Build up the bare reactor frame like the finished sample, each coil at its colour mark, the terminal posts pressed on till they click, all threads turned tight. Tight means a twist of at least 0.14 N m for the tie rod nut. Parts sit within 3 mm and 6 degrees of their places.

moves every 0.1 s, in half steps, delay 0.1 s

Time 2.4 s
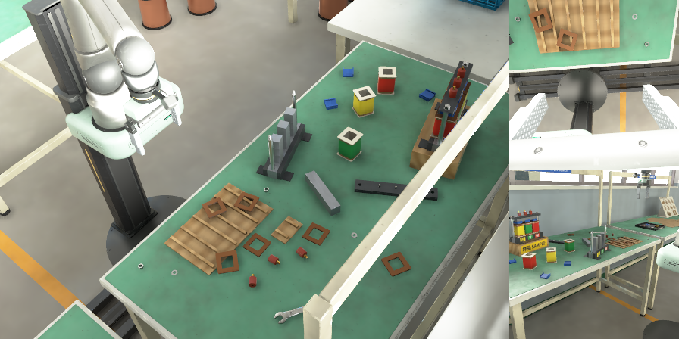C547 R426716486500600500437500422110e378638561

hold
R510508498
R528522496500500500493
R553542491500498500500
R575562490500498500495
R589572488500498500500
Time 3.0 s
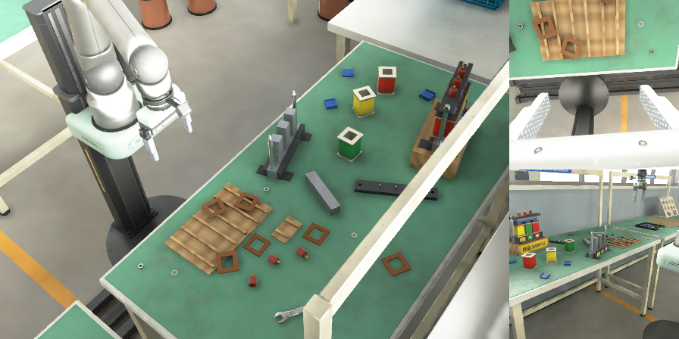C547 R437724485500600500438500422098e384640553

R595576487500498500495
R595576487500496500500
R595576487500496498495
R595576489
R593576487498498498495
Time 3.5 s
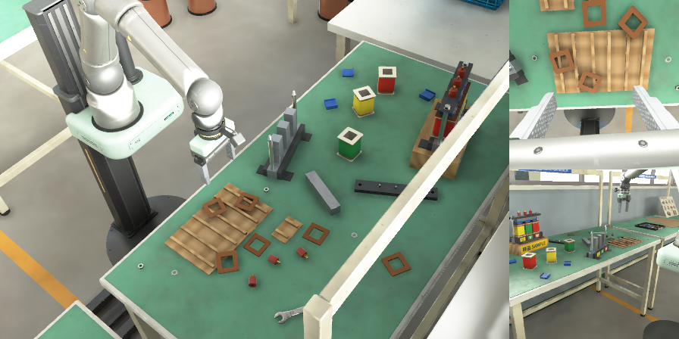C547 R463746481500600501440501420088e402651536

R595576487
R595576487500498500494
R595576487500496500500
R595576485498496498495
R595576487
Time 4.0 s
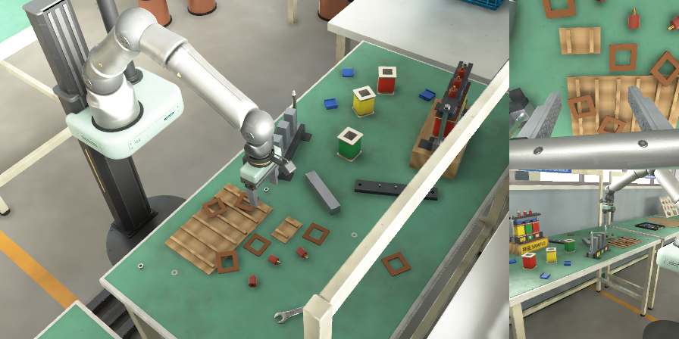C547 R487765478499600501442500419072e419667527

R595576487500498498496
R589578486
R579580487498498498500
R555574491498498498500
R527558494
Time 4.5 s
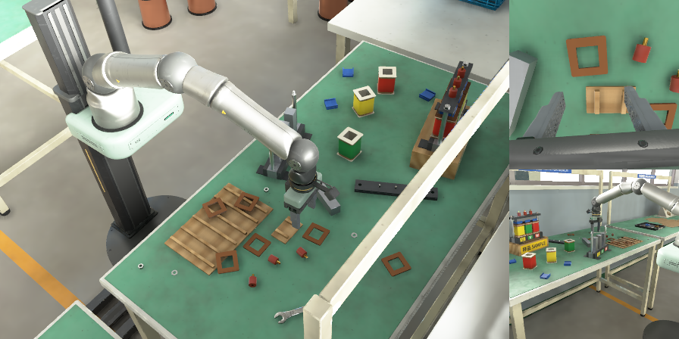C547 R511789475499600500443500418068e440700521

R510534496
hold
R500502500
hold
R500500498
R502510498
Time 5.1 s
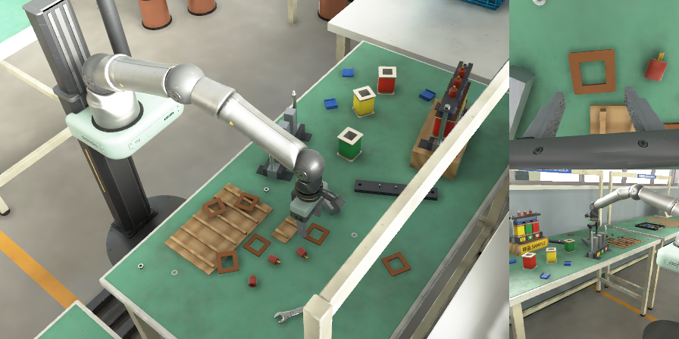C547 R513793474500600500443500418068e441703520

R502528498
R502536498
R500528500
R500516500
R500508500
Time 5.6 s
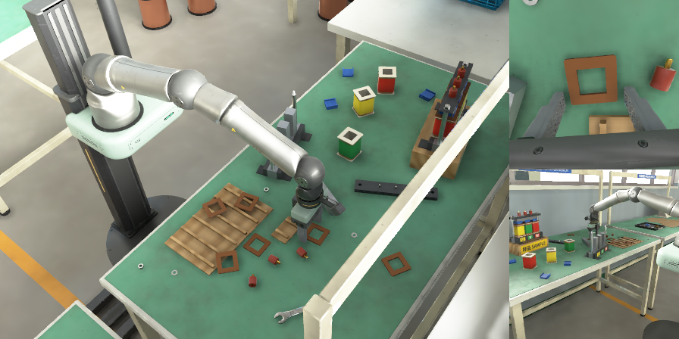C547 R513800474500600500443500418068e442708519

hold
hold
R500500500500500500484
hold
hold
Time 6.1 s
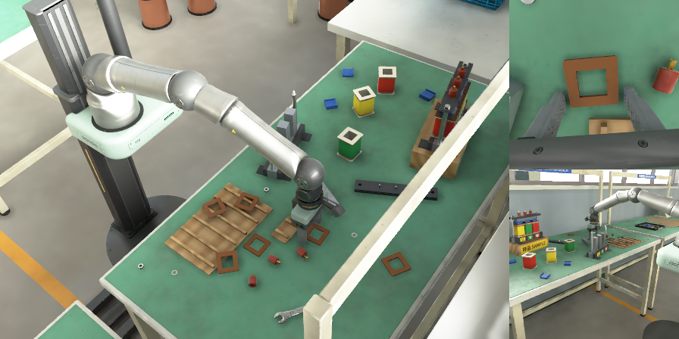C547 R513800474500600500443500418055e442708519

hold
R500500500500500500496
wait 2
R500478502
R499452506500504500500
R492428528500516500500
R486416551500530500500
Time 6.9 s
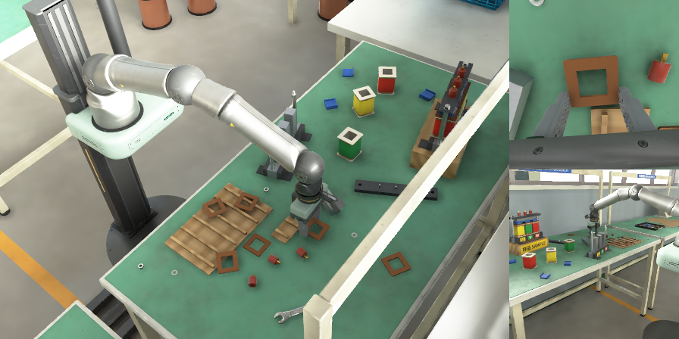C547 R512791476500600500439500421055e441699522

R479414572500542502500
R475422585502550502500
R474426591502554500500
R472426592500554500500
R473428594500554502500
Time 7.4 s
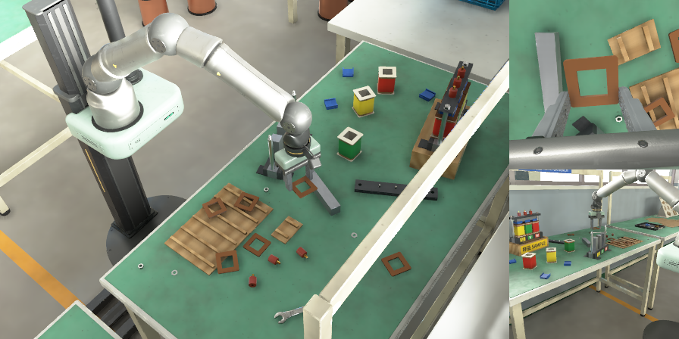C547 R507771497501600500412501453055e435676535

R474428593502556502500
R474426593502556502500
R474428593500554502500
R474438593500554500500
R474454589502552500500
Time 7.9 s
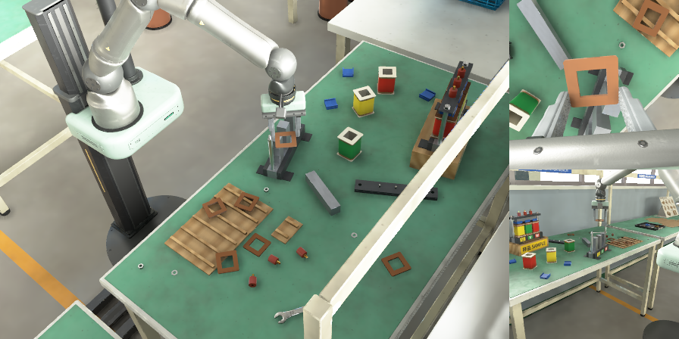C547 R499749525500600500400500509055e422654558

R478494575502544502500
R485538557500534502500
R492570536500522500500
R495582521500512500500
R497572509500506500500
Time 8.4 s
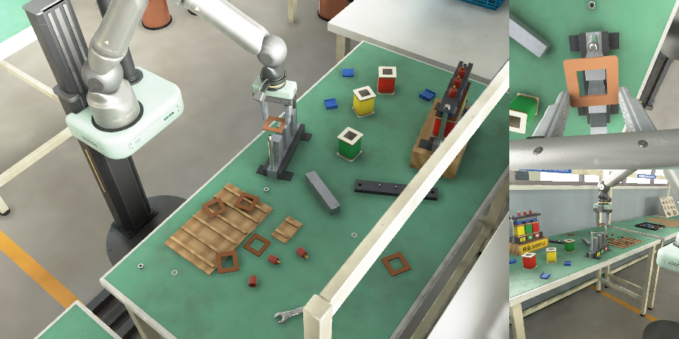C547 R495760539500600500407500537055e423653565

R498552502
R500526500
hold
hold
R498500500
R500502500
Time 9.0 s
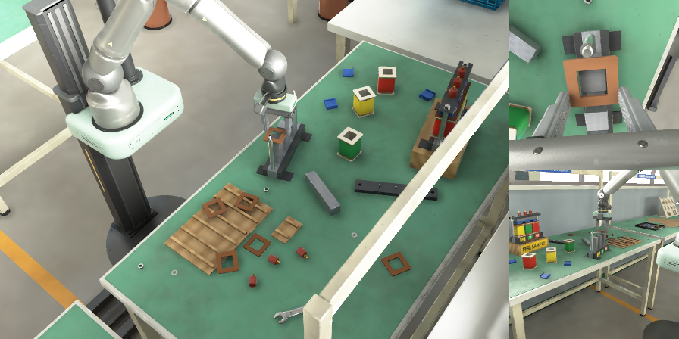C547 R495767540500600500408500538055e426655564

R500512500e503504491
R500524500
R500542500
R500558502
R502572500
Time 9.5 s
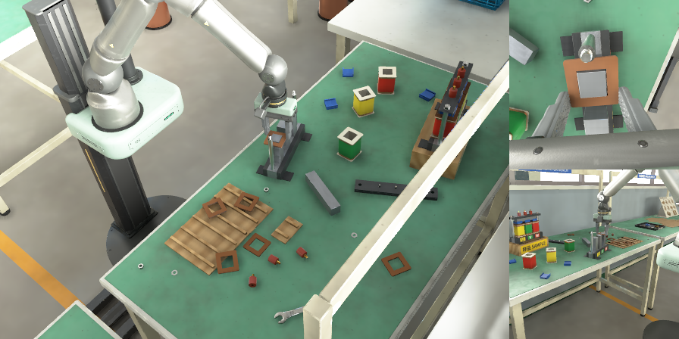C547 R495775540500600500407500538055e430659562

R500576500
R500562500
R500540500
R500518500
hold
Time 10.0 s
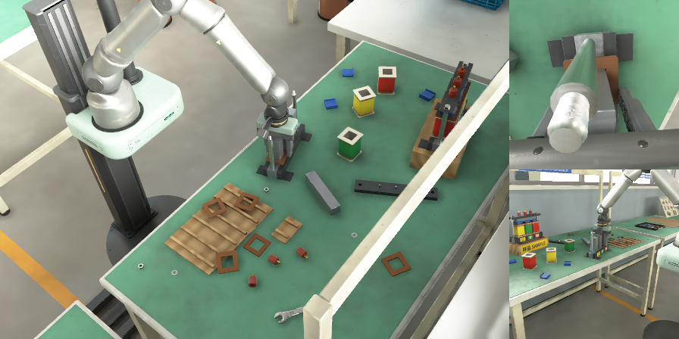C547 R495790540500600500408500538055e436665560

R500500500
hold
R500500500500500500510
R500500500500500500509
hold
hold
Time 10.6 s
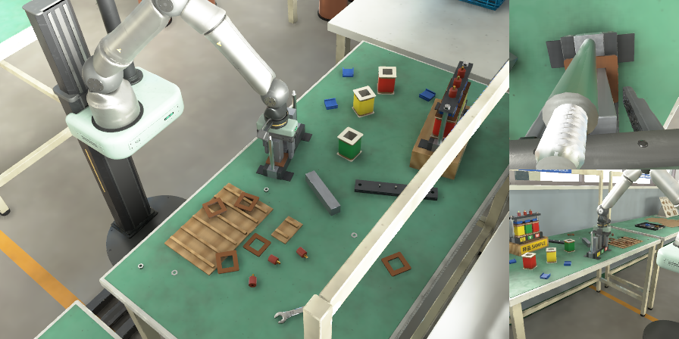C547 R495791540500600500408500538064e436666560

hold
hold
R500478500
R500454500
R498432500
R500418500
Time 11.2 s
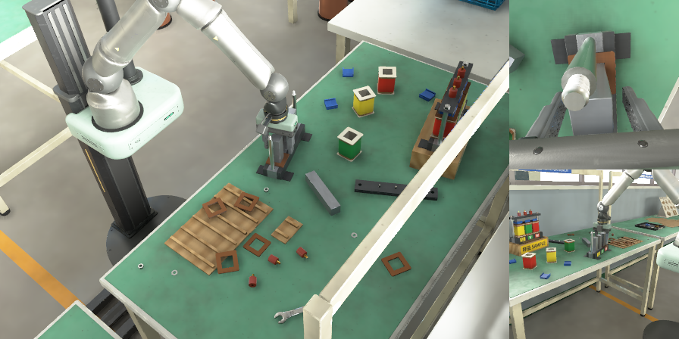C547 R495784540500600500408500538064e434663561

R503400495500502498500
R508394487499506496493
R524412462498520488500
R542440434495534481491
R555470412496544472500
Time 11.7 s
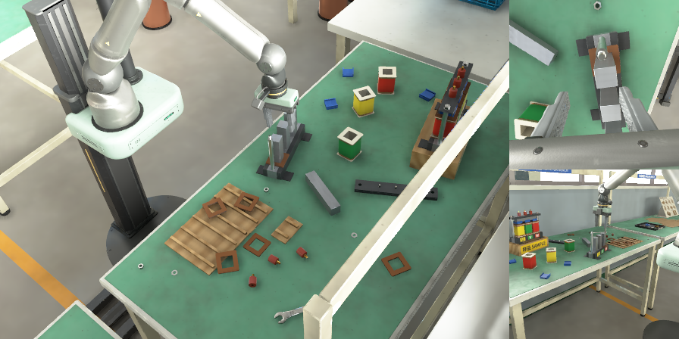C547 R500757531509600497415509551048e422653563

R561492399497550468491
R564504393497554466500
R566508394496552462491
R562510395498550462500
R560514397500548462494
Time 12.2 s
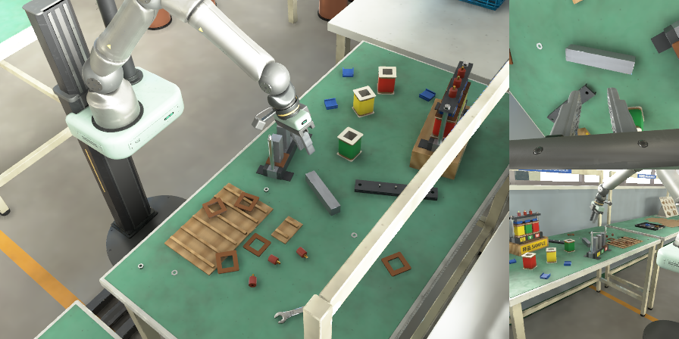C547 R517757503536592483456533584030e429660555

R561524403498542464500
R561530411498536464494
R561536415500532464500
R558542418501528465495
R557546424499524468500
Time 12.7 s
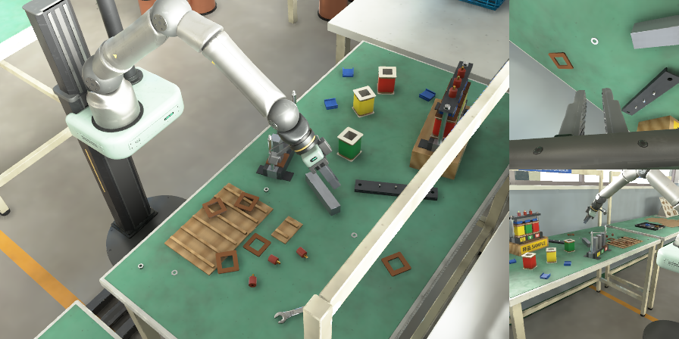C547 R532764480554578469495540592013e436671546

R557548428499522468496
R556550432499520470500
R554554435499518470500
R553556439498514472500
R551554439498512472492
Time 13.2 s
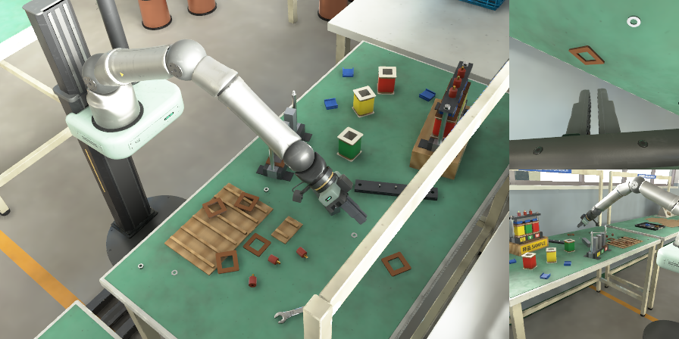C547 R549779459568559456526537589008e444698527

R554554443499512472500
R550554443500512474500
R537546455498508478500
R525530470497506484500
R514514484
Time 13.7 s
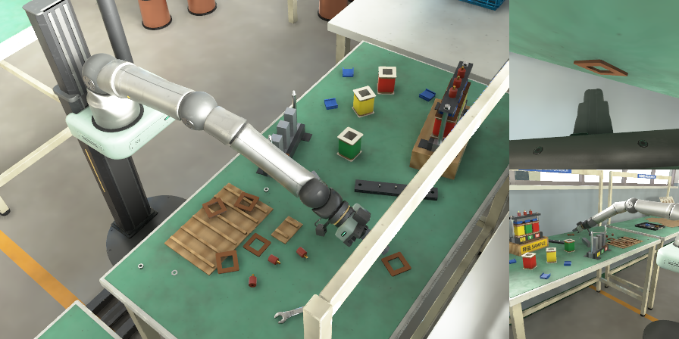C547 R560791446574544449541530586000e446729519

hold
hold
hold
hold
hold
R505514491
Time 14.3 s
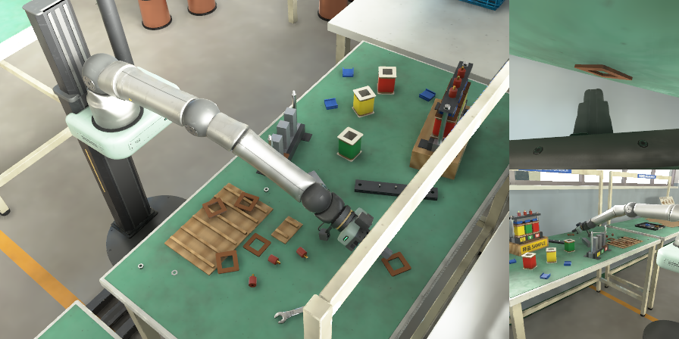C547 R561792445574543449541530586000e446732520

R510528488
R512530496
R507516503500500498500
R502508502
R497504494
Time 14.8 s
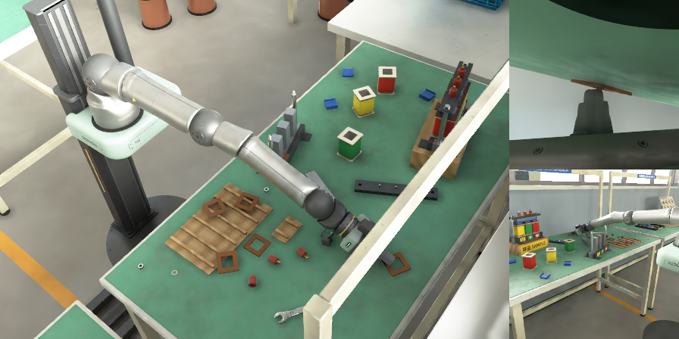C547 R563797444575543449541530586000e448745524

R484508488500502500500
R480504499
R480498515503498506500
R473498519508498511500
R456502515513502518500
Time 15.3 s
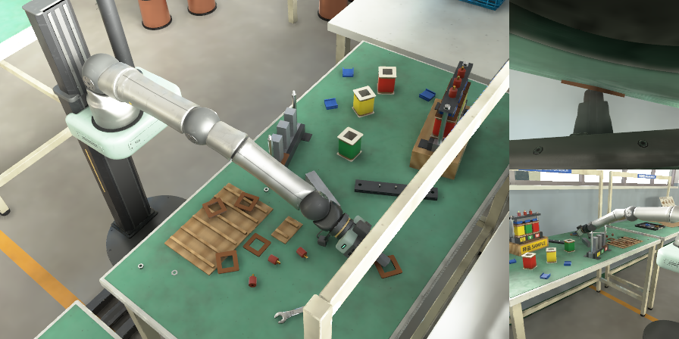C547 R558798445574545449541530586000e445732518

R441504512516502524500
R435506512516504526500
R433506513518504523500
R436506520518504523500
R437504524516502524500
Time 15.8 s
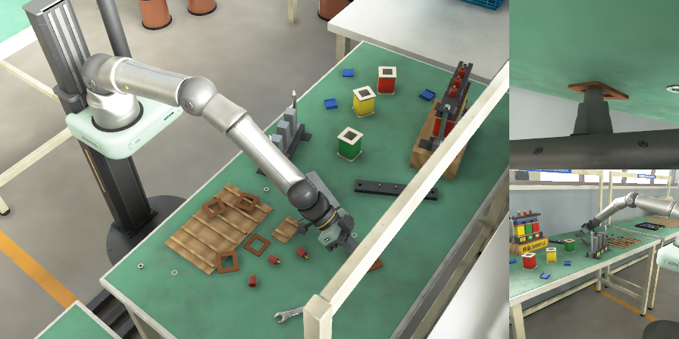C547 R544798449562564455538525589000e447714523

R444500531514502522500
R445502533515502520500
R450502540515500520500
R452502542513500520500
R453506546513500520500
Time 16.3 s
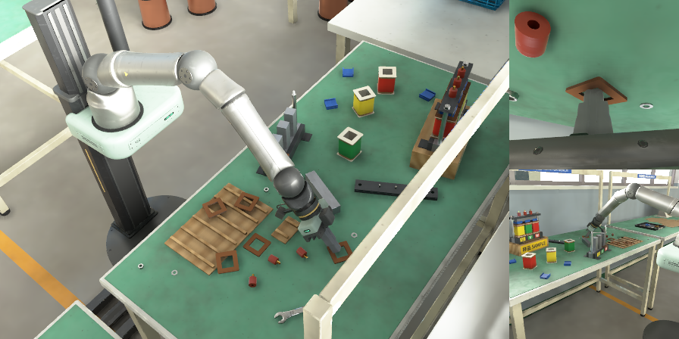C547 R527798458546582466534518592000e448699534

R452504544513498518500
R459504537511498516500
R470502529510500515500
R483502519
hold
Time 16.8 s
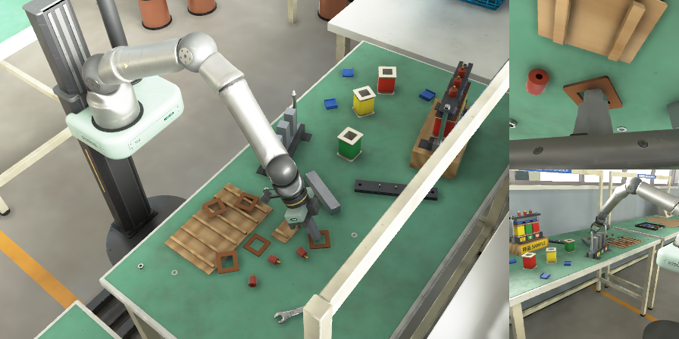C547 R516799469533591475532514594000e449693540

hold
hold
R502488498500498502510
R504474497503494506527
R502472498510486515500
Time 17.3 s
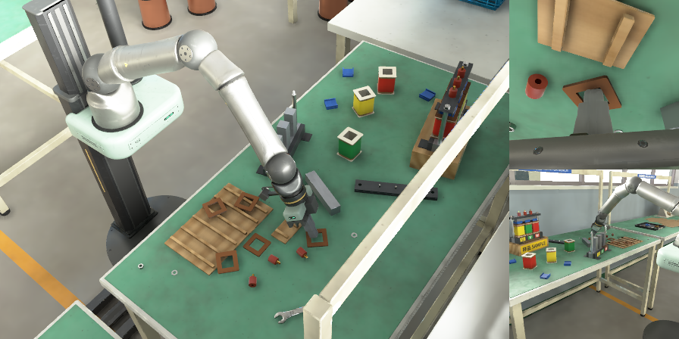C547 R515798469533591476531514594000e449693540

R497484496517476528526
R491494495520470535500
R489496498518470538515
R489496498513474532500
R492498499510482523500
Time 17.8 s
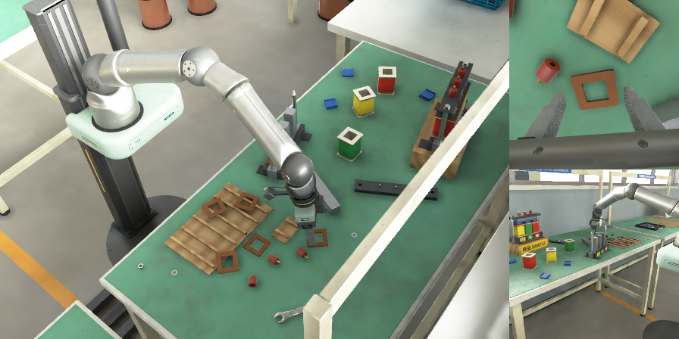C547 R514794468511599495507505600068e450704534

R494498499506492513500
hold
hold
hold
R500518500
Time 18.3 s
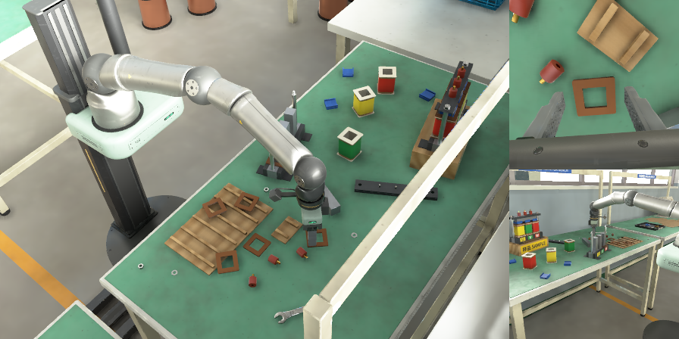C547 R513793468500600500498500600068e450712529

R500534500
R500536500
R500524500
R500514500
hold
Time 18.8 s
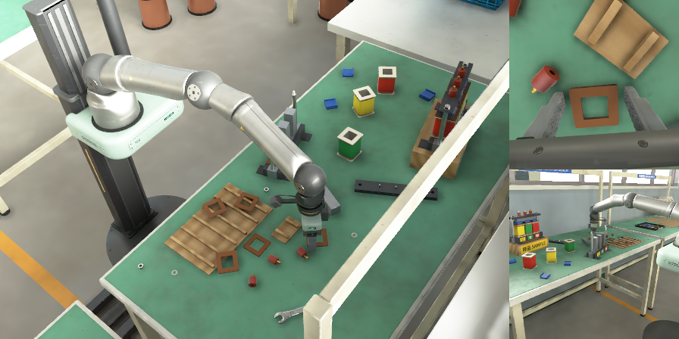C547 R513800468500600500498500600068e451716529

hold
R500500500500500500484
hold
hold
hold
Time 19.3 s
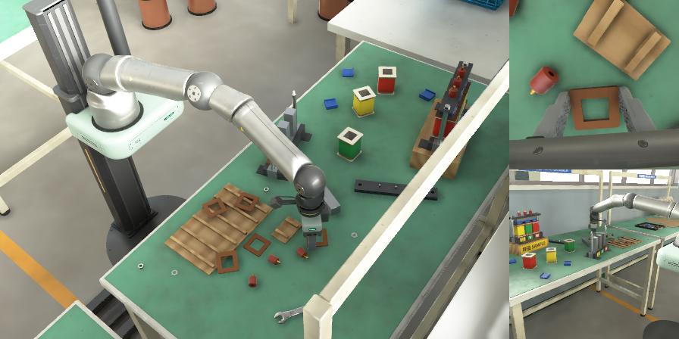C547 R513800468500600500498500600055e451716528

hold
R500500500500500500496
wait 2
R500478500
R500450500500498500500
R499418508500496500500
R495398521500492500500
R489396544500482500500
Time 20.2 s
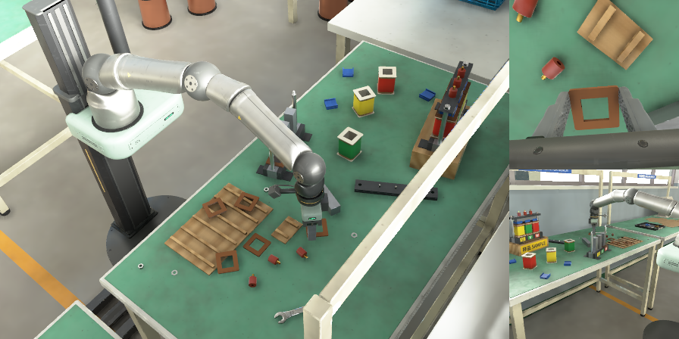C547 R512784470500600500495500600055e449704532

R485408569500470500500
R482428592500460502500
R478442605500456502500
R477452611500454502500
R476458613500452502500
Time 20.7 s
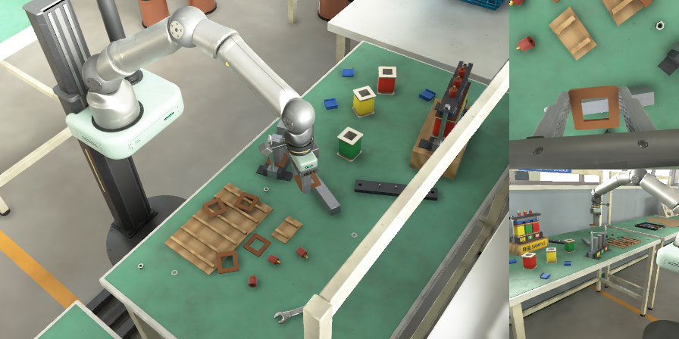C547 R508765492501600500463501593055e445681548

R476462615500450502500
R476460615500450502500
R478460613500452502500
R478464613502452502500
R477480611502454500500
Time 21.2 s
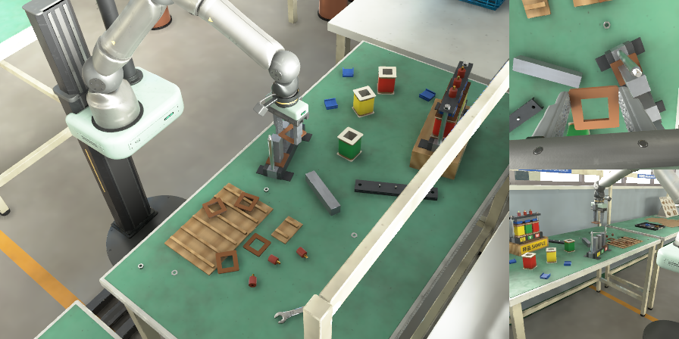C547 R501753527500600500422500562055e429658568

R480502602500456500500
R484538578500466502500
R490566552500478502500
R496568525500490500500
R500552510
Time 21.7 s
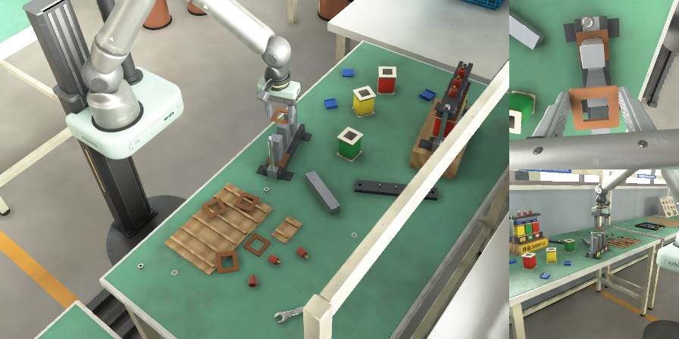C547 R497764546500600500408500538055e427655574

R498528500
hold
R500498500
hold
R502502500
R500512500
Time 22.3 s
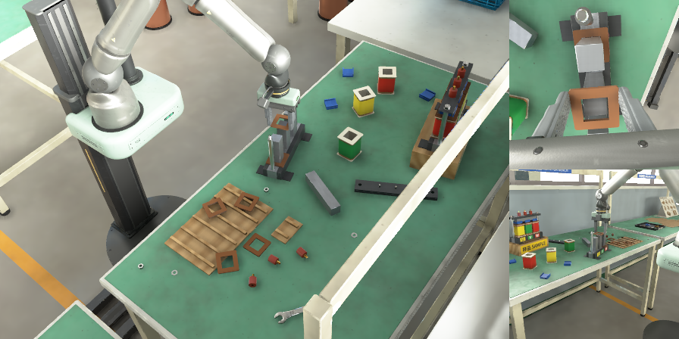C547 R497768546500600500408500539055e428657573

R500524502
R500542502
R502558500500498500500
R500570498
R500576498
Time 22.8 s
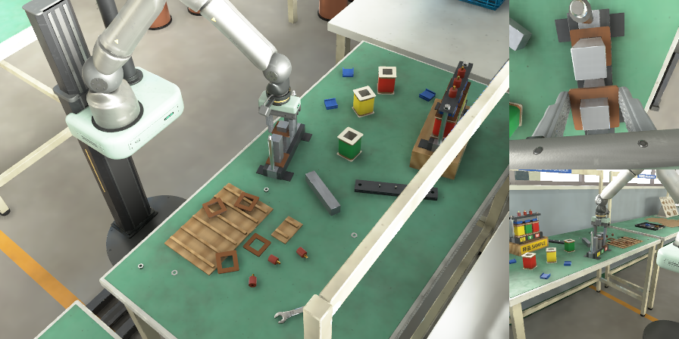C547 R497779546500600500407500538055e435662572

R500562500
R500540502
R500518500
hold
hold
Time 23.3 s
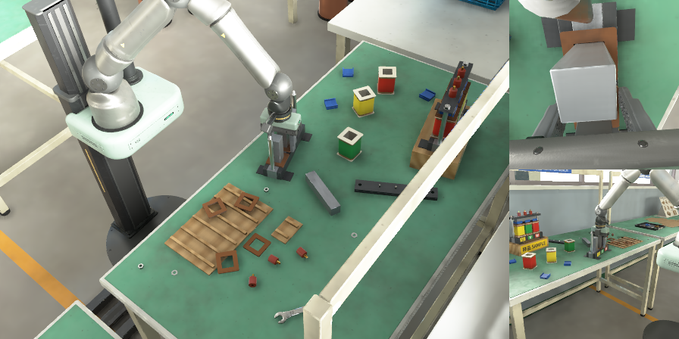C547 R497791546500600500407500538055e440667571

R500500500
R500500500500500500510
R500500500500500500509
hold
hold
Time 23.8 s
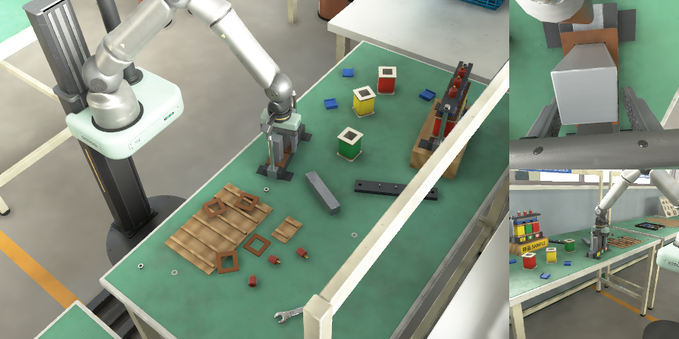C547 R497791546500600500407500538064e439667571

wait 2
R500478500
R500454500
R500432500
R500420500
R498416498
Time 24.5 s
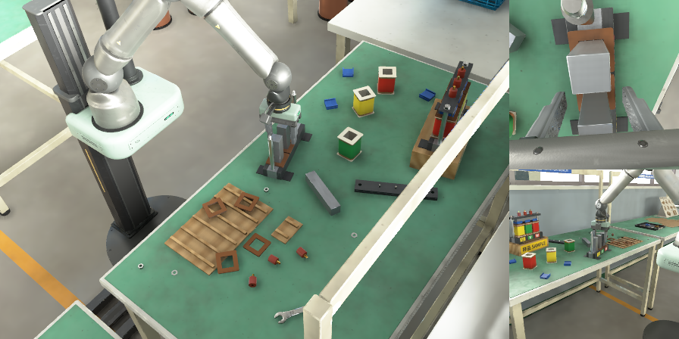C547 R497779546500600500407500538064e435662572

R494422491
R484454466504494499500
R474488439506490499500
R464512417508486499500
R458524403510484498500
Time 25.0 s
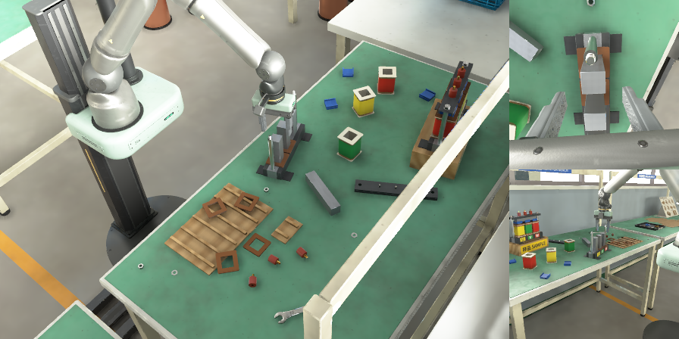C547 R493766536501600503406500533064e426655569

R455530396510484496500
R455530396510482496500
R453528398510482498500
R455530398510484498500
R455528398508484499500
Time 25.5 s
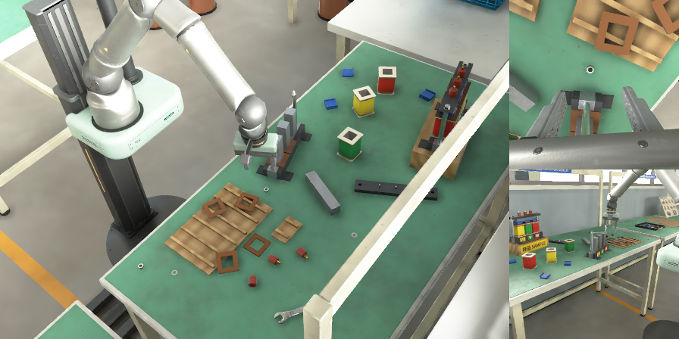C547 R479775505502599514401500515064e425661545

R453528398508484499500
R453528398510482500500
R455530396510482500500
R455530398508484501500
R453528398508484501500
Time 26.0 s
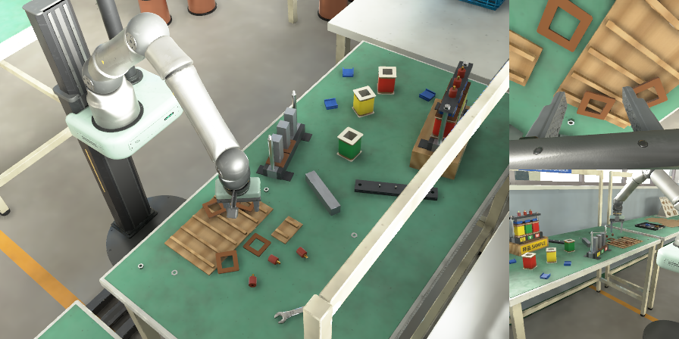C547 R467782479500598522400500500064e424671527

R454528400508484501500
R457528410508486501500
R472530438506490499500
R485530468502494500500
R494518489
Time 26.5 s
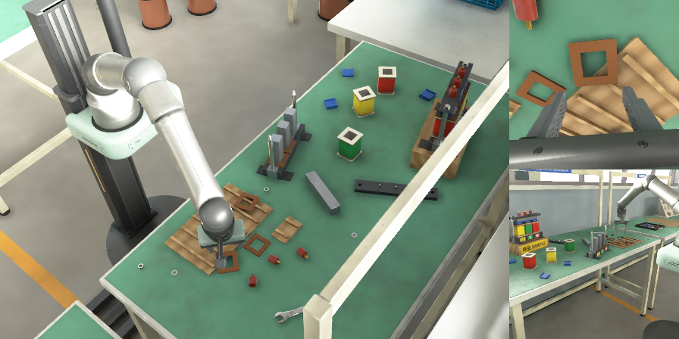C547 R456791456496596529401500487064e420690508

R499506496
hold
R500500500500500500500
R500502500
R502512500
R502522502
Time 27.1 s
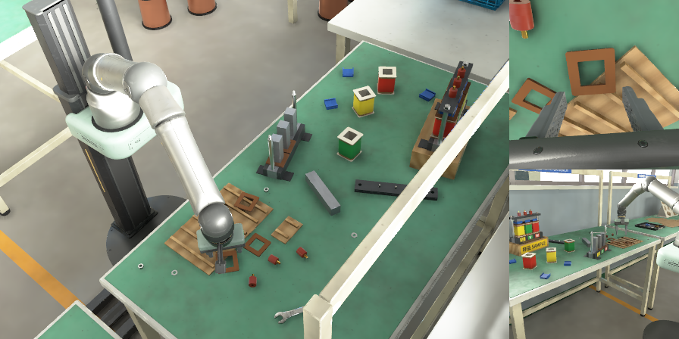C547 R456793455496596529401500487064e421691507

R500524502
R500518500
R500510500
R500504500
hold
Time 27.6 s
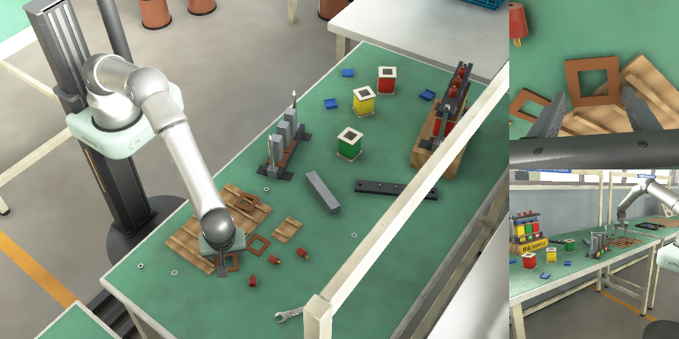C547 R456797456496596529401500487064e421693506

R500500500500500500488
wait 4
R500500500500500500496
hold
hold
R500478500
R500454500
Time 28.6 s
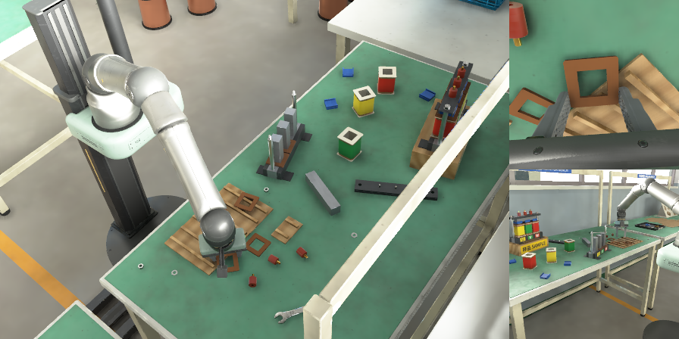C547 R456797456496596529401500487055e421693506

R500422500
R500400502
R504388512500492500500
R510392525498482500500
R520412549496464501500
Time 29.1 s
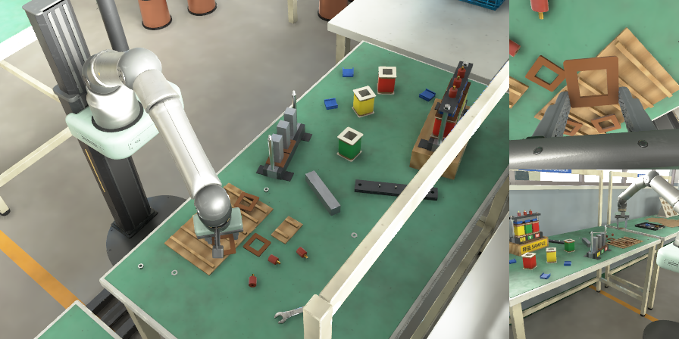C547 R457772457495596528402500482055e418678514

R530432572496448499500
R534456584495440497500
R534476586495436497500
R538484585493434497500
R540486587495436497500
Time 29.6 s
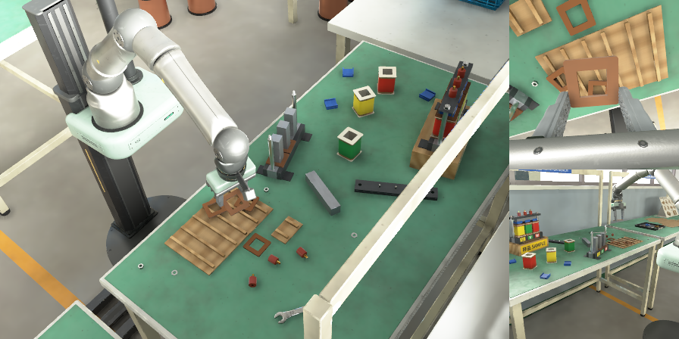C547 R466758478485597517424500435055e418663531

R538486587495436495500
R538488587497436492500
R539488589499436492500
R540488587499436494500
R540486587499436494500
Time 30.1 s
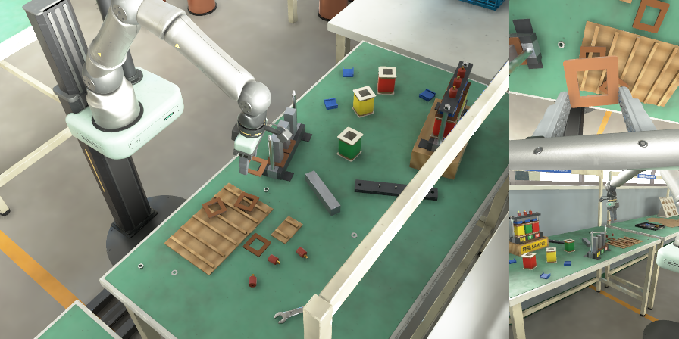C547 R477754503485599504477500403055e417655544

R541486589499436492500
R541488589501438492500
R541488589503436493500
R541486589503436493500
R541488591503436493500
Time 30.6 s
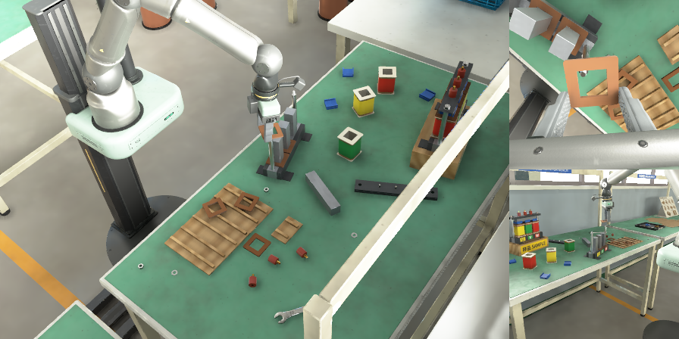C547 R487751525491600497533500406055e415652551

R541488591505436493500
R541492591505438495500
R538510587505440495500
R537536581505444495500
R528562558506458497500
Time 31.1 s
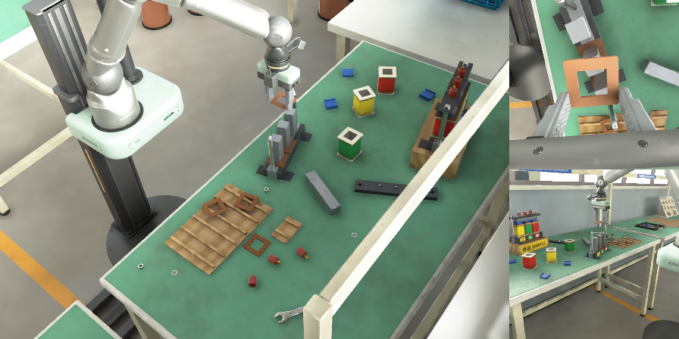C547 R499749550498600498581500442055e418652555

R516576536504474497500
R507568517502488498500
R501548506
R500524500
R500508500
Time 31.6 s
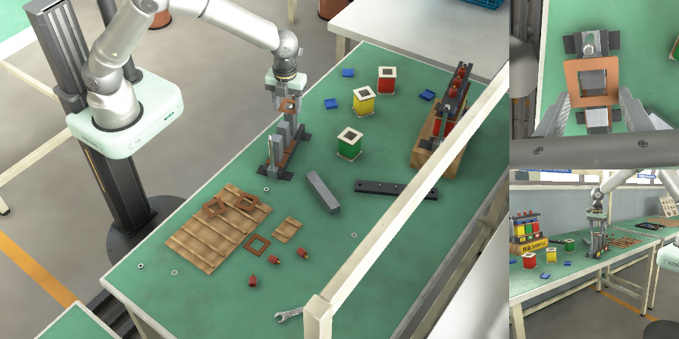C547 R503767559500600500592500462055e427659554

hold
hold
R500510500498500500500
R500524500498498498500
R500542500
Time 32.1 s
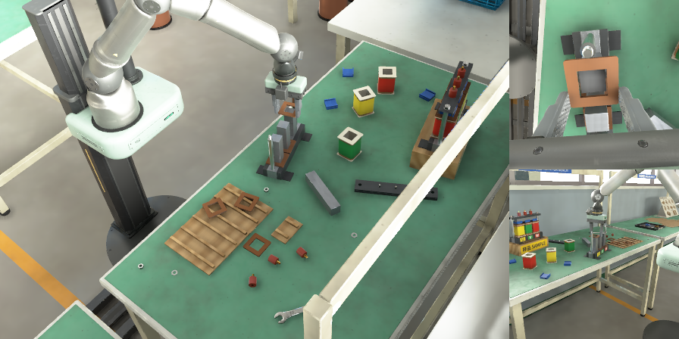C547 R503769559501600499592499462055e427659554

R500556500
R500570500
R500578498
R500564500
R500540502
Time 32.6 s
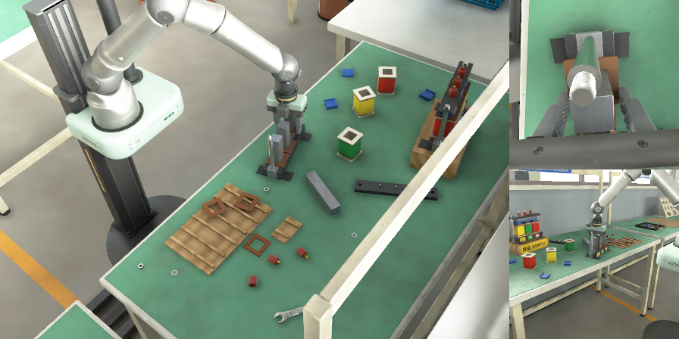C547 R503788559501600499593499462055e436668552

R500518500
hold
hold
R500500500498500500510
R500500500498500500509
hold
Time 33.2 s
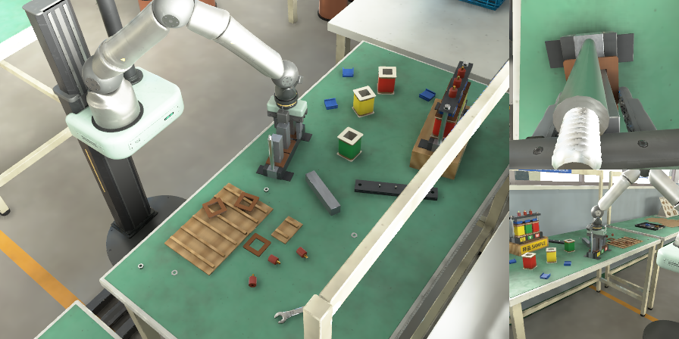C547 R503790559501600498593498462065e437669553

hold
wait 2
R500478500
R500456500
R498438500
R500428498
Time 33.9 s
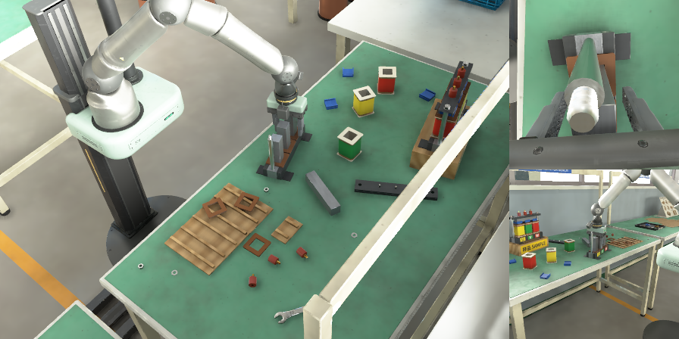C547 R503784559501600498593498462064e433665553

R500422500
R500420502
R500408500502500502500
R500398500
R500418500
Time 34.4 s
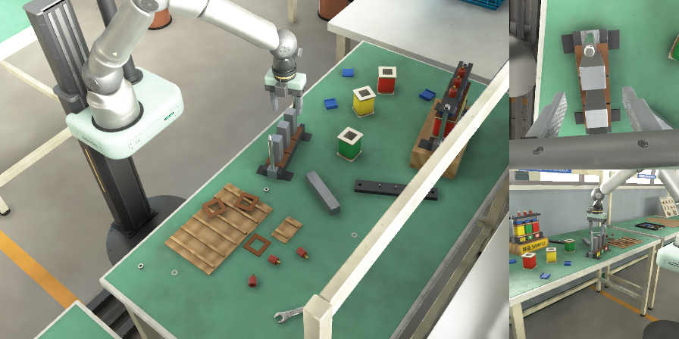C547 R503760559501600499593499462064e423655555

R500446500
R500474500
hold
hold
hold
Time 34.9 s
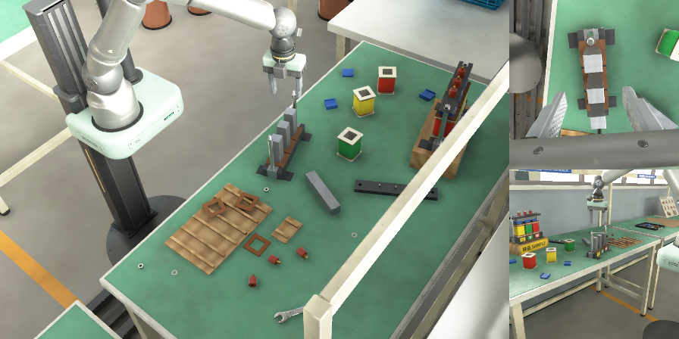C547 R503750559501600499593499462064e420653556

hold
B500506500
B500517500
B500530500
B501541501
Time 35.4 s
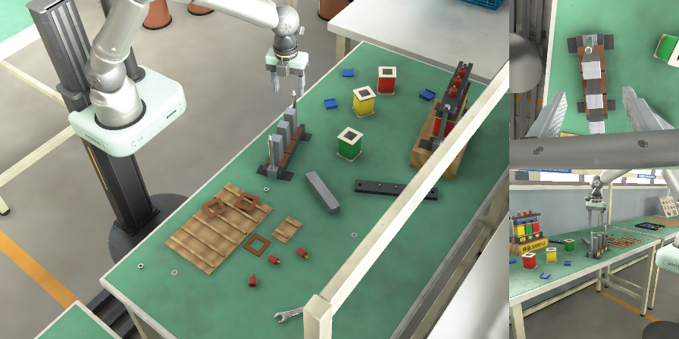C547 R507750565501600499593499462064e424653561

B501549501
B500556501
B501561501
B501563501
B501563500
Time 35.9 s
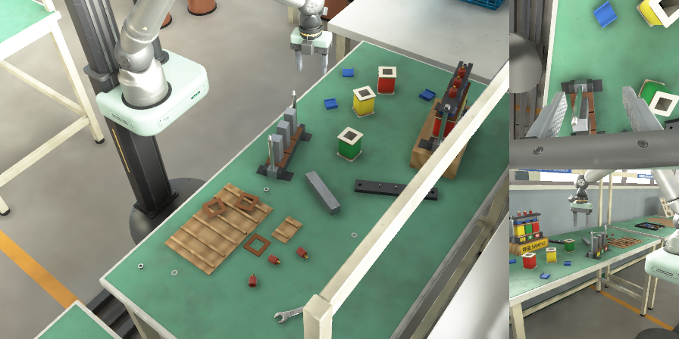C547 R528750589501600499593499463064e445653586

B501560500
B501555501
B501547501
B500538501
B501528500
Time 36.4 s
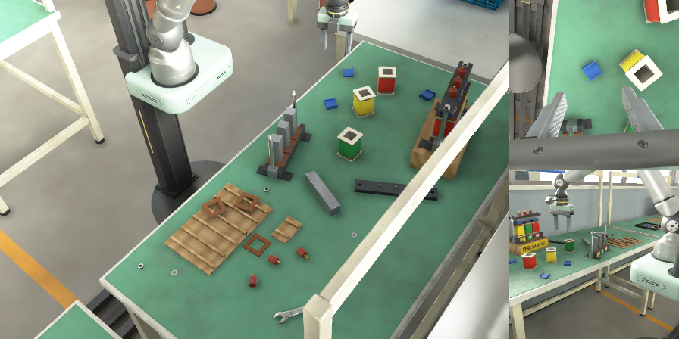C547 R546750612501600499593499463064e463653608

B501517500
hold
hold
hold
hold
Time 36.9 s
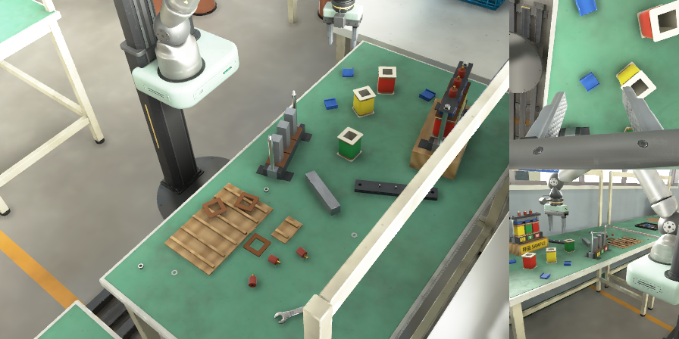C547 R549750615501600499593499463064e466653611

hold
hold
R518510501500496500500
R543524503500492500503
R572540507500488500500
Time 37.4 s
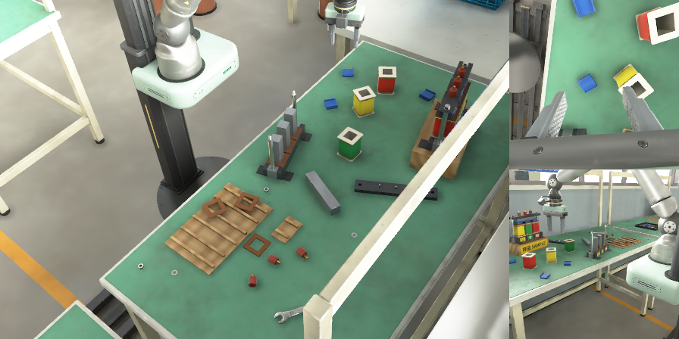C547 R553752615500600499594499466064e471657610

R593548509500486500506
R603556510500482500500
R605560509500482500508
R597564509500484500500
R584566509500486498500
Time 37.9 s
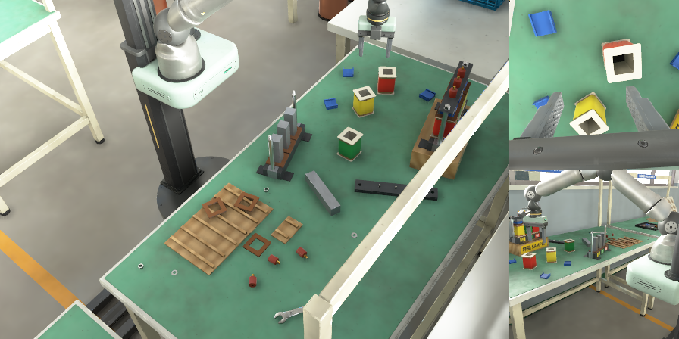C547 R580768618499600500598501481072e495682611

R554560506502490498500
R523548502
R508524501
R502506500
R500500500
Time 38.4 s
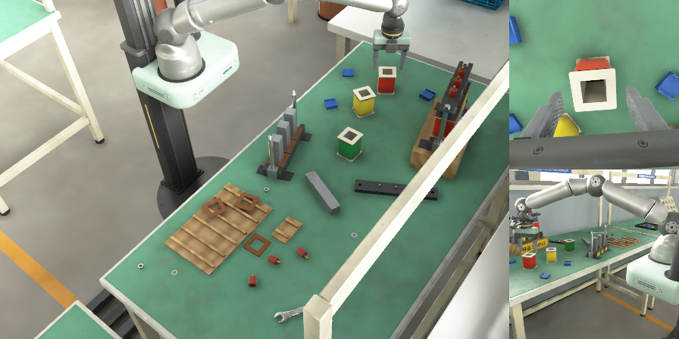C547 R588778618500600500599500485072e501694612

hold
R500502500
R500512498
R500526498
R500536500498500500500
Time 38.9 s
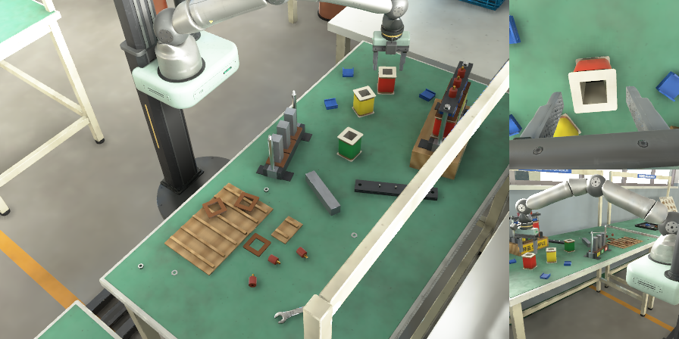C547 R588781618500600500599500485072e501695612

R500538500
R500530500
R500520498
hold
hold
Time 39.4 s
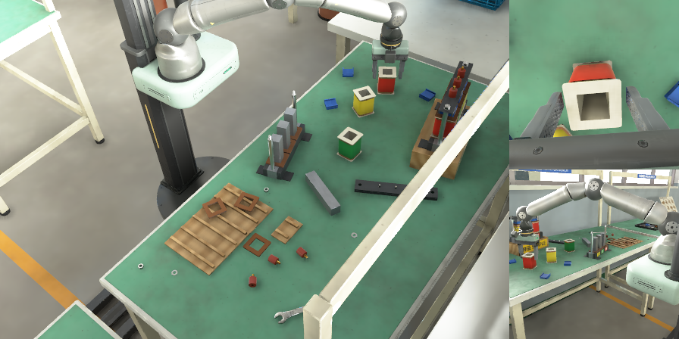C547 R587788618500600499599500485072e503698612

R500500500500500500477
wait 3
R500500500500500500492
hold
hold
R500480500
R500456500
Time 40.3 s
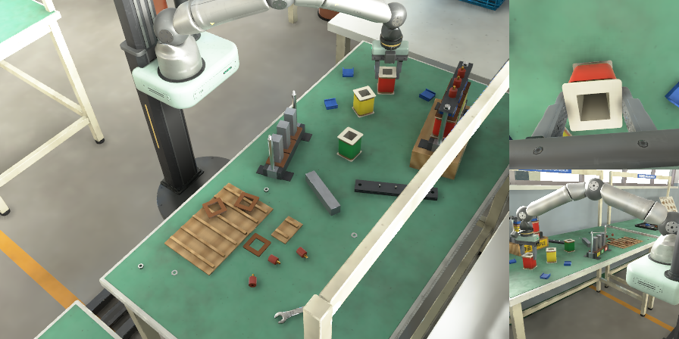C547 R587787618500600499599500485056e503697612

R495420495
R486396488
R465398469500502500500
R445416450500504500500
R429440435500506500500
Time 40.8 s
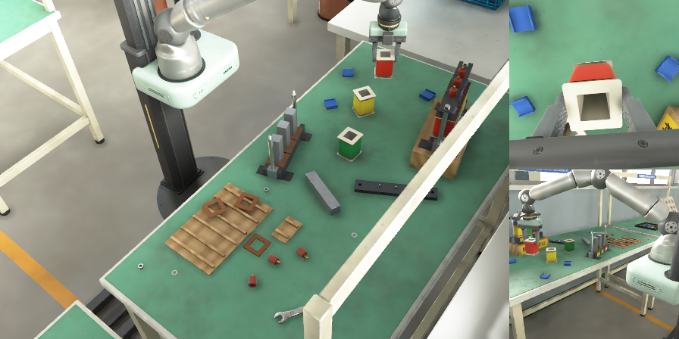C547 R580764611500600499599500484056e493681608

R420458428500506500500
R415472425500506500500
R413480423500508500500
R413482425500508502500
R415482425500506502500
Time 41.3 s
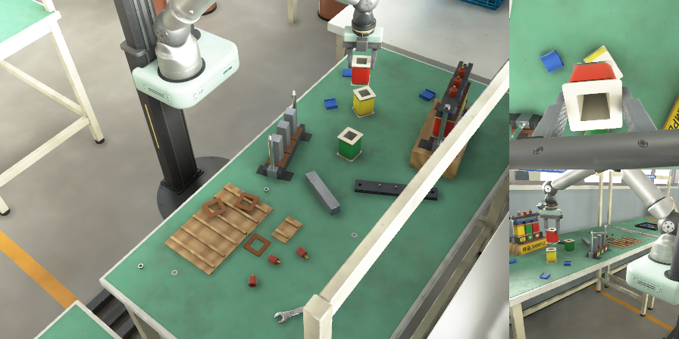C547 R557757591500600500597500477056e473663599

R415482423500506500500
R413482423500506500500
R413482425500506500500
R415484425500506500500
R415484425500506502500
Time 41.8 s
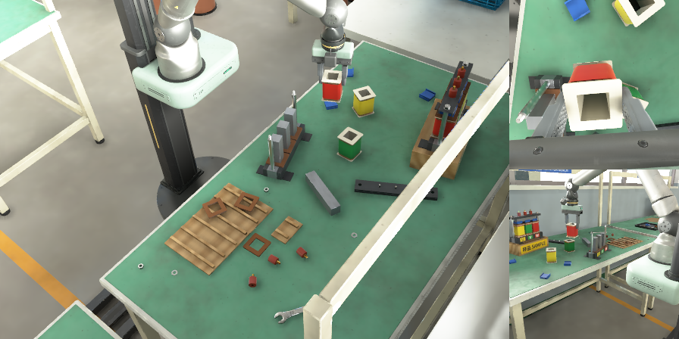C547 R535754572501600500596499472056e459655595

R415484423498508502500
R415482423498508500500
R415482425500506500500
R415484425500506500500
R415486427500506500500
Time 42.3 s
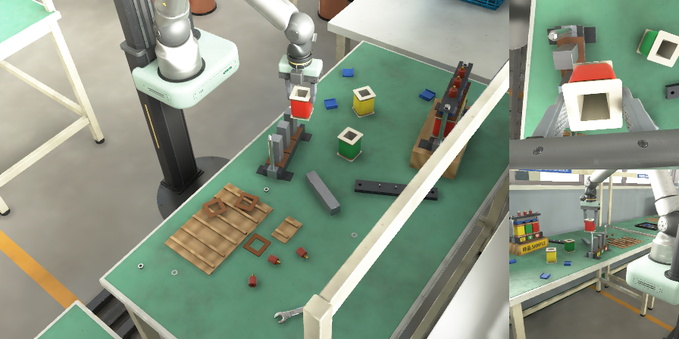C547 R511750551500600499594500466056e444649593

R422496432500506500500
R434508442500506502500
R460522464
R481528485
R495518497
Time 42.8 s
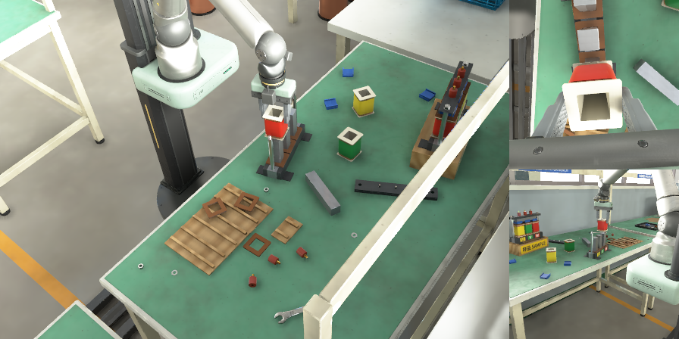C547 R494754536500600500592500462056e437649589

hold
R500496500
hold
R500498500
R498506500
R498516498
R498524498
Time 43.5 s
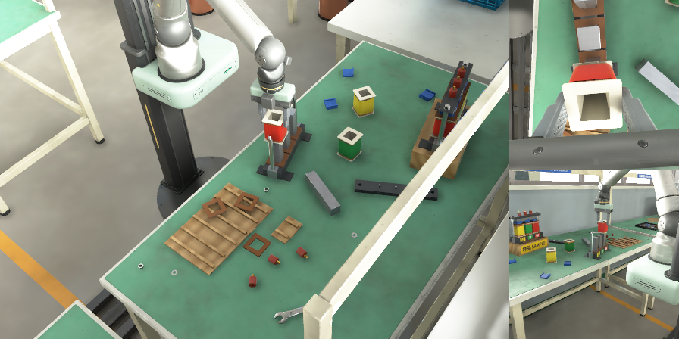C547 R493756536500600500592500462056e437649588

R498530500
R500546502
R500558500
R500562500
R500558500
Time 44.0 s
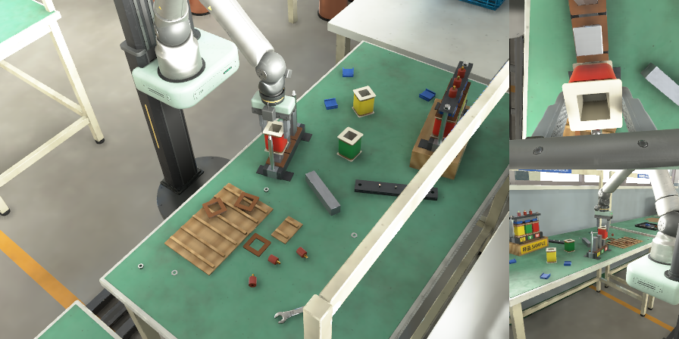C547 R493770535499600500592500462056e441655581

R500542500
R500524500
R500506502
R500498502
hold
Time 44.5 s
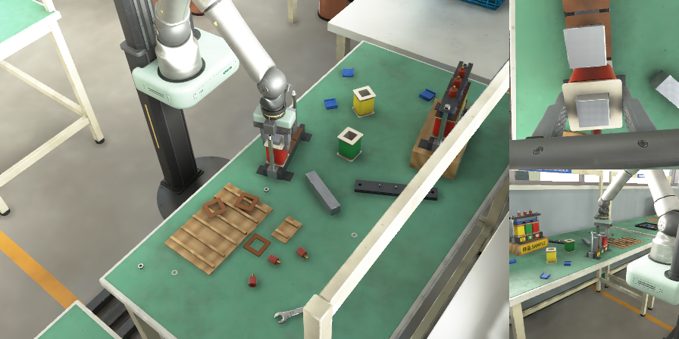C547 R493778535500600499592500462056e443657578

hold
R500502500500500500510
R500502500500500500508
hold
hold
hold
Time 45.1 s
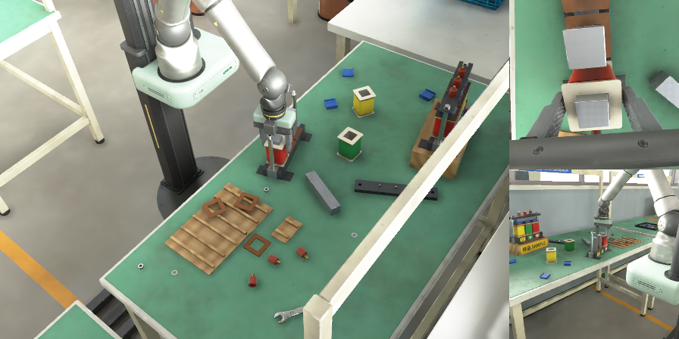C547 R493779535500600499592500462064e443657578

hold
R500482500
R500460500
R500436502
R506426501500502500500
R529440505500506500500
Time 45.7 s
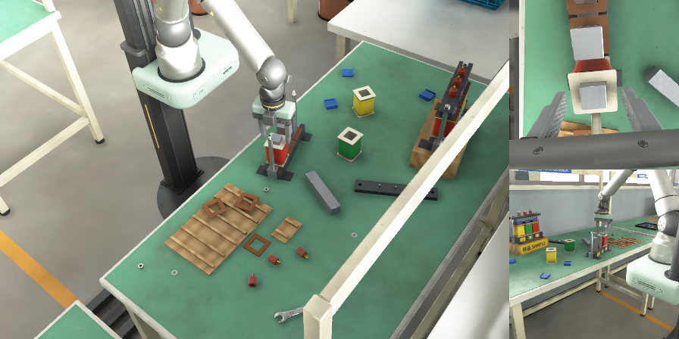C547 R494768536500600499592500462064e441654582

R556468511500510500503
R581498515500514500500
R596518519500516500500
R604530520500518500500
R604532520500518500504
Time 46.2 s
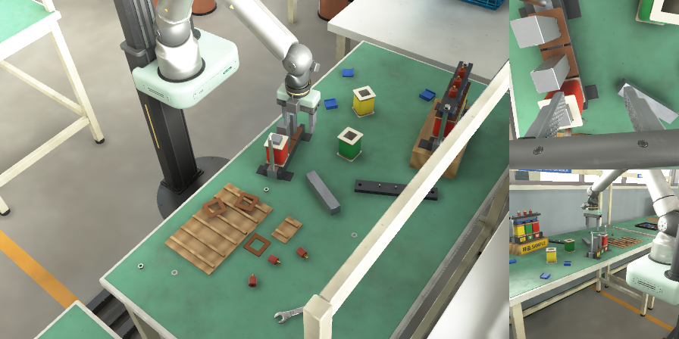C547 R514765539500600499587500451067e448656583

R604530520500518498500
R605530522500518498500
R599530521500518500500
R590530516500516498500
R561530513500510498500
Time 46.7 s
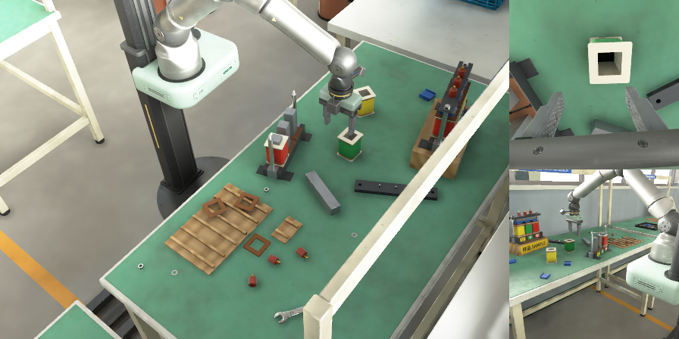C547 R544774545500600500576500435071e472674581

R529528505500506498500
R510518500
hold
hold
hold
hold
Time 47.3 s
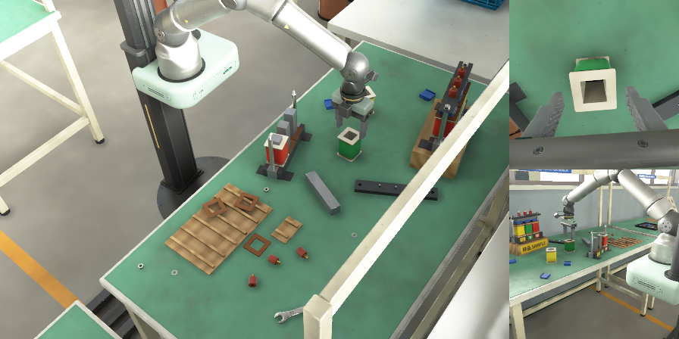C547 R548778546500600500574499433071e476677581

R500512500
R500526498
R500536498500500502500
R498538500
R500532500
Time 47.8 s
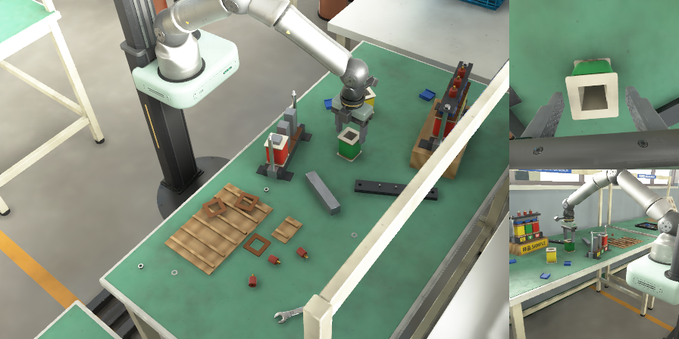C547 R548785546500600500574500433071e478681579

R500518500
R500508500
hold
hold
R500500500500500500478
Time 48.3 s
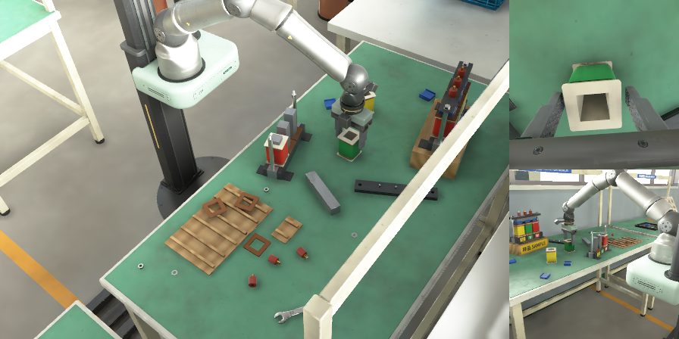C547 R548788546500600500574500433071e478682579

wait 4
R500500500500500500492
hold
hold
R500478500
R498450500
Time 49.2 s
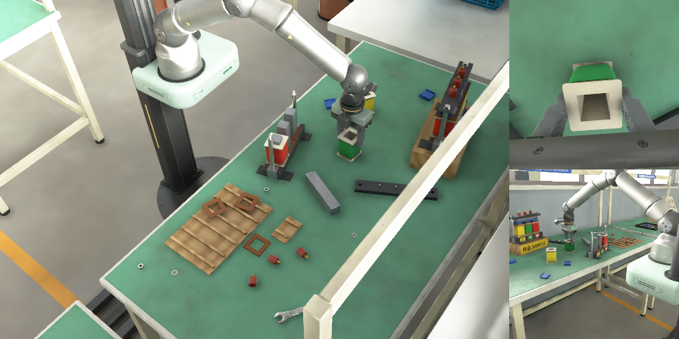C547 R548787546500600500574500433056e478682579

R492414501500498498500
R480390501500496498500
R450390504500490500500
R424406506500486500500
R404428505500482500500
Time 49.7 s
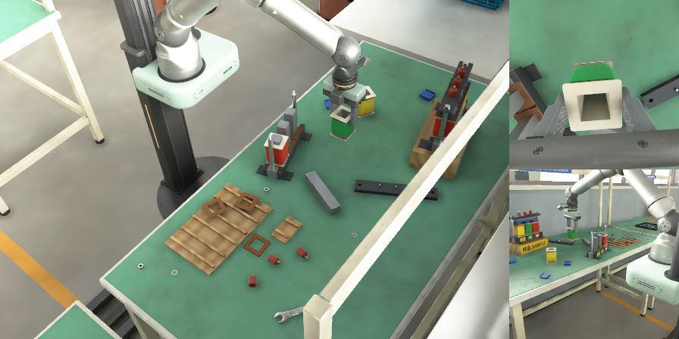C547 R540764546500600500578499437056e469669583

R392444507500478502500
R386454510500476502500
R384462509500478500500
R392476507500480500500
R408490507500482502500
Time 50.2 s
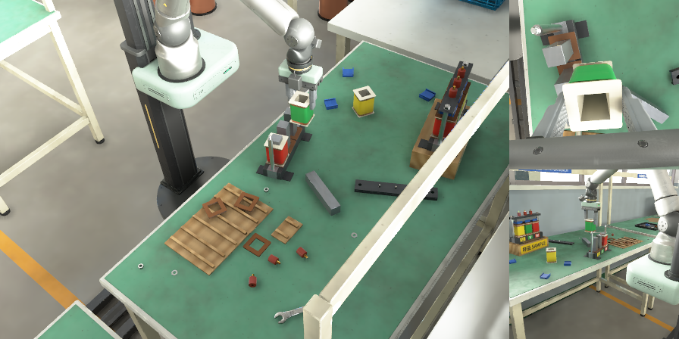C547 R507750549501600499590499456056e442648594

R444512505500488502500
R474526502500494500500
R492520499
R496504501
hold
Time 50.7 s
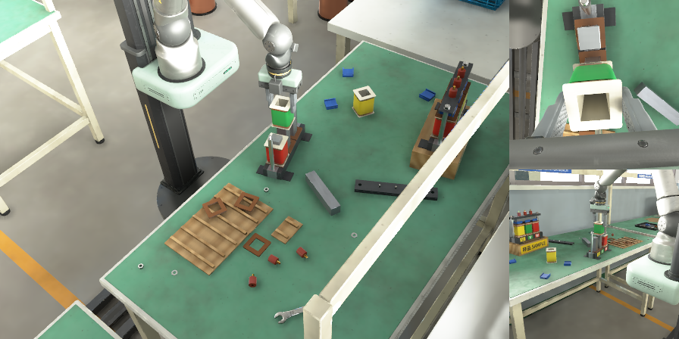C547 R499755550500600500592500462056e438646595

hold
R500506500
R500516498
R500524500
R500532500
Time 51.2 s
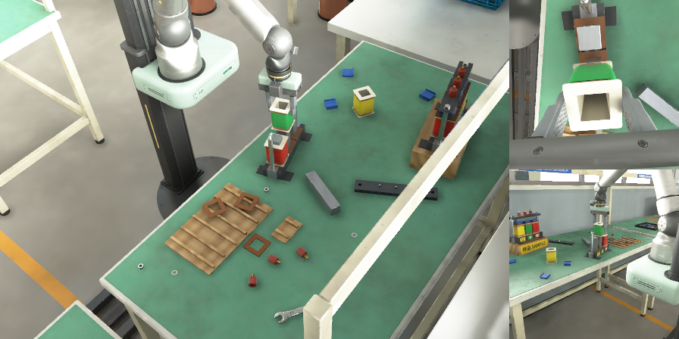C547 R499759549500600500592500462056e439647594

R500546500
R500558500
R500562500
R500558500
R500540500
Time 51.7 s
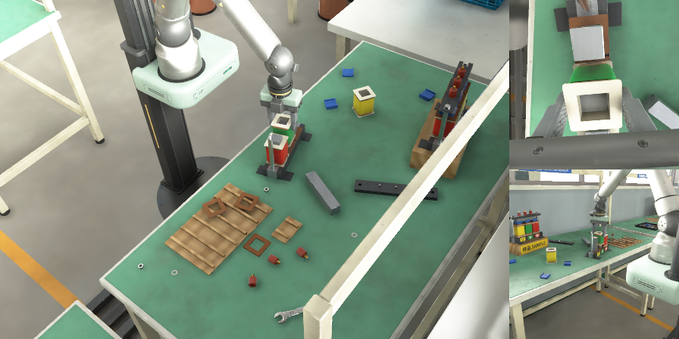C547 R499773549500600500592500462056e444652588

R500522500
R500508500
hold
hold
R500502500500500500510
R500502500500500500508
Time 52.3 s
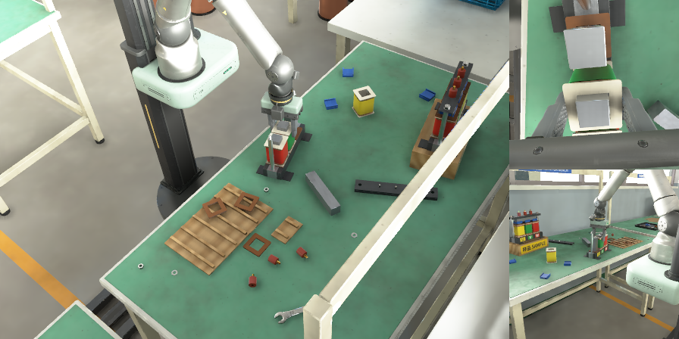C547 R499778549500600500592500462056e446655584

hold
hold
hold
hold
R500478500
R500452500
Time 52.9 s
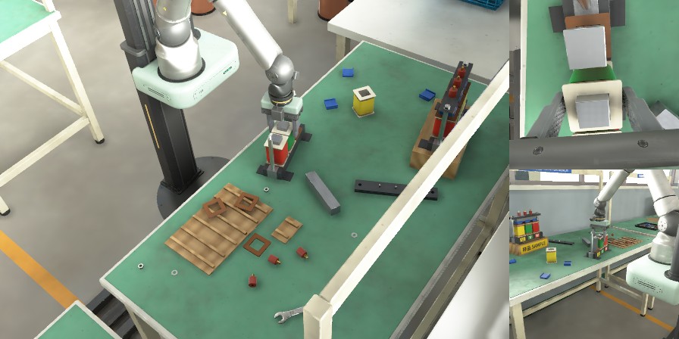C547 R499778549500600500592500462064e446655584

R500424502
R505408503500498500500
R523416517500492500500
R548440533500486502503
R577468550500478502500
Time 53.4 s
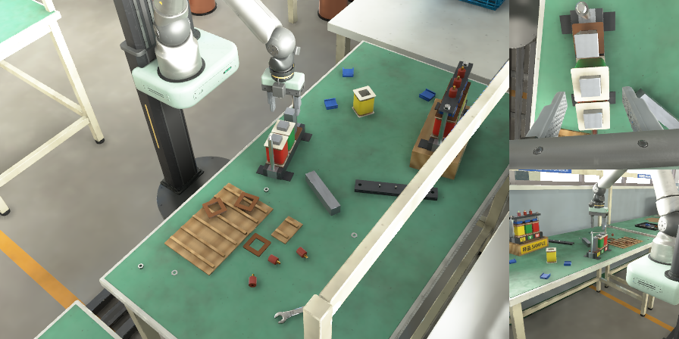C547 R503757552500600499594499466064e440648593

R591492560500472500500
R598508565500470500500
R598516565500470500500
R598520565502472500500
R598520565502472500503
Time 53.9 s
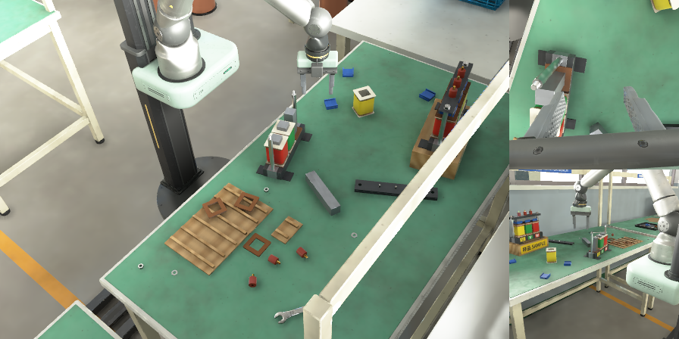C547 R528757569499600499600501492067e452652593

R598520565500470498500
R596522566500470498500
R593526562500472500500
R588534559500474500500
R573550549500478498500
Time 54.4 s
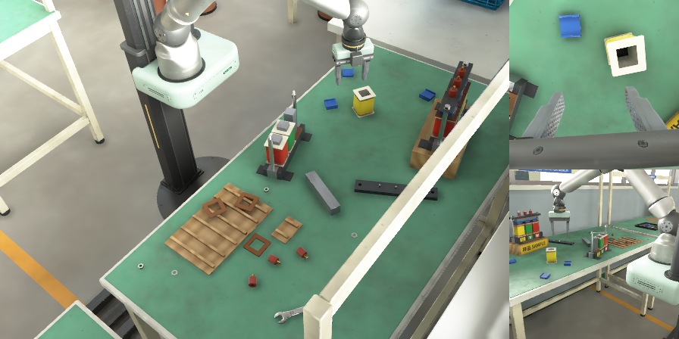C547 R557765588499600500598501522070e476668593

R552564536500484498503
R529562520
R511548508500498498500
R502524500500498498500
hold
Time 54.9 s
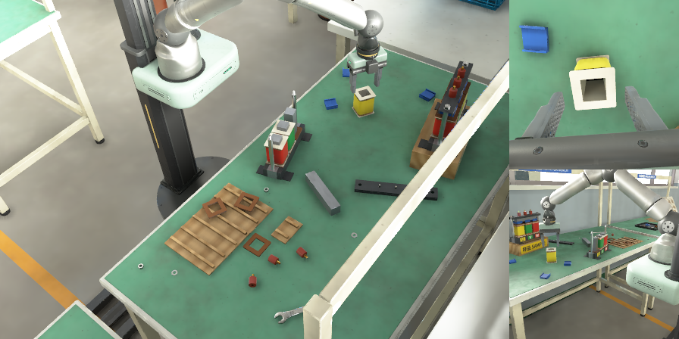C547 R565778593500600500596500529070e485677594

R500500500
hold
hold
hold
R500512500
R500526498
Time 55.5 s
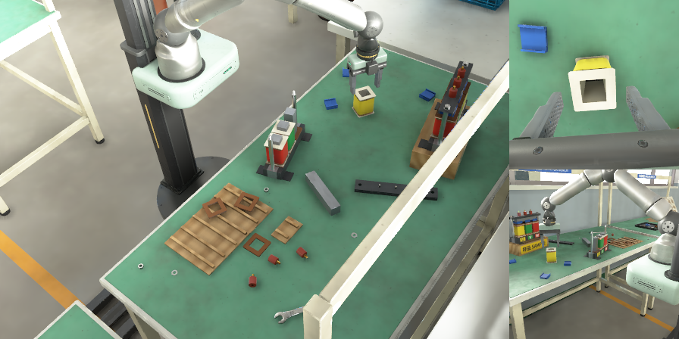C547 R565779593500600500595500530073e485678594

R500536498
R498538500
R498530500
R500520500
R500510500
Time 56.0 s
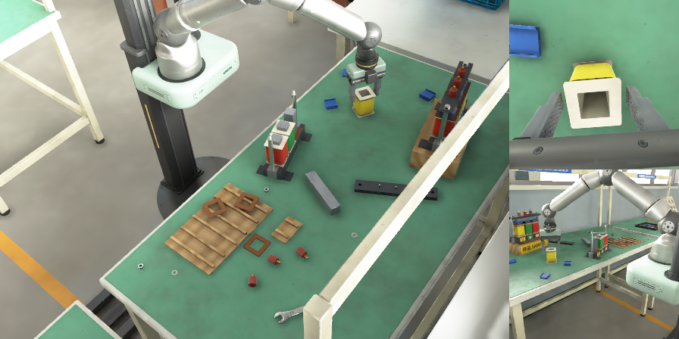C547 R565787593500600500595500530073e487681593

hold
hold
R500500500500500500476
hold
hold
hold
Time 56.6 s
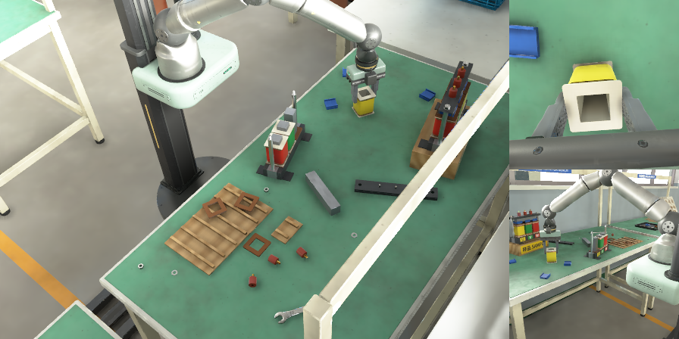C547 R565788593500600500595500530056e488682593

hold
R500500500500500500492
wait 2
R498478498
R493454497500502500500
R478424487500508500500
R456406479500516500500
R436406468500522500500
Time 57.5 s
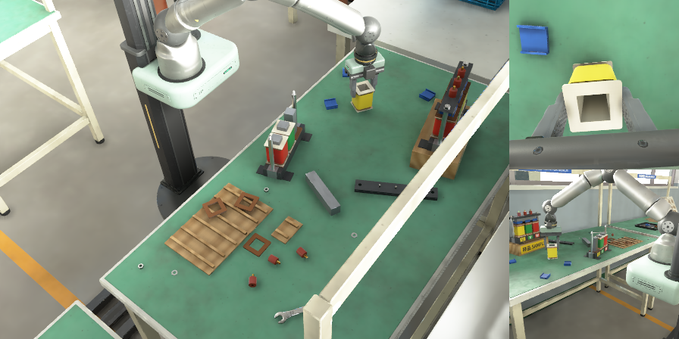C547 R563779592500600500596500527056e483676593

R423416462500524500500
R418424458500526500500
R416424459500528500500
R416424459500528500500
R416424457500528500500
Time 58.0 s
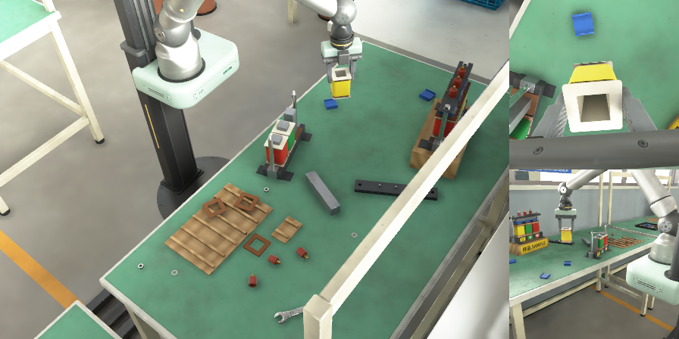C547 R540755581500600500600500501056e458654596

R414424457500528502500
R414426457500528502500
R416434457500528500500
R416450459500528500500
R427490463500524500500
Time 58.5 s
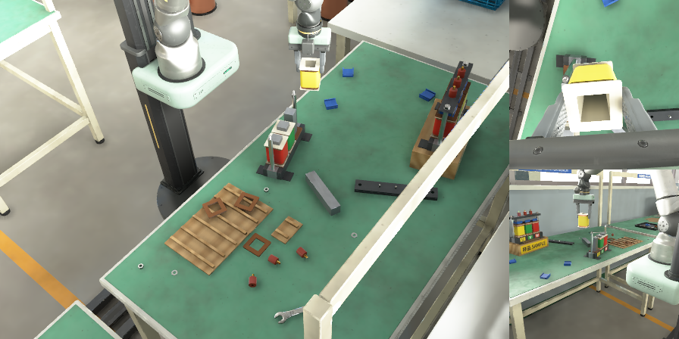C547 R516737569500600500597500474056e439643605

R445534470500518500500
R465566481500512502500
R480576489500508502500
R491564495
R498544498
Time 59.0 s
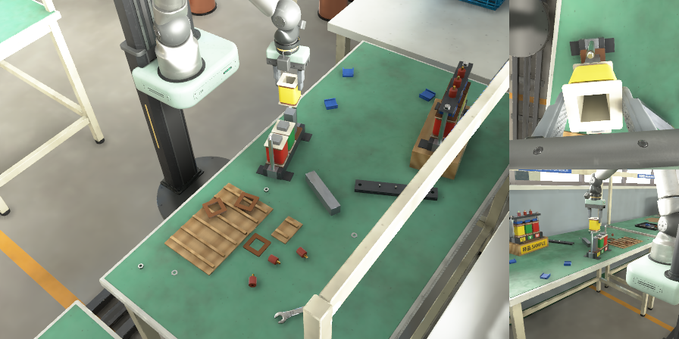C547 R505751563500600500592500462056e439644601

R498522502
hold
hold
hold
R500508498
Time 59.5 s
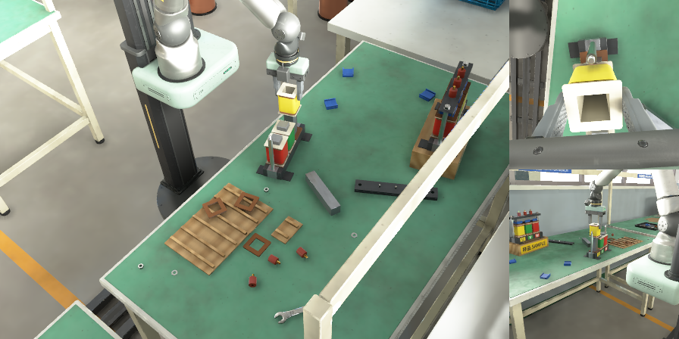C547 R505755563500600500592500462056e440645600

R500522498
R500540500
R500554502498500500500
R500568500
R500574500
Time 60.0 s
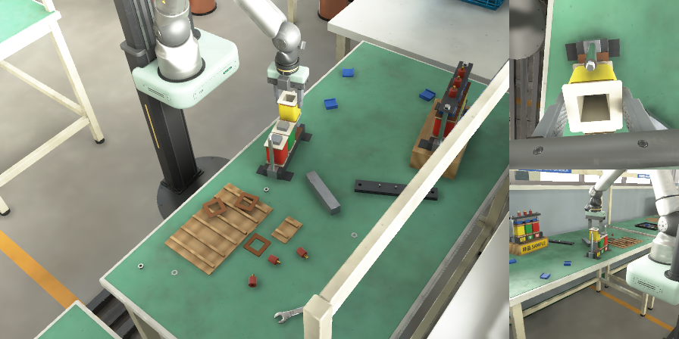C547 R505767563500600499592500462056e445649594

R500560500
R500536500
R500514500
hold
hold
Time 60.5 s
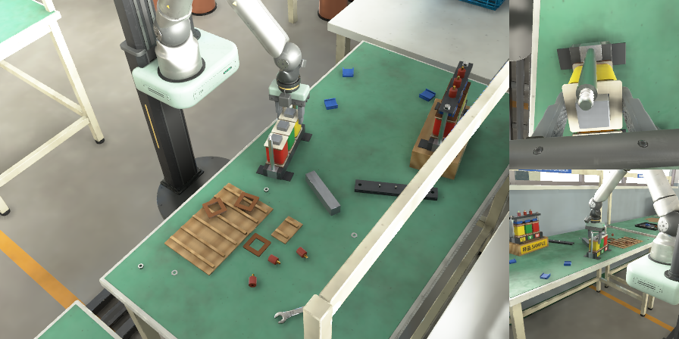C547 R505779563500600499592500462056e450653590

R500502500500500500510
R500502500500500500508
hold
hold
hold
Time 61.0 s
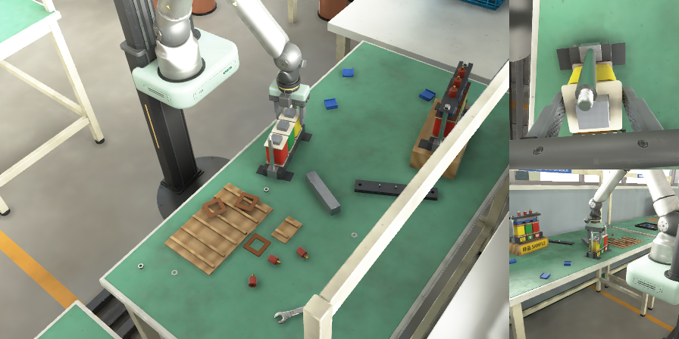C547 R505779563500600499592500462064e450653590

hold
R498478500
R498454500
R500424500
R499406494
R486410474498500500500
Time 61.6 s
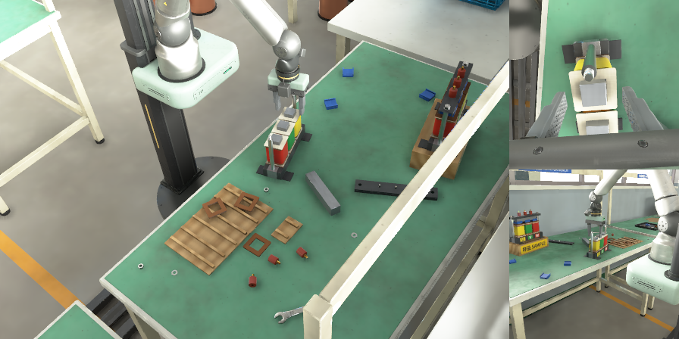C547 R505766563500600499592500462064e445649594

R469428446496502503500
R457454420496502503500
R448476403494502503503
R440492394494504503500
R442498394492504503500
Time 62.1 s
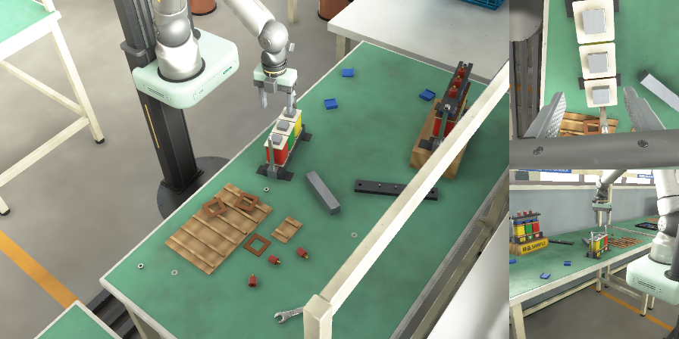C547 R494752544498600495592500460067e437645597

R442502394492504503500
R443506396492504503500
R446522403492504503500
R451542413492502503500
R463564431494502503500
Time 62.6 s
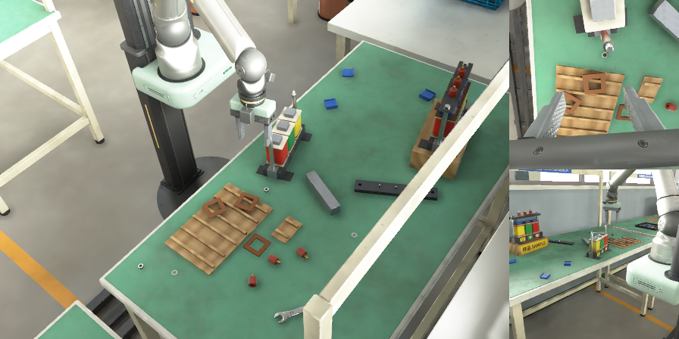C547 R477757513495599489590500457067e434652582

R472580450
R482588466496502501500
R488590478
R496590490
R497588494
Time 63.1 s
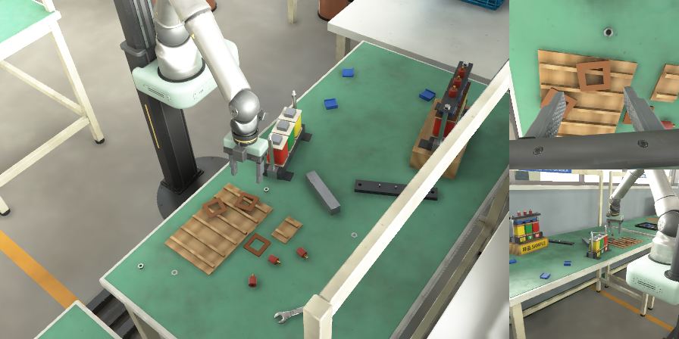C547 R472778504493599487590500455067e437661571

R500570498
R502548502
R500524502
hold
hold
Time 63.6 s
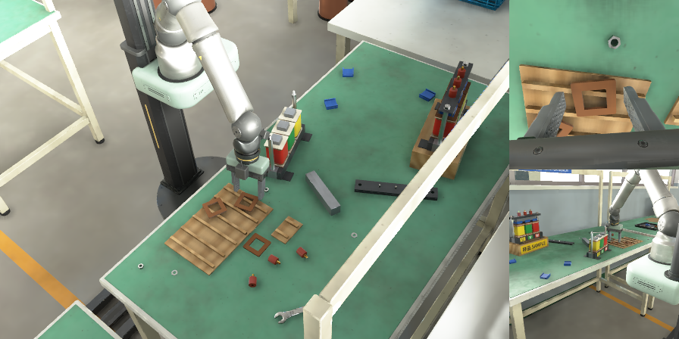C547 R472792504493599487589500455067e441669564

hold
hold
hold
R500510498
R500520498
R500522500
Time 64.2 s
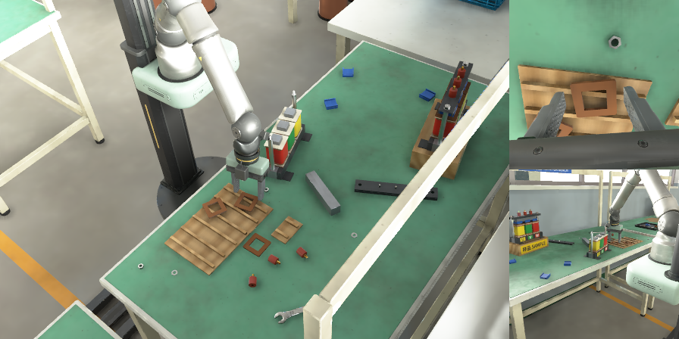C547 R472794504493599486589500455067e441669564

R500516500
R500508500
R500502500
hold
R500500500500500500485
hold
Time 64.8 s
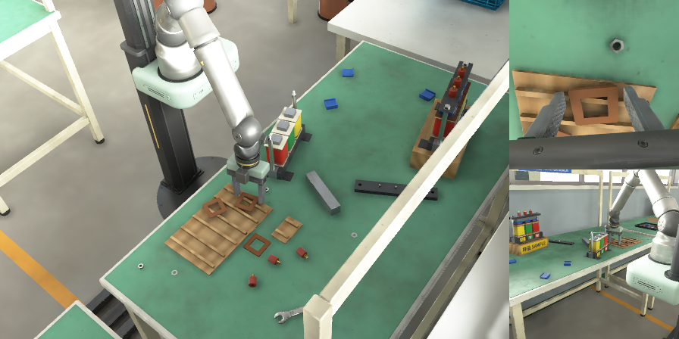C547 R472797504493599486590500455067e442671562

hold
hold
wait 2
R500480500
R500456500
R503428504
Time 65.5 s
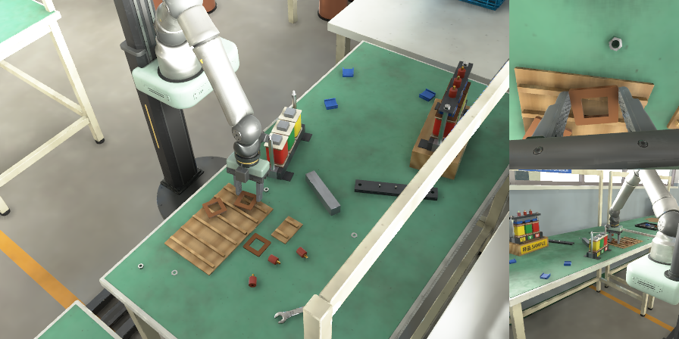C547 R472792504494599486589500455055e441669564

R506408509
R514398524
R524400537502498500500
R532406549500496500500
R538414561500496500500
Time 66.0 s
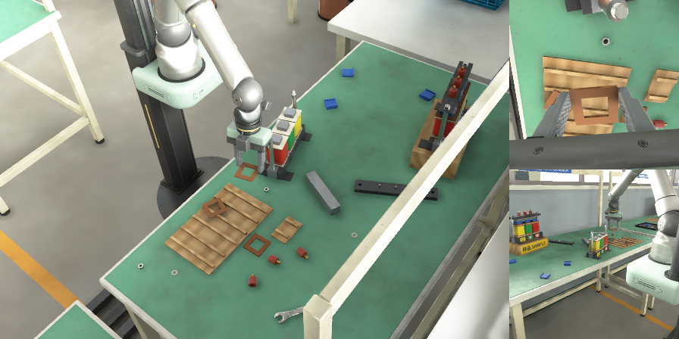C547 R477765512494599486590499457055e436655579

R543420568500496502500
R546428572502496502500
R548444573502496500500
R548462573500496500500
R540502562
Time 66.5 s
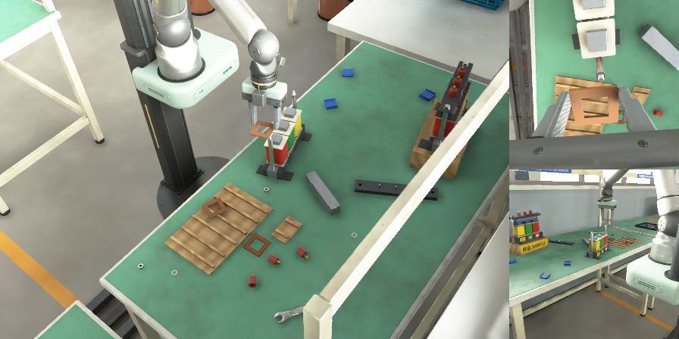C547 R490747531494599486592500460055e436646595

R532542548500498500500
R521570529
R511578516500498500500
R503566506
R500546502
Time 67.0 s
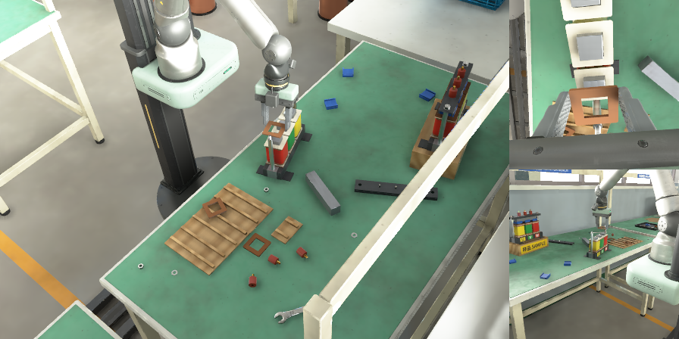C547 R495764539494599486592500462055e442649591

R500522500
hold
hold
R500500500
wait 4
R500512500
R500522500
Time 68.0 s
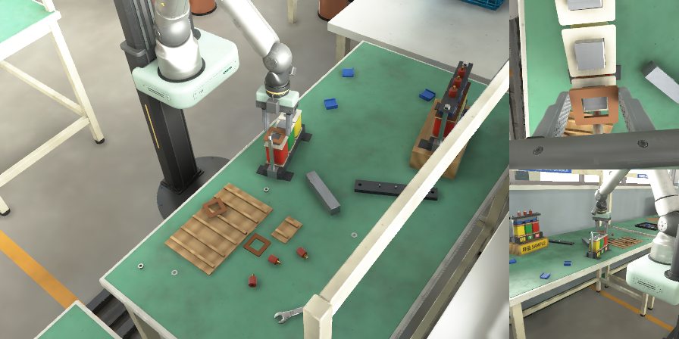C547 R495767539494599485592500462055e444651590

R500524500
R500520500
R500512500
hold
hold
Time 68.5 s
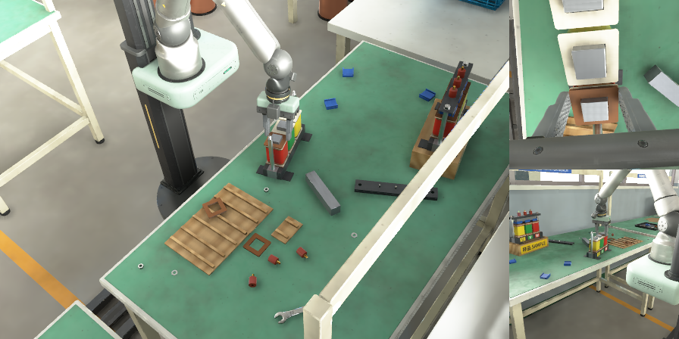C547 R495772539494599485592500462055e445652588

R500502500502500500510
R500502500502500500509
hold
hold
hold
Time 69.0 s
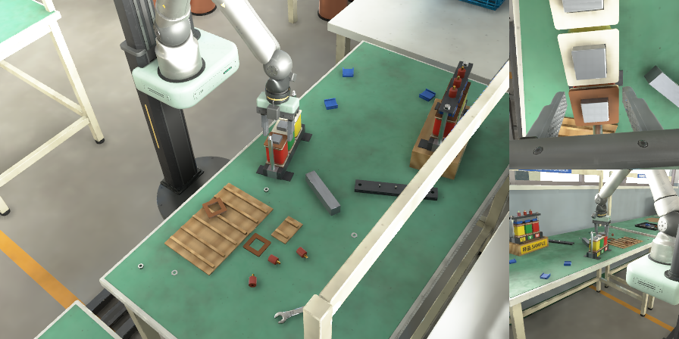C547 R495772539494599486592500462064e445652587

hold
R500478500
R500454500
R498424500
R495406497500502500500
R481420483500508500500
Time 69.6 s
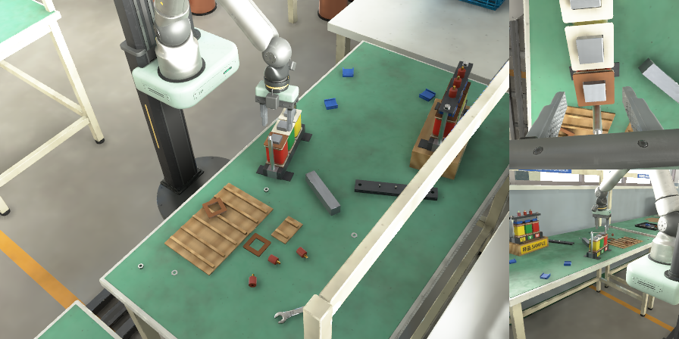C547 R494756539494599486592500461064e440647594

R462450468504516499500
R441488449506524497500
R425518435506530497500
R420540430506532497500
R422550432505534495503
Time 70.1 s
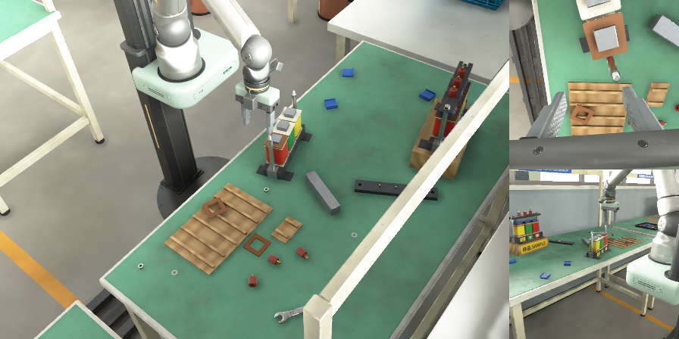C547 R480753526494599491582500443064e435647592

R422554433505534495500
R422554432503532495500
R422554432503532495500
R422554433503532495500
R427558437503530495500
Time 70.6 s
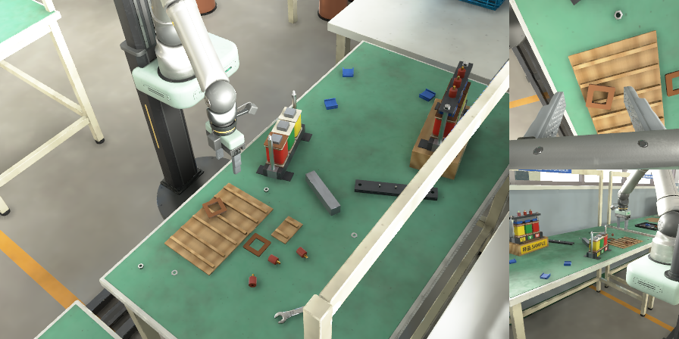C547 R458768508497600498560500420067e430655577

R434562442503526495500
R448572454501522496500
R462580468500516498500
R481568483500508500500
R493546493
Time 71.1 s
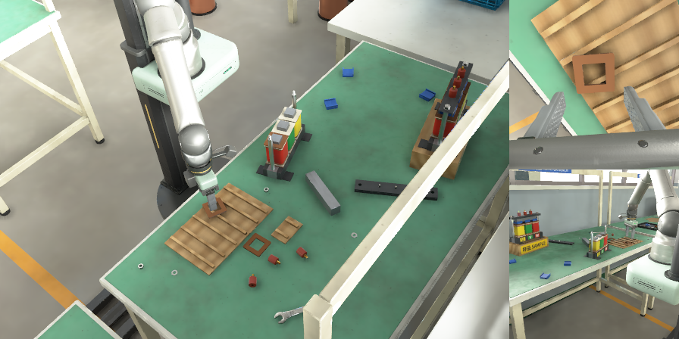C547 R443789495500600501542501409067e425670559

R498524498
hold
hold
hold
hold
R500510500
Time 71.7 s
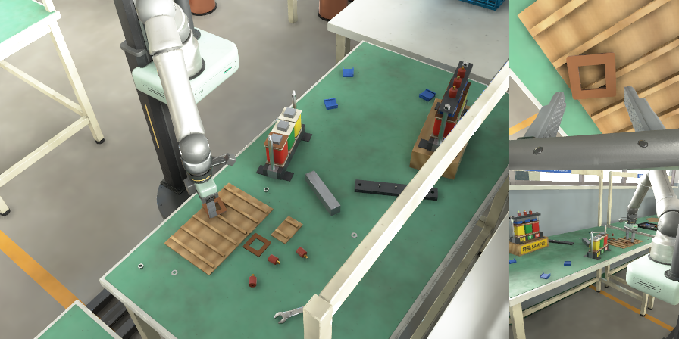C547 R443792495500600500542500409067e425672558

R500522500
R500522498
R500516498
R498508500
hold
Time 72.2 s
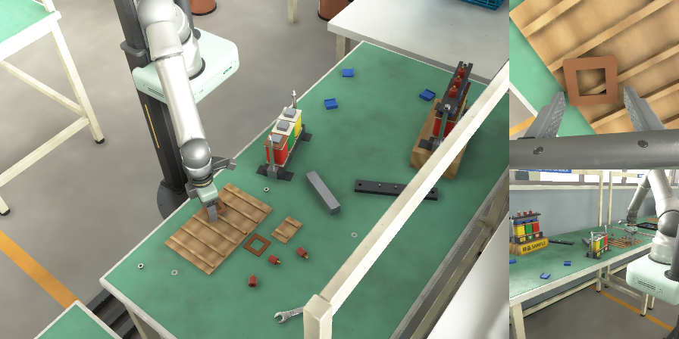C547 R443797494500600500542500409067e425674556

hold
R500500500500500498485
hold
hold
R502500500
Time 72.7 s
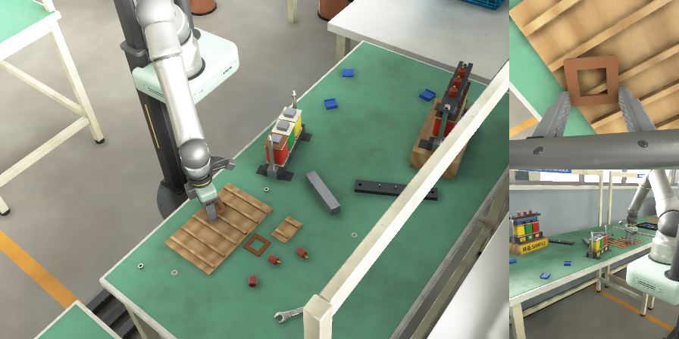C547 R443797495500600500542500409055e425674556

hold
R500500500500500500496
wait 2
R500480500
R500456500
R500428500
R502408502
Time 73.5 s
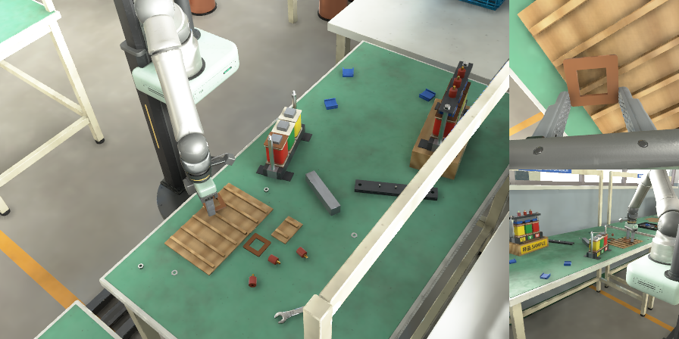C547 R443788495500600500542500409055e424669560

R507394507500498500500e504450548
R517394516502494502500
R538408534502486502500
R553426550500478500500
R567444562500474500500
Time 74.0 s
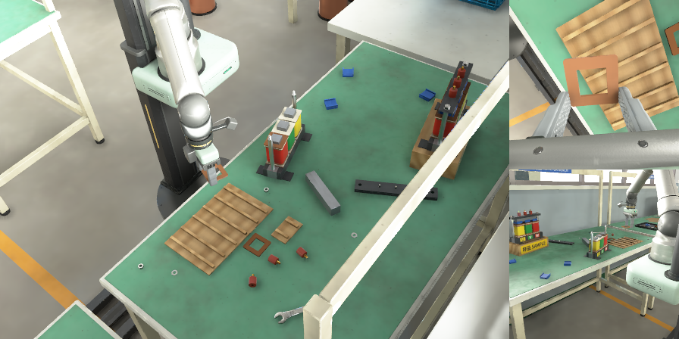C547 R449763500500600500549500413055e425658572

R574460569500472500500
R579472574502468500500
R579476576502468500500
R581478574500470500500
R581480574500468500500
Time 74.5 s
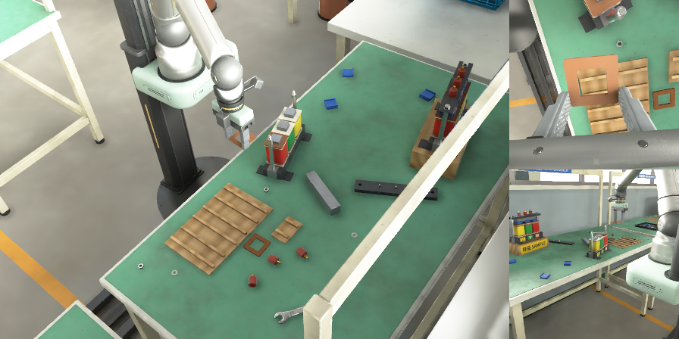C547 R472753522500600500574500433055e430648588

R581482574502468500500
R577488573502470500500
R572508567500472500500
R566530560500474500500
R550556545500482500500
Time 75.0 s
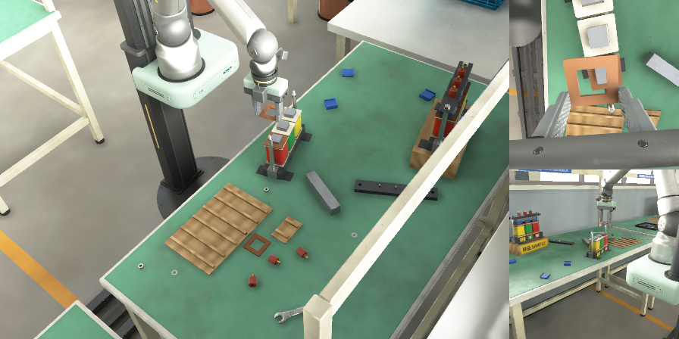C547 R491752540500600500589500455055e434646593

R529570528500488498500
R512564512
R505544503
R500522502
R500508500500500500500
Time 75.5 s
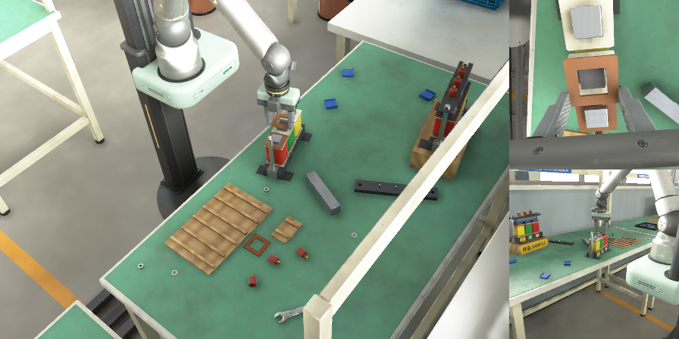C547 R497767545500600500592500462055e441651587

hold
hold
R500510500
R500520500
R500522500
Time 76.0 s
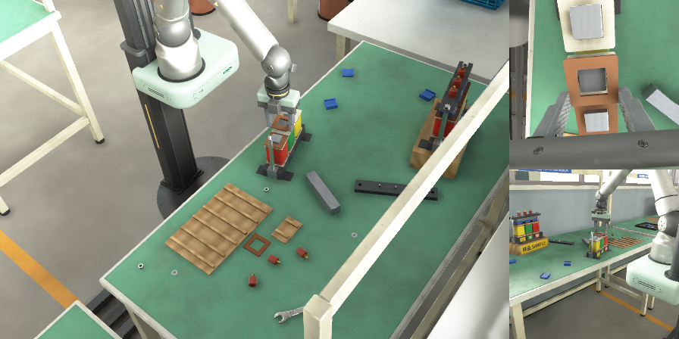C547 R497770545500600500592500462055e442652586

R500520500
R500512500
hold
hold
R500502500500500500510
R500502500500500500509
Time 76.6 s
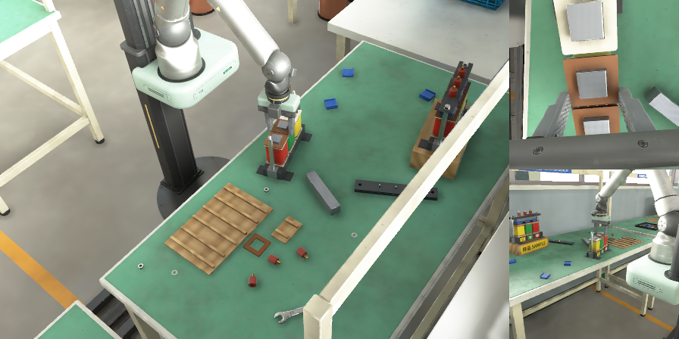C547 R497772545500600500592500462055e443653585

hold
hold
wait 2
R500478500
R500454500
R500424500
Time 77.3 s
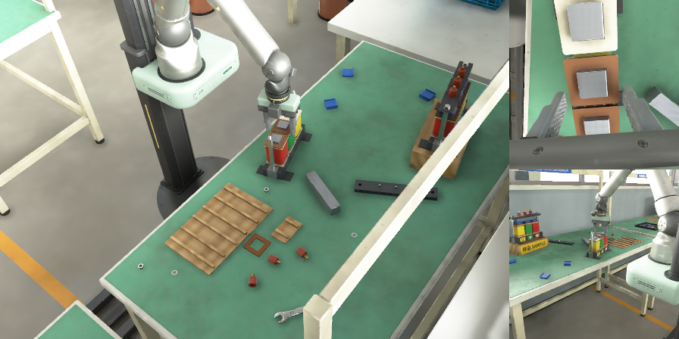C547 R497769545500600500592500462064e441651587

R499406496500502500500
R493414479500514500500
R489438457500528500500
R483472432502546500500
R476500413502558500500
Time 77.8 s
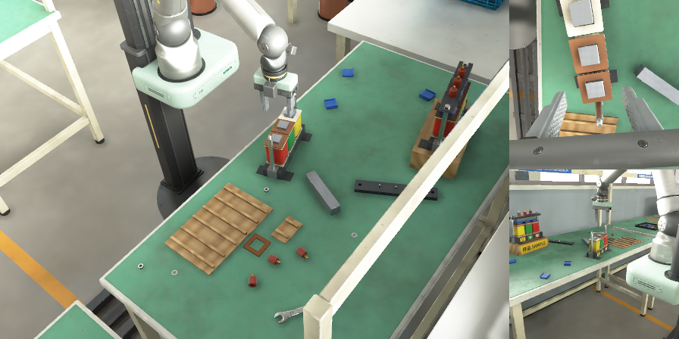C547 R495749538501600500585499448064e437648592

R473520405500564500500
R475530405498564500503
R475534405500564500500
R472536403500564500500
R473536405500564500500
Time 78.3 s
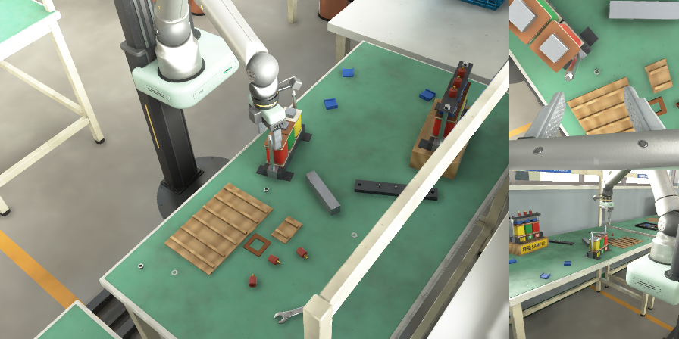C547 R488755512500600501539500408067e441658577

R475534407498564500500
R475534405498564500500
R475534405500564500500
R473538405500562500500
R475546407498562500500
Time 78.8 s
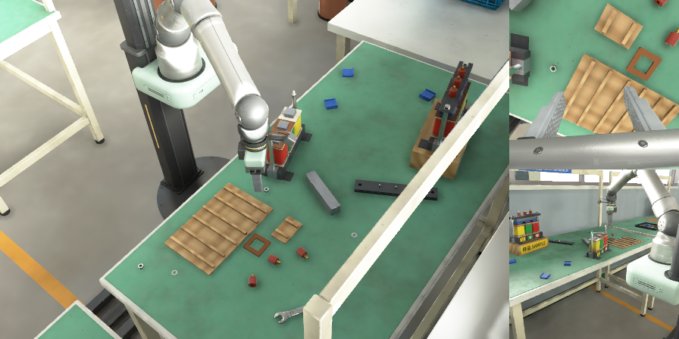C547 R480765485500600501478501403067e446676560

R479560420498554500500
R484574436498542500500
R487582456498530500500
R492584473500518498500
R498570486500508498500
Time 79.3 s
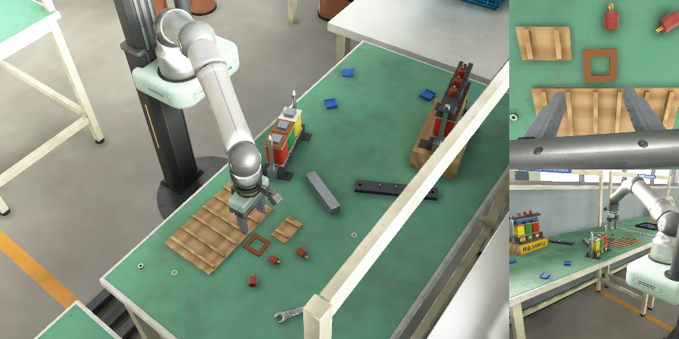C547 R475784468500600500440500420067e448698548

R499550494
R500524500498500500500
hold
hold
hold
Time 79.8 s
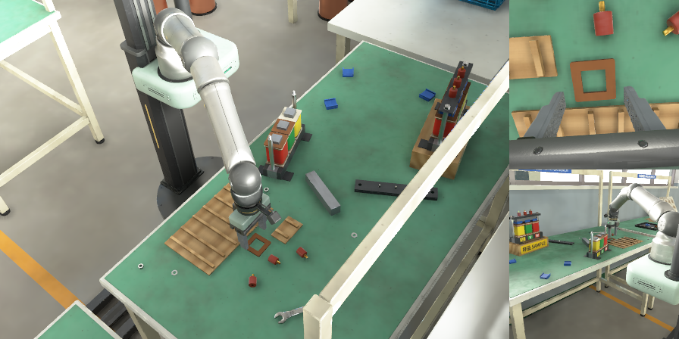C547 R475793466500600500438500422067e448702547

hold
R500518500
R498534498
R498536498
R500526500
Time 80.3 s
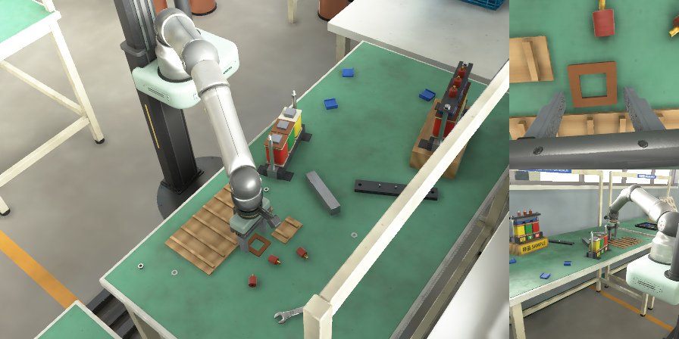C547 R475799466500600500438500422067e448705546

R500514500
hold
hold
R500500500500502500485
hold
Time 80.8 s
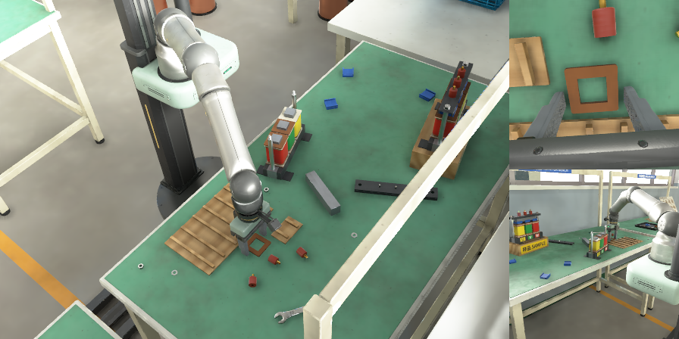C547 R475800466500600500438500422055e448706545

R500500500500500500500
hold
R500500500500500500496
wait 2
R500478500
R500452500
R500420500
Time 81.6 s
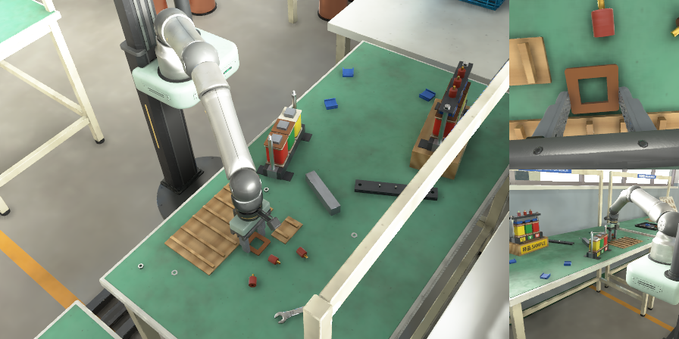C547 R475795466500600500438500422055e448703546

R500400500
R500386502
R501384504
R505388517502506500500
R512396537502514500500
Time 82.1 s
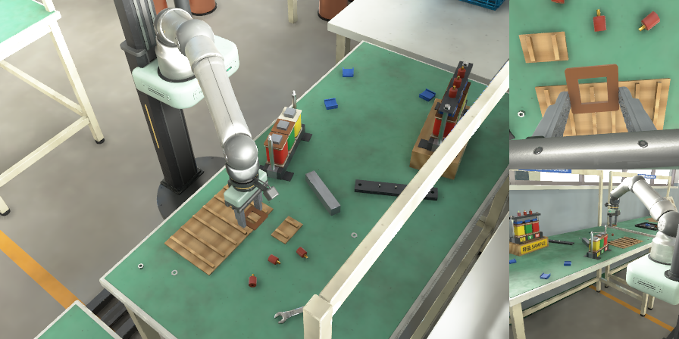C547 R475765468500600500436500423055e446688552

R521420568500524500500
R529450593500534500500
R533474606500540502500
R534492612502542502500
R535500614502542500500
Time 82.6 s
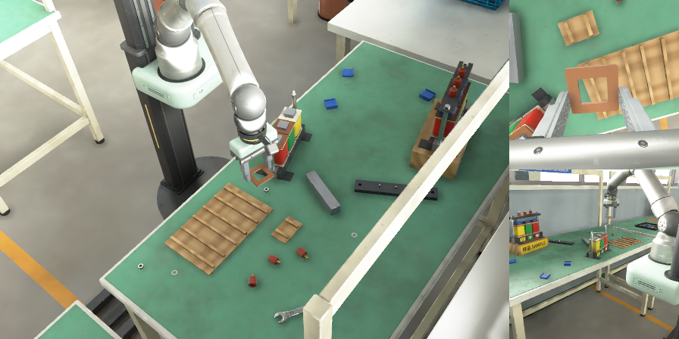C547 R483752493500600500415500448055e450665572

R532502612500542500500
R535502614500542500500
R535502614502542500500
R534502612502542500500
R534502612502542500500
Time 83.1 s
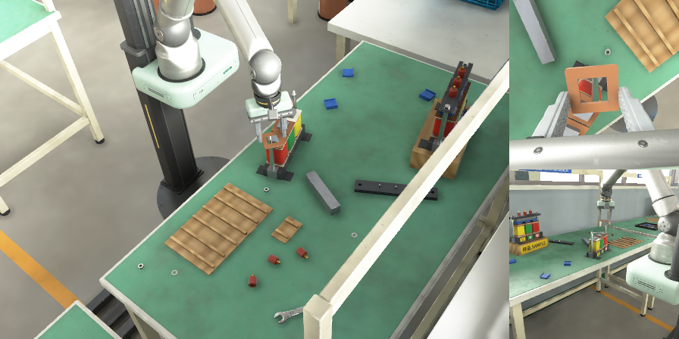C547 R492753522500600499402500482055e451654590

R537502614502542500500
R534502612500542500500
R534506610500542500500
R533514606502540500500
R528538589502534500500
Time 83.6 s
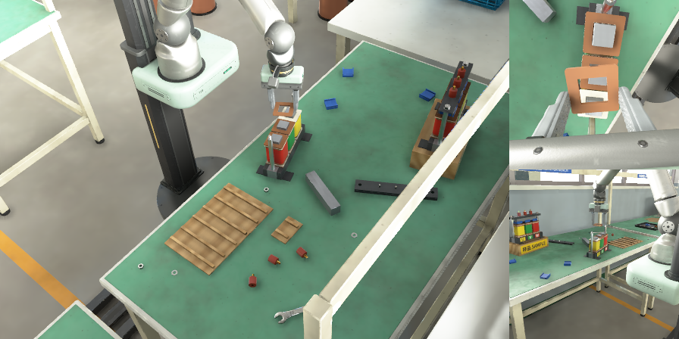C547 R502754553500600499403500523055e450646608

R521558568500526500500
R512558539500514500500
R505544515
R501524504
R500508500500500500500
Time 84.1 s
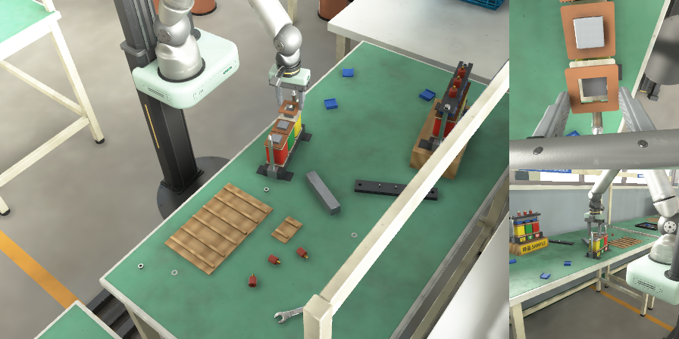C547 R506767565500600500407500538055e456648611

hold
hold
R498510500
R498520500
R500524500
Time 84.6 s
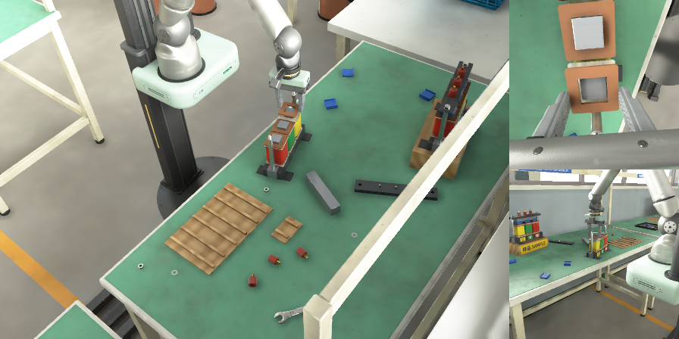C547 R505770565500600500407500538055e457649610

R500520500
R500512500
hold
hold
R500502500500500500510
R500502500500500500509
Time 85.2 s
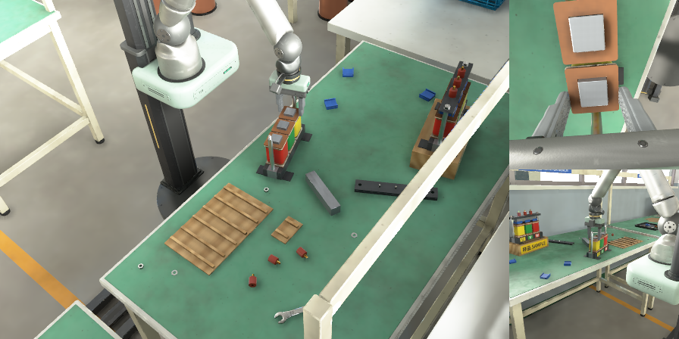C547 R505772565500600500407500538055e459650610

hold
hold
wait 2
R500478498
R500454500
R501434504
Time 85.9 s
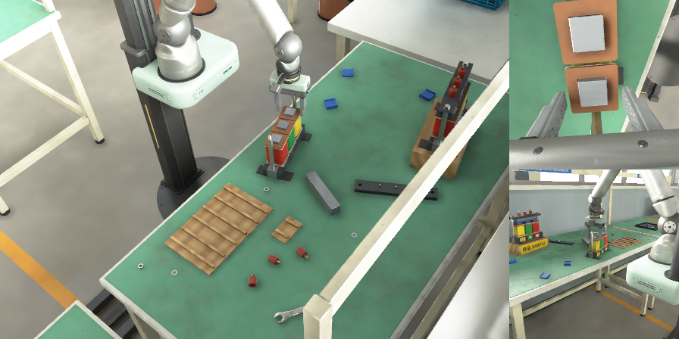C547 R506771565500600500407500538064e458649610

R508428509
R524446535500498500500
R542476560500494500497
R555504578500492500500
R561524587500492500500
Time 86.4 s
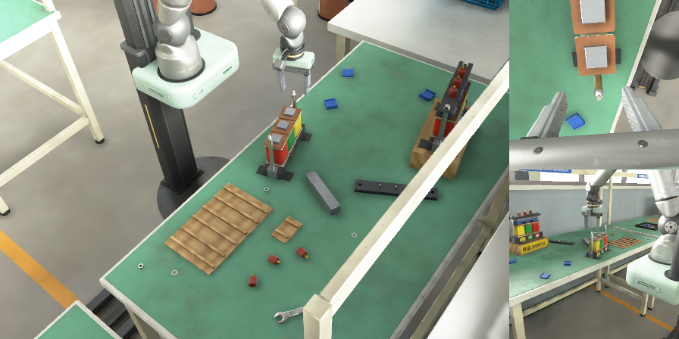C547 R512756575500600499406500535061e453645618

R561534591500490500500
R561538591502490500497
R561540589502492500500
R563540589500492500500
R561540591500490500500
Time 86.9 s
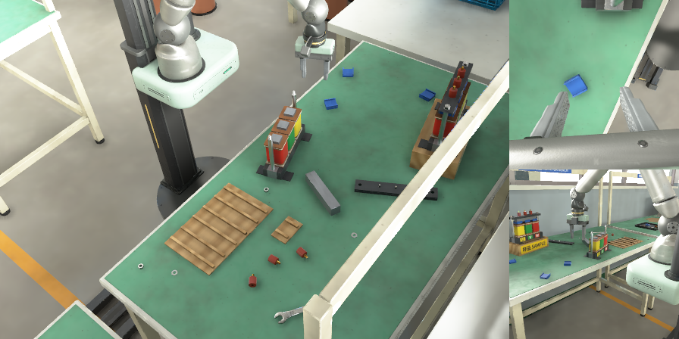C547 R529766600499600500404500527058e466651624

R559540590500490498497
R561540589502492498500
R563540591502492500500
R561540589500492500500
R559542588500490498497
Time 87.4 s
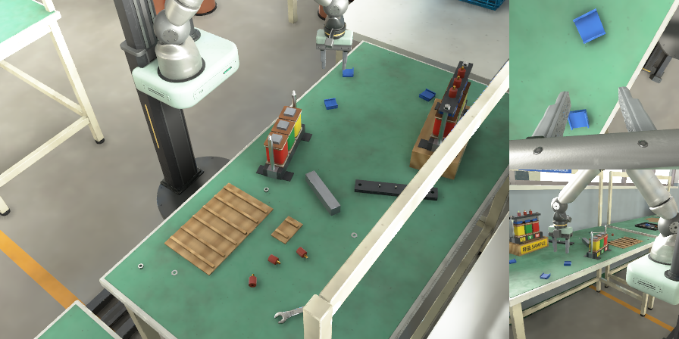C547 R547778625499600500402499519055e480661634

R553548581500492498500
R547554567500494500500
R529550542
R513542518502498498500
R503522504
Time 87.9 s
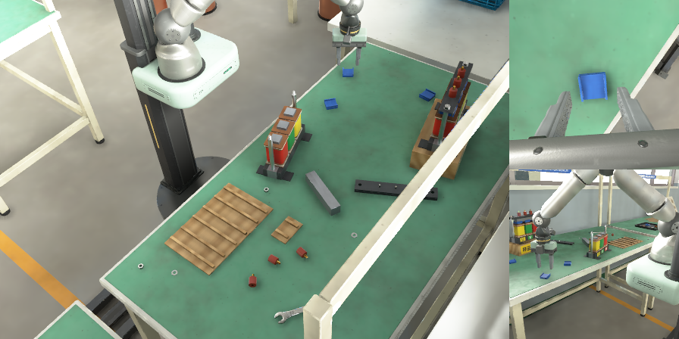C547 R559791642499600500401499513052e491674641

hold
R500500500
hold
hold
hold
R498516500
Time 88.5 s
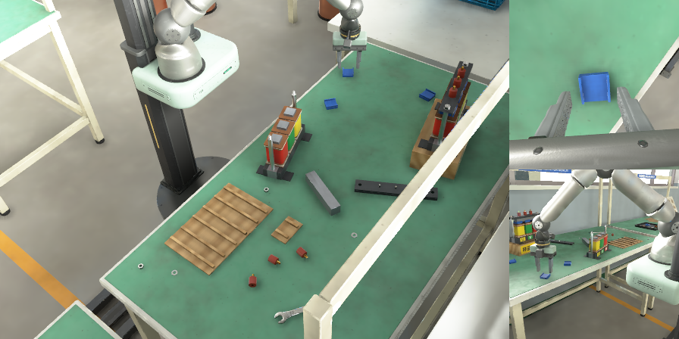C547 R559793643500600500401500513052e491674641

R498534500
R498534500
R500524500
R500514500
hold
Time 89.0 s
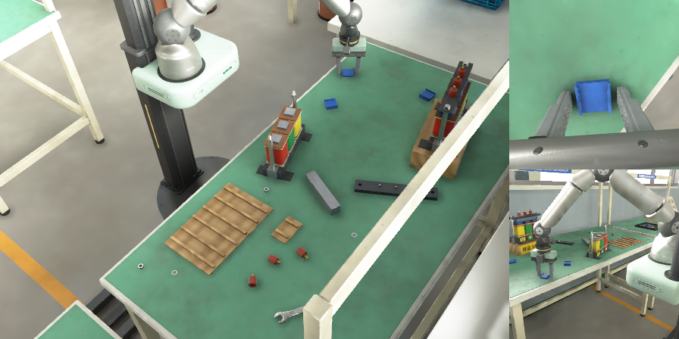C547 R558800643500600500401500513052e494677642

hold
R500498500500500500482
hold
R500500500
hold
R500500500500500500495
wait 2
R497480496
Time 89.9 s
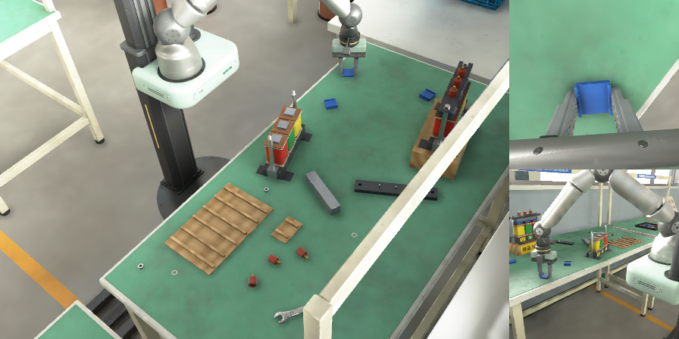C547 R559800643500600500401500513038e494678642

R492460489
R476444465500504500500
R460438440500506500500
R451436425500506500500
R447440419500508502500
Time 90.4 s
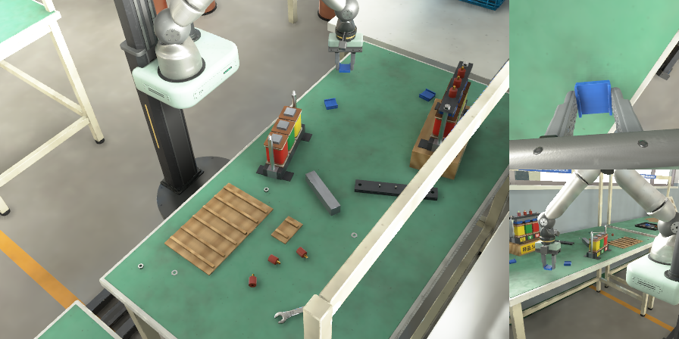C547 R552787633501600500401501516038e484665636

R444442418500508502500
R444442418500508502500
R446442418498508502500
R446442418498508500500
R445442420500508500500
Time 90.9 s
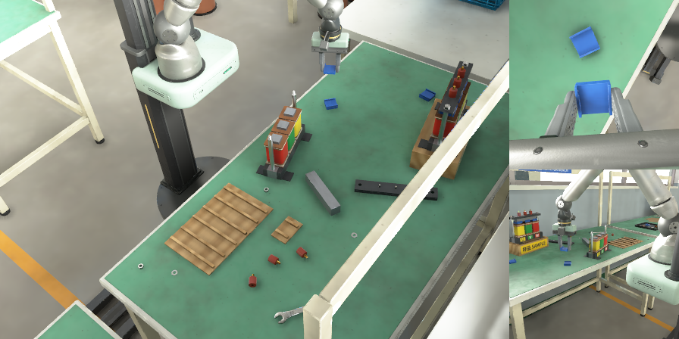C547 R537770610500600500403500523038e468652627

R444442418500508502500
R446442418500508502500
R447442419500508500500
R447442419500508500500
R444444418500508502500
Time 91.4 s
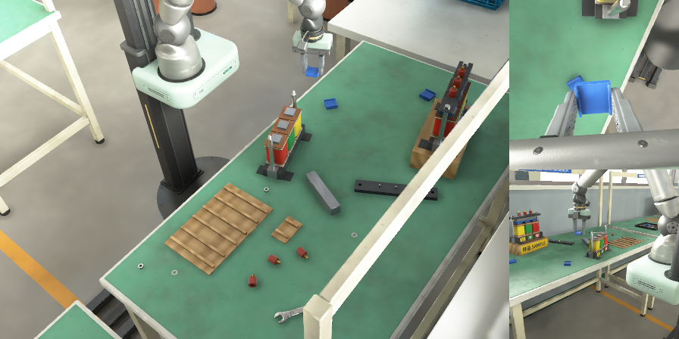C547 R521754588501600500405501531038e452644621

R444456416500508502500
R447474419500506500500
R455510432500506500500
R465548447498506500500
R480574467
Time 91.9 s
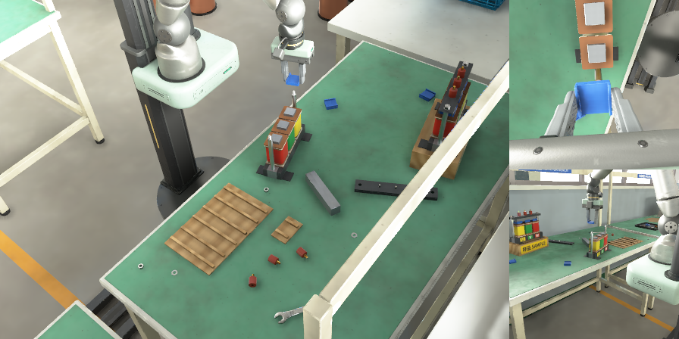C547 R508747568501600501407500537038e447643617

R489580484
R495566493500500500500
R498546498
R500524500
R500508500
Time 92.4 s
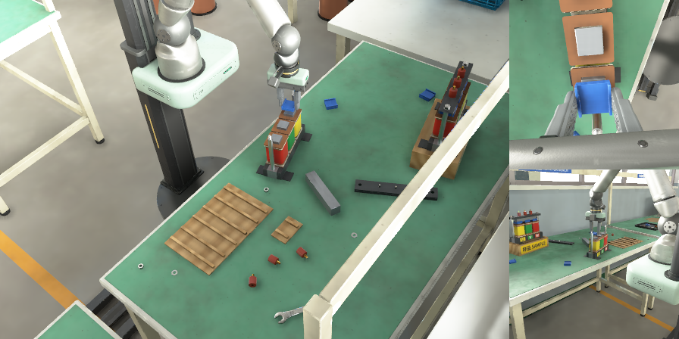C547 R505766563500600500407500538038e456648611

hold
hold
R500508500
R500516500500502500500
R500518500
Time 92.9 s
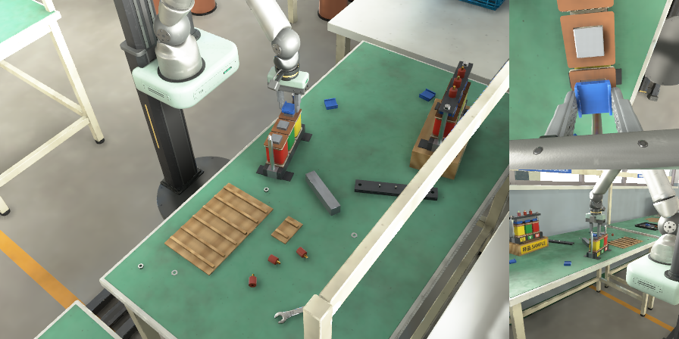C547 R505768563500600500408500538038e457648610

R500514500
R500508500
hold
hold
R500500500500500500510
R500500500500500500508
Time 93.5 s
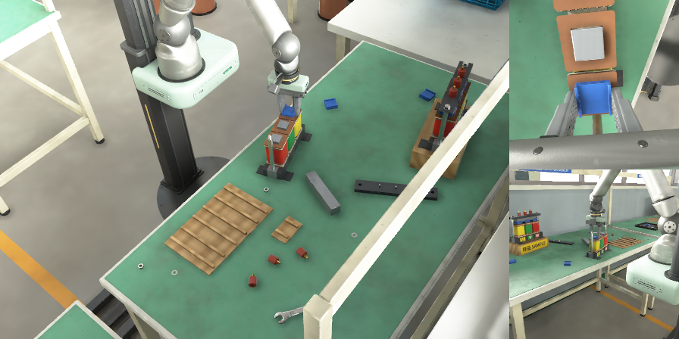C547 R504770563500600500408500539038e458649609

hold
hold
hold
hold
R500478500
R500452500
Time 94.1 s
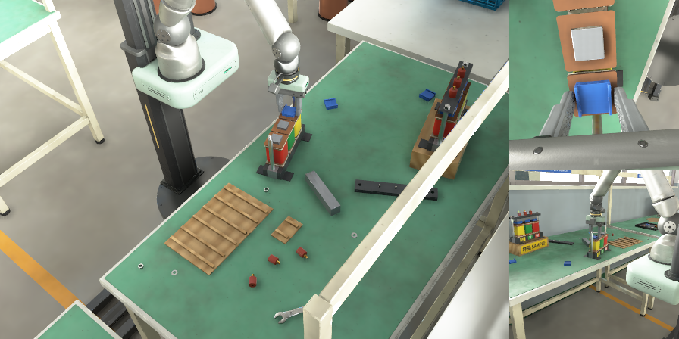C547 R504770563500600501408500539046e458649609

R500422502
R507404503500498500500
R528418510496490503500
R554448520492482503500
R584484531486476504500
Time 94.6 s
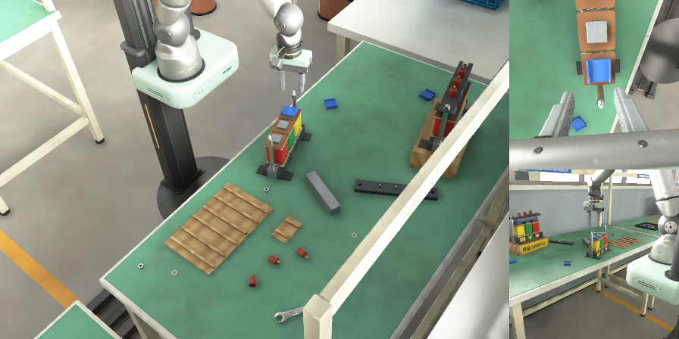C547 R511748565499600497405500532046e450644616

R601512536485472505503
R608532539485470505500
R606540540484468503500
R606542540482468501500
R607542537484470499500
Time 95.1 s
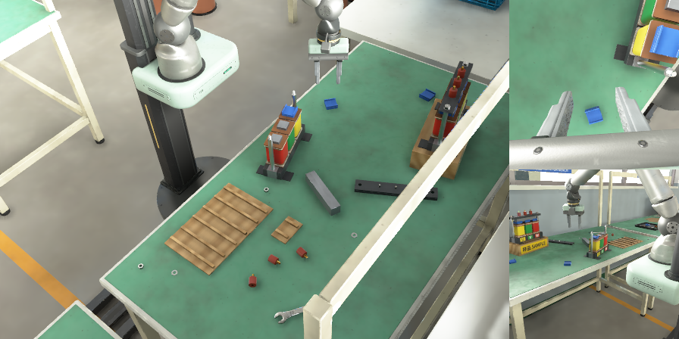C547 R537754575498599483400499506049e465651619

R608542539483470497500
R605540538483468497500
R608542539483468497500
R610542539483470495500
R608540539485470494500
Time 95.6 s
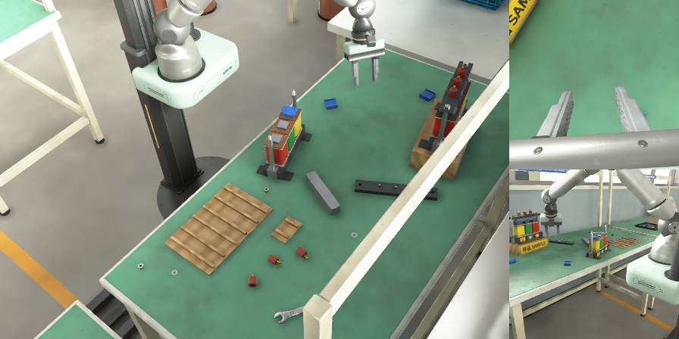C547 R567766586507595469403500477049e484666625

R608540539485468494503
R610542539485468492500
R612542539484468490500
R612540541486468490500
R610542539486470490500
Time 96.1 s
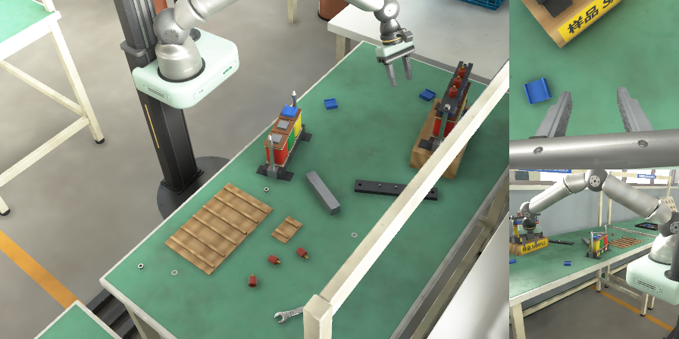C547 R597777597523589460414499449052e500687632

R599548537486472490500
R586554533490474489500
R556550519495484493500
R525544504497494496500
R508524499
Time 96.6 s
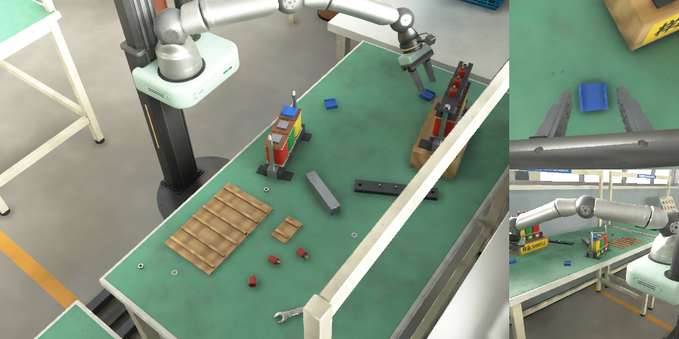C547 R619792605537583459426500433052e510718634

R502508498500498498500
hold
hold
R500514500
R500526500
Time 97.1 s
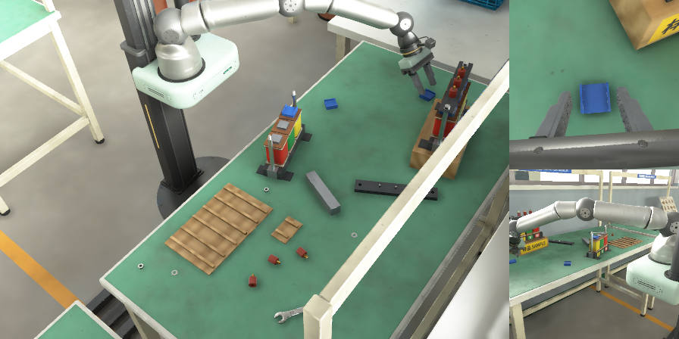C547 R619794605538583459427500432052e510719634

R500528500
R500520500
R500510500
hold
hold
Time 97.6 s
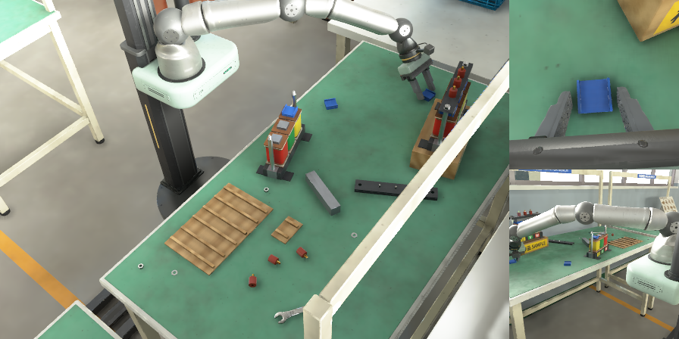C547 R619799605538583459427500432052e511722634

R500500500500500500482
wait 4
R500500500500500500495
hold
hold
R498478498500502500500
R489454494500504500500
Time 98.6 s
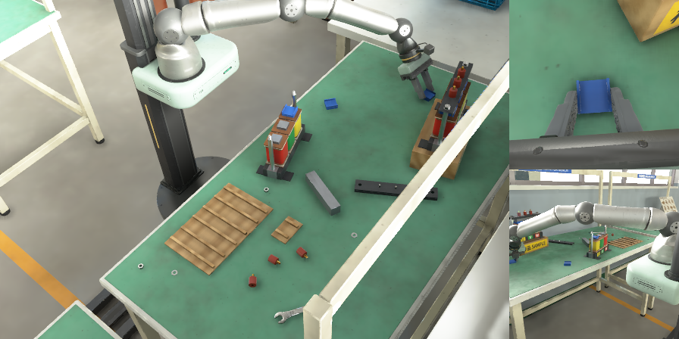C547 R619799605538583459427500432038e511722634

R460438480500510500500
R430436465500520500500
R406446456500526500500
R395464450500530502500
R390472445500532502500
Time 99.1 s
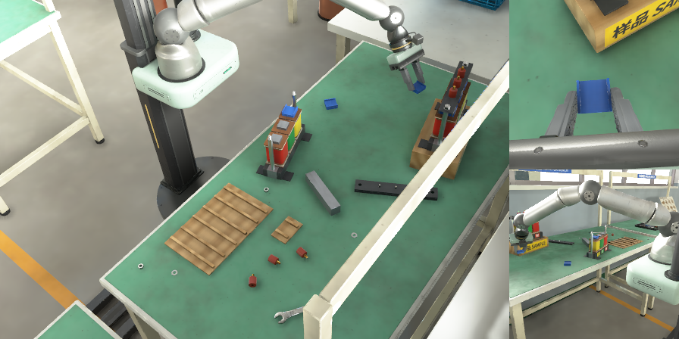C547 R602783597532582453417501445038e502692638

R388474447500530502500
R386474447500530502500
R388474447500532502500
R388474447500532502500
R388474447500532502500e461450496
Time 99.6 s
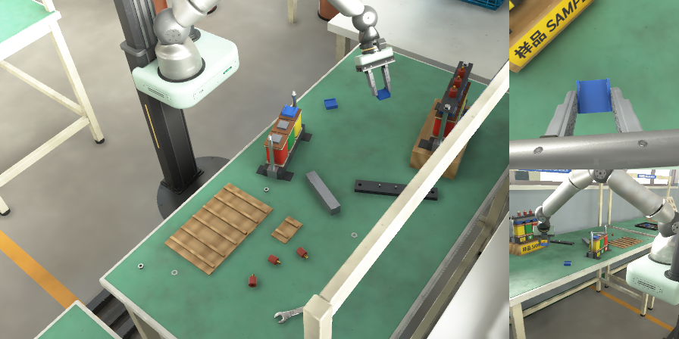C547 R574776583518583447405501468038e493677641

R388474447500532500500e460452492
R388474447500532500500
R388472449498532502500
R390472449498530502500
R390474449500530502500
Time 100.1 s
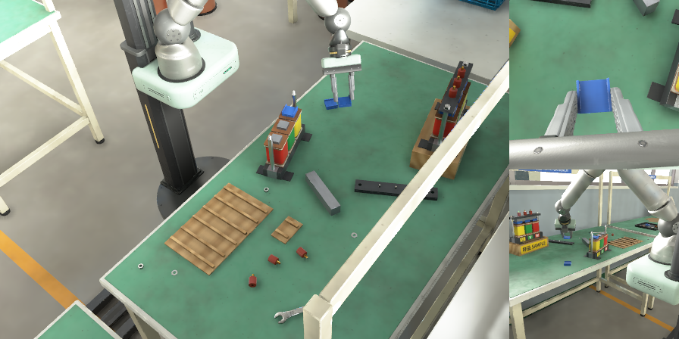C547 R540768568500583444400501500038e480661640

R388474447500532502500
R388472447500532500500
R391474451500530500500
R400486455500528502500
R417500461500524502500
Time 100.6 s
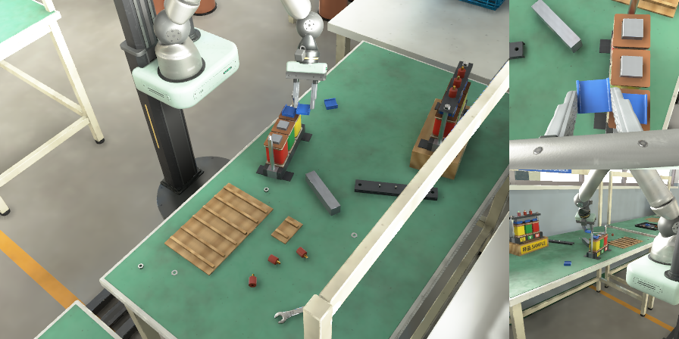C547 R512761555486583446404501526038e471654636

R447518474498514500500
R474530490498506500500
R493522497
hold
R500500500502500500500
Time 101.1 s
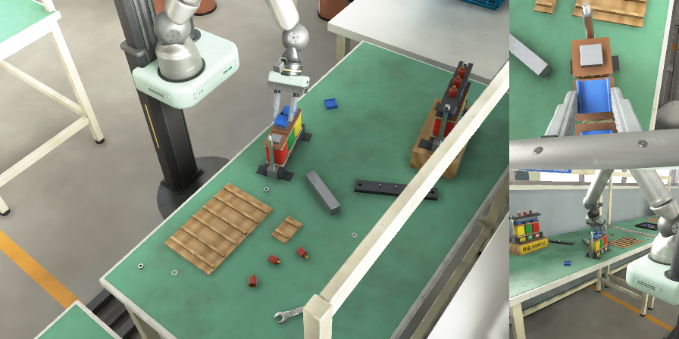C547 R499765549479582447408500538038e472655634

hold
hold
R502508500
R502516500
R500518500
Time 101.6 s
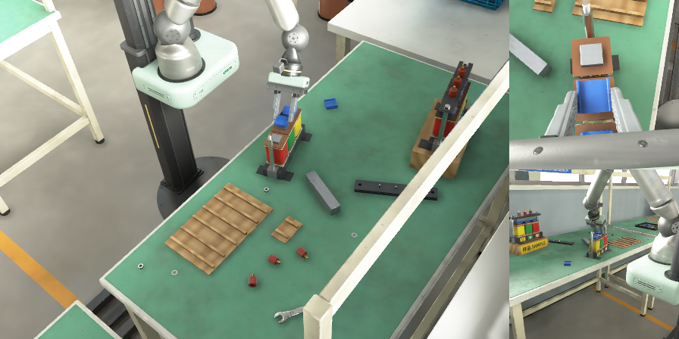C547 R499766549479583448408500538038e473656633

R498514500
R500508500
hold
hold
R500502500500500500510
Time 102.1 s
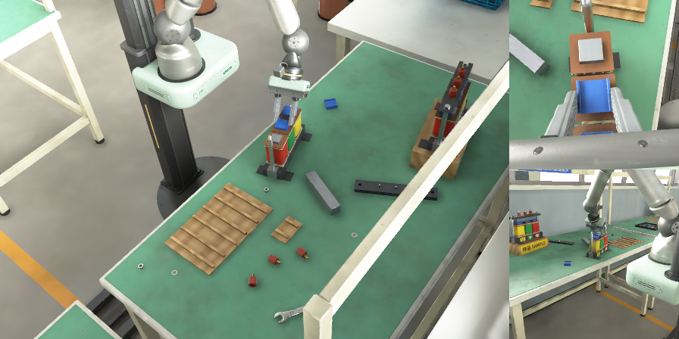C547 R499769549479583448408500538038e475657633

R500502500500500500508
hold
hold
hold
hold
R500478500
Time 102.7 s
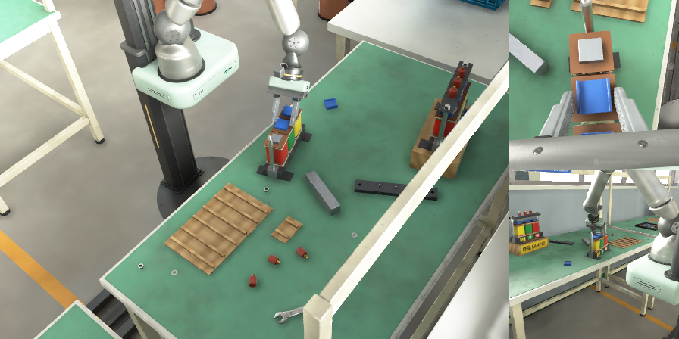C547 R499769549479583448408500538046e475657633

R500456500
R502434502500498500500
R507424505502492500500
R520434521506474499500
R535454539512456498500
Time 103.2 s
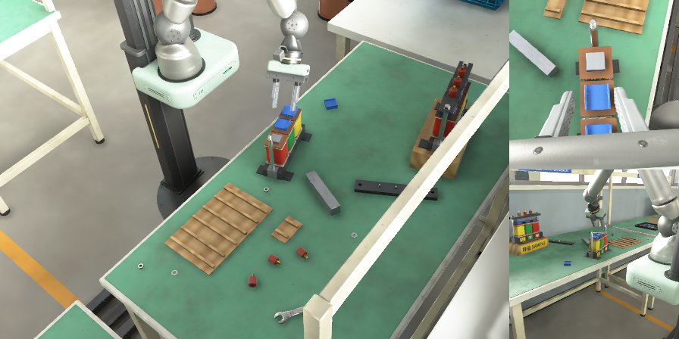C547 R501752552484584448404500529046e460647633

R544476550516444497500
R547492551518440499503
R549502553518440501500
R547506555517438503500
R544506558517438505500
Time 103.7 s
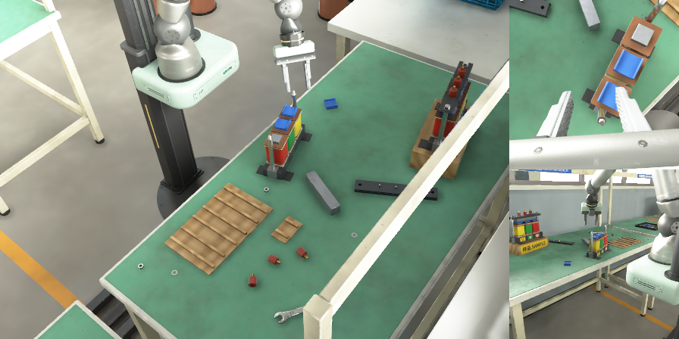C547 R513750565508591460402499478049e448642629

R544504558517438507500
R543506556516438510500
R541506556516438510500
R539506556514438512500
R539506556512438514503
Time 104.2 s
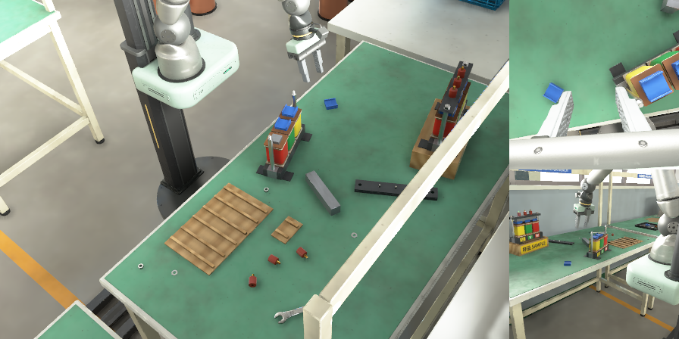C547 R525751580518597483432500427049e447642624

R539508556508438515500
R537510555506438515500
R535524553507438517500
R534544549505440517500
R529568540502452514500
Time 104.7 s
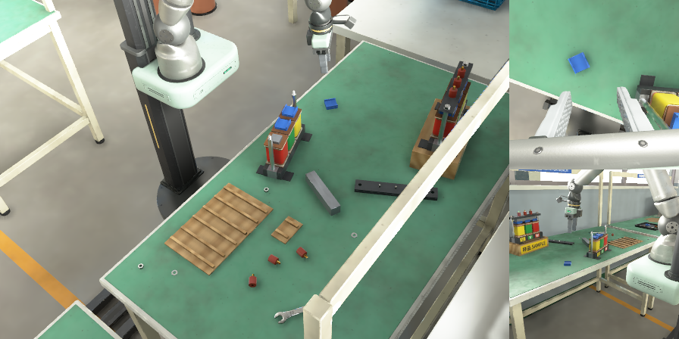C547 R536757597506600499491500400052e461648620

R521586529500466510500
R515592518499478506500
R508592513500486502500
R503588506500492500500
R502584502
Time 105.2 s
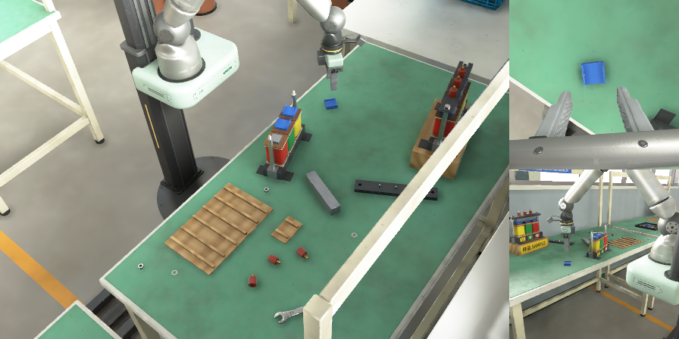C547 R540782602500600500512500401052e477660617

R500568502500498500500
R498548500
R500524500
hold
hold
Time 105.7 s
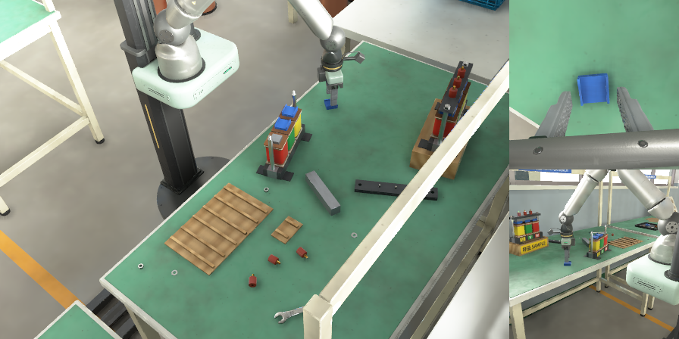C547 R540793602500600500513500401052e482666615

hold
R498518500
R496532501
R498534500
R500524500
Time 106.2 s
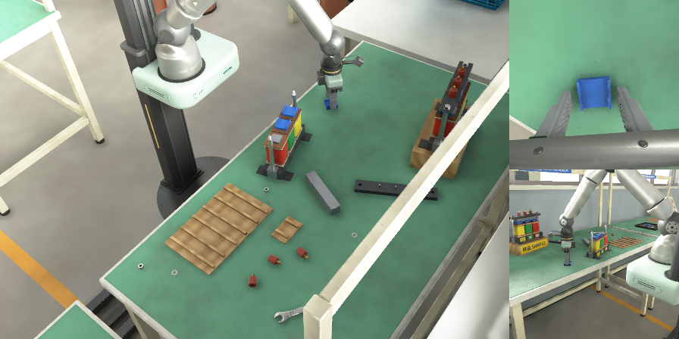C547 R540798602500600500512500401052e484667615

R500514500
hold
hold
R500500500500500500482
hold
hold
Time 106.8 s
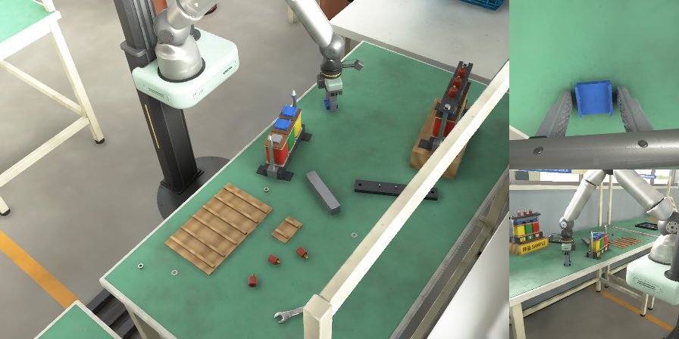C547 R540800602500600500512500401049e486669614

hold
hold
R500500500500500500495
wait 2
R500476500
R500448500
R500418500
R502396500
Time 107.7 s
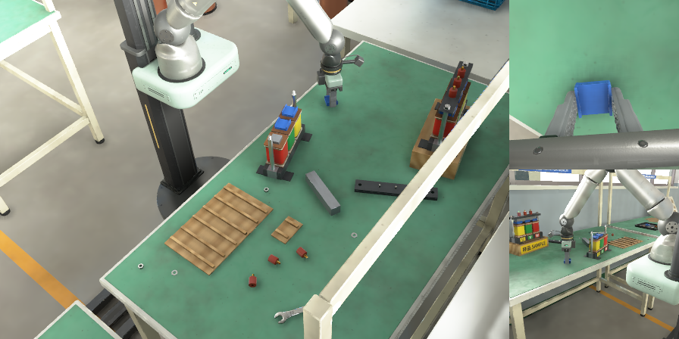C547 R539792602500600500512500401038e480663616

R500382500
R497380496500498502500
R487388482500492502500
R474400462500484500500
R455426434500472500500
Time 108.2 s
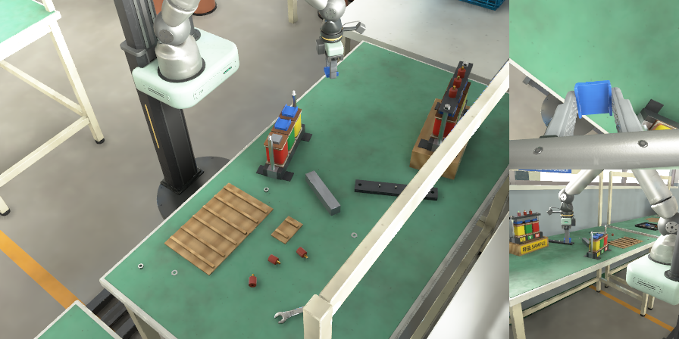C547 R538761600500600500517500401038e463650617

R439456413500460502500
R434480403500456502500
R431494400500456500500
R431502400500456500500e472494474
R431504400498454500500
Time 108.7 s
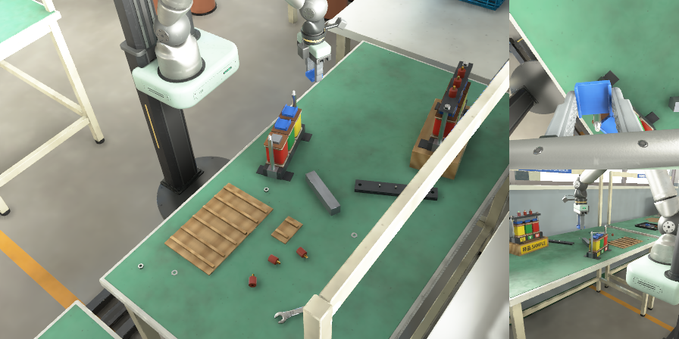C547 R520752575500600501553500415038e451646609

R431502400498454500500
R431502400500456500500
R433506401500456500500
R434514405498456500500
R443536420498462500500
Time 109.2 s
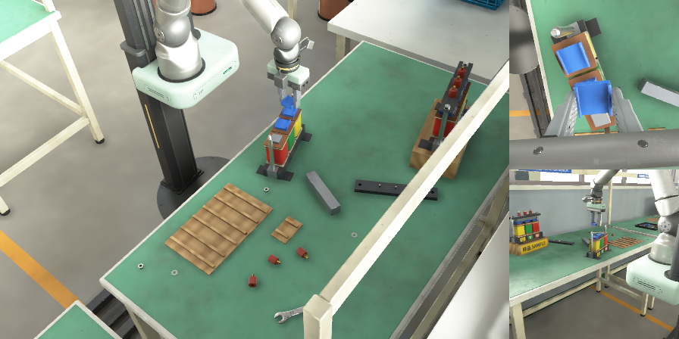C547 R503753550500600501581500442038e446646601

R458556438500472500500
R478560465500484500500
R492548487498494500500
R498526498
hold
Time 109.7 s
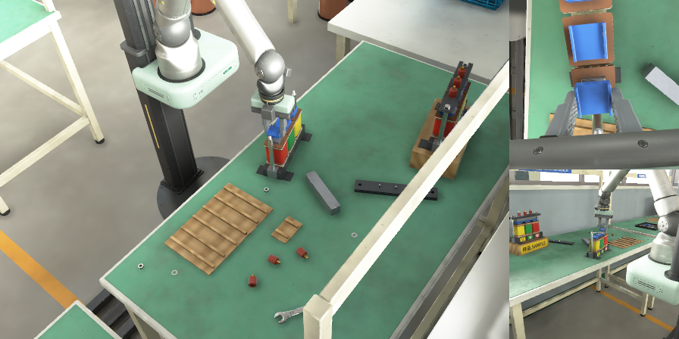C547 R493766536500600500592500461038e446652590

hold
hold
R500500500
R500502500
R500508500
R500516500
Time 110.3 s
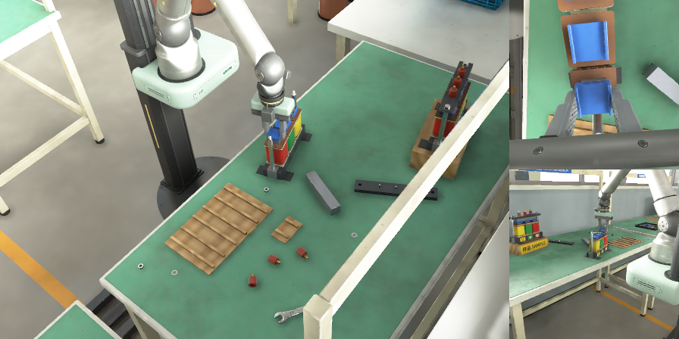C547 R493767536500600500592500461038e447652589

R500518500
R500516500
hold
hold
hold
R502500500500500500510
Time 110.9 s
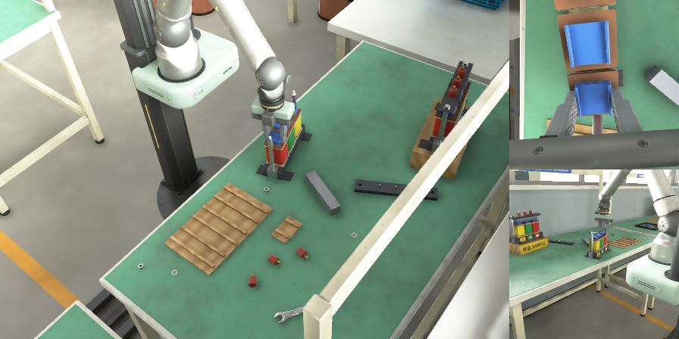C547 R493771536500600500592500461038e448653588

R502500500500500500508
hold
hold
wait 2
R498480500
R500458500
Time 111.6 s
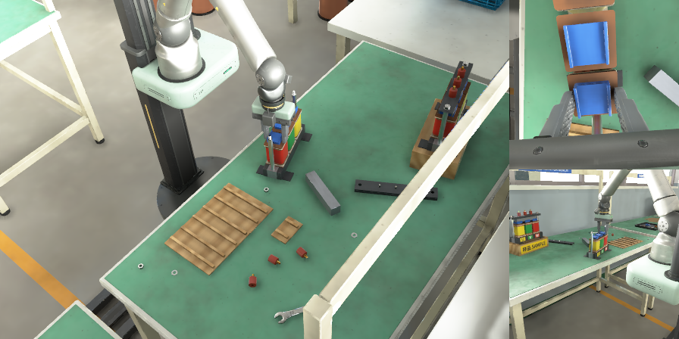C547 R493770536500600500592500461046e447653589

R504448497500508500500
R509450492500518500500
R518470483500536500500
R526494474500554500500
R532510471502564500500
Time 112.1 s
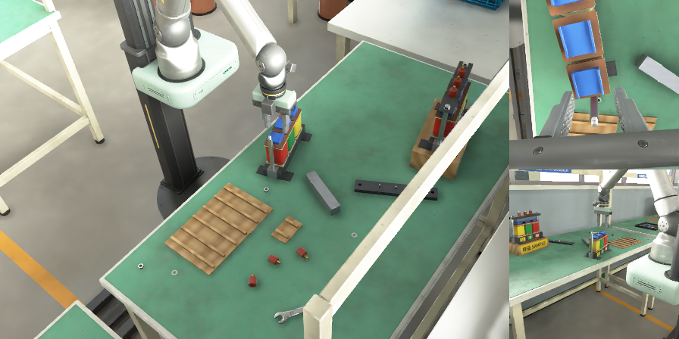C547 R495759534500600500585499447046e446651592

R530516471500566500500
R530518471500564500500
R530520471500564500500
R529520469500564500500
R530518471500564500500
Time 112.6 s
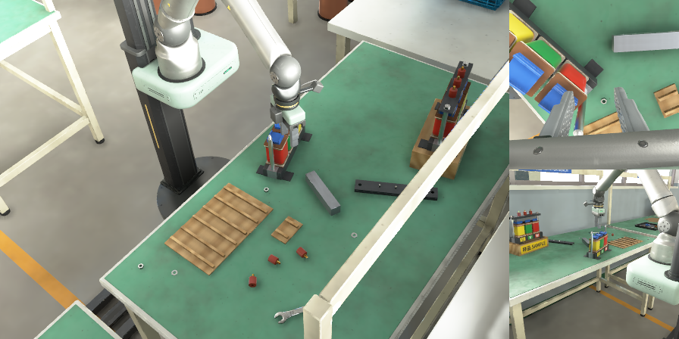C547 R504764524500600500532500405046e458660586

R530518471500564500500e543532493
R530518471498564500500
R532520471498564500500
R529520469500564498503
R529518469500564498500
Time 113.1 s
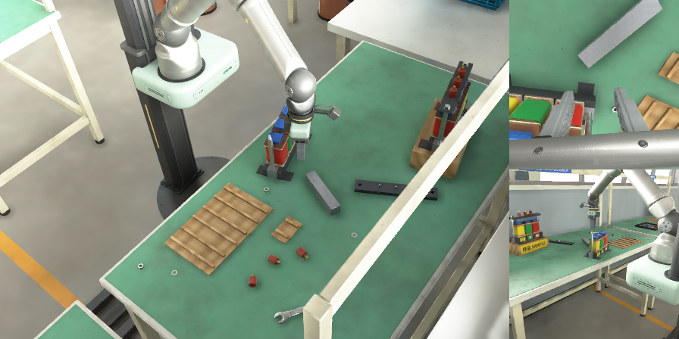C547 R513769516500600500471500404046e469670583

R530518471500564500500
R530518471500564500500
R530522471500564500500
R528530473500560498500
R524540476500554498500
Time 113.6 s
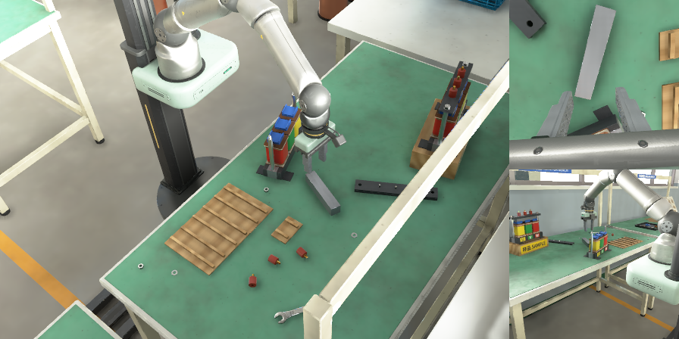C547 R520774509500600500424500435049e477680579

R516542483498536500500
R507540493498516500500
R504524497
hold
hold
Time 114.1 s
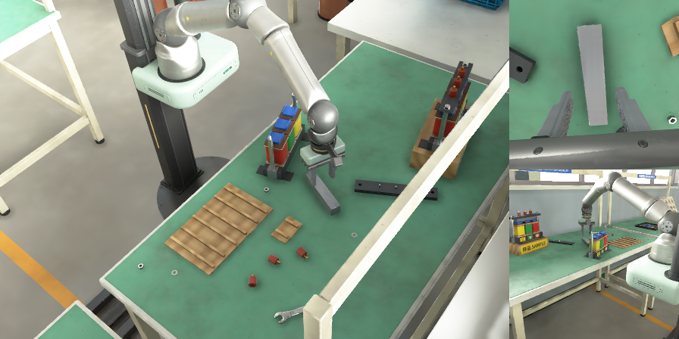C547 R524784505500600500409500459049e481689576

hold
R498520500
R498540500
R500552500
R500552500
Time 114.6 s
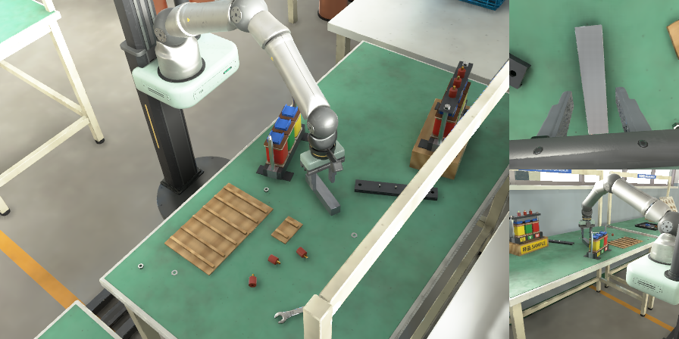C547 R524789505500600500409500459049e481691575

R498546500
R500532498
R500516500
R500504500
hold
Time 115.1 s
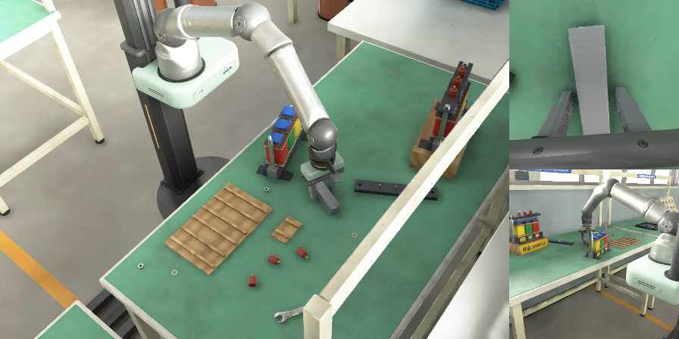C547 R524798505500600500409500459049e483697573

R500500500500500500473
hold
hold
hold
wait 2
R498476502500502500500
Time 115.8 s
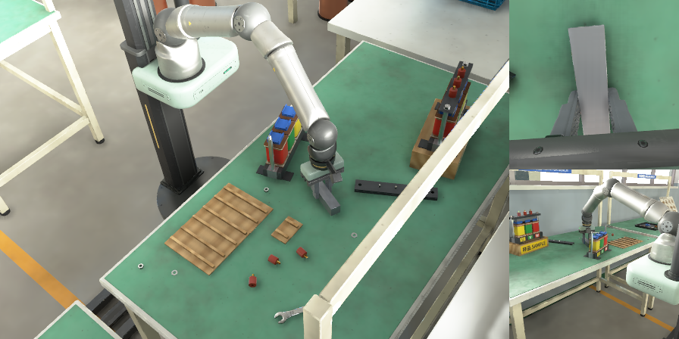C547 R524798505500600500409500459030e483697573

R497450507500504500500
R489416522500512500500
R476394542500522500500e486414553
R465392560500532500500e481402570
R459402573500538500500e474402577
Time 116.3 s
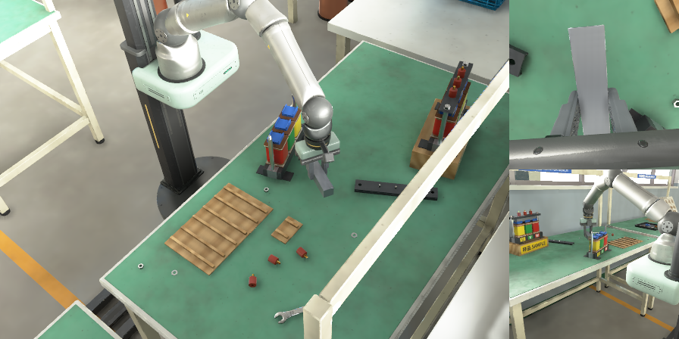C547 R519778514500600500403500474030e480679584

R456410578500540500500
R456410580500542500500
R454410580500542500500
R454414580500542500500
R456430578500542500500
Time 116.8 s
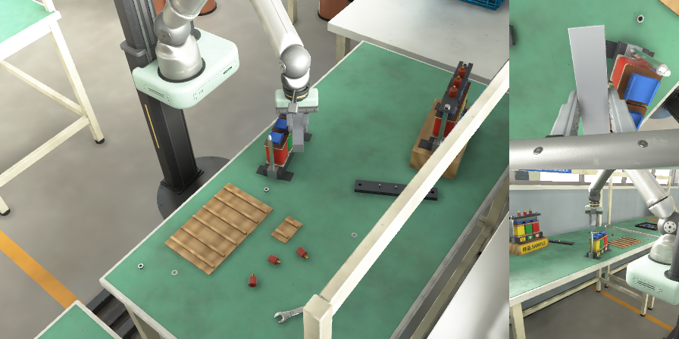C547 R507755536500600499401500514030e468655607

R459452575500538500500
R467498560502530500500
R478540540502522500500
R489554518500512502500
R495542509
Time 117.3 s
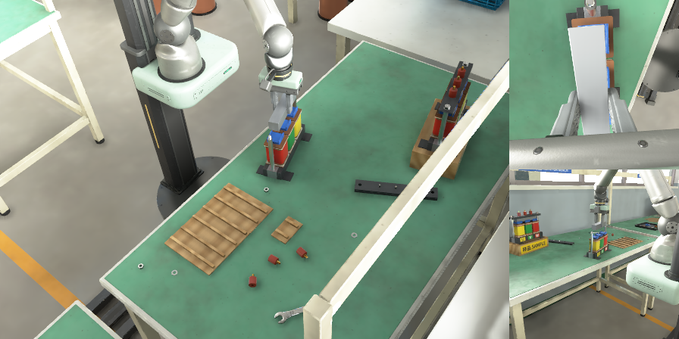C547 R499759549500600500408500538030e462650615

R498520502
R500500500
hold
hold
R500504500
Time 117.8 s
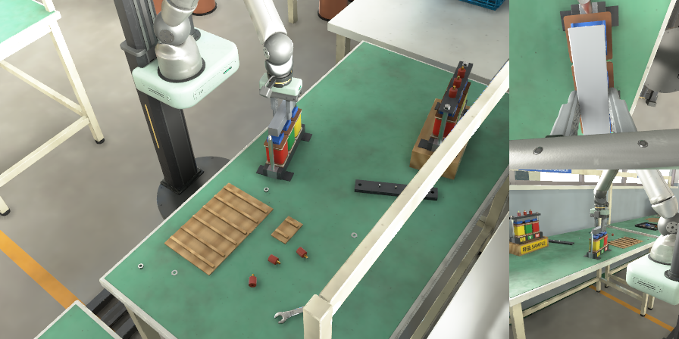C547 R499762550499600500408500538030e463651615

R500514500
R500516500
R498512500
hold
hold
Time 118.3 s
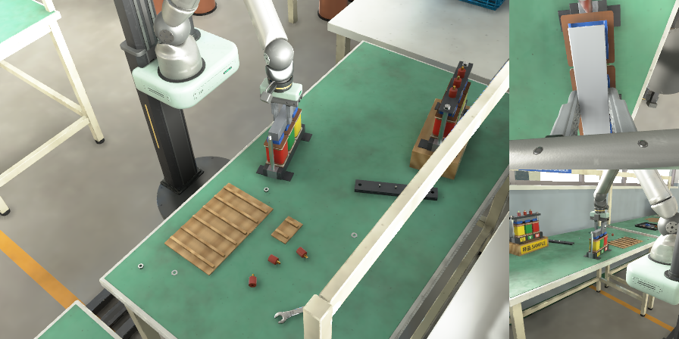C547 R499767550499600500408500538030e466652613

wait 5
R500500502500500498510
R500500502500500498508
hold
R500500500
hold
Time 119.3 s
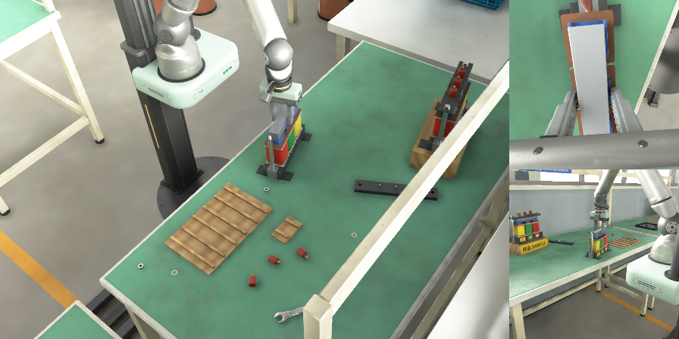C547 R499766550500600500408501538038e465652613

hold
R498478500
R500454500
R506440497498496500500
R518442489498488502503
R544468473494470503500e520512499
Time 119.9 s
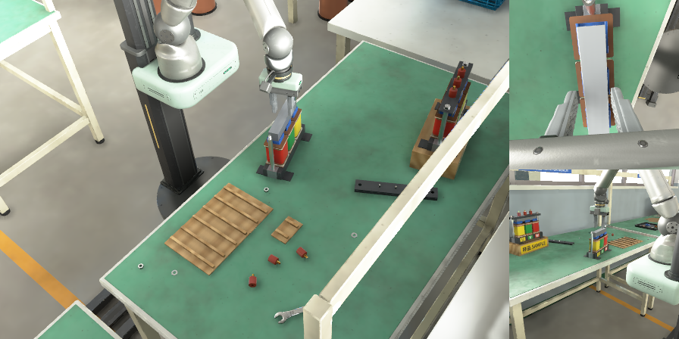C547 R500756549500600499407501536038e461649615

R570500454488454504500
R586524446484442503500
R594532440484436501504
R600536439483434497500
R602540439483434495500
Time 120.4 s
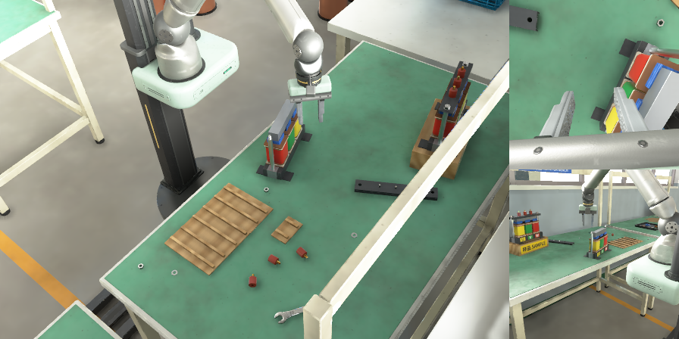C547 R524760534503599486402500480045e474661607

R602538439483434493500
R602536441482434491505
R604536441484434488500
R604536443486434488500
R604538443490434485500
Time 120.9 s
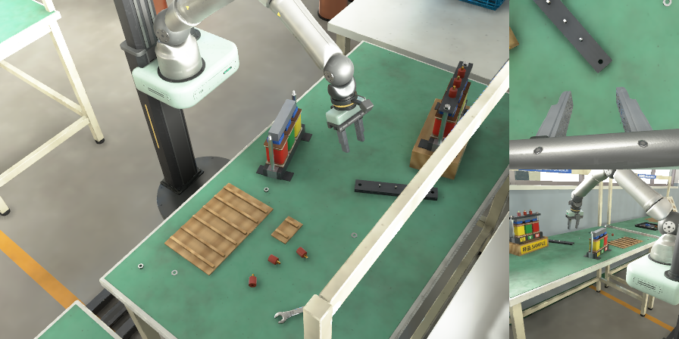C547 R550769519520596479428500430050e481673594

R603538445491434483504
R593544451491440483500
R580550459494450485500
R550550474496468490500
R520544487499486494500
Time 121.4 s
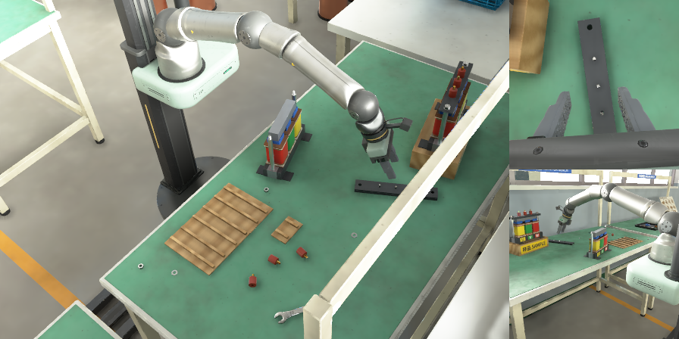C547 R575782506541591490476500403054e485708570

R508524497
hold
hold
R500500500
hold
hold
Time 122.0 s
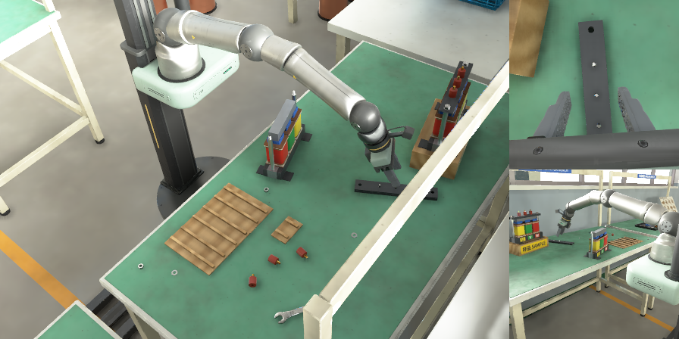C547 R576786505542590490478500402054e485711569

hold
R500502500
hold
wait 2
R500518498
R499536496
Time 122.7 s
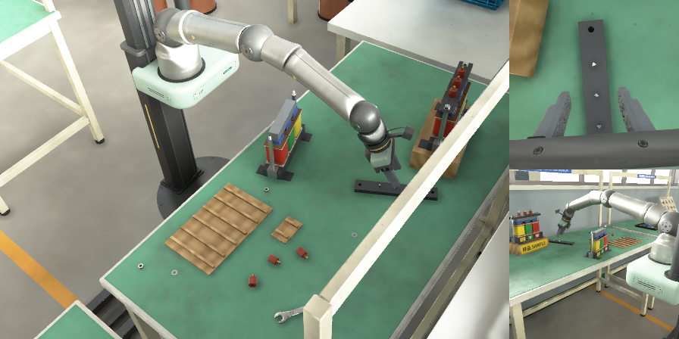C547 R576787505542590490478500402054e485712569

R500548498
R500548500
R502540500
R500530500
R500514500
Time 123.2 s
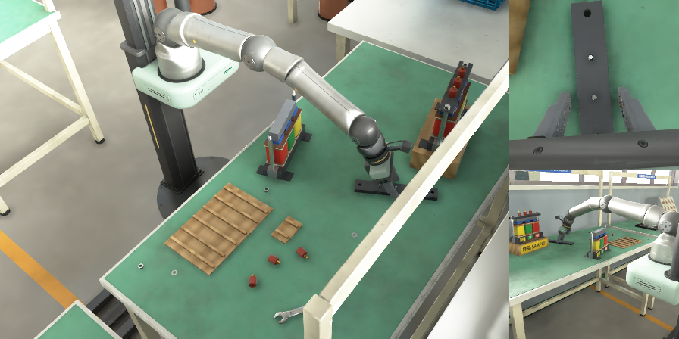C547 R576798505542590491478500402054e486719568

hold
hold
R500500500500500500475
R500500500
hold
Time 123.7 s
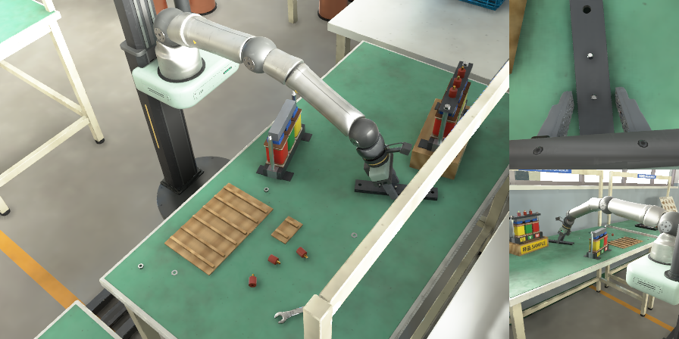C547 R576799505542590491478500402037e486720568

hold
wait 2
R496478503500498500500
R489458506500494500500
R463440520500480500500
R435434537500466500500
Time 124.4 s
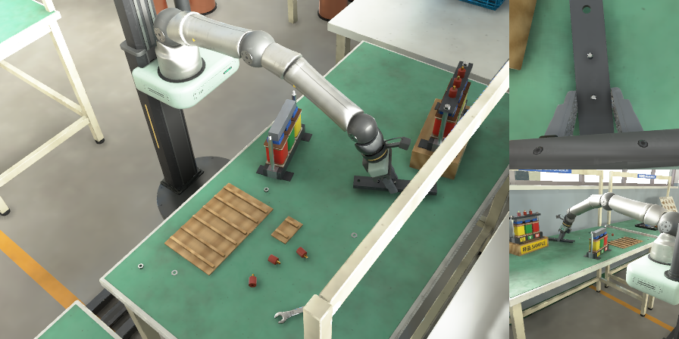C547 R572792507543590494485500401038e483709568

R419430548500458500500e437376496
R412436555500454500500e431390497
R410438555502452500500
R407436553502450500500
R407438553500450502500
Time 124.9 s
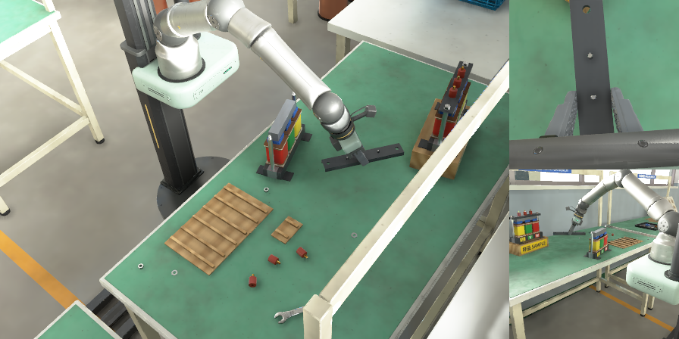C547 R551776520543590510524500403038e467684567

R408438555500452502500
R407438553502452500500
R405438552502452500500
R405438552500452502500
R407438553500450502500
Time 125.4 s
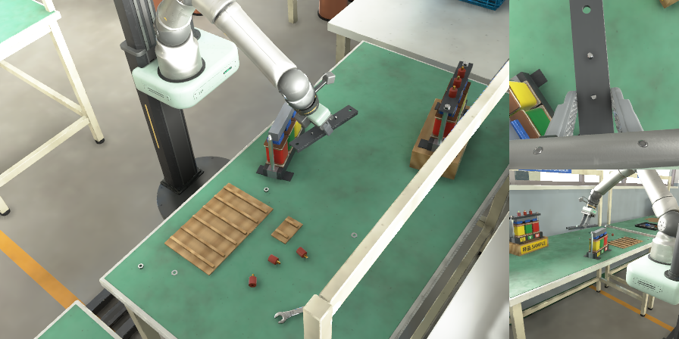C547 R522758536532590529568499427038e444662573

R407444553502452500500
R409454549502454500500
R422484541500460502500
R442516532500470502500
R468534517502484500500
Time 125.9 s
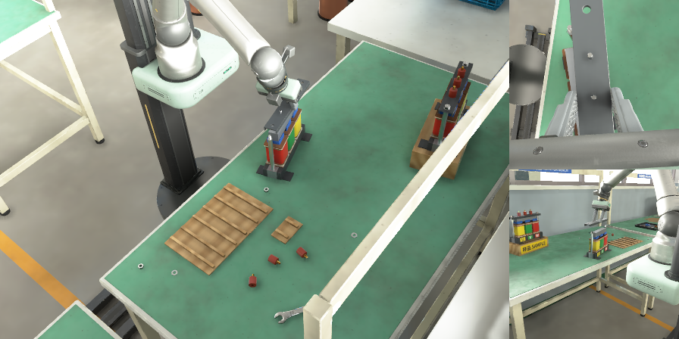C547 R502750548519591538590500457038e434653580

R487538506502492500500
R496524501
R498506500
hold
hold
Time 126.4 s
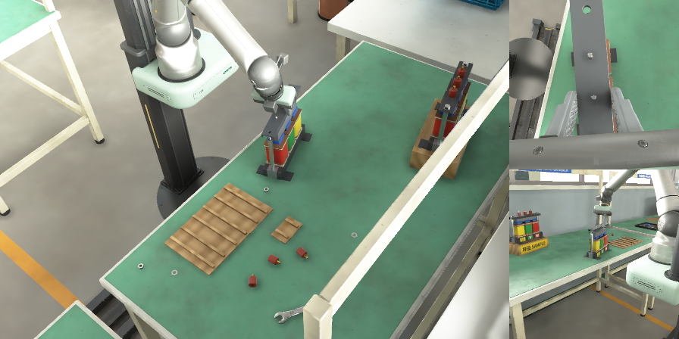C547 R499756549517590540592500462038e433655578

R500508500
R500516500
R500518500
R500514500
R500512500
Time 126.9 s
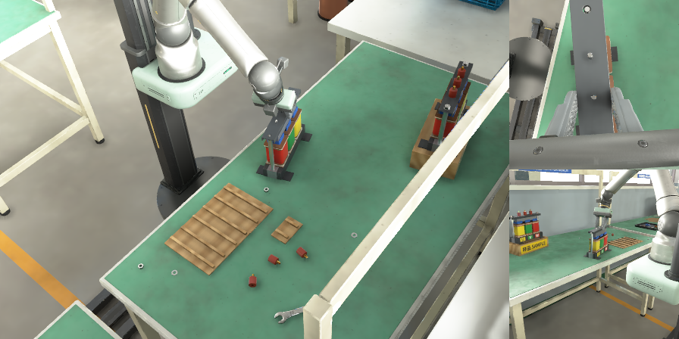C547 R499760549516590540592500462038e434656577

R500512500
hold
R500500500
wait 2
R500502500500500500510
R500502500500500500508
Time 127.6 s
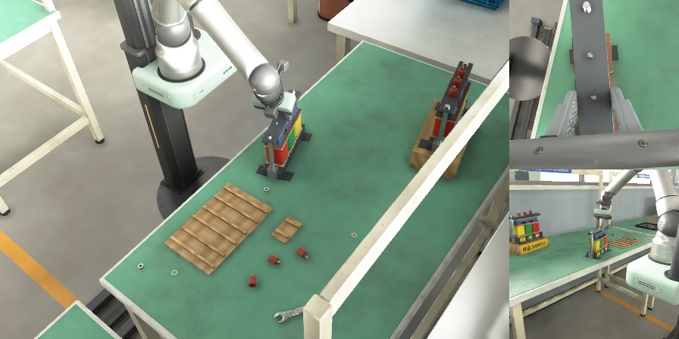C547 R499762549517590540592500462038e434657575

hold
hold
hold
hold
R500478500
R500454498
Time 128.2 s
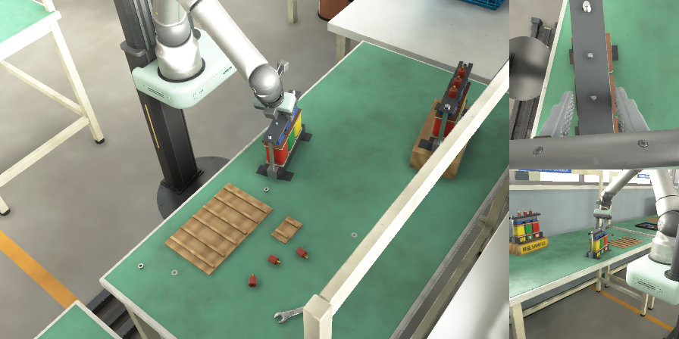C547 R499760549517590540592500462046e434656576

R495440493500502500500
R487442480498502500500
R466466453494504503500
R446496426493506505496
R433518410491508506500
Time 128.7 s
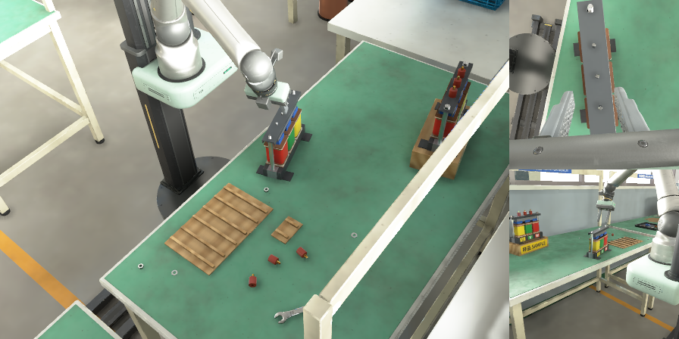C547 R492750539516592536591500459044e430653579

R430528406488508504497
R430532406488508504500
R430532404489508506500e492526465
R430532404489508506500
R430532404489508506496
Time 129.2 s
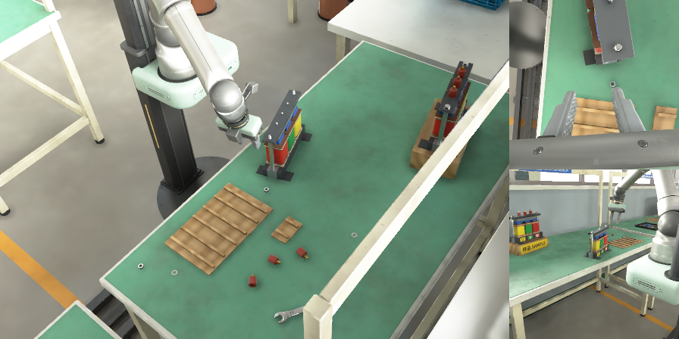C547 R474757515514595526588500453041e427658571

R428532402489508508500
R430530404489508508500
R430530406489508506500
R428532404487508506496
R432532404487508506500
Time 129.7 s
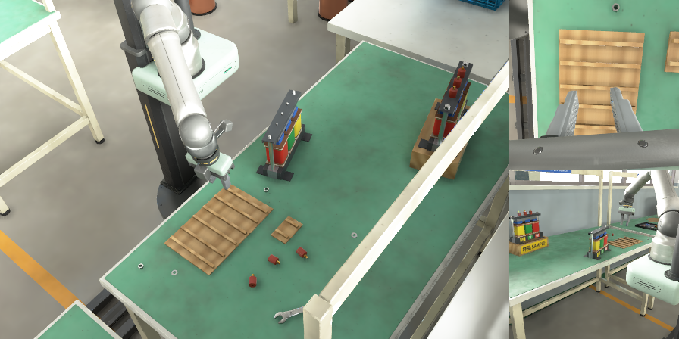C547 R453766489510598516584500446033e423670559

R430532404489508508500
R430532404489506508500
R430532404489506508497
R432536408489508506500
R437544413489508506500
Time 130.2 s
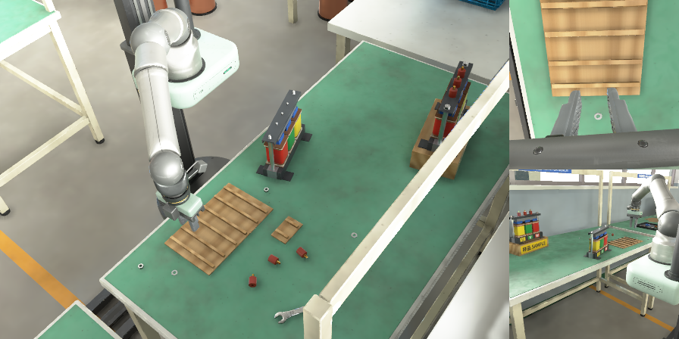C547 R432776460503600505580500440030e418694544

R450558429491506506500
R465570447495504505500
R479566469496502503500
R494552487
R499524494
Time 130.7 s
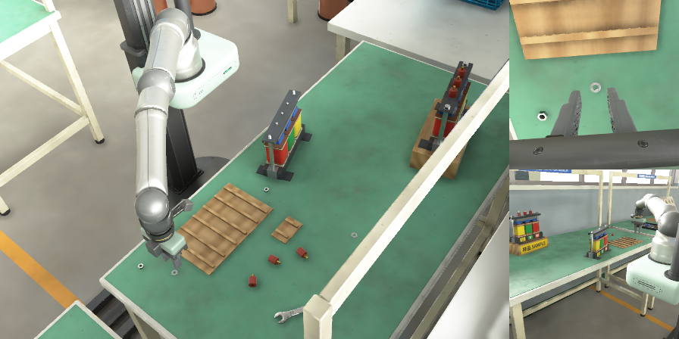C547 R422792448500600501578500437030e417720537

hold
R500500500
hold
hold
R500518500
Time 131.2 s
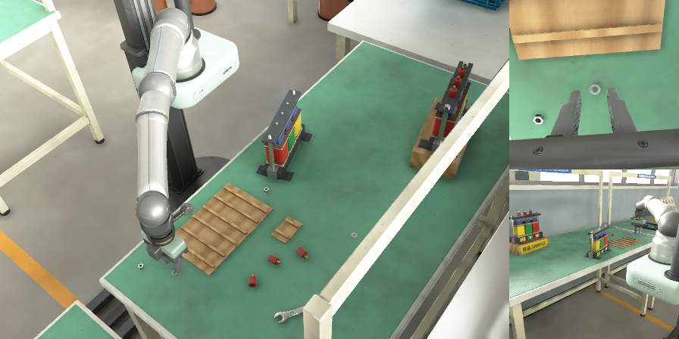C547 R422793447500600500578500437030e417721537

R500536498
R502540498
R502528500
R500514500
hold
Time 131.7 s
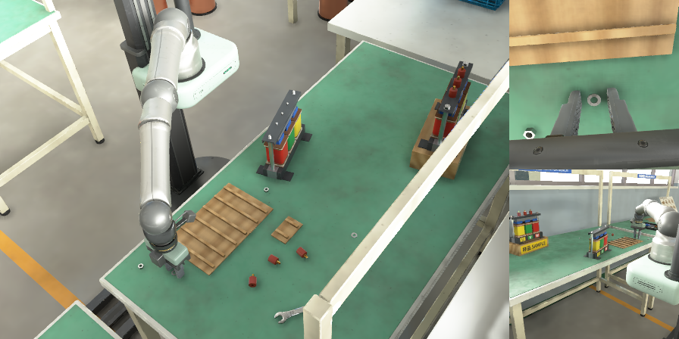C547 R423800447500600500578500437030e418727536

hold
R500504500500502500482
hold
hold
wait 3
R503486504
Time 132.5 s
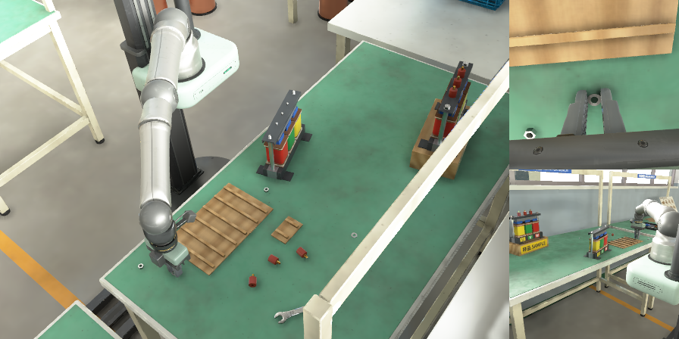C547 R423800447500600500577500436015e418726536

R508466509
R525452528
R540452548500498500500
R553452564
R561454575
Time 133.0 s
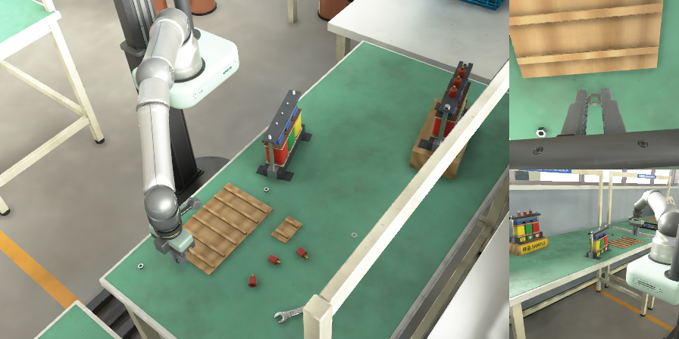C547 R428792453500600500578500437015e418707539

R566454581
R568454580
R566454581
R568454580502498500500
R568454580
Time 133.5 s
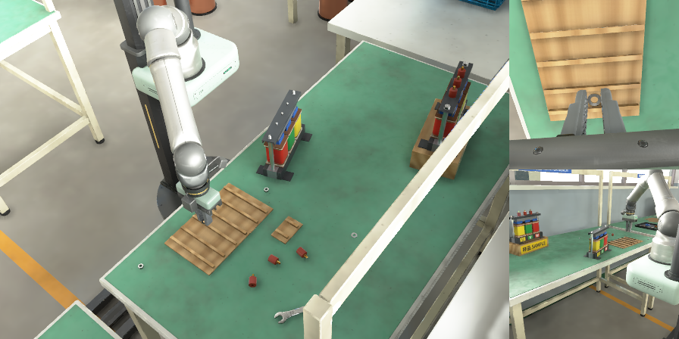C547 R446779475500600500578500437015e425678553

R568456580
R568454580
R568454580e530450558
R566454581502498500500
R568454580
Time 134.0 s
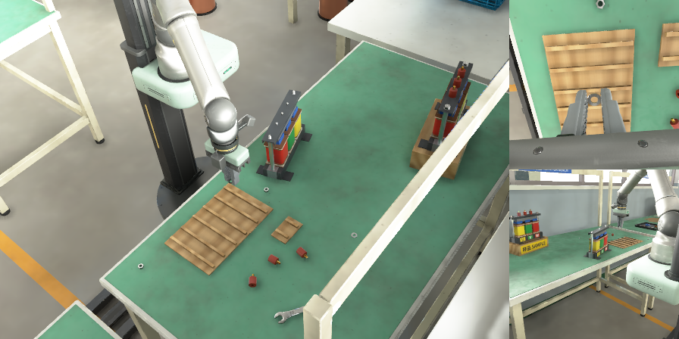C547 R467765500500600500578500438015e434659572

R567454578
R567456578
R563458575500498500500
R556462570
R543478552
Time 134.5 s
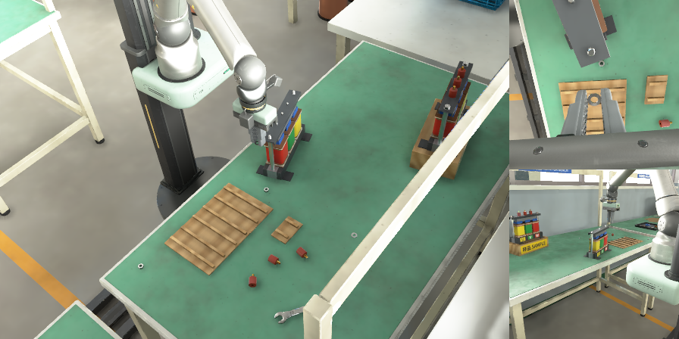C547 R485752521500600500579500439015e438650587

R525502528
R512510512
R505506505
hold
hold
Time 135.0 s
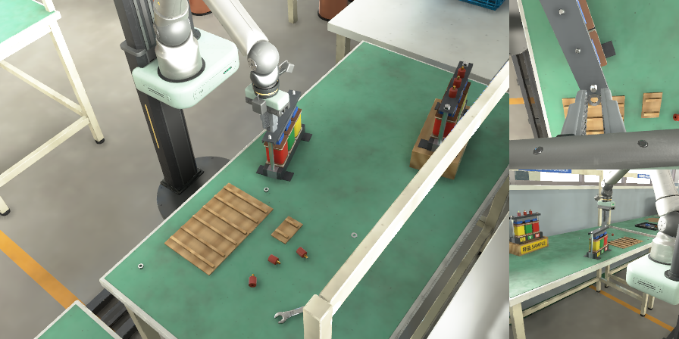C547 R490752527500600500579500439015e439650588

hold
hold
R500512498
R500526498
R500530500
R498528500
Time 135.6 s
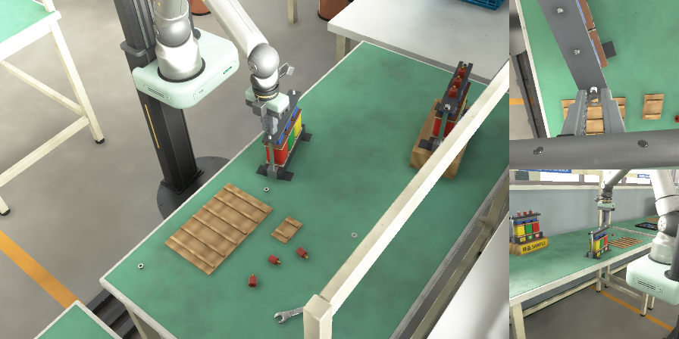C547 R490756527500600500579500439015e440651586

R498524500
R500518500
R500514500
R502502498500500500500
hold
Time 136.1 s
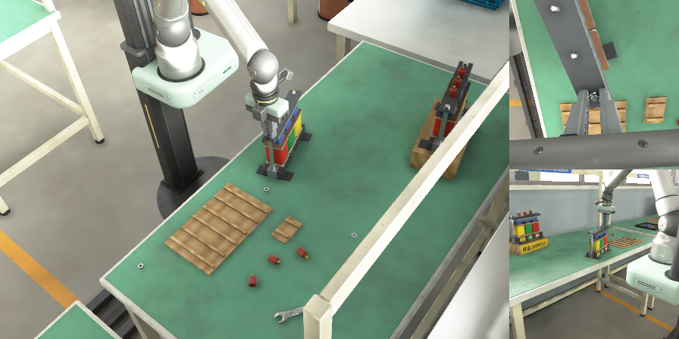C547 R490758527501600500579499439011e440651586

hold
hold
hold
hold
hold
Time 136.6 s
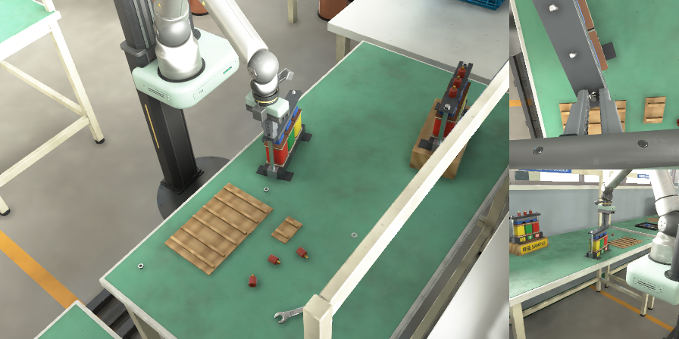C547 R490758527501600500579499439012e440652586

hold
hold
hold
hold
hold
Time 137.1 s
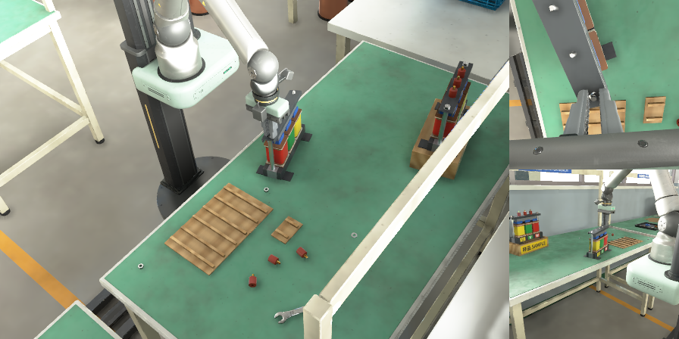C547 R490758527501600500579499439012e440651586

hold
R500494500500500502506
R500484500500500502519
R500474500500500500500
R500474500
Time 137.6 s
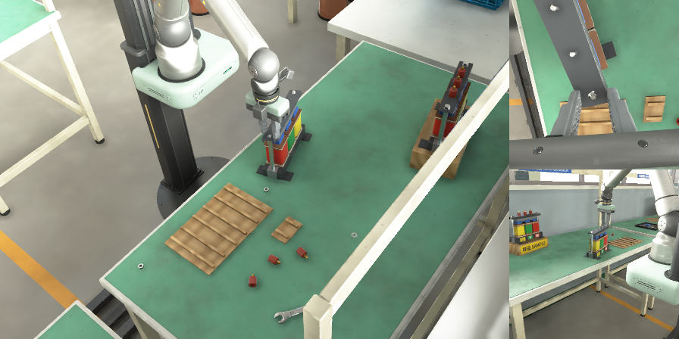C547 R490756527500600500579500439031e439651587

R500486500
hold
hold
R505500515494494499505
R509502531487488496514
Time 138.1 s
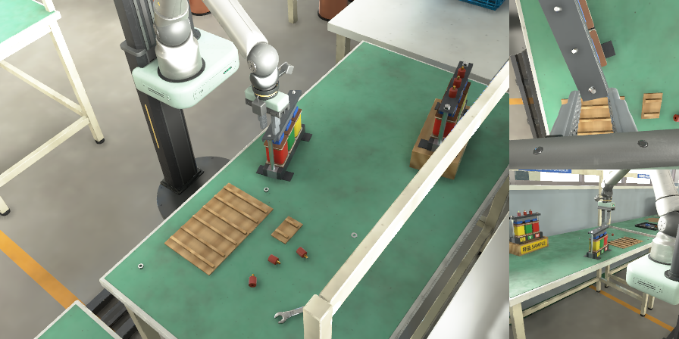C547 R490753527501600499580499439031e439649589

R513502544483484495500
R514504550479482493509
R517504556476480492500
R517506554478478491500
R516520534485484494500
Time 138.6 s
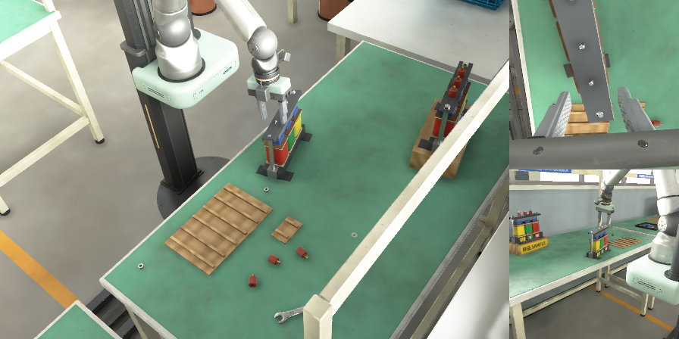C547 R494754540509598481588483456054e436643603

R512532514491492495500
R506532501498496498500
R504524497500498500503
R501514496
hold
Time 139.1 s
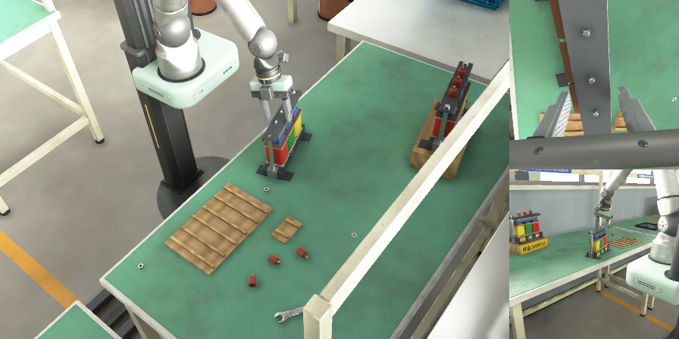C547 R497761543513596476590479463057e438644601

hold
R500500500500500500473
hold
hold
hold
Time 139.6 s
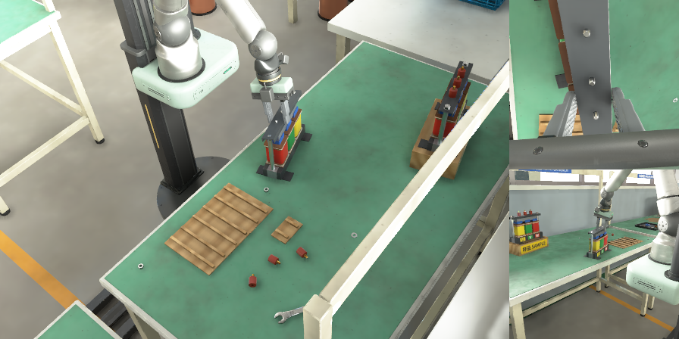C547 R496761543512596476590479463038e438644601

hold
hold
hold
hold
hold
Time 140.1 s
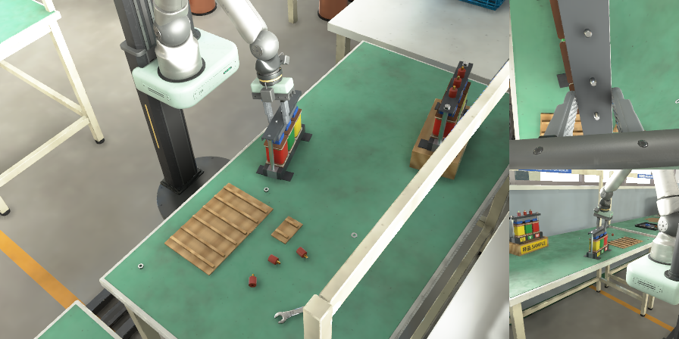C547 R496761543511597477591481463039e439644601

R502494500
R502488500
R502482500
R502476500500502498500
R502468500506502509500
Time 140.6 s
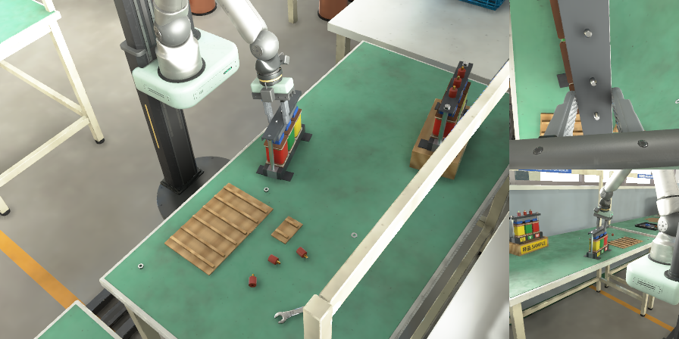C547 R496761543510597477591482463039e439644601

R500460500511500518500
R502458500511500516500
R502458498506500513500
R498484502506502509500
hold
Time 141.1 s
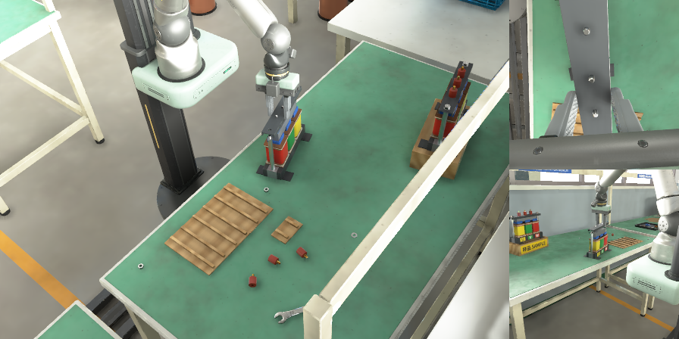C547 R496755543495599486592499462038e441646599

hold
hold
hold
hold
R504482499
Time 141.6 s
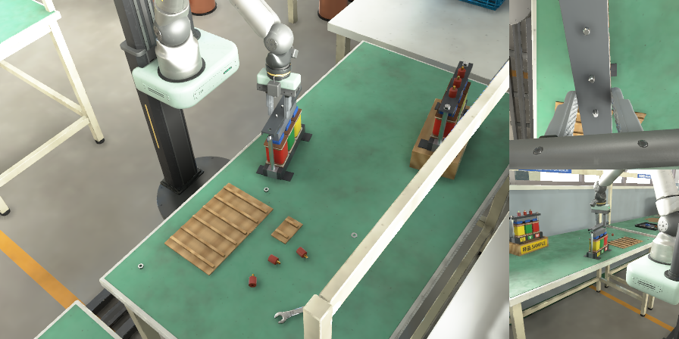C547 R496755543494599486592500461038e441646598

R512468498
R531484491
R552514485
R569546479
R578566479
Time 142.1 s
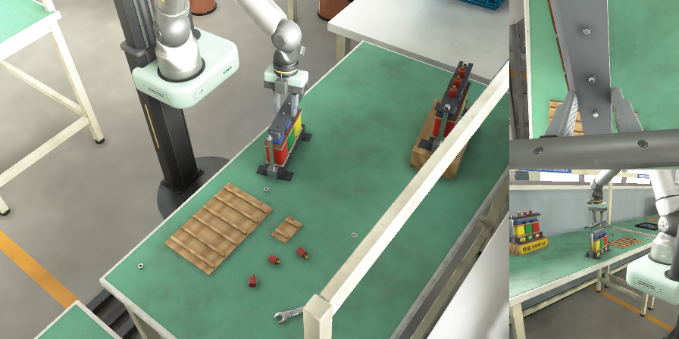C547 R503753541494599486592500461038e445648596

R580578479502498500500
R576582480
R564582482500500498500
R552584485
R535586490
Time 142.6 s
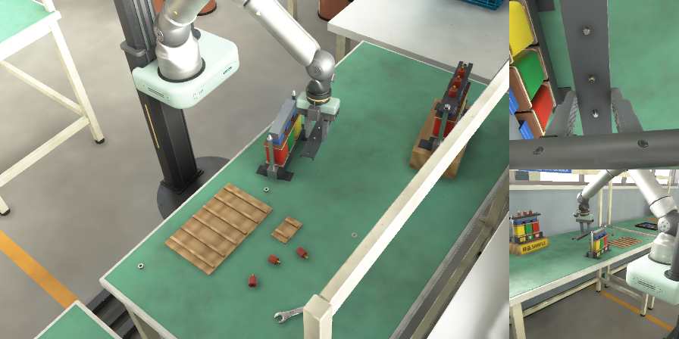C547 R523774535494599487592501462038e464665583

R519584495
R508576499
R502564500
R498542500
R498524502500500500510
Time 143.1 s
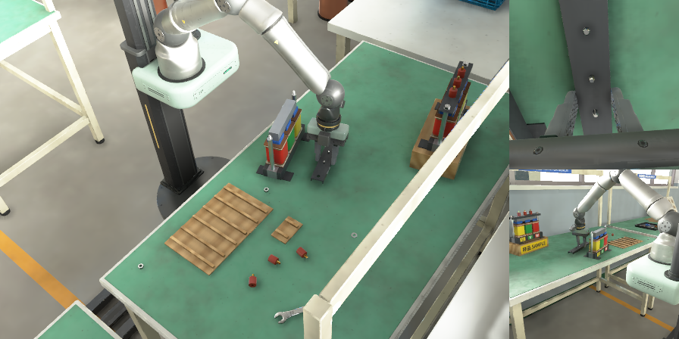C547 R529798533494599487592500462038e474680576

R498512500
hold
R500500500
hold
hold
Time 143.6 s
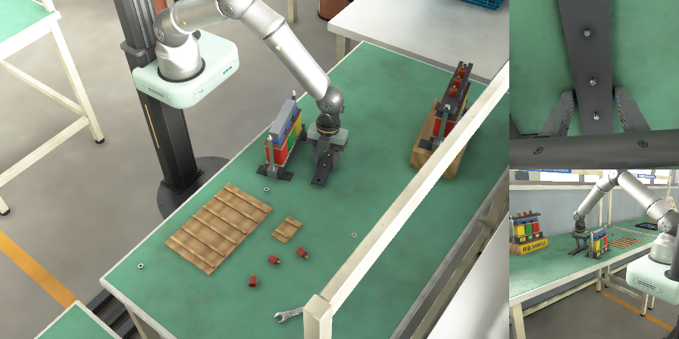C547 R529800533494599487592500462048e475681576

hold
R500478500
R500450500
R496418499
R488398498502500500496
R469390495504500499500
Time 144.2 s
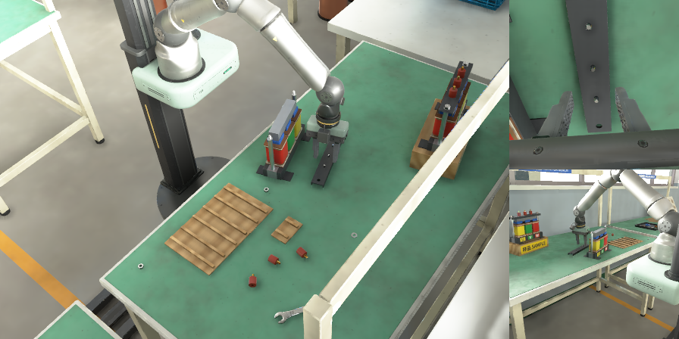C547 R528786533494599487592500462048e468672579

R448396490506500499495
R427410485508500497500
R412422482510500496494
R404432481510500496500
R402442481510500496495
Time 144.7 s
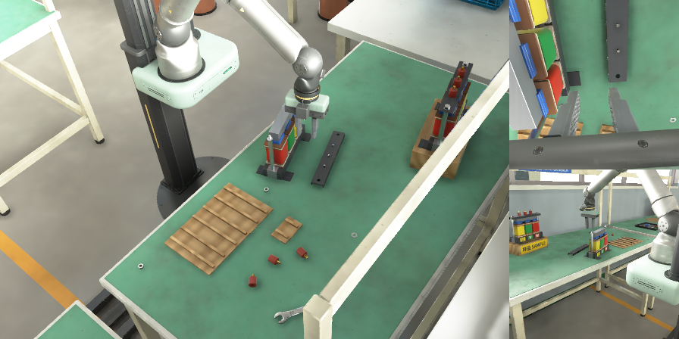C547 R510761530497600493592500462033e447656583

R408456484510500496500
R423476486510500498500
R452504490
R477524496504500499500
R492522499
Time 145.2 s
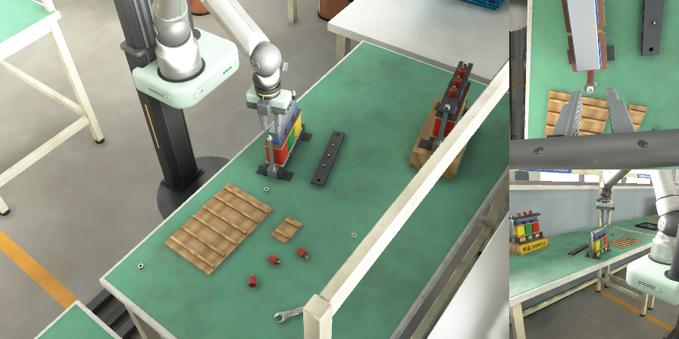C547 R490754526500600499592500462028e437651585

hold
hold
hold
hold
R500512500
R500526500
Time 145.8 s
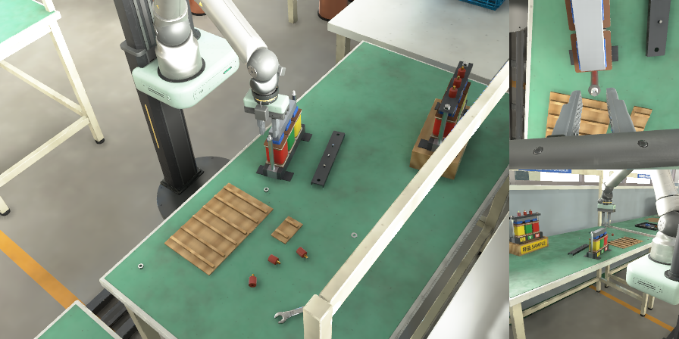C547 R489757526500600500592500462028e437652584

R500528500
R500520500
R500510500
hold
hold
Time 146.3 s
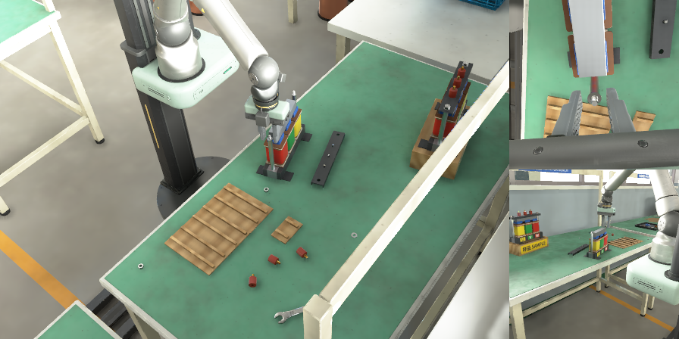C547 R489762526500600501593500462028e438653582

R500500500500500500484
hold
hold
hold
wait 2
R500490500
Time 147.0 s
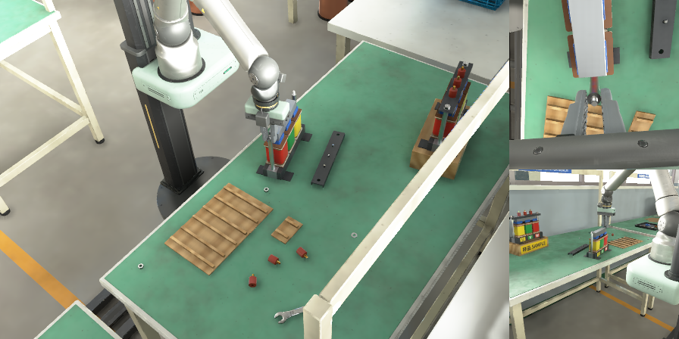C547 R489762526500600501593500462015e438653582

R500482500
R500478500
R500476500
R500460500
R503450495
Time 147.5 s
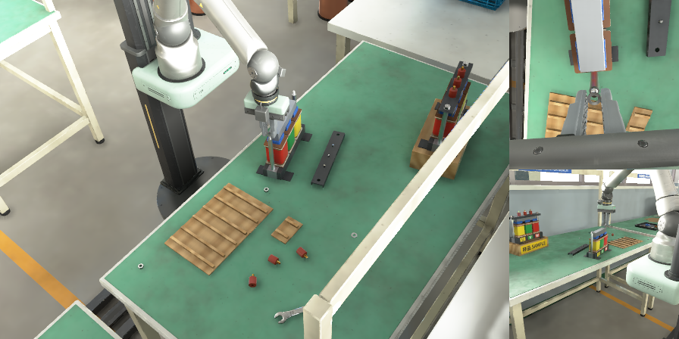C547 R489755526500600501592500462015e436651585

R510466476
R519498454
R528536437
R531564430
R525586443
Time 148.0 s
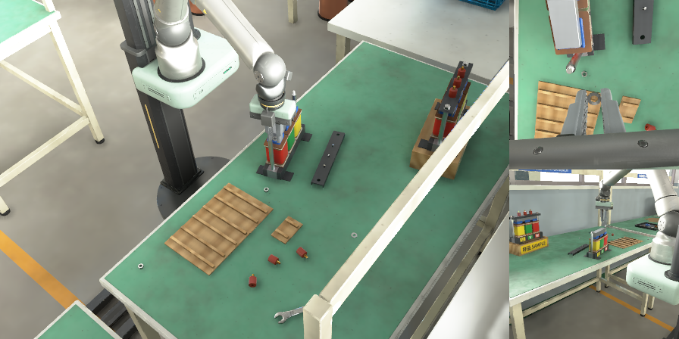C547 R494755515500600501593501462015e439656578

R516596461
R509596480
R505594491
R502592498
R500590500
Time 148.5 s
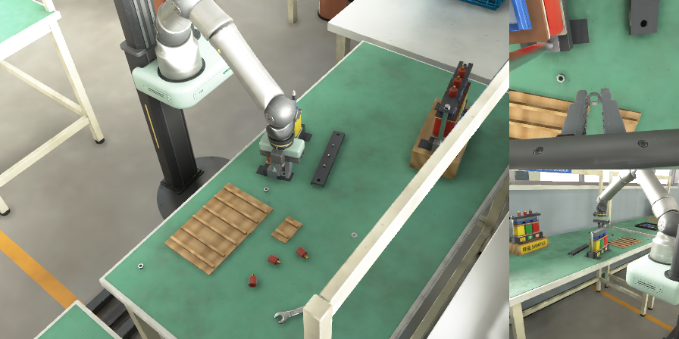C547 R498781508500600501593501462015e447671564

R498582500
R498570500
R500548500
R502528500
hold
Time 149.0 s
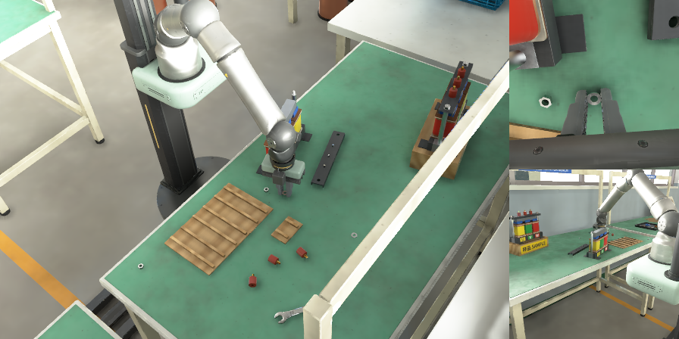C547 R497800508500600501592500462015e451682558

hold
R498502500
hold
R500502500500500500513
hold
hold
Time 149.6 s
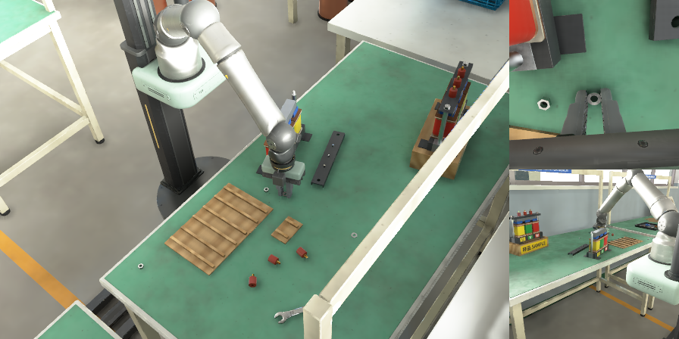C547 R498800508500600500593500462028e451682558

hold
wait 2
R498484500
R498460500e499474516
R500430500e494460525
R504410501e484452529
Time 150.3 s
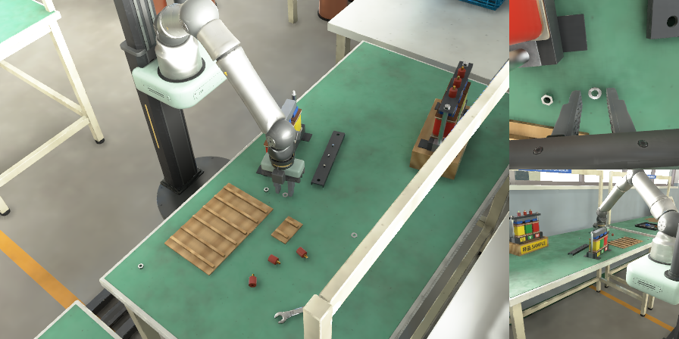C547 R497796508500600500592500462028e451680559

R507402505
R514406514500500500507
R536432535
R555464554500500502506
R569498564
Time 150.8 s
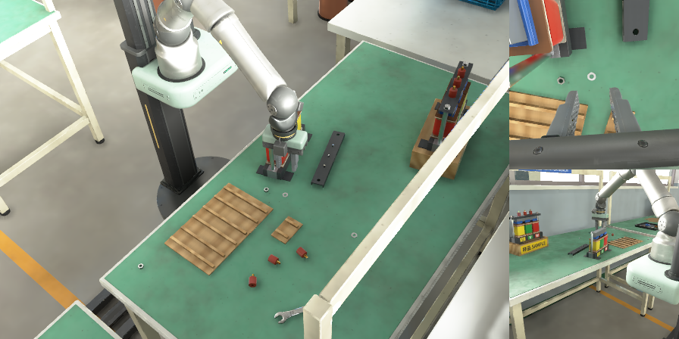C547 R503772513500600500592500462041e450667570

R574520569500500500506
R574532571
R572538571500500500506
R569540566
R562536559
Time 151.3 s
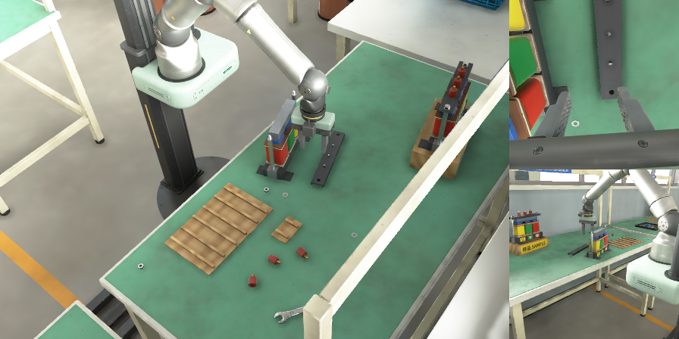C547 R523779532499600500592501462053e463670576

R541534542
R522530521
R509520507
R502506502
hold
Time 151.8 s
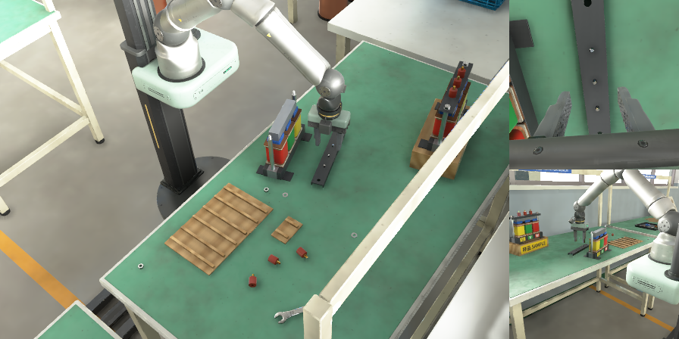C547 R532786540499600500592500462053e468674577

hold
R500518500
R500538500
R502552500
R502552500
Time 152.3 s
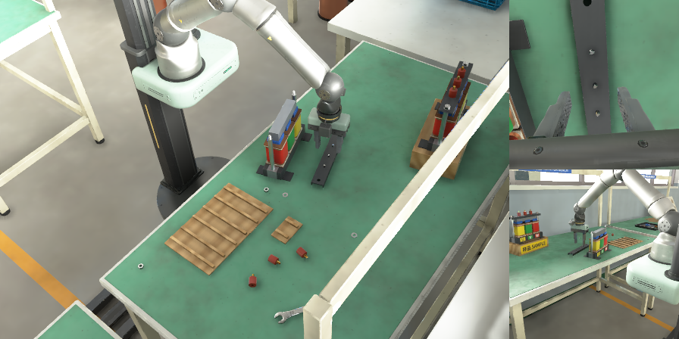C547 R532792540500600500592500462053e470678575

R500544500
R498530500
R500514500
R500504500
hold
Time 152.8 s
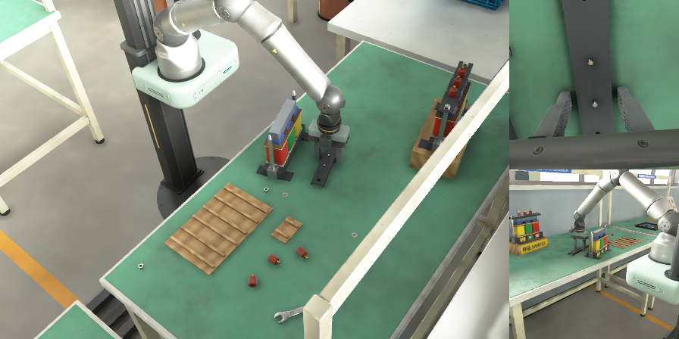C547 R532800540500600500593500462053e473681573

R500500500500500500476
R500500500
hold
hold
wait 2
R500480500
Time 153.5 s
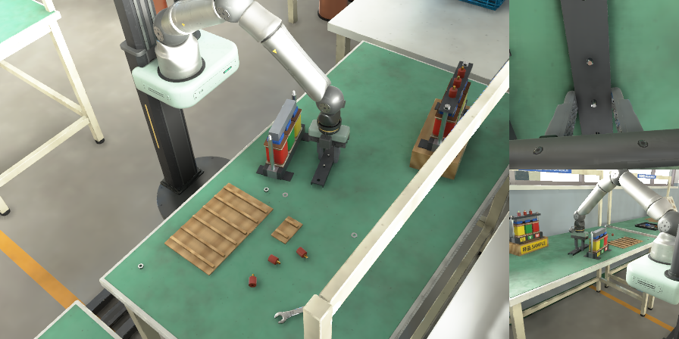C547 R532800540500600500593500462038e473681573

R498456500
R496422501
R490400502
R477392506
R459396513
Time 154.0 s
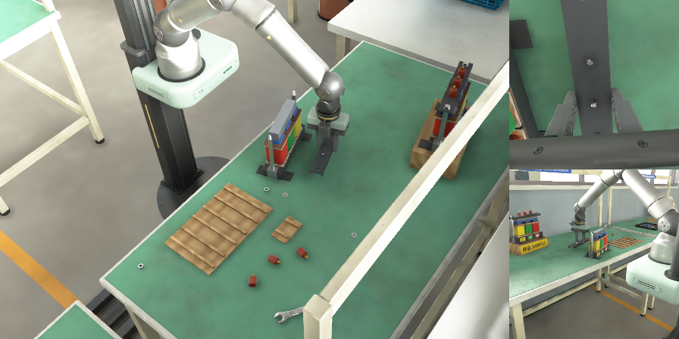C547 R530782540500600500593500462038e464669578

R440406518
R426416520
R416424522
R413434524
R423454523
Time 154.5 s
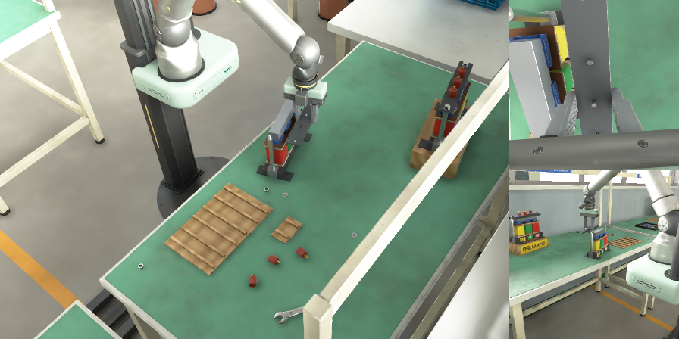C547 R511759546500600500592500462038e446650591

R438476518
R461502510
R481520505
R494518501
hold
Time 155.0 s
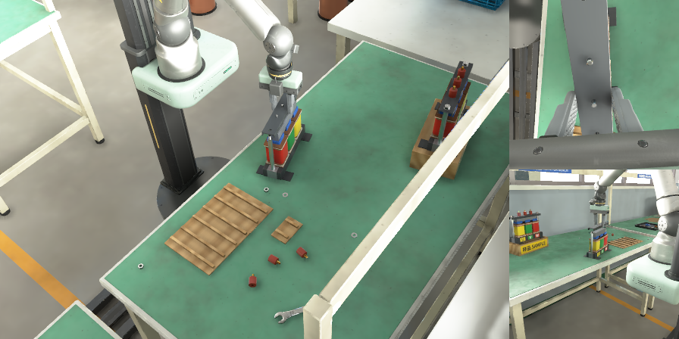C547 R499757549500600500593500462038e440647595

hold
hold
R500508500
R500516500
R500518500
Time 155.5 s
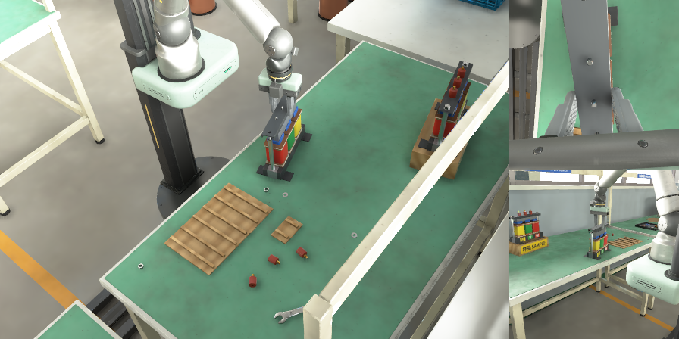C547 R499759549500600500593500462038e441647594

R500514500
R500512500
R500512500
hold
R500500500
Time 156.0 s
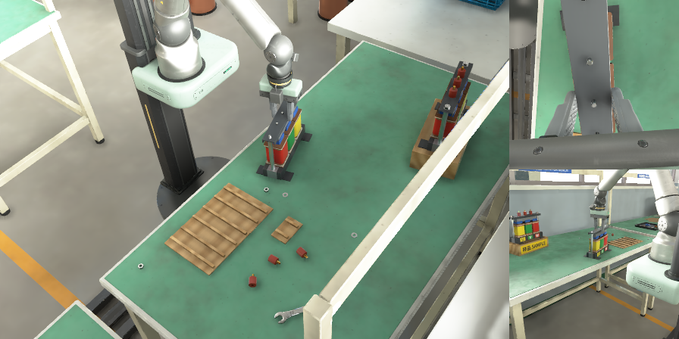C547 R499763549500600500593500462038e442648592

hold
hold
R500502500500502500510
R500502500500502500508
hold
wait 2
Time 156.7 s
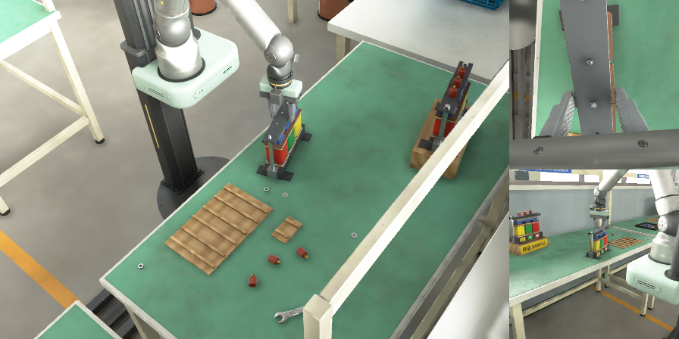C547 R499763549500600500592500461046e442649592

hold
R500480500
R500460498
R498446486
R499444468500500500494
R498452438
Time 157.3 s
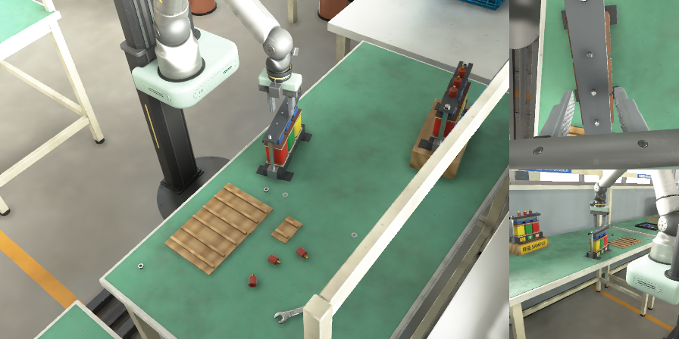C547 R499754547500600500592500461046e439646595

R498464409500502500495
R497474393
R497484393500502500496
R497510403500502500500
R496538414500502500500
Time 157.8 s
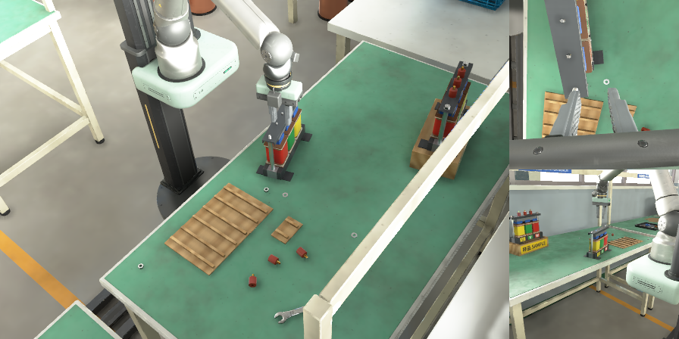C547 R498746521500600500592500460031e442655581

R498564436
R498580460
R500586478
R500586488498502498497
R499584494
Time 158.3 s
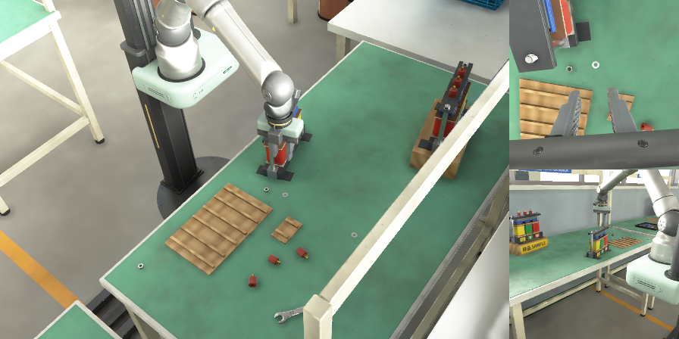C547 R497764508500600501591501459031e445665570

R500582498500500500500e521534478
R500584500
R502580502
R498562500
R500544500
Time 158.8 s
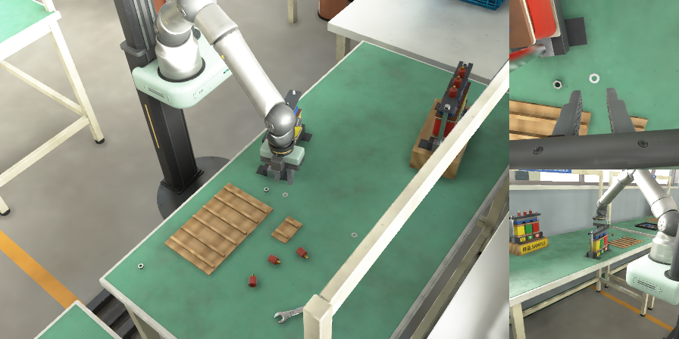C547 R497789508500600501591501459028e451676562

R500522500
hold
hold
hold
hold
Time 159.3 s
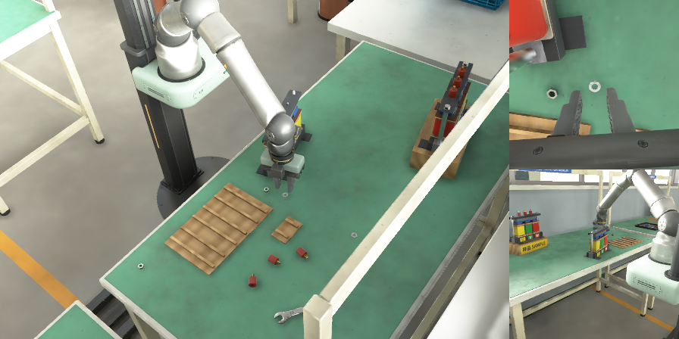C547 R497793508500600500591500459028e451678561

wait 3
R502500502
hold
R500500500
hold
R500510500
R500528500
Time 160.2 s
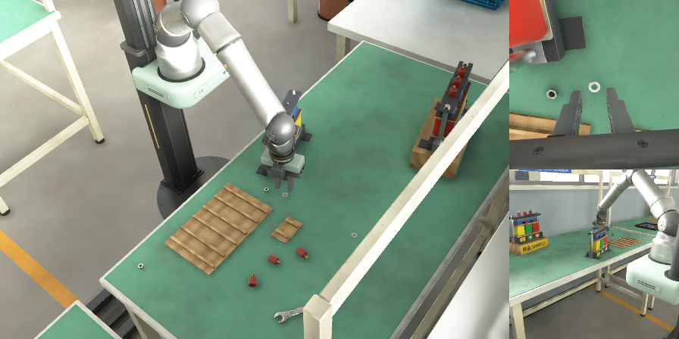C547 R497793508500600500591500459028e451678561

R500536498
R500532500
R500522500
R500510500
hold
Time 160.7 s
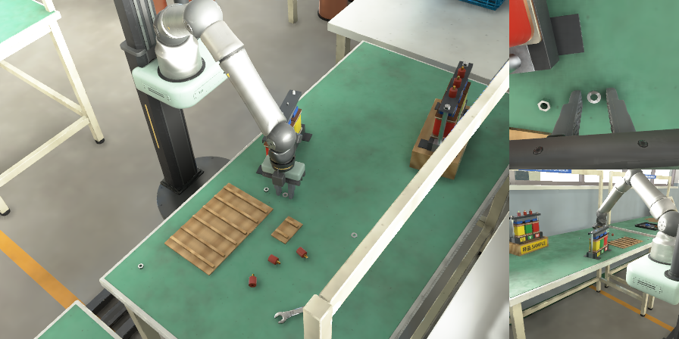C547 R497800508500600500591500459028e453682559

R500502500500500500484
hold
hold
hold
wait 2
R498484500
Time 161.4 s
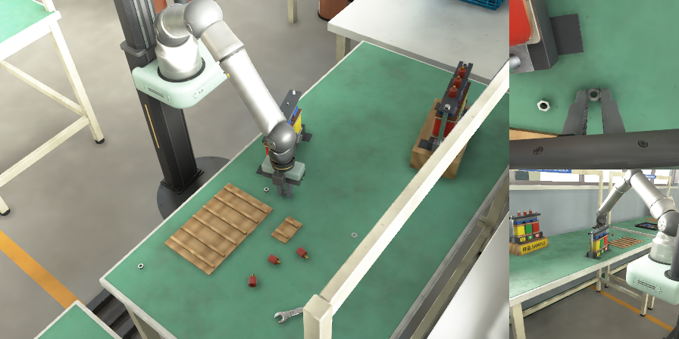C547 R497800507500600500591500459014e453682559

R498460500
R500428500
R500404500
R499392504
R497390509
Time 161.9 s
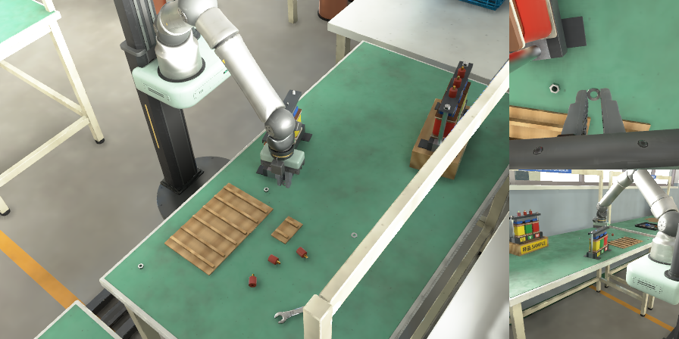C547 R497783508500600500591500459014e448671565

R491394522500498500500
R485398535
R478406550502498500500
R475418559
R475444557500498502500
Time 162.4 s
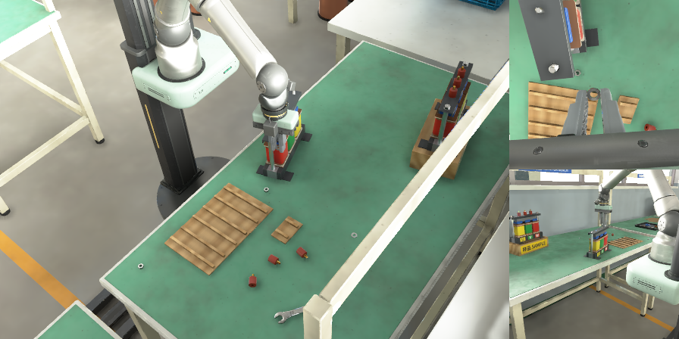C547 R494757515501600500592499460014e441657577

R479470548500496502500
R487500531
R494520515
R499520504502500500500
hold
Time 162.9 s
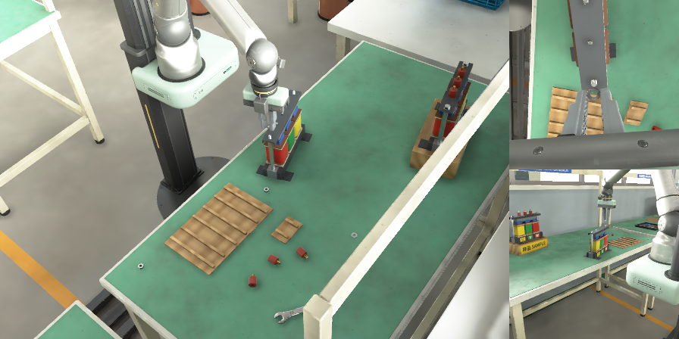C547 R489751526500600500592500462014e437650586

hold
hold
R500514498
R497524496
R499526496
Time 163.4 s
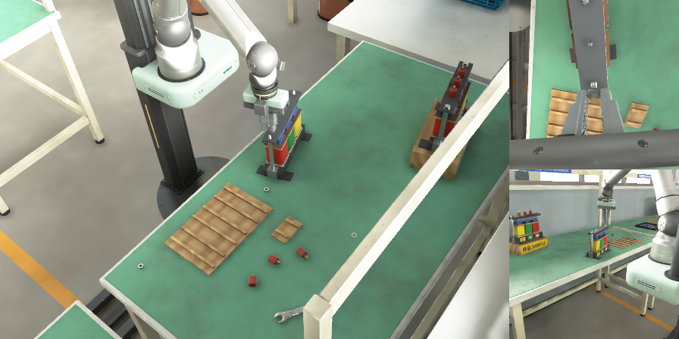C547 R489754526500600501592500462014e437651585

R500520498498500500500
hold
R500502500
hold
hold
R500504500
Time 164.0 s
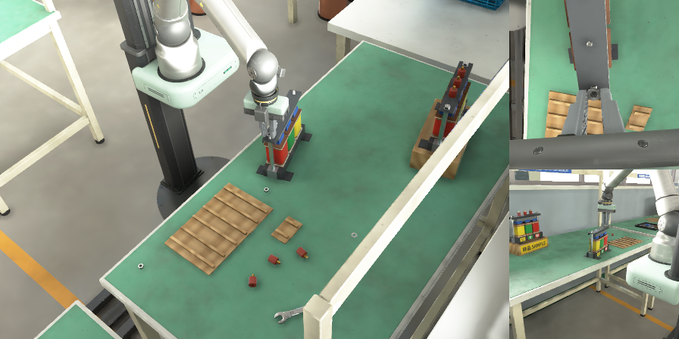C547 R489757526500600500592500462014e438652584

R500506500
R500508500
R500508500
R500510500
R500512500
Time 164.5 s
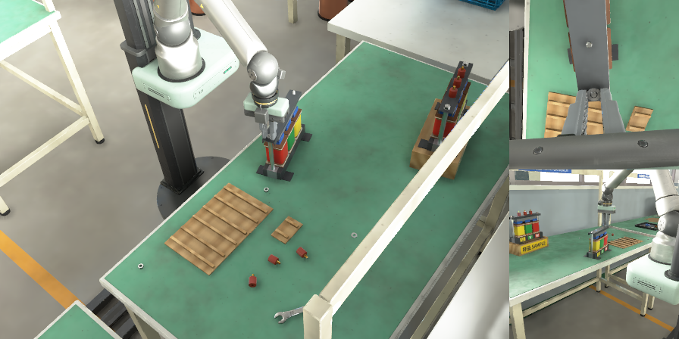C547 R489759526500600500592500462014e438652583

R500508500
hold
hold
R500502500500500500510
hold
hold
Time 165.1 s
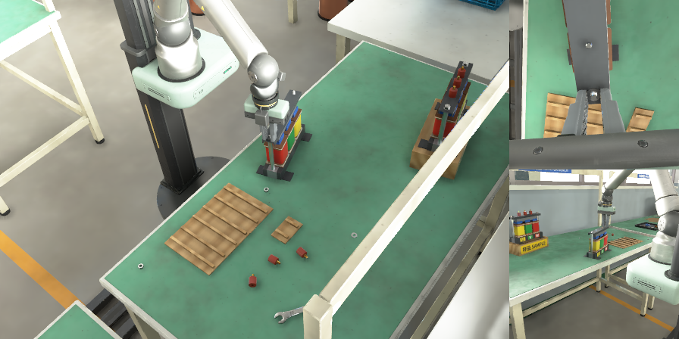C547 R489760526500600500592500462025e438653583

hold
hold
hold
R500480500
R504460497500504500500
R516454485504516497500
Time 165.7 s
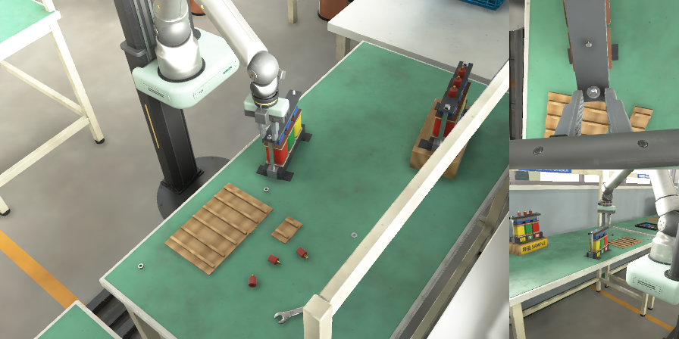C547 R489756525500600500592500461024e438652584

R530466471508530497500
R547498454511546494500
R560528442513558490500
R566544435512562488500
R568546434510564486500
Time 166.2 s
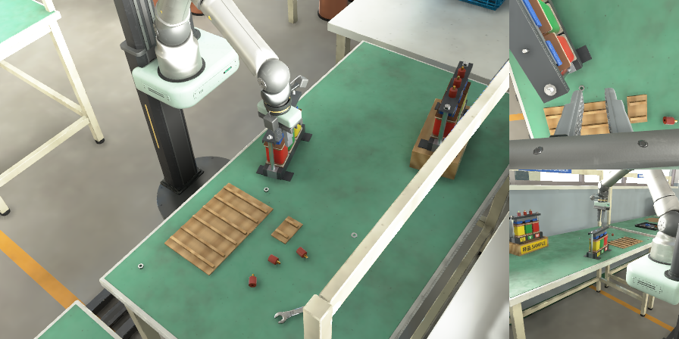C547 R503757512509599508565500424024e445663572

R568548434508566485500
R568548430506566485503
R568546430503564483500
R567546428501566482500
R567546428501566482500
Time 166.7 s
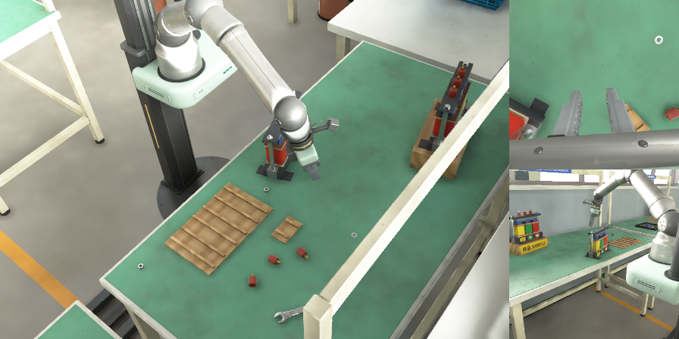C547 R520769495525597504515500401027e454678562

R567546426499566482500
R567546424495566483500
R565546425491564483500
R560554432492560485500
R551558439492552487500
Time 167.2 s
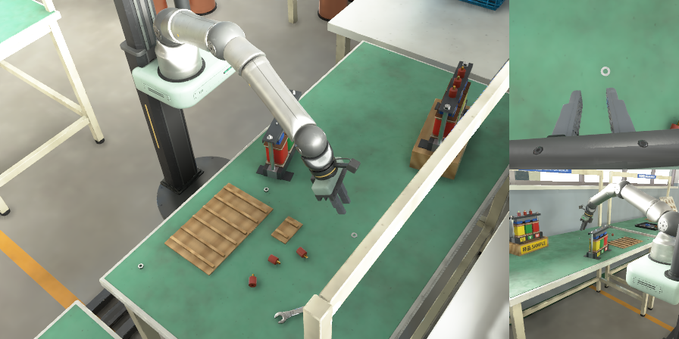C547 R538782475536592482454500411027e466699557

R532554460492532491500
R514544484495514495500
R503524493
hold
hold
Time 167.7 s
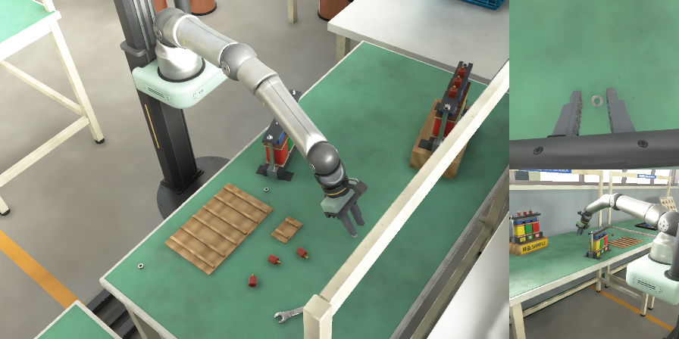C547 R543793468536589471437501423027e472716556

hold
R500516498
R498532498
R498532498
R500522500
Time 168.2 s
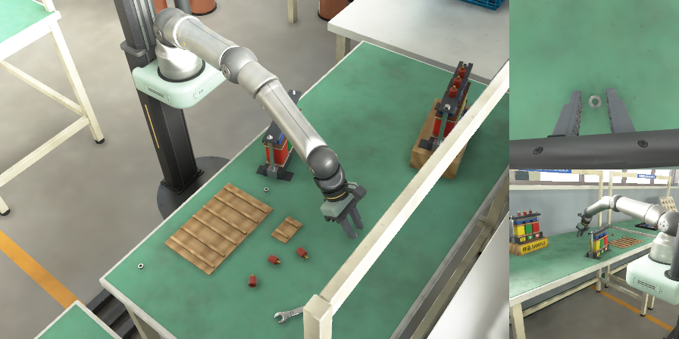C547 R543798467536589471437500423027e472719555

R500514502
hold
hold
R500502500500500500485
hold
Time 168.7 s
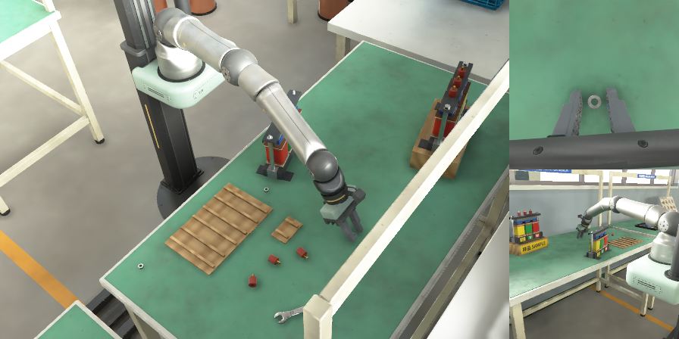C547 R543799468536589471437500423016e472720555

hold
hold
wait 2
R489502508
R477502518
R472502525
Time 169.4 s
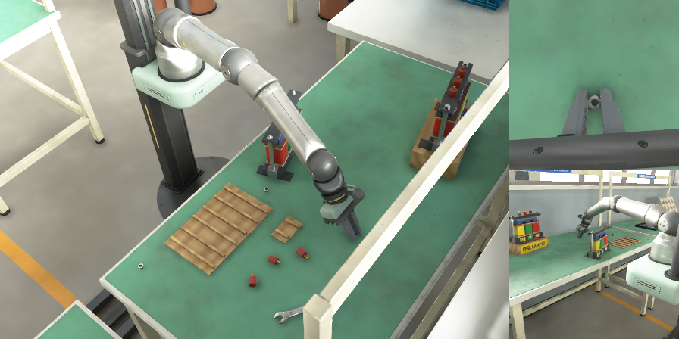C547 R542799468536589471437500422014e472718556

R470502525
R468502527
R468502527
R470500525
R468500525
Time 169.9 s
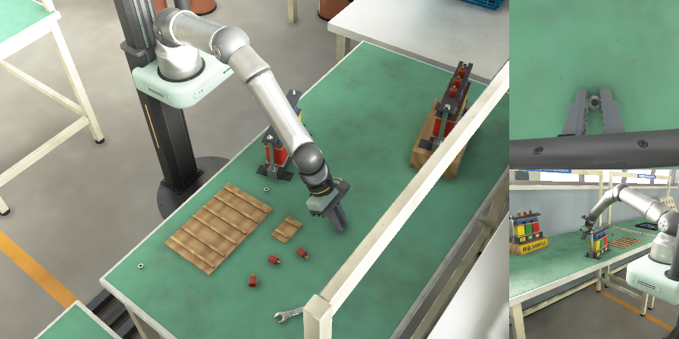C547 R534799476536588470437500423014e468702557

R470500525500500502500
R470500525
R470500525
R467500523
R473500523
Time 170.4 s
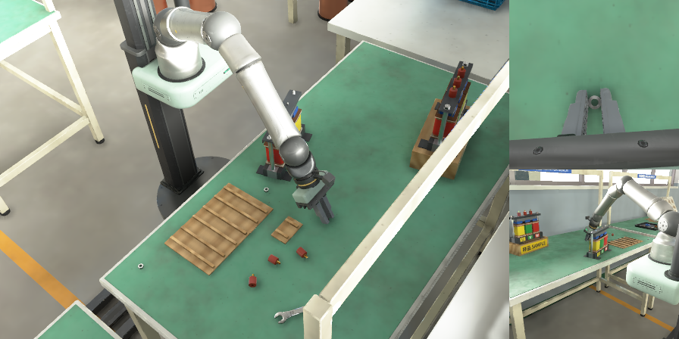C547 R524799483536589470437500423014e462690559

R477502520
R486500512
hold
hold
hold
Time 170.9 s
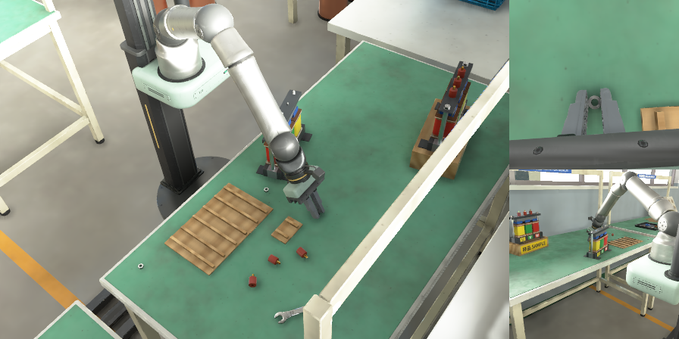C547 R520799487536589471437500422014e459687559

hold
R500502500500500500514
hold
hold
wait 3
R500480500502500502500
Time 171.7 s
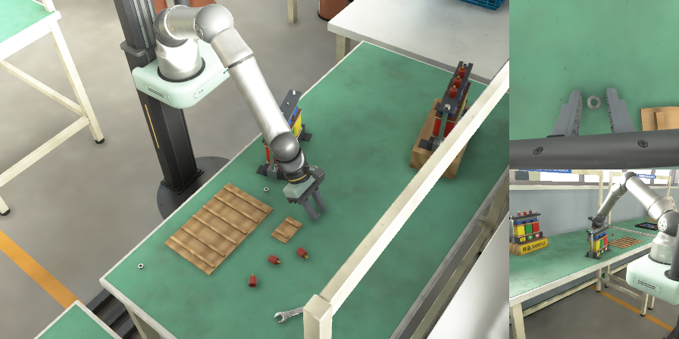C547 R520799487536589470437500423028e459687559

R500460500505496505500e509480519
R500452502513488516500
R501460504521480531500
R499480504527474542500
R494498503528472546500
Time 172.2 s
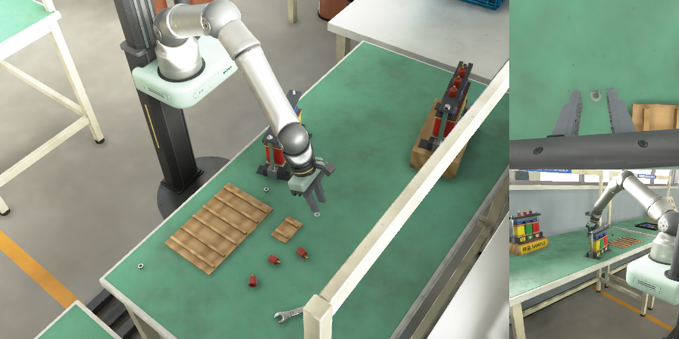C547 R520789488519598489449500414028e466690562

R494514501520478537500
R496522501510486523500
R498516502504494510500
hold
R498500500
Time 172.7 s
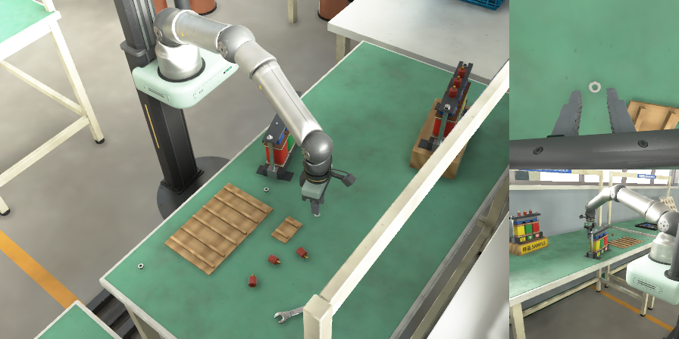C547 R519793488500600500459500409028e472704559

hold
R500504498
R500520498
R498536500
R500536500
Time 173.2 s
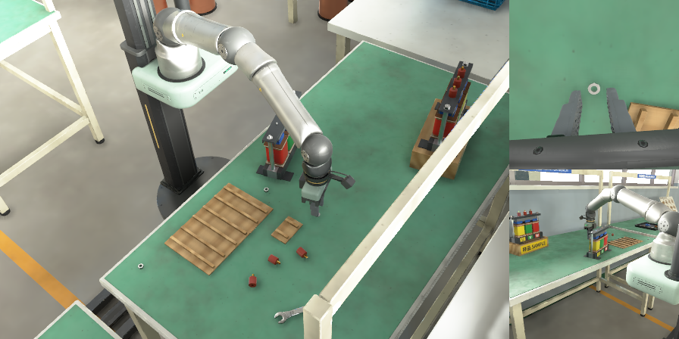C547 R519796488500600500459500409028e472705559

R500526500500500500500
R500516500
hold
hold
R500502500500500500484
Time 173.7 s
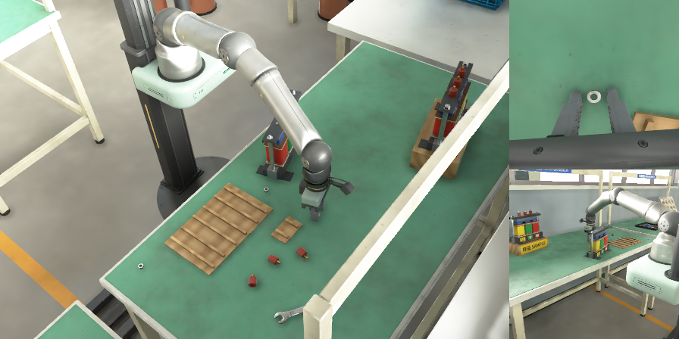C547 R519800488500600500459500409028e472708558

hold
hold
hold
hold
hold
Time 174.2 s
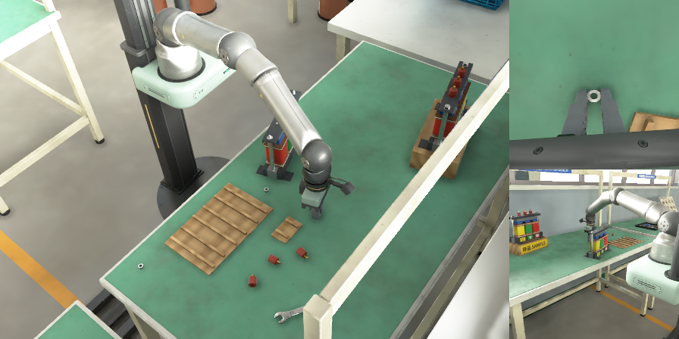C547 R519800488500600500459500409015e472708558

R499484504
R498462512
R496442541
R493438570
R490436589
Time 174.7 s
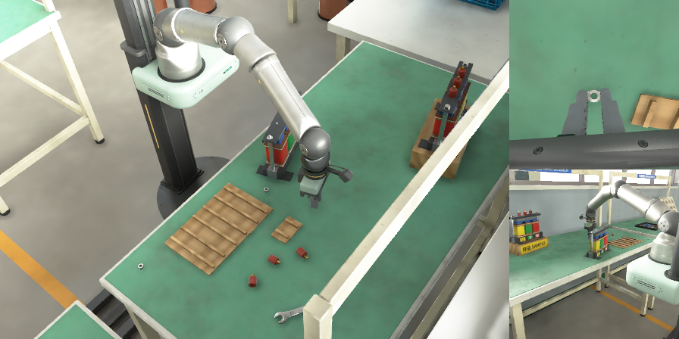C547 R518790497500600500459500409015e471692565

R487440595
R485442598500498502500
R487442597
R487442597
R487442597502498500500
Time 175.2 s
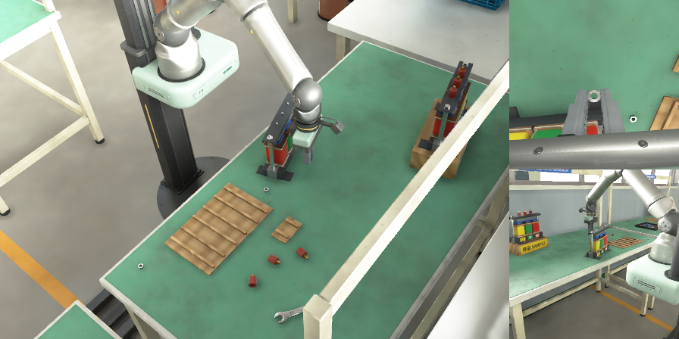C547 R515775521500600499460499408015e468670580

R487442597
R487442597
R488442599
R487442597
R489442597
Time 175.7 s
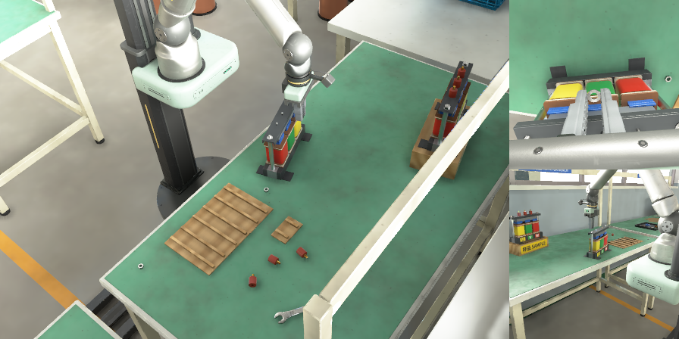C547 R511759548501600499461500408015e458652599

R489444595502498502500
R489460585
R493480568
R497506543
R499524520
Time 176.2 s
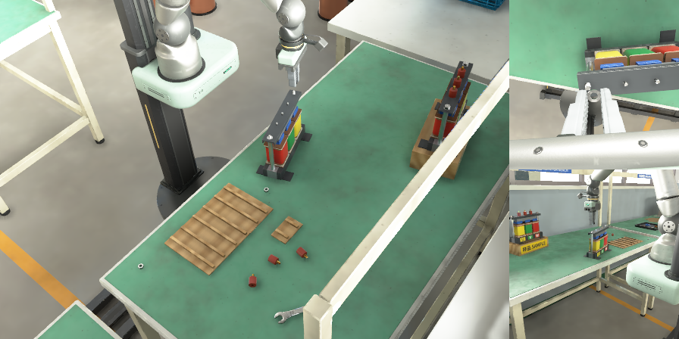C547 R509749572500600500461500408015e445642615

R499520506
hold
hold
hold
R500512500
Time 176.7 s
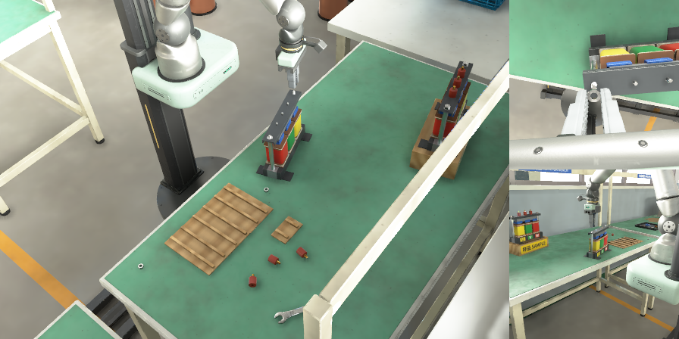C547 R509752572500600500461500408015e446643614

R498524500
R498526500
R498520500
hold
R500504500
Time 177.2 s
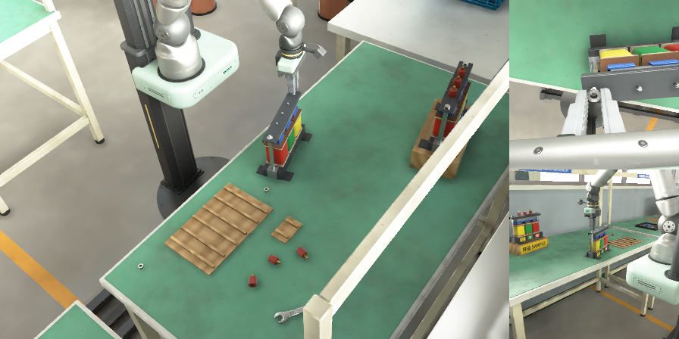C547 R508757573500600500461500408015e448644613

hold
hold
R500502500
R500504500
R500506500
R500508500
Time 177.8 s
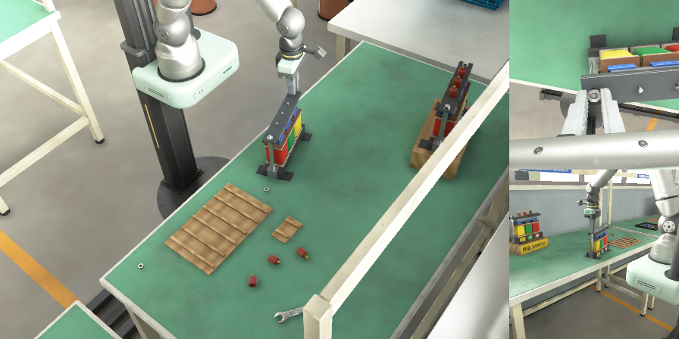C547 R508758573500600500461500408015e449644613

R500512500
R500512500
hold
R500502500
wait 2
R500502500500500500510
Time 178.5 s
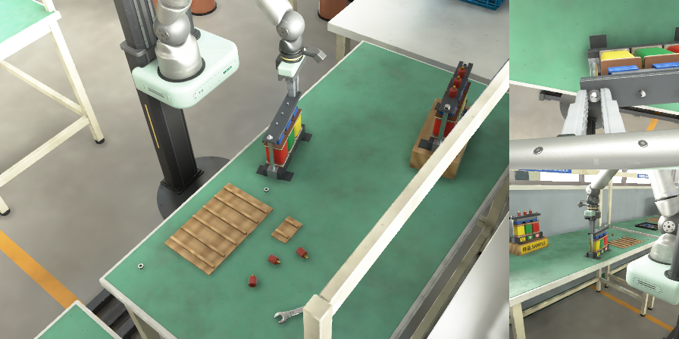C547 R508760573500600500461500408015e450644612

hold
hold
hold
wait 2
R500480500
R495460497
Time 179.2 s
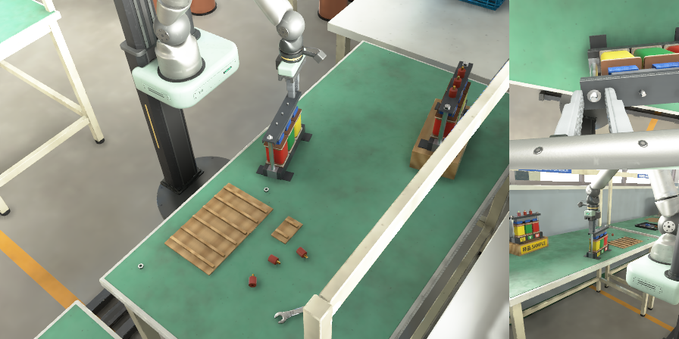C547 R508760573500600500461500408025e450644612

R480452479500502500500
R463460457
R445484436500504500500
R431510422500506500500
R423526413500506500500
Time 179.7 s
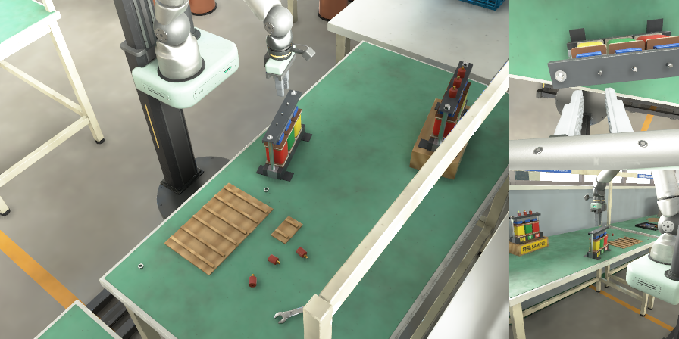C547 R496752559500600500458500409025e442642611

R422530415500506500500
R424530415498508500500
R424530415498506500500
R424530415500506500500
R424530415500506500500
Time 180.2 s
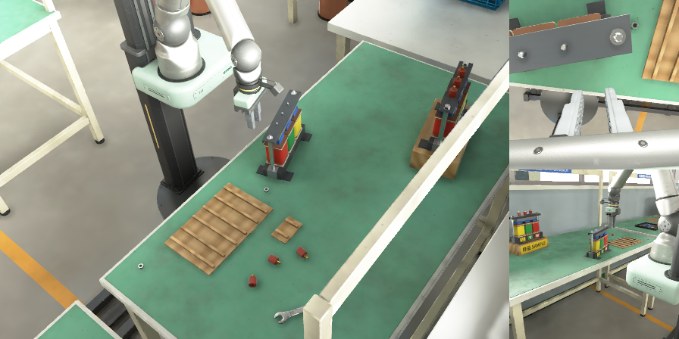C547 R474760536500600500453501412025e442646599

R426530415498506500500
R426530415498506500500e503528443
R424530415500506502500e498532439
R426530415500506500500e490536437
R424528415498508500500e486538435
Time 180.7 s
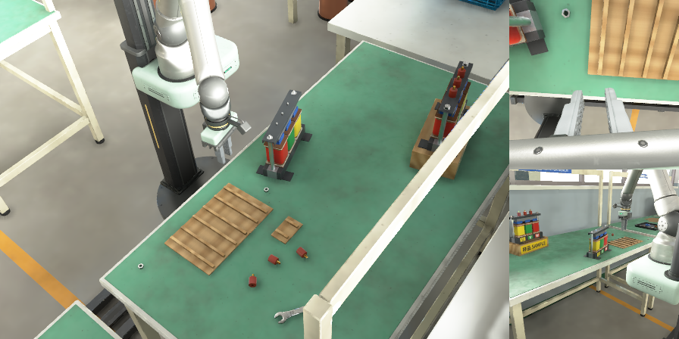C547 R453769512500600501448501415025e441654582

R424528417498508500500
R426530417500506500500
R424530415500506500500
R424530415498506500500
R424530415498506500500
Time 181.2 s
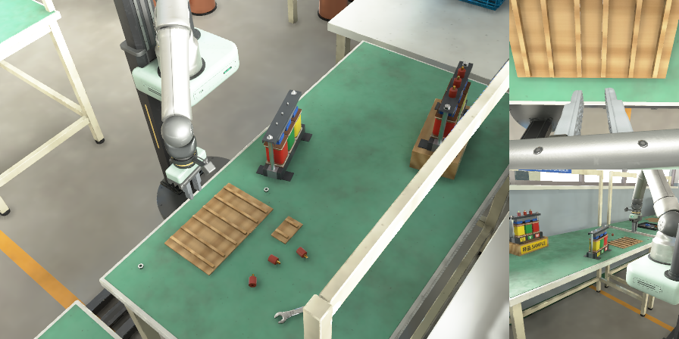C547 R432777488500600501443500418025e433668563

R426530415498506500500
R426530415498506500500
R424530415498506500500
R424530415500506500500
R426530419500506500500
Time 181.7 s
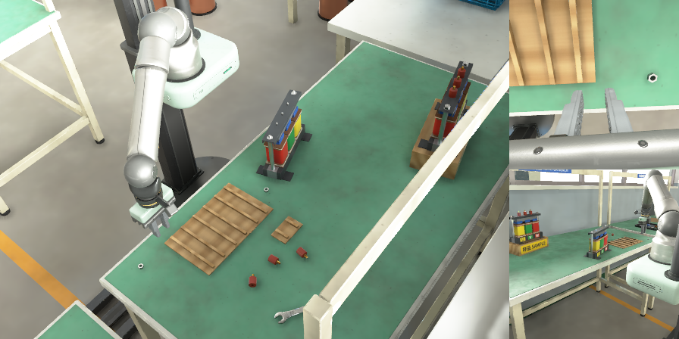C547 R410785465500600501438501422025e421689546

R433530424498506500500
R455530446
R477530471498502500500
R492518489
hold
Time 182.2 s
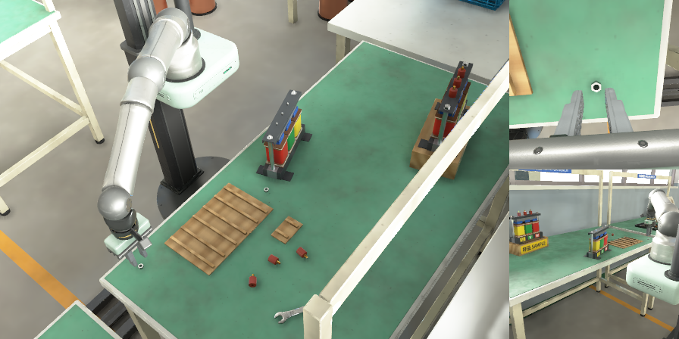C547 R399793452500600500435500424025e413710539

hold
hold
R500518500500502500500
R500534500500506500500
R500536498
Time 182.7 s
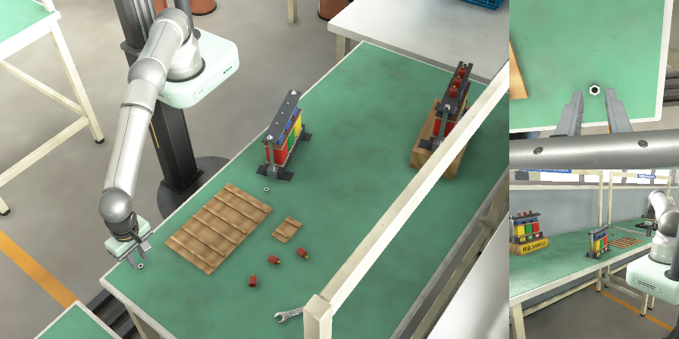C547 R399797453500600500434500425025e413712538

R500524498
R498514500
hold
hold
R502500500500500500485
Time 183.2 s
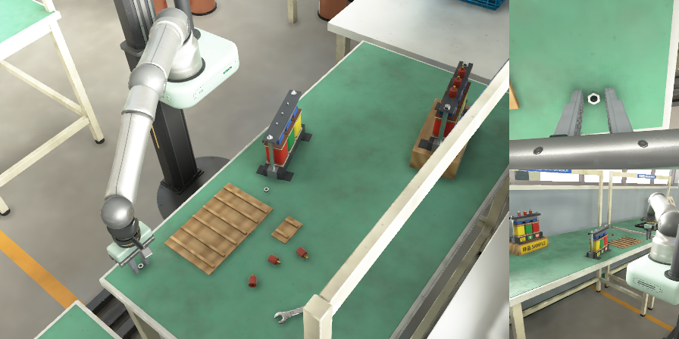C547 R399800452500600500433500425025e412714538

hold
R500500500
hold
hold
R500500500500500500496
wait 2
R505480503
R511460508
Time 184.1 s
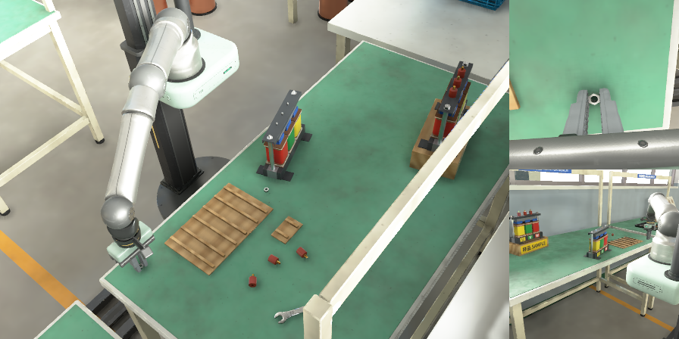C547 R399800453500600500433500425012e413712538

R535450529500502500500
R559452549500504500500
R575452561500504500500e561400541
R580458566502504500500
R580460566502506500500
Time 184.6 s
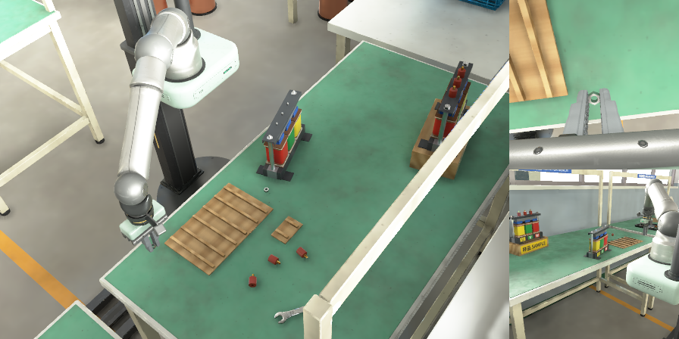C547 R413787464500600499432499427012e426688547

R580458566502506500500
R582458568502504500500
R582460568500504500500
R580460566500504500500
R582460566502504500500
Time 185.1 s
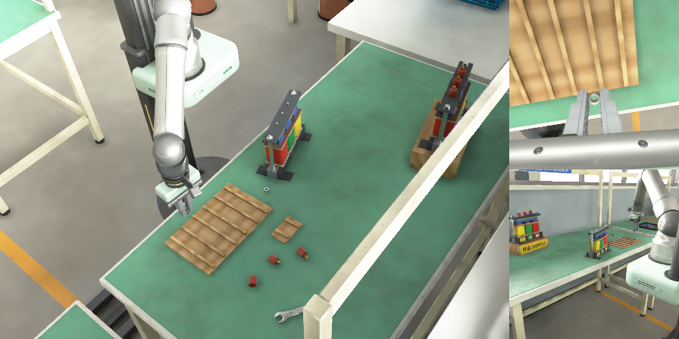C547 R436775482500600499428499431012e438669563

R582460566502506500500
R582460566502506500500
R582458566502504500500
R582458566500504500500
R580460568500506500500
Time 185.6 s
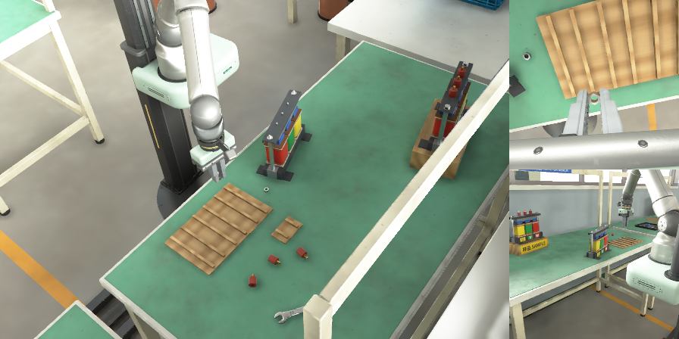C547 R457765499500600500425500434012e445660576

R580460566502506500500
R582460566502504500500
R582460566502504500500
R575464561500504500500
R563472553500504500500e517488540
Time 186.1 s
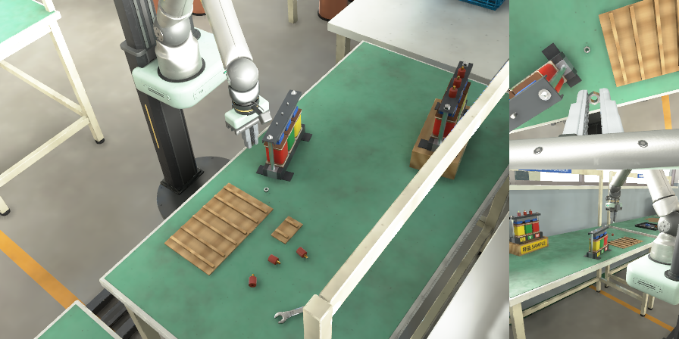C547 R481753519500600500422500438012e450651594

R542490536
R523508519
R509510505
R502504502
hold
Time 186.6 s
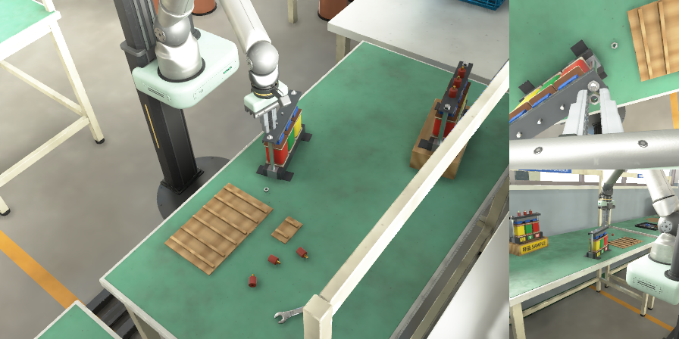C547 R490751526500600500421500439012e452650597

hold
R500516500
R500532500
R500532500
R500522500
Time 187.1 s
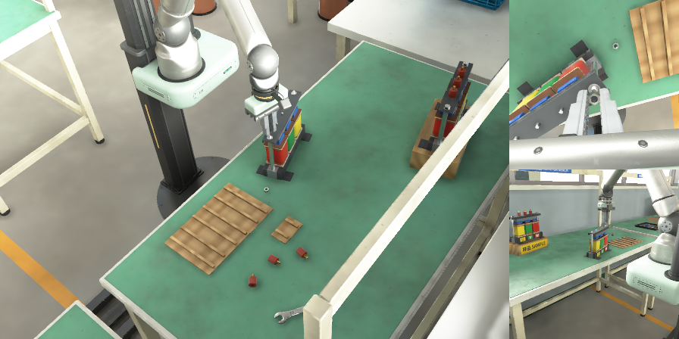C547 R490756526500600500421500439012e454652595

R500512500
hold
hold
R500504500500528500500
R500504498500558500500
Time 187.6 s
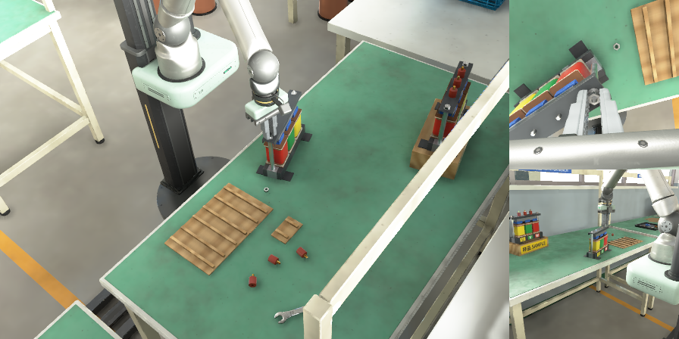C547 R489758526500600500416500446012e455652595

R500504498500580500500
R500504498500596500500
R500504500500604500500
R500504500500604500500
R500504500500602500500
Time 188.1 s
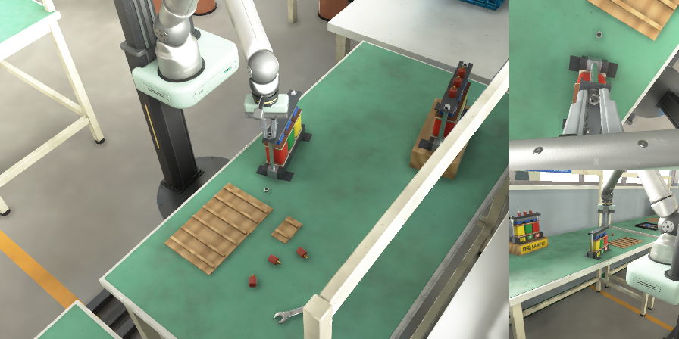C547 R489758526500600500403500522012e459653598

R500504500500602500500
R500504500500604500500
R500504500500604500500
R500504500500604500500e536516521
R500504500500604500500
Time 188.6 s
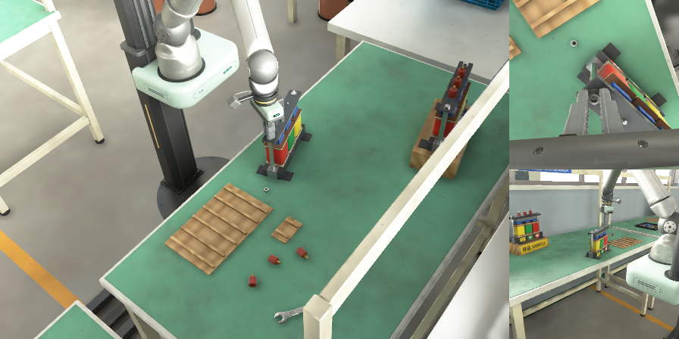C547 R489758526500600500474500597012e468657603

R500504500500604500500
R500504500500604500500
R502504500500604502500
R502504500500604502500
R502504500498602500500
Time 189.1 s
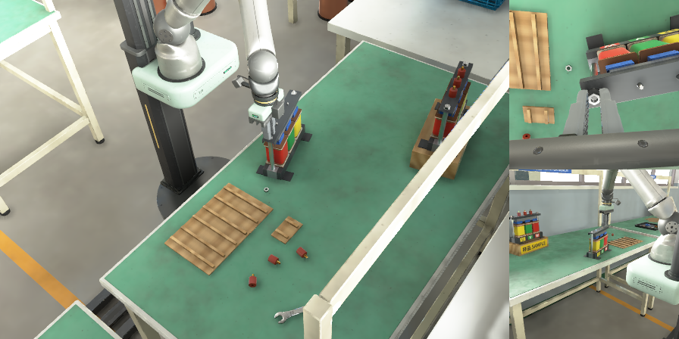C547 R489758527500600501567500574012e477662608

R502504500498596500500
R502504500500560500500
R502502500500520500500
hold
hold
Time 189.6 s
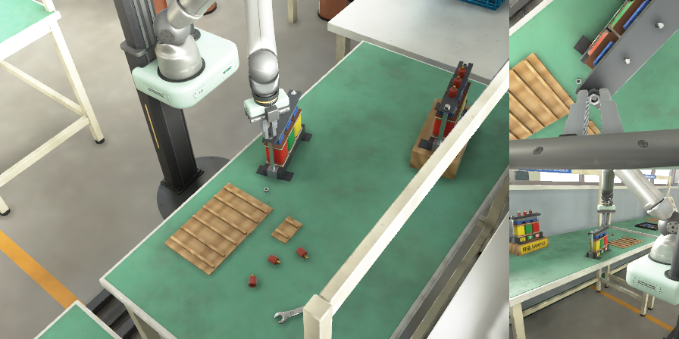C547 R489758527500600500593500537012e481665610

R502504500500500500510
R502504500500500500508
R500502500
hold
R500498500500476500500
R502500498500432500500
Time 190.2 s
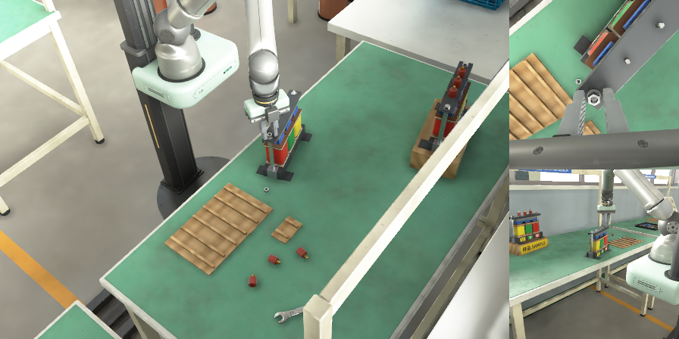C547 R489758527500600500593500537020e481665610

R500498498500402500500
R500498500500392500500e469478487
R500500500500390500500
R500500500500392500500
R500500500500392500500
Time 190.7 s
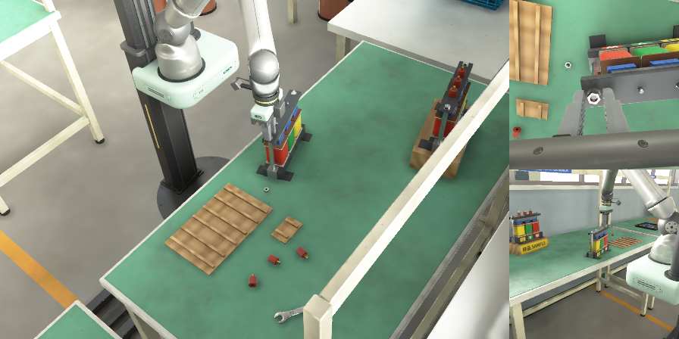C547 R489758526500600500531500595020e473660606

R500500500500392500500
R500500500500392500500
R500500500500392500500
R500500500500392500500
R500500500500392500500
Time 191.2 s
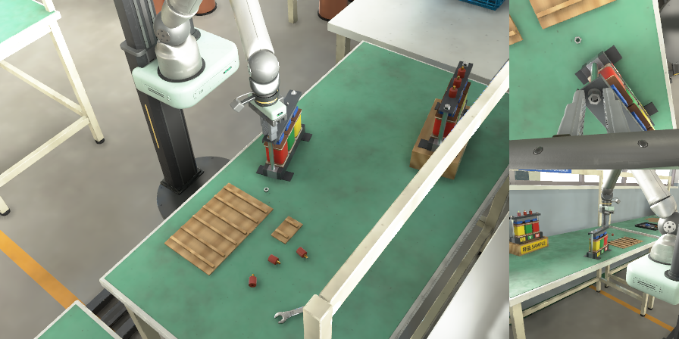C547 R489758526500600500426500567020e462654600

R498500500500392502500
R500500500500392502500
R500500500500392500500
R500500500500392500500
R500500500500392500500
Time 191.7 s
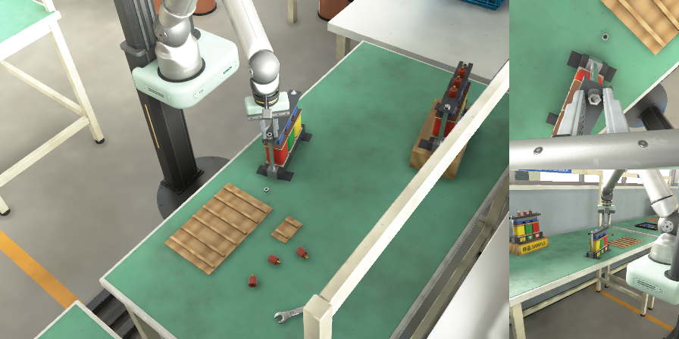C547 R489758526500600500405500469020e455652596

R500500500500392500500
R500500500500394500500e484498488
R500500500500392502500
R500500500500392502500
R500500500500392500500
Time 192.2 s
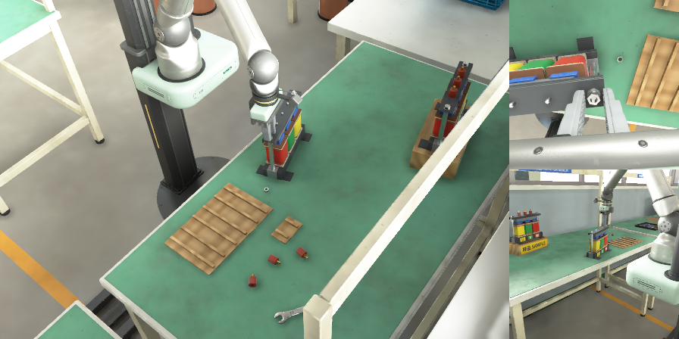C547 R489758526500600500469500405020e451652593

R500500500500392500500
R500500500500392500500
R500500500500392500500
R500500500500392500500
R500500500500392500500
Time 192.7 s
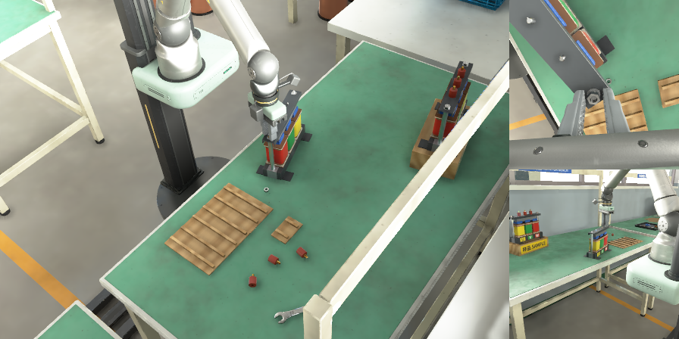C547 R489758526500600500574500433020e443651588

R500500500500392500500
R500500500500392502500
R500500500500392500500
R500500500500418500489
R500500500500462500500
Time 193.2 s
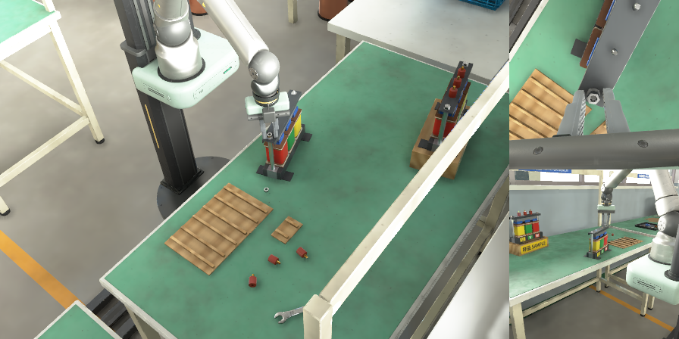C547 R490758526500600500598500521020e438652584

hold
hold
R500500500500516500496
R500500500500542500500
R500500500500570500500
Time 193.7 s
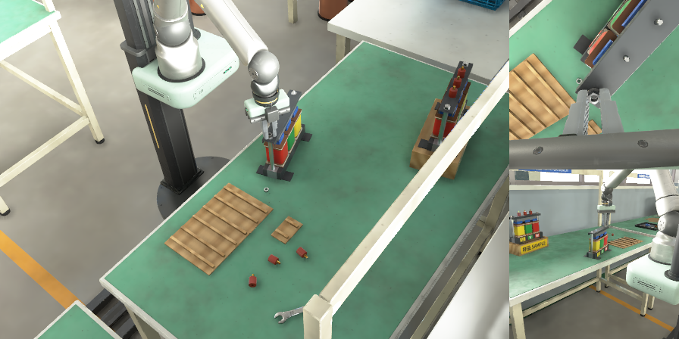C547 R489758526500600500596500528012e438652584

R500500500500594500500e523496519
R500500500500606500500
R502500500500610500500
R502500500500612500500
R502500500500612500500
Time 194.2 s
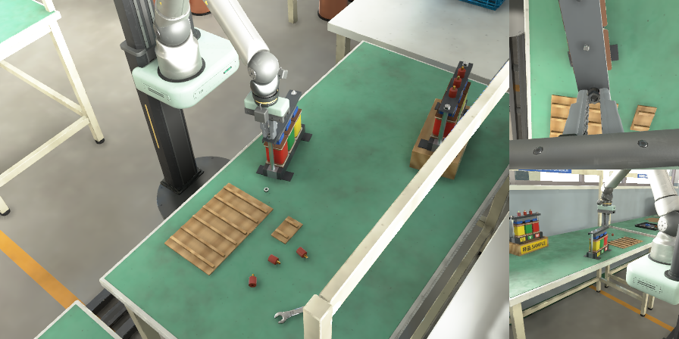C547 R489758526500600500579500438012e444651588

R502500500498610500500
R502500500498610500500
R502500500500612498500
R502500500500612498500
R502500500500610500500
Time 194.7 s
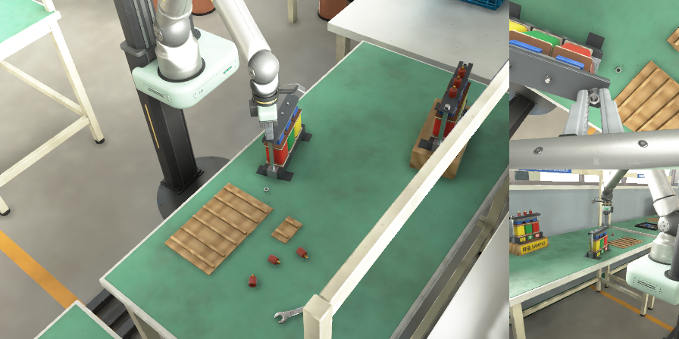C547 R489758526500600500483500402012e450652592

R502500500500610500500
R502500500500612500500
R502500500500612500500e529506518
R502500500500612500500
R502500498498610500500
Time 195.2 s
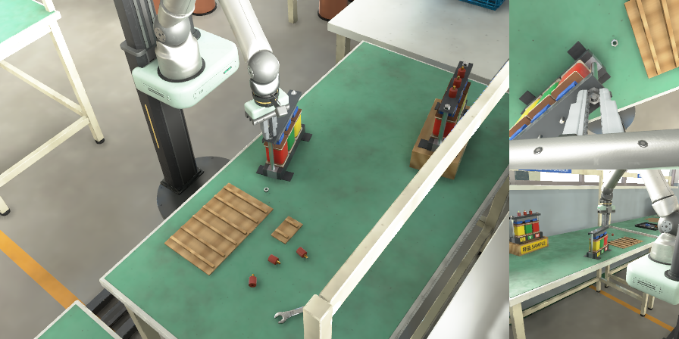C547 R489758526500600500405500469012e457653597

R502500498498610500500
R502500498500612498500
R502500498500612498500
R500500498498612500500
R500500500498610500500
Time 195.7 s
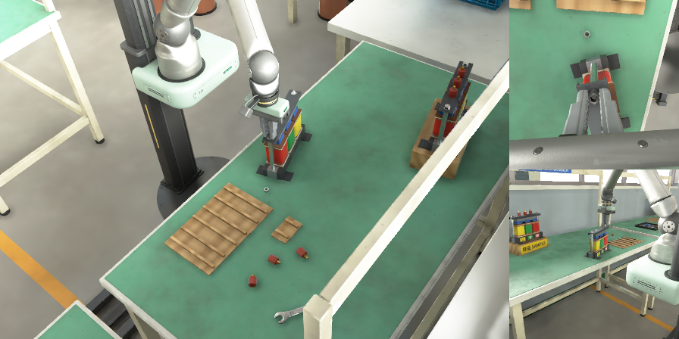C547 R489758526500600500427500569012e464655601

R500500500500610500500e536516521
R500502500500612500500
R500502500500612500500
R500502500500612500500
R500502500500610500500
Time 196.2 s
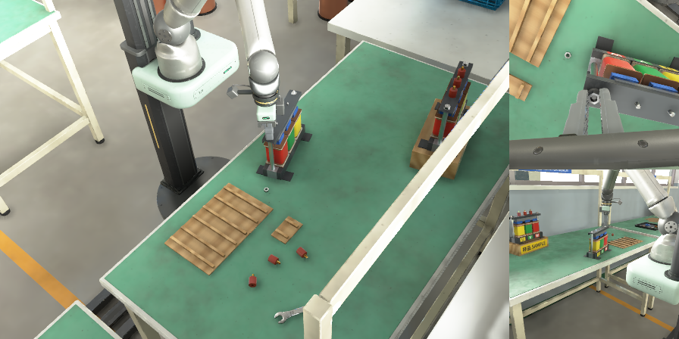C547 R489758526500600500526500596012e474660606

R500502500500610500500
R500502500500612500500
R500500500500586500500
R500500500500540500500
hold
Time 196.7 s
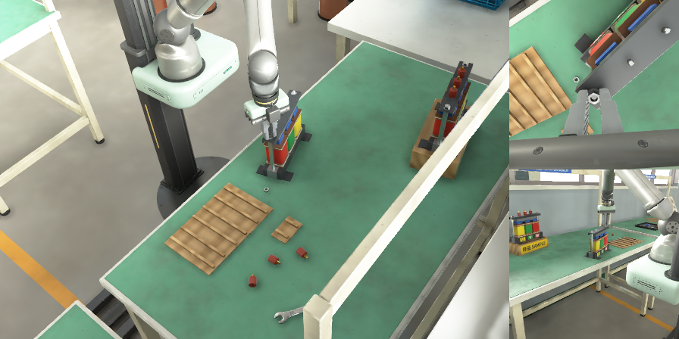C547 R489758526500600500593500538012e481665610

hold
R500500500500498500510
R500500500500498500508
R500500500500492500500
R500500500500454500500
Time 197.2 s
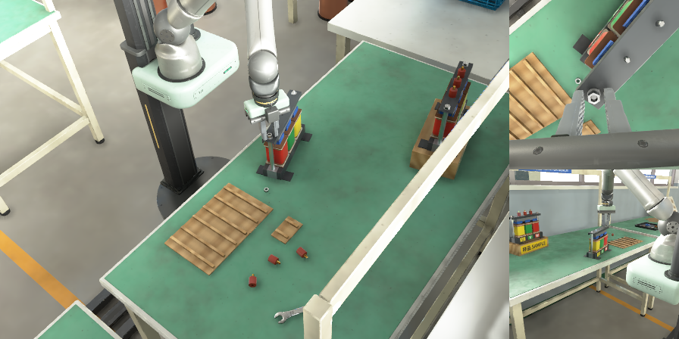C547 R489759526500600500593500538020e481665609

R500500500500412502500
R500500500500396502500e472480488
R500500500500392500500
R500500500500392500500
R500500500500392500500
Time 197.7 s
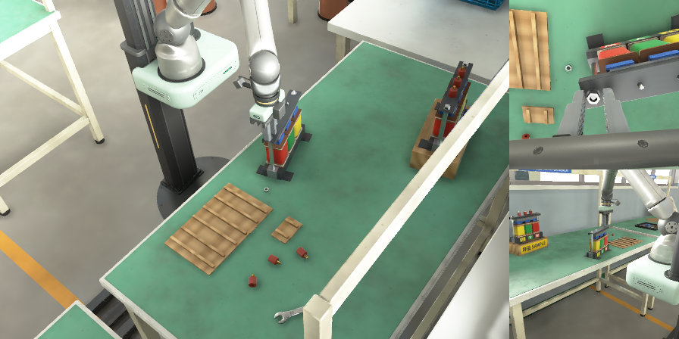C547 R489759526499600500531500595020e472659605

R500500500500392500500
R500500500500392500500
R500500500500392500500
R500500500502392500500
R500500500502392500500
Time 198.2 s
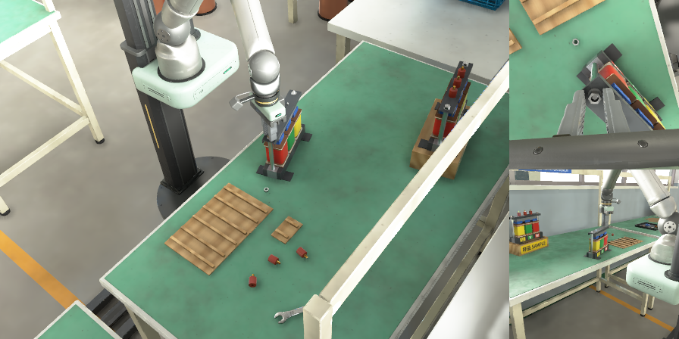C547 R489759526500600500433500575020e463655600

R500500500500392500500
R500500500500392500500
R500498500500392500500e480494489
R500500500500392500500
R500500502500392500500
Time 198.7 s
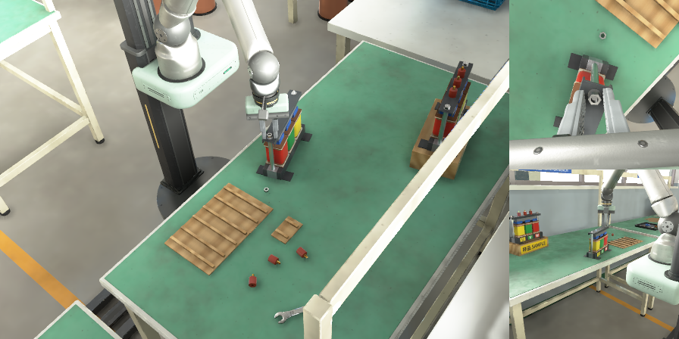C547 R490759526500600500402500479020e456653596

R498500498500392500500
R500500500500392500500
R500500500500392500500
R500500500500392500500
R500500500500392500500
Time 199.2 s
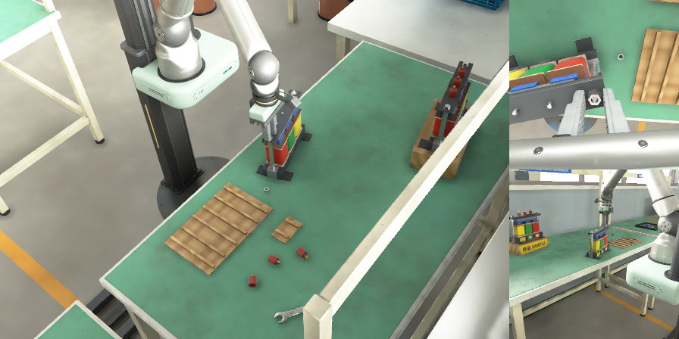C547 R489759526500600500459500409020e451652593

R500500500500392500500
R500500500500392500500
R500500500500392500500
R500500500498392500500
R500500500498392500500
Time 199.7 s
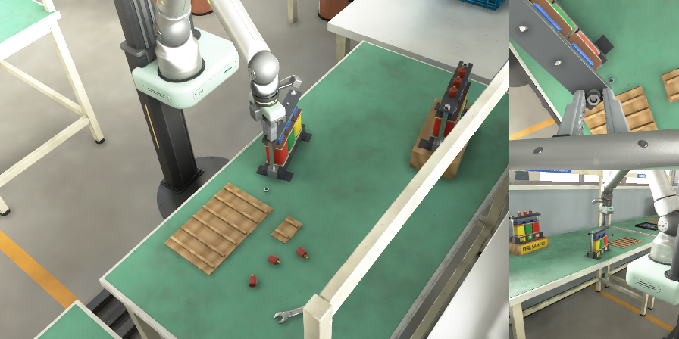C547 R489759526500600500559500419020e445652588

R500500500500392500500
R500500500500392500500
R500500500500394500500
R500500500500400502489e488502488
R500500500500438500500
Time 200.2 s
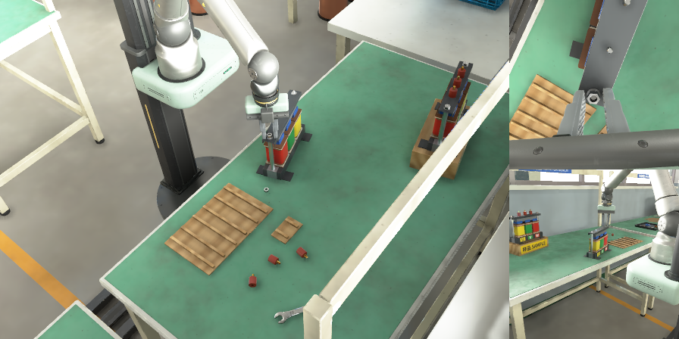C547 R489758526500600500598500520020e438652584

hold
R500500502500498500500
R500500502500504500496
R500500502500528500500
R500500502502556500500
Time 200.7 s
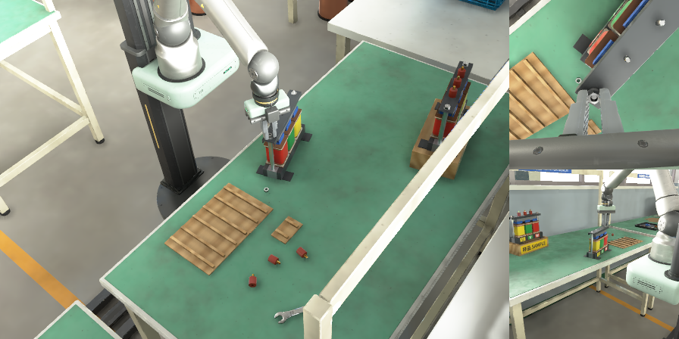C547 R489758526500600499593500536012e438652584

R500502502502584500500
R500502502500604500500
R500502502500612500500
R500502502500612500500
R502502502500612500500
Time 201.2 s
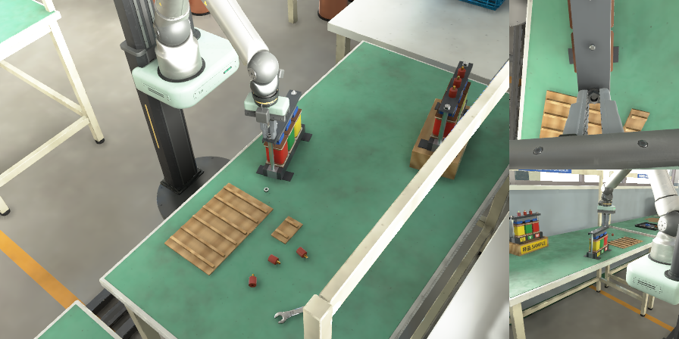C547 R489759526500600500585500447012e443651588

R502502502500612500500
R502502500500612500500
R502502500500614498500
R502500500500612498500
R502500500500612498500
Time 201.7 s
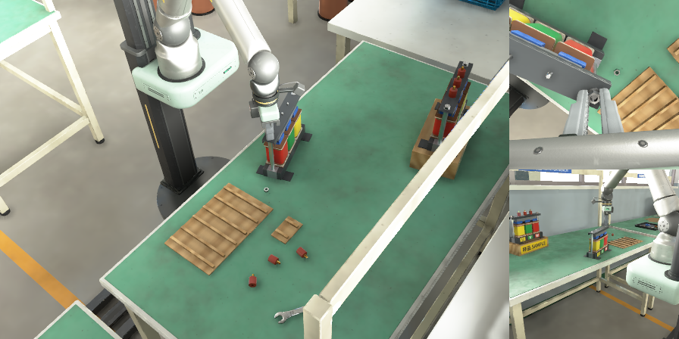C547 R489759526500600500494500400012e449652592

R502500500500612500500e529504518
R502500500500612500500
R502502500500612498500
R502502498500612498500
R502500498500612500500
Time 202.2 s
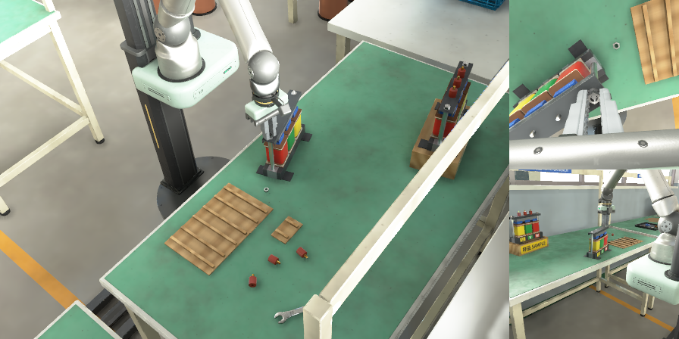C547 R489759527500600500414500449012e455652595

R502500498500612500500
R502502498498610500500
R502502498498612500500
R500502498500612500500
R500502498500612498500e534514521
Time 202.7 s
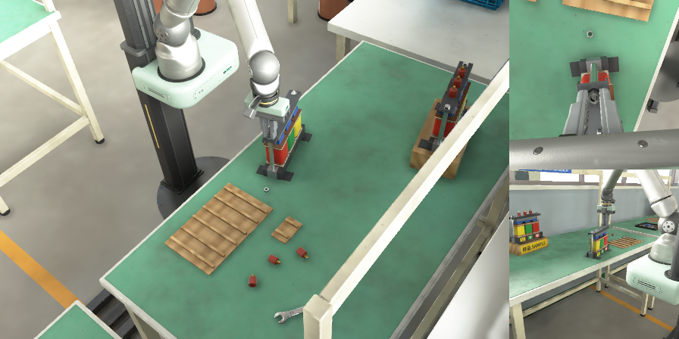C547 R489759527500600500420499560012e463655600

R500502498498612500500
R500502500500610500500
R500502500500610500500
R500502500500612500500
R500502500500612500500
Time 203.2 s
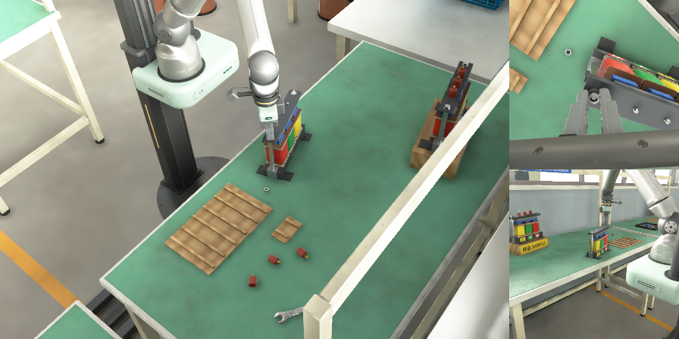C547 R489759526500600500515500599012e473660606

R500502500500612500500
R500502500500610500500
R500502500500602500500
R500500500500564500500
hold
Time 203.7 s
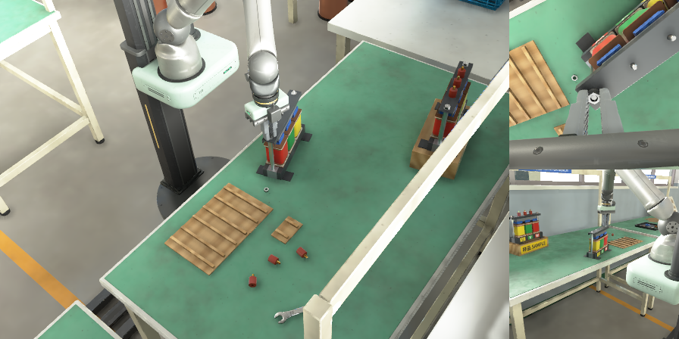C547 R489759526500600500589500546012e480665609

hold
hold
R500500502500500500510
R500500502500500500508
hold
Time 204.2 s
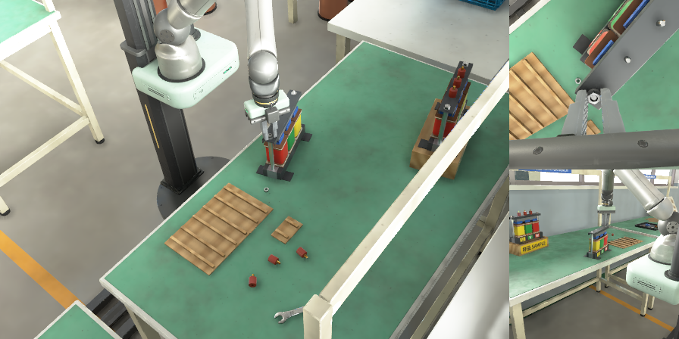C547 R489759526500600500593500537022e481665610

hold
R500500498500476500500
R500500500500432502500
R500500500500400502500
R500500500500392500500e469478485
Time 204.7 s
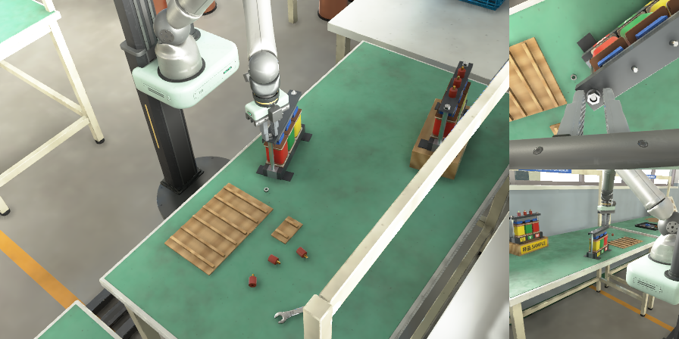C547 R490759526499600500567500574020e477662608

R498500498500392500500
R500500500500392500500
R500500500500392500500
R500500500500392500500
R500500500500392500500
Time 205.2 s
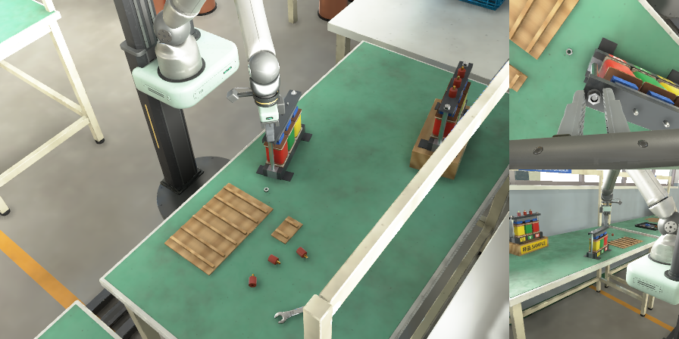C547 R489759526500600500480500598020e470658604

R500500500500392500500
R500500500500392500500
R500500500500392500500
R500500500500392502500
R500500500500392502500
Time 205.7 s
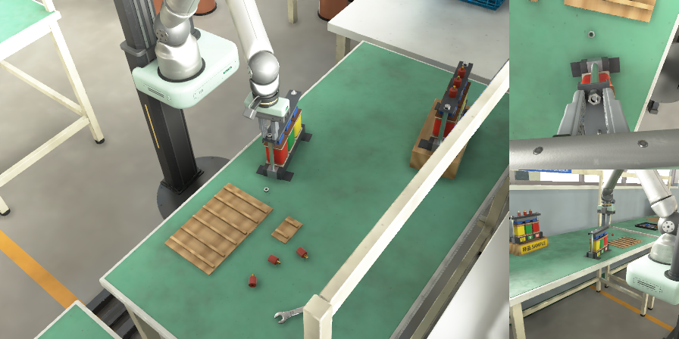C547 R489759526500600500405500531020e461654599

R500500500500392500500
R498500500502392500500
R500500500502392500500e482496487
R502500500500392500500
R500500500500392500500
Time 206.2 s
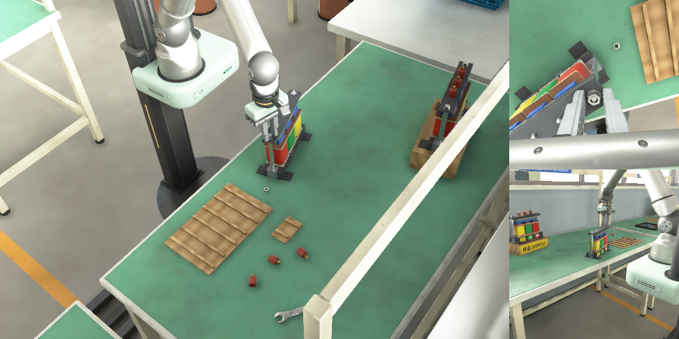C547 R490759526500600500433500426020e453652594

R498500500500392500500
R500500500500392500500
R500500500500392500500
R500500500500392500500
R500500500500392500500
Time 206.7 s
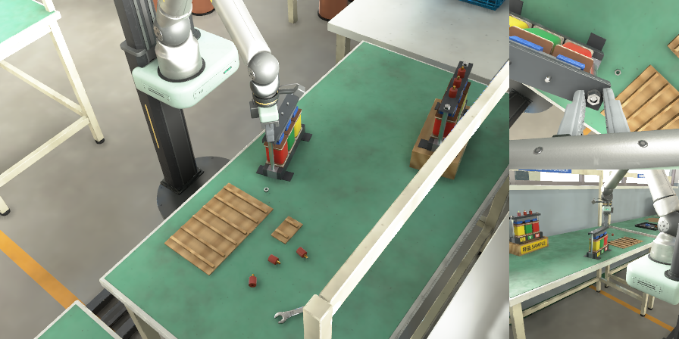C547 R489759526500600500531500405020e447652590

R500500500500392500500
R500500500500392500500
R500500500500392500500
R500500500500392500500
R500500500500392500500
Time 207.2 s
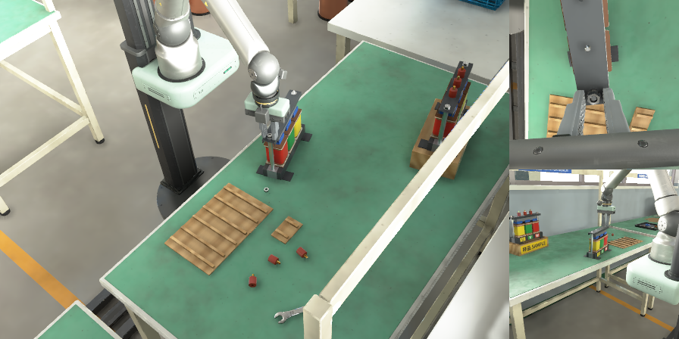C547 R489759526500600500595500469020e442652586

R500500500500392500500
R500500500500418500489
R500500500500462500500
hold
hold
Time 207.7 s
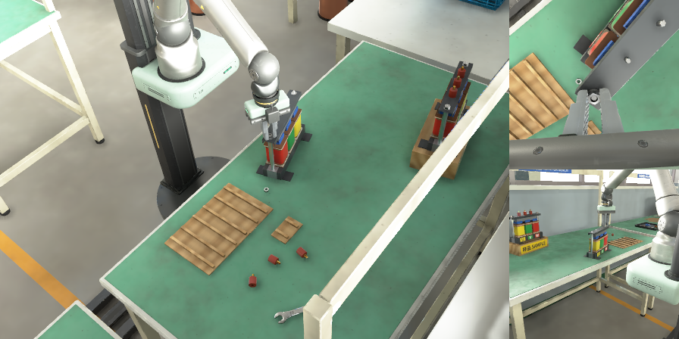C547 R489759526499600500593500537013e437652583

R500500500500516500496e509498509
R500500500500542500500
R500500500500570500500
R500500500500594500500
R500500500500608500500
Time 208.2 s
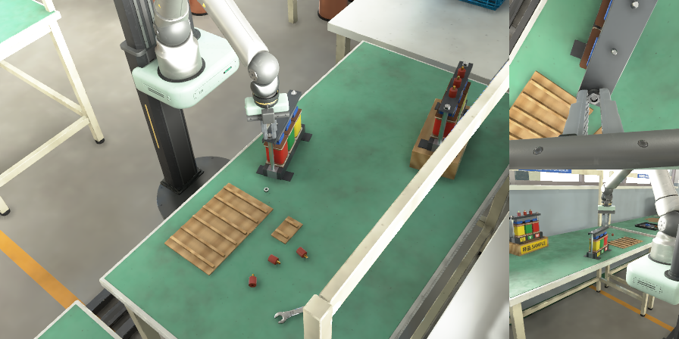C547 R489759526500600500599500487012e441652585

R500500500500610500500
R500500500500610500500
R502500500500612500500
R502500500500612500500
R502500500500610500500
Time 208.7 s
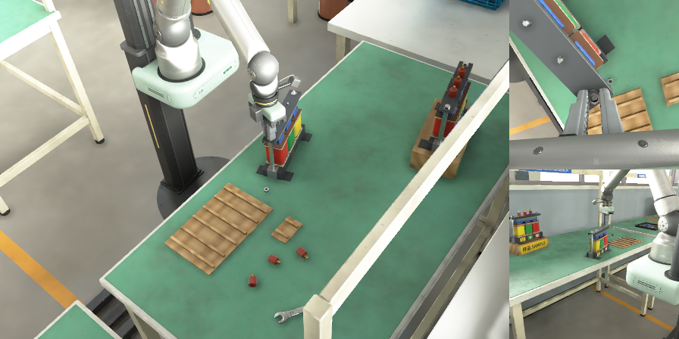C547 R489759526500600500536500407012e447652589

R502500500500610500500
R502500500500612500500
R502500500500612500500
R502500500500612500500
R502500500498610500500
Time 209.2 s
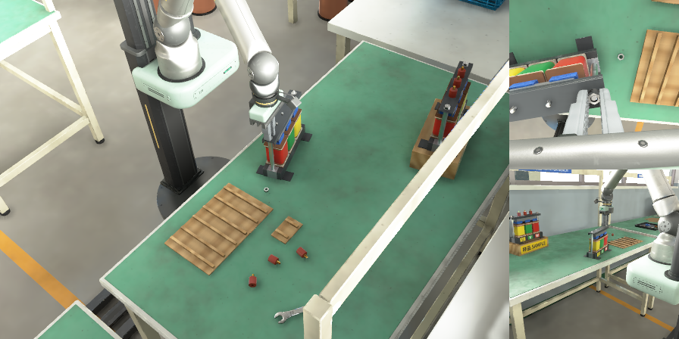C547 R489759526500600500443500418012e451652593

R502500500498610500500e529506520
R502500500500612500500
R502500500500612500500
R502500500500612498500
R502500500500610498500
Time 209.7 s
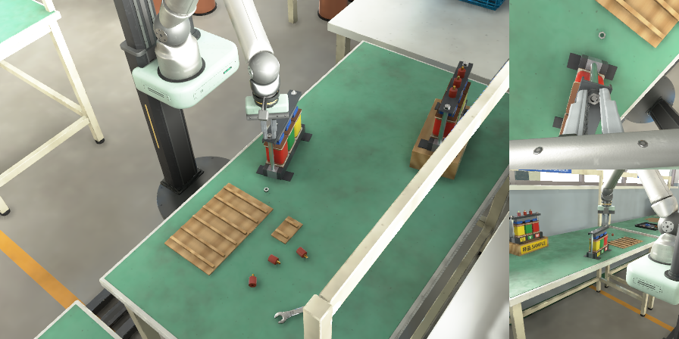C547 R489759526500600500402500522012e460654598

R500500500500610500500
R500500500500612500500
R500500500500612500500e536514521
R500500500500610500500
R500500500500610500500
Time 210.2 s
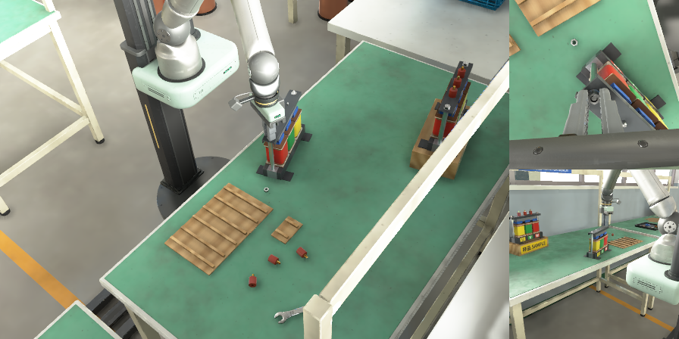C547 R489759526500600500472500596012e469657603

R500500500500612500500
R500500500500612500500
R500500500500610500500
R500500500500610500500
R500500500500612502500
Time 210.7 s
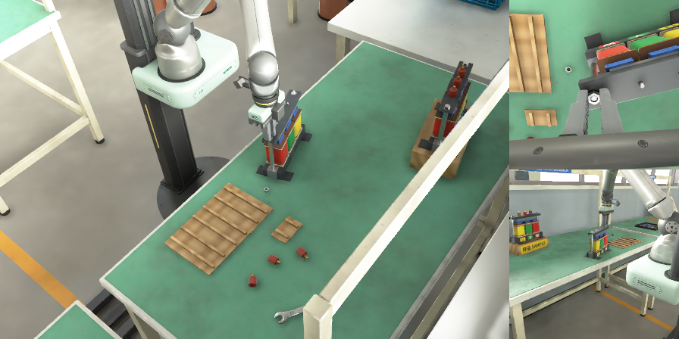C547 R489759526500600500564499577012e476661607

R500500500500586502500
R500500500498540500500
hold
R500500500500500500500
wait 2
R500500500500500500510
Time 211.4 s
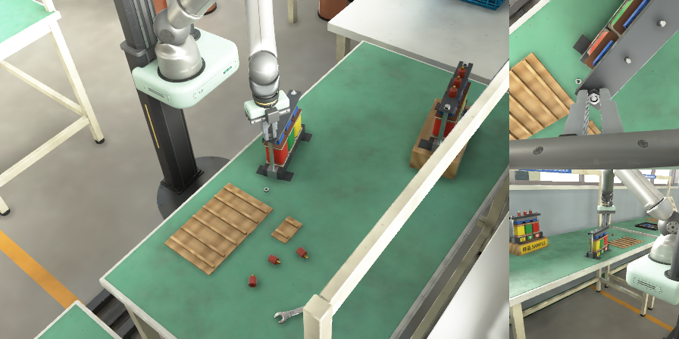C547 R489759526500600500593500537012e481666610

R500500500500500500508
hold
hold
R500500500500474500500
R500500500500430500500e483486493
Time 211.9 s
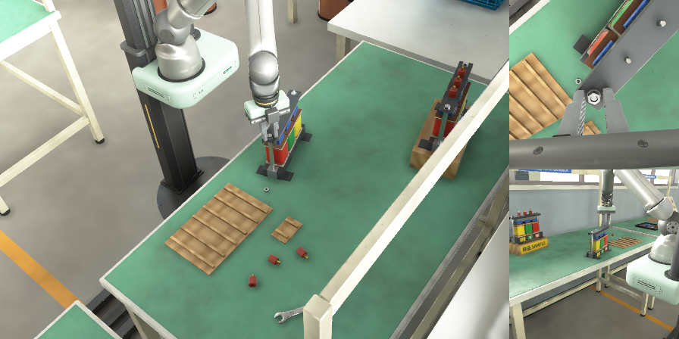C547 R489759526500600500592500539020e480665609

R500500500500402500500
R500500500500394500500
R500500500500392500500
R500500500500392500500
R500500500500392500500
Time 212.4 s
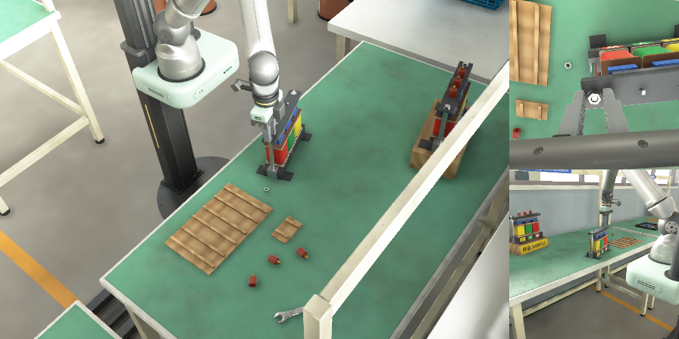C547 R489759526500600500531500595020e474660606

R500498500500392500500
R500498500500392500500
R500500500500392500500
R500500500500392500500
R500500500500392500500
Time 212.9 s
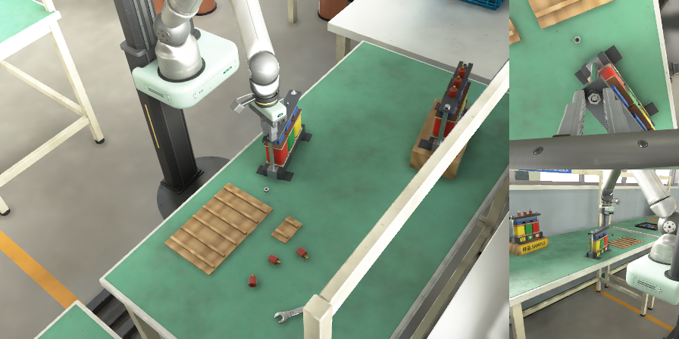C547 R489759526500600500433500575020e464655601

R500500500500392500500
R500500500500392500500
R500500500500392500500
R500500500500392502500
R500500500500392500500
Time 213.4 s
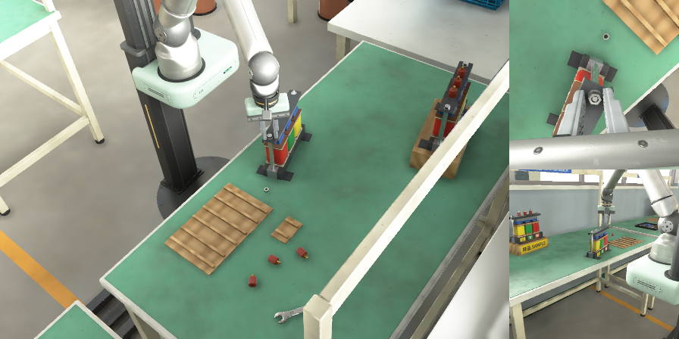C547 R489759526500600500405500469020e455653595

R500500500500392500500e482496489
R498500500500392500500
R500500500500392500500
R498500500500392500500
R500500500500392500500
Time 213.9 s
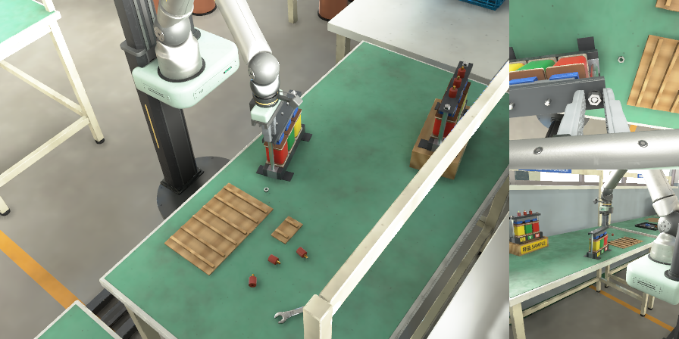C547 R489759526500600500469500405020e451652592

R500500500500392500500
R500500500500392500500
R500500500500392500500
R500500500500392500500
R500500500500392500500
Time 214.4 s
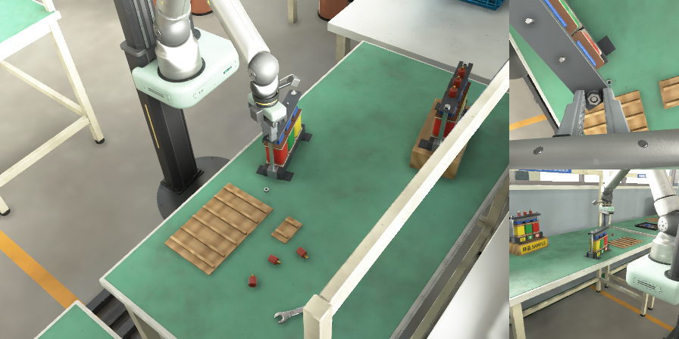C547 R489759526500600500574500433020e443652587

R500500500500392500500
R500500500500392500500
R500502500500392500500
R500502500500418500489
R500500500500462500500
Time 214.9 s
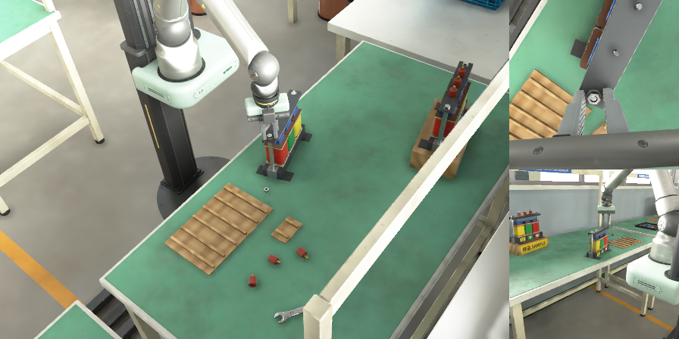C547 R489759526500600500596500528020e438652583

hold
hold
R500498500500516500500e509498509
R500498500500542500496
R500498500500570500500
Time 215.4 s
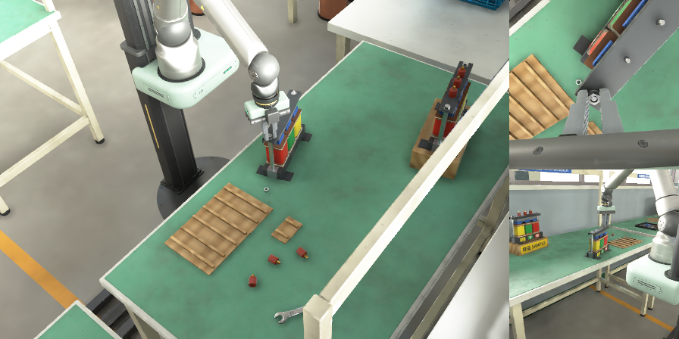C547 R489759526500600500596500528012e439652584

R500498500500594500500
R500498500500606500500
R500498500498610500500
R500498500498612500500
R502498500500612500500
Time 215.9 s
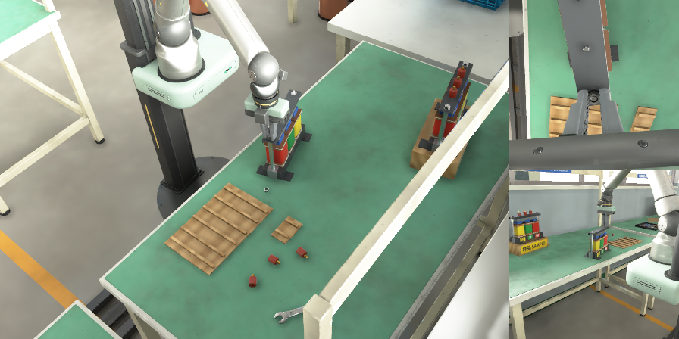C547 R489759526500600500579500438012e444652588

R502498500500610500500
R502498500500610500500
R502498500500612500500
R502498500500612500500
R502498500498612498500
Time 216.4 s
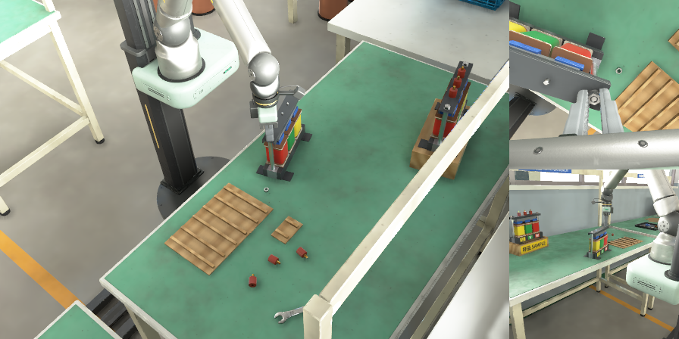C547 R489760526499600500483500401012e450652592

R502498500498610498500
R502498500500610500500
R502498500500612500500e529506518
R502498500500612500500
R502500500500612498500
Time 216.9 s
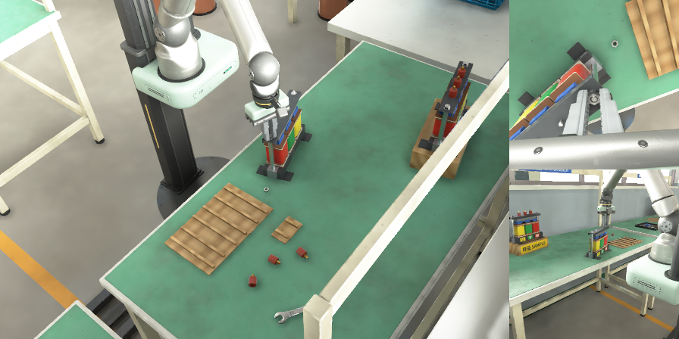C547 R489760526499600500405500468012e457653596

R502500500500610498500
R500500500500610500500
R500500500500612500500
R500500500500612500500e534514521
R500500500500612500500
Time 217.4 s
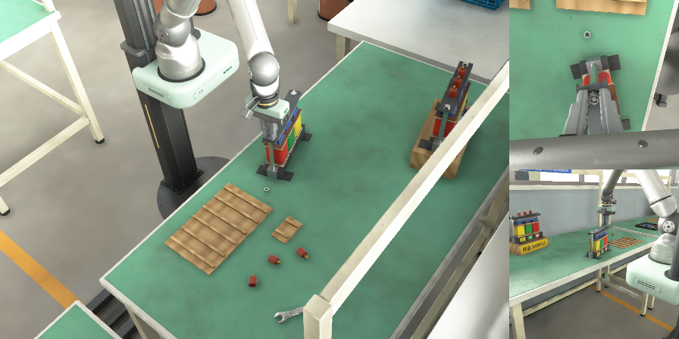C547 R489760526500600500427500569012e465656601

R500500500500610500500
R500500500500610500500
R500500500500612500500
R500500500500612500500
R500500500500610500500
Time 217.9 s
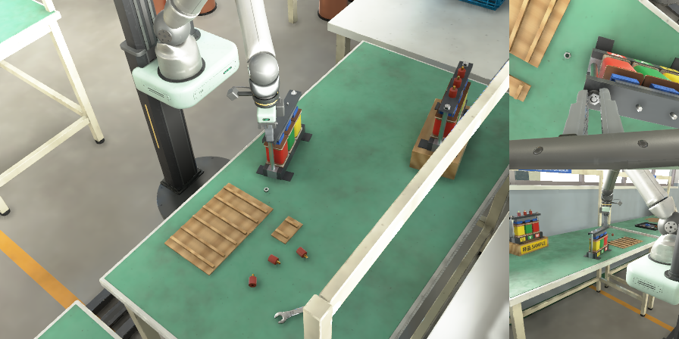C547 R489760526500600500515500599012e472659605

R500500500500612500500
R500500500500612502500
R500500500500586502500
R500500500500540500500e518514509
hold
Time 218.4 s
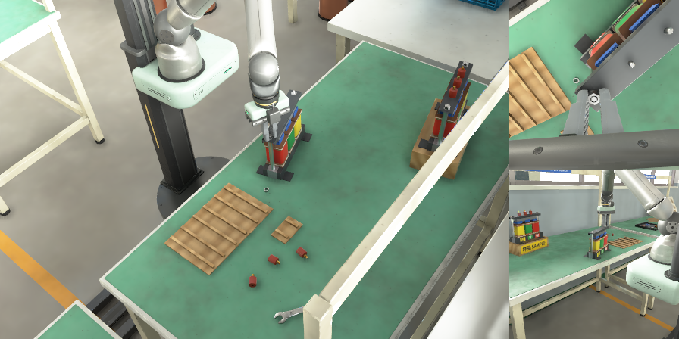C547 R489760526500600500593500538012e482666609

hold
R500500500500500500510
R500500500500500500508
R500500500
hold
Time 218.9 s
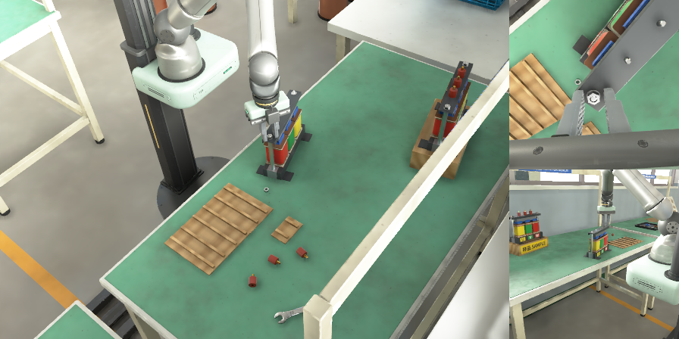C547 R489760526500600500593500537020e482667610

R500500500500492500500
R500500500500452500500
R500500500500408500500
R500500500500390500500
R500500500500388500500
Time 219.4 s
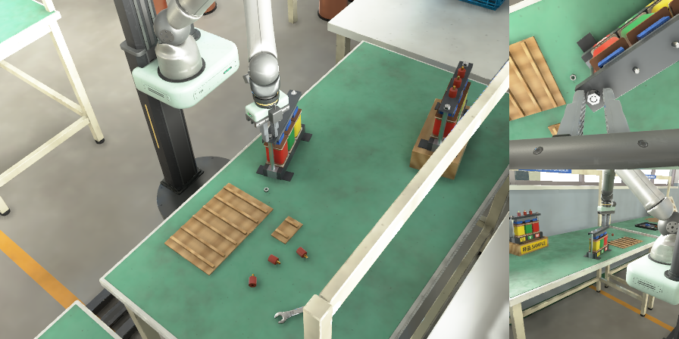C547 R489760526500600500566500575020e476662607

R500498500500388500500
R498498500500388500500
R500500500500386500500
R500500500500386500500
R500500500500388500500
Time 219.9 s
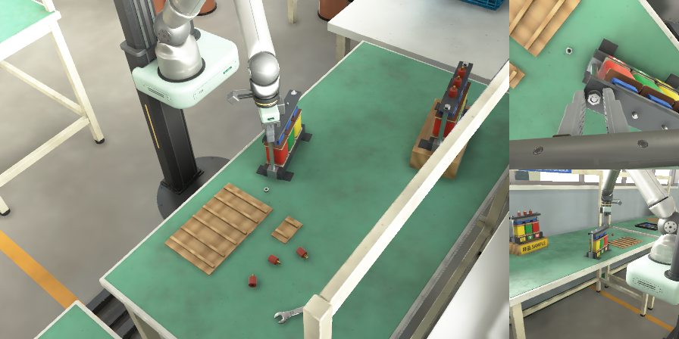C547 R489760526500600500463500593020e466656602

R500500500500388500500
R500500500500388500500
R500500500500388500500
R500500500500388500500e479494485
R500500500500388500500
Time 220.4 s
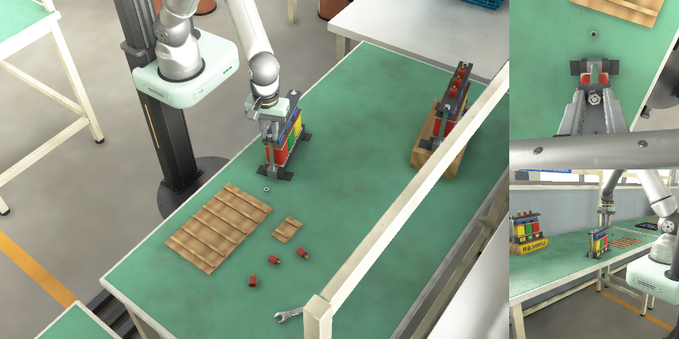C547 R489760526500600500401500511020e458654597

R500500500500386502500
R498500500500388502500
R500500500500388500500
R500498500500388500500
R500500500500388500500
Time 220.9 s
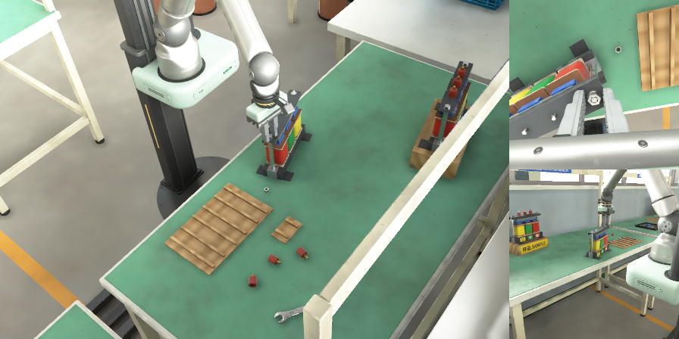C547 R489760526500600500436500423020e453652594

R500500500500386500500
R500500500500386502500
R500500500500388502500
R500500500500388500500
R500500500500396500480
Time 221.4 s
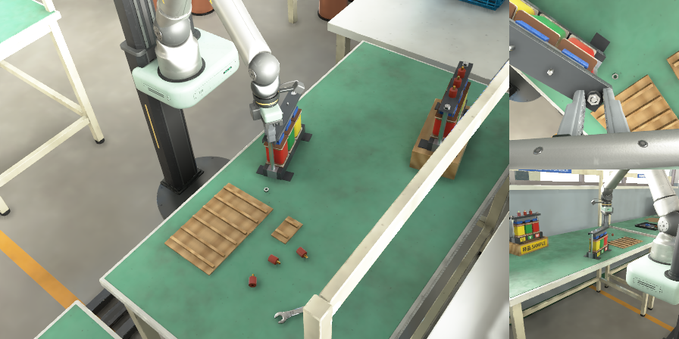C547 R490760526499600500539500408020e446652589

R500500500500436500500
R500502500500478500500
hold
R500502500500506500500
R500502500500530500500
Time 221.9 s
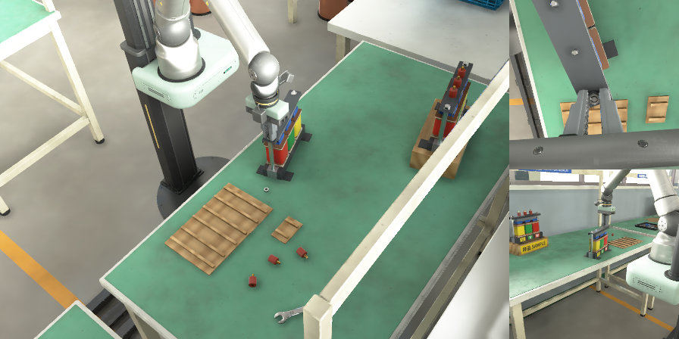C547 R489760526500600500578500438012e443652587

R500502500500556500500
R500502500500584500500
R500500500500606498500e525500518
R500500500500614498500
R500500500500614500500
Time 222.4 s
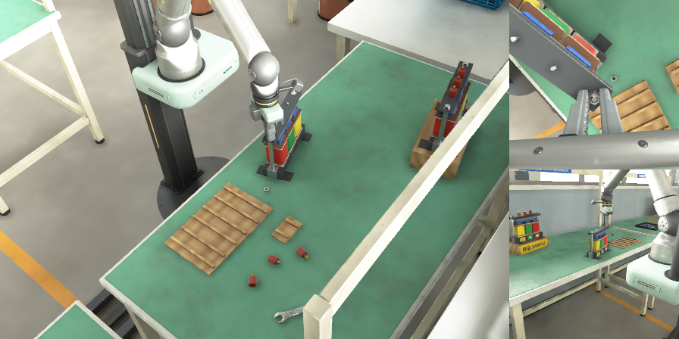C547 R489760526500600500517500401012e449652591

R500500500500614500500
R500500500500614500500
R500500500500614500500
R500500500500616500500
R500500500500614500500
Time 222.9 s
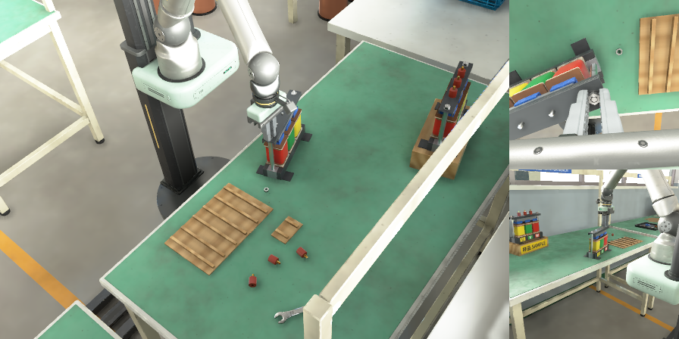C547 R489760526500600500427500432012e454652594

R500500500500614500500
R500500500500614498500
R500500500500614498500
R500500500500614500500e534512521
R500500500500612500500
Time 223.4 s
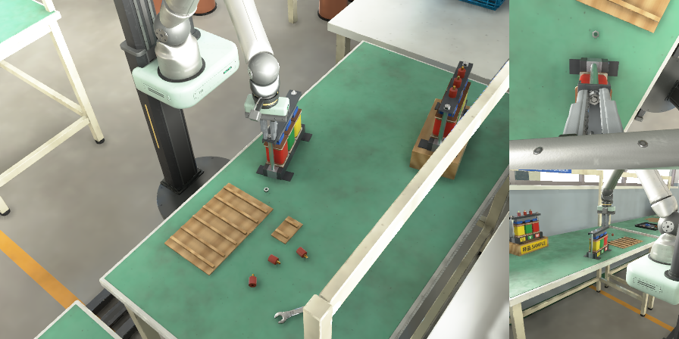C547 R489760526500600500406500535012e461654598

R500500500500594500500
R500500500500576500500
R500500500500568500500
R500500500500566500500
R500500500500566500500
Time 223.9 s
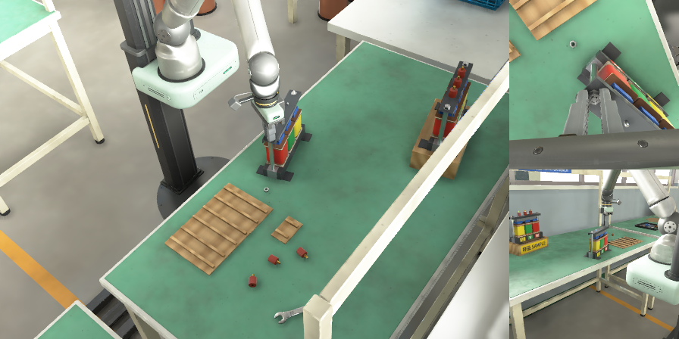C547 R489760526500600500470500595013e469658603

R500500500500562500500
R500500500500540500500
hold
hold
R500500500500524500500
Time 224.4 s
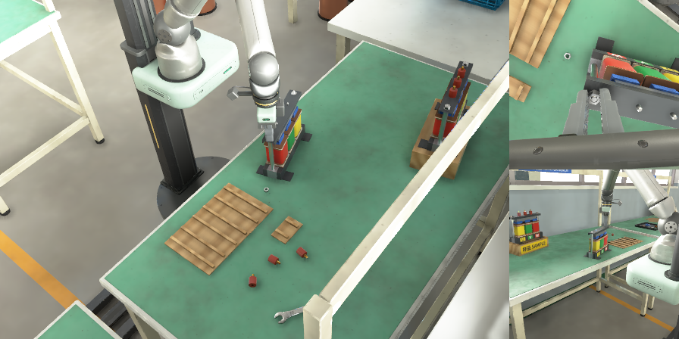C547 R489760526500600500505500600013e471659604

R500500500500542500500
R502500500500530500500
R500500500500512500500
hold
hold
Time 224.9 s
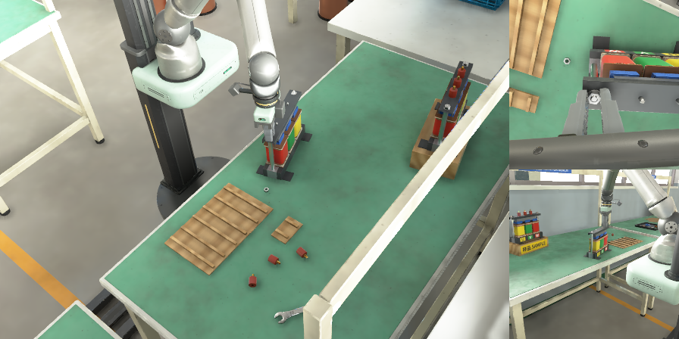C547 R489760526500600500525500597013e473660605

R500500500500502500510
R500500500500502500508
hold
hold
hold
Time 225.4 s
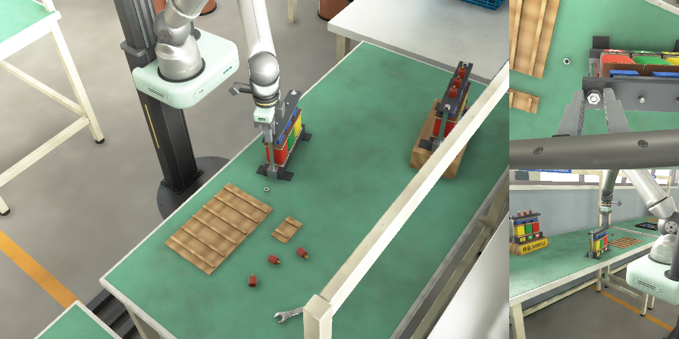C547 R489760526500600500526500597021e473660605

hold
R500478500500498500500
R500458500500494500500
R498450498500478502500
R497454494501460504500
R495472493499448506500
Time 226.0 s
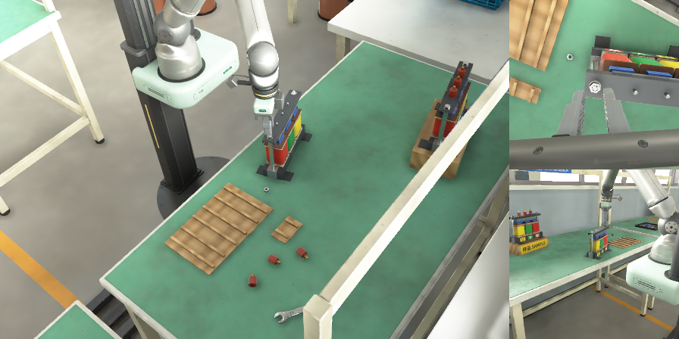C547 R489751526499600500514500599021e470657607

R494492491499440506500
R496506490499436506500
R496510488499436506500
R494510491497436507500
R494510491497436507500
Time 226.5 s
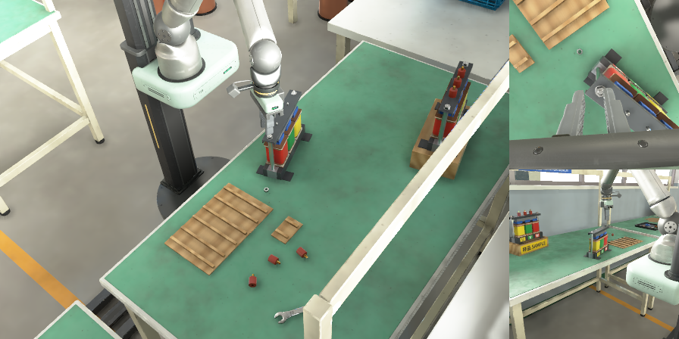C547 R488750523494600497456500590021e466655604

R494510491497436505500
R496510488495436505500e491494497
R496510488495436505500
R498510490494436503500
R496510488494436503500
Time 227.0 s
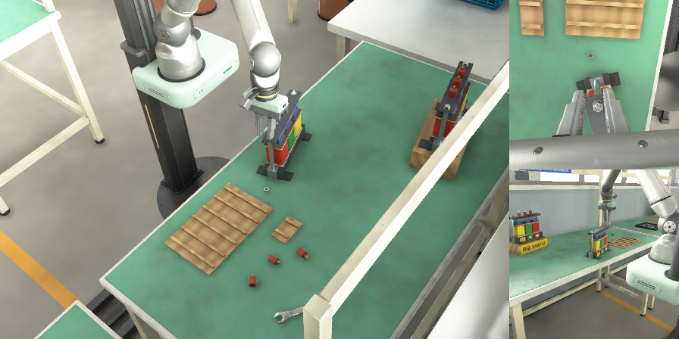C547 R487753520494599488412500547021e463654603

R498508488494436501503
R500510490494436501500
R498510490492436501500
R498510490494436499500
R500508490494436499500
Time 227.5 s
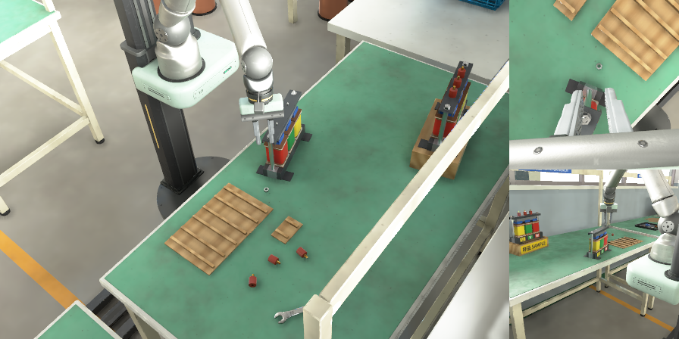C547 R486756518502598481401499486024e456651600

R499510492493436497500
R501510494495436497500
R499510492495436497500
R501510492495436495500
R501510494495436495500
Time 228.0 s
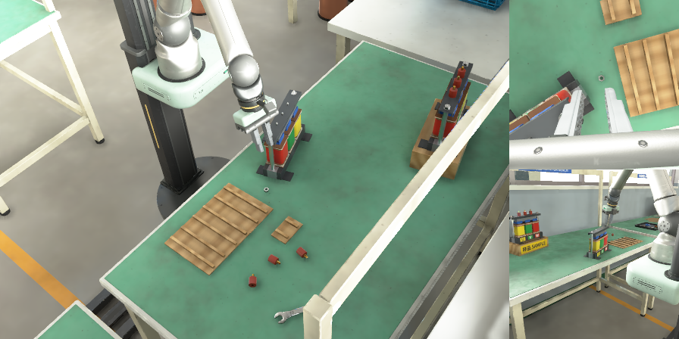C547 R486759515519597483432500427024e444649592

R499510494495436495500
R499512494497434494500
R499516494499434494500
R499530496499436494500
R498548498499438494500
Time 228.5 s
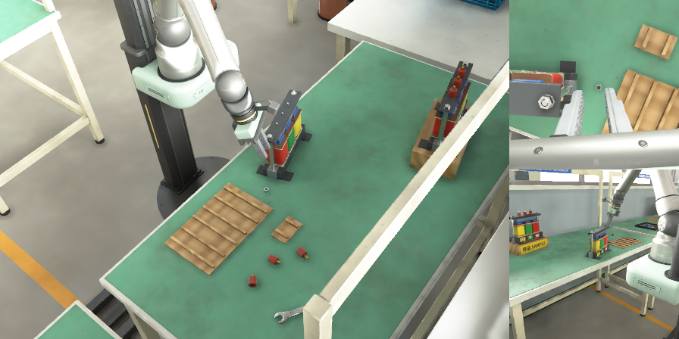C547 R486764514531595496488500401024e435653580

R498570498499446494500
R498588498501458496500
R498592498502472498500e505554441
R500588498500486498500
R500570500500494498500
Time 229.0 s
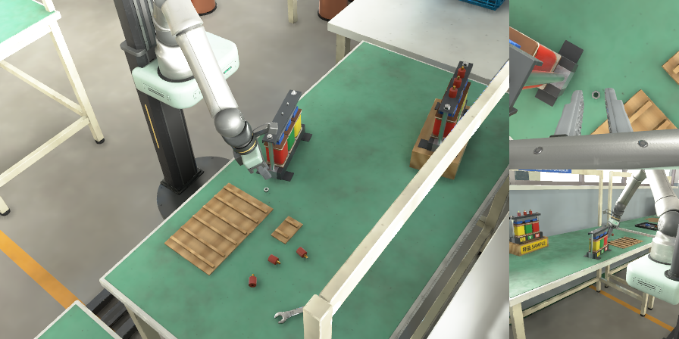C547 R486784513534594508522501402024e433664566

R498548500
R500524500
R500508500498500500500
hold
hold
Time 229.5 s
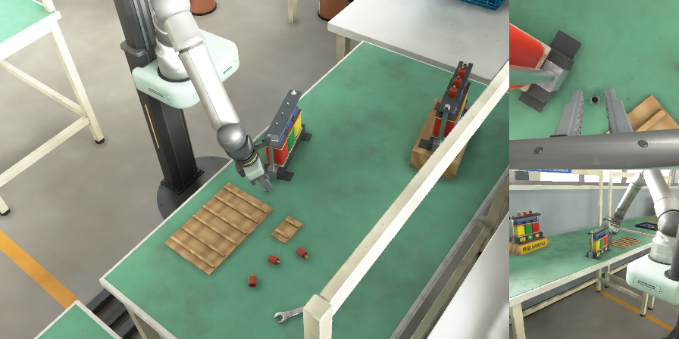C547 R486793513534594508524500403024e434671560

R500514500500502500500
R498528500500504500500
R498530500
R500522500
hold
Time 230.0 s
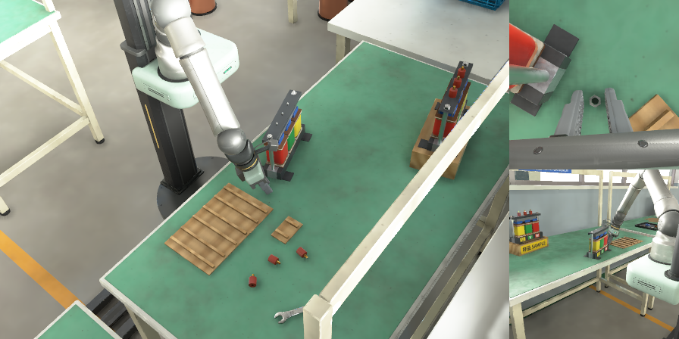C547 R485798513534594508522500402024e434674558

R500504500
R500500500500500500485
R500500500
hold
hold
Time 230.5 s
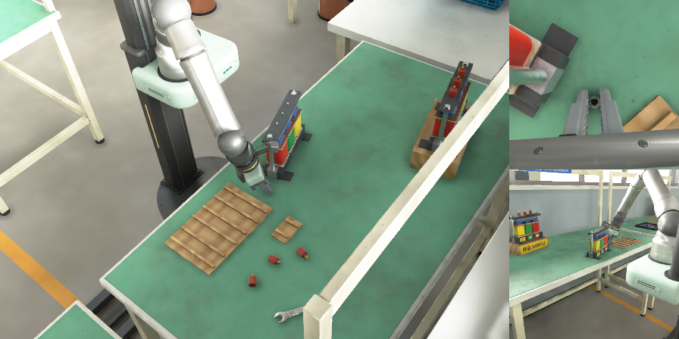C547 R485799513534594508522500402012e434674557

hold
R500500500500500500496
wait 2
R500480500
R500454500
R500424500
R500402500
R500388502
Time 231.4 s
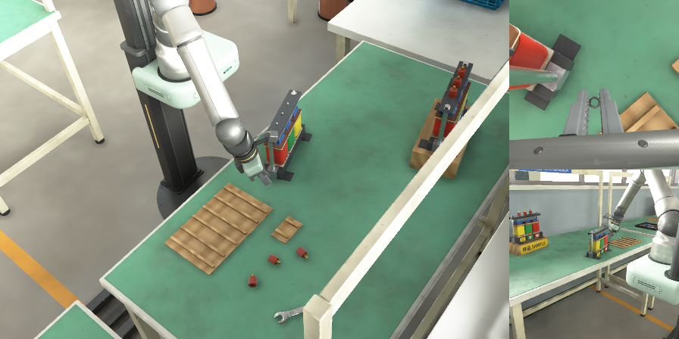C547 R485784513535594507522500402012e433665565

R501386504
R506388513
R513394530
R525414557502502500500
R533436580502504500500
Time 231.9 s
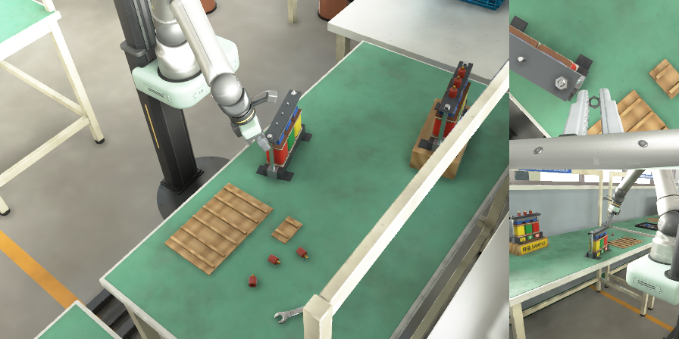C547 R487756518535594507522499402012e431653579

R540456595500504500500
R543470604500504500500
R543482606502504500500
R543486604502504500500
R543486606500504500500
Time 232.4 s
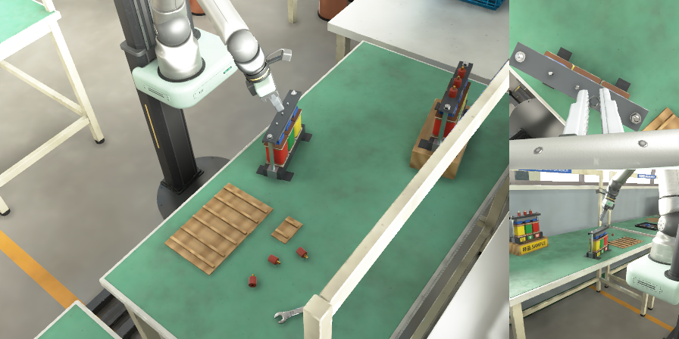C547 R500746548535593506517500401012e430642603

R543488604500504500500
R540500595500504500500
R533512582502504500500
R520526551
R510532523500500500500
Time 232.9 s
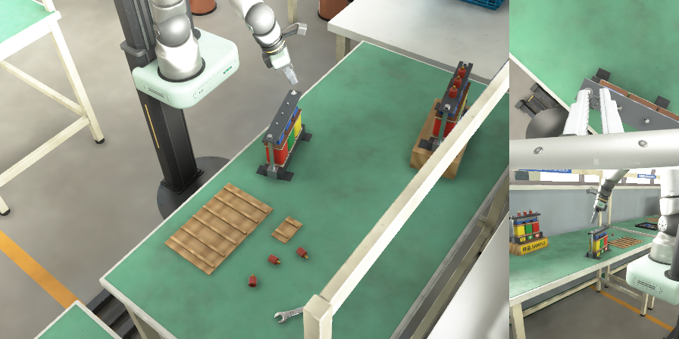C547 R510747571535594505513500401012e430639613

R503522506
R500508502
hold
hold
R498516500
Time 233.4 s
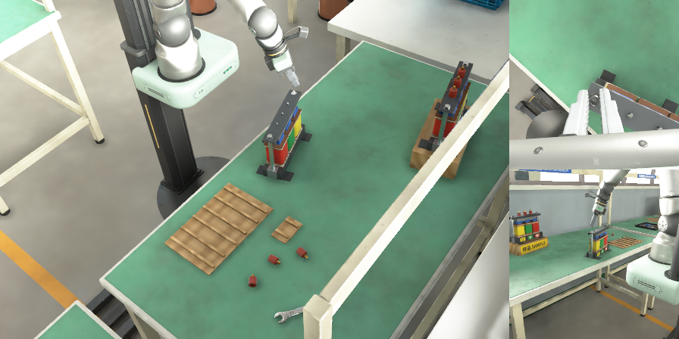C547 R510751573535594505513500401012e432640612

R498530500
R500532498
R500524498
R498512500
hold
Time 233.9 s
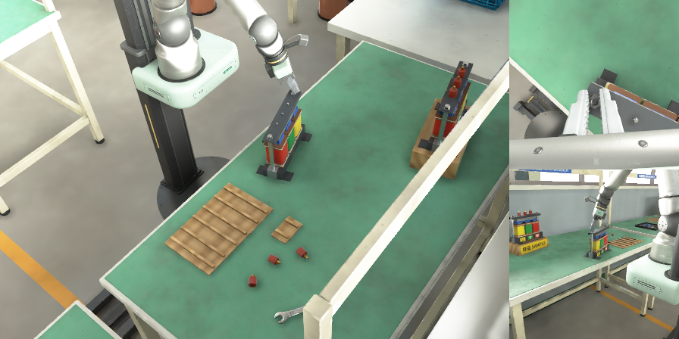C547 R510757573535594505513500401012e434641608

hold
R500502498500516500500
R500502498500534500500
R499502496500552500500
R499502496500564502500
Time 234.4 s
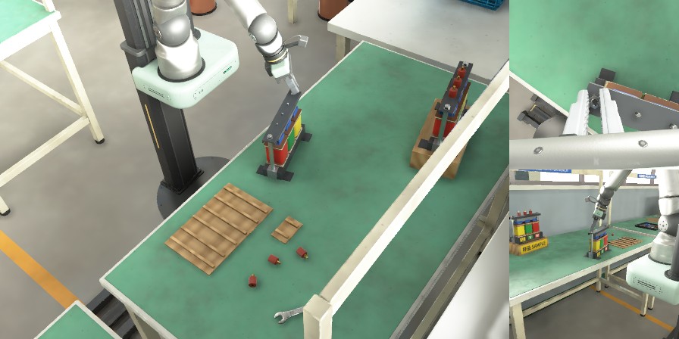C547 R510757572535593496489500401012e435640611

R497502496500568500500
R497502496500566500500
R497502496502566500500
R498502498502566500500
R498502498500566500500
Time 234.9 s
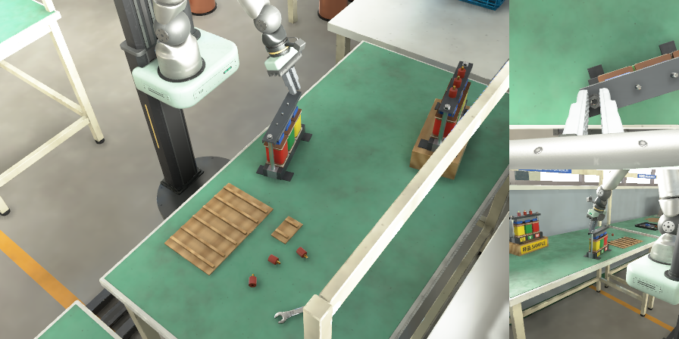C547 R510757571526594476432500427012e439640620

R496502499502570500500
R496502499502572500500
R496502499500572500500
R496502501500570500500
R496502501500570500500
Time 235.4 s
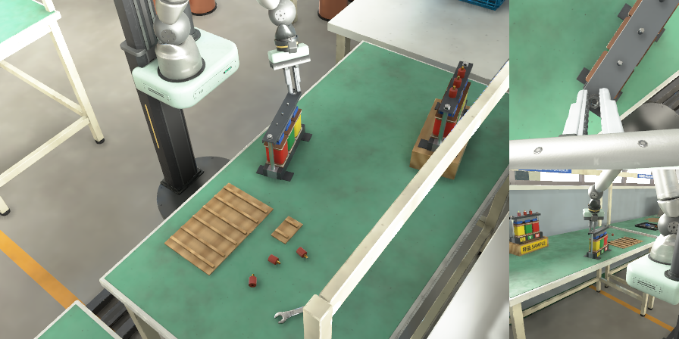C547 R509757571505593465401500486012e448642625

R498502500500552500500
R498502502500524500500
hold
hold
R500502502502498500510
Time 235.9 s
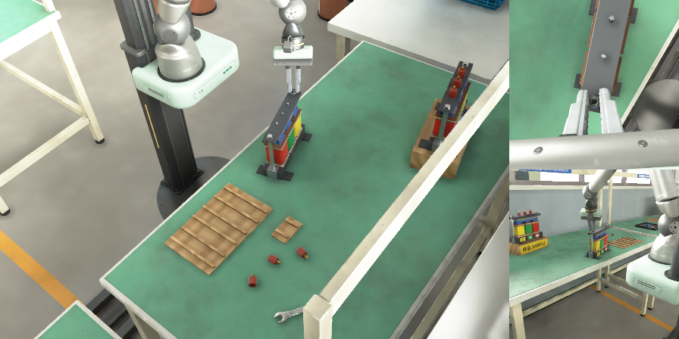C547 R508757571496593464401500510012e451643627

R500502502502498500508
R500500500500500500500
hold
R502500500502490500500
R504500499506456501500
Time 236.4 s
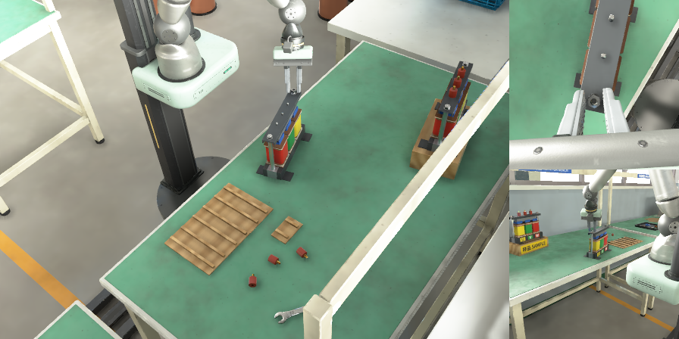C547 R508757571497594465400500509020e451643626

R502500502512422502500
R501500504513412504500
R502500502511414504500
R503500504511414506500
R502500502509412509500
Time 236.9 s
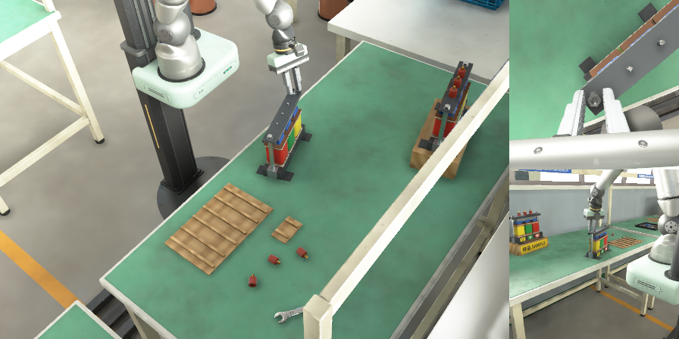C547 R509758572514597480420499441020e443641620

R503502504508410511500
R501502504506404513500
R498500502504396514500
R496502503503392516500
R496502503499390516500
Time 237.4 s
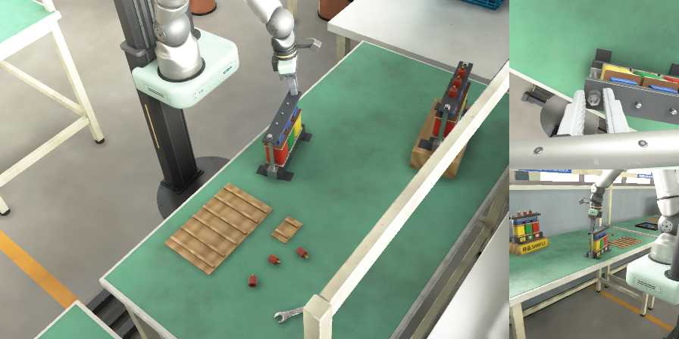C547 R509758572512599499499499400020e442642611

R498502500494390515500
R498500498492392513500
R498502498493392507500
R500500498496392503500
R498500500500392502500
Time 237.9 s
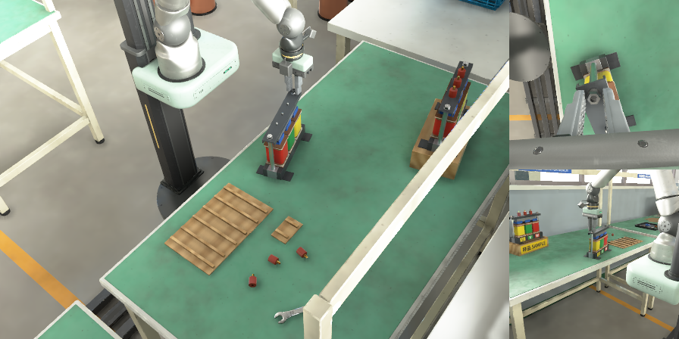C547 R508758572500600500591500459020e444644605

R500500502500392500500
R500500500500392500500
R500500500500392500500
R502502500500392500500
R500500500500394500489e492502489
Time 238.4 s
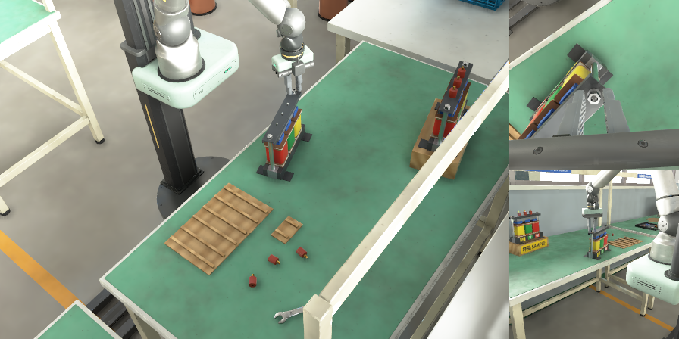C547 R508758572500600500587501550020e442645601

R500500500500430500500
R500500500500474500500
hold
R500500500502502500496
R500500500502524500500
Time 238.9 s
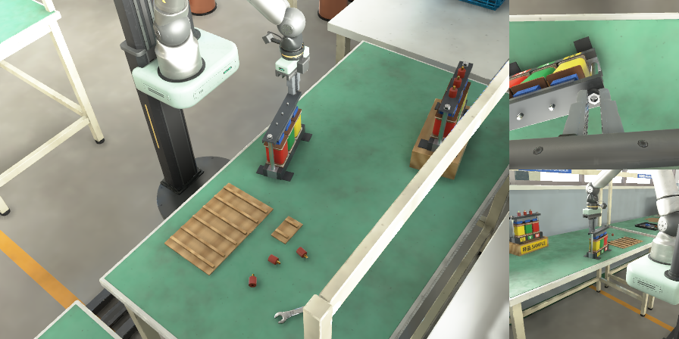C547 R508758572500600500559500581012e441645599

R500500500500550500500
R500500500500578500500
R500500500500600500500
R500500500498608500500
R500500500498610500500
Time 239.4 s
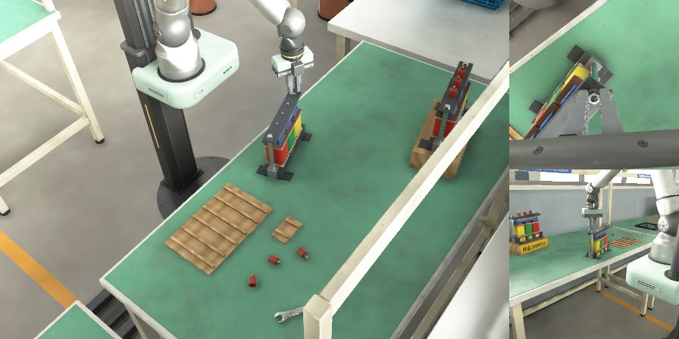C547 R508758572500600500599500516012e443645603

R500500500500610500500
R500500500500610500500
R500500500500612500500
R500500500500612500500
R500500500500610500500
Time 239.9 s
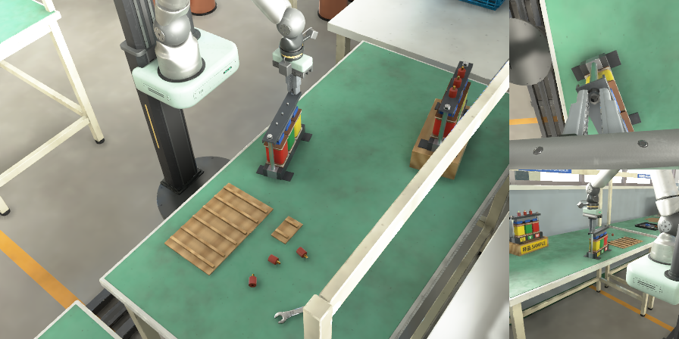C547 R508758572500600500561500421012e446644607

R500500500500610500500
R500500500500612500500
R500500500500610500500
R500500500500610500500
R500500500500612500500
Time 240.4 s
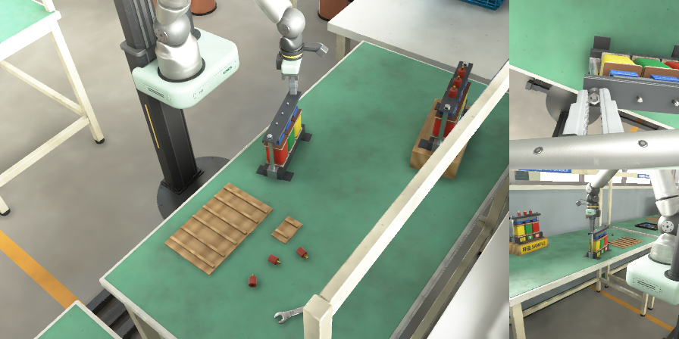C547 R508758573500600500460500408012e448644611

R500500500500612500500
R500500500500610500500
R500500500500610500500
R500500500500610500500
R500500500500610500500
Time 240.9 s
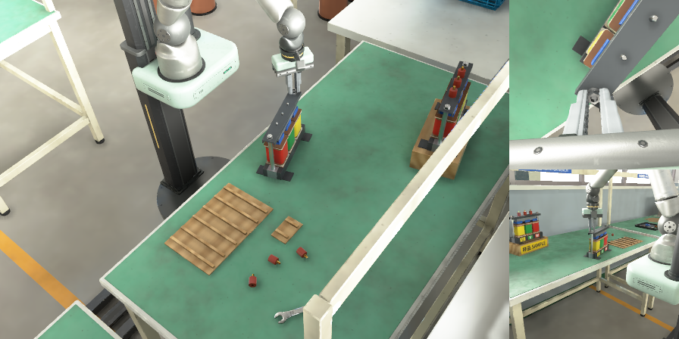C547 R508758573500600500402500480012e450644614

R500500500500612500500
R500500500500612500500
R500500500500610500500
R500500500498610500500
R500500500498612500500
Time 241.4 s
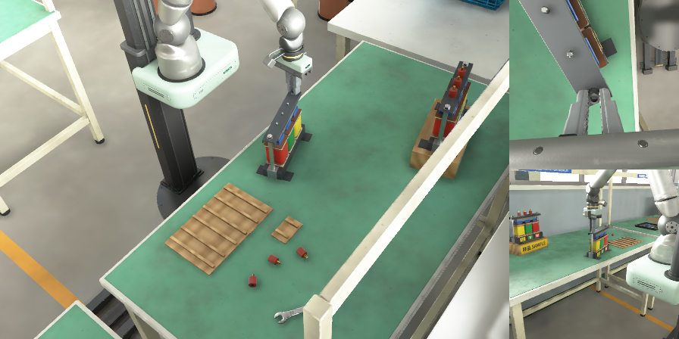C547 R508758573500600500444500583012e454645619

R500500500500610500500
R500500500500610500500
R500500500500612500500
R500500500500608500500e518506525
R500500500500572500500
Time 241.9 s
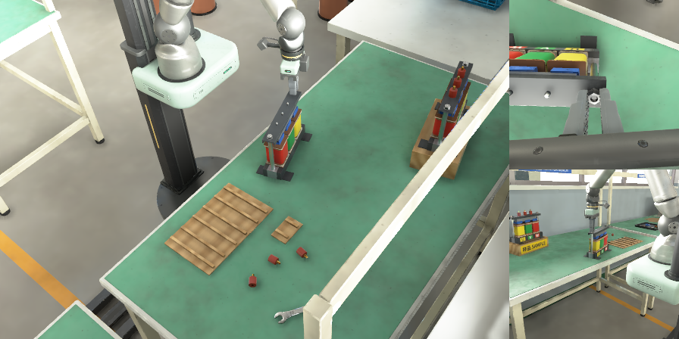C547 R508758573500600500546500589012e458646625

R500500500498526500500
hold
R500500500500500500500
hold
R500500500500500500510
R500500500500500500508
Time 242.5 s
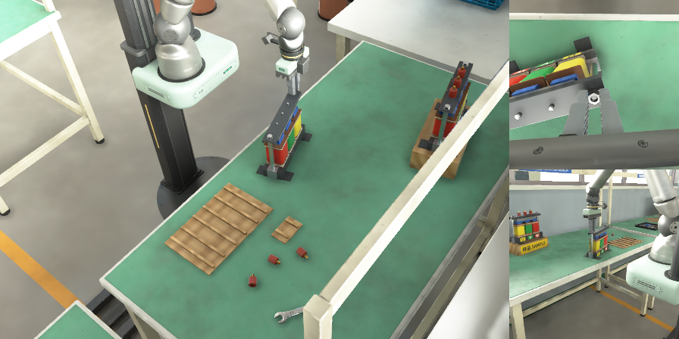C547 R508758572500600500556500583012e458646626

R500500500500496500500
R500500500500462500500
R500500500500418500500
R500500500500398500500
R500500500500392500500
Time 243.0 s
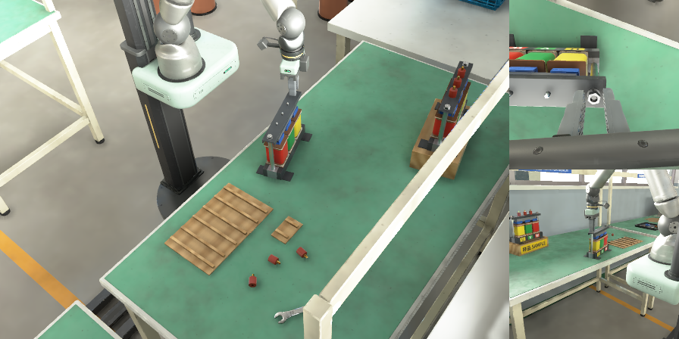C547 R508758573500600500518500598020e457646624

R500500500500392500500
R500500498500392500500
R500500500500392500500
R500500500500392500500
R500500500500392500500
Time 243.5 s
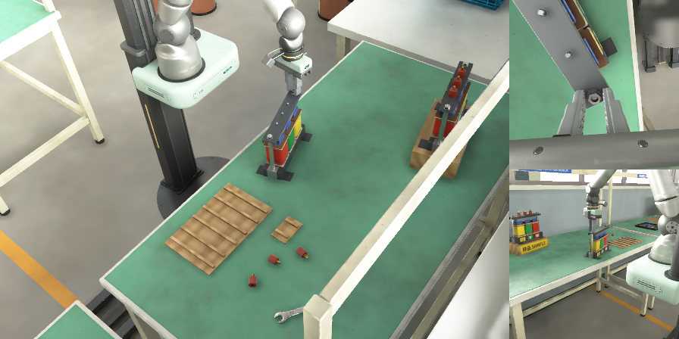C547 R508758572500600500417500556020e453645618

R500500500500392502500
R500500500500392502500
R500500500500392500500
R498500500500392500500
R498500500500392500500
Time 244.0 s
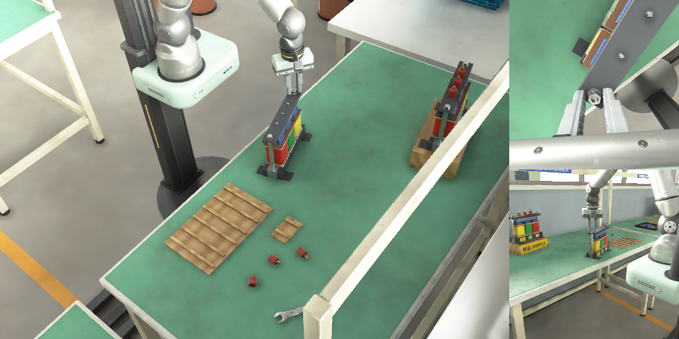C547 R508758572500600500406500467020e451644615

R500500500500392500500
R500500500500392500500
R502500500500390502500
R502500500500392502500
R500500500500392500500
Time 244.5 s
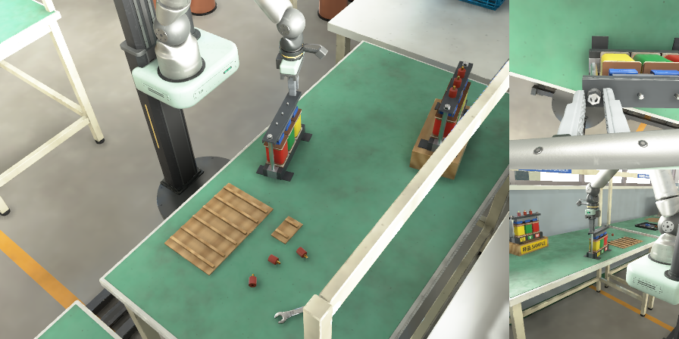C547 R509758572499600500492500400020e448644610

R498500500500392500500
R500500500500392500500
R500500500500392500500
R500500500500392500500
R500500500500392500500
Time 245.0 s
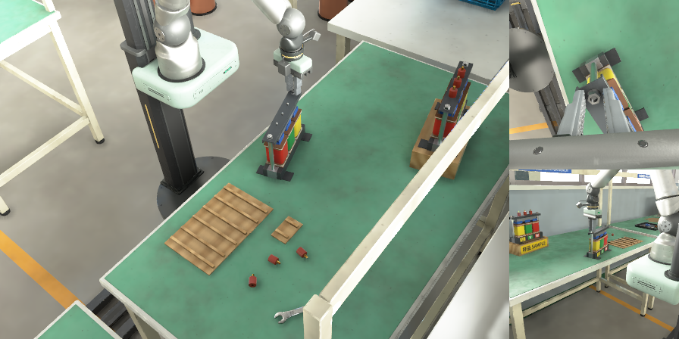C547 R508758573500600500576500435020e445644607

R500500500500392500500
R498500500500392500500
R500500500500392500500
R500500500500392500500
R500500500500392500500
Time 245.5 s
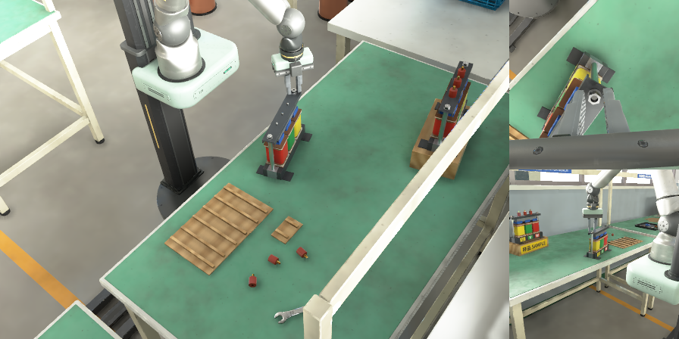C547 R508758573500600500594500534020e443645602

R500500500500394500489
R500500500500430500500
R500500500500474500500
hold
R500500500500502500500
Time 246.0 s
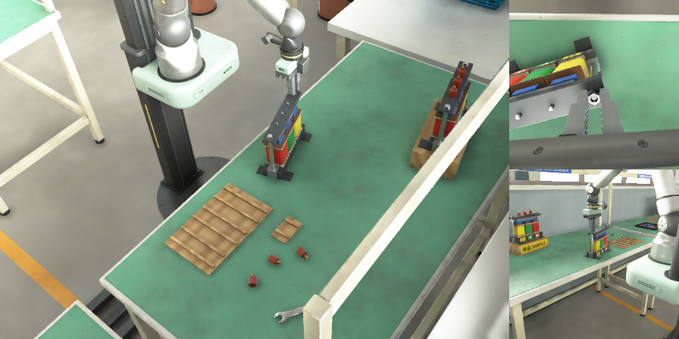C547 R508758573500600500556500583013e440646598

R500500500500524500496
R500500500500550500500
R500500500500578500500
R500500500500600500500
R500500500500608500500
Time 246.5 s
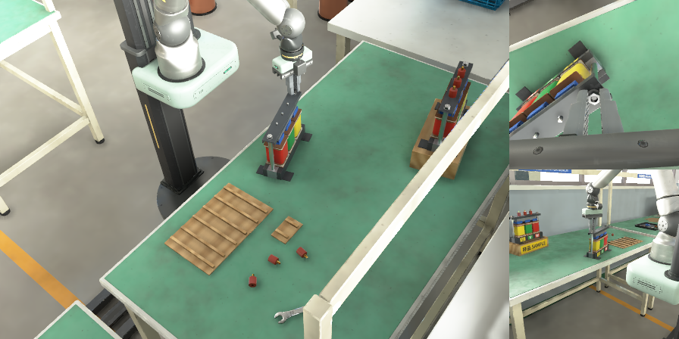C547 R508758573500600500592500539012e442645601

R500500500500610500500
R500500500500612500500
R500500500500612500500
R500500500500612500500
R500500500500610500500
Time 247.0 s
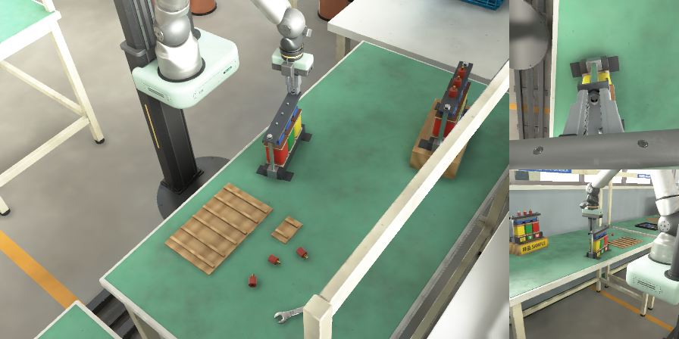C547 R508758573500600500578500438012e445644606

R500500500500610500500
R500500500500612500500
R500500500500612500500
R500500500500612500500
R500500500500610500500
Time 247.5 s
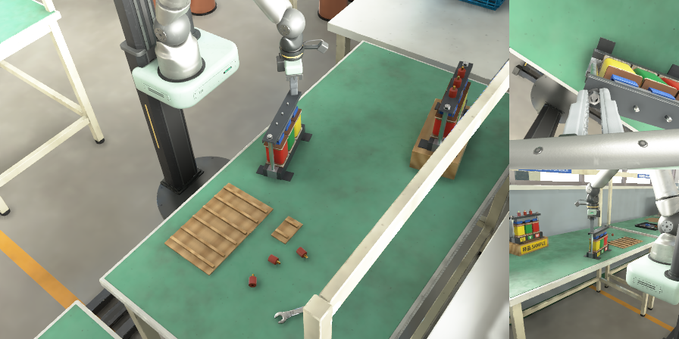C547 R508758573500600500482500402012e447644610

R500500500500610500500
R500500500500612500500
R500500500500612500500
R500500500500610500500
R500500500500612500500
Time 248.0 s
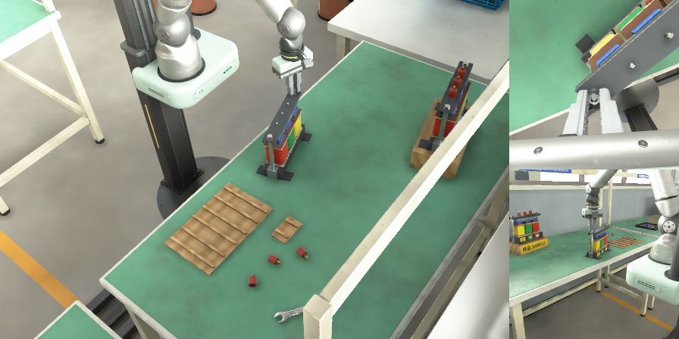C547 R508759572500600500405500469012e450644614

R500500500500612500500
R500500500500610500500e514502522
R500500500500610498500
R500500500500612500500
R500500500500612500500
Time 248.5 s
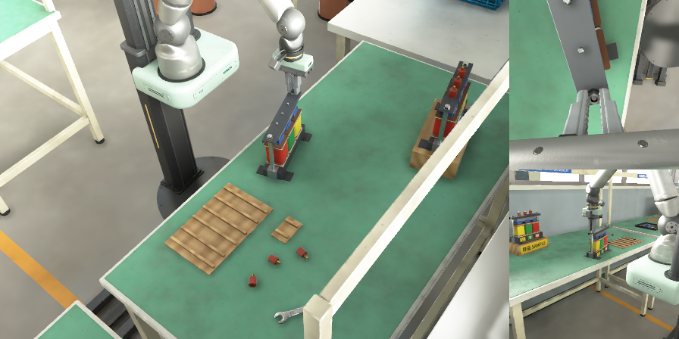C547 R508759572500600500428499569012e454645619

R500500500498612500500
R500500500500610500500
R500500500500610500500
R500500500498612500500
R500500500498610500500
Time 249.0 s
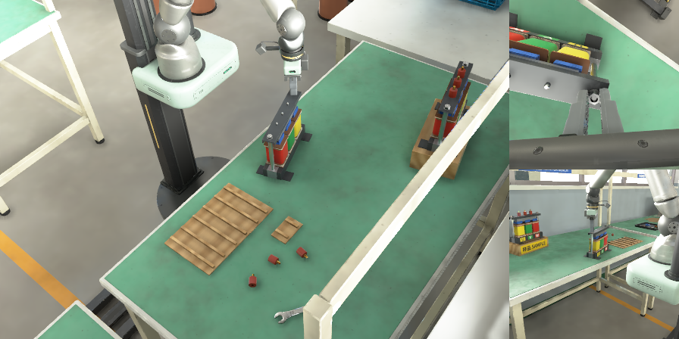C547 R508759573500600500526500596012e457646624

R500500500500574500500
hold
R500500500500504500500
hold
R500500500500500500510
R500500500500500500508
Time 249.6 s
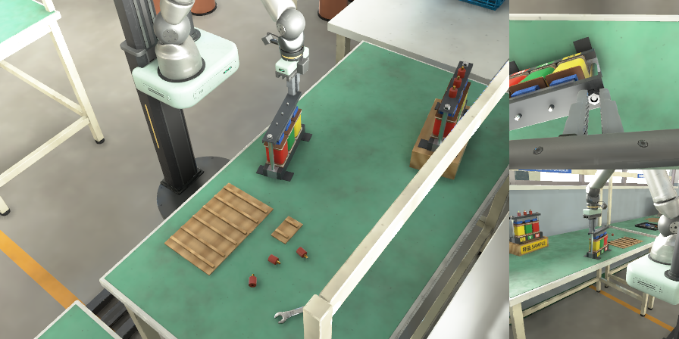C547 R508759573500600500556500583012e458646626

hold
hold
R500500500500496500500
R500500500500462500500
R500500500500418500500
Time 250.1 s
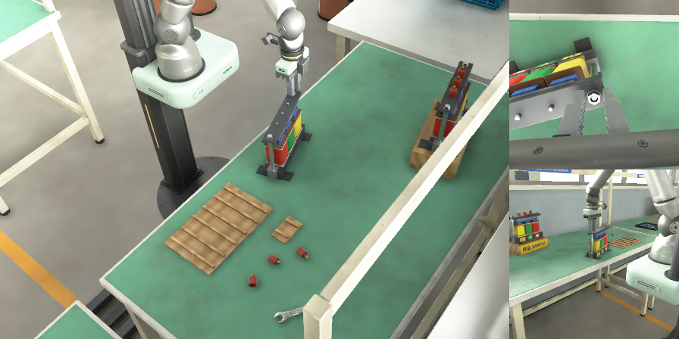C547 R508759573500600500555500583020e458646626

R500500498500396500500
R500500500500392500500
R500500500500392500500
R500500500500392500500
R500500500500392500500
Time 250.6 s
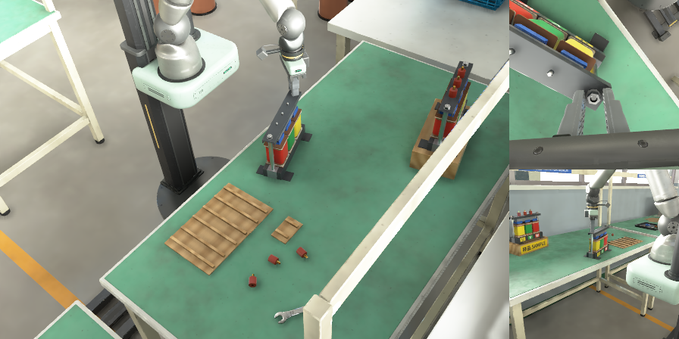C547 R508759573499600500456500590020e454645620

R500500500500392500500
R500500500500392500500
R500500500502392500500
R500500500500392500500
R500500500500392500500
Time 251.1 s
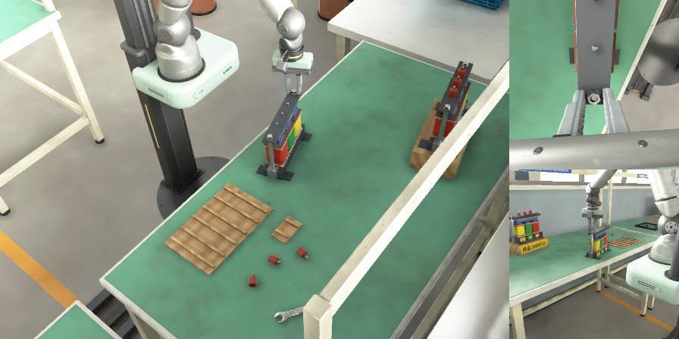C547 R508759572500600500400500507020e451644615

R500500500500392500500
R500500498500392500500
R500500500500392500500
R500500500500392500500
R500500500500392500500
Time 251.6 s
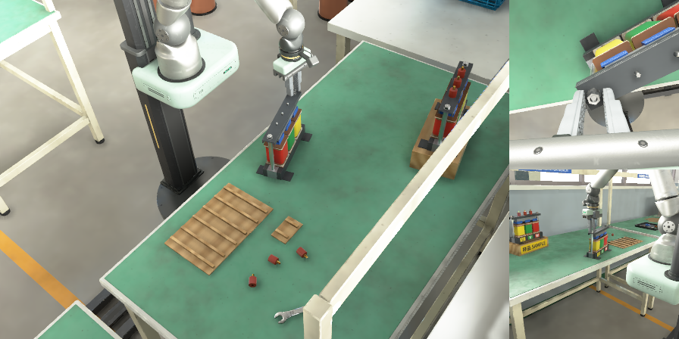C547 R508759572500600500444500417020e448644611

R500500500500392500500
R500500500500392500500
R500500500500392500500
R500500500500392500500
R500500500498392500500
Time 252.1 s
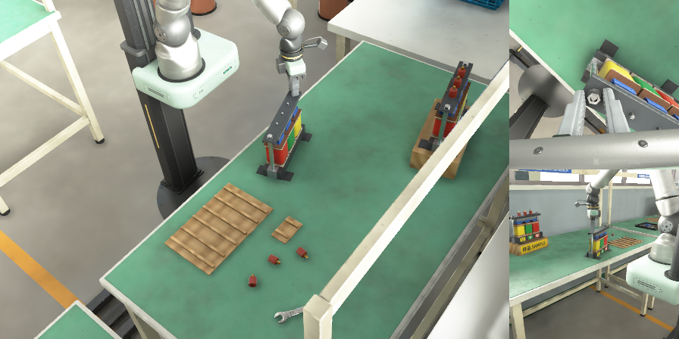C547 R508759572500600500543500410020e446644607

R500500500498392500500
R500500500500392500500
R500500500500392500500
R500500500500392500500
R500500500500392502500
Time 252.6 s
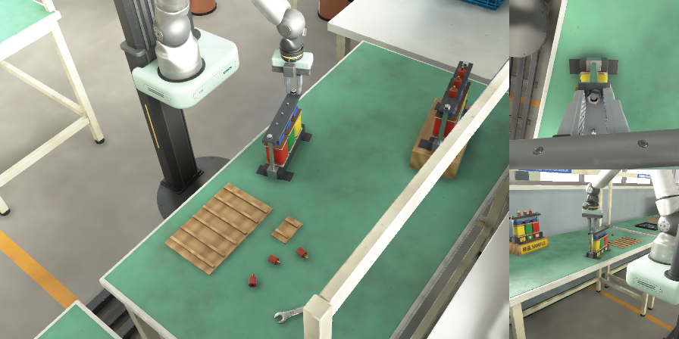C547 R508759572500600500600500492020e443645603

R500500500500392500500
R500500500500392500500
R500500500500394500489
R500502500500430500500
R500502500500474500500
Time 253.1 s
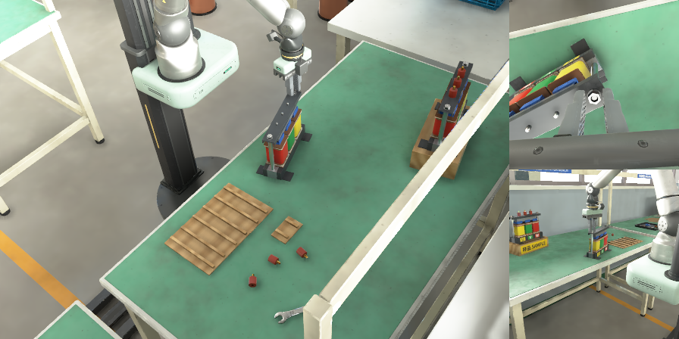C547 R509759572500600500560500580013e441646598

hold
R500502500500502500496
R500502500500524500500
R500502500500552500500
R500502500500580500500
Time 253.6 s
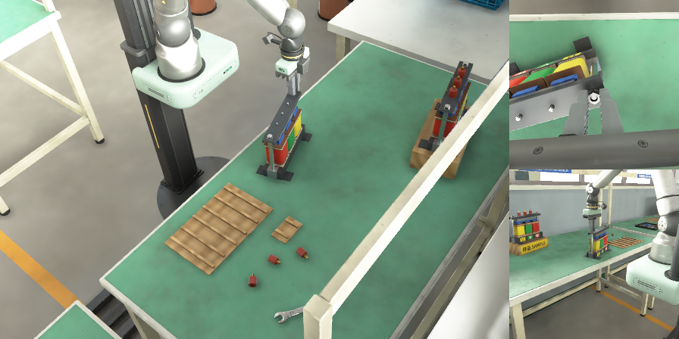C547 R509759572500600500566500575012e441646599

R500502500500600500500
R500502500500610500500
R500502500500612500500
R500502500500612500500
R500502500500612500500
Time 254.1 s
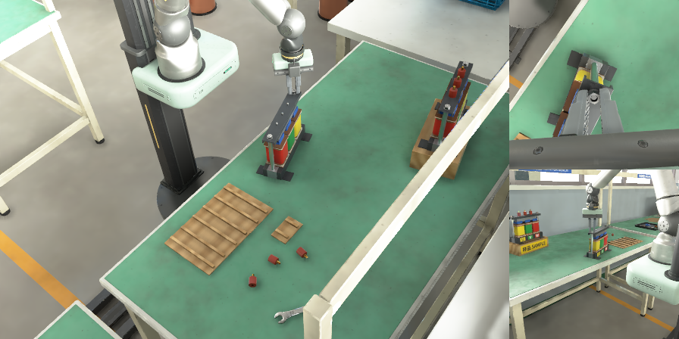C547 R508759572500600500600500498012e443645603

R500502500500614500500
R500502500500612500500
R500502500500612500500
R500502500500612500500
R500502500500612500500
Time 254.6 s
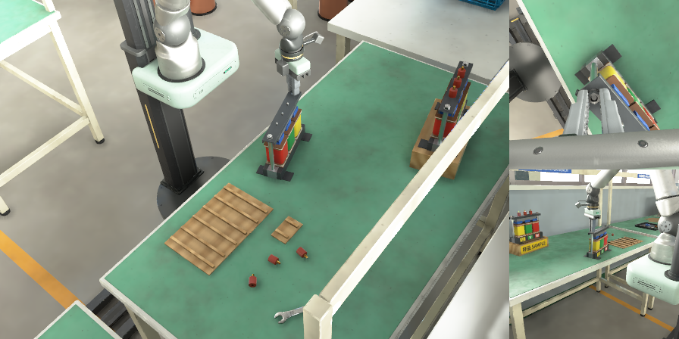C547 R508759572500600500536500407012e447644608

R502502500500612500500
R502502500500612500500
R502502500500612500500
R502502500500612500500
R500502500498612500500
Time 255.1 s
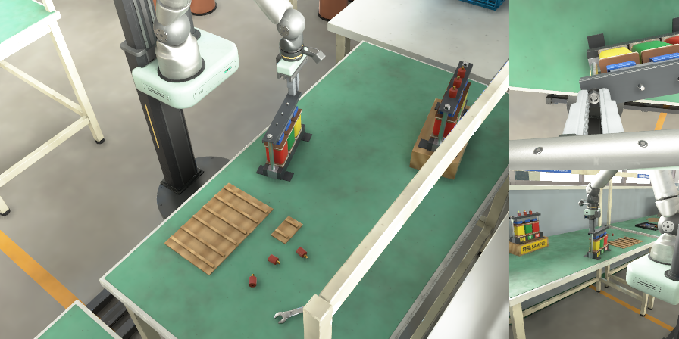C547 R508759573500600500434500425012e449644612

R500502500498612500500
R500502498500612500500
R500502498500612500500
R500502498500610500500
R500502498500610500500
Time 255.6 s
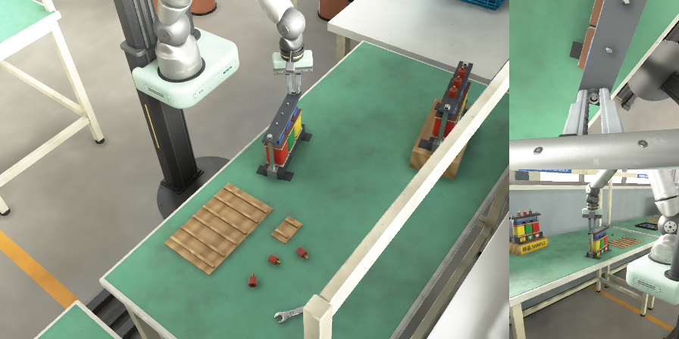C547 R508759573500600500403500522012e452645616

R500502498500612500500e516502524
R500502498500612500500
R500502500498612500500
R500502500498612500500
R500502500500612500500
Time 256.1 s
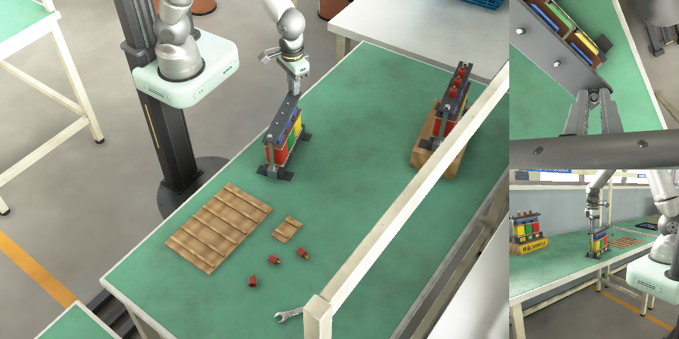C547 R509759573500600500474500596012e456646622

R500502500500610500500
R498502500500608500500
R500500500500572500500
R500500500500528500500
hold
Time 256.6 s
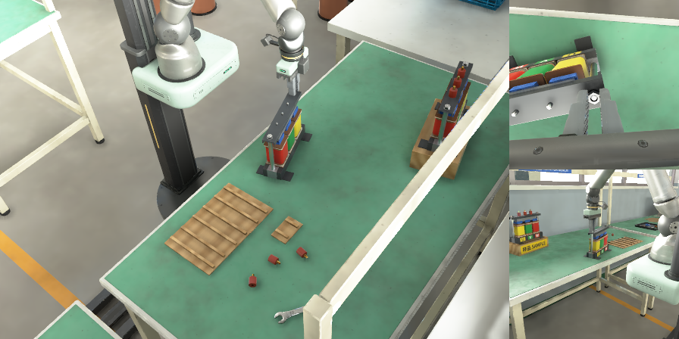C547 R509759572500600500554500584012e459647626

hold
R500500500500500500510
R500500500500500500508
hold
hold
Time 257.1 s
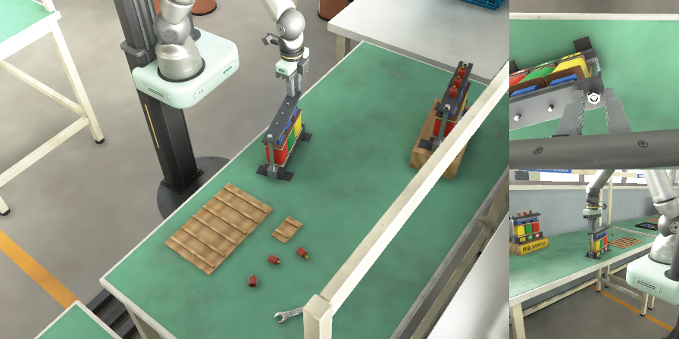C547 R509759572500600500556500583020e459647626

R500500500500482500500
R500500500500440500500
R500500500500404500500
R500500500500392500500
R500500500500392500500
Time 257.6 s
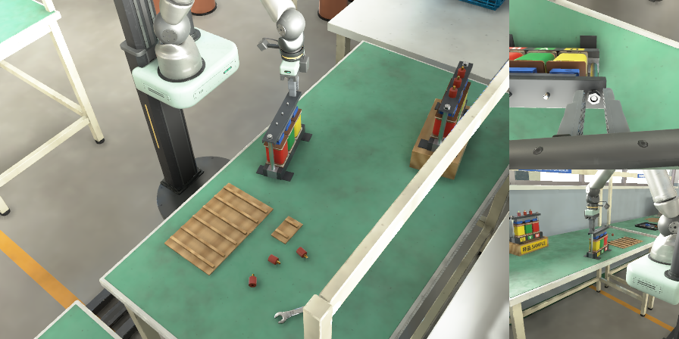C547 R508759572500600500507500600020e456646622

R500500500500392500500
R500500500500392500500
R500500500500392500500
R500500500500392500500
R500500500500392500500
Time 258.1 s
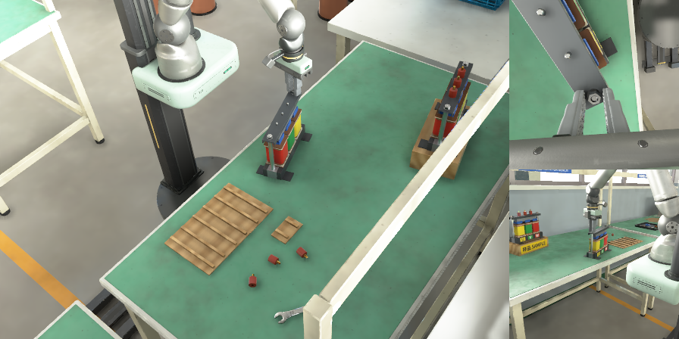C547 R509759572500600500417500556020e453645617

R500500500500392500500
R500500500500392500500
R498500500500392500500
R500500500500392500500
R500500500500392500500
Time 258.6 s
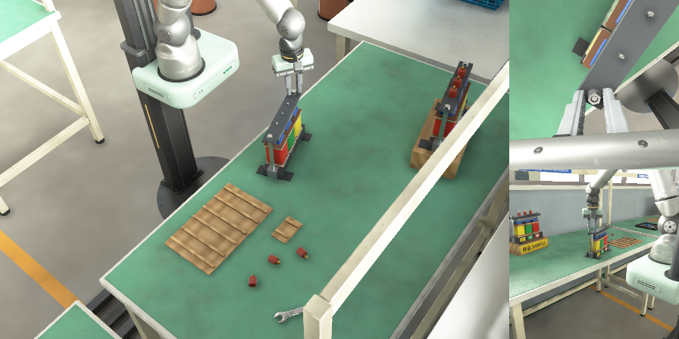C547 R508759573500600500410500457020e450644613

R500500500500392500500
R500500500500392500500
R500500500500392500500
R500500500500392500500
R500500500498392500500
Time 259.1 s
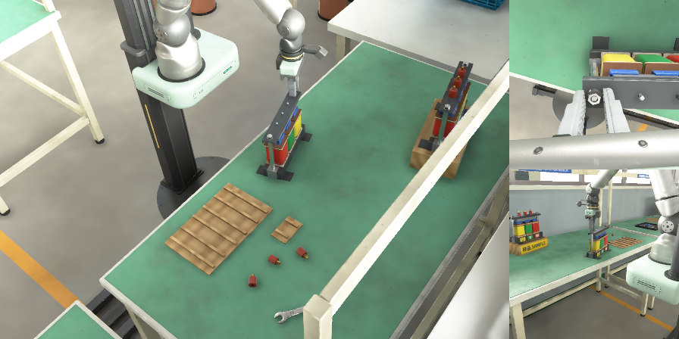C547 R508759573500600500492500400020e447644609

R500500500498392500500
R500500500500392500500
R500500500500392502500
R500500500500392500500
R500502500500392500500
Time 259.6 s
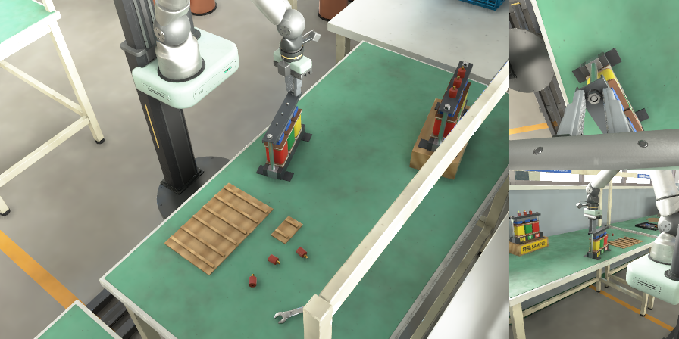C547 R508759572500600500576500435020e445645606

R500502500500392500500
R500500500500392500500
R500498500500392500500
R500500500500392500500
R500500500500392500500
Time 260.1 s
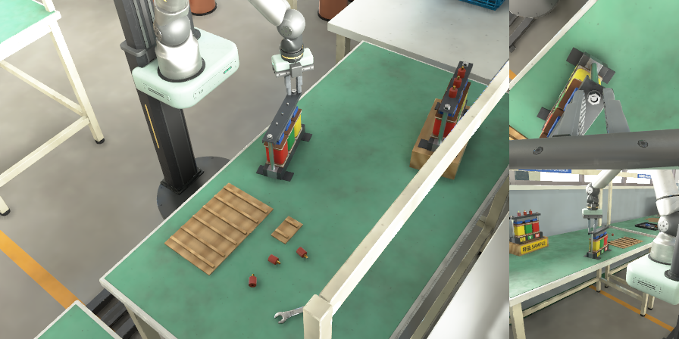C547 R509759573500600500590500543020e442645600

R498500500500408500489
R500500500500452500500
hold
hold
R500502500500510500496
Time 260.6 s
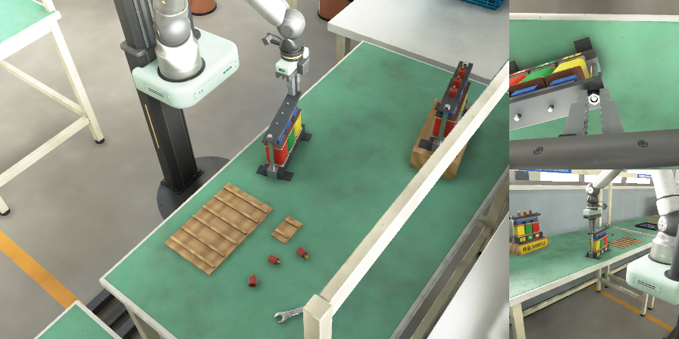C547 R508759573500600500556500583013e441646598

R500502500500536500500
R500502500500564500500
R500502500500590500500
R500502500500606500500
R500502500500612500500
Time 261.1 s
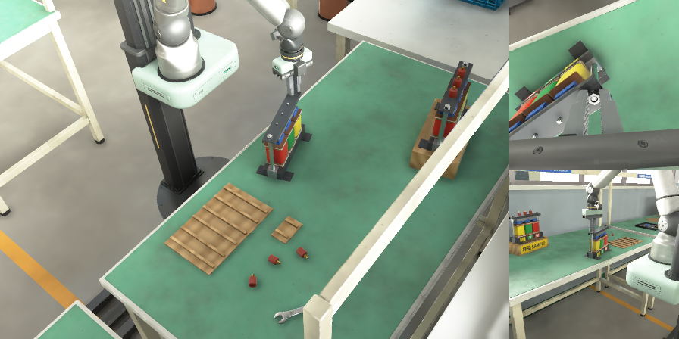C547 R508759573500600500592500540012e443645601

R500502500500612500500
R500502498500612500500
R500502498500612500500
R500502500500612500500
R500502500500612500500
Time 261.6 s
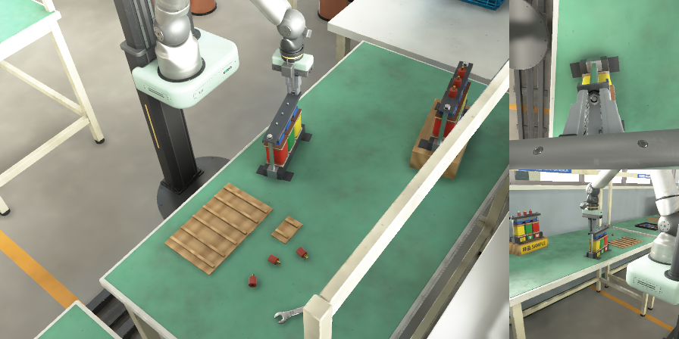C547 R508759573500600500578500438012e445645606

R500502500500610500500
R500502500500610500500
R500502500500612500500
R500502500500612500500
R500502500500612500500
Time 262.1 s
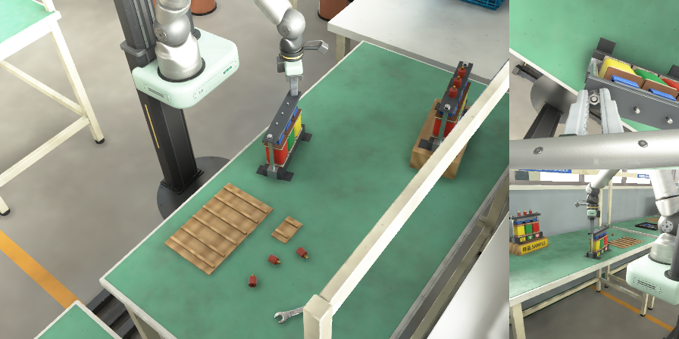C547 R509759573500600500482500402012e448644610

R500502500500612500500
R500502500500610500500
R500502500500610500500
R500502500500612500500
R500502500500612500500
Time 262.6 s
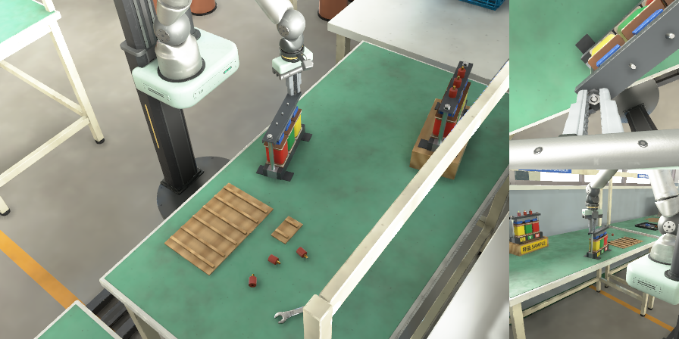C547 R508759572500600500409500459012e450644613

R500502500500612500500
R500502500500610500500
R500502500500610500500
R500502500500612500500
R500502500500612500500
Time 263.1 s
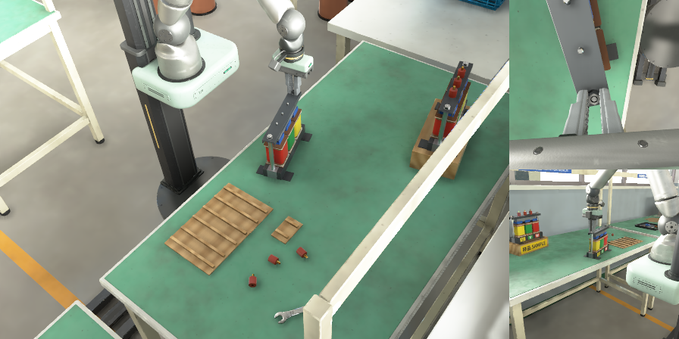C547 R508759572500600500420500561012e453645618

R500502500500612500500e516504526
R500502500500612500500
R500502500498610500500
R500502500498610500500
R500502500500594500500
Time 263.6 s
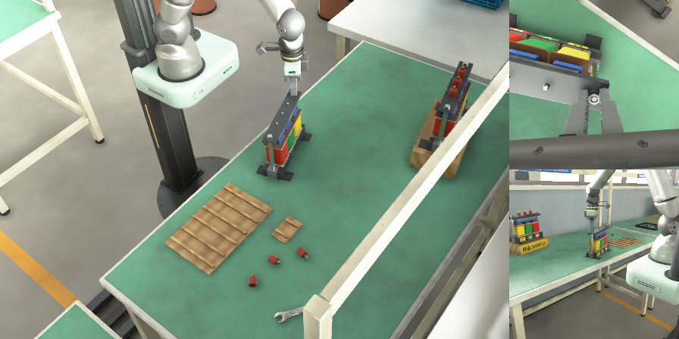C547 R508759573500600500516500599012e457646624

R500502500500550500500
hold
hold
R500500500500500500510
R500500500500500500508
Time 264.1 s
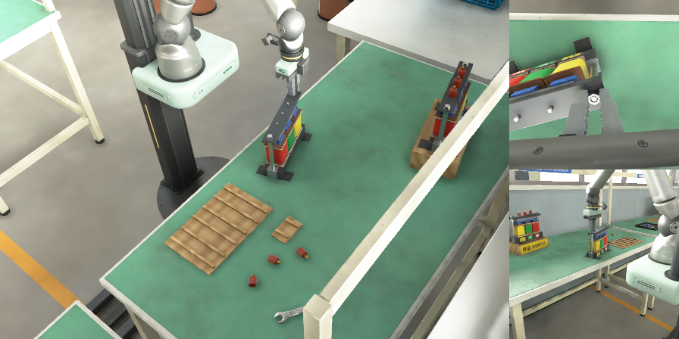C547 R508759573500600500556500583012e459647626

R500500500500496500500
R500502500500462500500
R500500500500418500500
R500500498500396500500
R502500498500392500500
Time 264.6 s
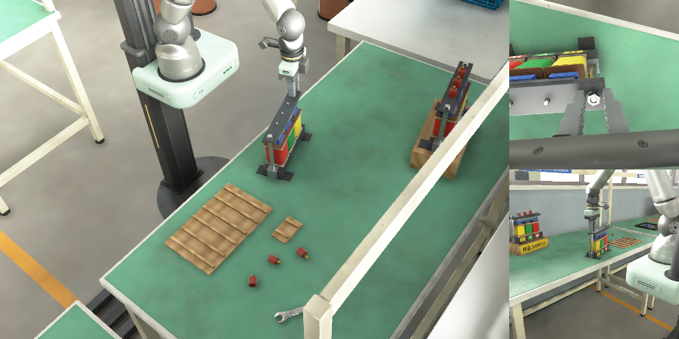C547 R508759573500600500518500598020e457646623

R502500500500392500500
R500500502500392500500
R498500500500392500500
R500500500500392500500
R500500500500392500500
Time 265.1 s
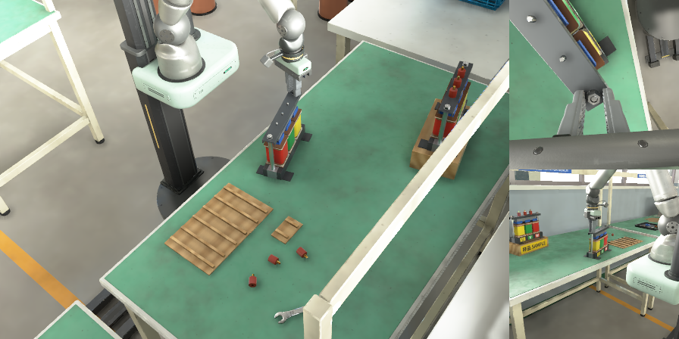C547 R508760572500600500431500572020e454645619

R500500500500392500500
R500500500500392500500
R500500500500392500500
R500500500500392502500
R500500500500392502500
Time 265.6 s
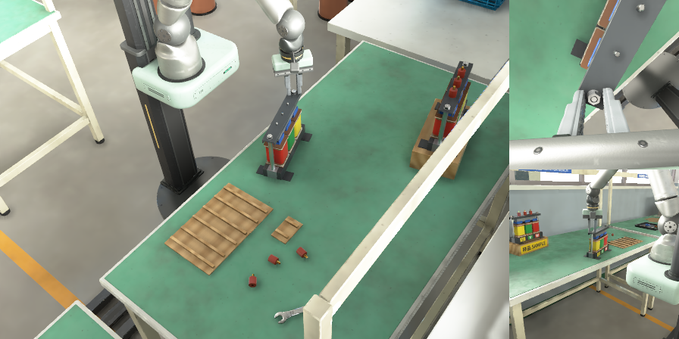C547 R508759573500600500406500466020e450645614

R500500500500392500500
R500500500500392500500
R500500500500392500500
R500500500500392500500
R500500500500392500500
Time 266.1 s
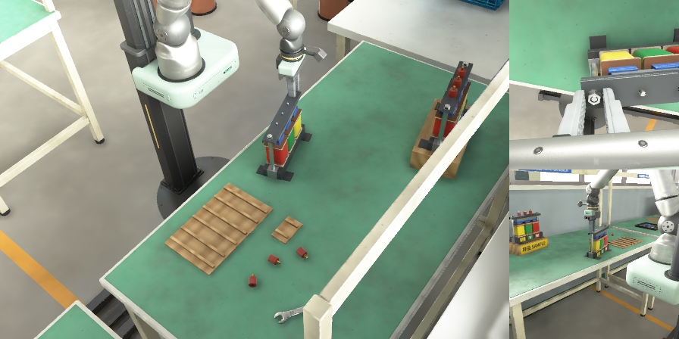C547 R508759573500600500482500402020e448644609

R500500500500392500500
R500500500500392500500
R500500500500392500500
R500500500500392500500
R500500500500392500500
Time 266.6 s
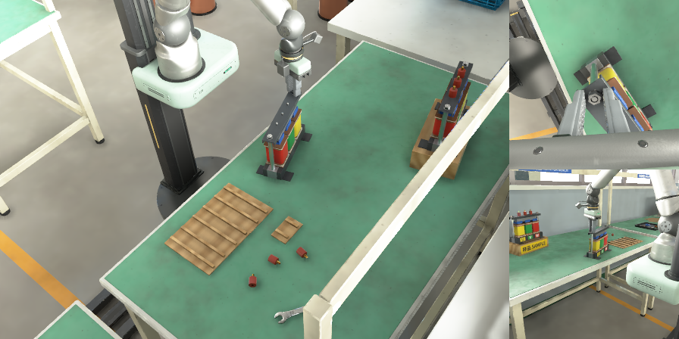C547 R508759573500600500576500435020e445645605

R500500500500392500500
R500500500500392500500
R500500500500392500500
R500500500500392500500
R500500500500392500500
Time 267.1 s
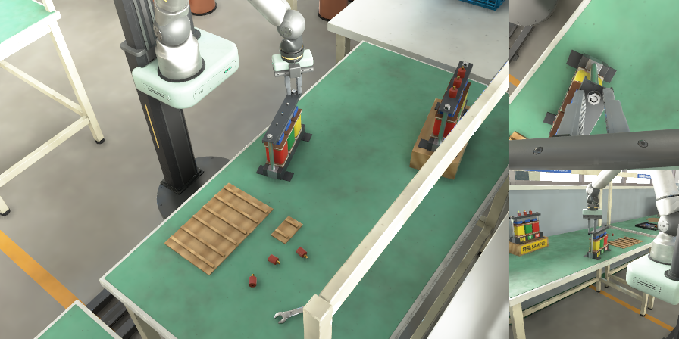C547 R508759573500600500594500533020e442645600

R500500500500394500480
R500500500500428500500
R500500500500474500500
hold
R500500500500502500500
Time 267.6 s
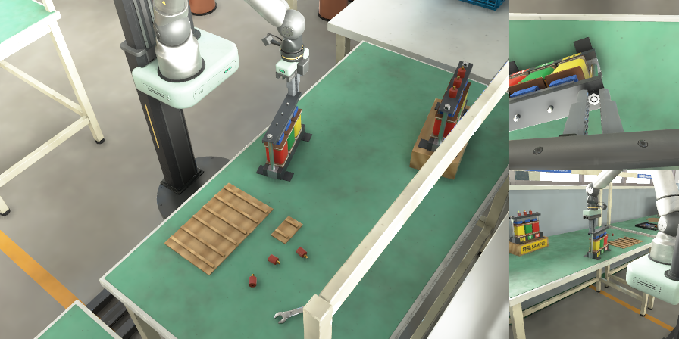C547 R508759573500600500556500583012e441646597

R500500500500524500500
R500500500500550500500
R500500500500578500500
R500500500500600500500
R500500500500610500500
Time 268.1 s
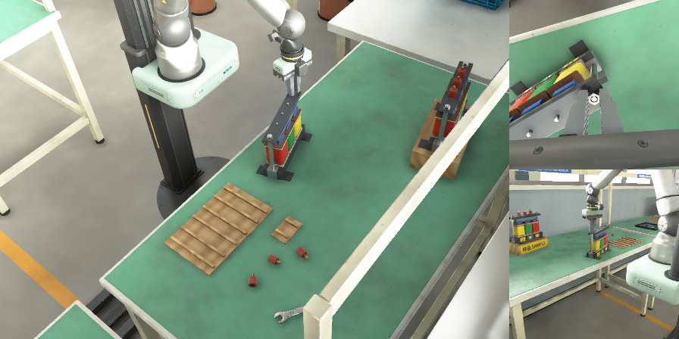C547 R508759573500600500587500549012e442645600

R500500500500610500500
R500500500500610500500
R500500500500612500500
R500500500498612500500
R500500500500612500500
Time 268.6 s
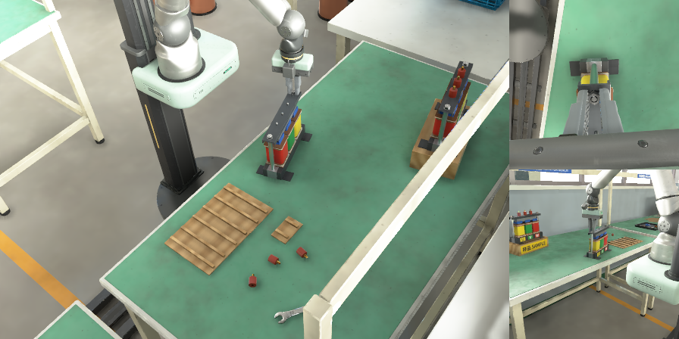C547 R508759573500600500590500456012e445645604

R500500500500612500500
R500500500500610500500
R500500500500610500500
R500500500500612500500
R500500500500612500500
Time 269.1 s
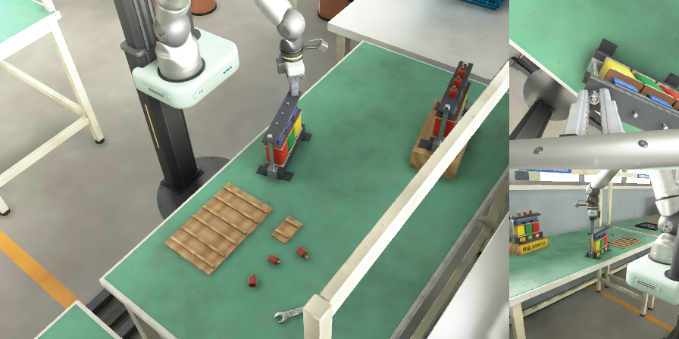C547 R508759573500600500493500400012e448644609

R500500500500612500500
R500500500500612500500
R500500500500612500500
R500500500500610500500
R500500500500612500500
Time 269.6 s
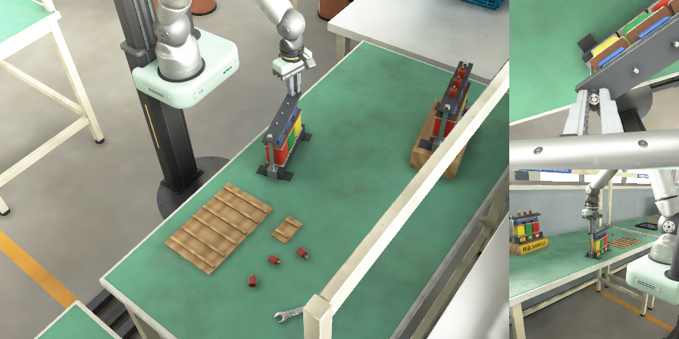C547 R508759572500600500414500450012e450645613

R500500500500612500500
R500500500500610500500
R500500500500612500500
R500498500500612500500e514502524
R500498500500596500500
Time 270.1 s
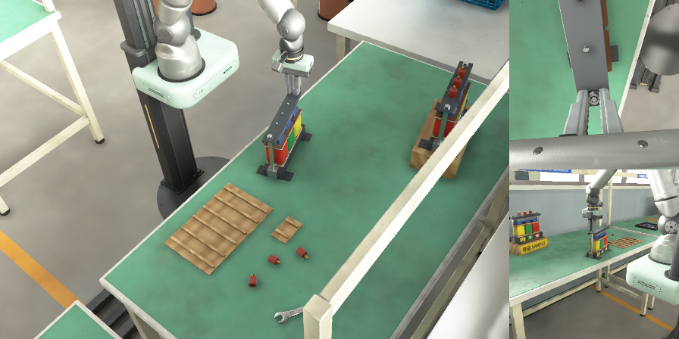C547 R508760572500600500415500552012e453645617

R500498500500578500500
R500498500500570500500
R500498500500568500500
R500500500500568500500
R500500500498564500500
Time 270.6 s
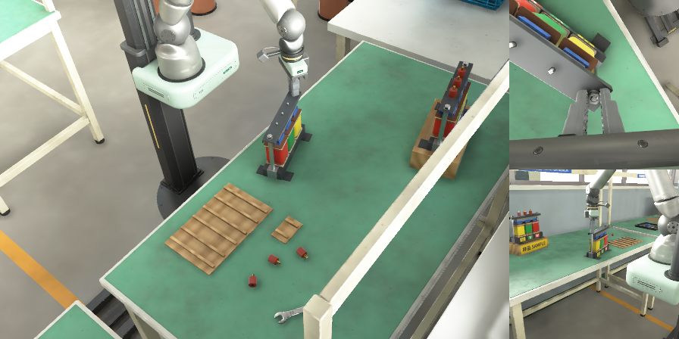C547 R508760573500600501480499598014e456646622

R500500500498544500500
hold
hold
R500500500500500500510
R500500500500500500508
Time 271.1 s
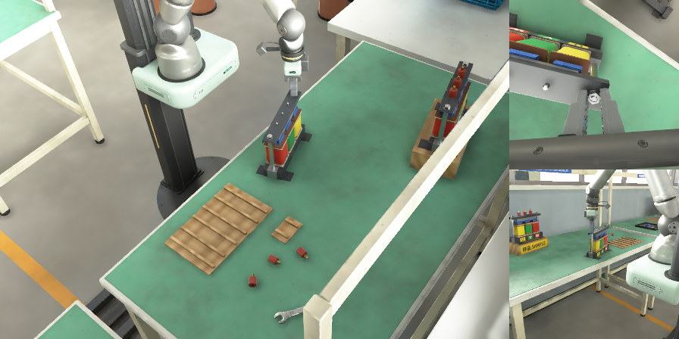C547 R508760573500600500506500600014e457646623

hold
hold
hold
hold
R500500500500462500500
R500500500500426500500
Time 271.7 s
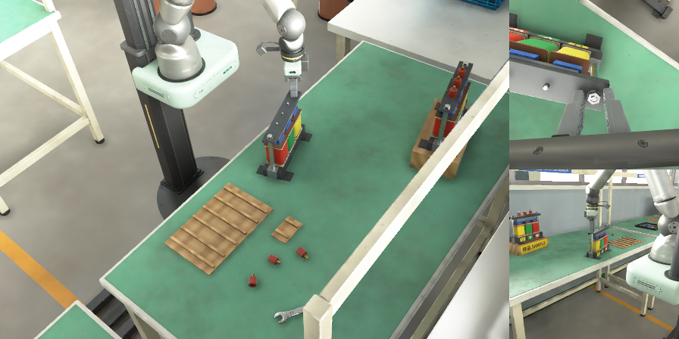C547 R508760573500600500501500600022e457646623

R500500500500414500500
R500500500500418500500
R500500500502450500500
hold
R500500500500498500500
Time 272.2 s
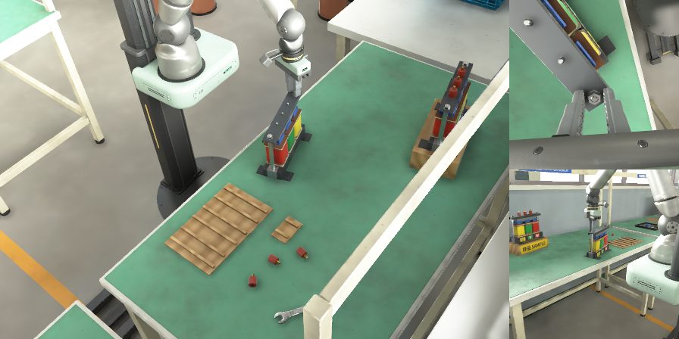C547 R508760572500600500442500581022e455645619

R500500500500500500479
hold
hold
hold
R500500500500502500500
R500500500500514500500
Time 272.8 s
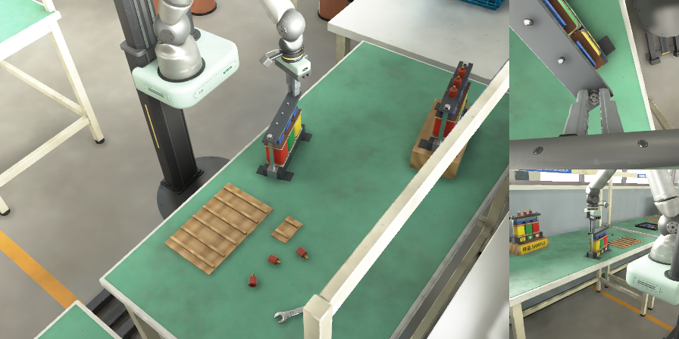C547 R508760572500600500442500581012e455645619

R500500500500526500500
R500500500500534500500
R500500500500534500500
R500500500500522500500
hold
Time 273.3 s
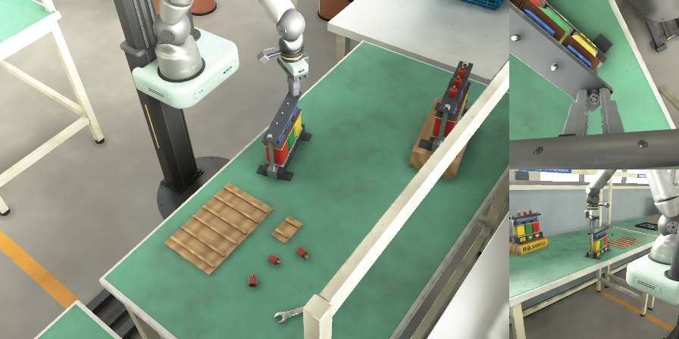C547 R508760573500600500462500592013e455645620

hold
R500500500500502500510
R500500500500502500508
hold
hold
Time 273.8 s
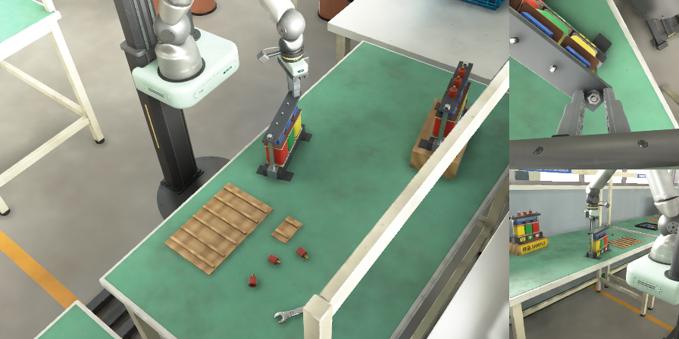C547 R508759573500600500463500593021e455645621

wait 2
R500480498
R499458494
R492448473499494504500
R485454446497486509503
R478474414495480509500
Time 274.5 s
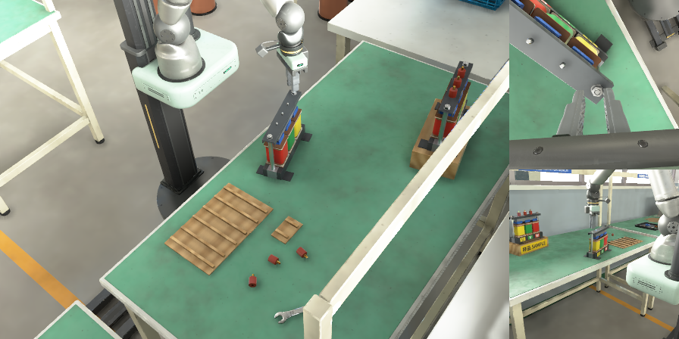C547 R508752570499600500461500592021e452644621

R471496395492474511500
R470510387492472513500
R470514387492474513500
R467514386490474512500
R469512385490474512503
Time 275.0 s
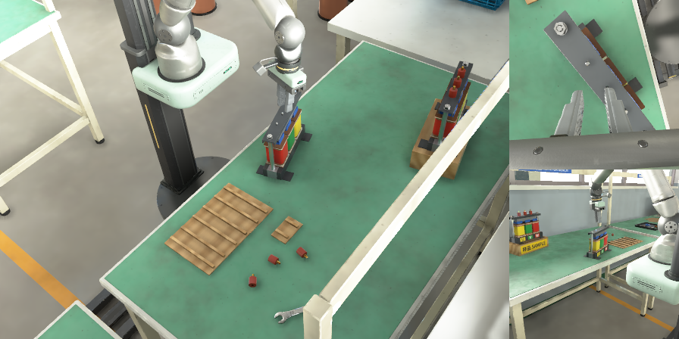C547 R499751539488599491439499579024e461651608

R469512385488474512500
R471514385487472510500
R472512387487472508500
R472512387487474508500
R474512387487474508500
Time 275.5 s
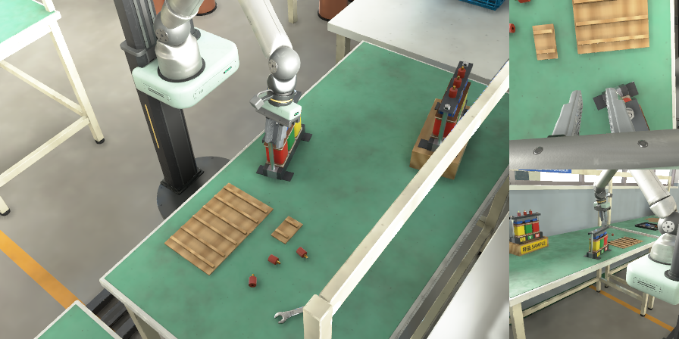C547 R490754507482596477421499561027e466660592

R473512385485472508503
R473510385485472506500
R475510384485474505500
R475512384485474505500
R476512386485472505503
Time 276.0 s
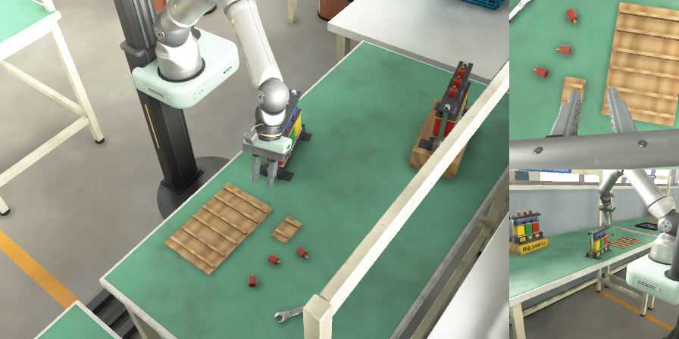C547 R483757478483591463409499541030e465669579

R476512386485472505500
R478518390484474503500
R482536400486476500500
R484554413488480500500
R488570435490484500500
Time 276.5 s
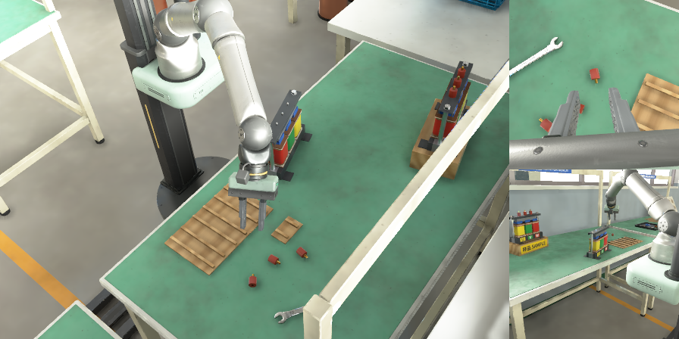C547 R476763448490585448402499517033e458684561

R495582454492488499500
R498586472494494499500
R502584486496496499500
R501566494
R500548498
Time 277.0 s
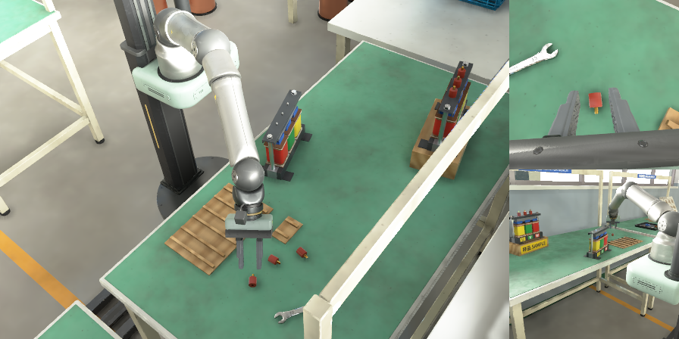C547 R474785436495581442400499508033e456701551

R502524500
hold
hold
R500500500
R500504500
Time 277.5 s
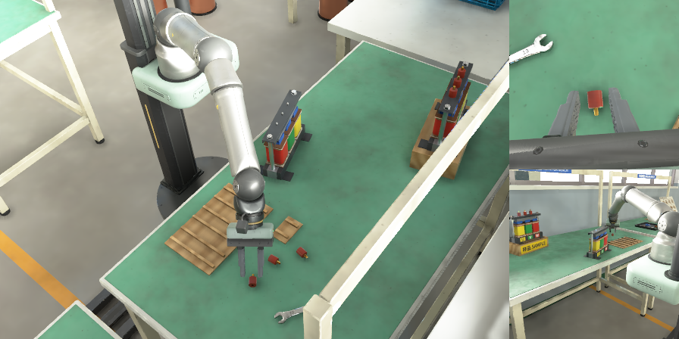C547 R474791436495581442400500508033e457705549

R500518500500498500500
R500534500
R498536500
R500528500
R500512500
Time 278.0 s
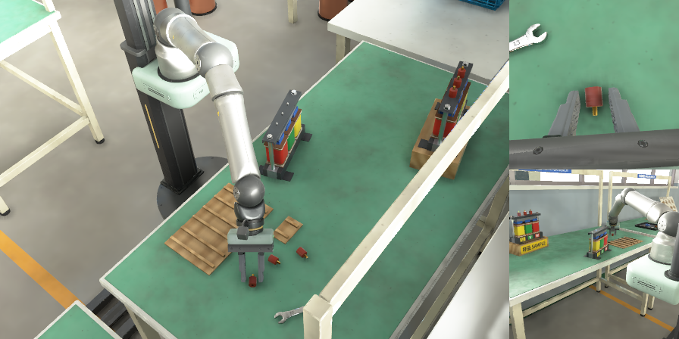C547 R474798436496581442400500507033e457710548

R500504500
hold
R500500500500500500478
hold
hold
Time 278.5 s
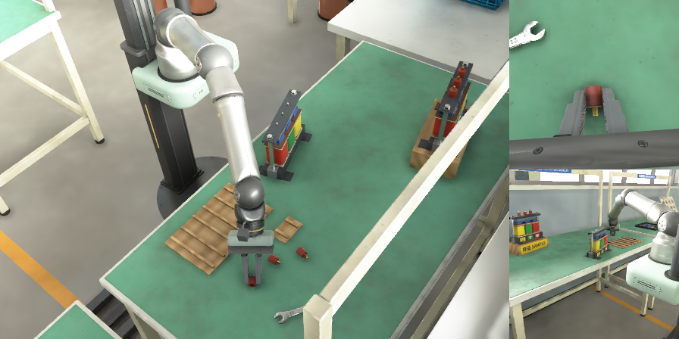C547 R473799436496581442400500507019e457710548

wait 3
R500480502
R501454506504498499500
R506428523512498500500
R507416545520498499500
R516420574530496499500
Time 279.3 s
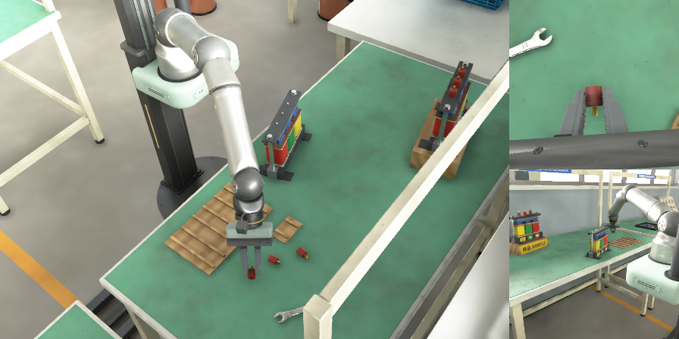C547 R474787439497584446400500506019e454697551

R519432594540496500500
R522446610548496498500
R521458620553494500500
R522462622553494500500
R524464624555494501500
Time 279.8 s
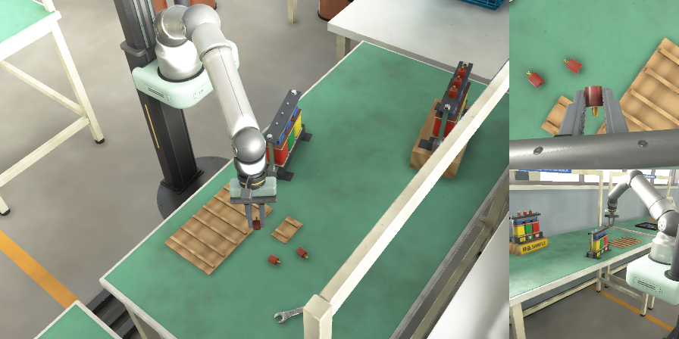C547 R479772464500598479400500501019e451684557

R522460624555494501500
R524460624553494502500
R522458626553494502500
R522456624555494503500
R522456624555494503500
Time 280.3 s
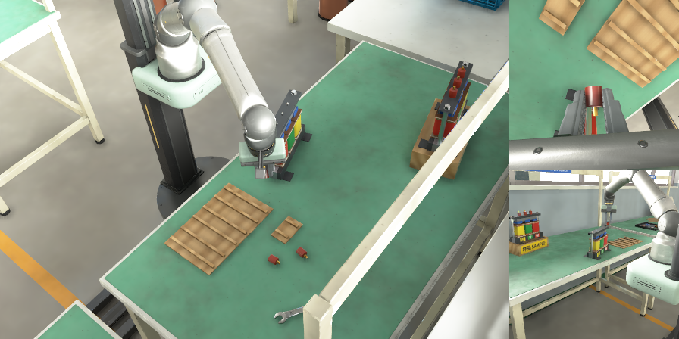C547 R486759501498595532400500495019e450677561

R522456624553494504500
R522454622554492506500
R521454618554494506500
R519468602548496507500
R513486583537496504500
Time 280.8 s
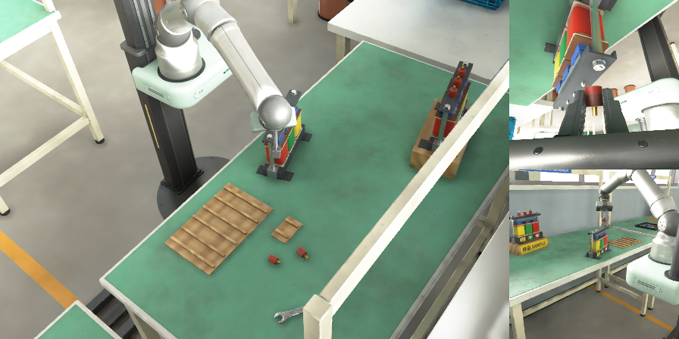C547 R492748531493572569401500490019e452675563

R508512551525496502500
R504526524512498502500
R503520508
R500508502
hold
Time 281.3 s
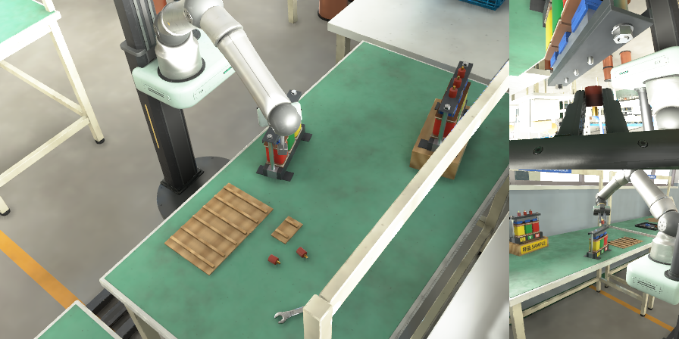C547 R494750544489557582401500487019e454677563

hold
R501510492
R503520483
R503524481
R502524486
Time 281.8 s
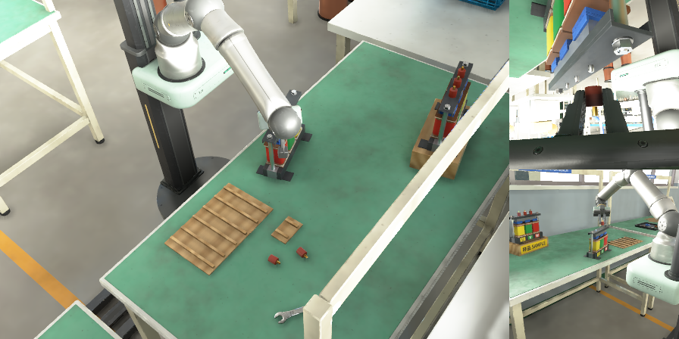C547 R494753541489557582401500487019e455681560

R501520492
R500520498
R500516502
R500514502
R501518504
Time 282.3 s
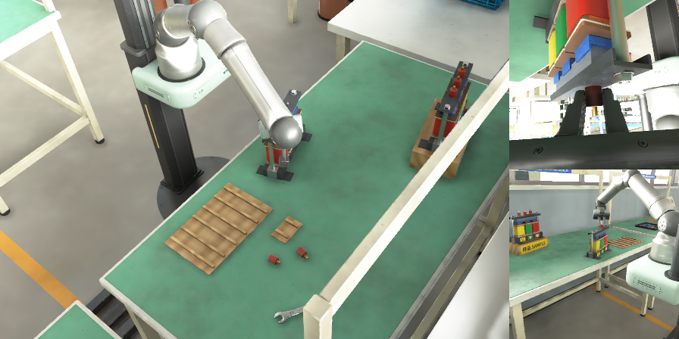C547 R494757540489556582401500487019e455684559

R501522504
R499522504
hold
R500516502
R500508502
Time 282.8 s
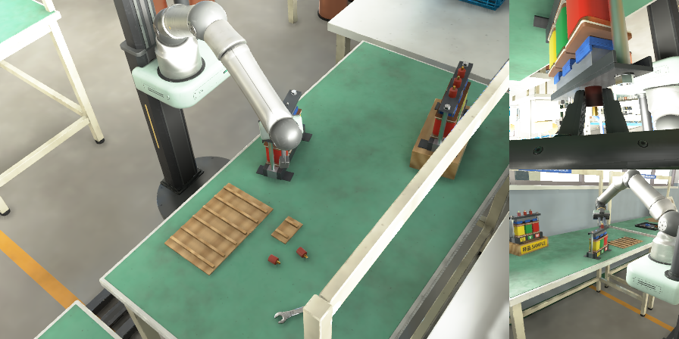C547 R495757540489556582401500487019e456685559

R500502500
R500496498
R500494498
hold
hold
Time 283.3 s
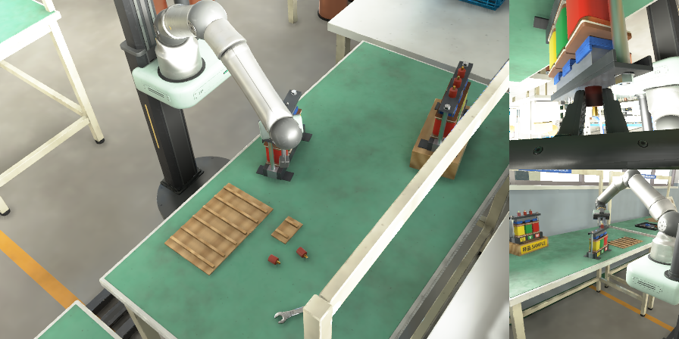C547 R495757540489557582401500487019e455684559

R500494498500500500510
R500494498500500500509
hold
hold
hold
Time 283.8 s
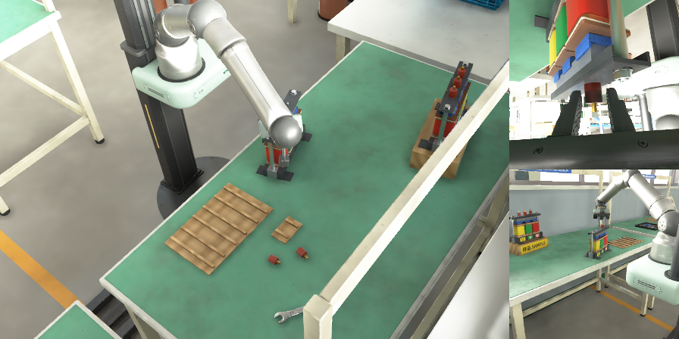C547 R494757540489557582401500487028e455683559

hold
R500492500488500498500
R500478500475500496500
R500462502463500496500
R502456498459500495500
R500460490469498495500
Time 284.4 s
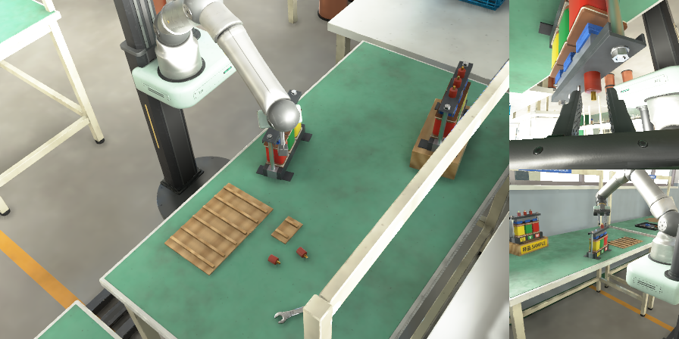C547 R495751540491573568401500487028e452669570

R502478477481496497500
R506508448481490497500
R508530424475486496500
R511546403468482493500
R513554393462480492503
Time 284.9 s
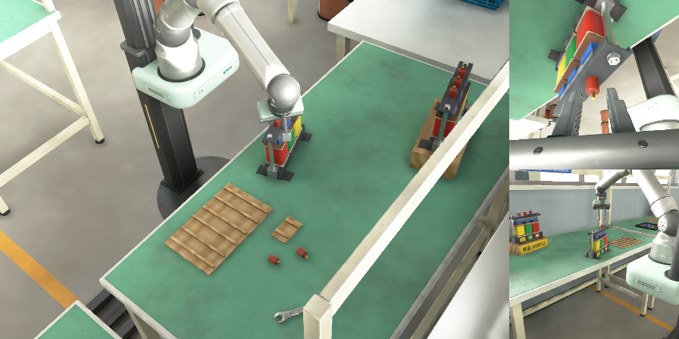C547 R496750529490586550402500480028e453669570

R514556388462480490500
R516556388462480488500
R516556386461480486500
R516554388463480484500
R518554388463480482500
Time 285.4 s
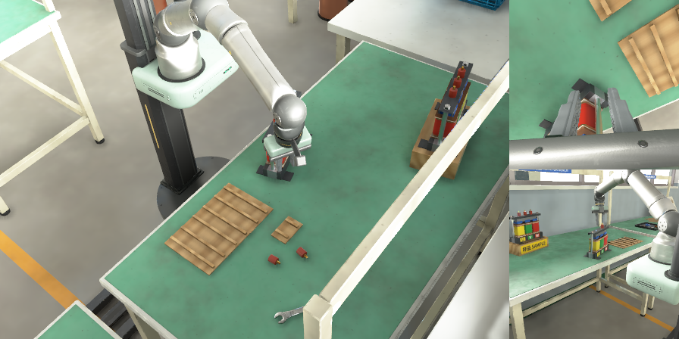C547 R500764498493599516408500462031e457681562

R518552386462478480500
R518552388464478479500
R519552390466480479500
R519558402471482480500
R515560419475486482500
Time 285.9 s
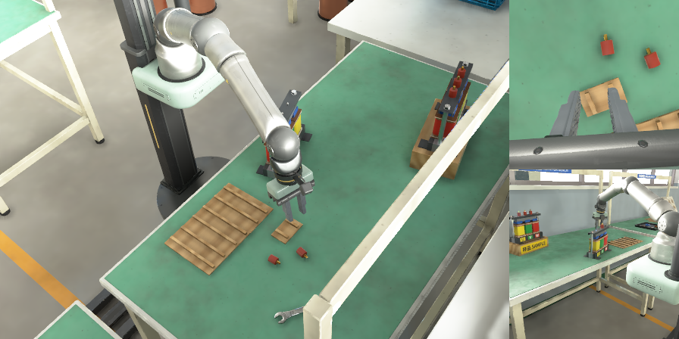C547 R505779467511598484417500444031e456695553

R510556450484492486500
R503544479493496493500
R501524494
R500510498498500500500
R500502500
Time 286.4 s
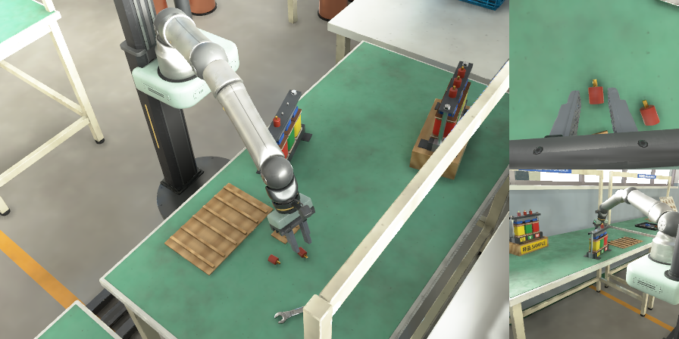C547 R507791455522594473422500438031e454708547

hold
R500502500
R500518500
R498536500
R500536500
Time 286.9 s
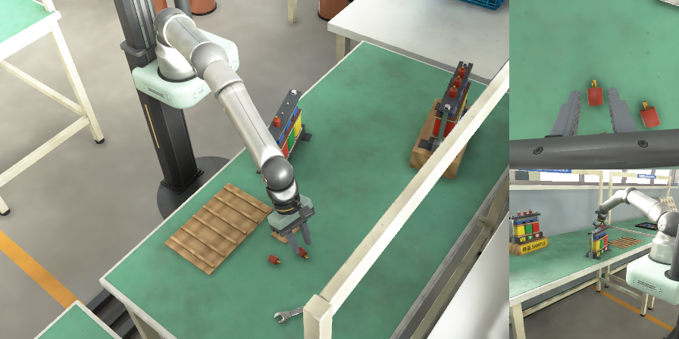C547 R506794455521594472421500438031e454710547

R500526500
R500514500
hold
R500500500
R500500500500500500480
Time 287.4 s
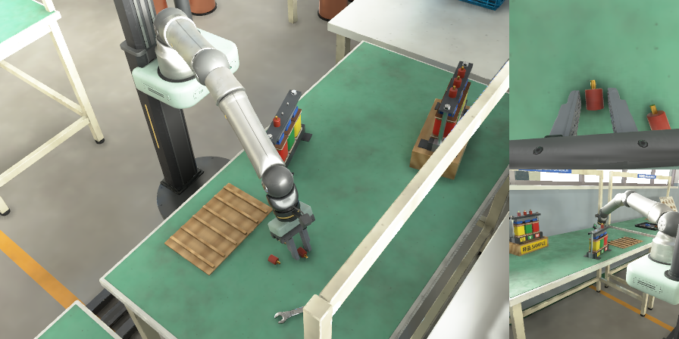C547 R506799455521594472421500438031e454712546

hold
hold
hold
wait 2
R498480500500502500500
R496458501500510500500
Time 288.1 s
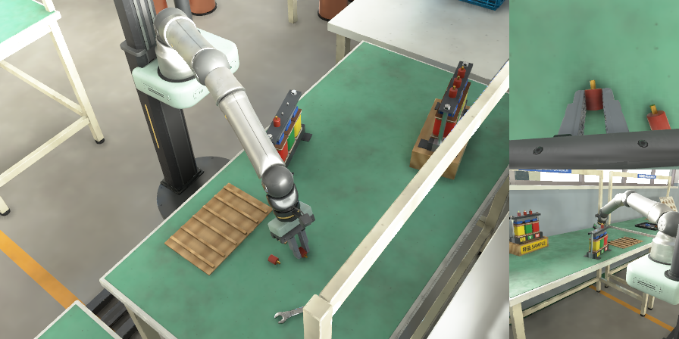C547 R506798455521594472421500439019e454711547

R486450502500530500500
R474460504500550500500
R468476503500560500500
R466490503500564500500e526480522
R464500506500566500500
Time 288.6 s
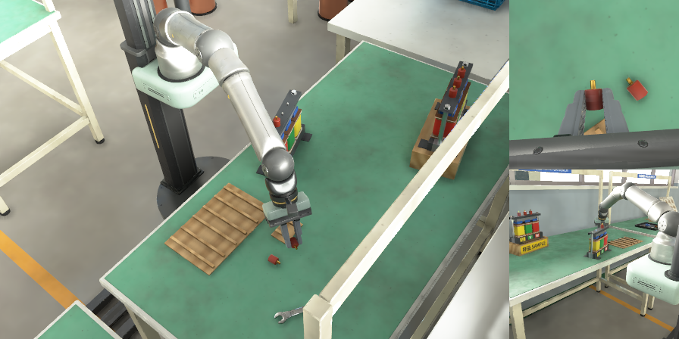C547 R500789456507594465402500480019e459700552

R465502508500568500500
R467502507500568500500
R465502508500566500500
R465504508500566500500
R467504509500566500500
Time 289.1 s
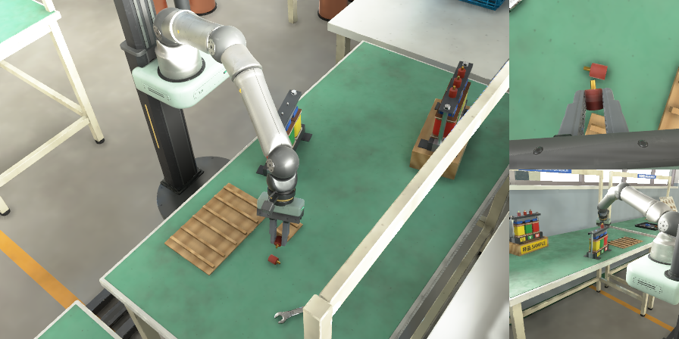C547 R490789458487594467407501538019e466702556

R467502511500566500500
R467502511500568500500
R465504512502568500500
R465506512502566500500
R469508511500564500500
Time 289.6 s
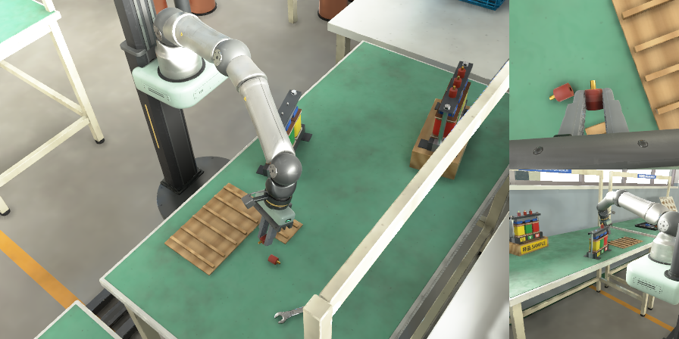C547 R481790461470594482449500586019e468711554

R473514510500560502500
R481530507500540500500
R490542504500520500500
R498534502
R498524500
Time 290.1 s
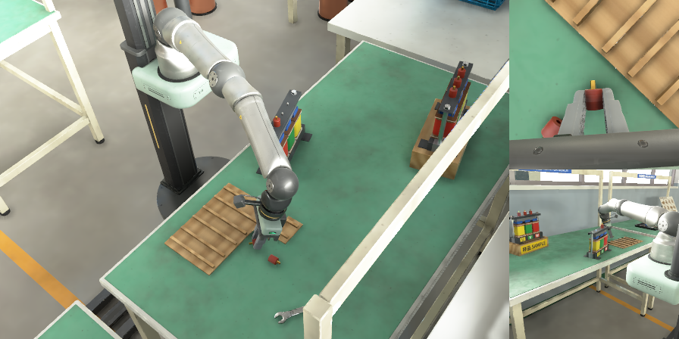C547 R476798463465593495486500599019e463726549

R500510500
hold
hold
hold
R500500500500500500513
hold
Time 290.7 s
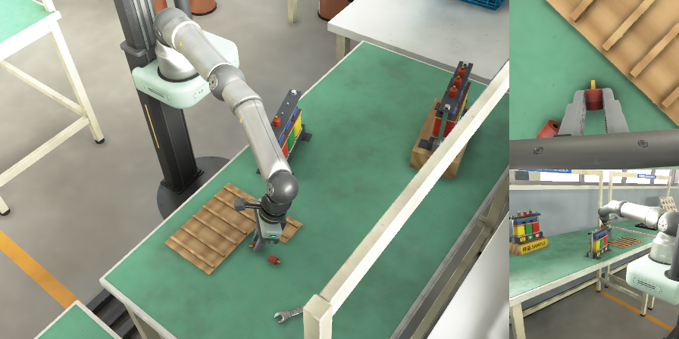C547 R476799463465594495486500599028e463727549

hold
hold
hold
hold
hold
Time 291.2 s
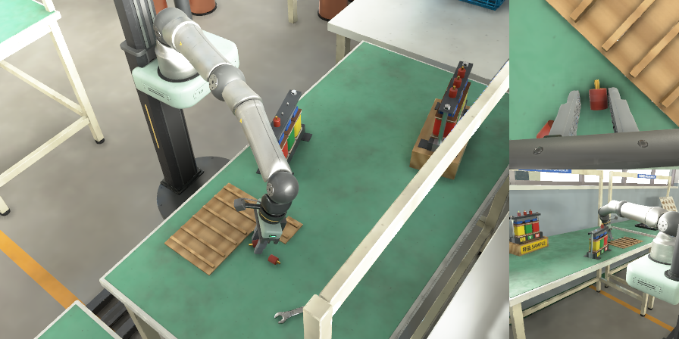C547 R476799463465594495486500599032e463727549

R500498500502500486500
R500496500505500471500
R500494502507500456500
R502494502508500446500
R503488504509500440500
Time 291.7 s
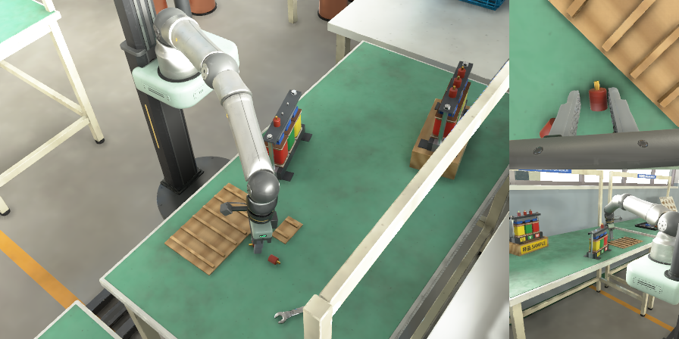C547 R476799464490599499486500599032e459717548

R503488504511500440500
R503486504511500440500
R502484502508498438500
R502482502509498440500
R500482502509500442503
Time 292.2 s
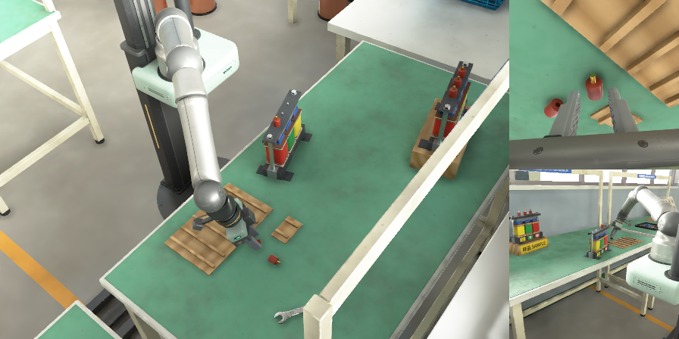C547 R477794465550586508485500599032e433706541

R500484502508500452500
R498488500506500465500
R500494500503500481500
hold
hold
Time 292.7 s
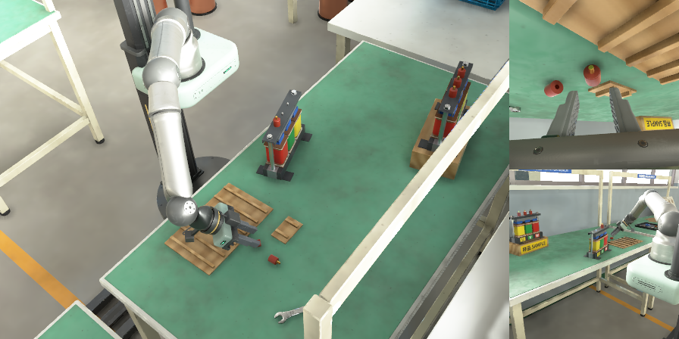C547 R477791465571569511485500599035e422710539

hold
hold
hold
R500518500
R500532500
R500532500
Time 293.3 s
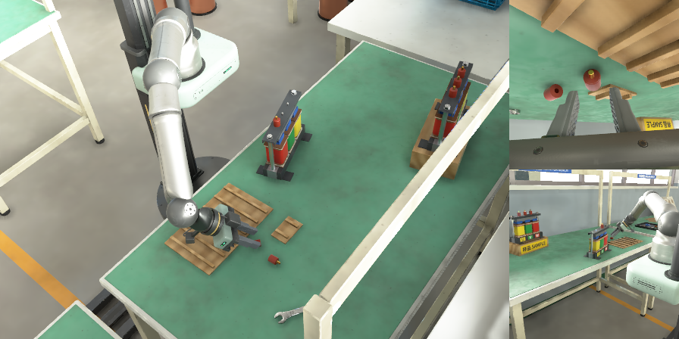C547 R477794465571569511485500599035e422712538

R500524500
R500514498
hold
hold
R500500502500500500476
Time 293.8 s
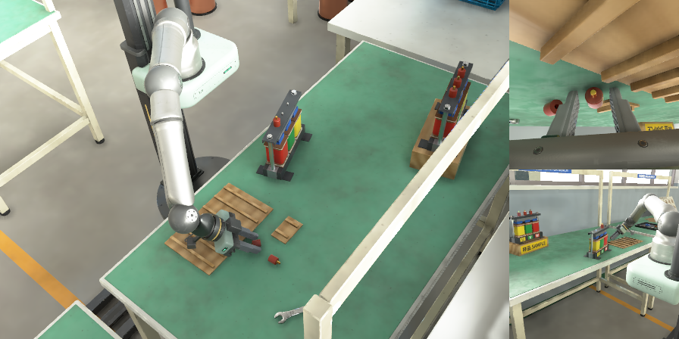C547 R477798465571569511485500599035e423716538

hold
hold
hold
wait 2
R500476500
R500450500
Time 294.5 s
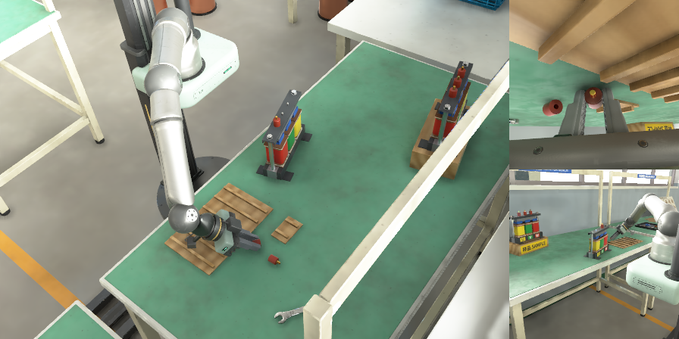C547 R477798465571569511485500599019e422714538

R501420506499498504500
R503402518499496508500
R511398543497490521500
R515412568493482534500
R520430588489478542500
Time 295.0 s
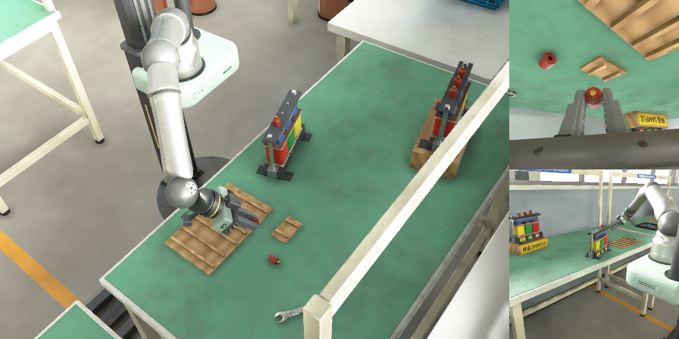C547 R479774472562577513480500598019e428688547

R520446598486476549500
R523456604484474553500
R523460606480474554500
R523462606476472552500
R523460604474472553500
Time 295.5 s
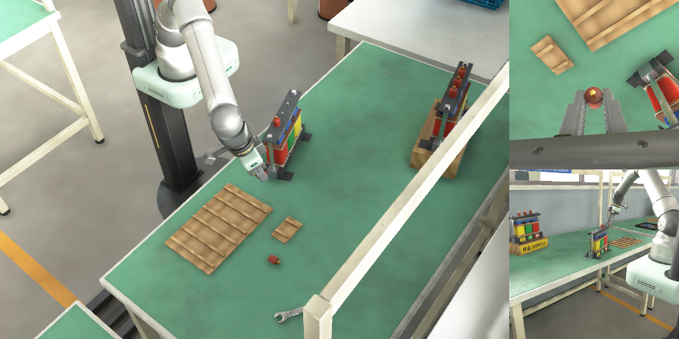C547 R484762496523597509460501592019e444666568

R524456601472474551500
R524454601469474549500
R526454599467474546500e525464607
R528454597465474544500e516472599
R530456597462474543500
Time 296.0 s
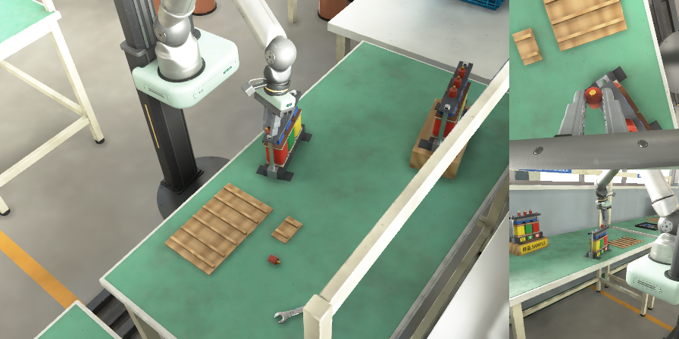C547 R491749524478596482437501578019e456651600

R532462596462474541500
R527492581465478534500
R522522559474484525500
R513540532484490513500
R504542514495496505500
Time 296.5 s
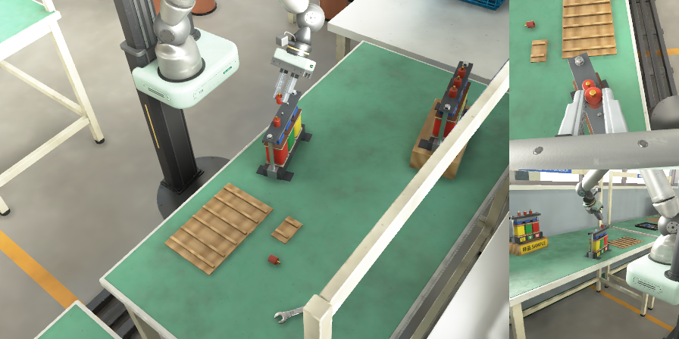C547 R498746548457572445421500562019e464650621

R501528504
R500510502500500500500
hold
hold
R502516498
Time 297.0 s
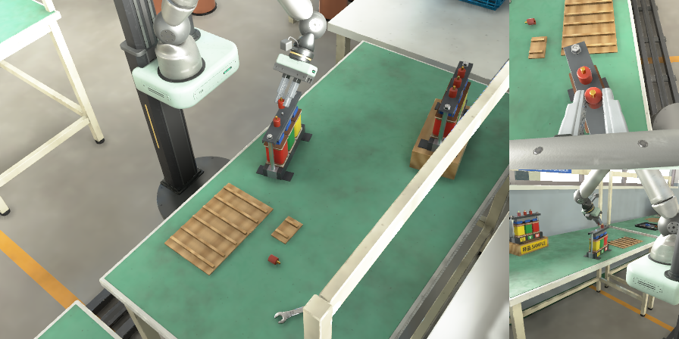C547 R498750549457571444421500561019e466651621

R502530498
R500532500
R500524500
R500512500
hold
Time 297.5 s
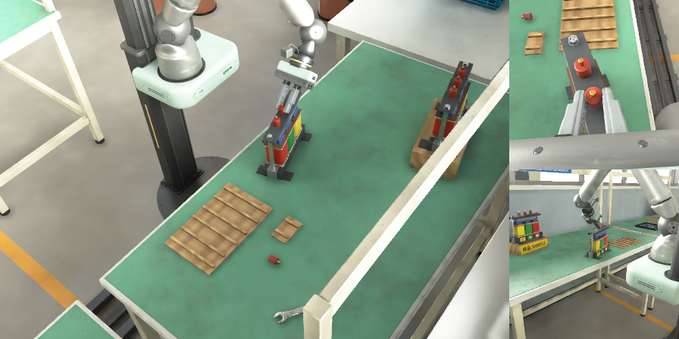C547 R499757549457571444421500561019e470654620

hold
hold
R500506500
R500510498
R500512498
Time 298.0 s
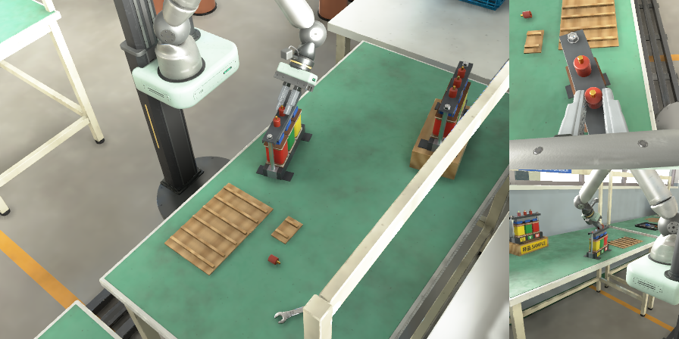C547 R499758549457571444421500561019e470654620

R500514498
R498518498
R497520496
R497522496
R497520496
R500514498
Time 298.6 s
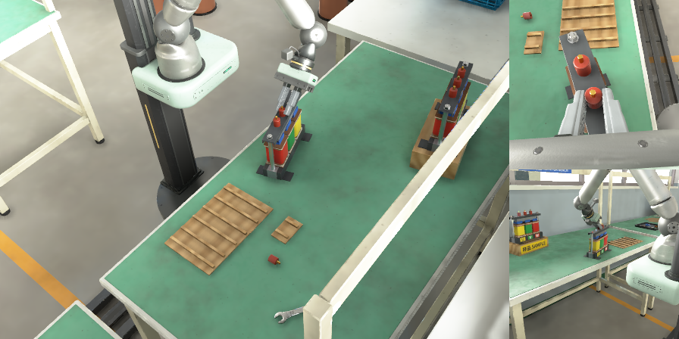C547 R499758549456570443421500561019e471655620

R500506500
R500500500
R502494502
hold
hold
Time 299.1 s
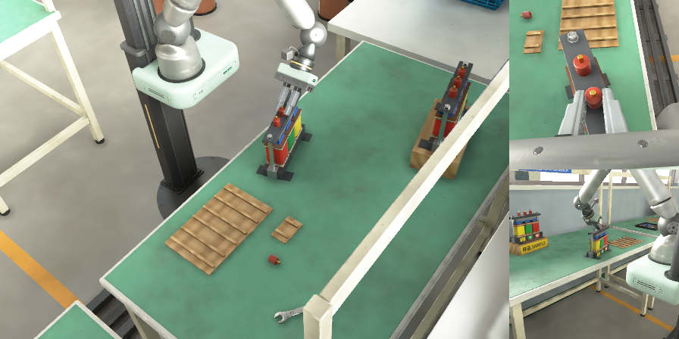C547 R499758549457570444421500561019e470654620

R502494502502500500510
hold
hold
hold
hold
hold
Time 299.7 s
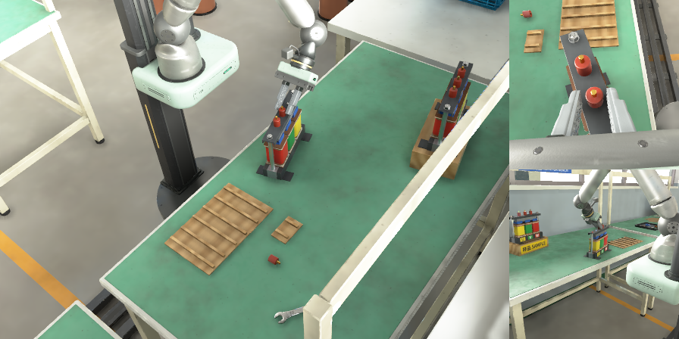C547 R499757549457571444421500561029e470654620

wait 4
R498480500
R498458498
R499440494
R500436486
R495458458502500498500
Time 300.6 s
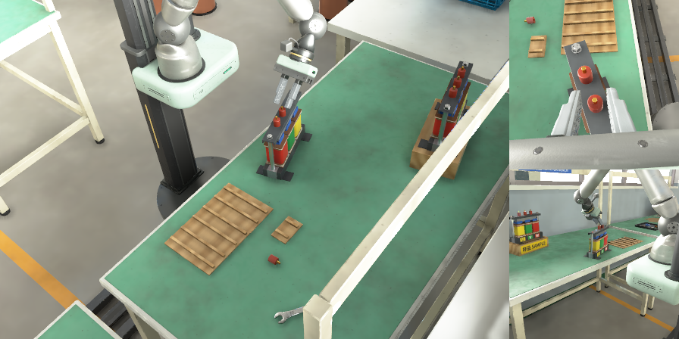C547 R499749548457571444421500561029e465651621

R492490426504500497503
R491518404504500497500
R489534396504500497500
R489542392504498497500
R489544392503498495504
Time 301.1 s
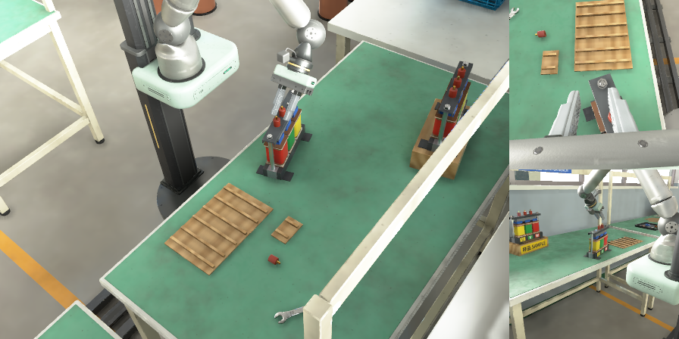C547 R497747528458574447421500561032e467654612

R489542392503500495500
R489542392503500495500
R491544392503498495500e509548418
R491542392503498495504
R489542392503498495500
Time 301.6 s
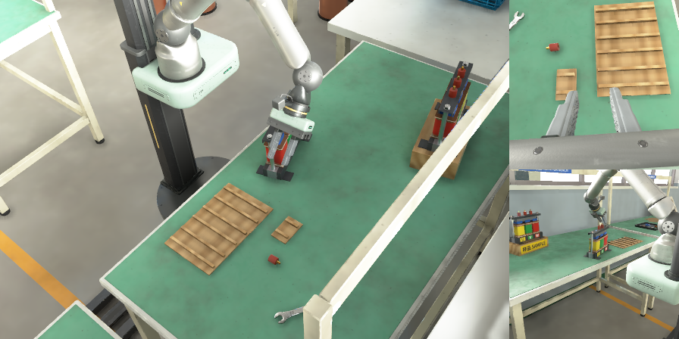C547 R493760495462577450421500561040e473669587

R491544394505498495500
R491542392
R491544392504498497504
R492550400503498495500
R491556406503498495500
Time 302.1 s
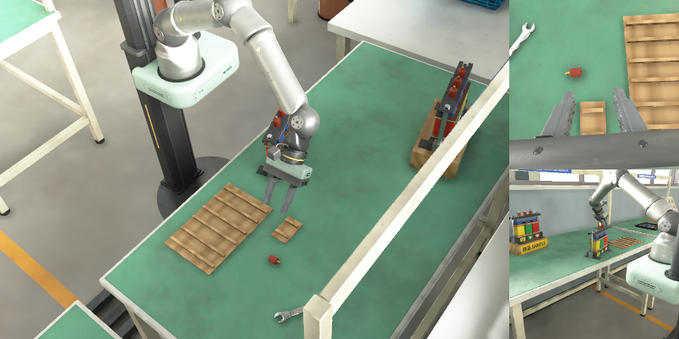C547 R490772466464581453420499560044e470692564

R494568426
R495576446502500498500
R499566470
R500550488
R504526497
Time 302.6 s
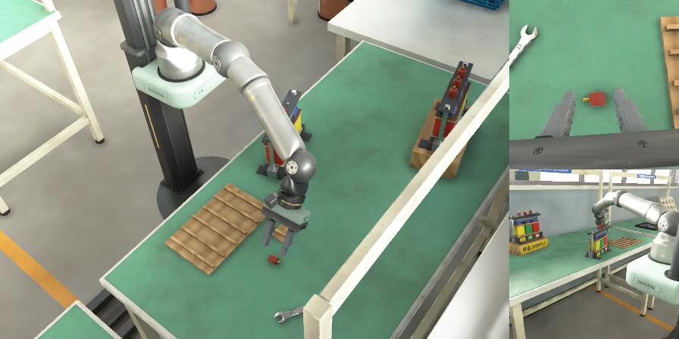C547 R488788450466583455420499560044e467713553

hold
hold
hold
hold
R498518500
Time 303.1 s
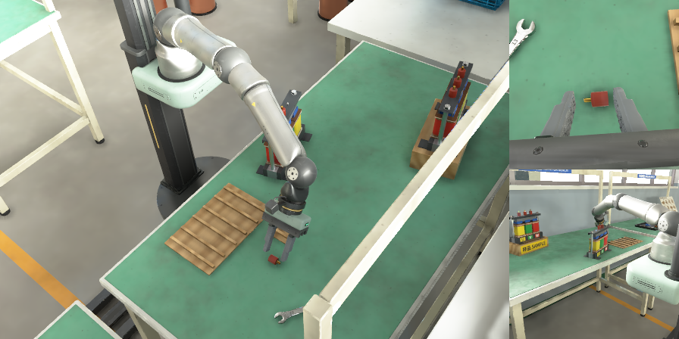C547 R488792450466582455420500560044e468716553

R498534500500502500500
R500536500
R500526500
R500512500
hold
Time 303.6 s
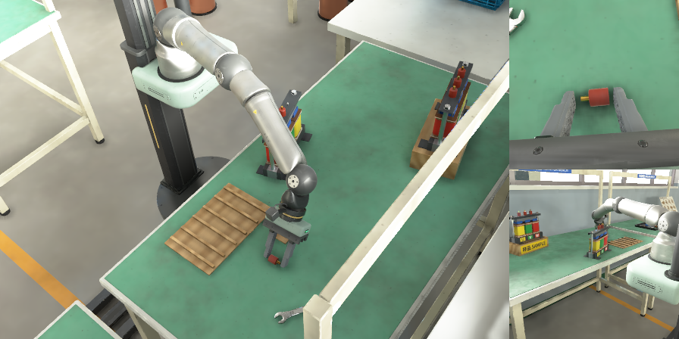C547 R488799450466582455421500561044e468721552

hold
R500500500500500500479
hold
hold
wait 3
R500484500500496500500
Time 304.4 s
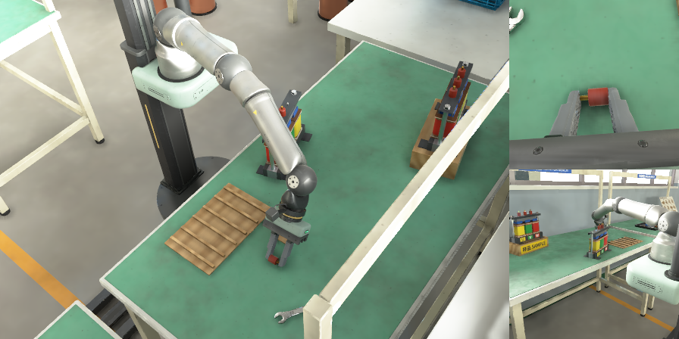C547 R488799450466582455421500561031e468721552

R500468500500488500500
R502470498500468500500
R501484496500450500500
R499494496500440500500
R501498496500438500500e448440490
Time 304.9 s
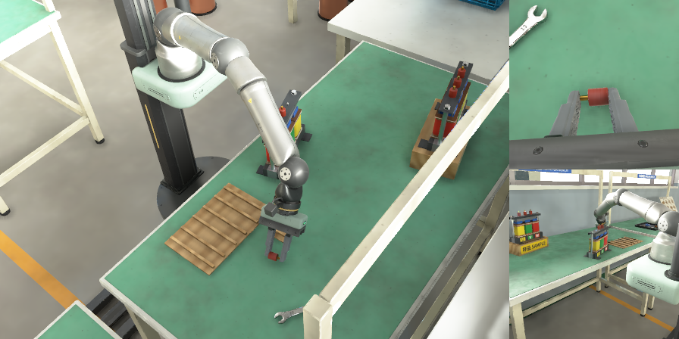C547 R488793449480582447406500535031e464703554

R502502498502438500500
R502502498502436498500
R502502500500436498500
R500504502500436500500
R502504502502436500500
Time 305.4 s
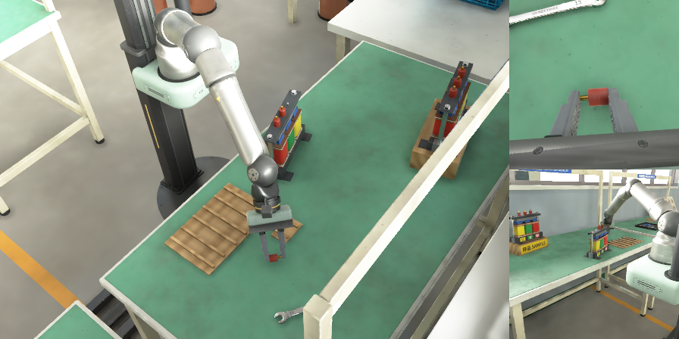C547 R489794449514582445403500475031e442696547

R500504502502438500500
R498502502500438498500
R498502502500440498500
R496510501502454498500
R496520501502470498500
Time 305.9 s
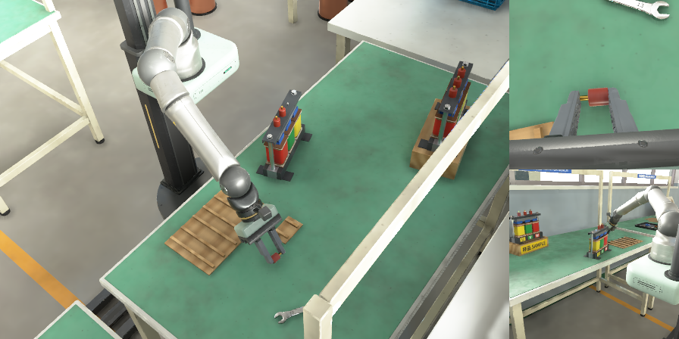C547 R490794450540582460430499429031e418706539

R498522500500486500500
R500518500
hold
R498504500
hold
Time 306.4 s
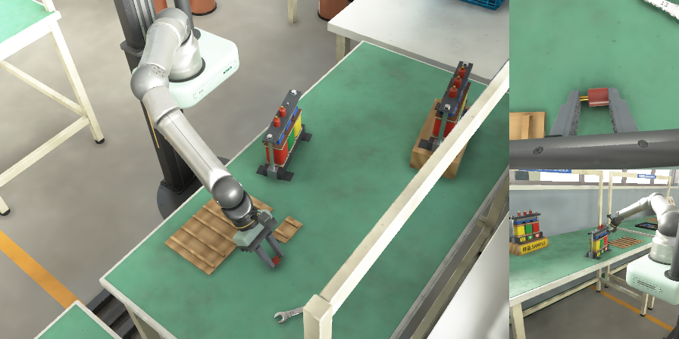C547 R489799450545582466440500420031e414715538

hold
R500502500500500500513
hold
hold
hold
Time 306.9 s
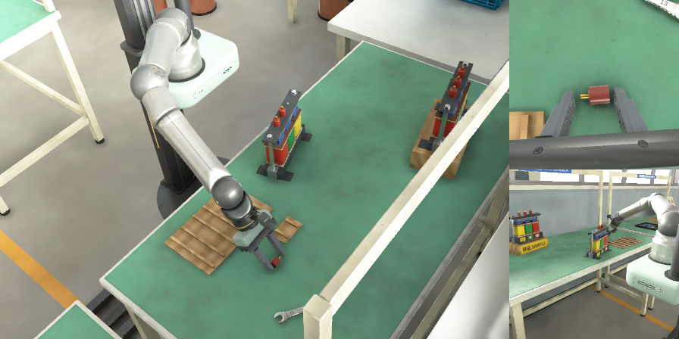C547 R489799450545582466440500420044e414715538

hold
hold
R500480500
R500460500500502500500
R500452498500510500500
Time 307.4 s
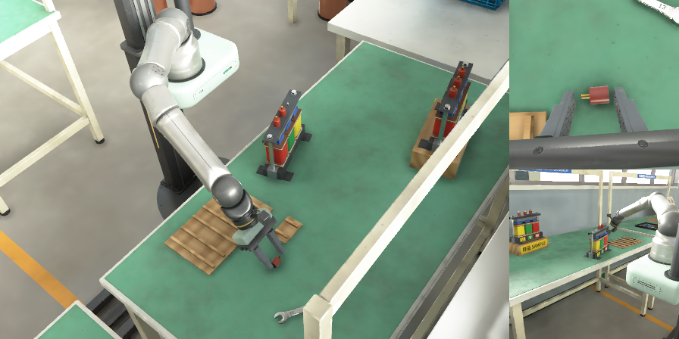C547 R489794450545582466440500420044e413711538

R500458498500522498497
R503472495497540496500
R505490495495554495500
R505498493493560495500
R499500494493562497500
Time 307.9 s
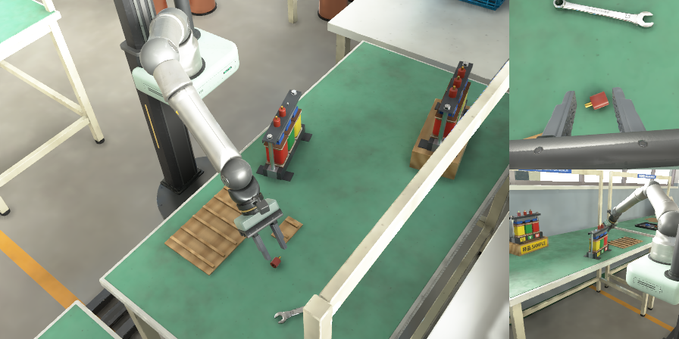C547 R490789449533580450416501445041e423698542

R497498494491562497500
R497496494492564499496
R499494494490564502500e631524556
R499498496490562502500
R498502500490562502500
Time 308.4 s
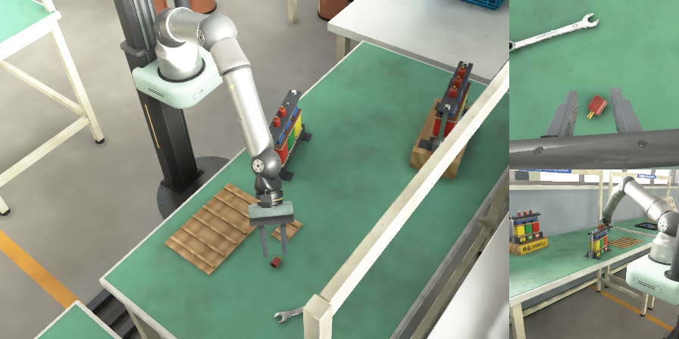C547 R489788448499575434400500501037e460693556

R498500502492564503497
R500502502493564505500
R499508504493558505500
R499516506494540503500
R499522504496524503500
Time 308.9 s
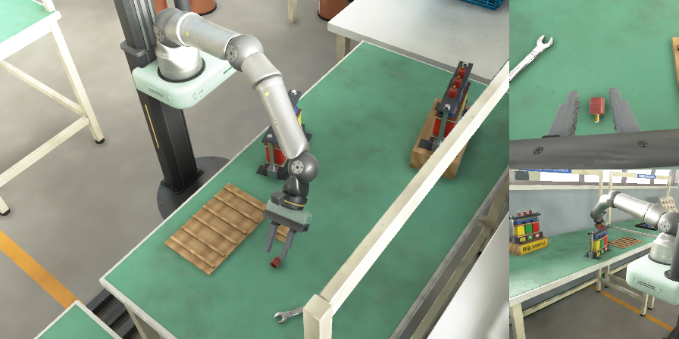C547 R488789449459570441418500557034e477716560

R498516500
hold
R498498500500500500500
hold
R500504500
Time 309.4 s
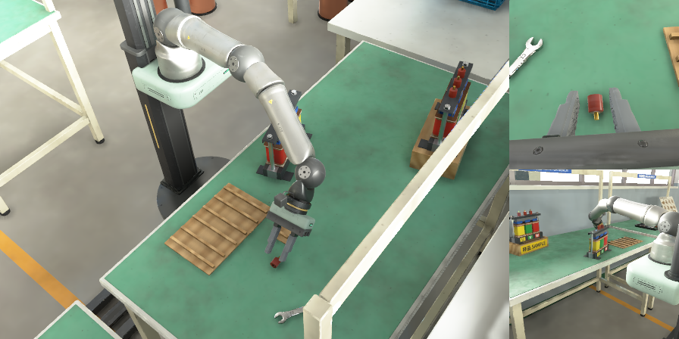C547 R488791449456569443421500561034e477720559

R500518500
R502532500
R500534500
R500524500
R500514500
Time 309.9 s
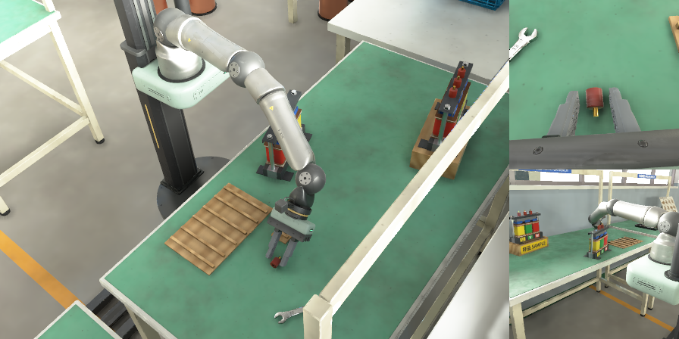C547 R488798449456569443421500561034e477725558

hold
hold
R500500500500498500477
hold
hold
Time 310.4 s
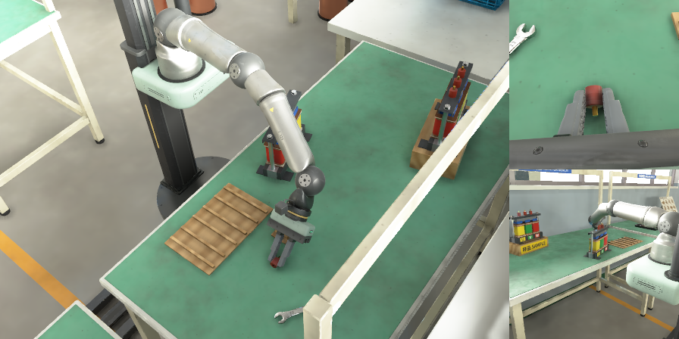C547 R488799449456569442420500560019e477725558

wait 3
R500478500
R500452502
R501422508504500497500
R503402518507500495500
R507400543515498490500
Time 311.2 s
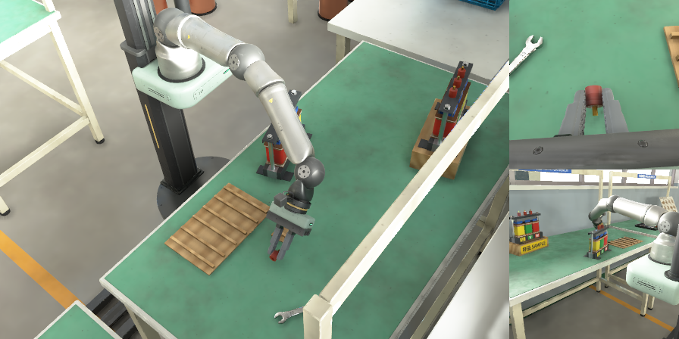C547 R489786450458571443420500560019e477711561

R510414573524496484500
R513434595533494478500
R516450609539494476500
R517460619540494473500
R520466622542492473500
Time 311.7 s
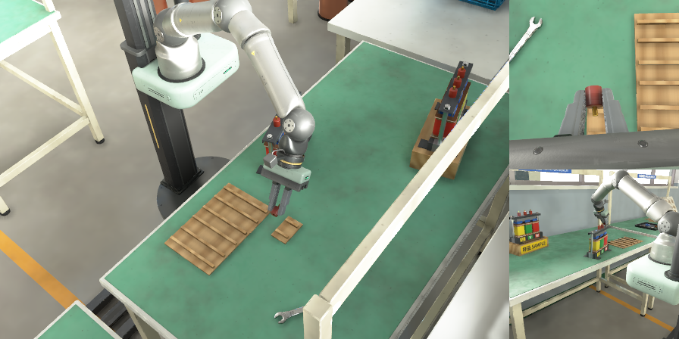C547 R492766473475589463417500556019e467678572

R518468623545492475500
R518466625547492474500
R518464625547492474500
R518464625545494475500
R518464625545494477500
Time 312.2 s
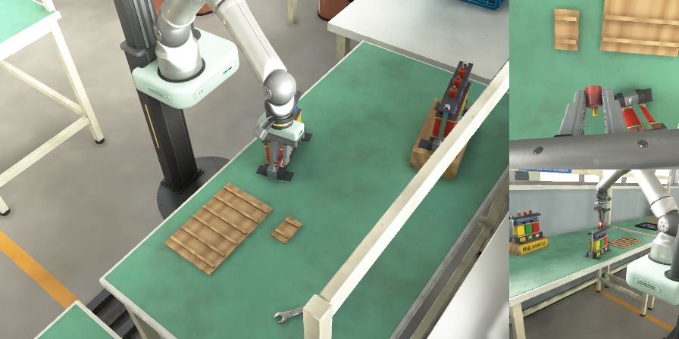C547 R497756508501600500413500549019e451661579

R516460625547492476500
R516460625547492476500
R516460625547492478500
R516460623547492480500e469484507
R515468619545492481500
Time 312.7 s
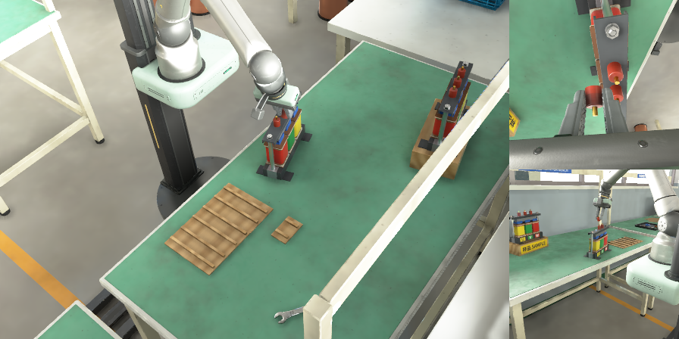C547 R502746539519591537410501544019e443654584

R512496599540492483500
R510526575532494487500
R505544542519498493500
R501542516508500497500
R501526504
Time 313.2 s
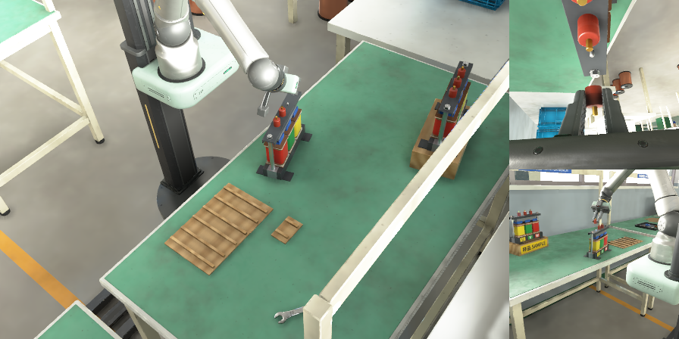C547 R505747563527572564408500539019e440654582

R500510500
hold
hold
R499510492
R496520486
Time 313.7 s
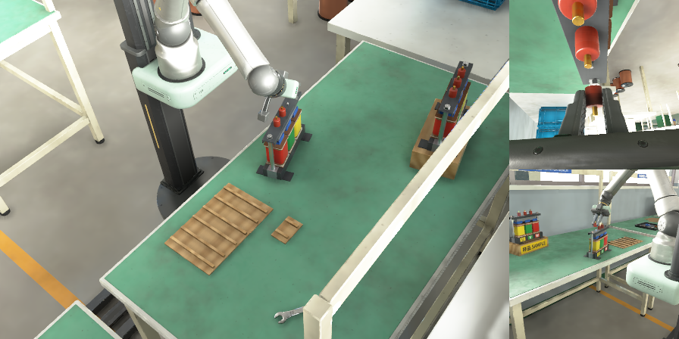C547 R505751563527571565408500539019e441656580

R494526485
R494524489
R499522494
R500518498
R500514502
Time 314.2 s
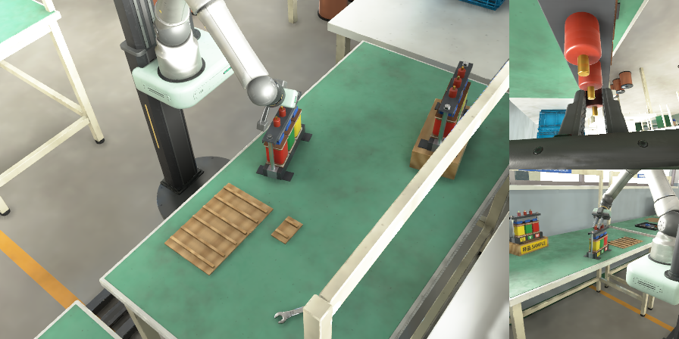C547 R504757560527571565408500539019e442659576

R501516504
R503520504
R503524506
hold
hold
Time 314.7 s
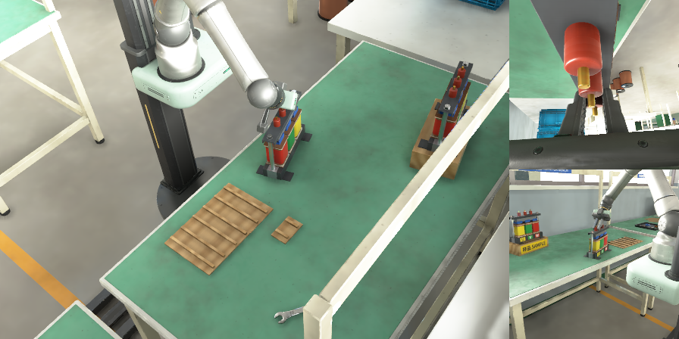C547 R504758560528570566408500539019e442659575

R503516504
R502510502
R500502500
R500498498
R500496498
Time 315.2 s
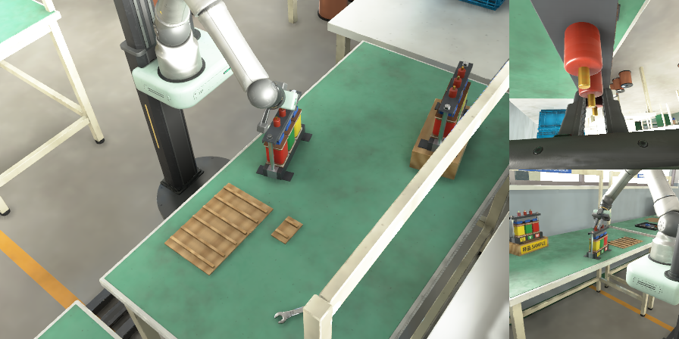C547 R504758560527570566408500539019e442659576

hold
hold
R500496498500500500510
hold
hold
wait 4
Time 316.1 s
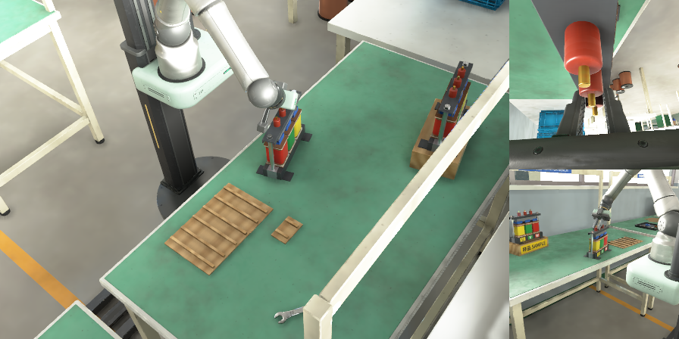C547 R504757560527571565408500539029e442659576

hold
hold
hold
R500482502
R500462500
R500446500
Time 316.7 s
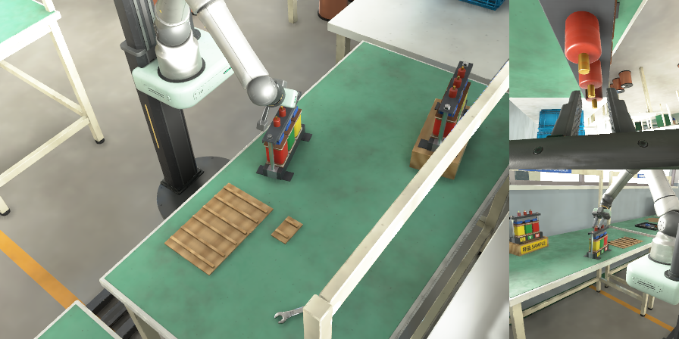C547 R504754560527571565408500539029e442658576

R498438502500500500503
R487434508494500501500
R471438519488500504509
R447448535481500509500
R426458546474500512509
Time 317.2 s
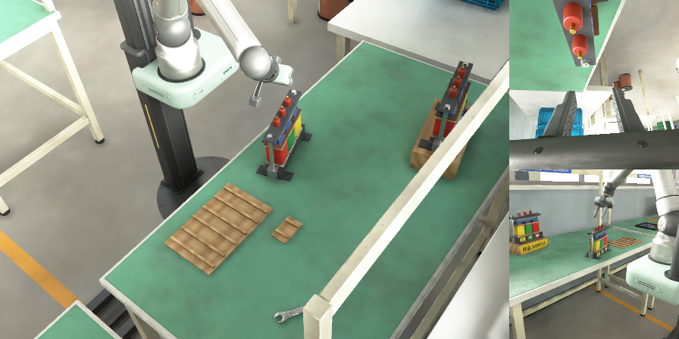C547 R499738563526576560408500539041e437650588

R415462552470500513500
R413466552470500513508
R419468550472498513500
R426472544474498512500
R444480531479500509500
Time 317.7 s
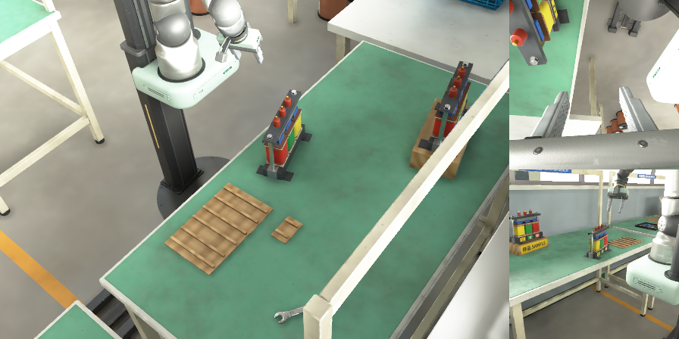C547 R476728577516592537408501539058e422637621

R465486522487500506500
R483494509
R494498503498498502503
R500500500
hold
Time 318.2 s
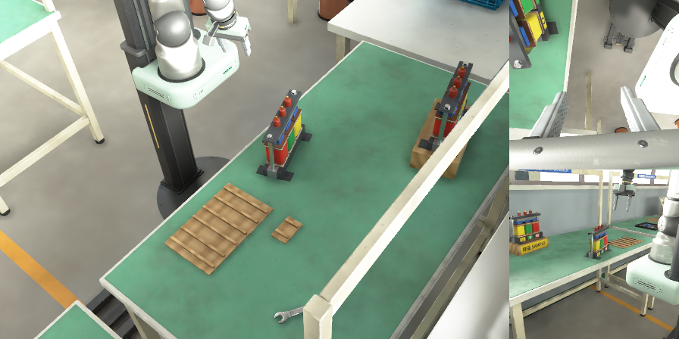C547 R470725581512595528408500538061e416636635

hold
hold
hold
hold
hold
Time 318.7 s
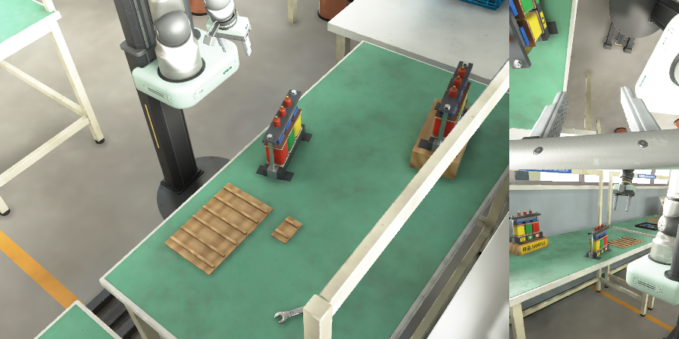C547 R470725581512595528408500538061e416636635

hold
hold
hold
hold
hold
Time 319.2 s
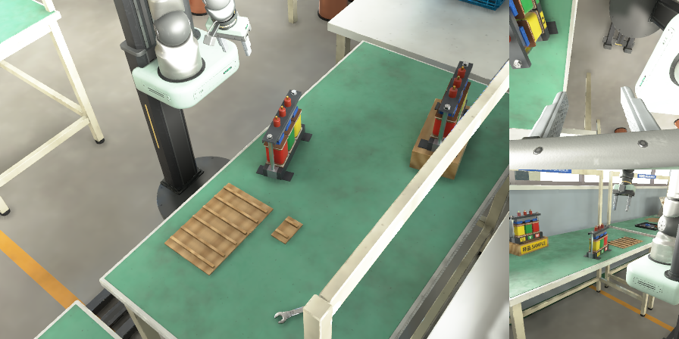C547 R470725581512595528408500538061e416636635

done
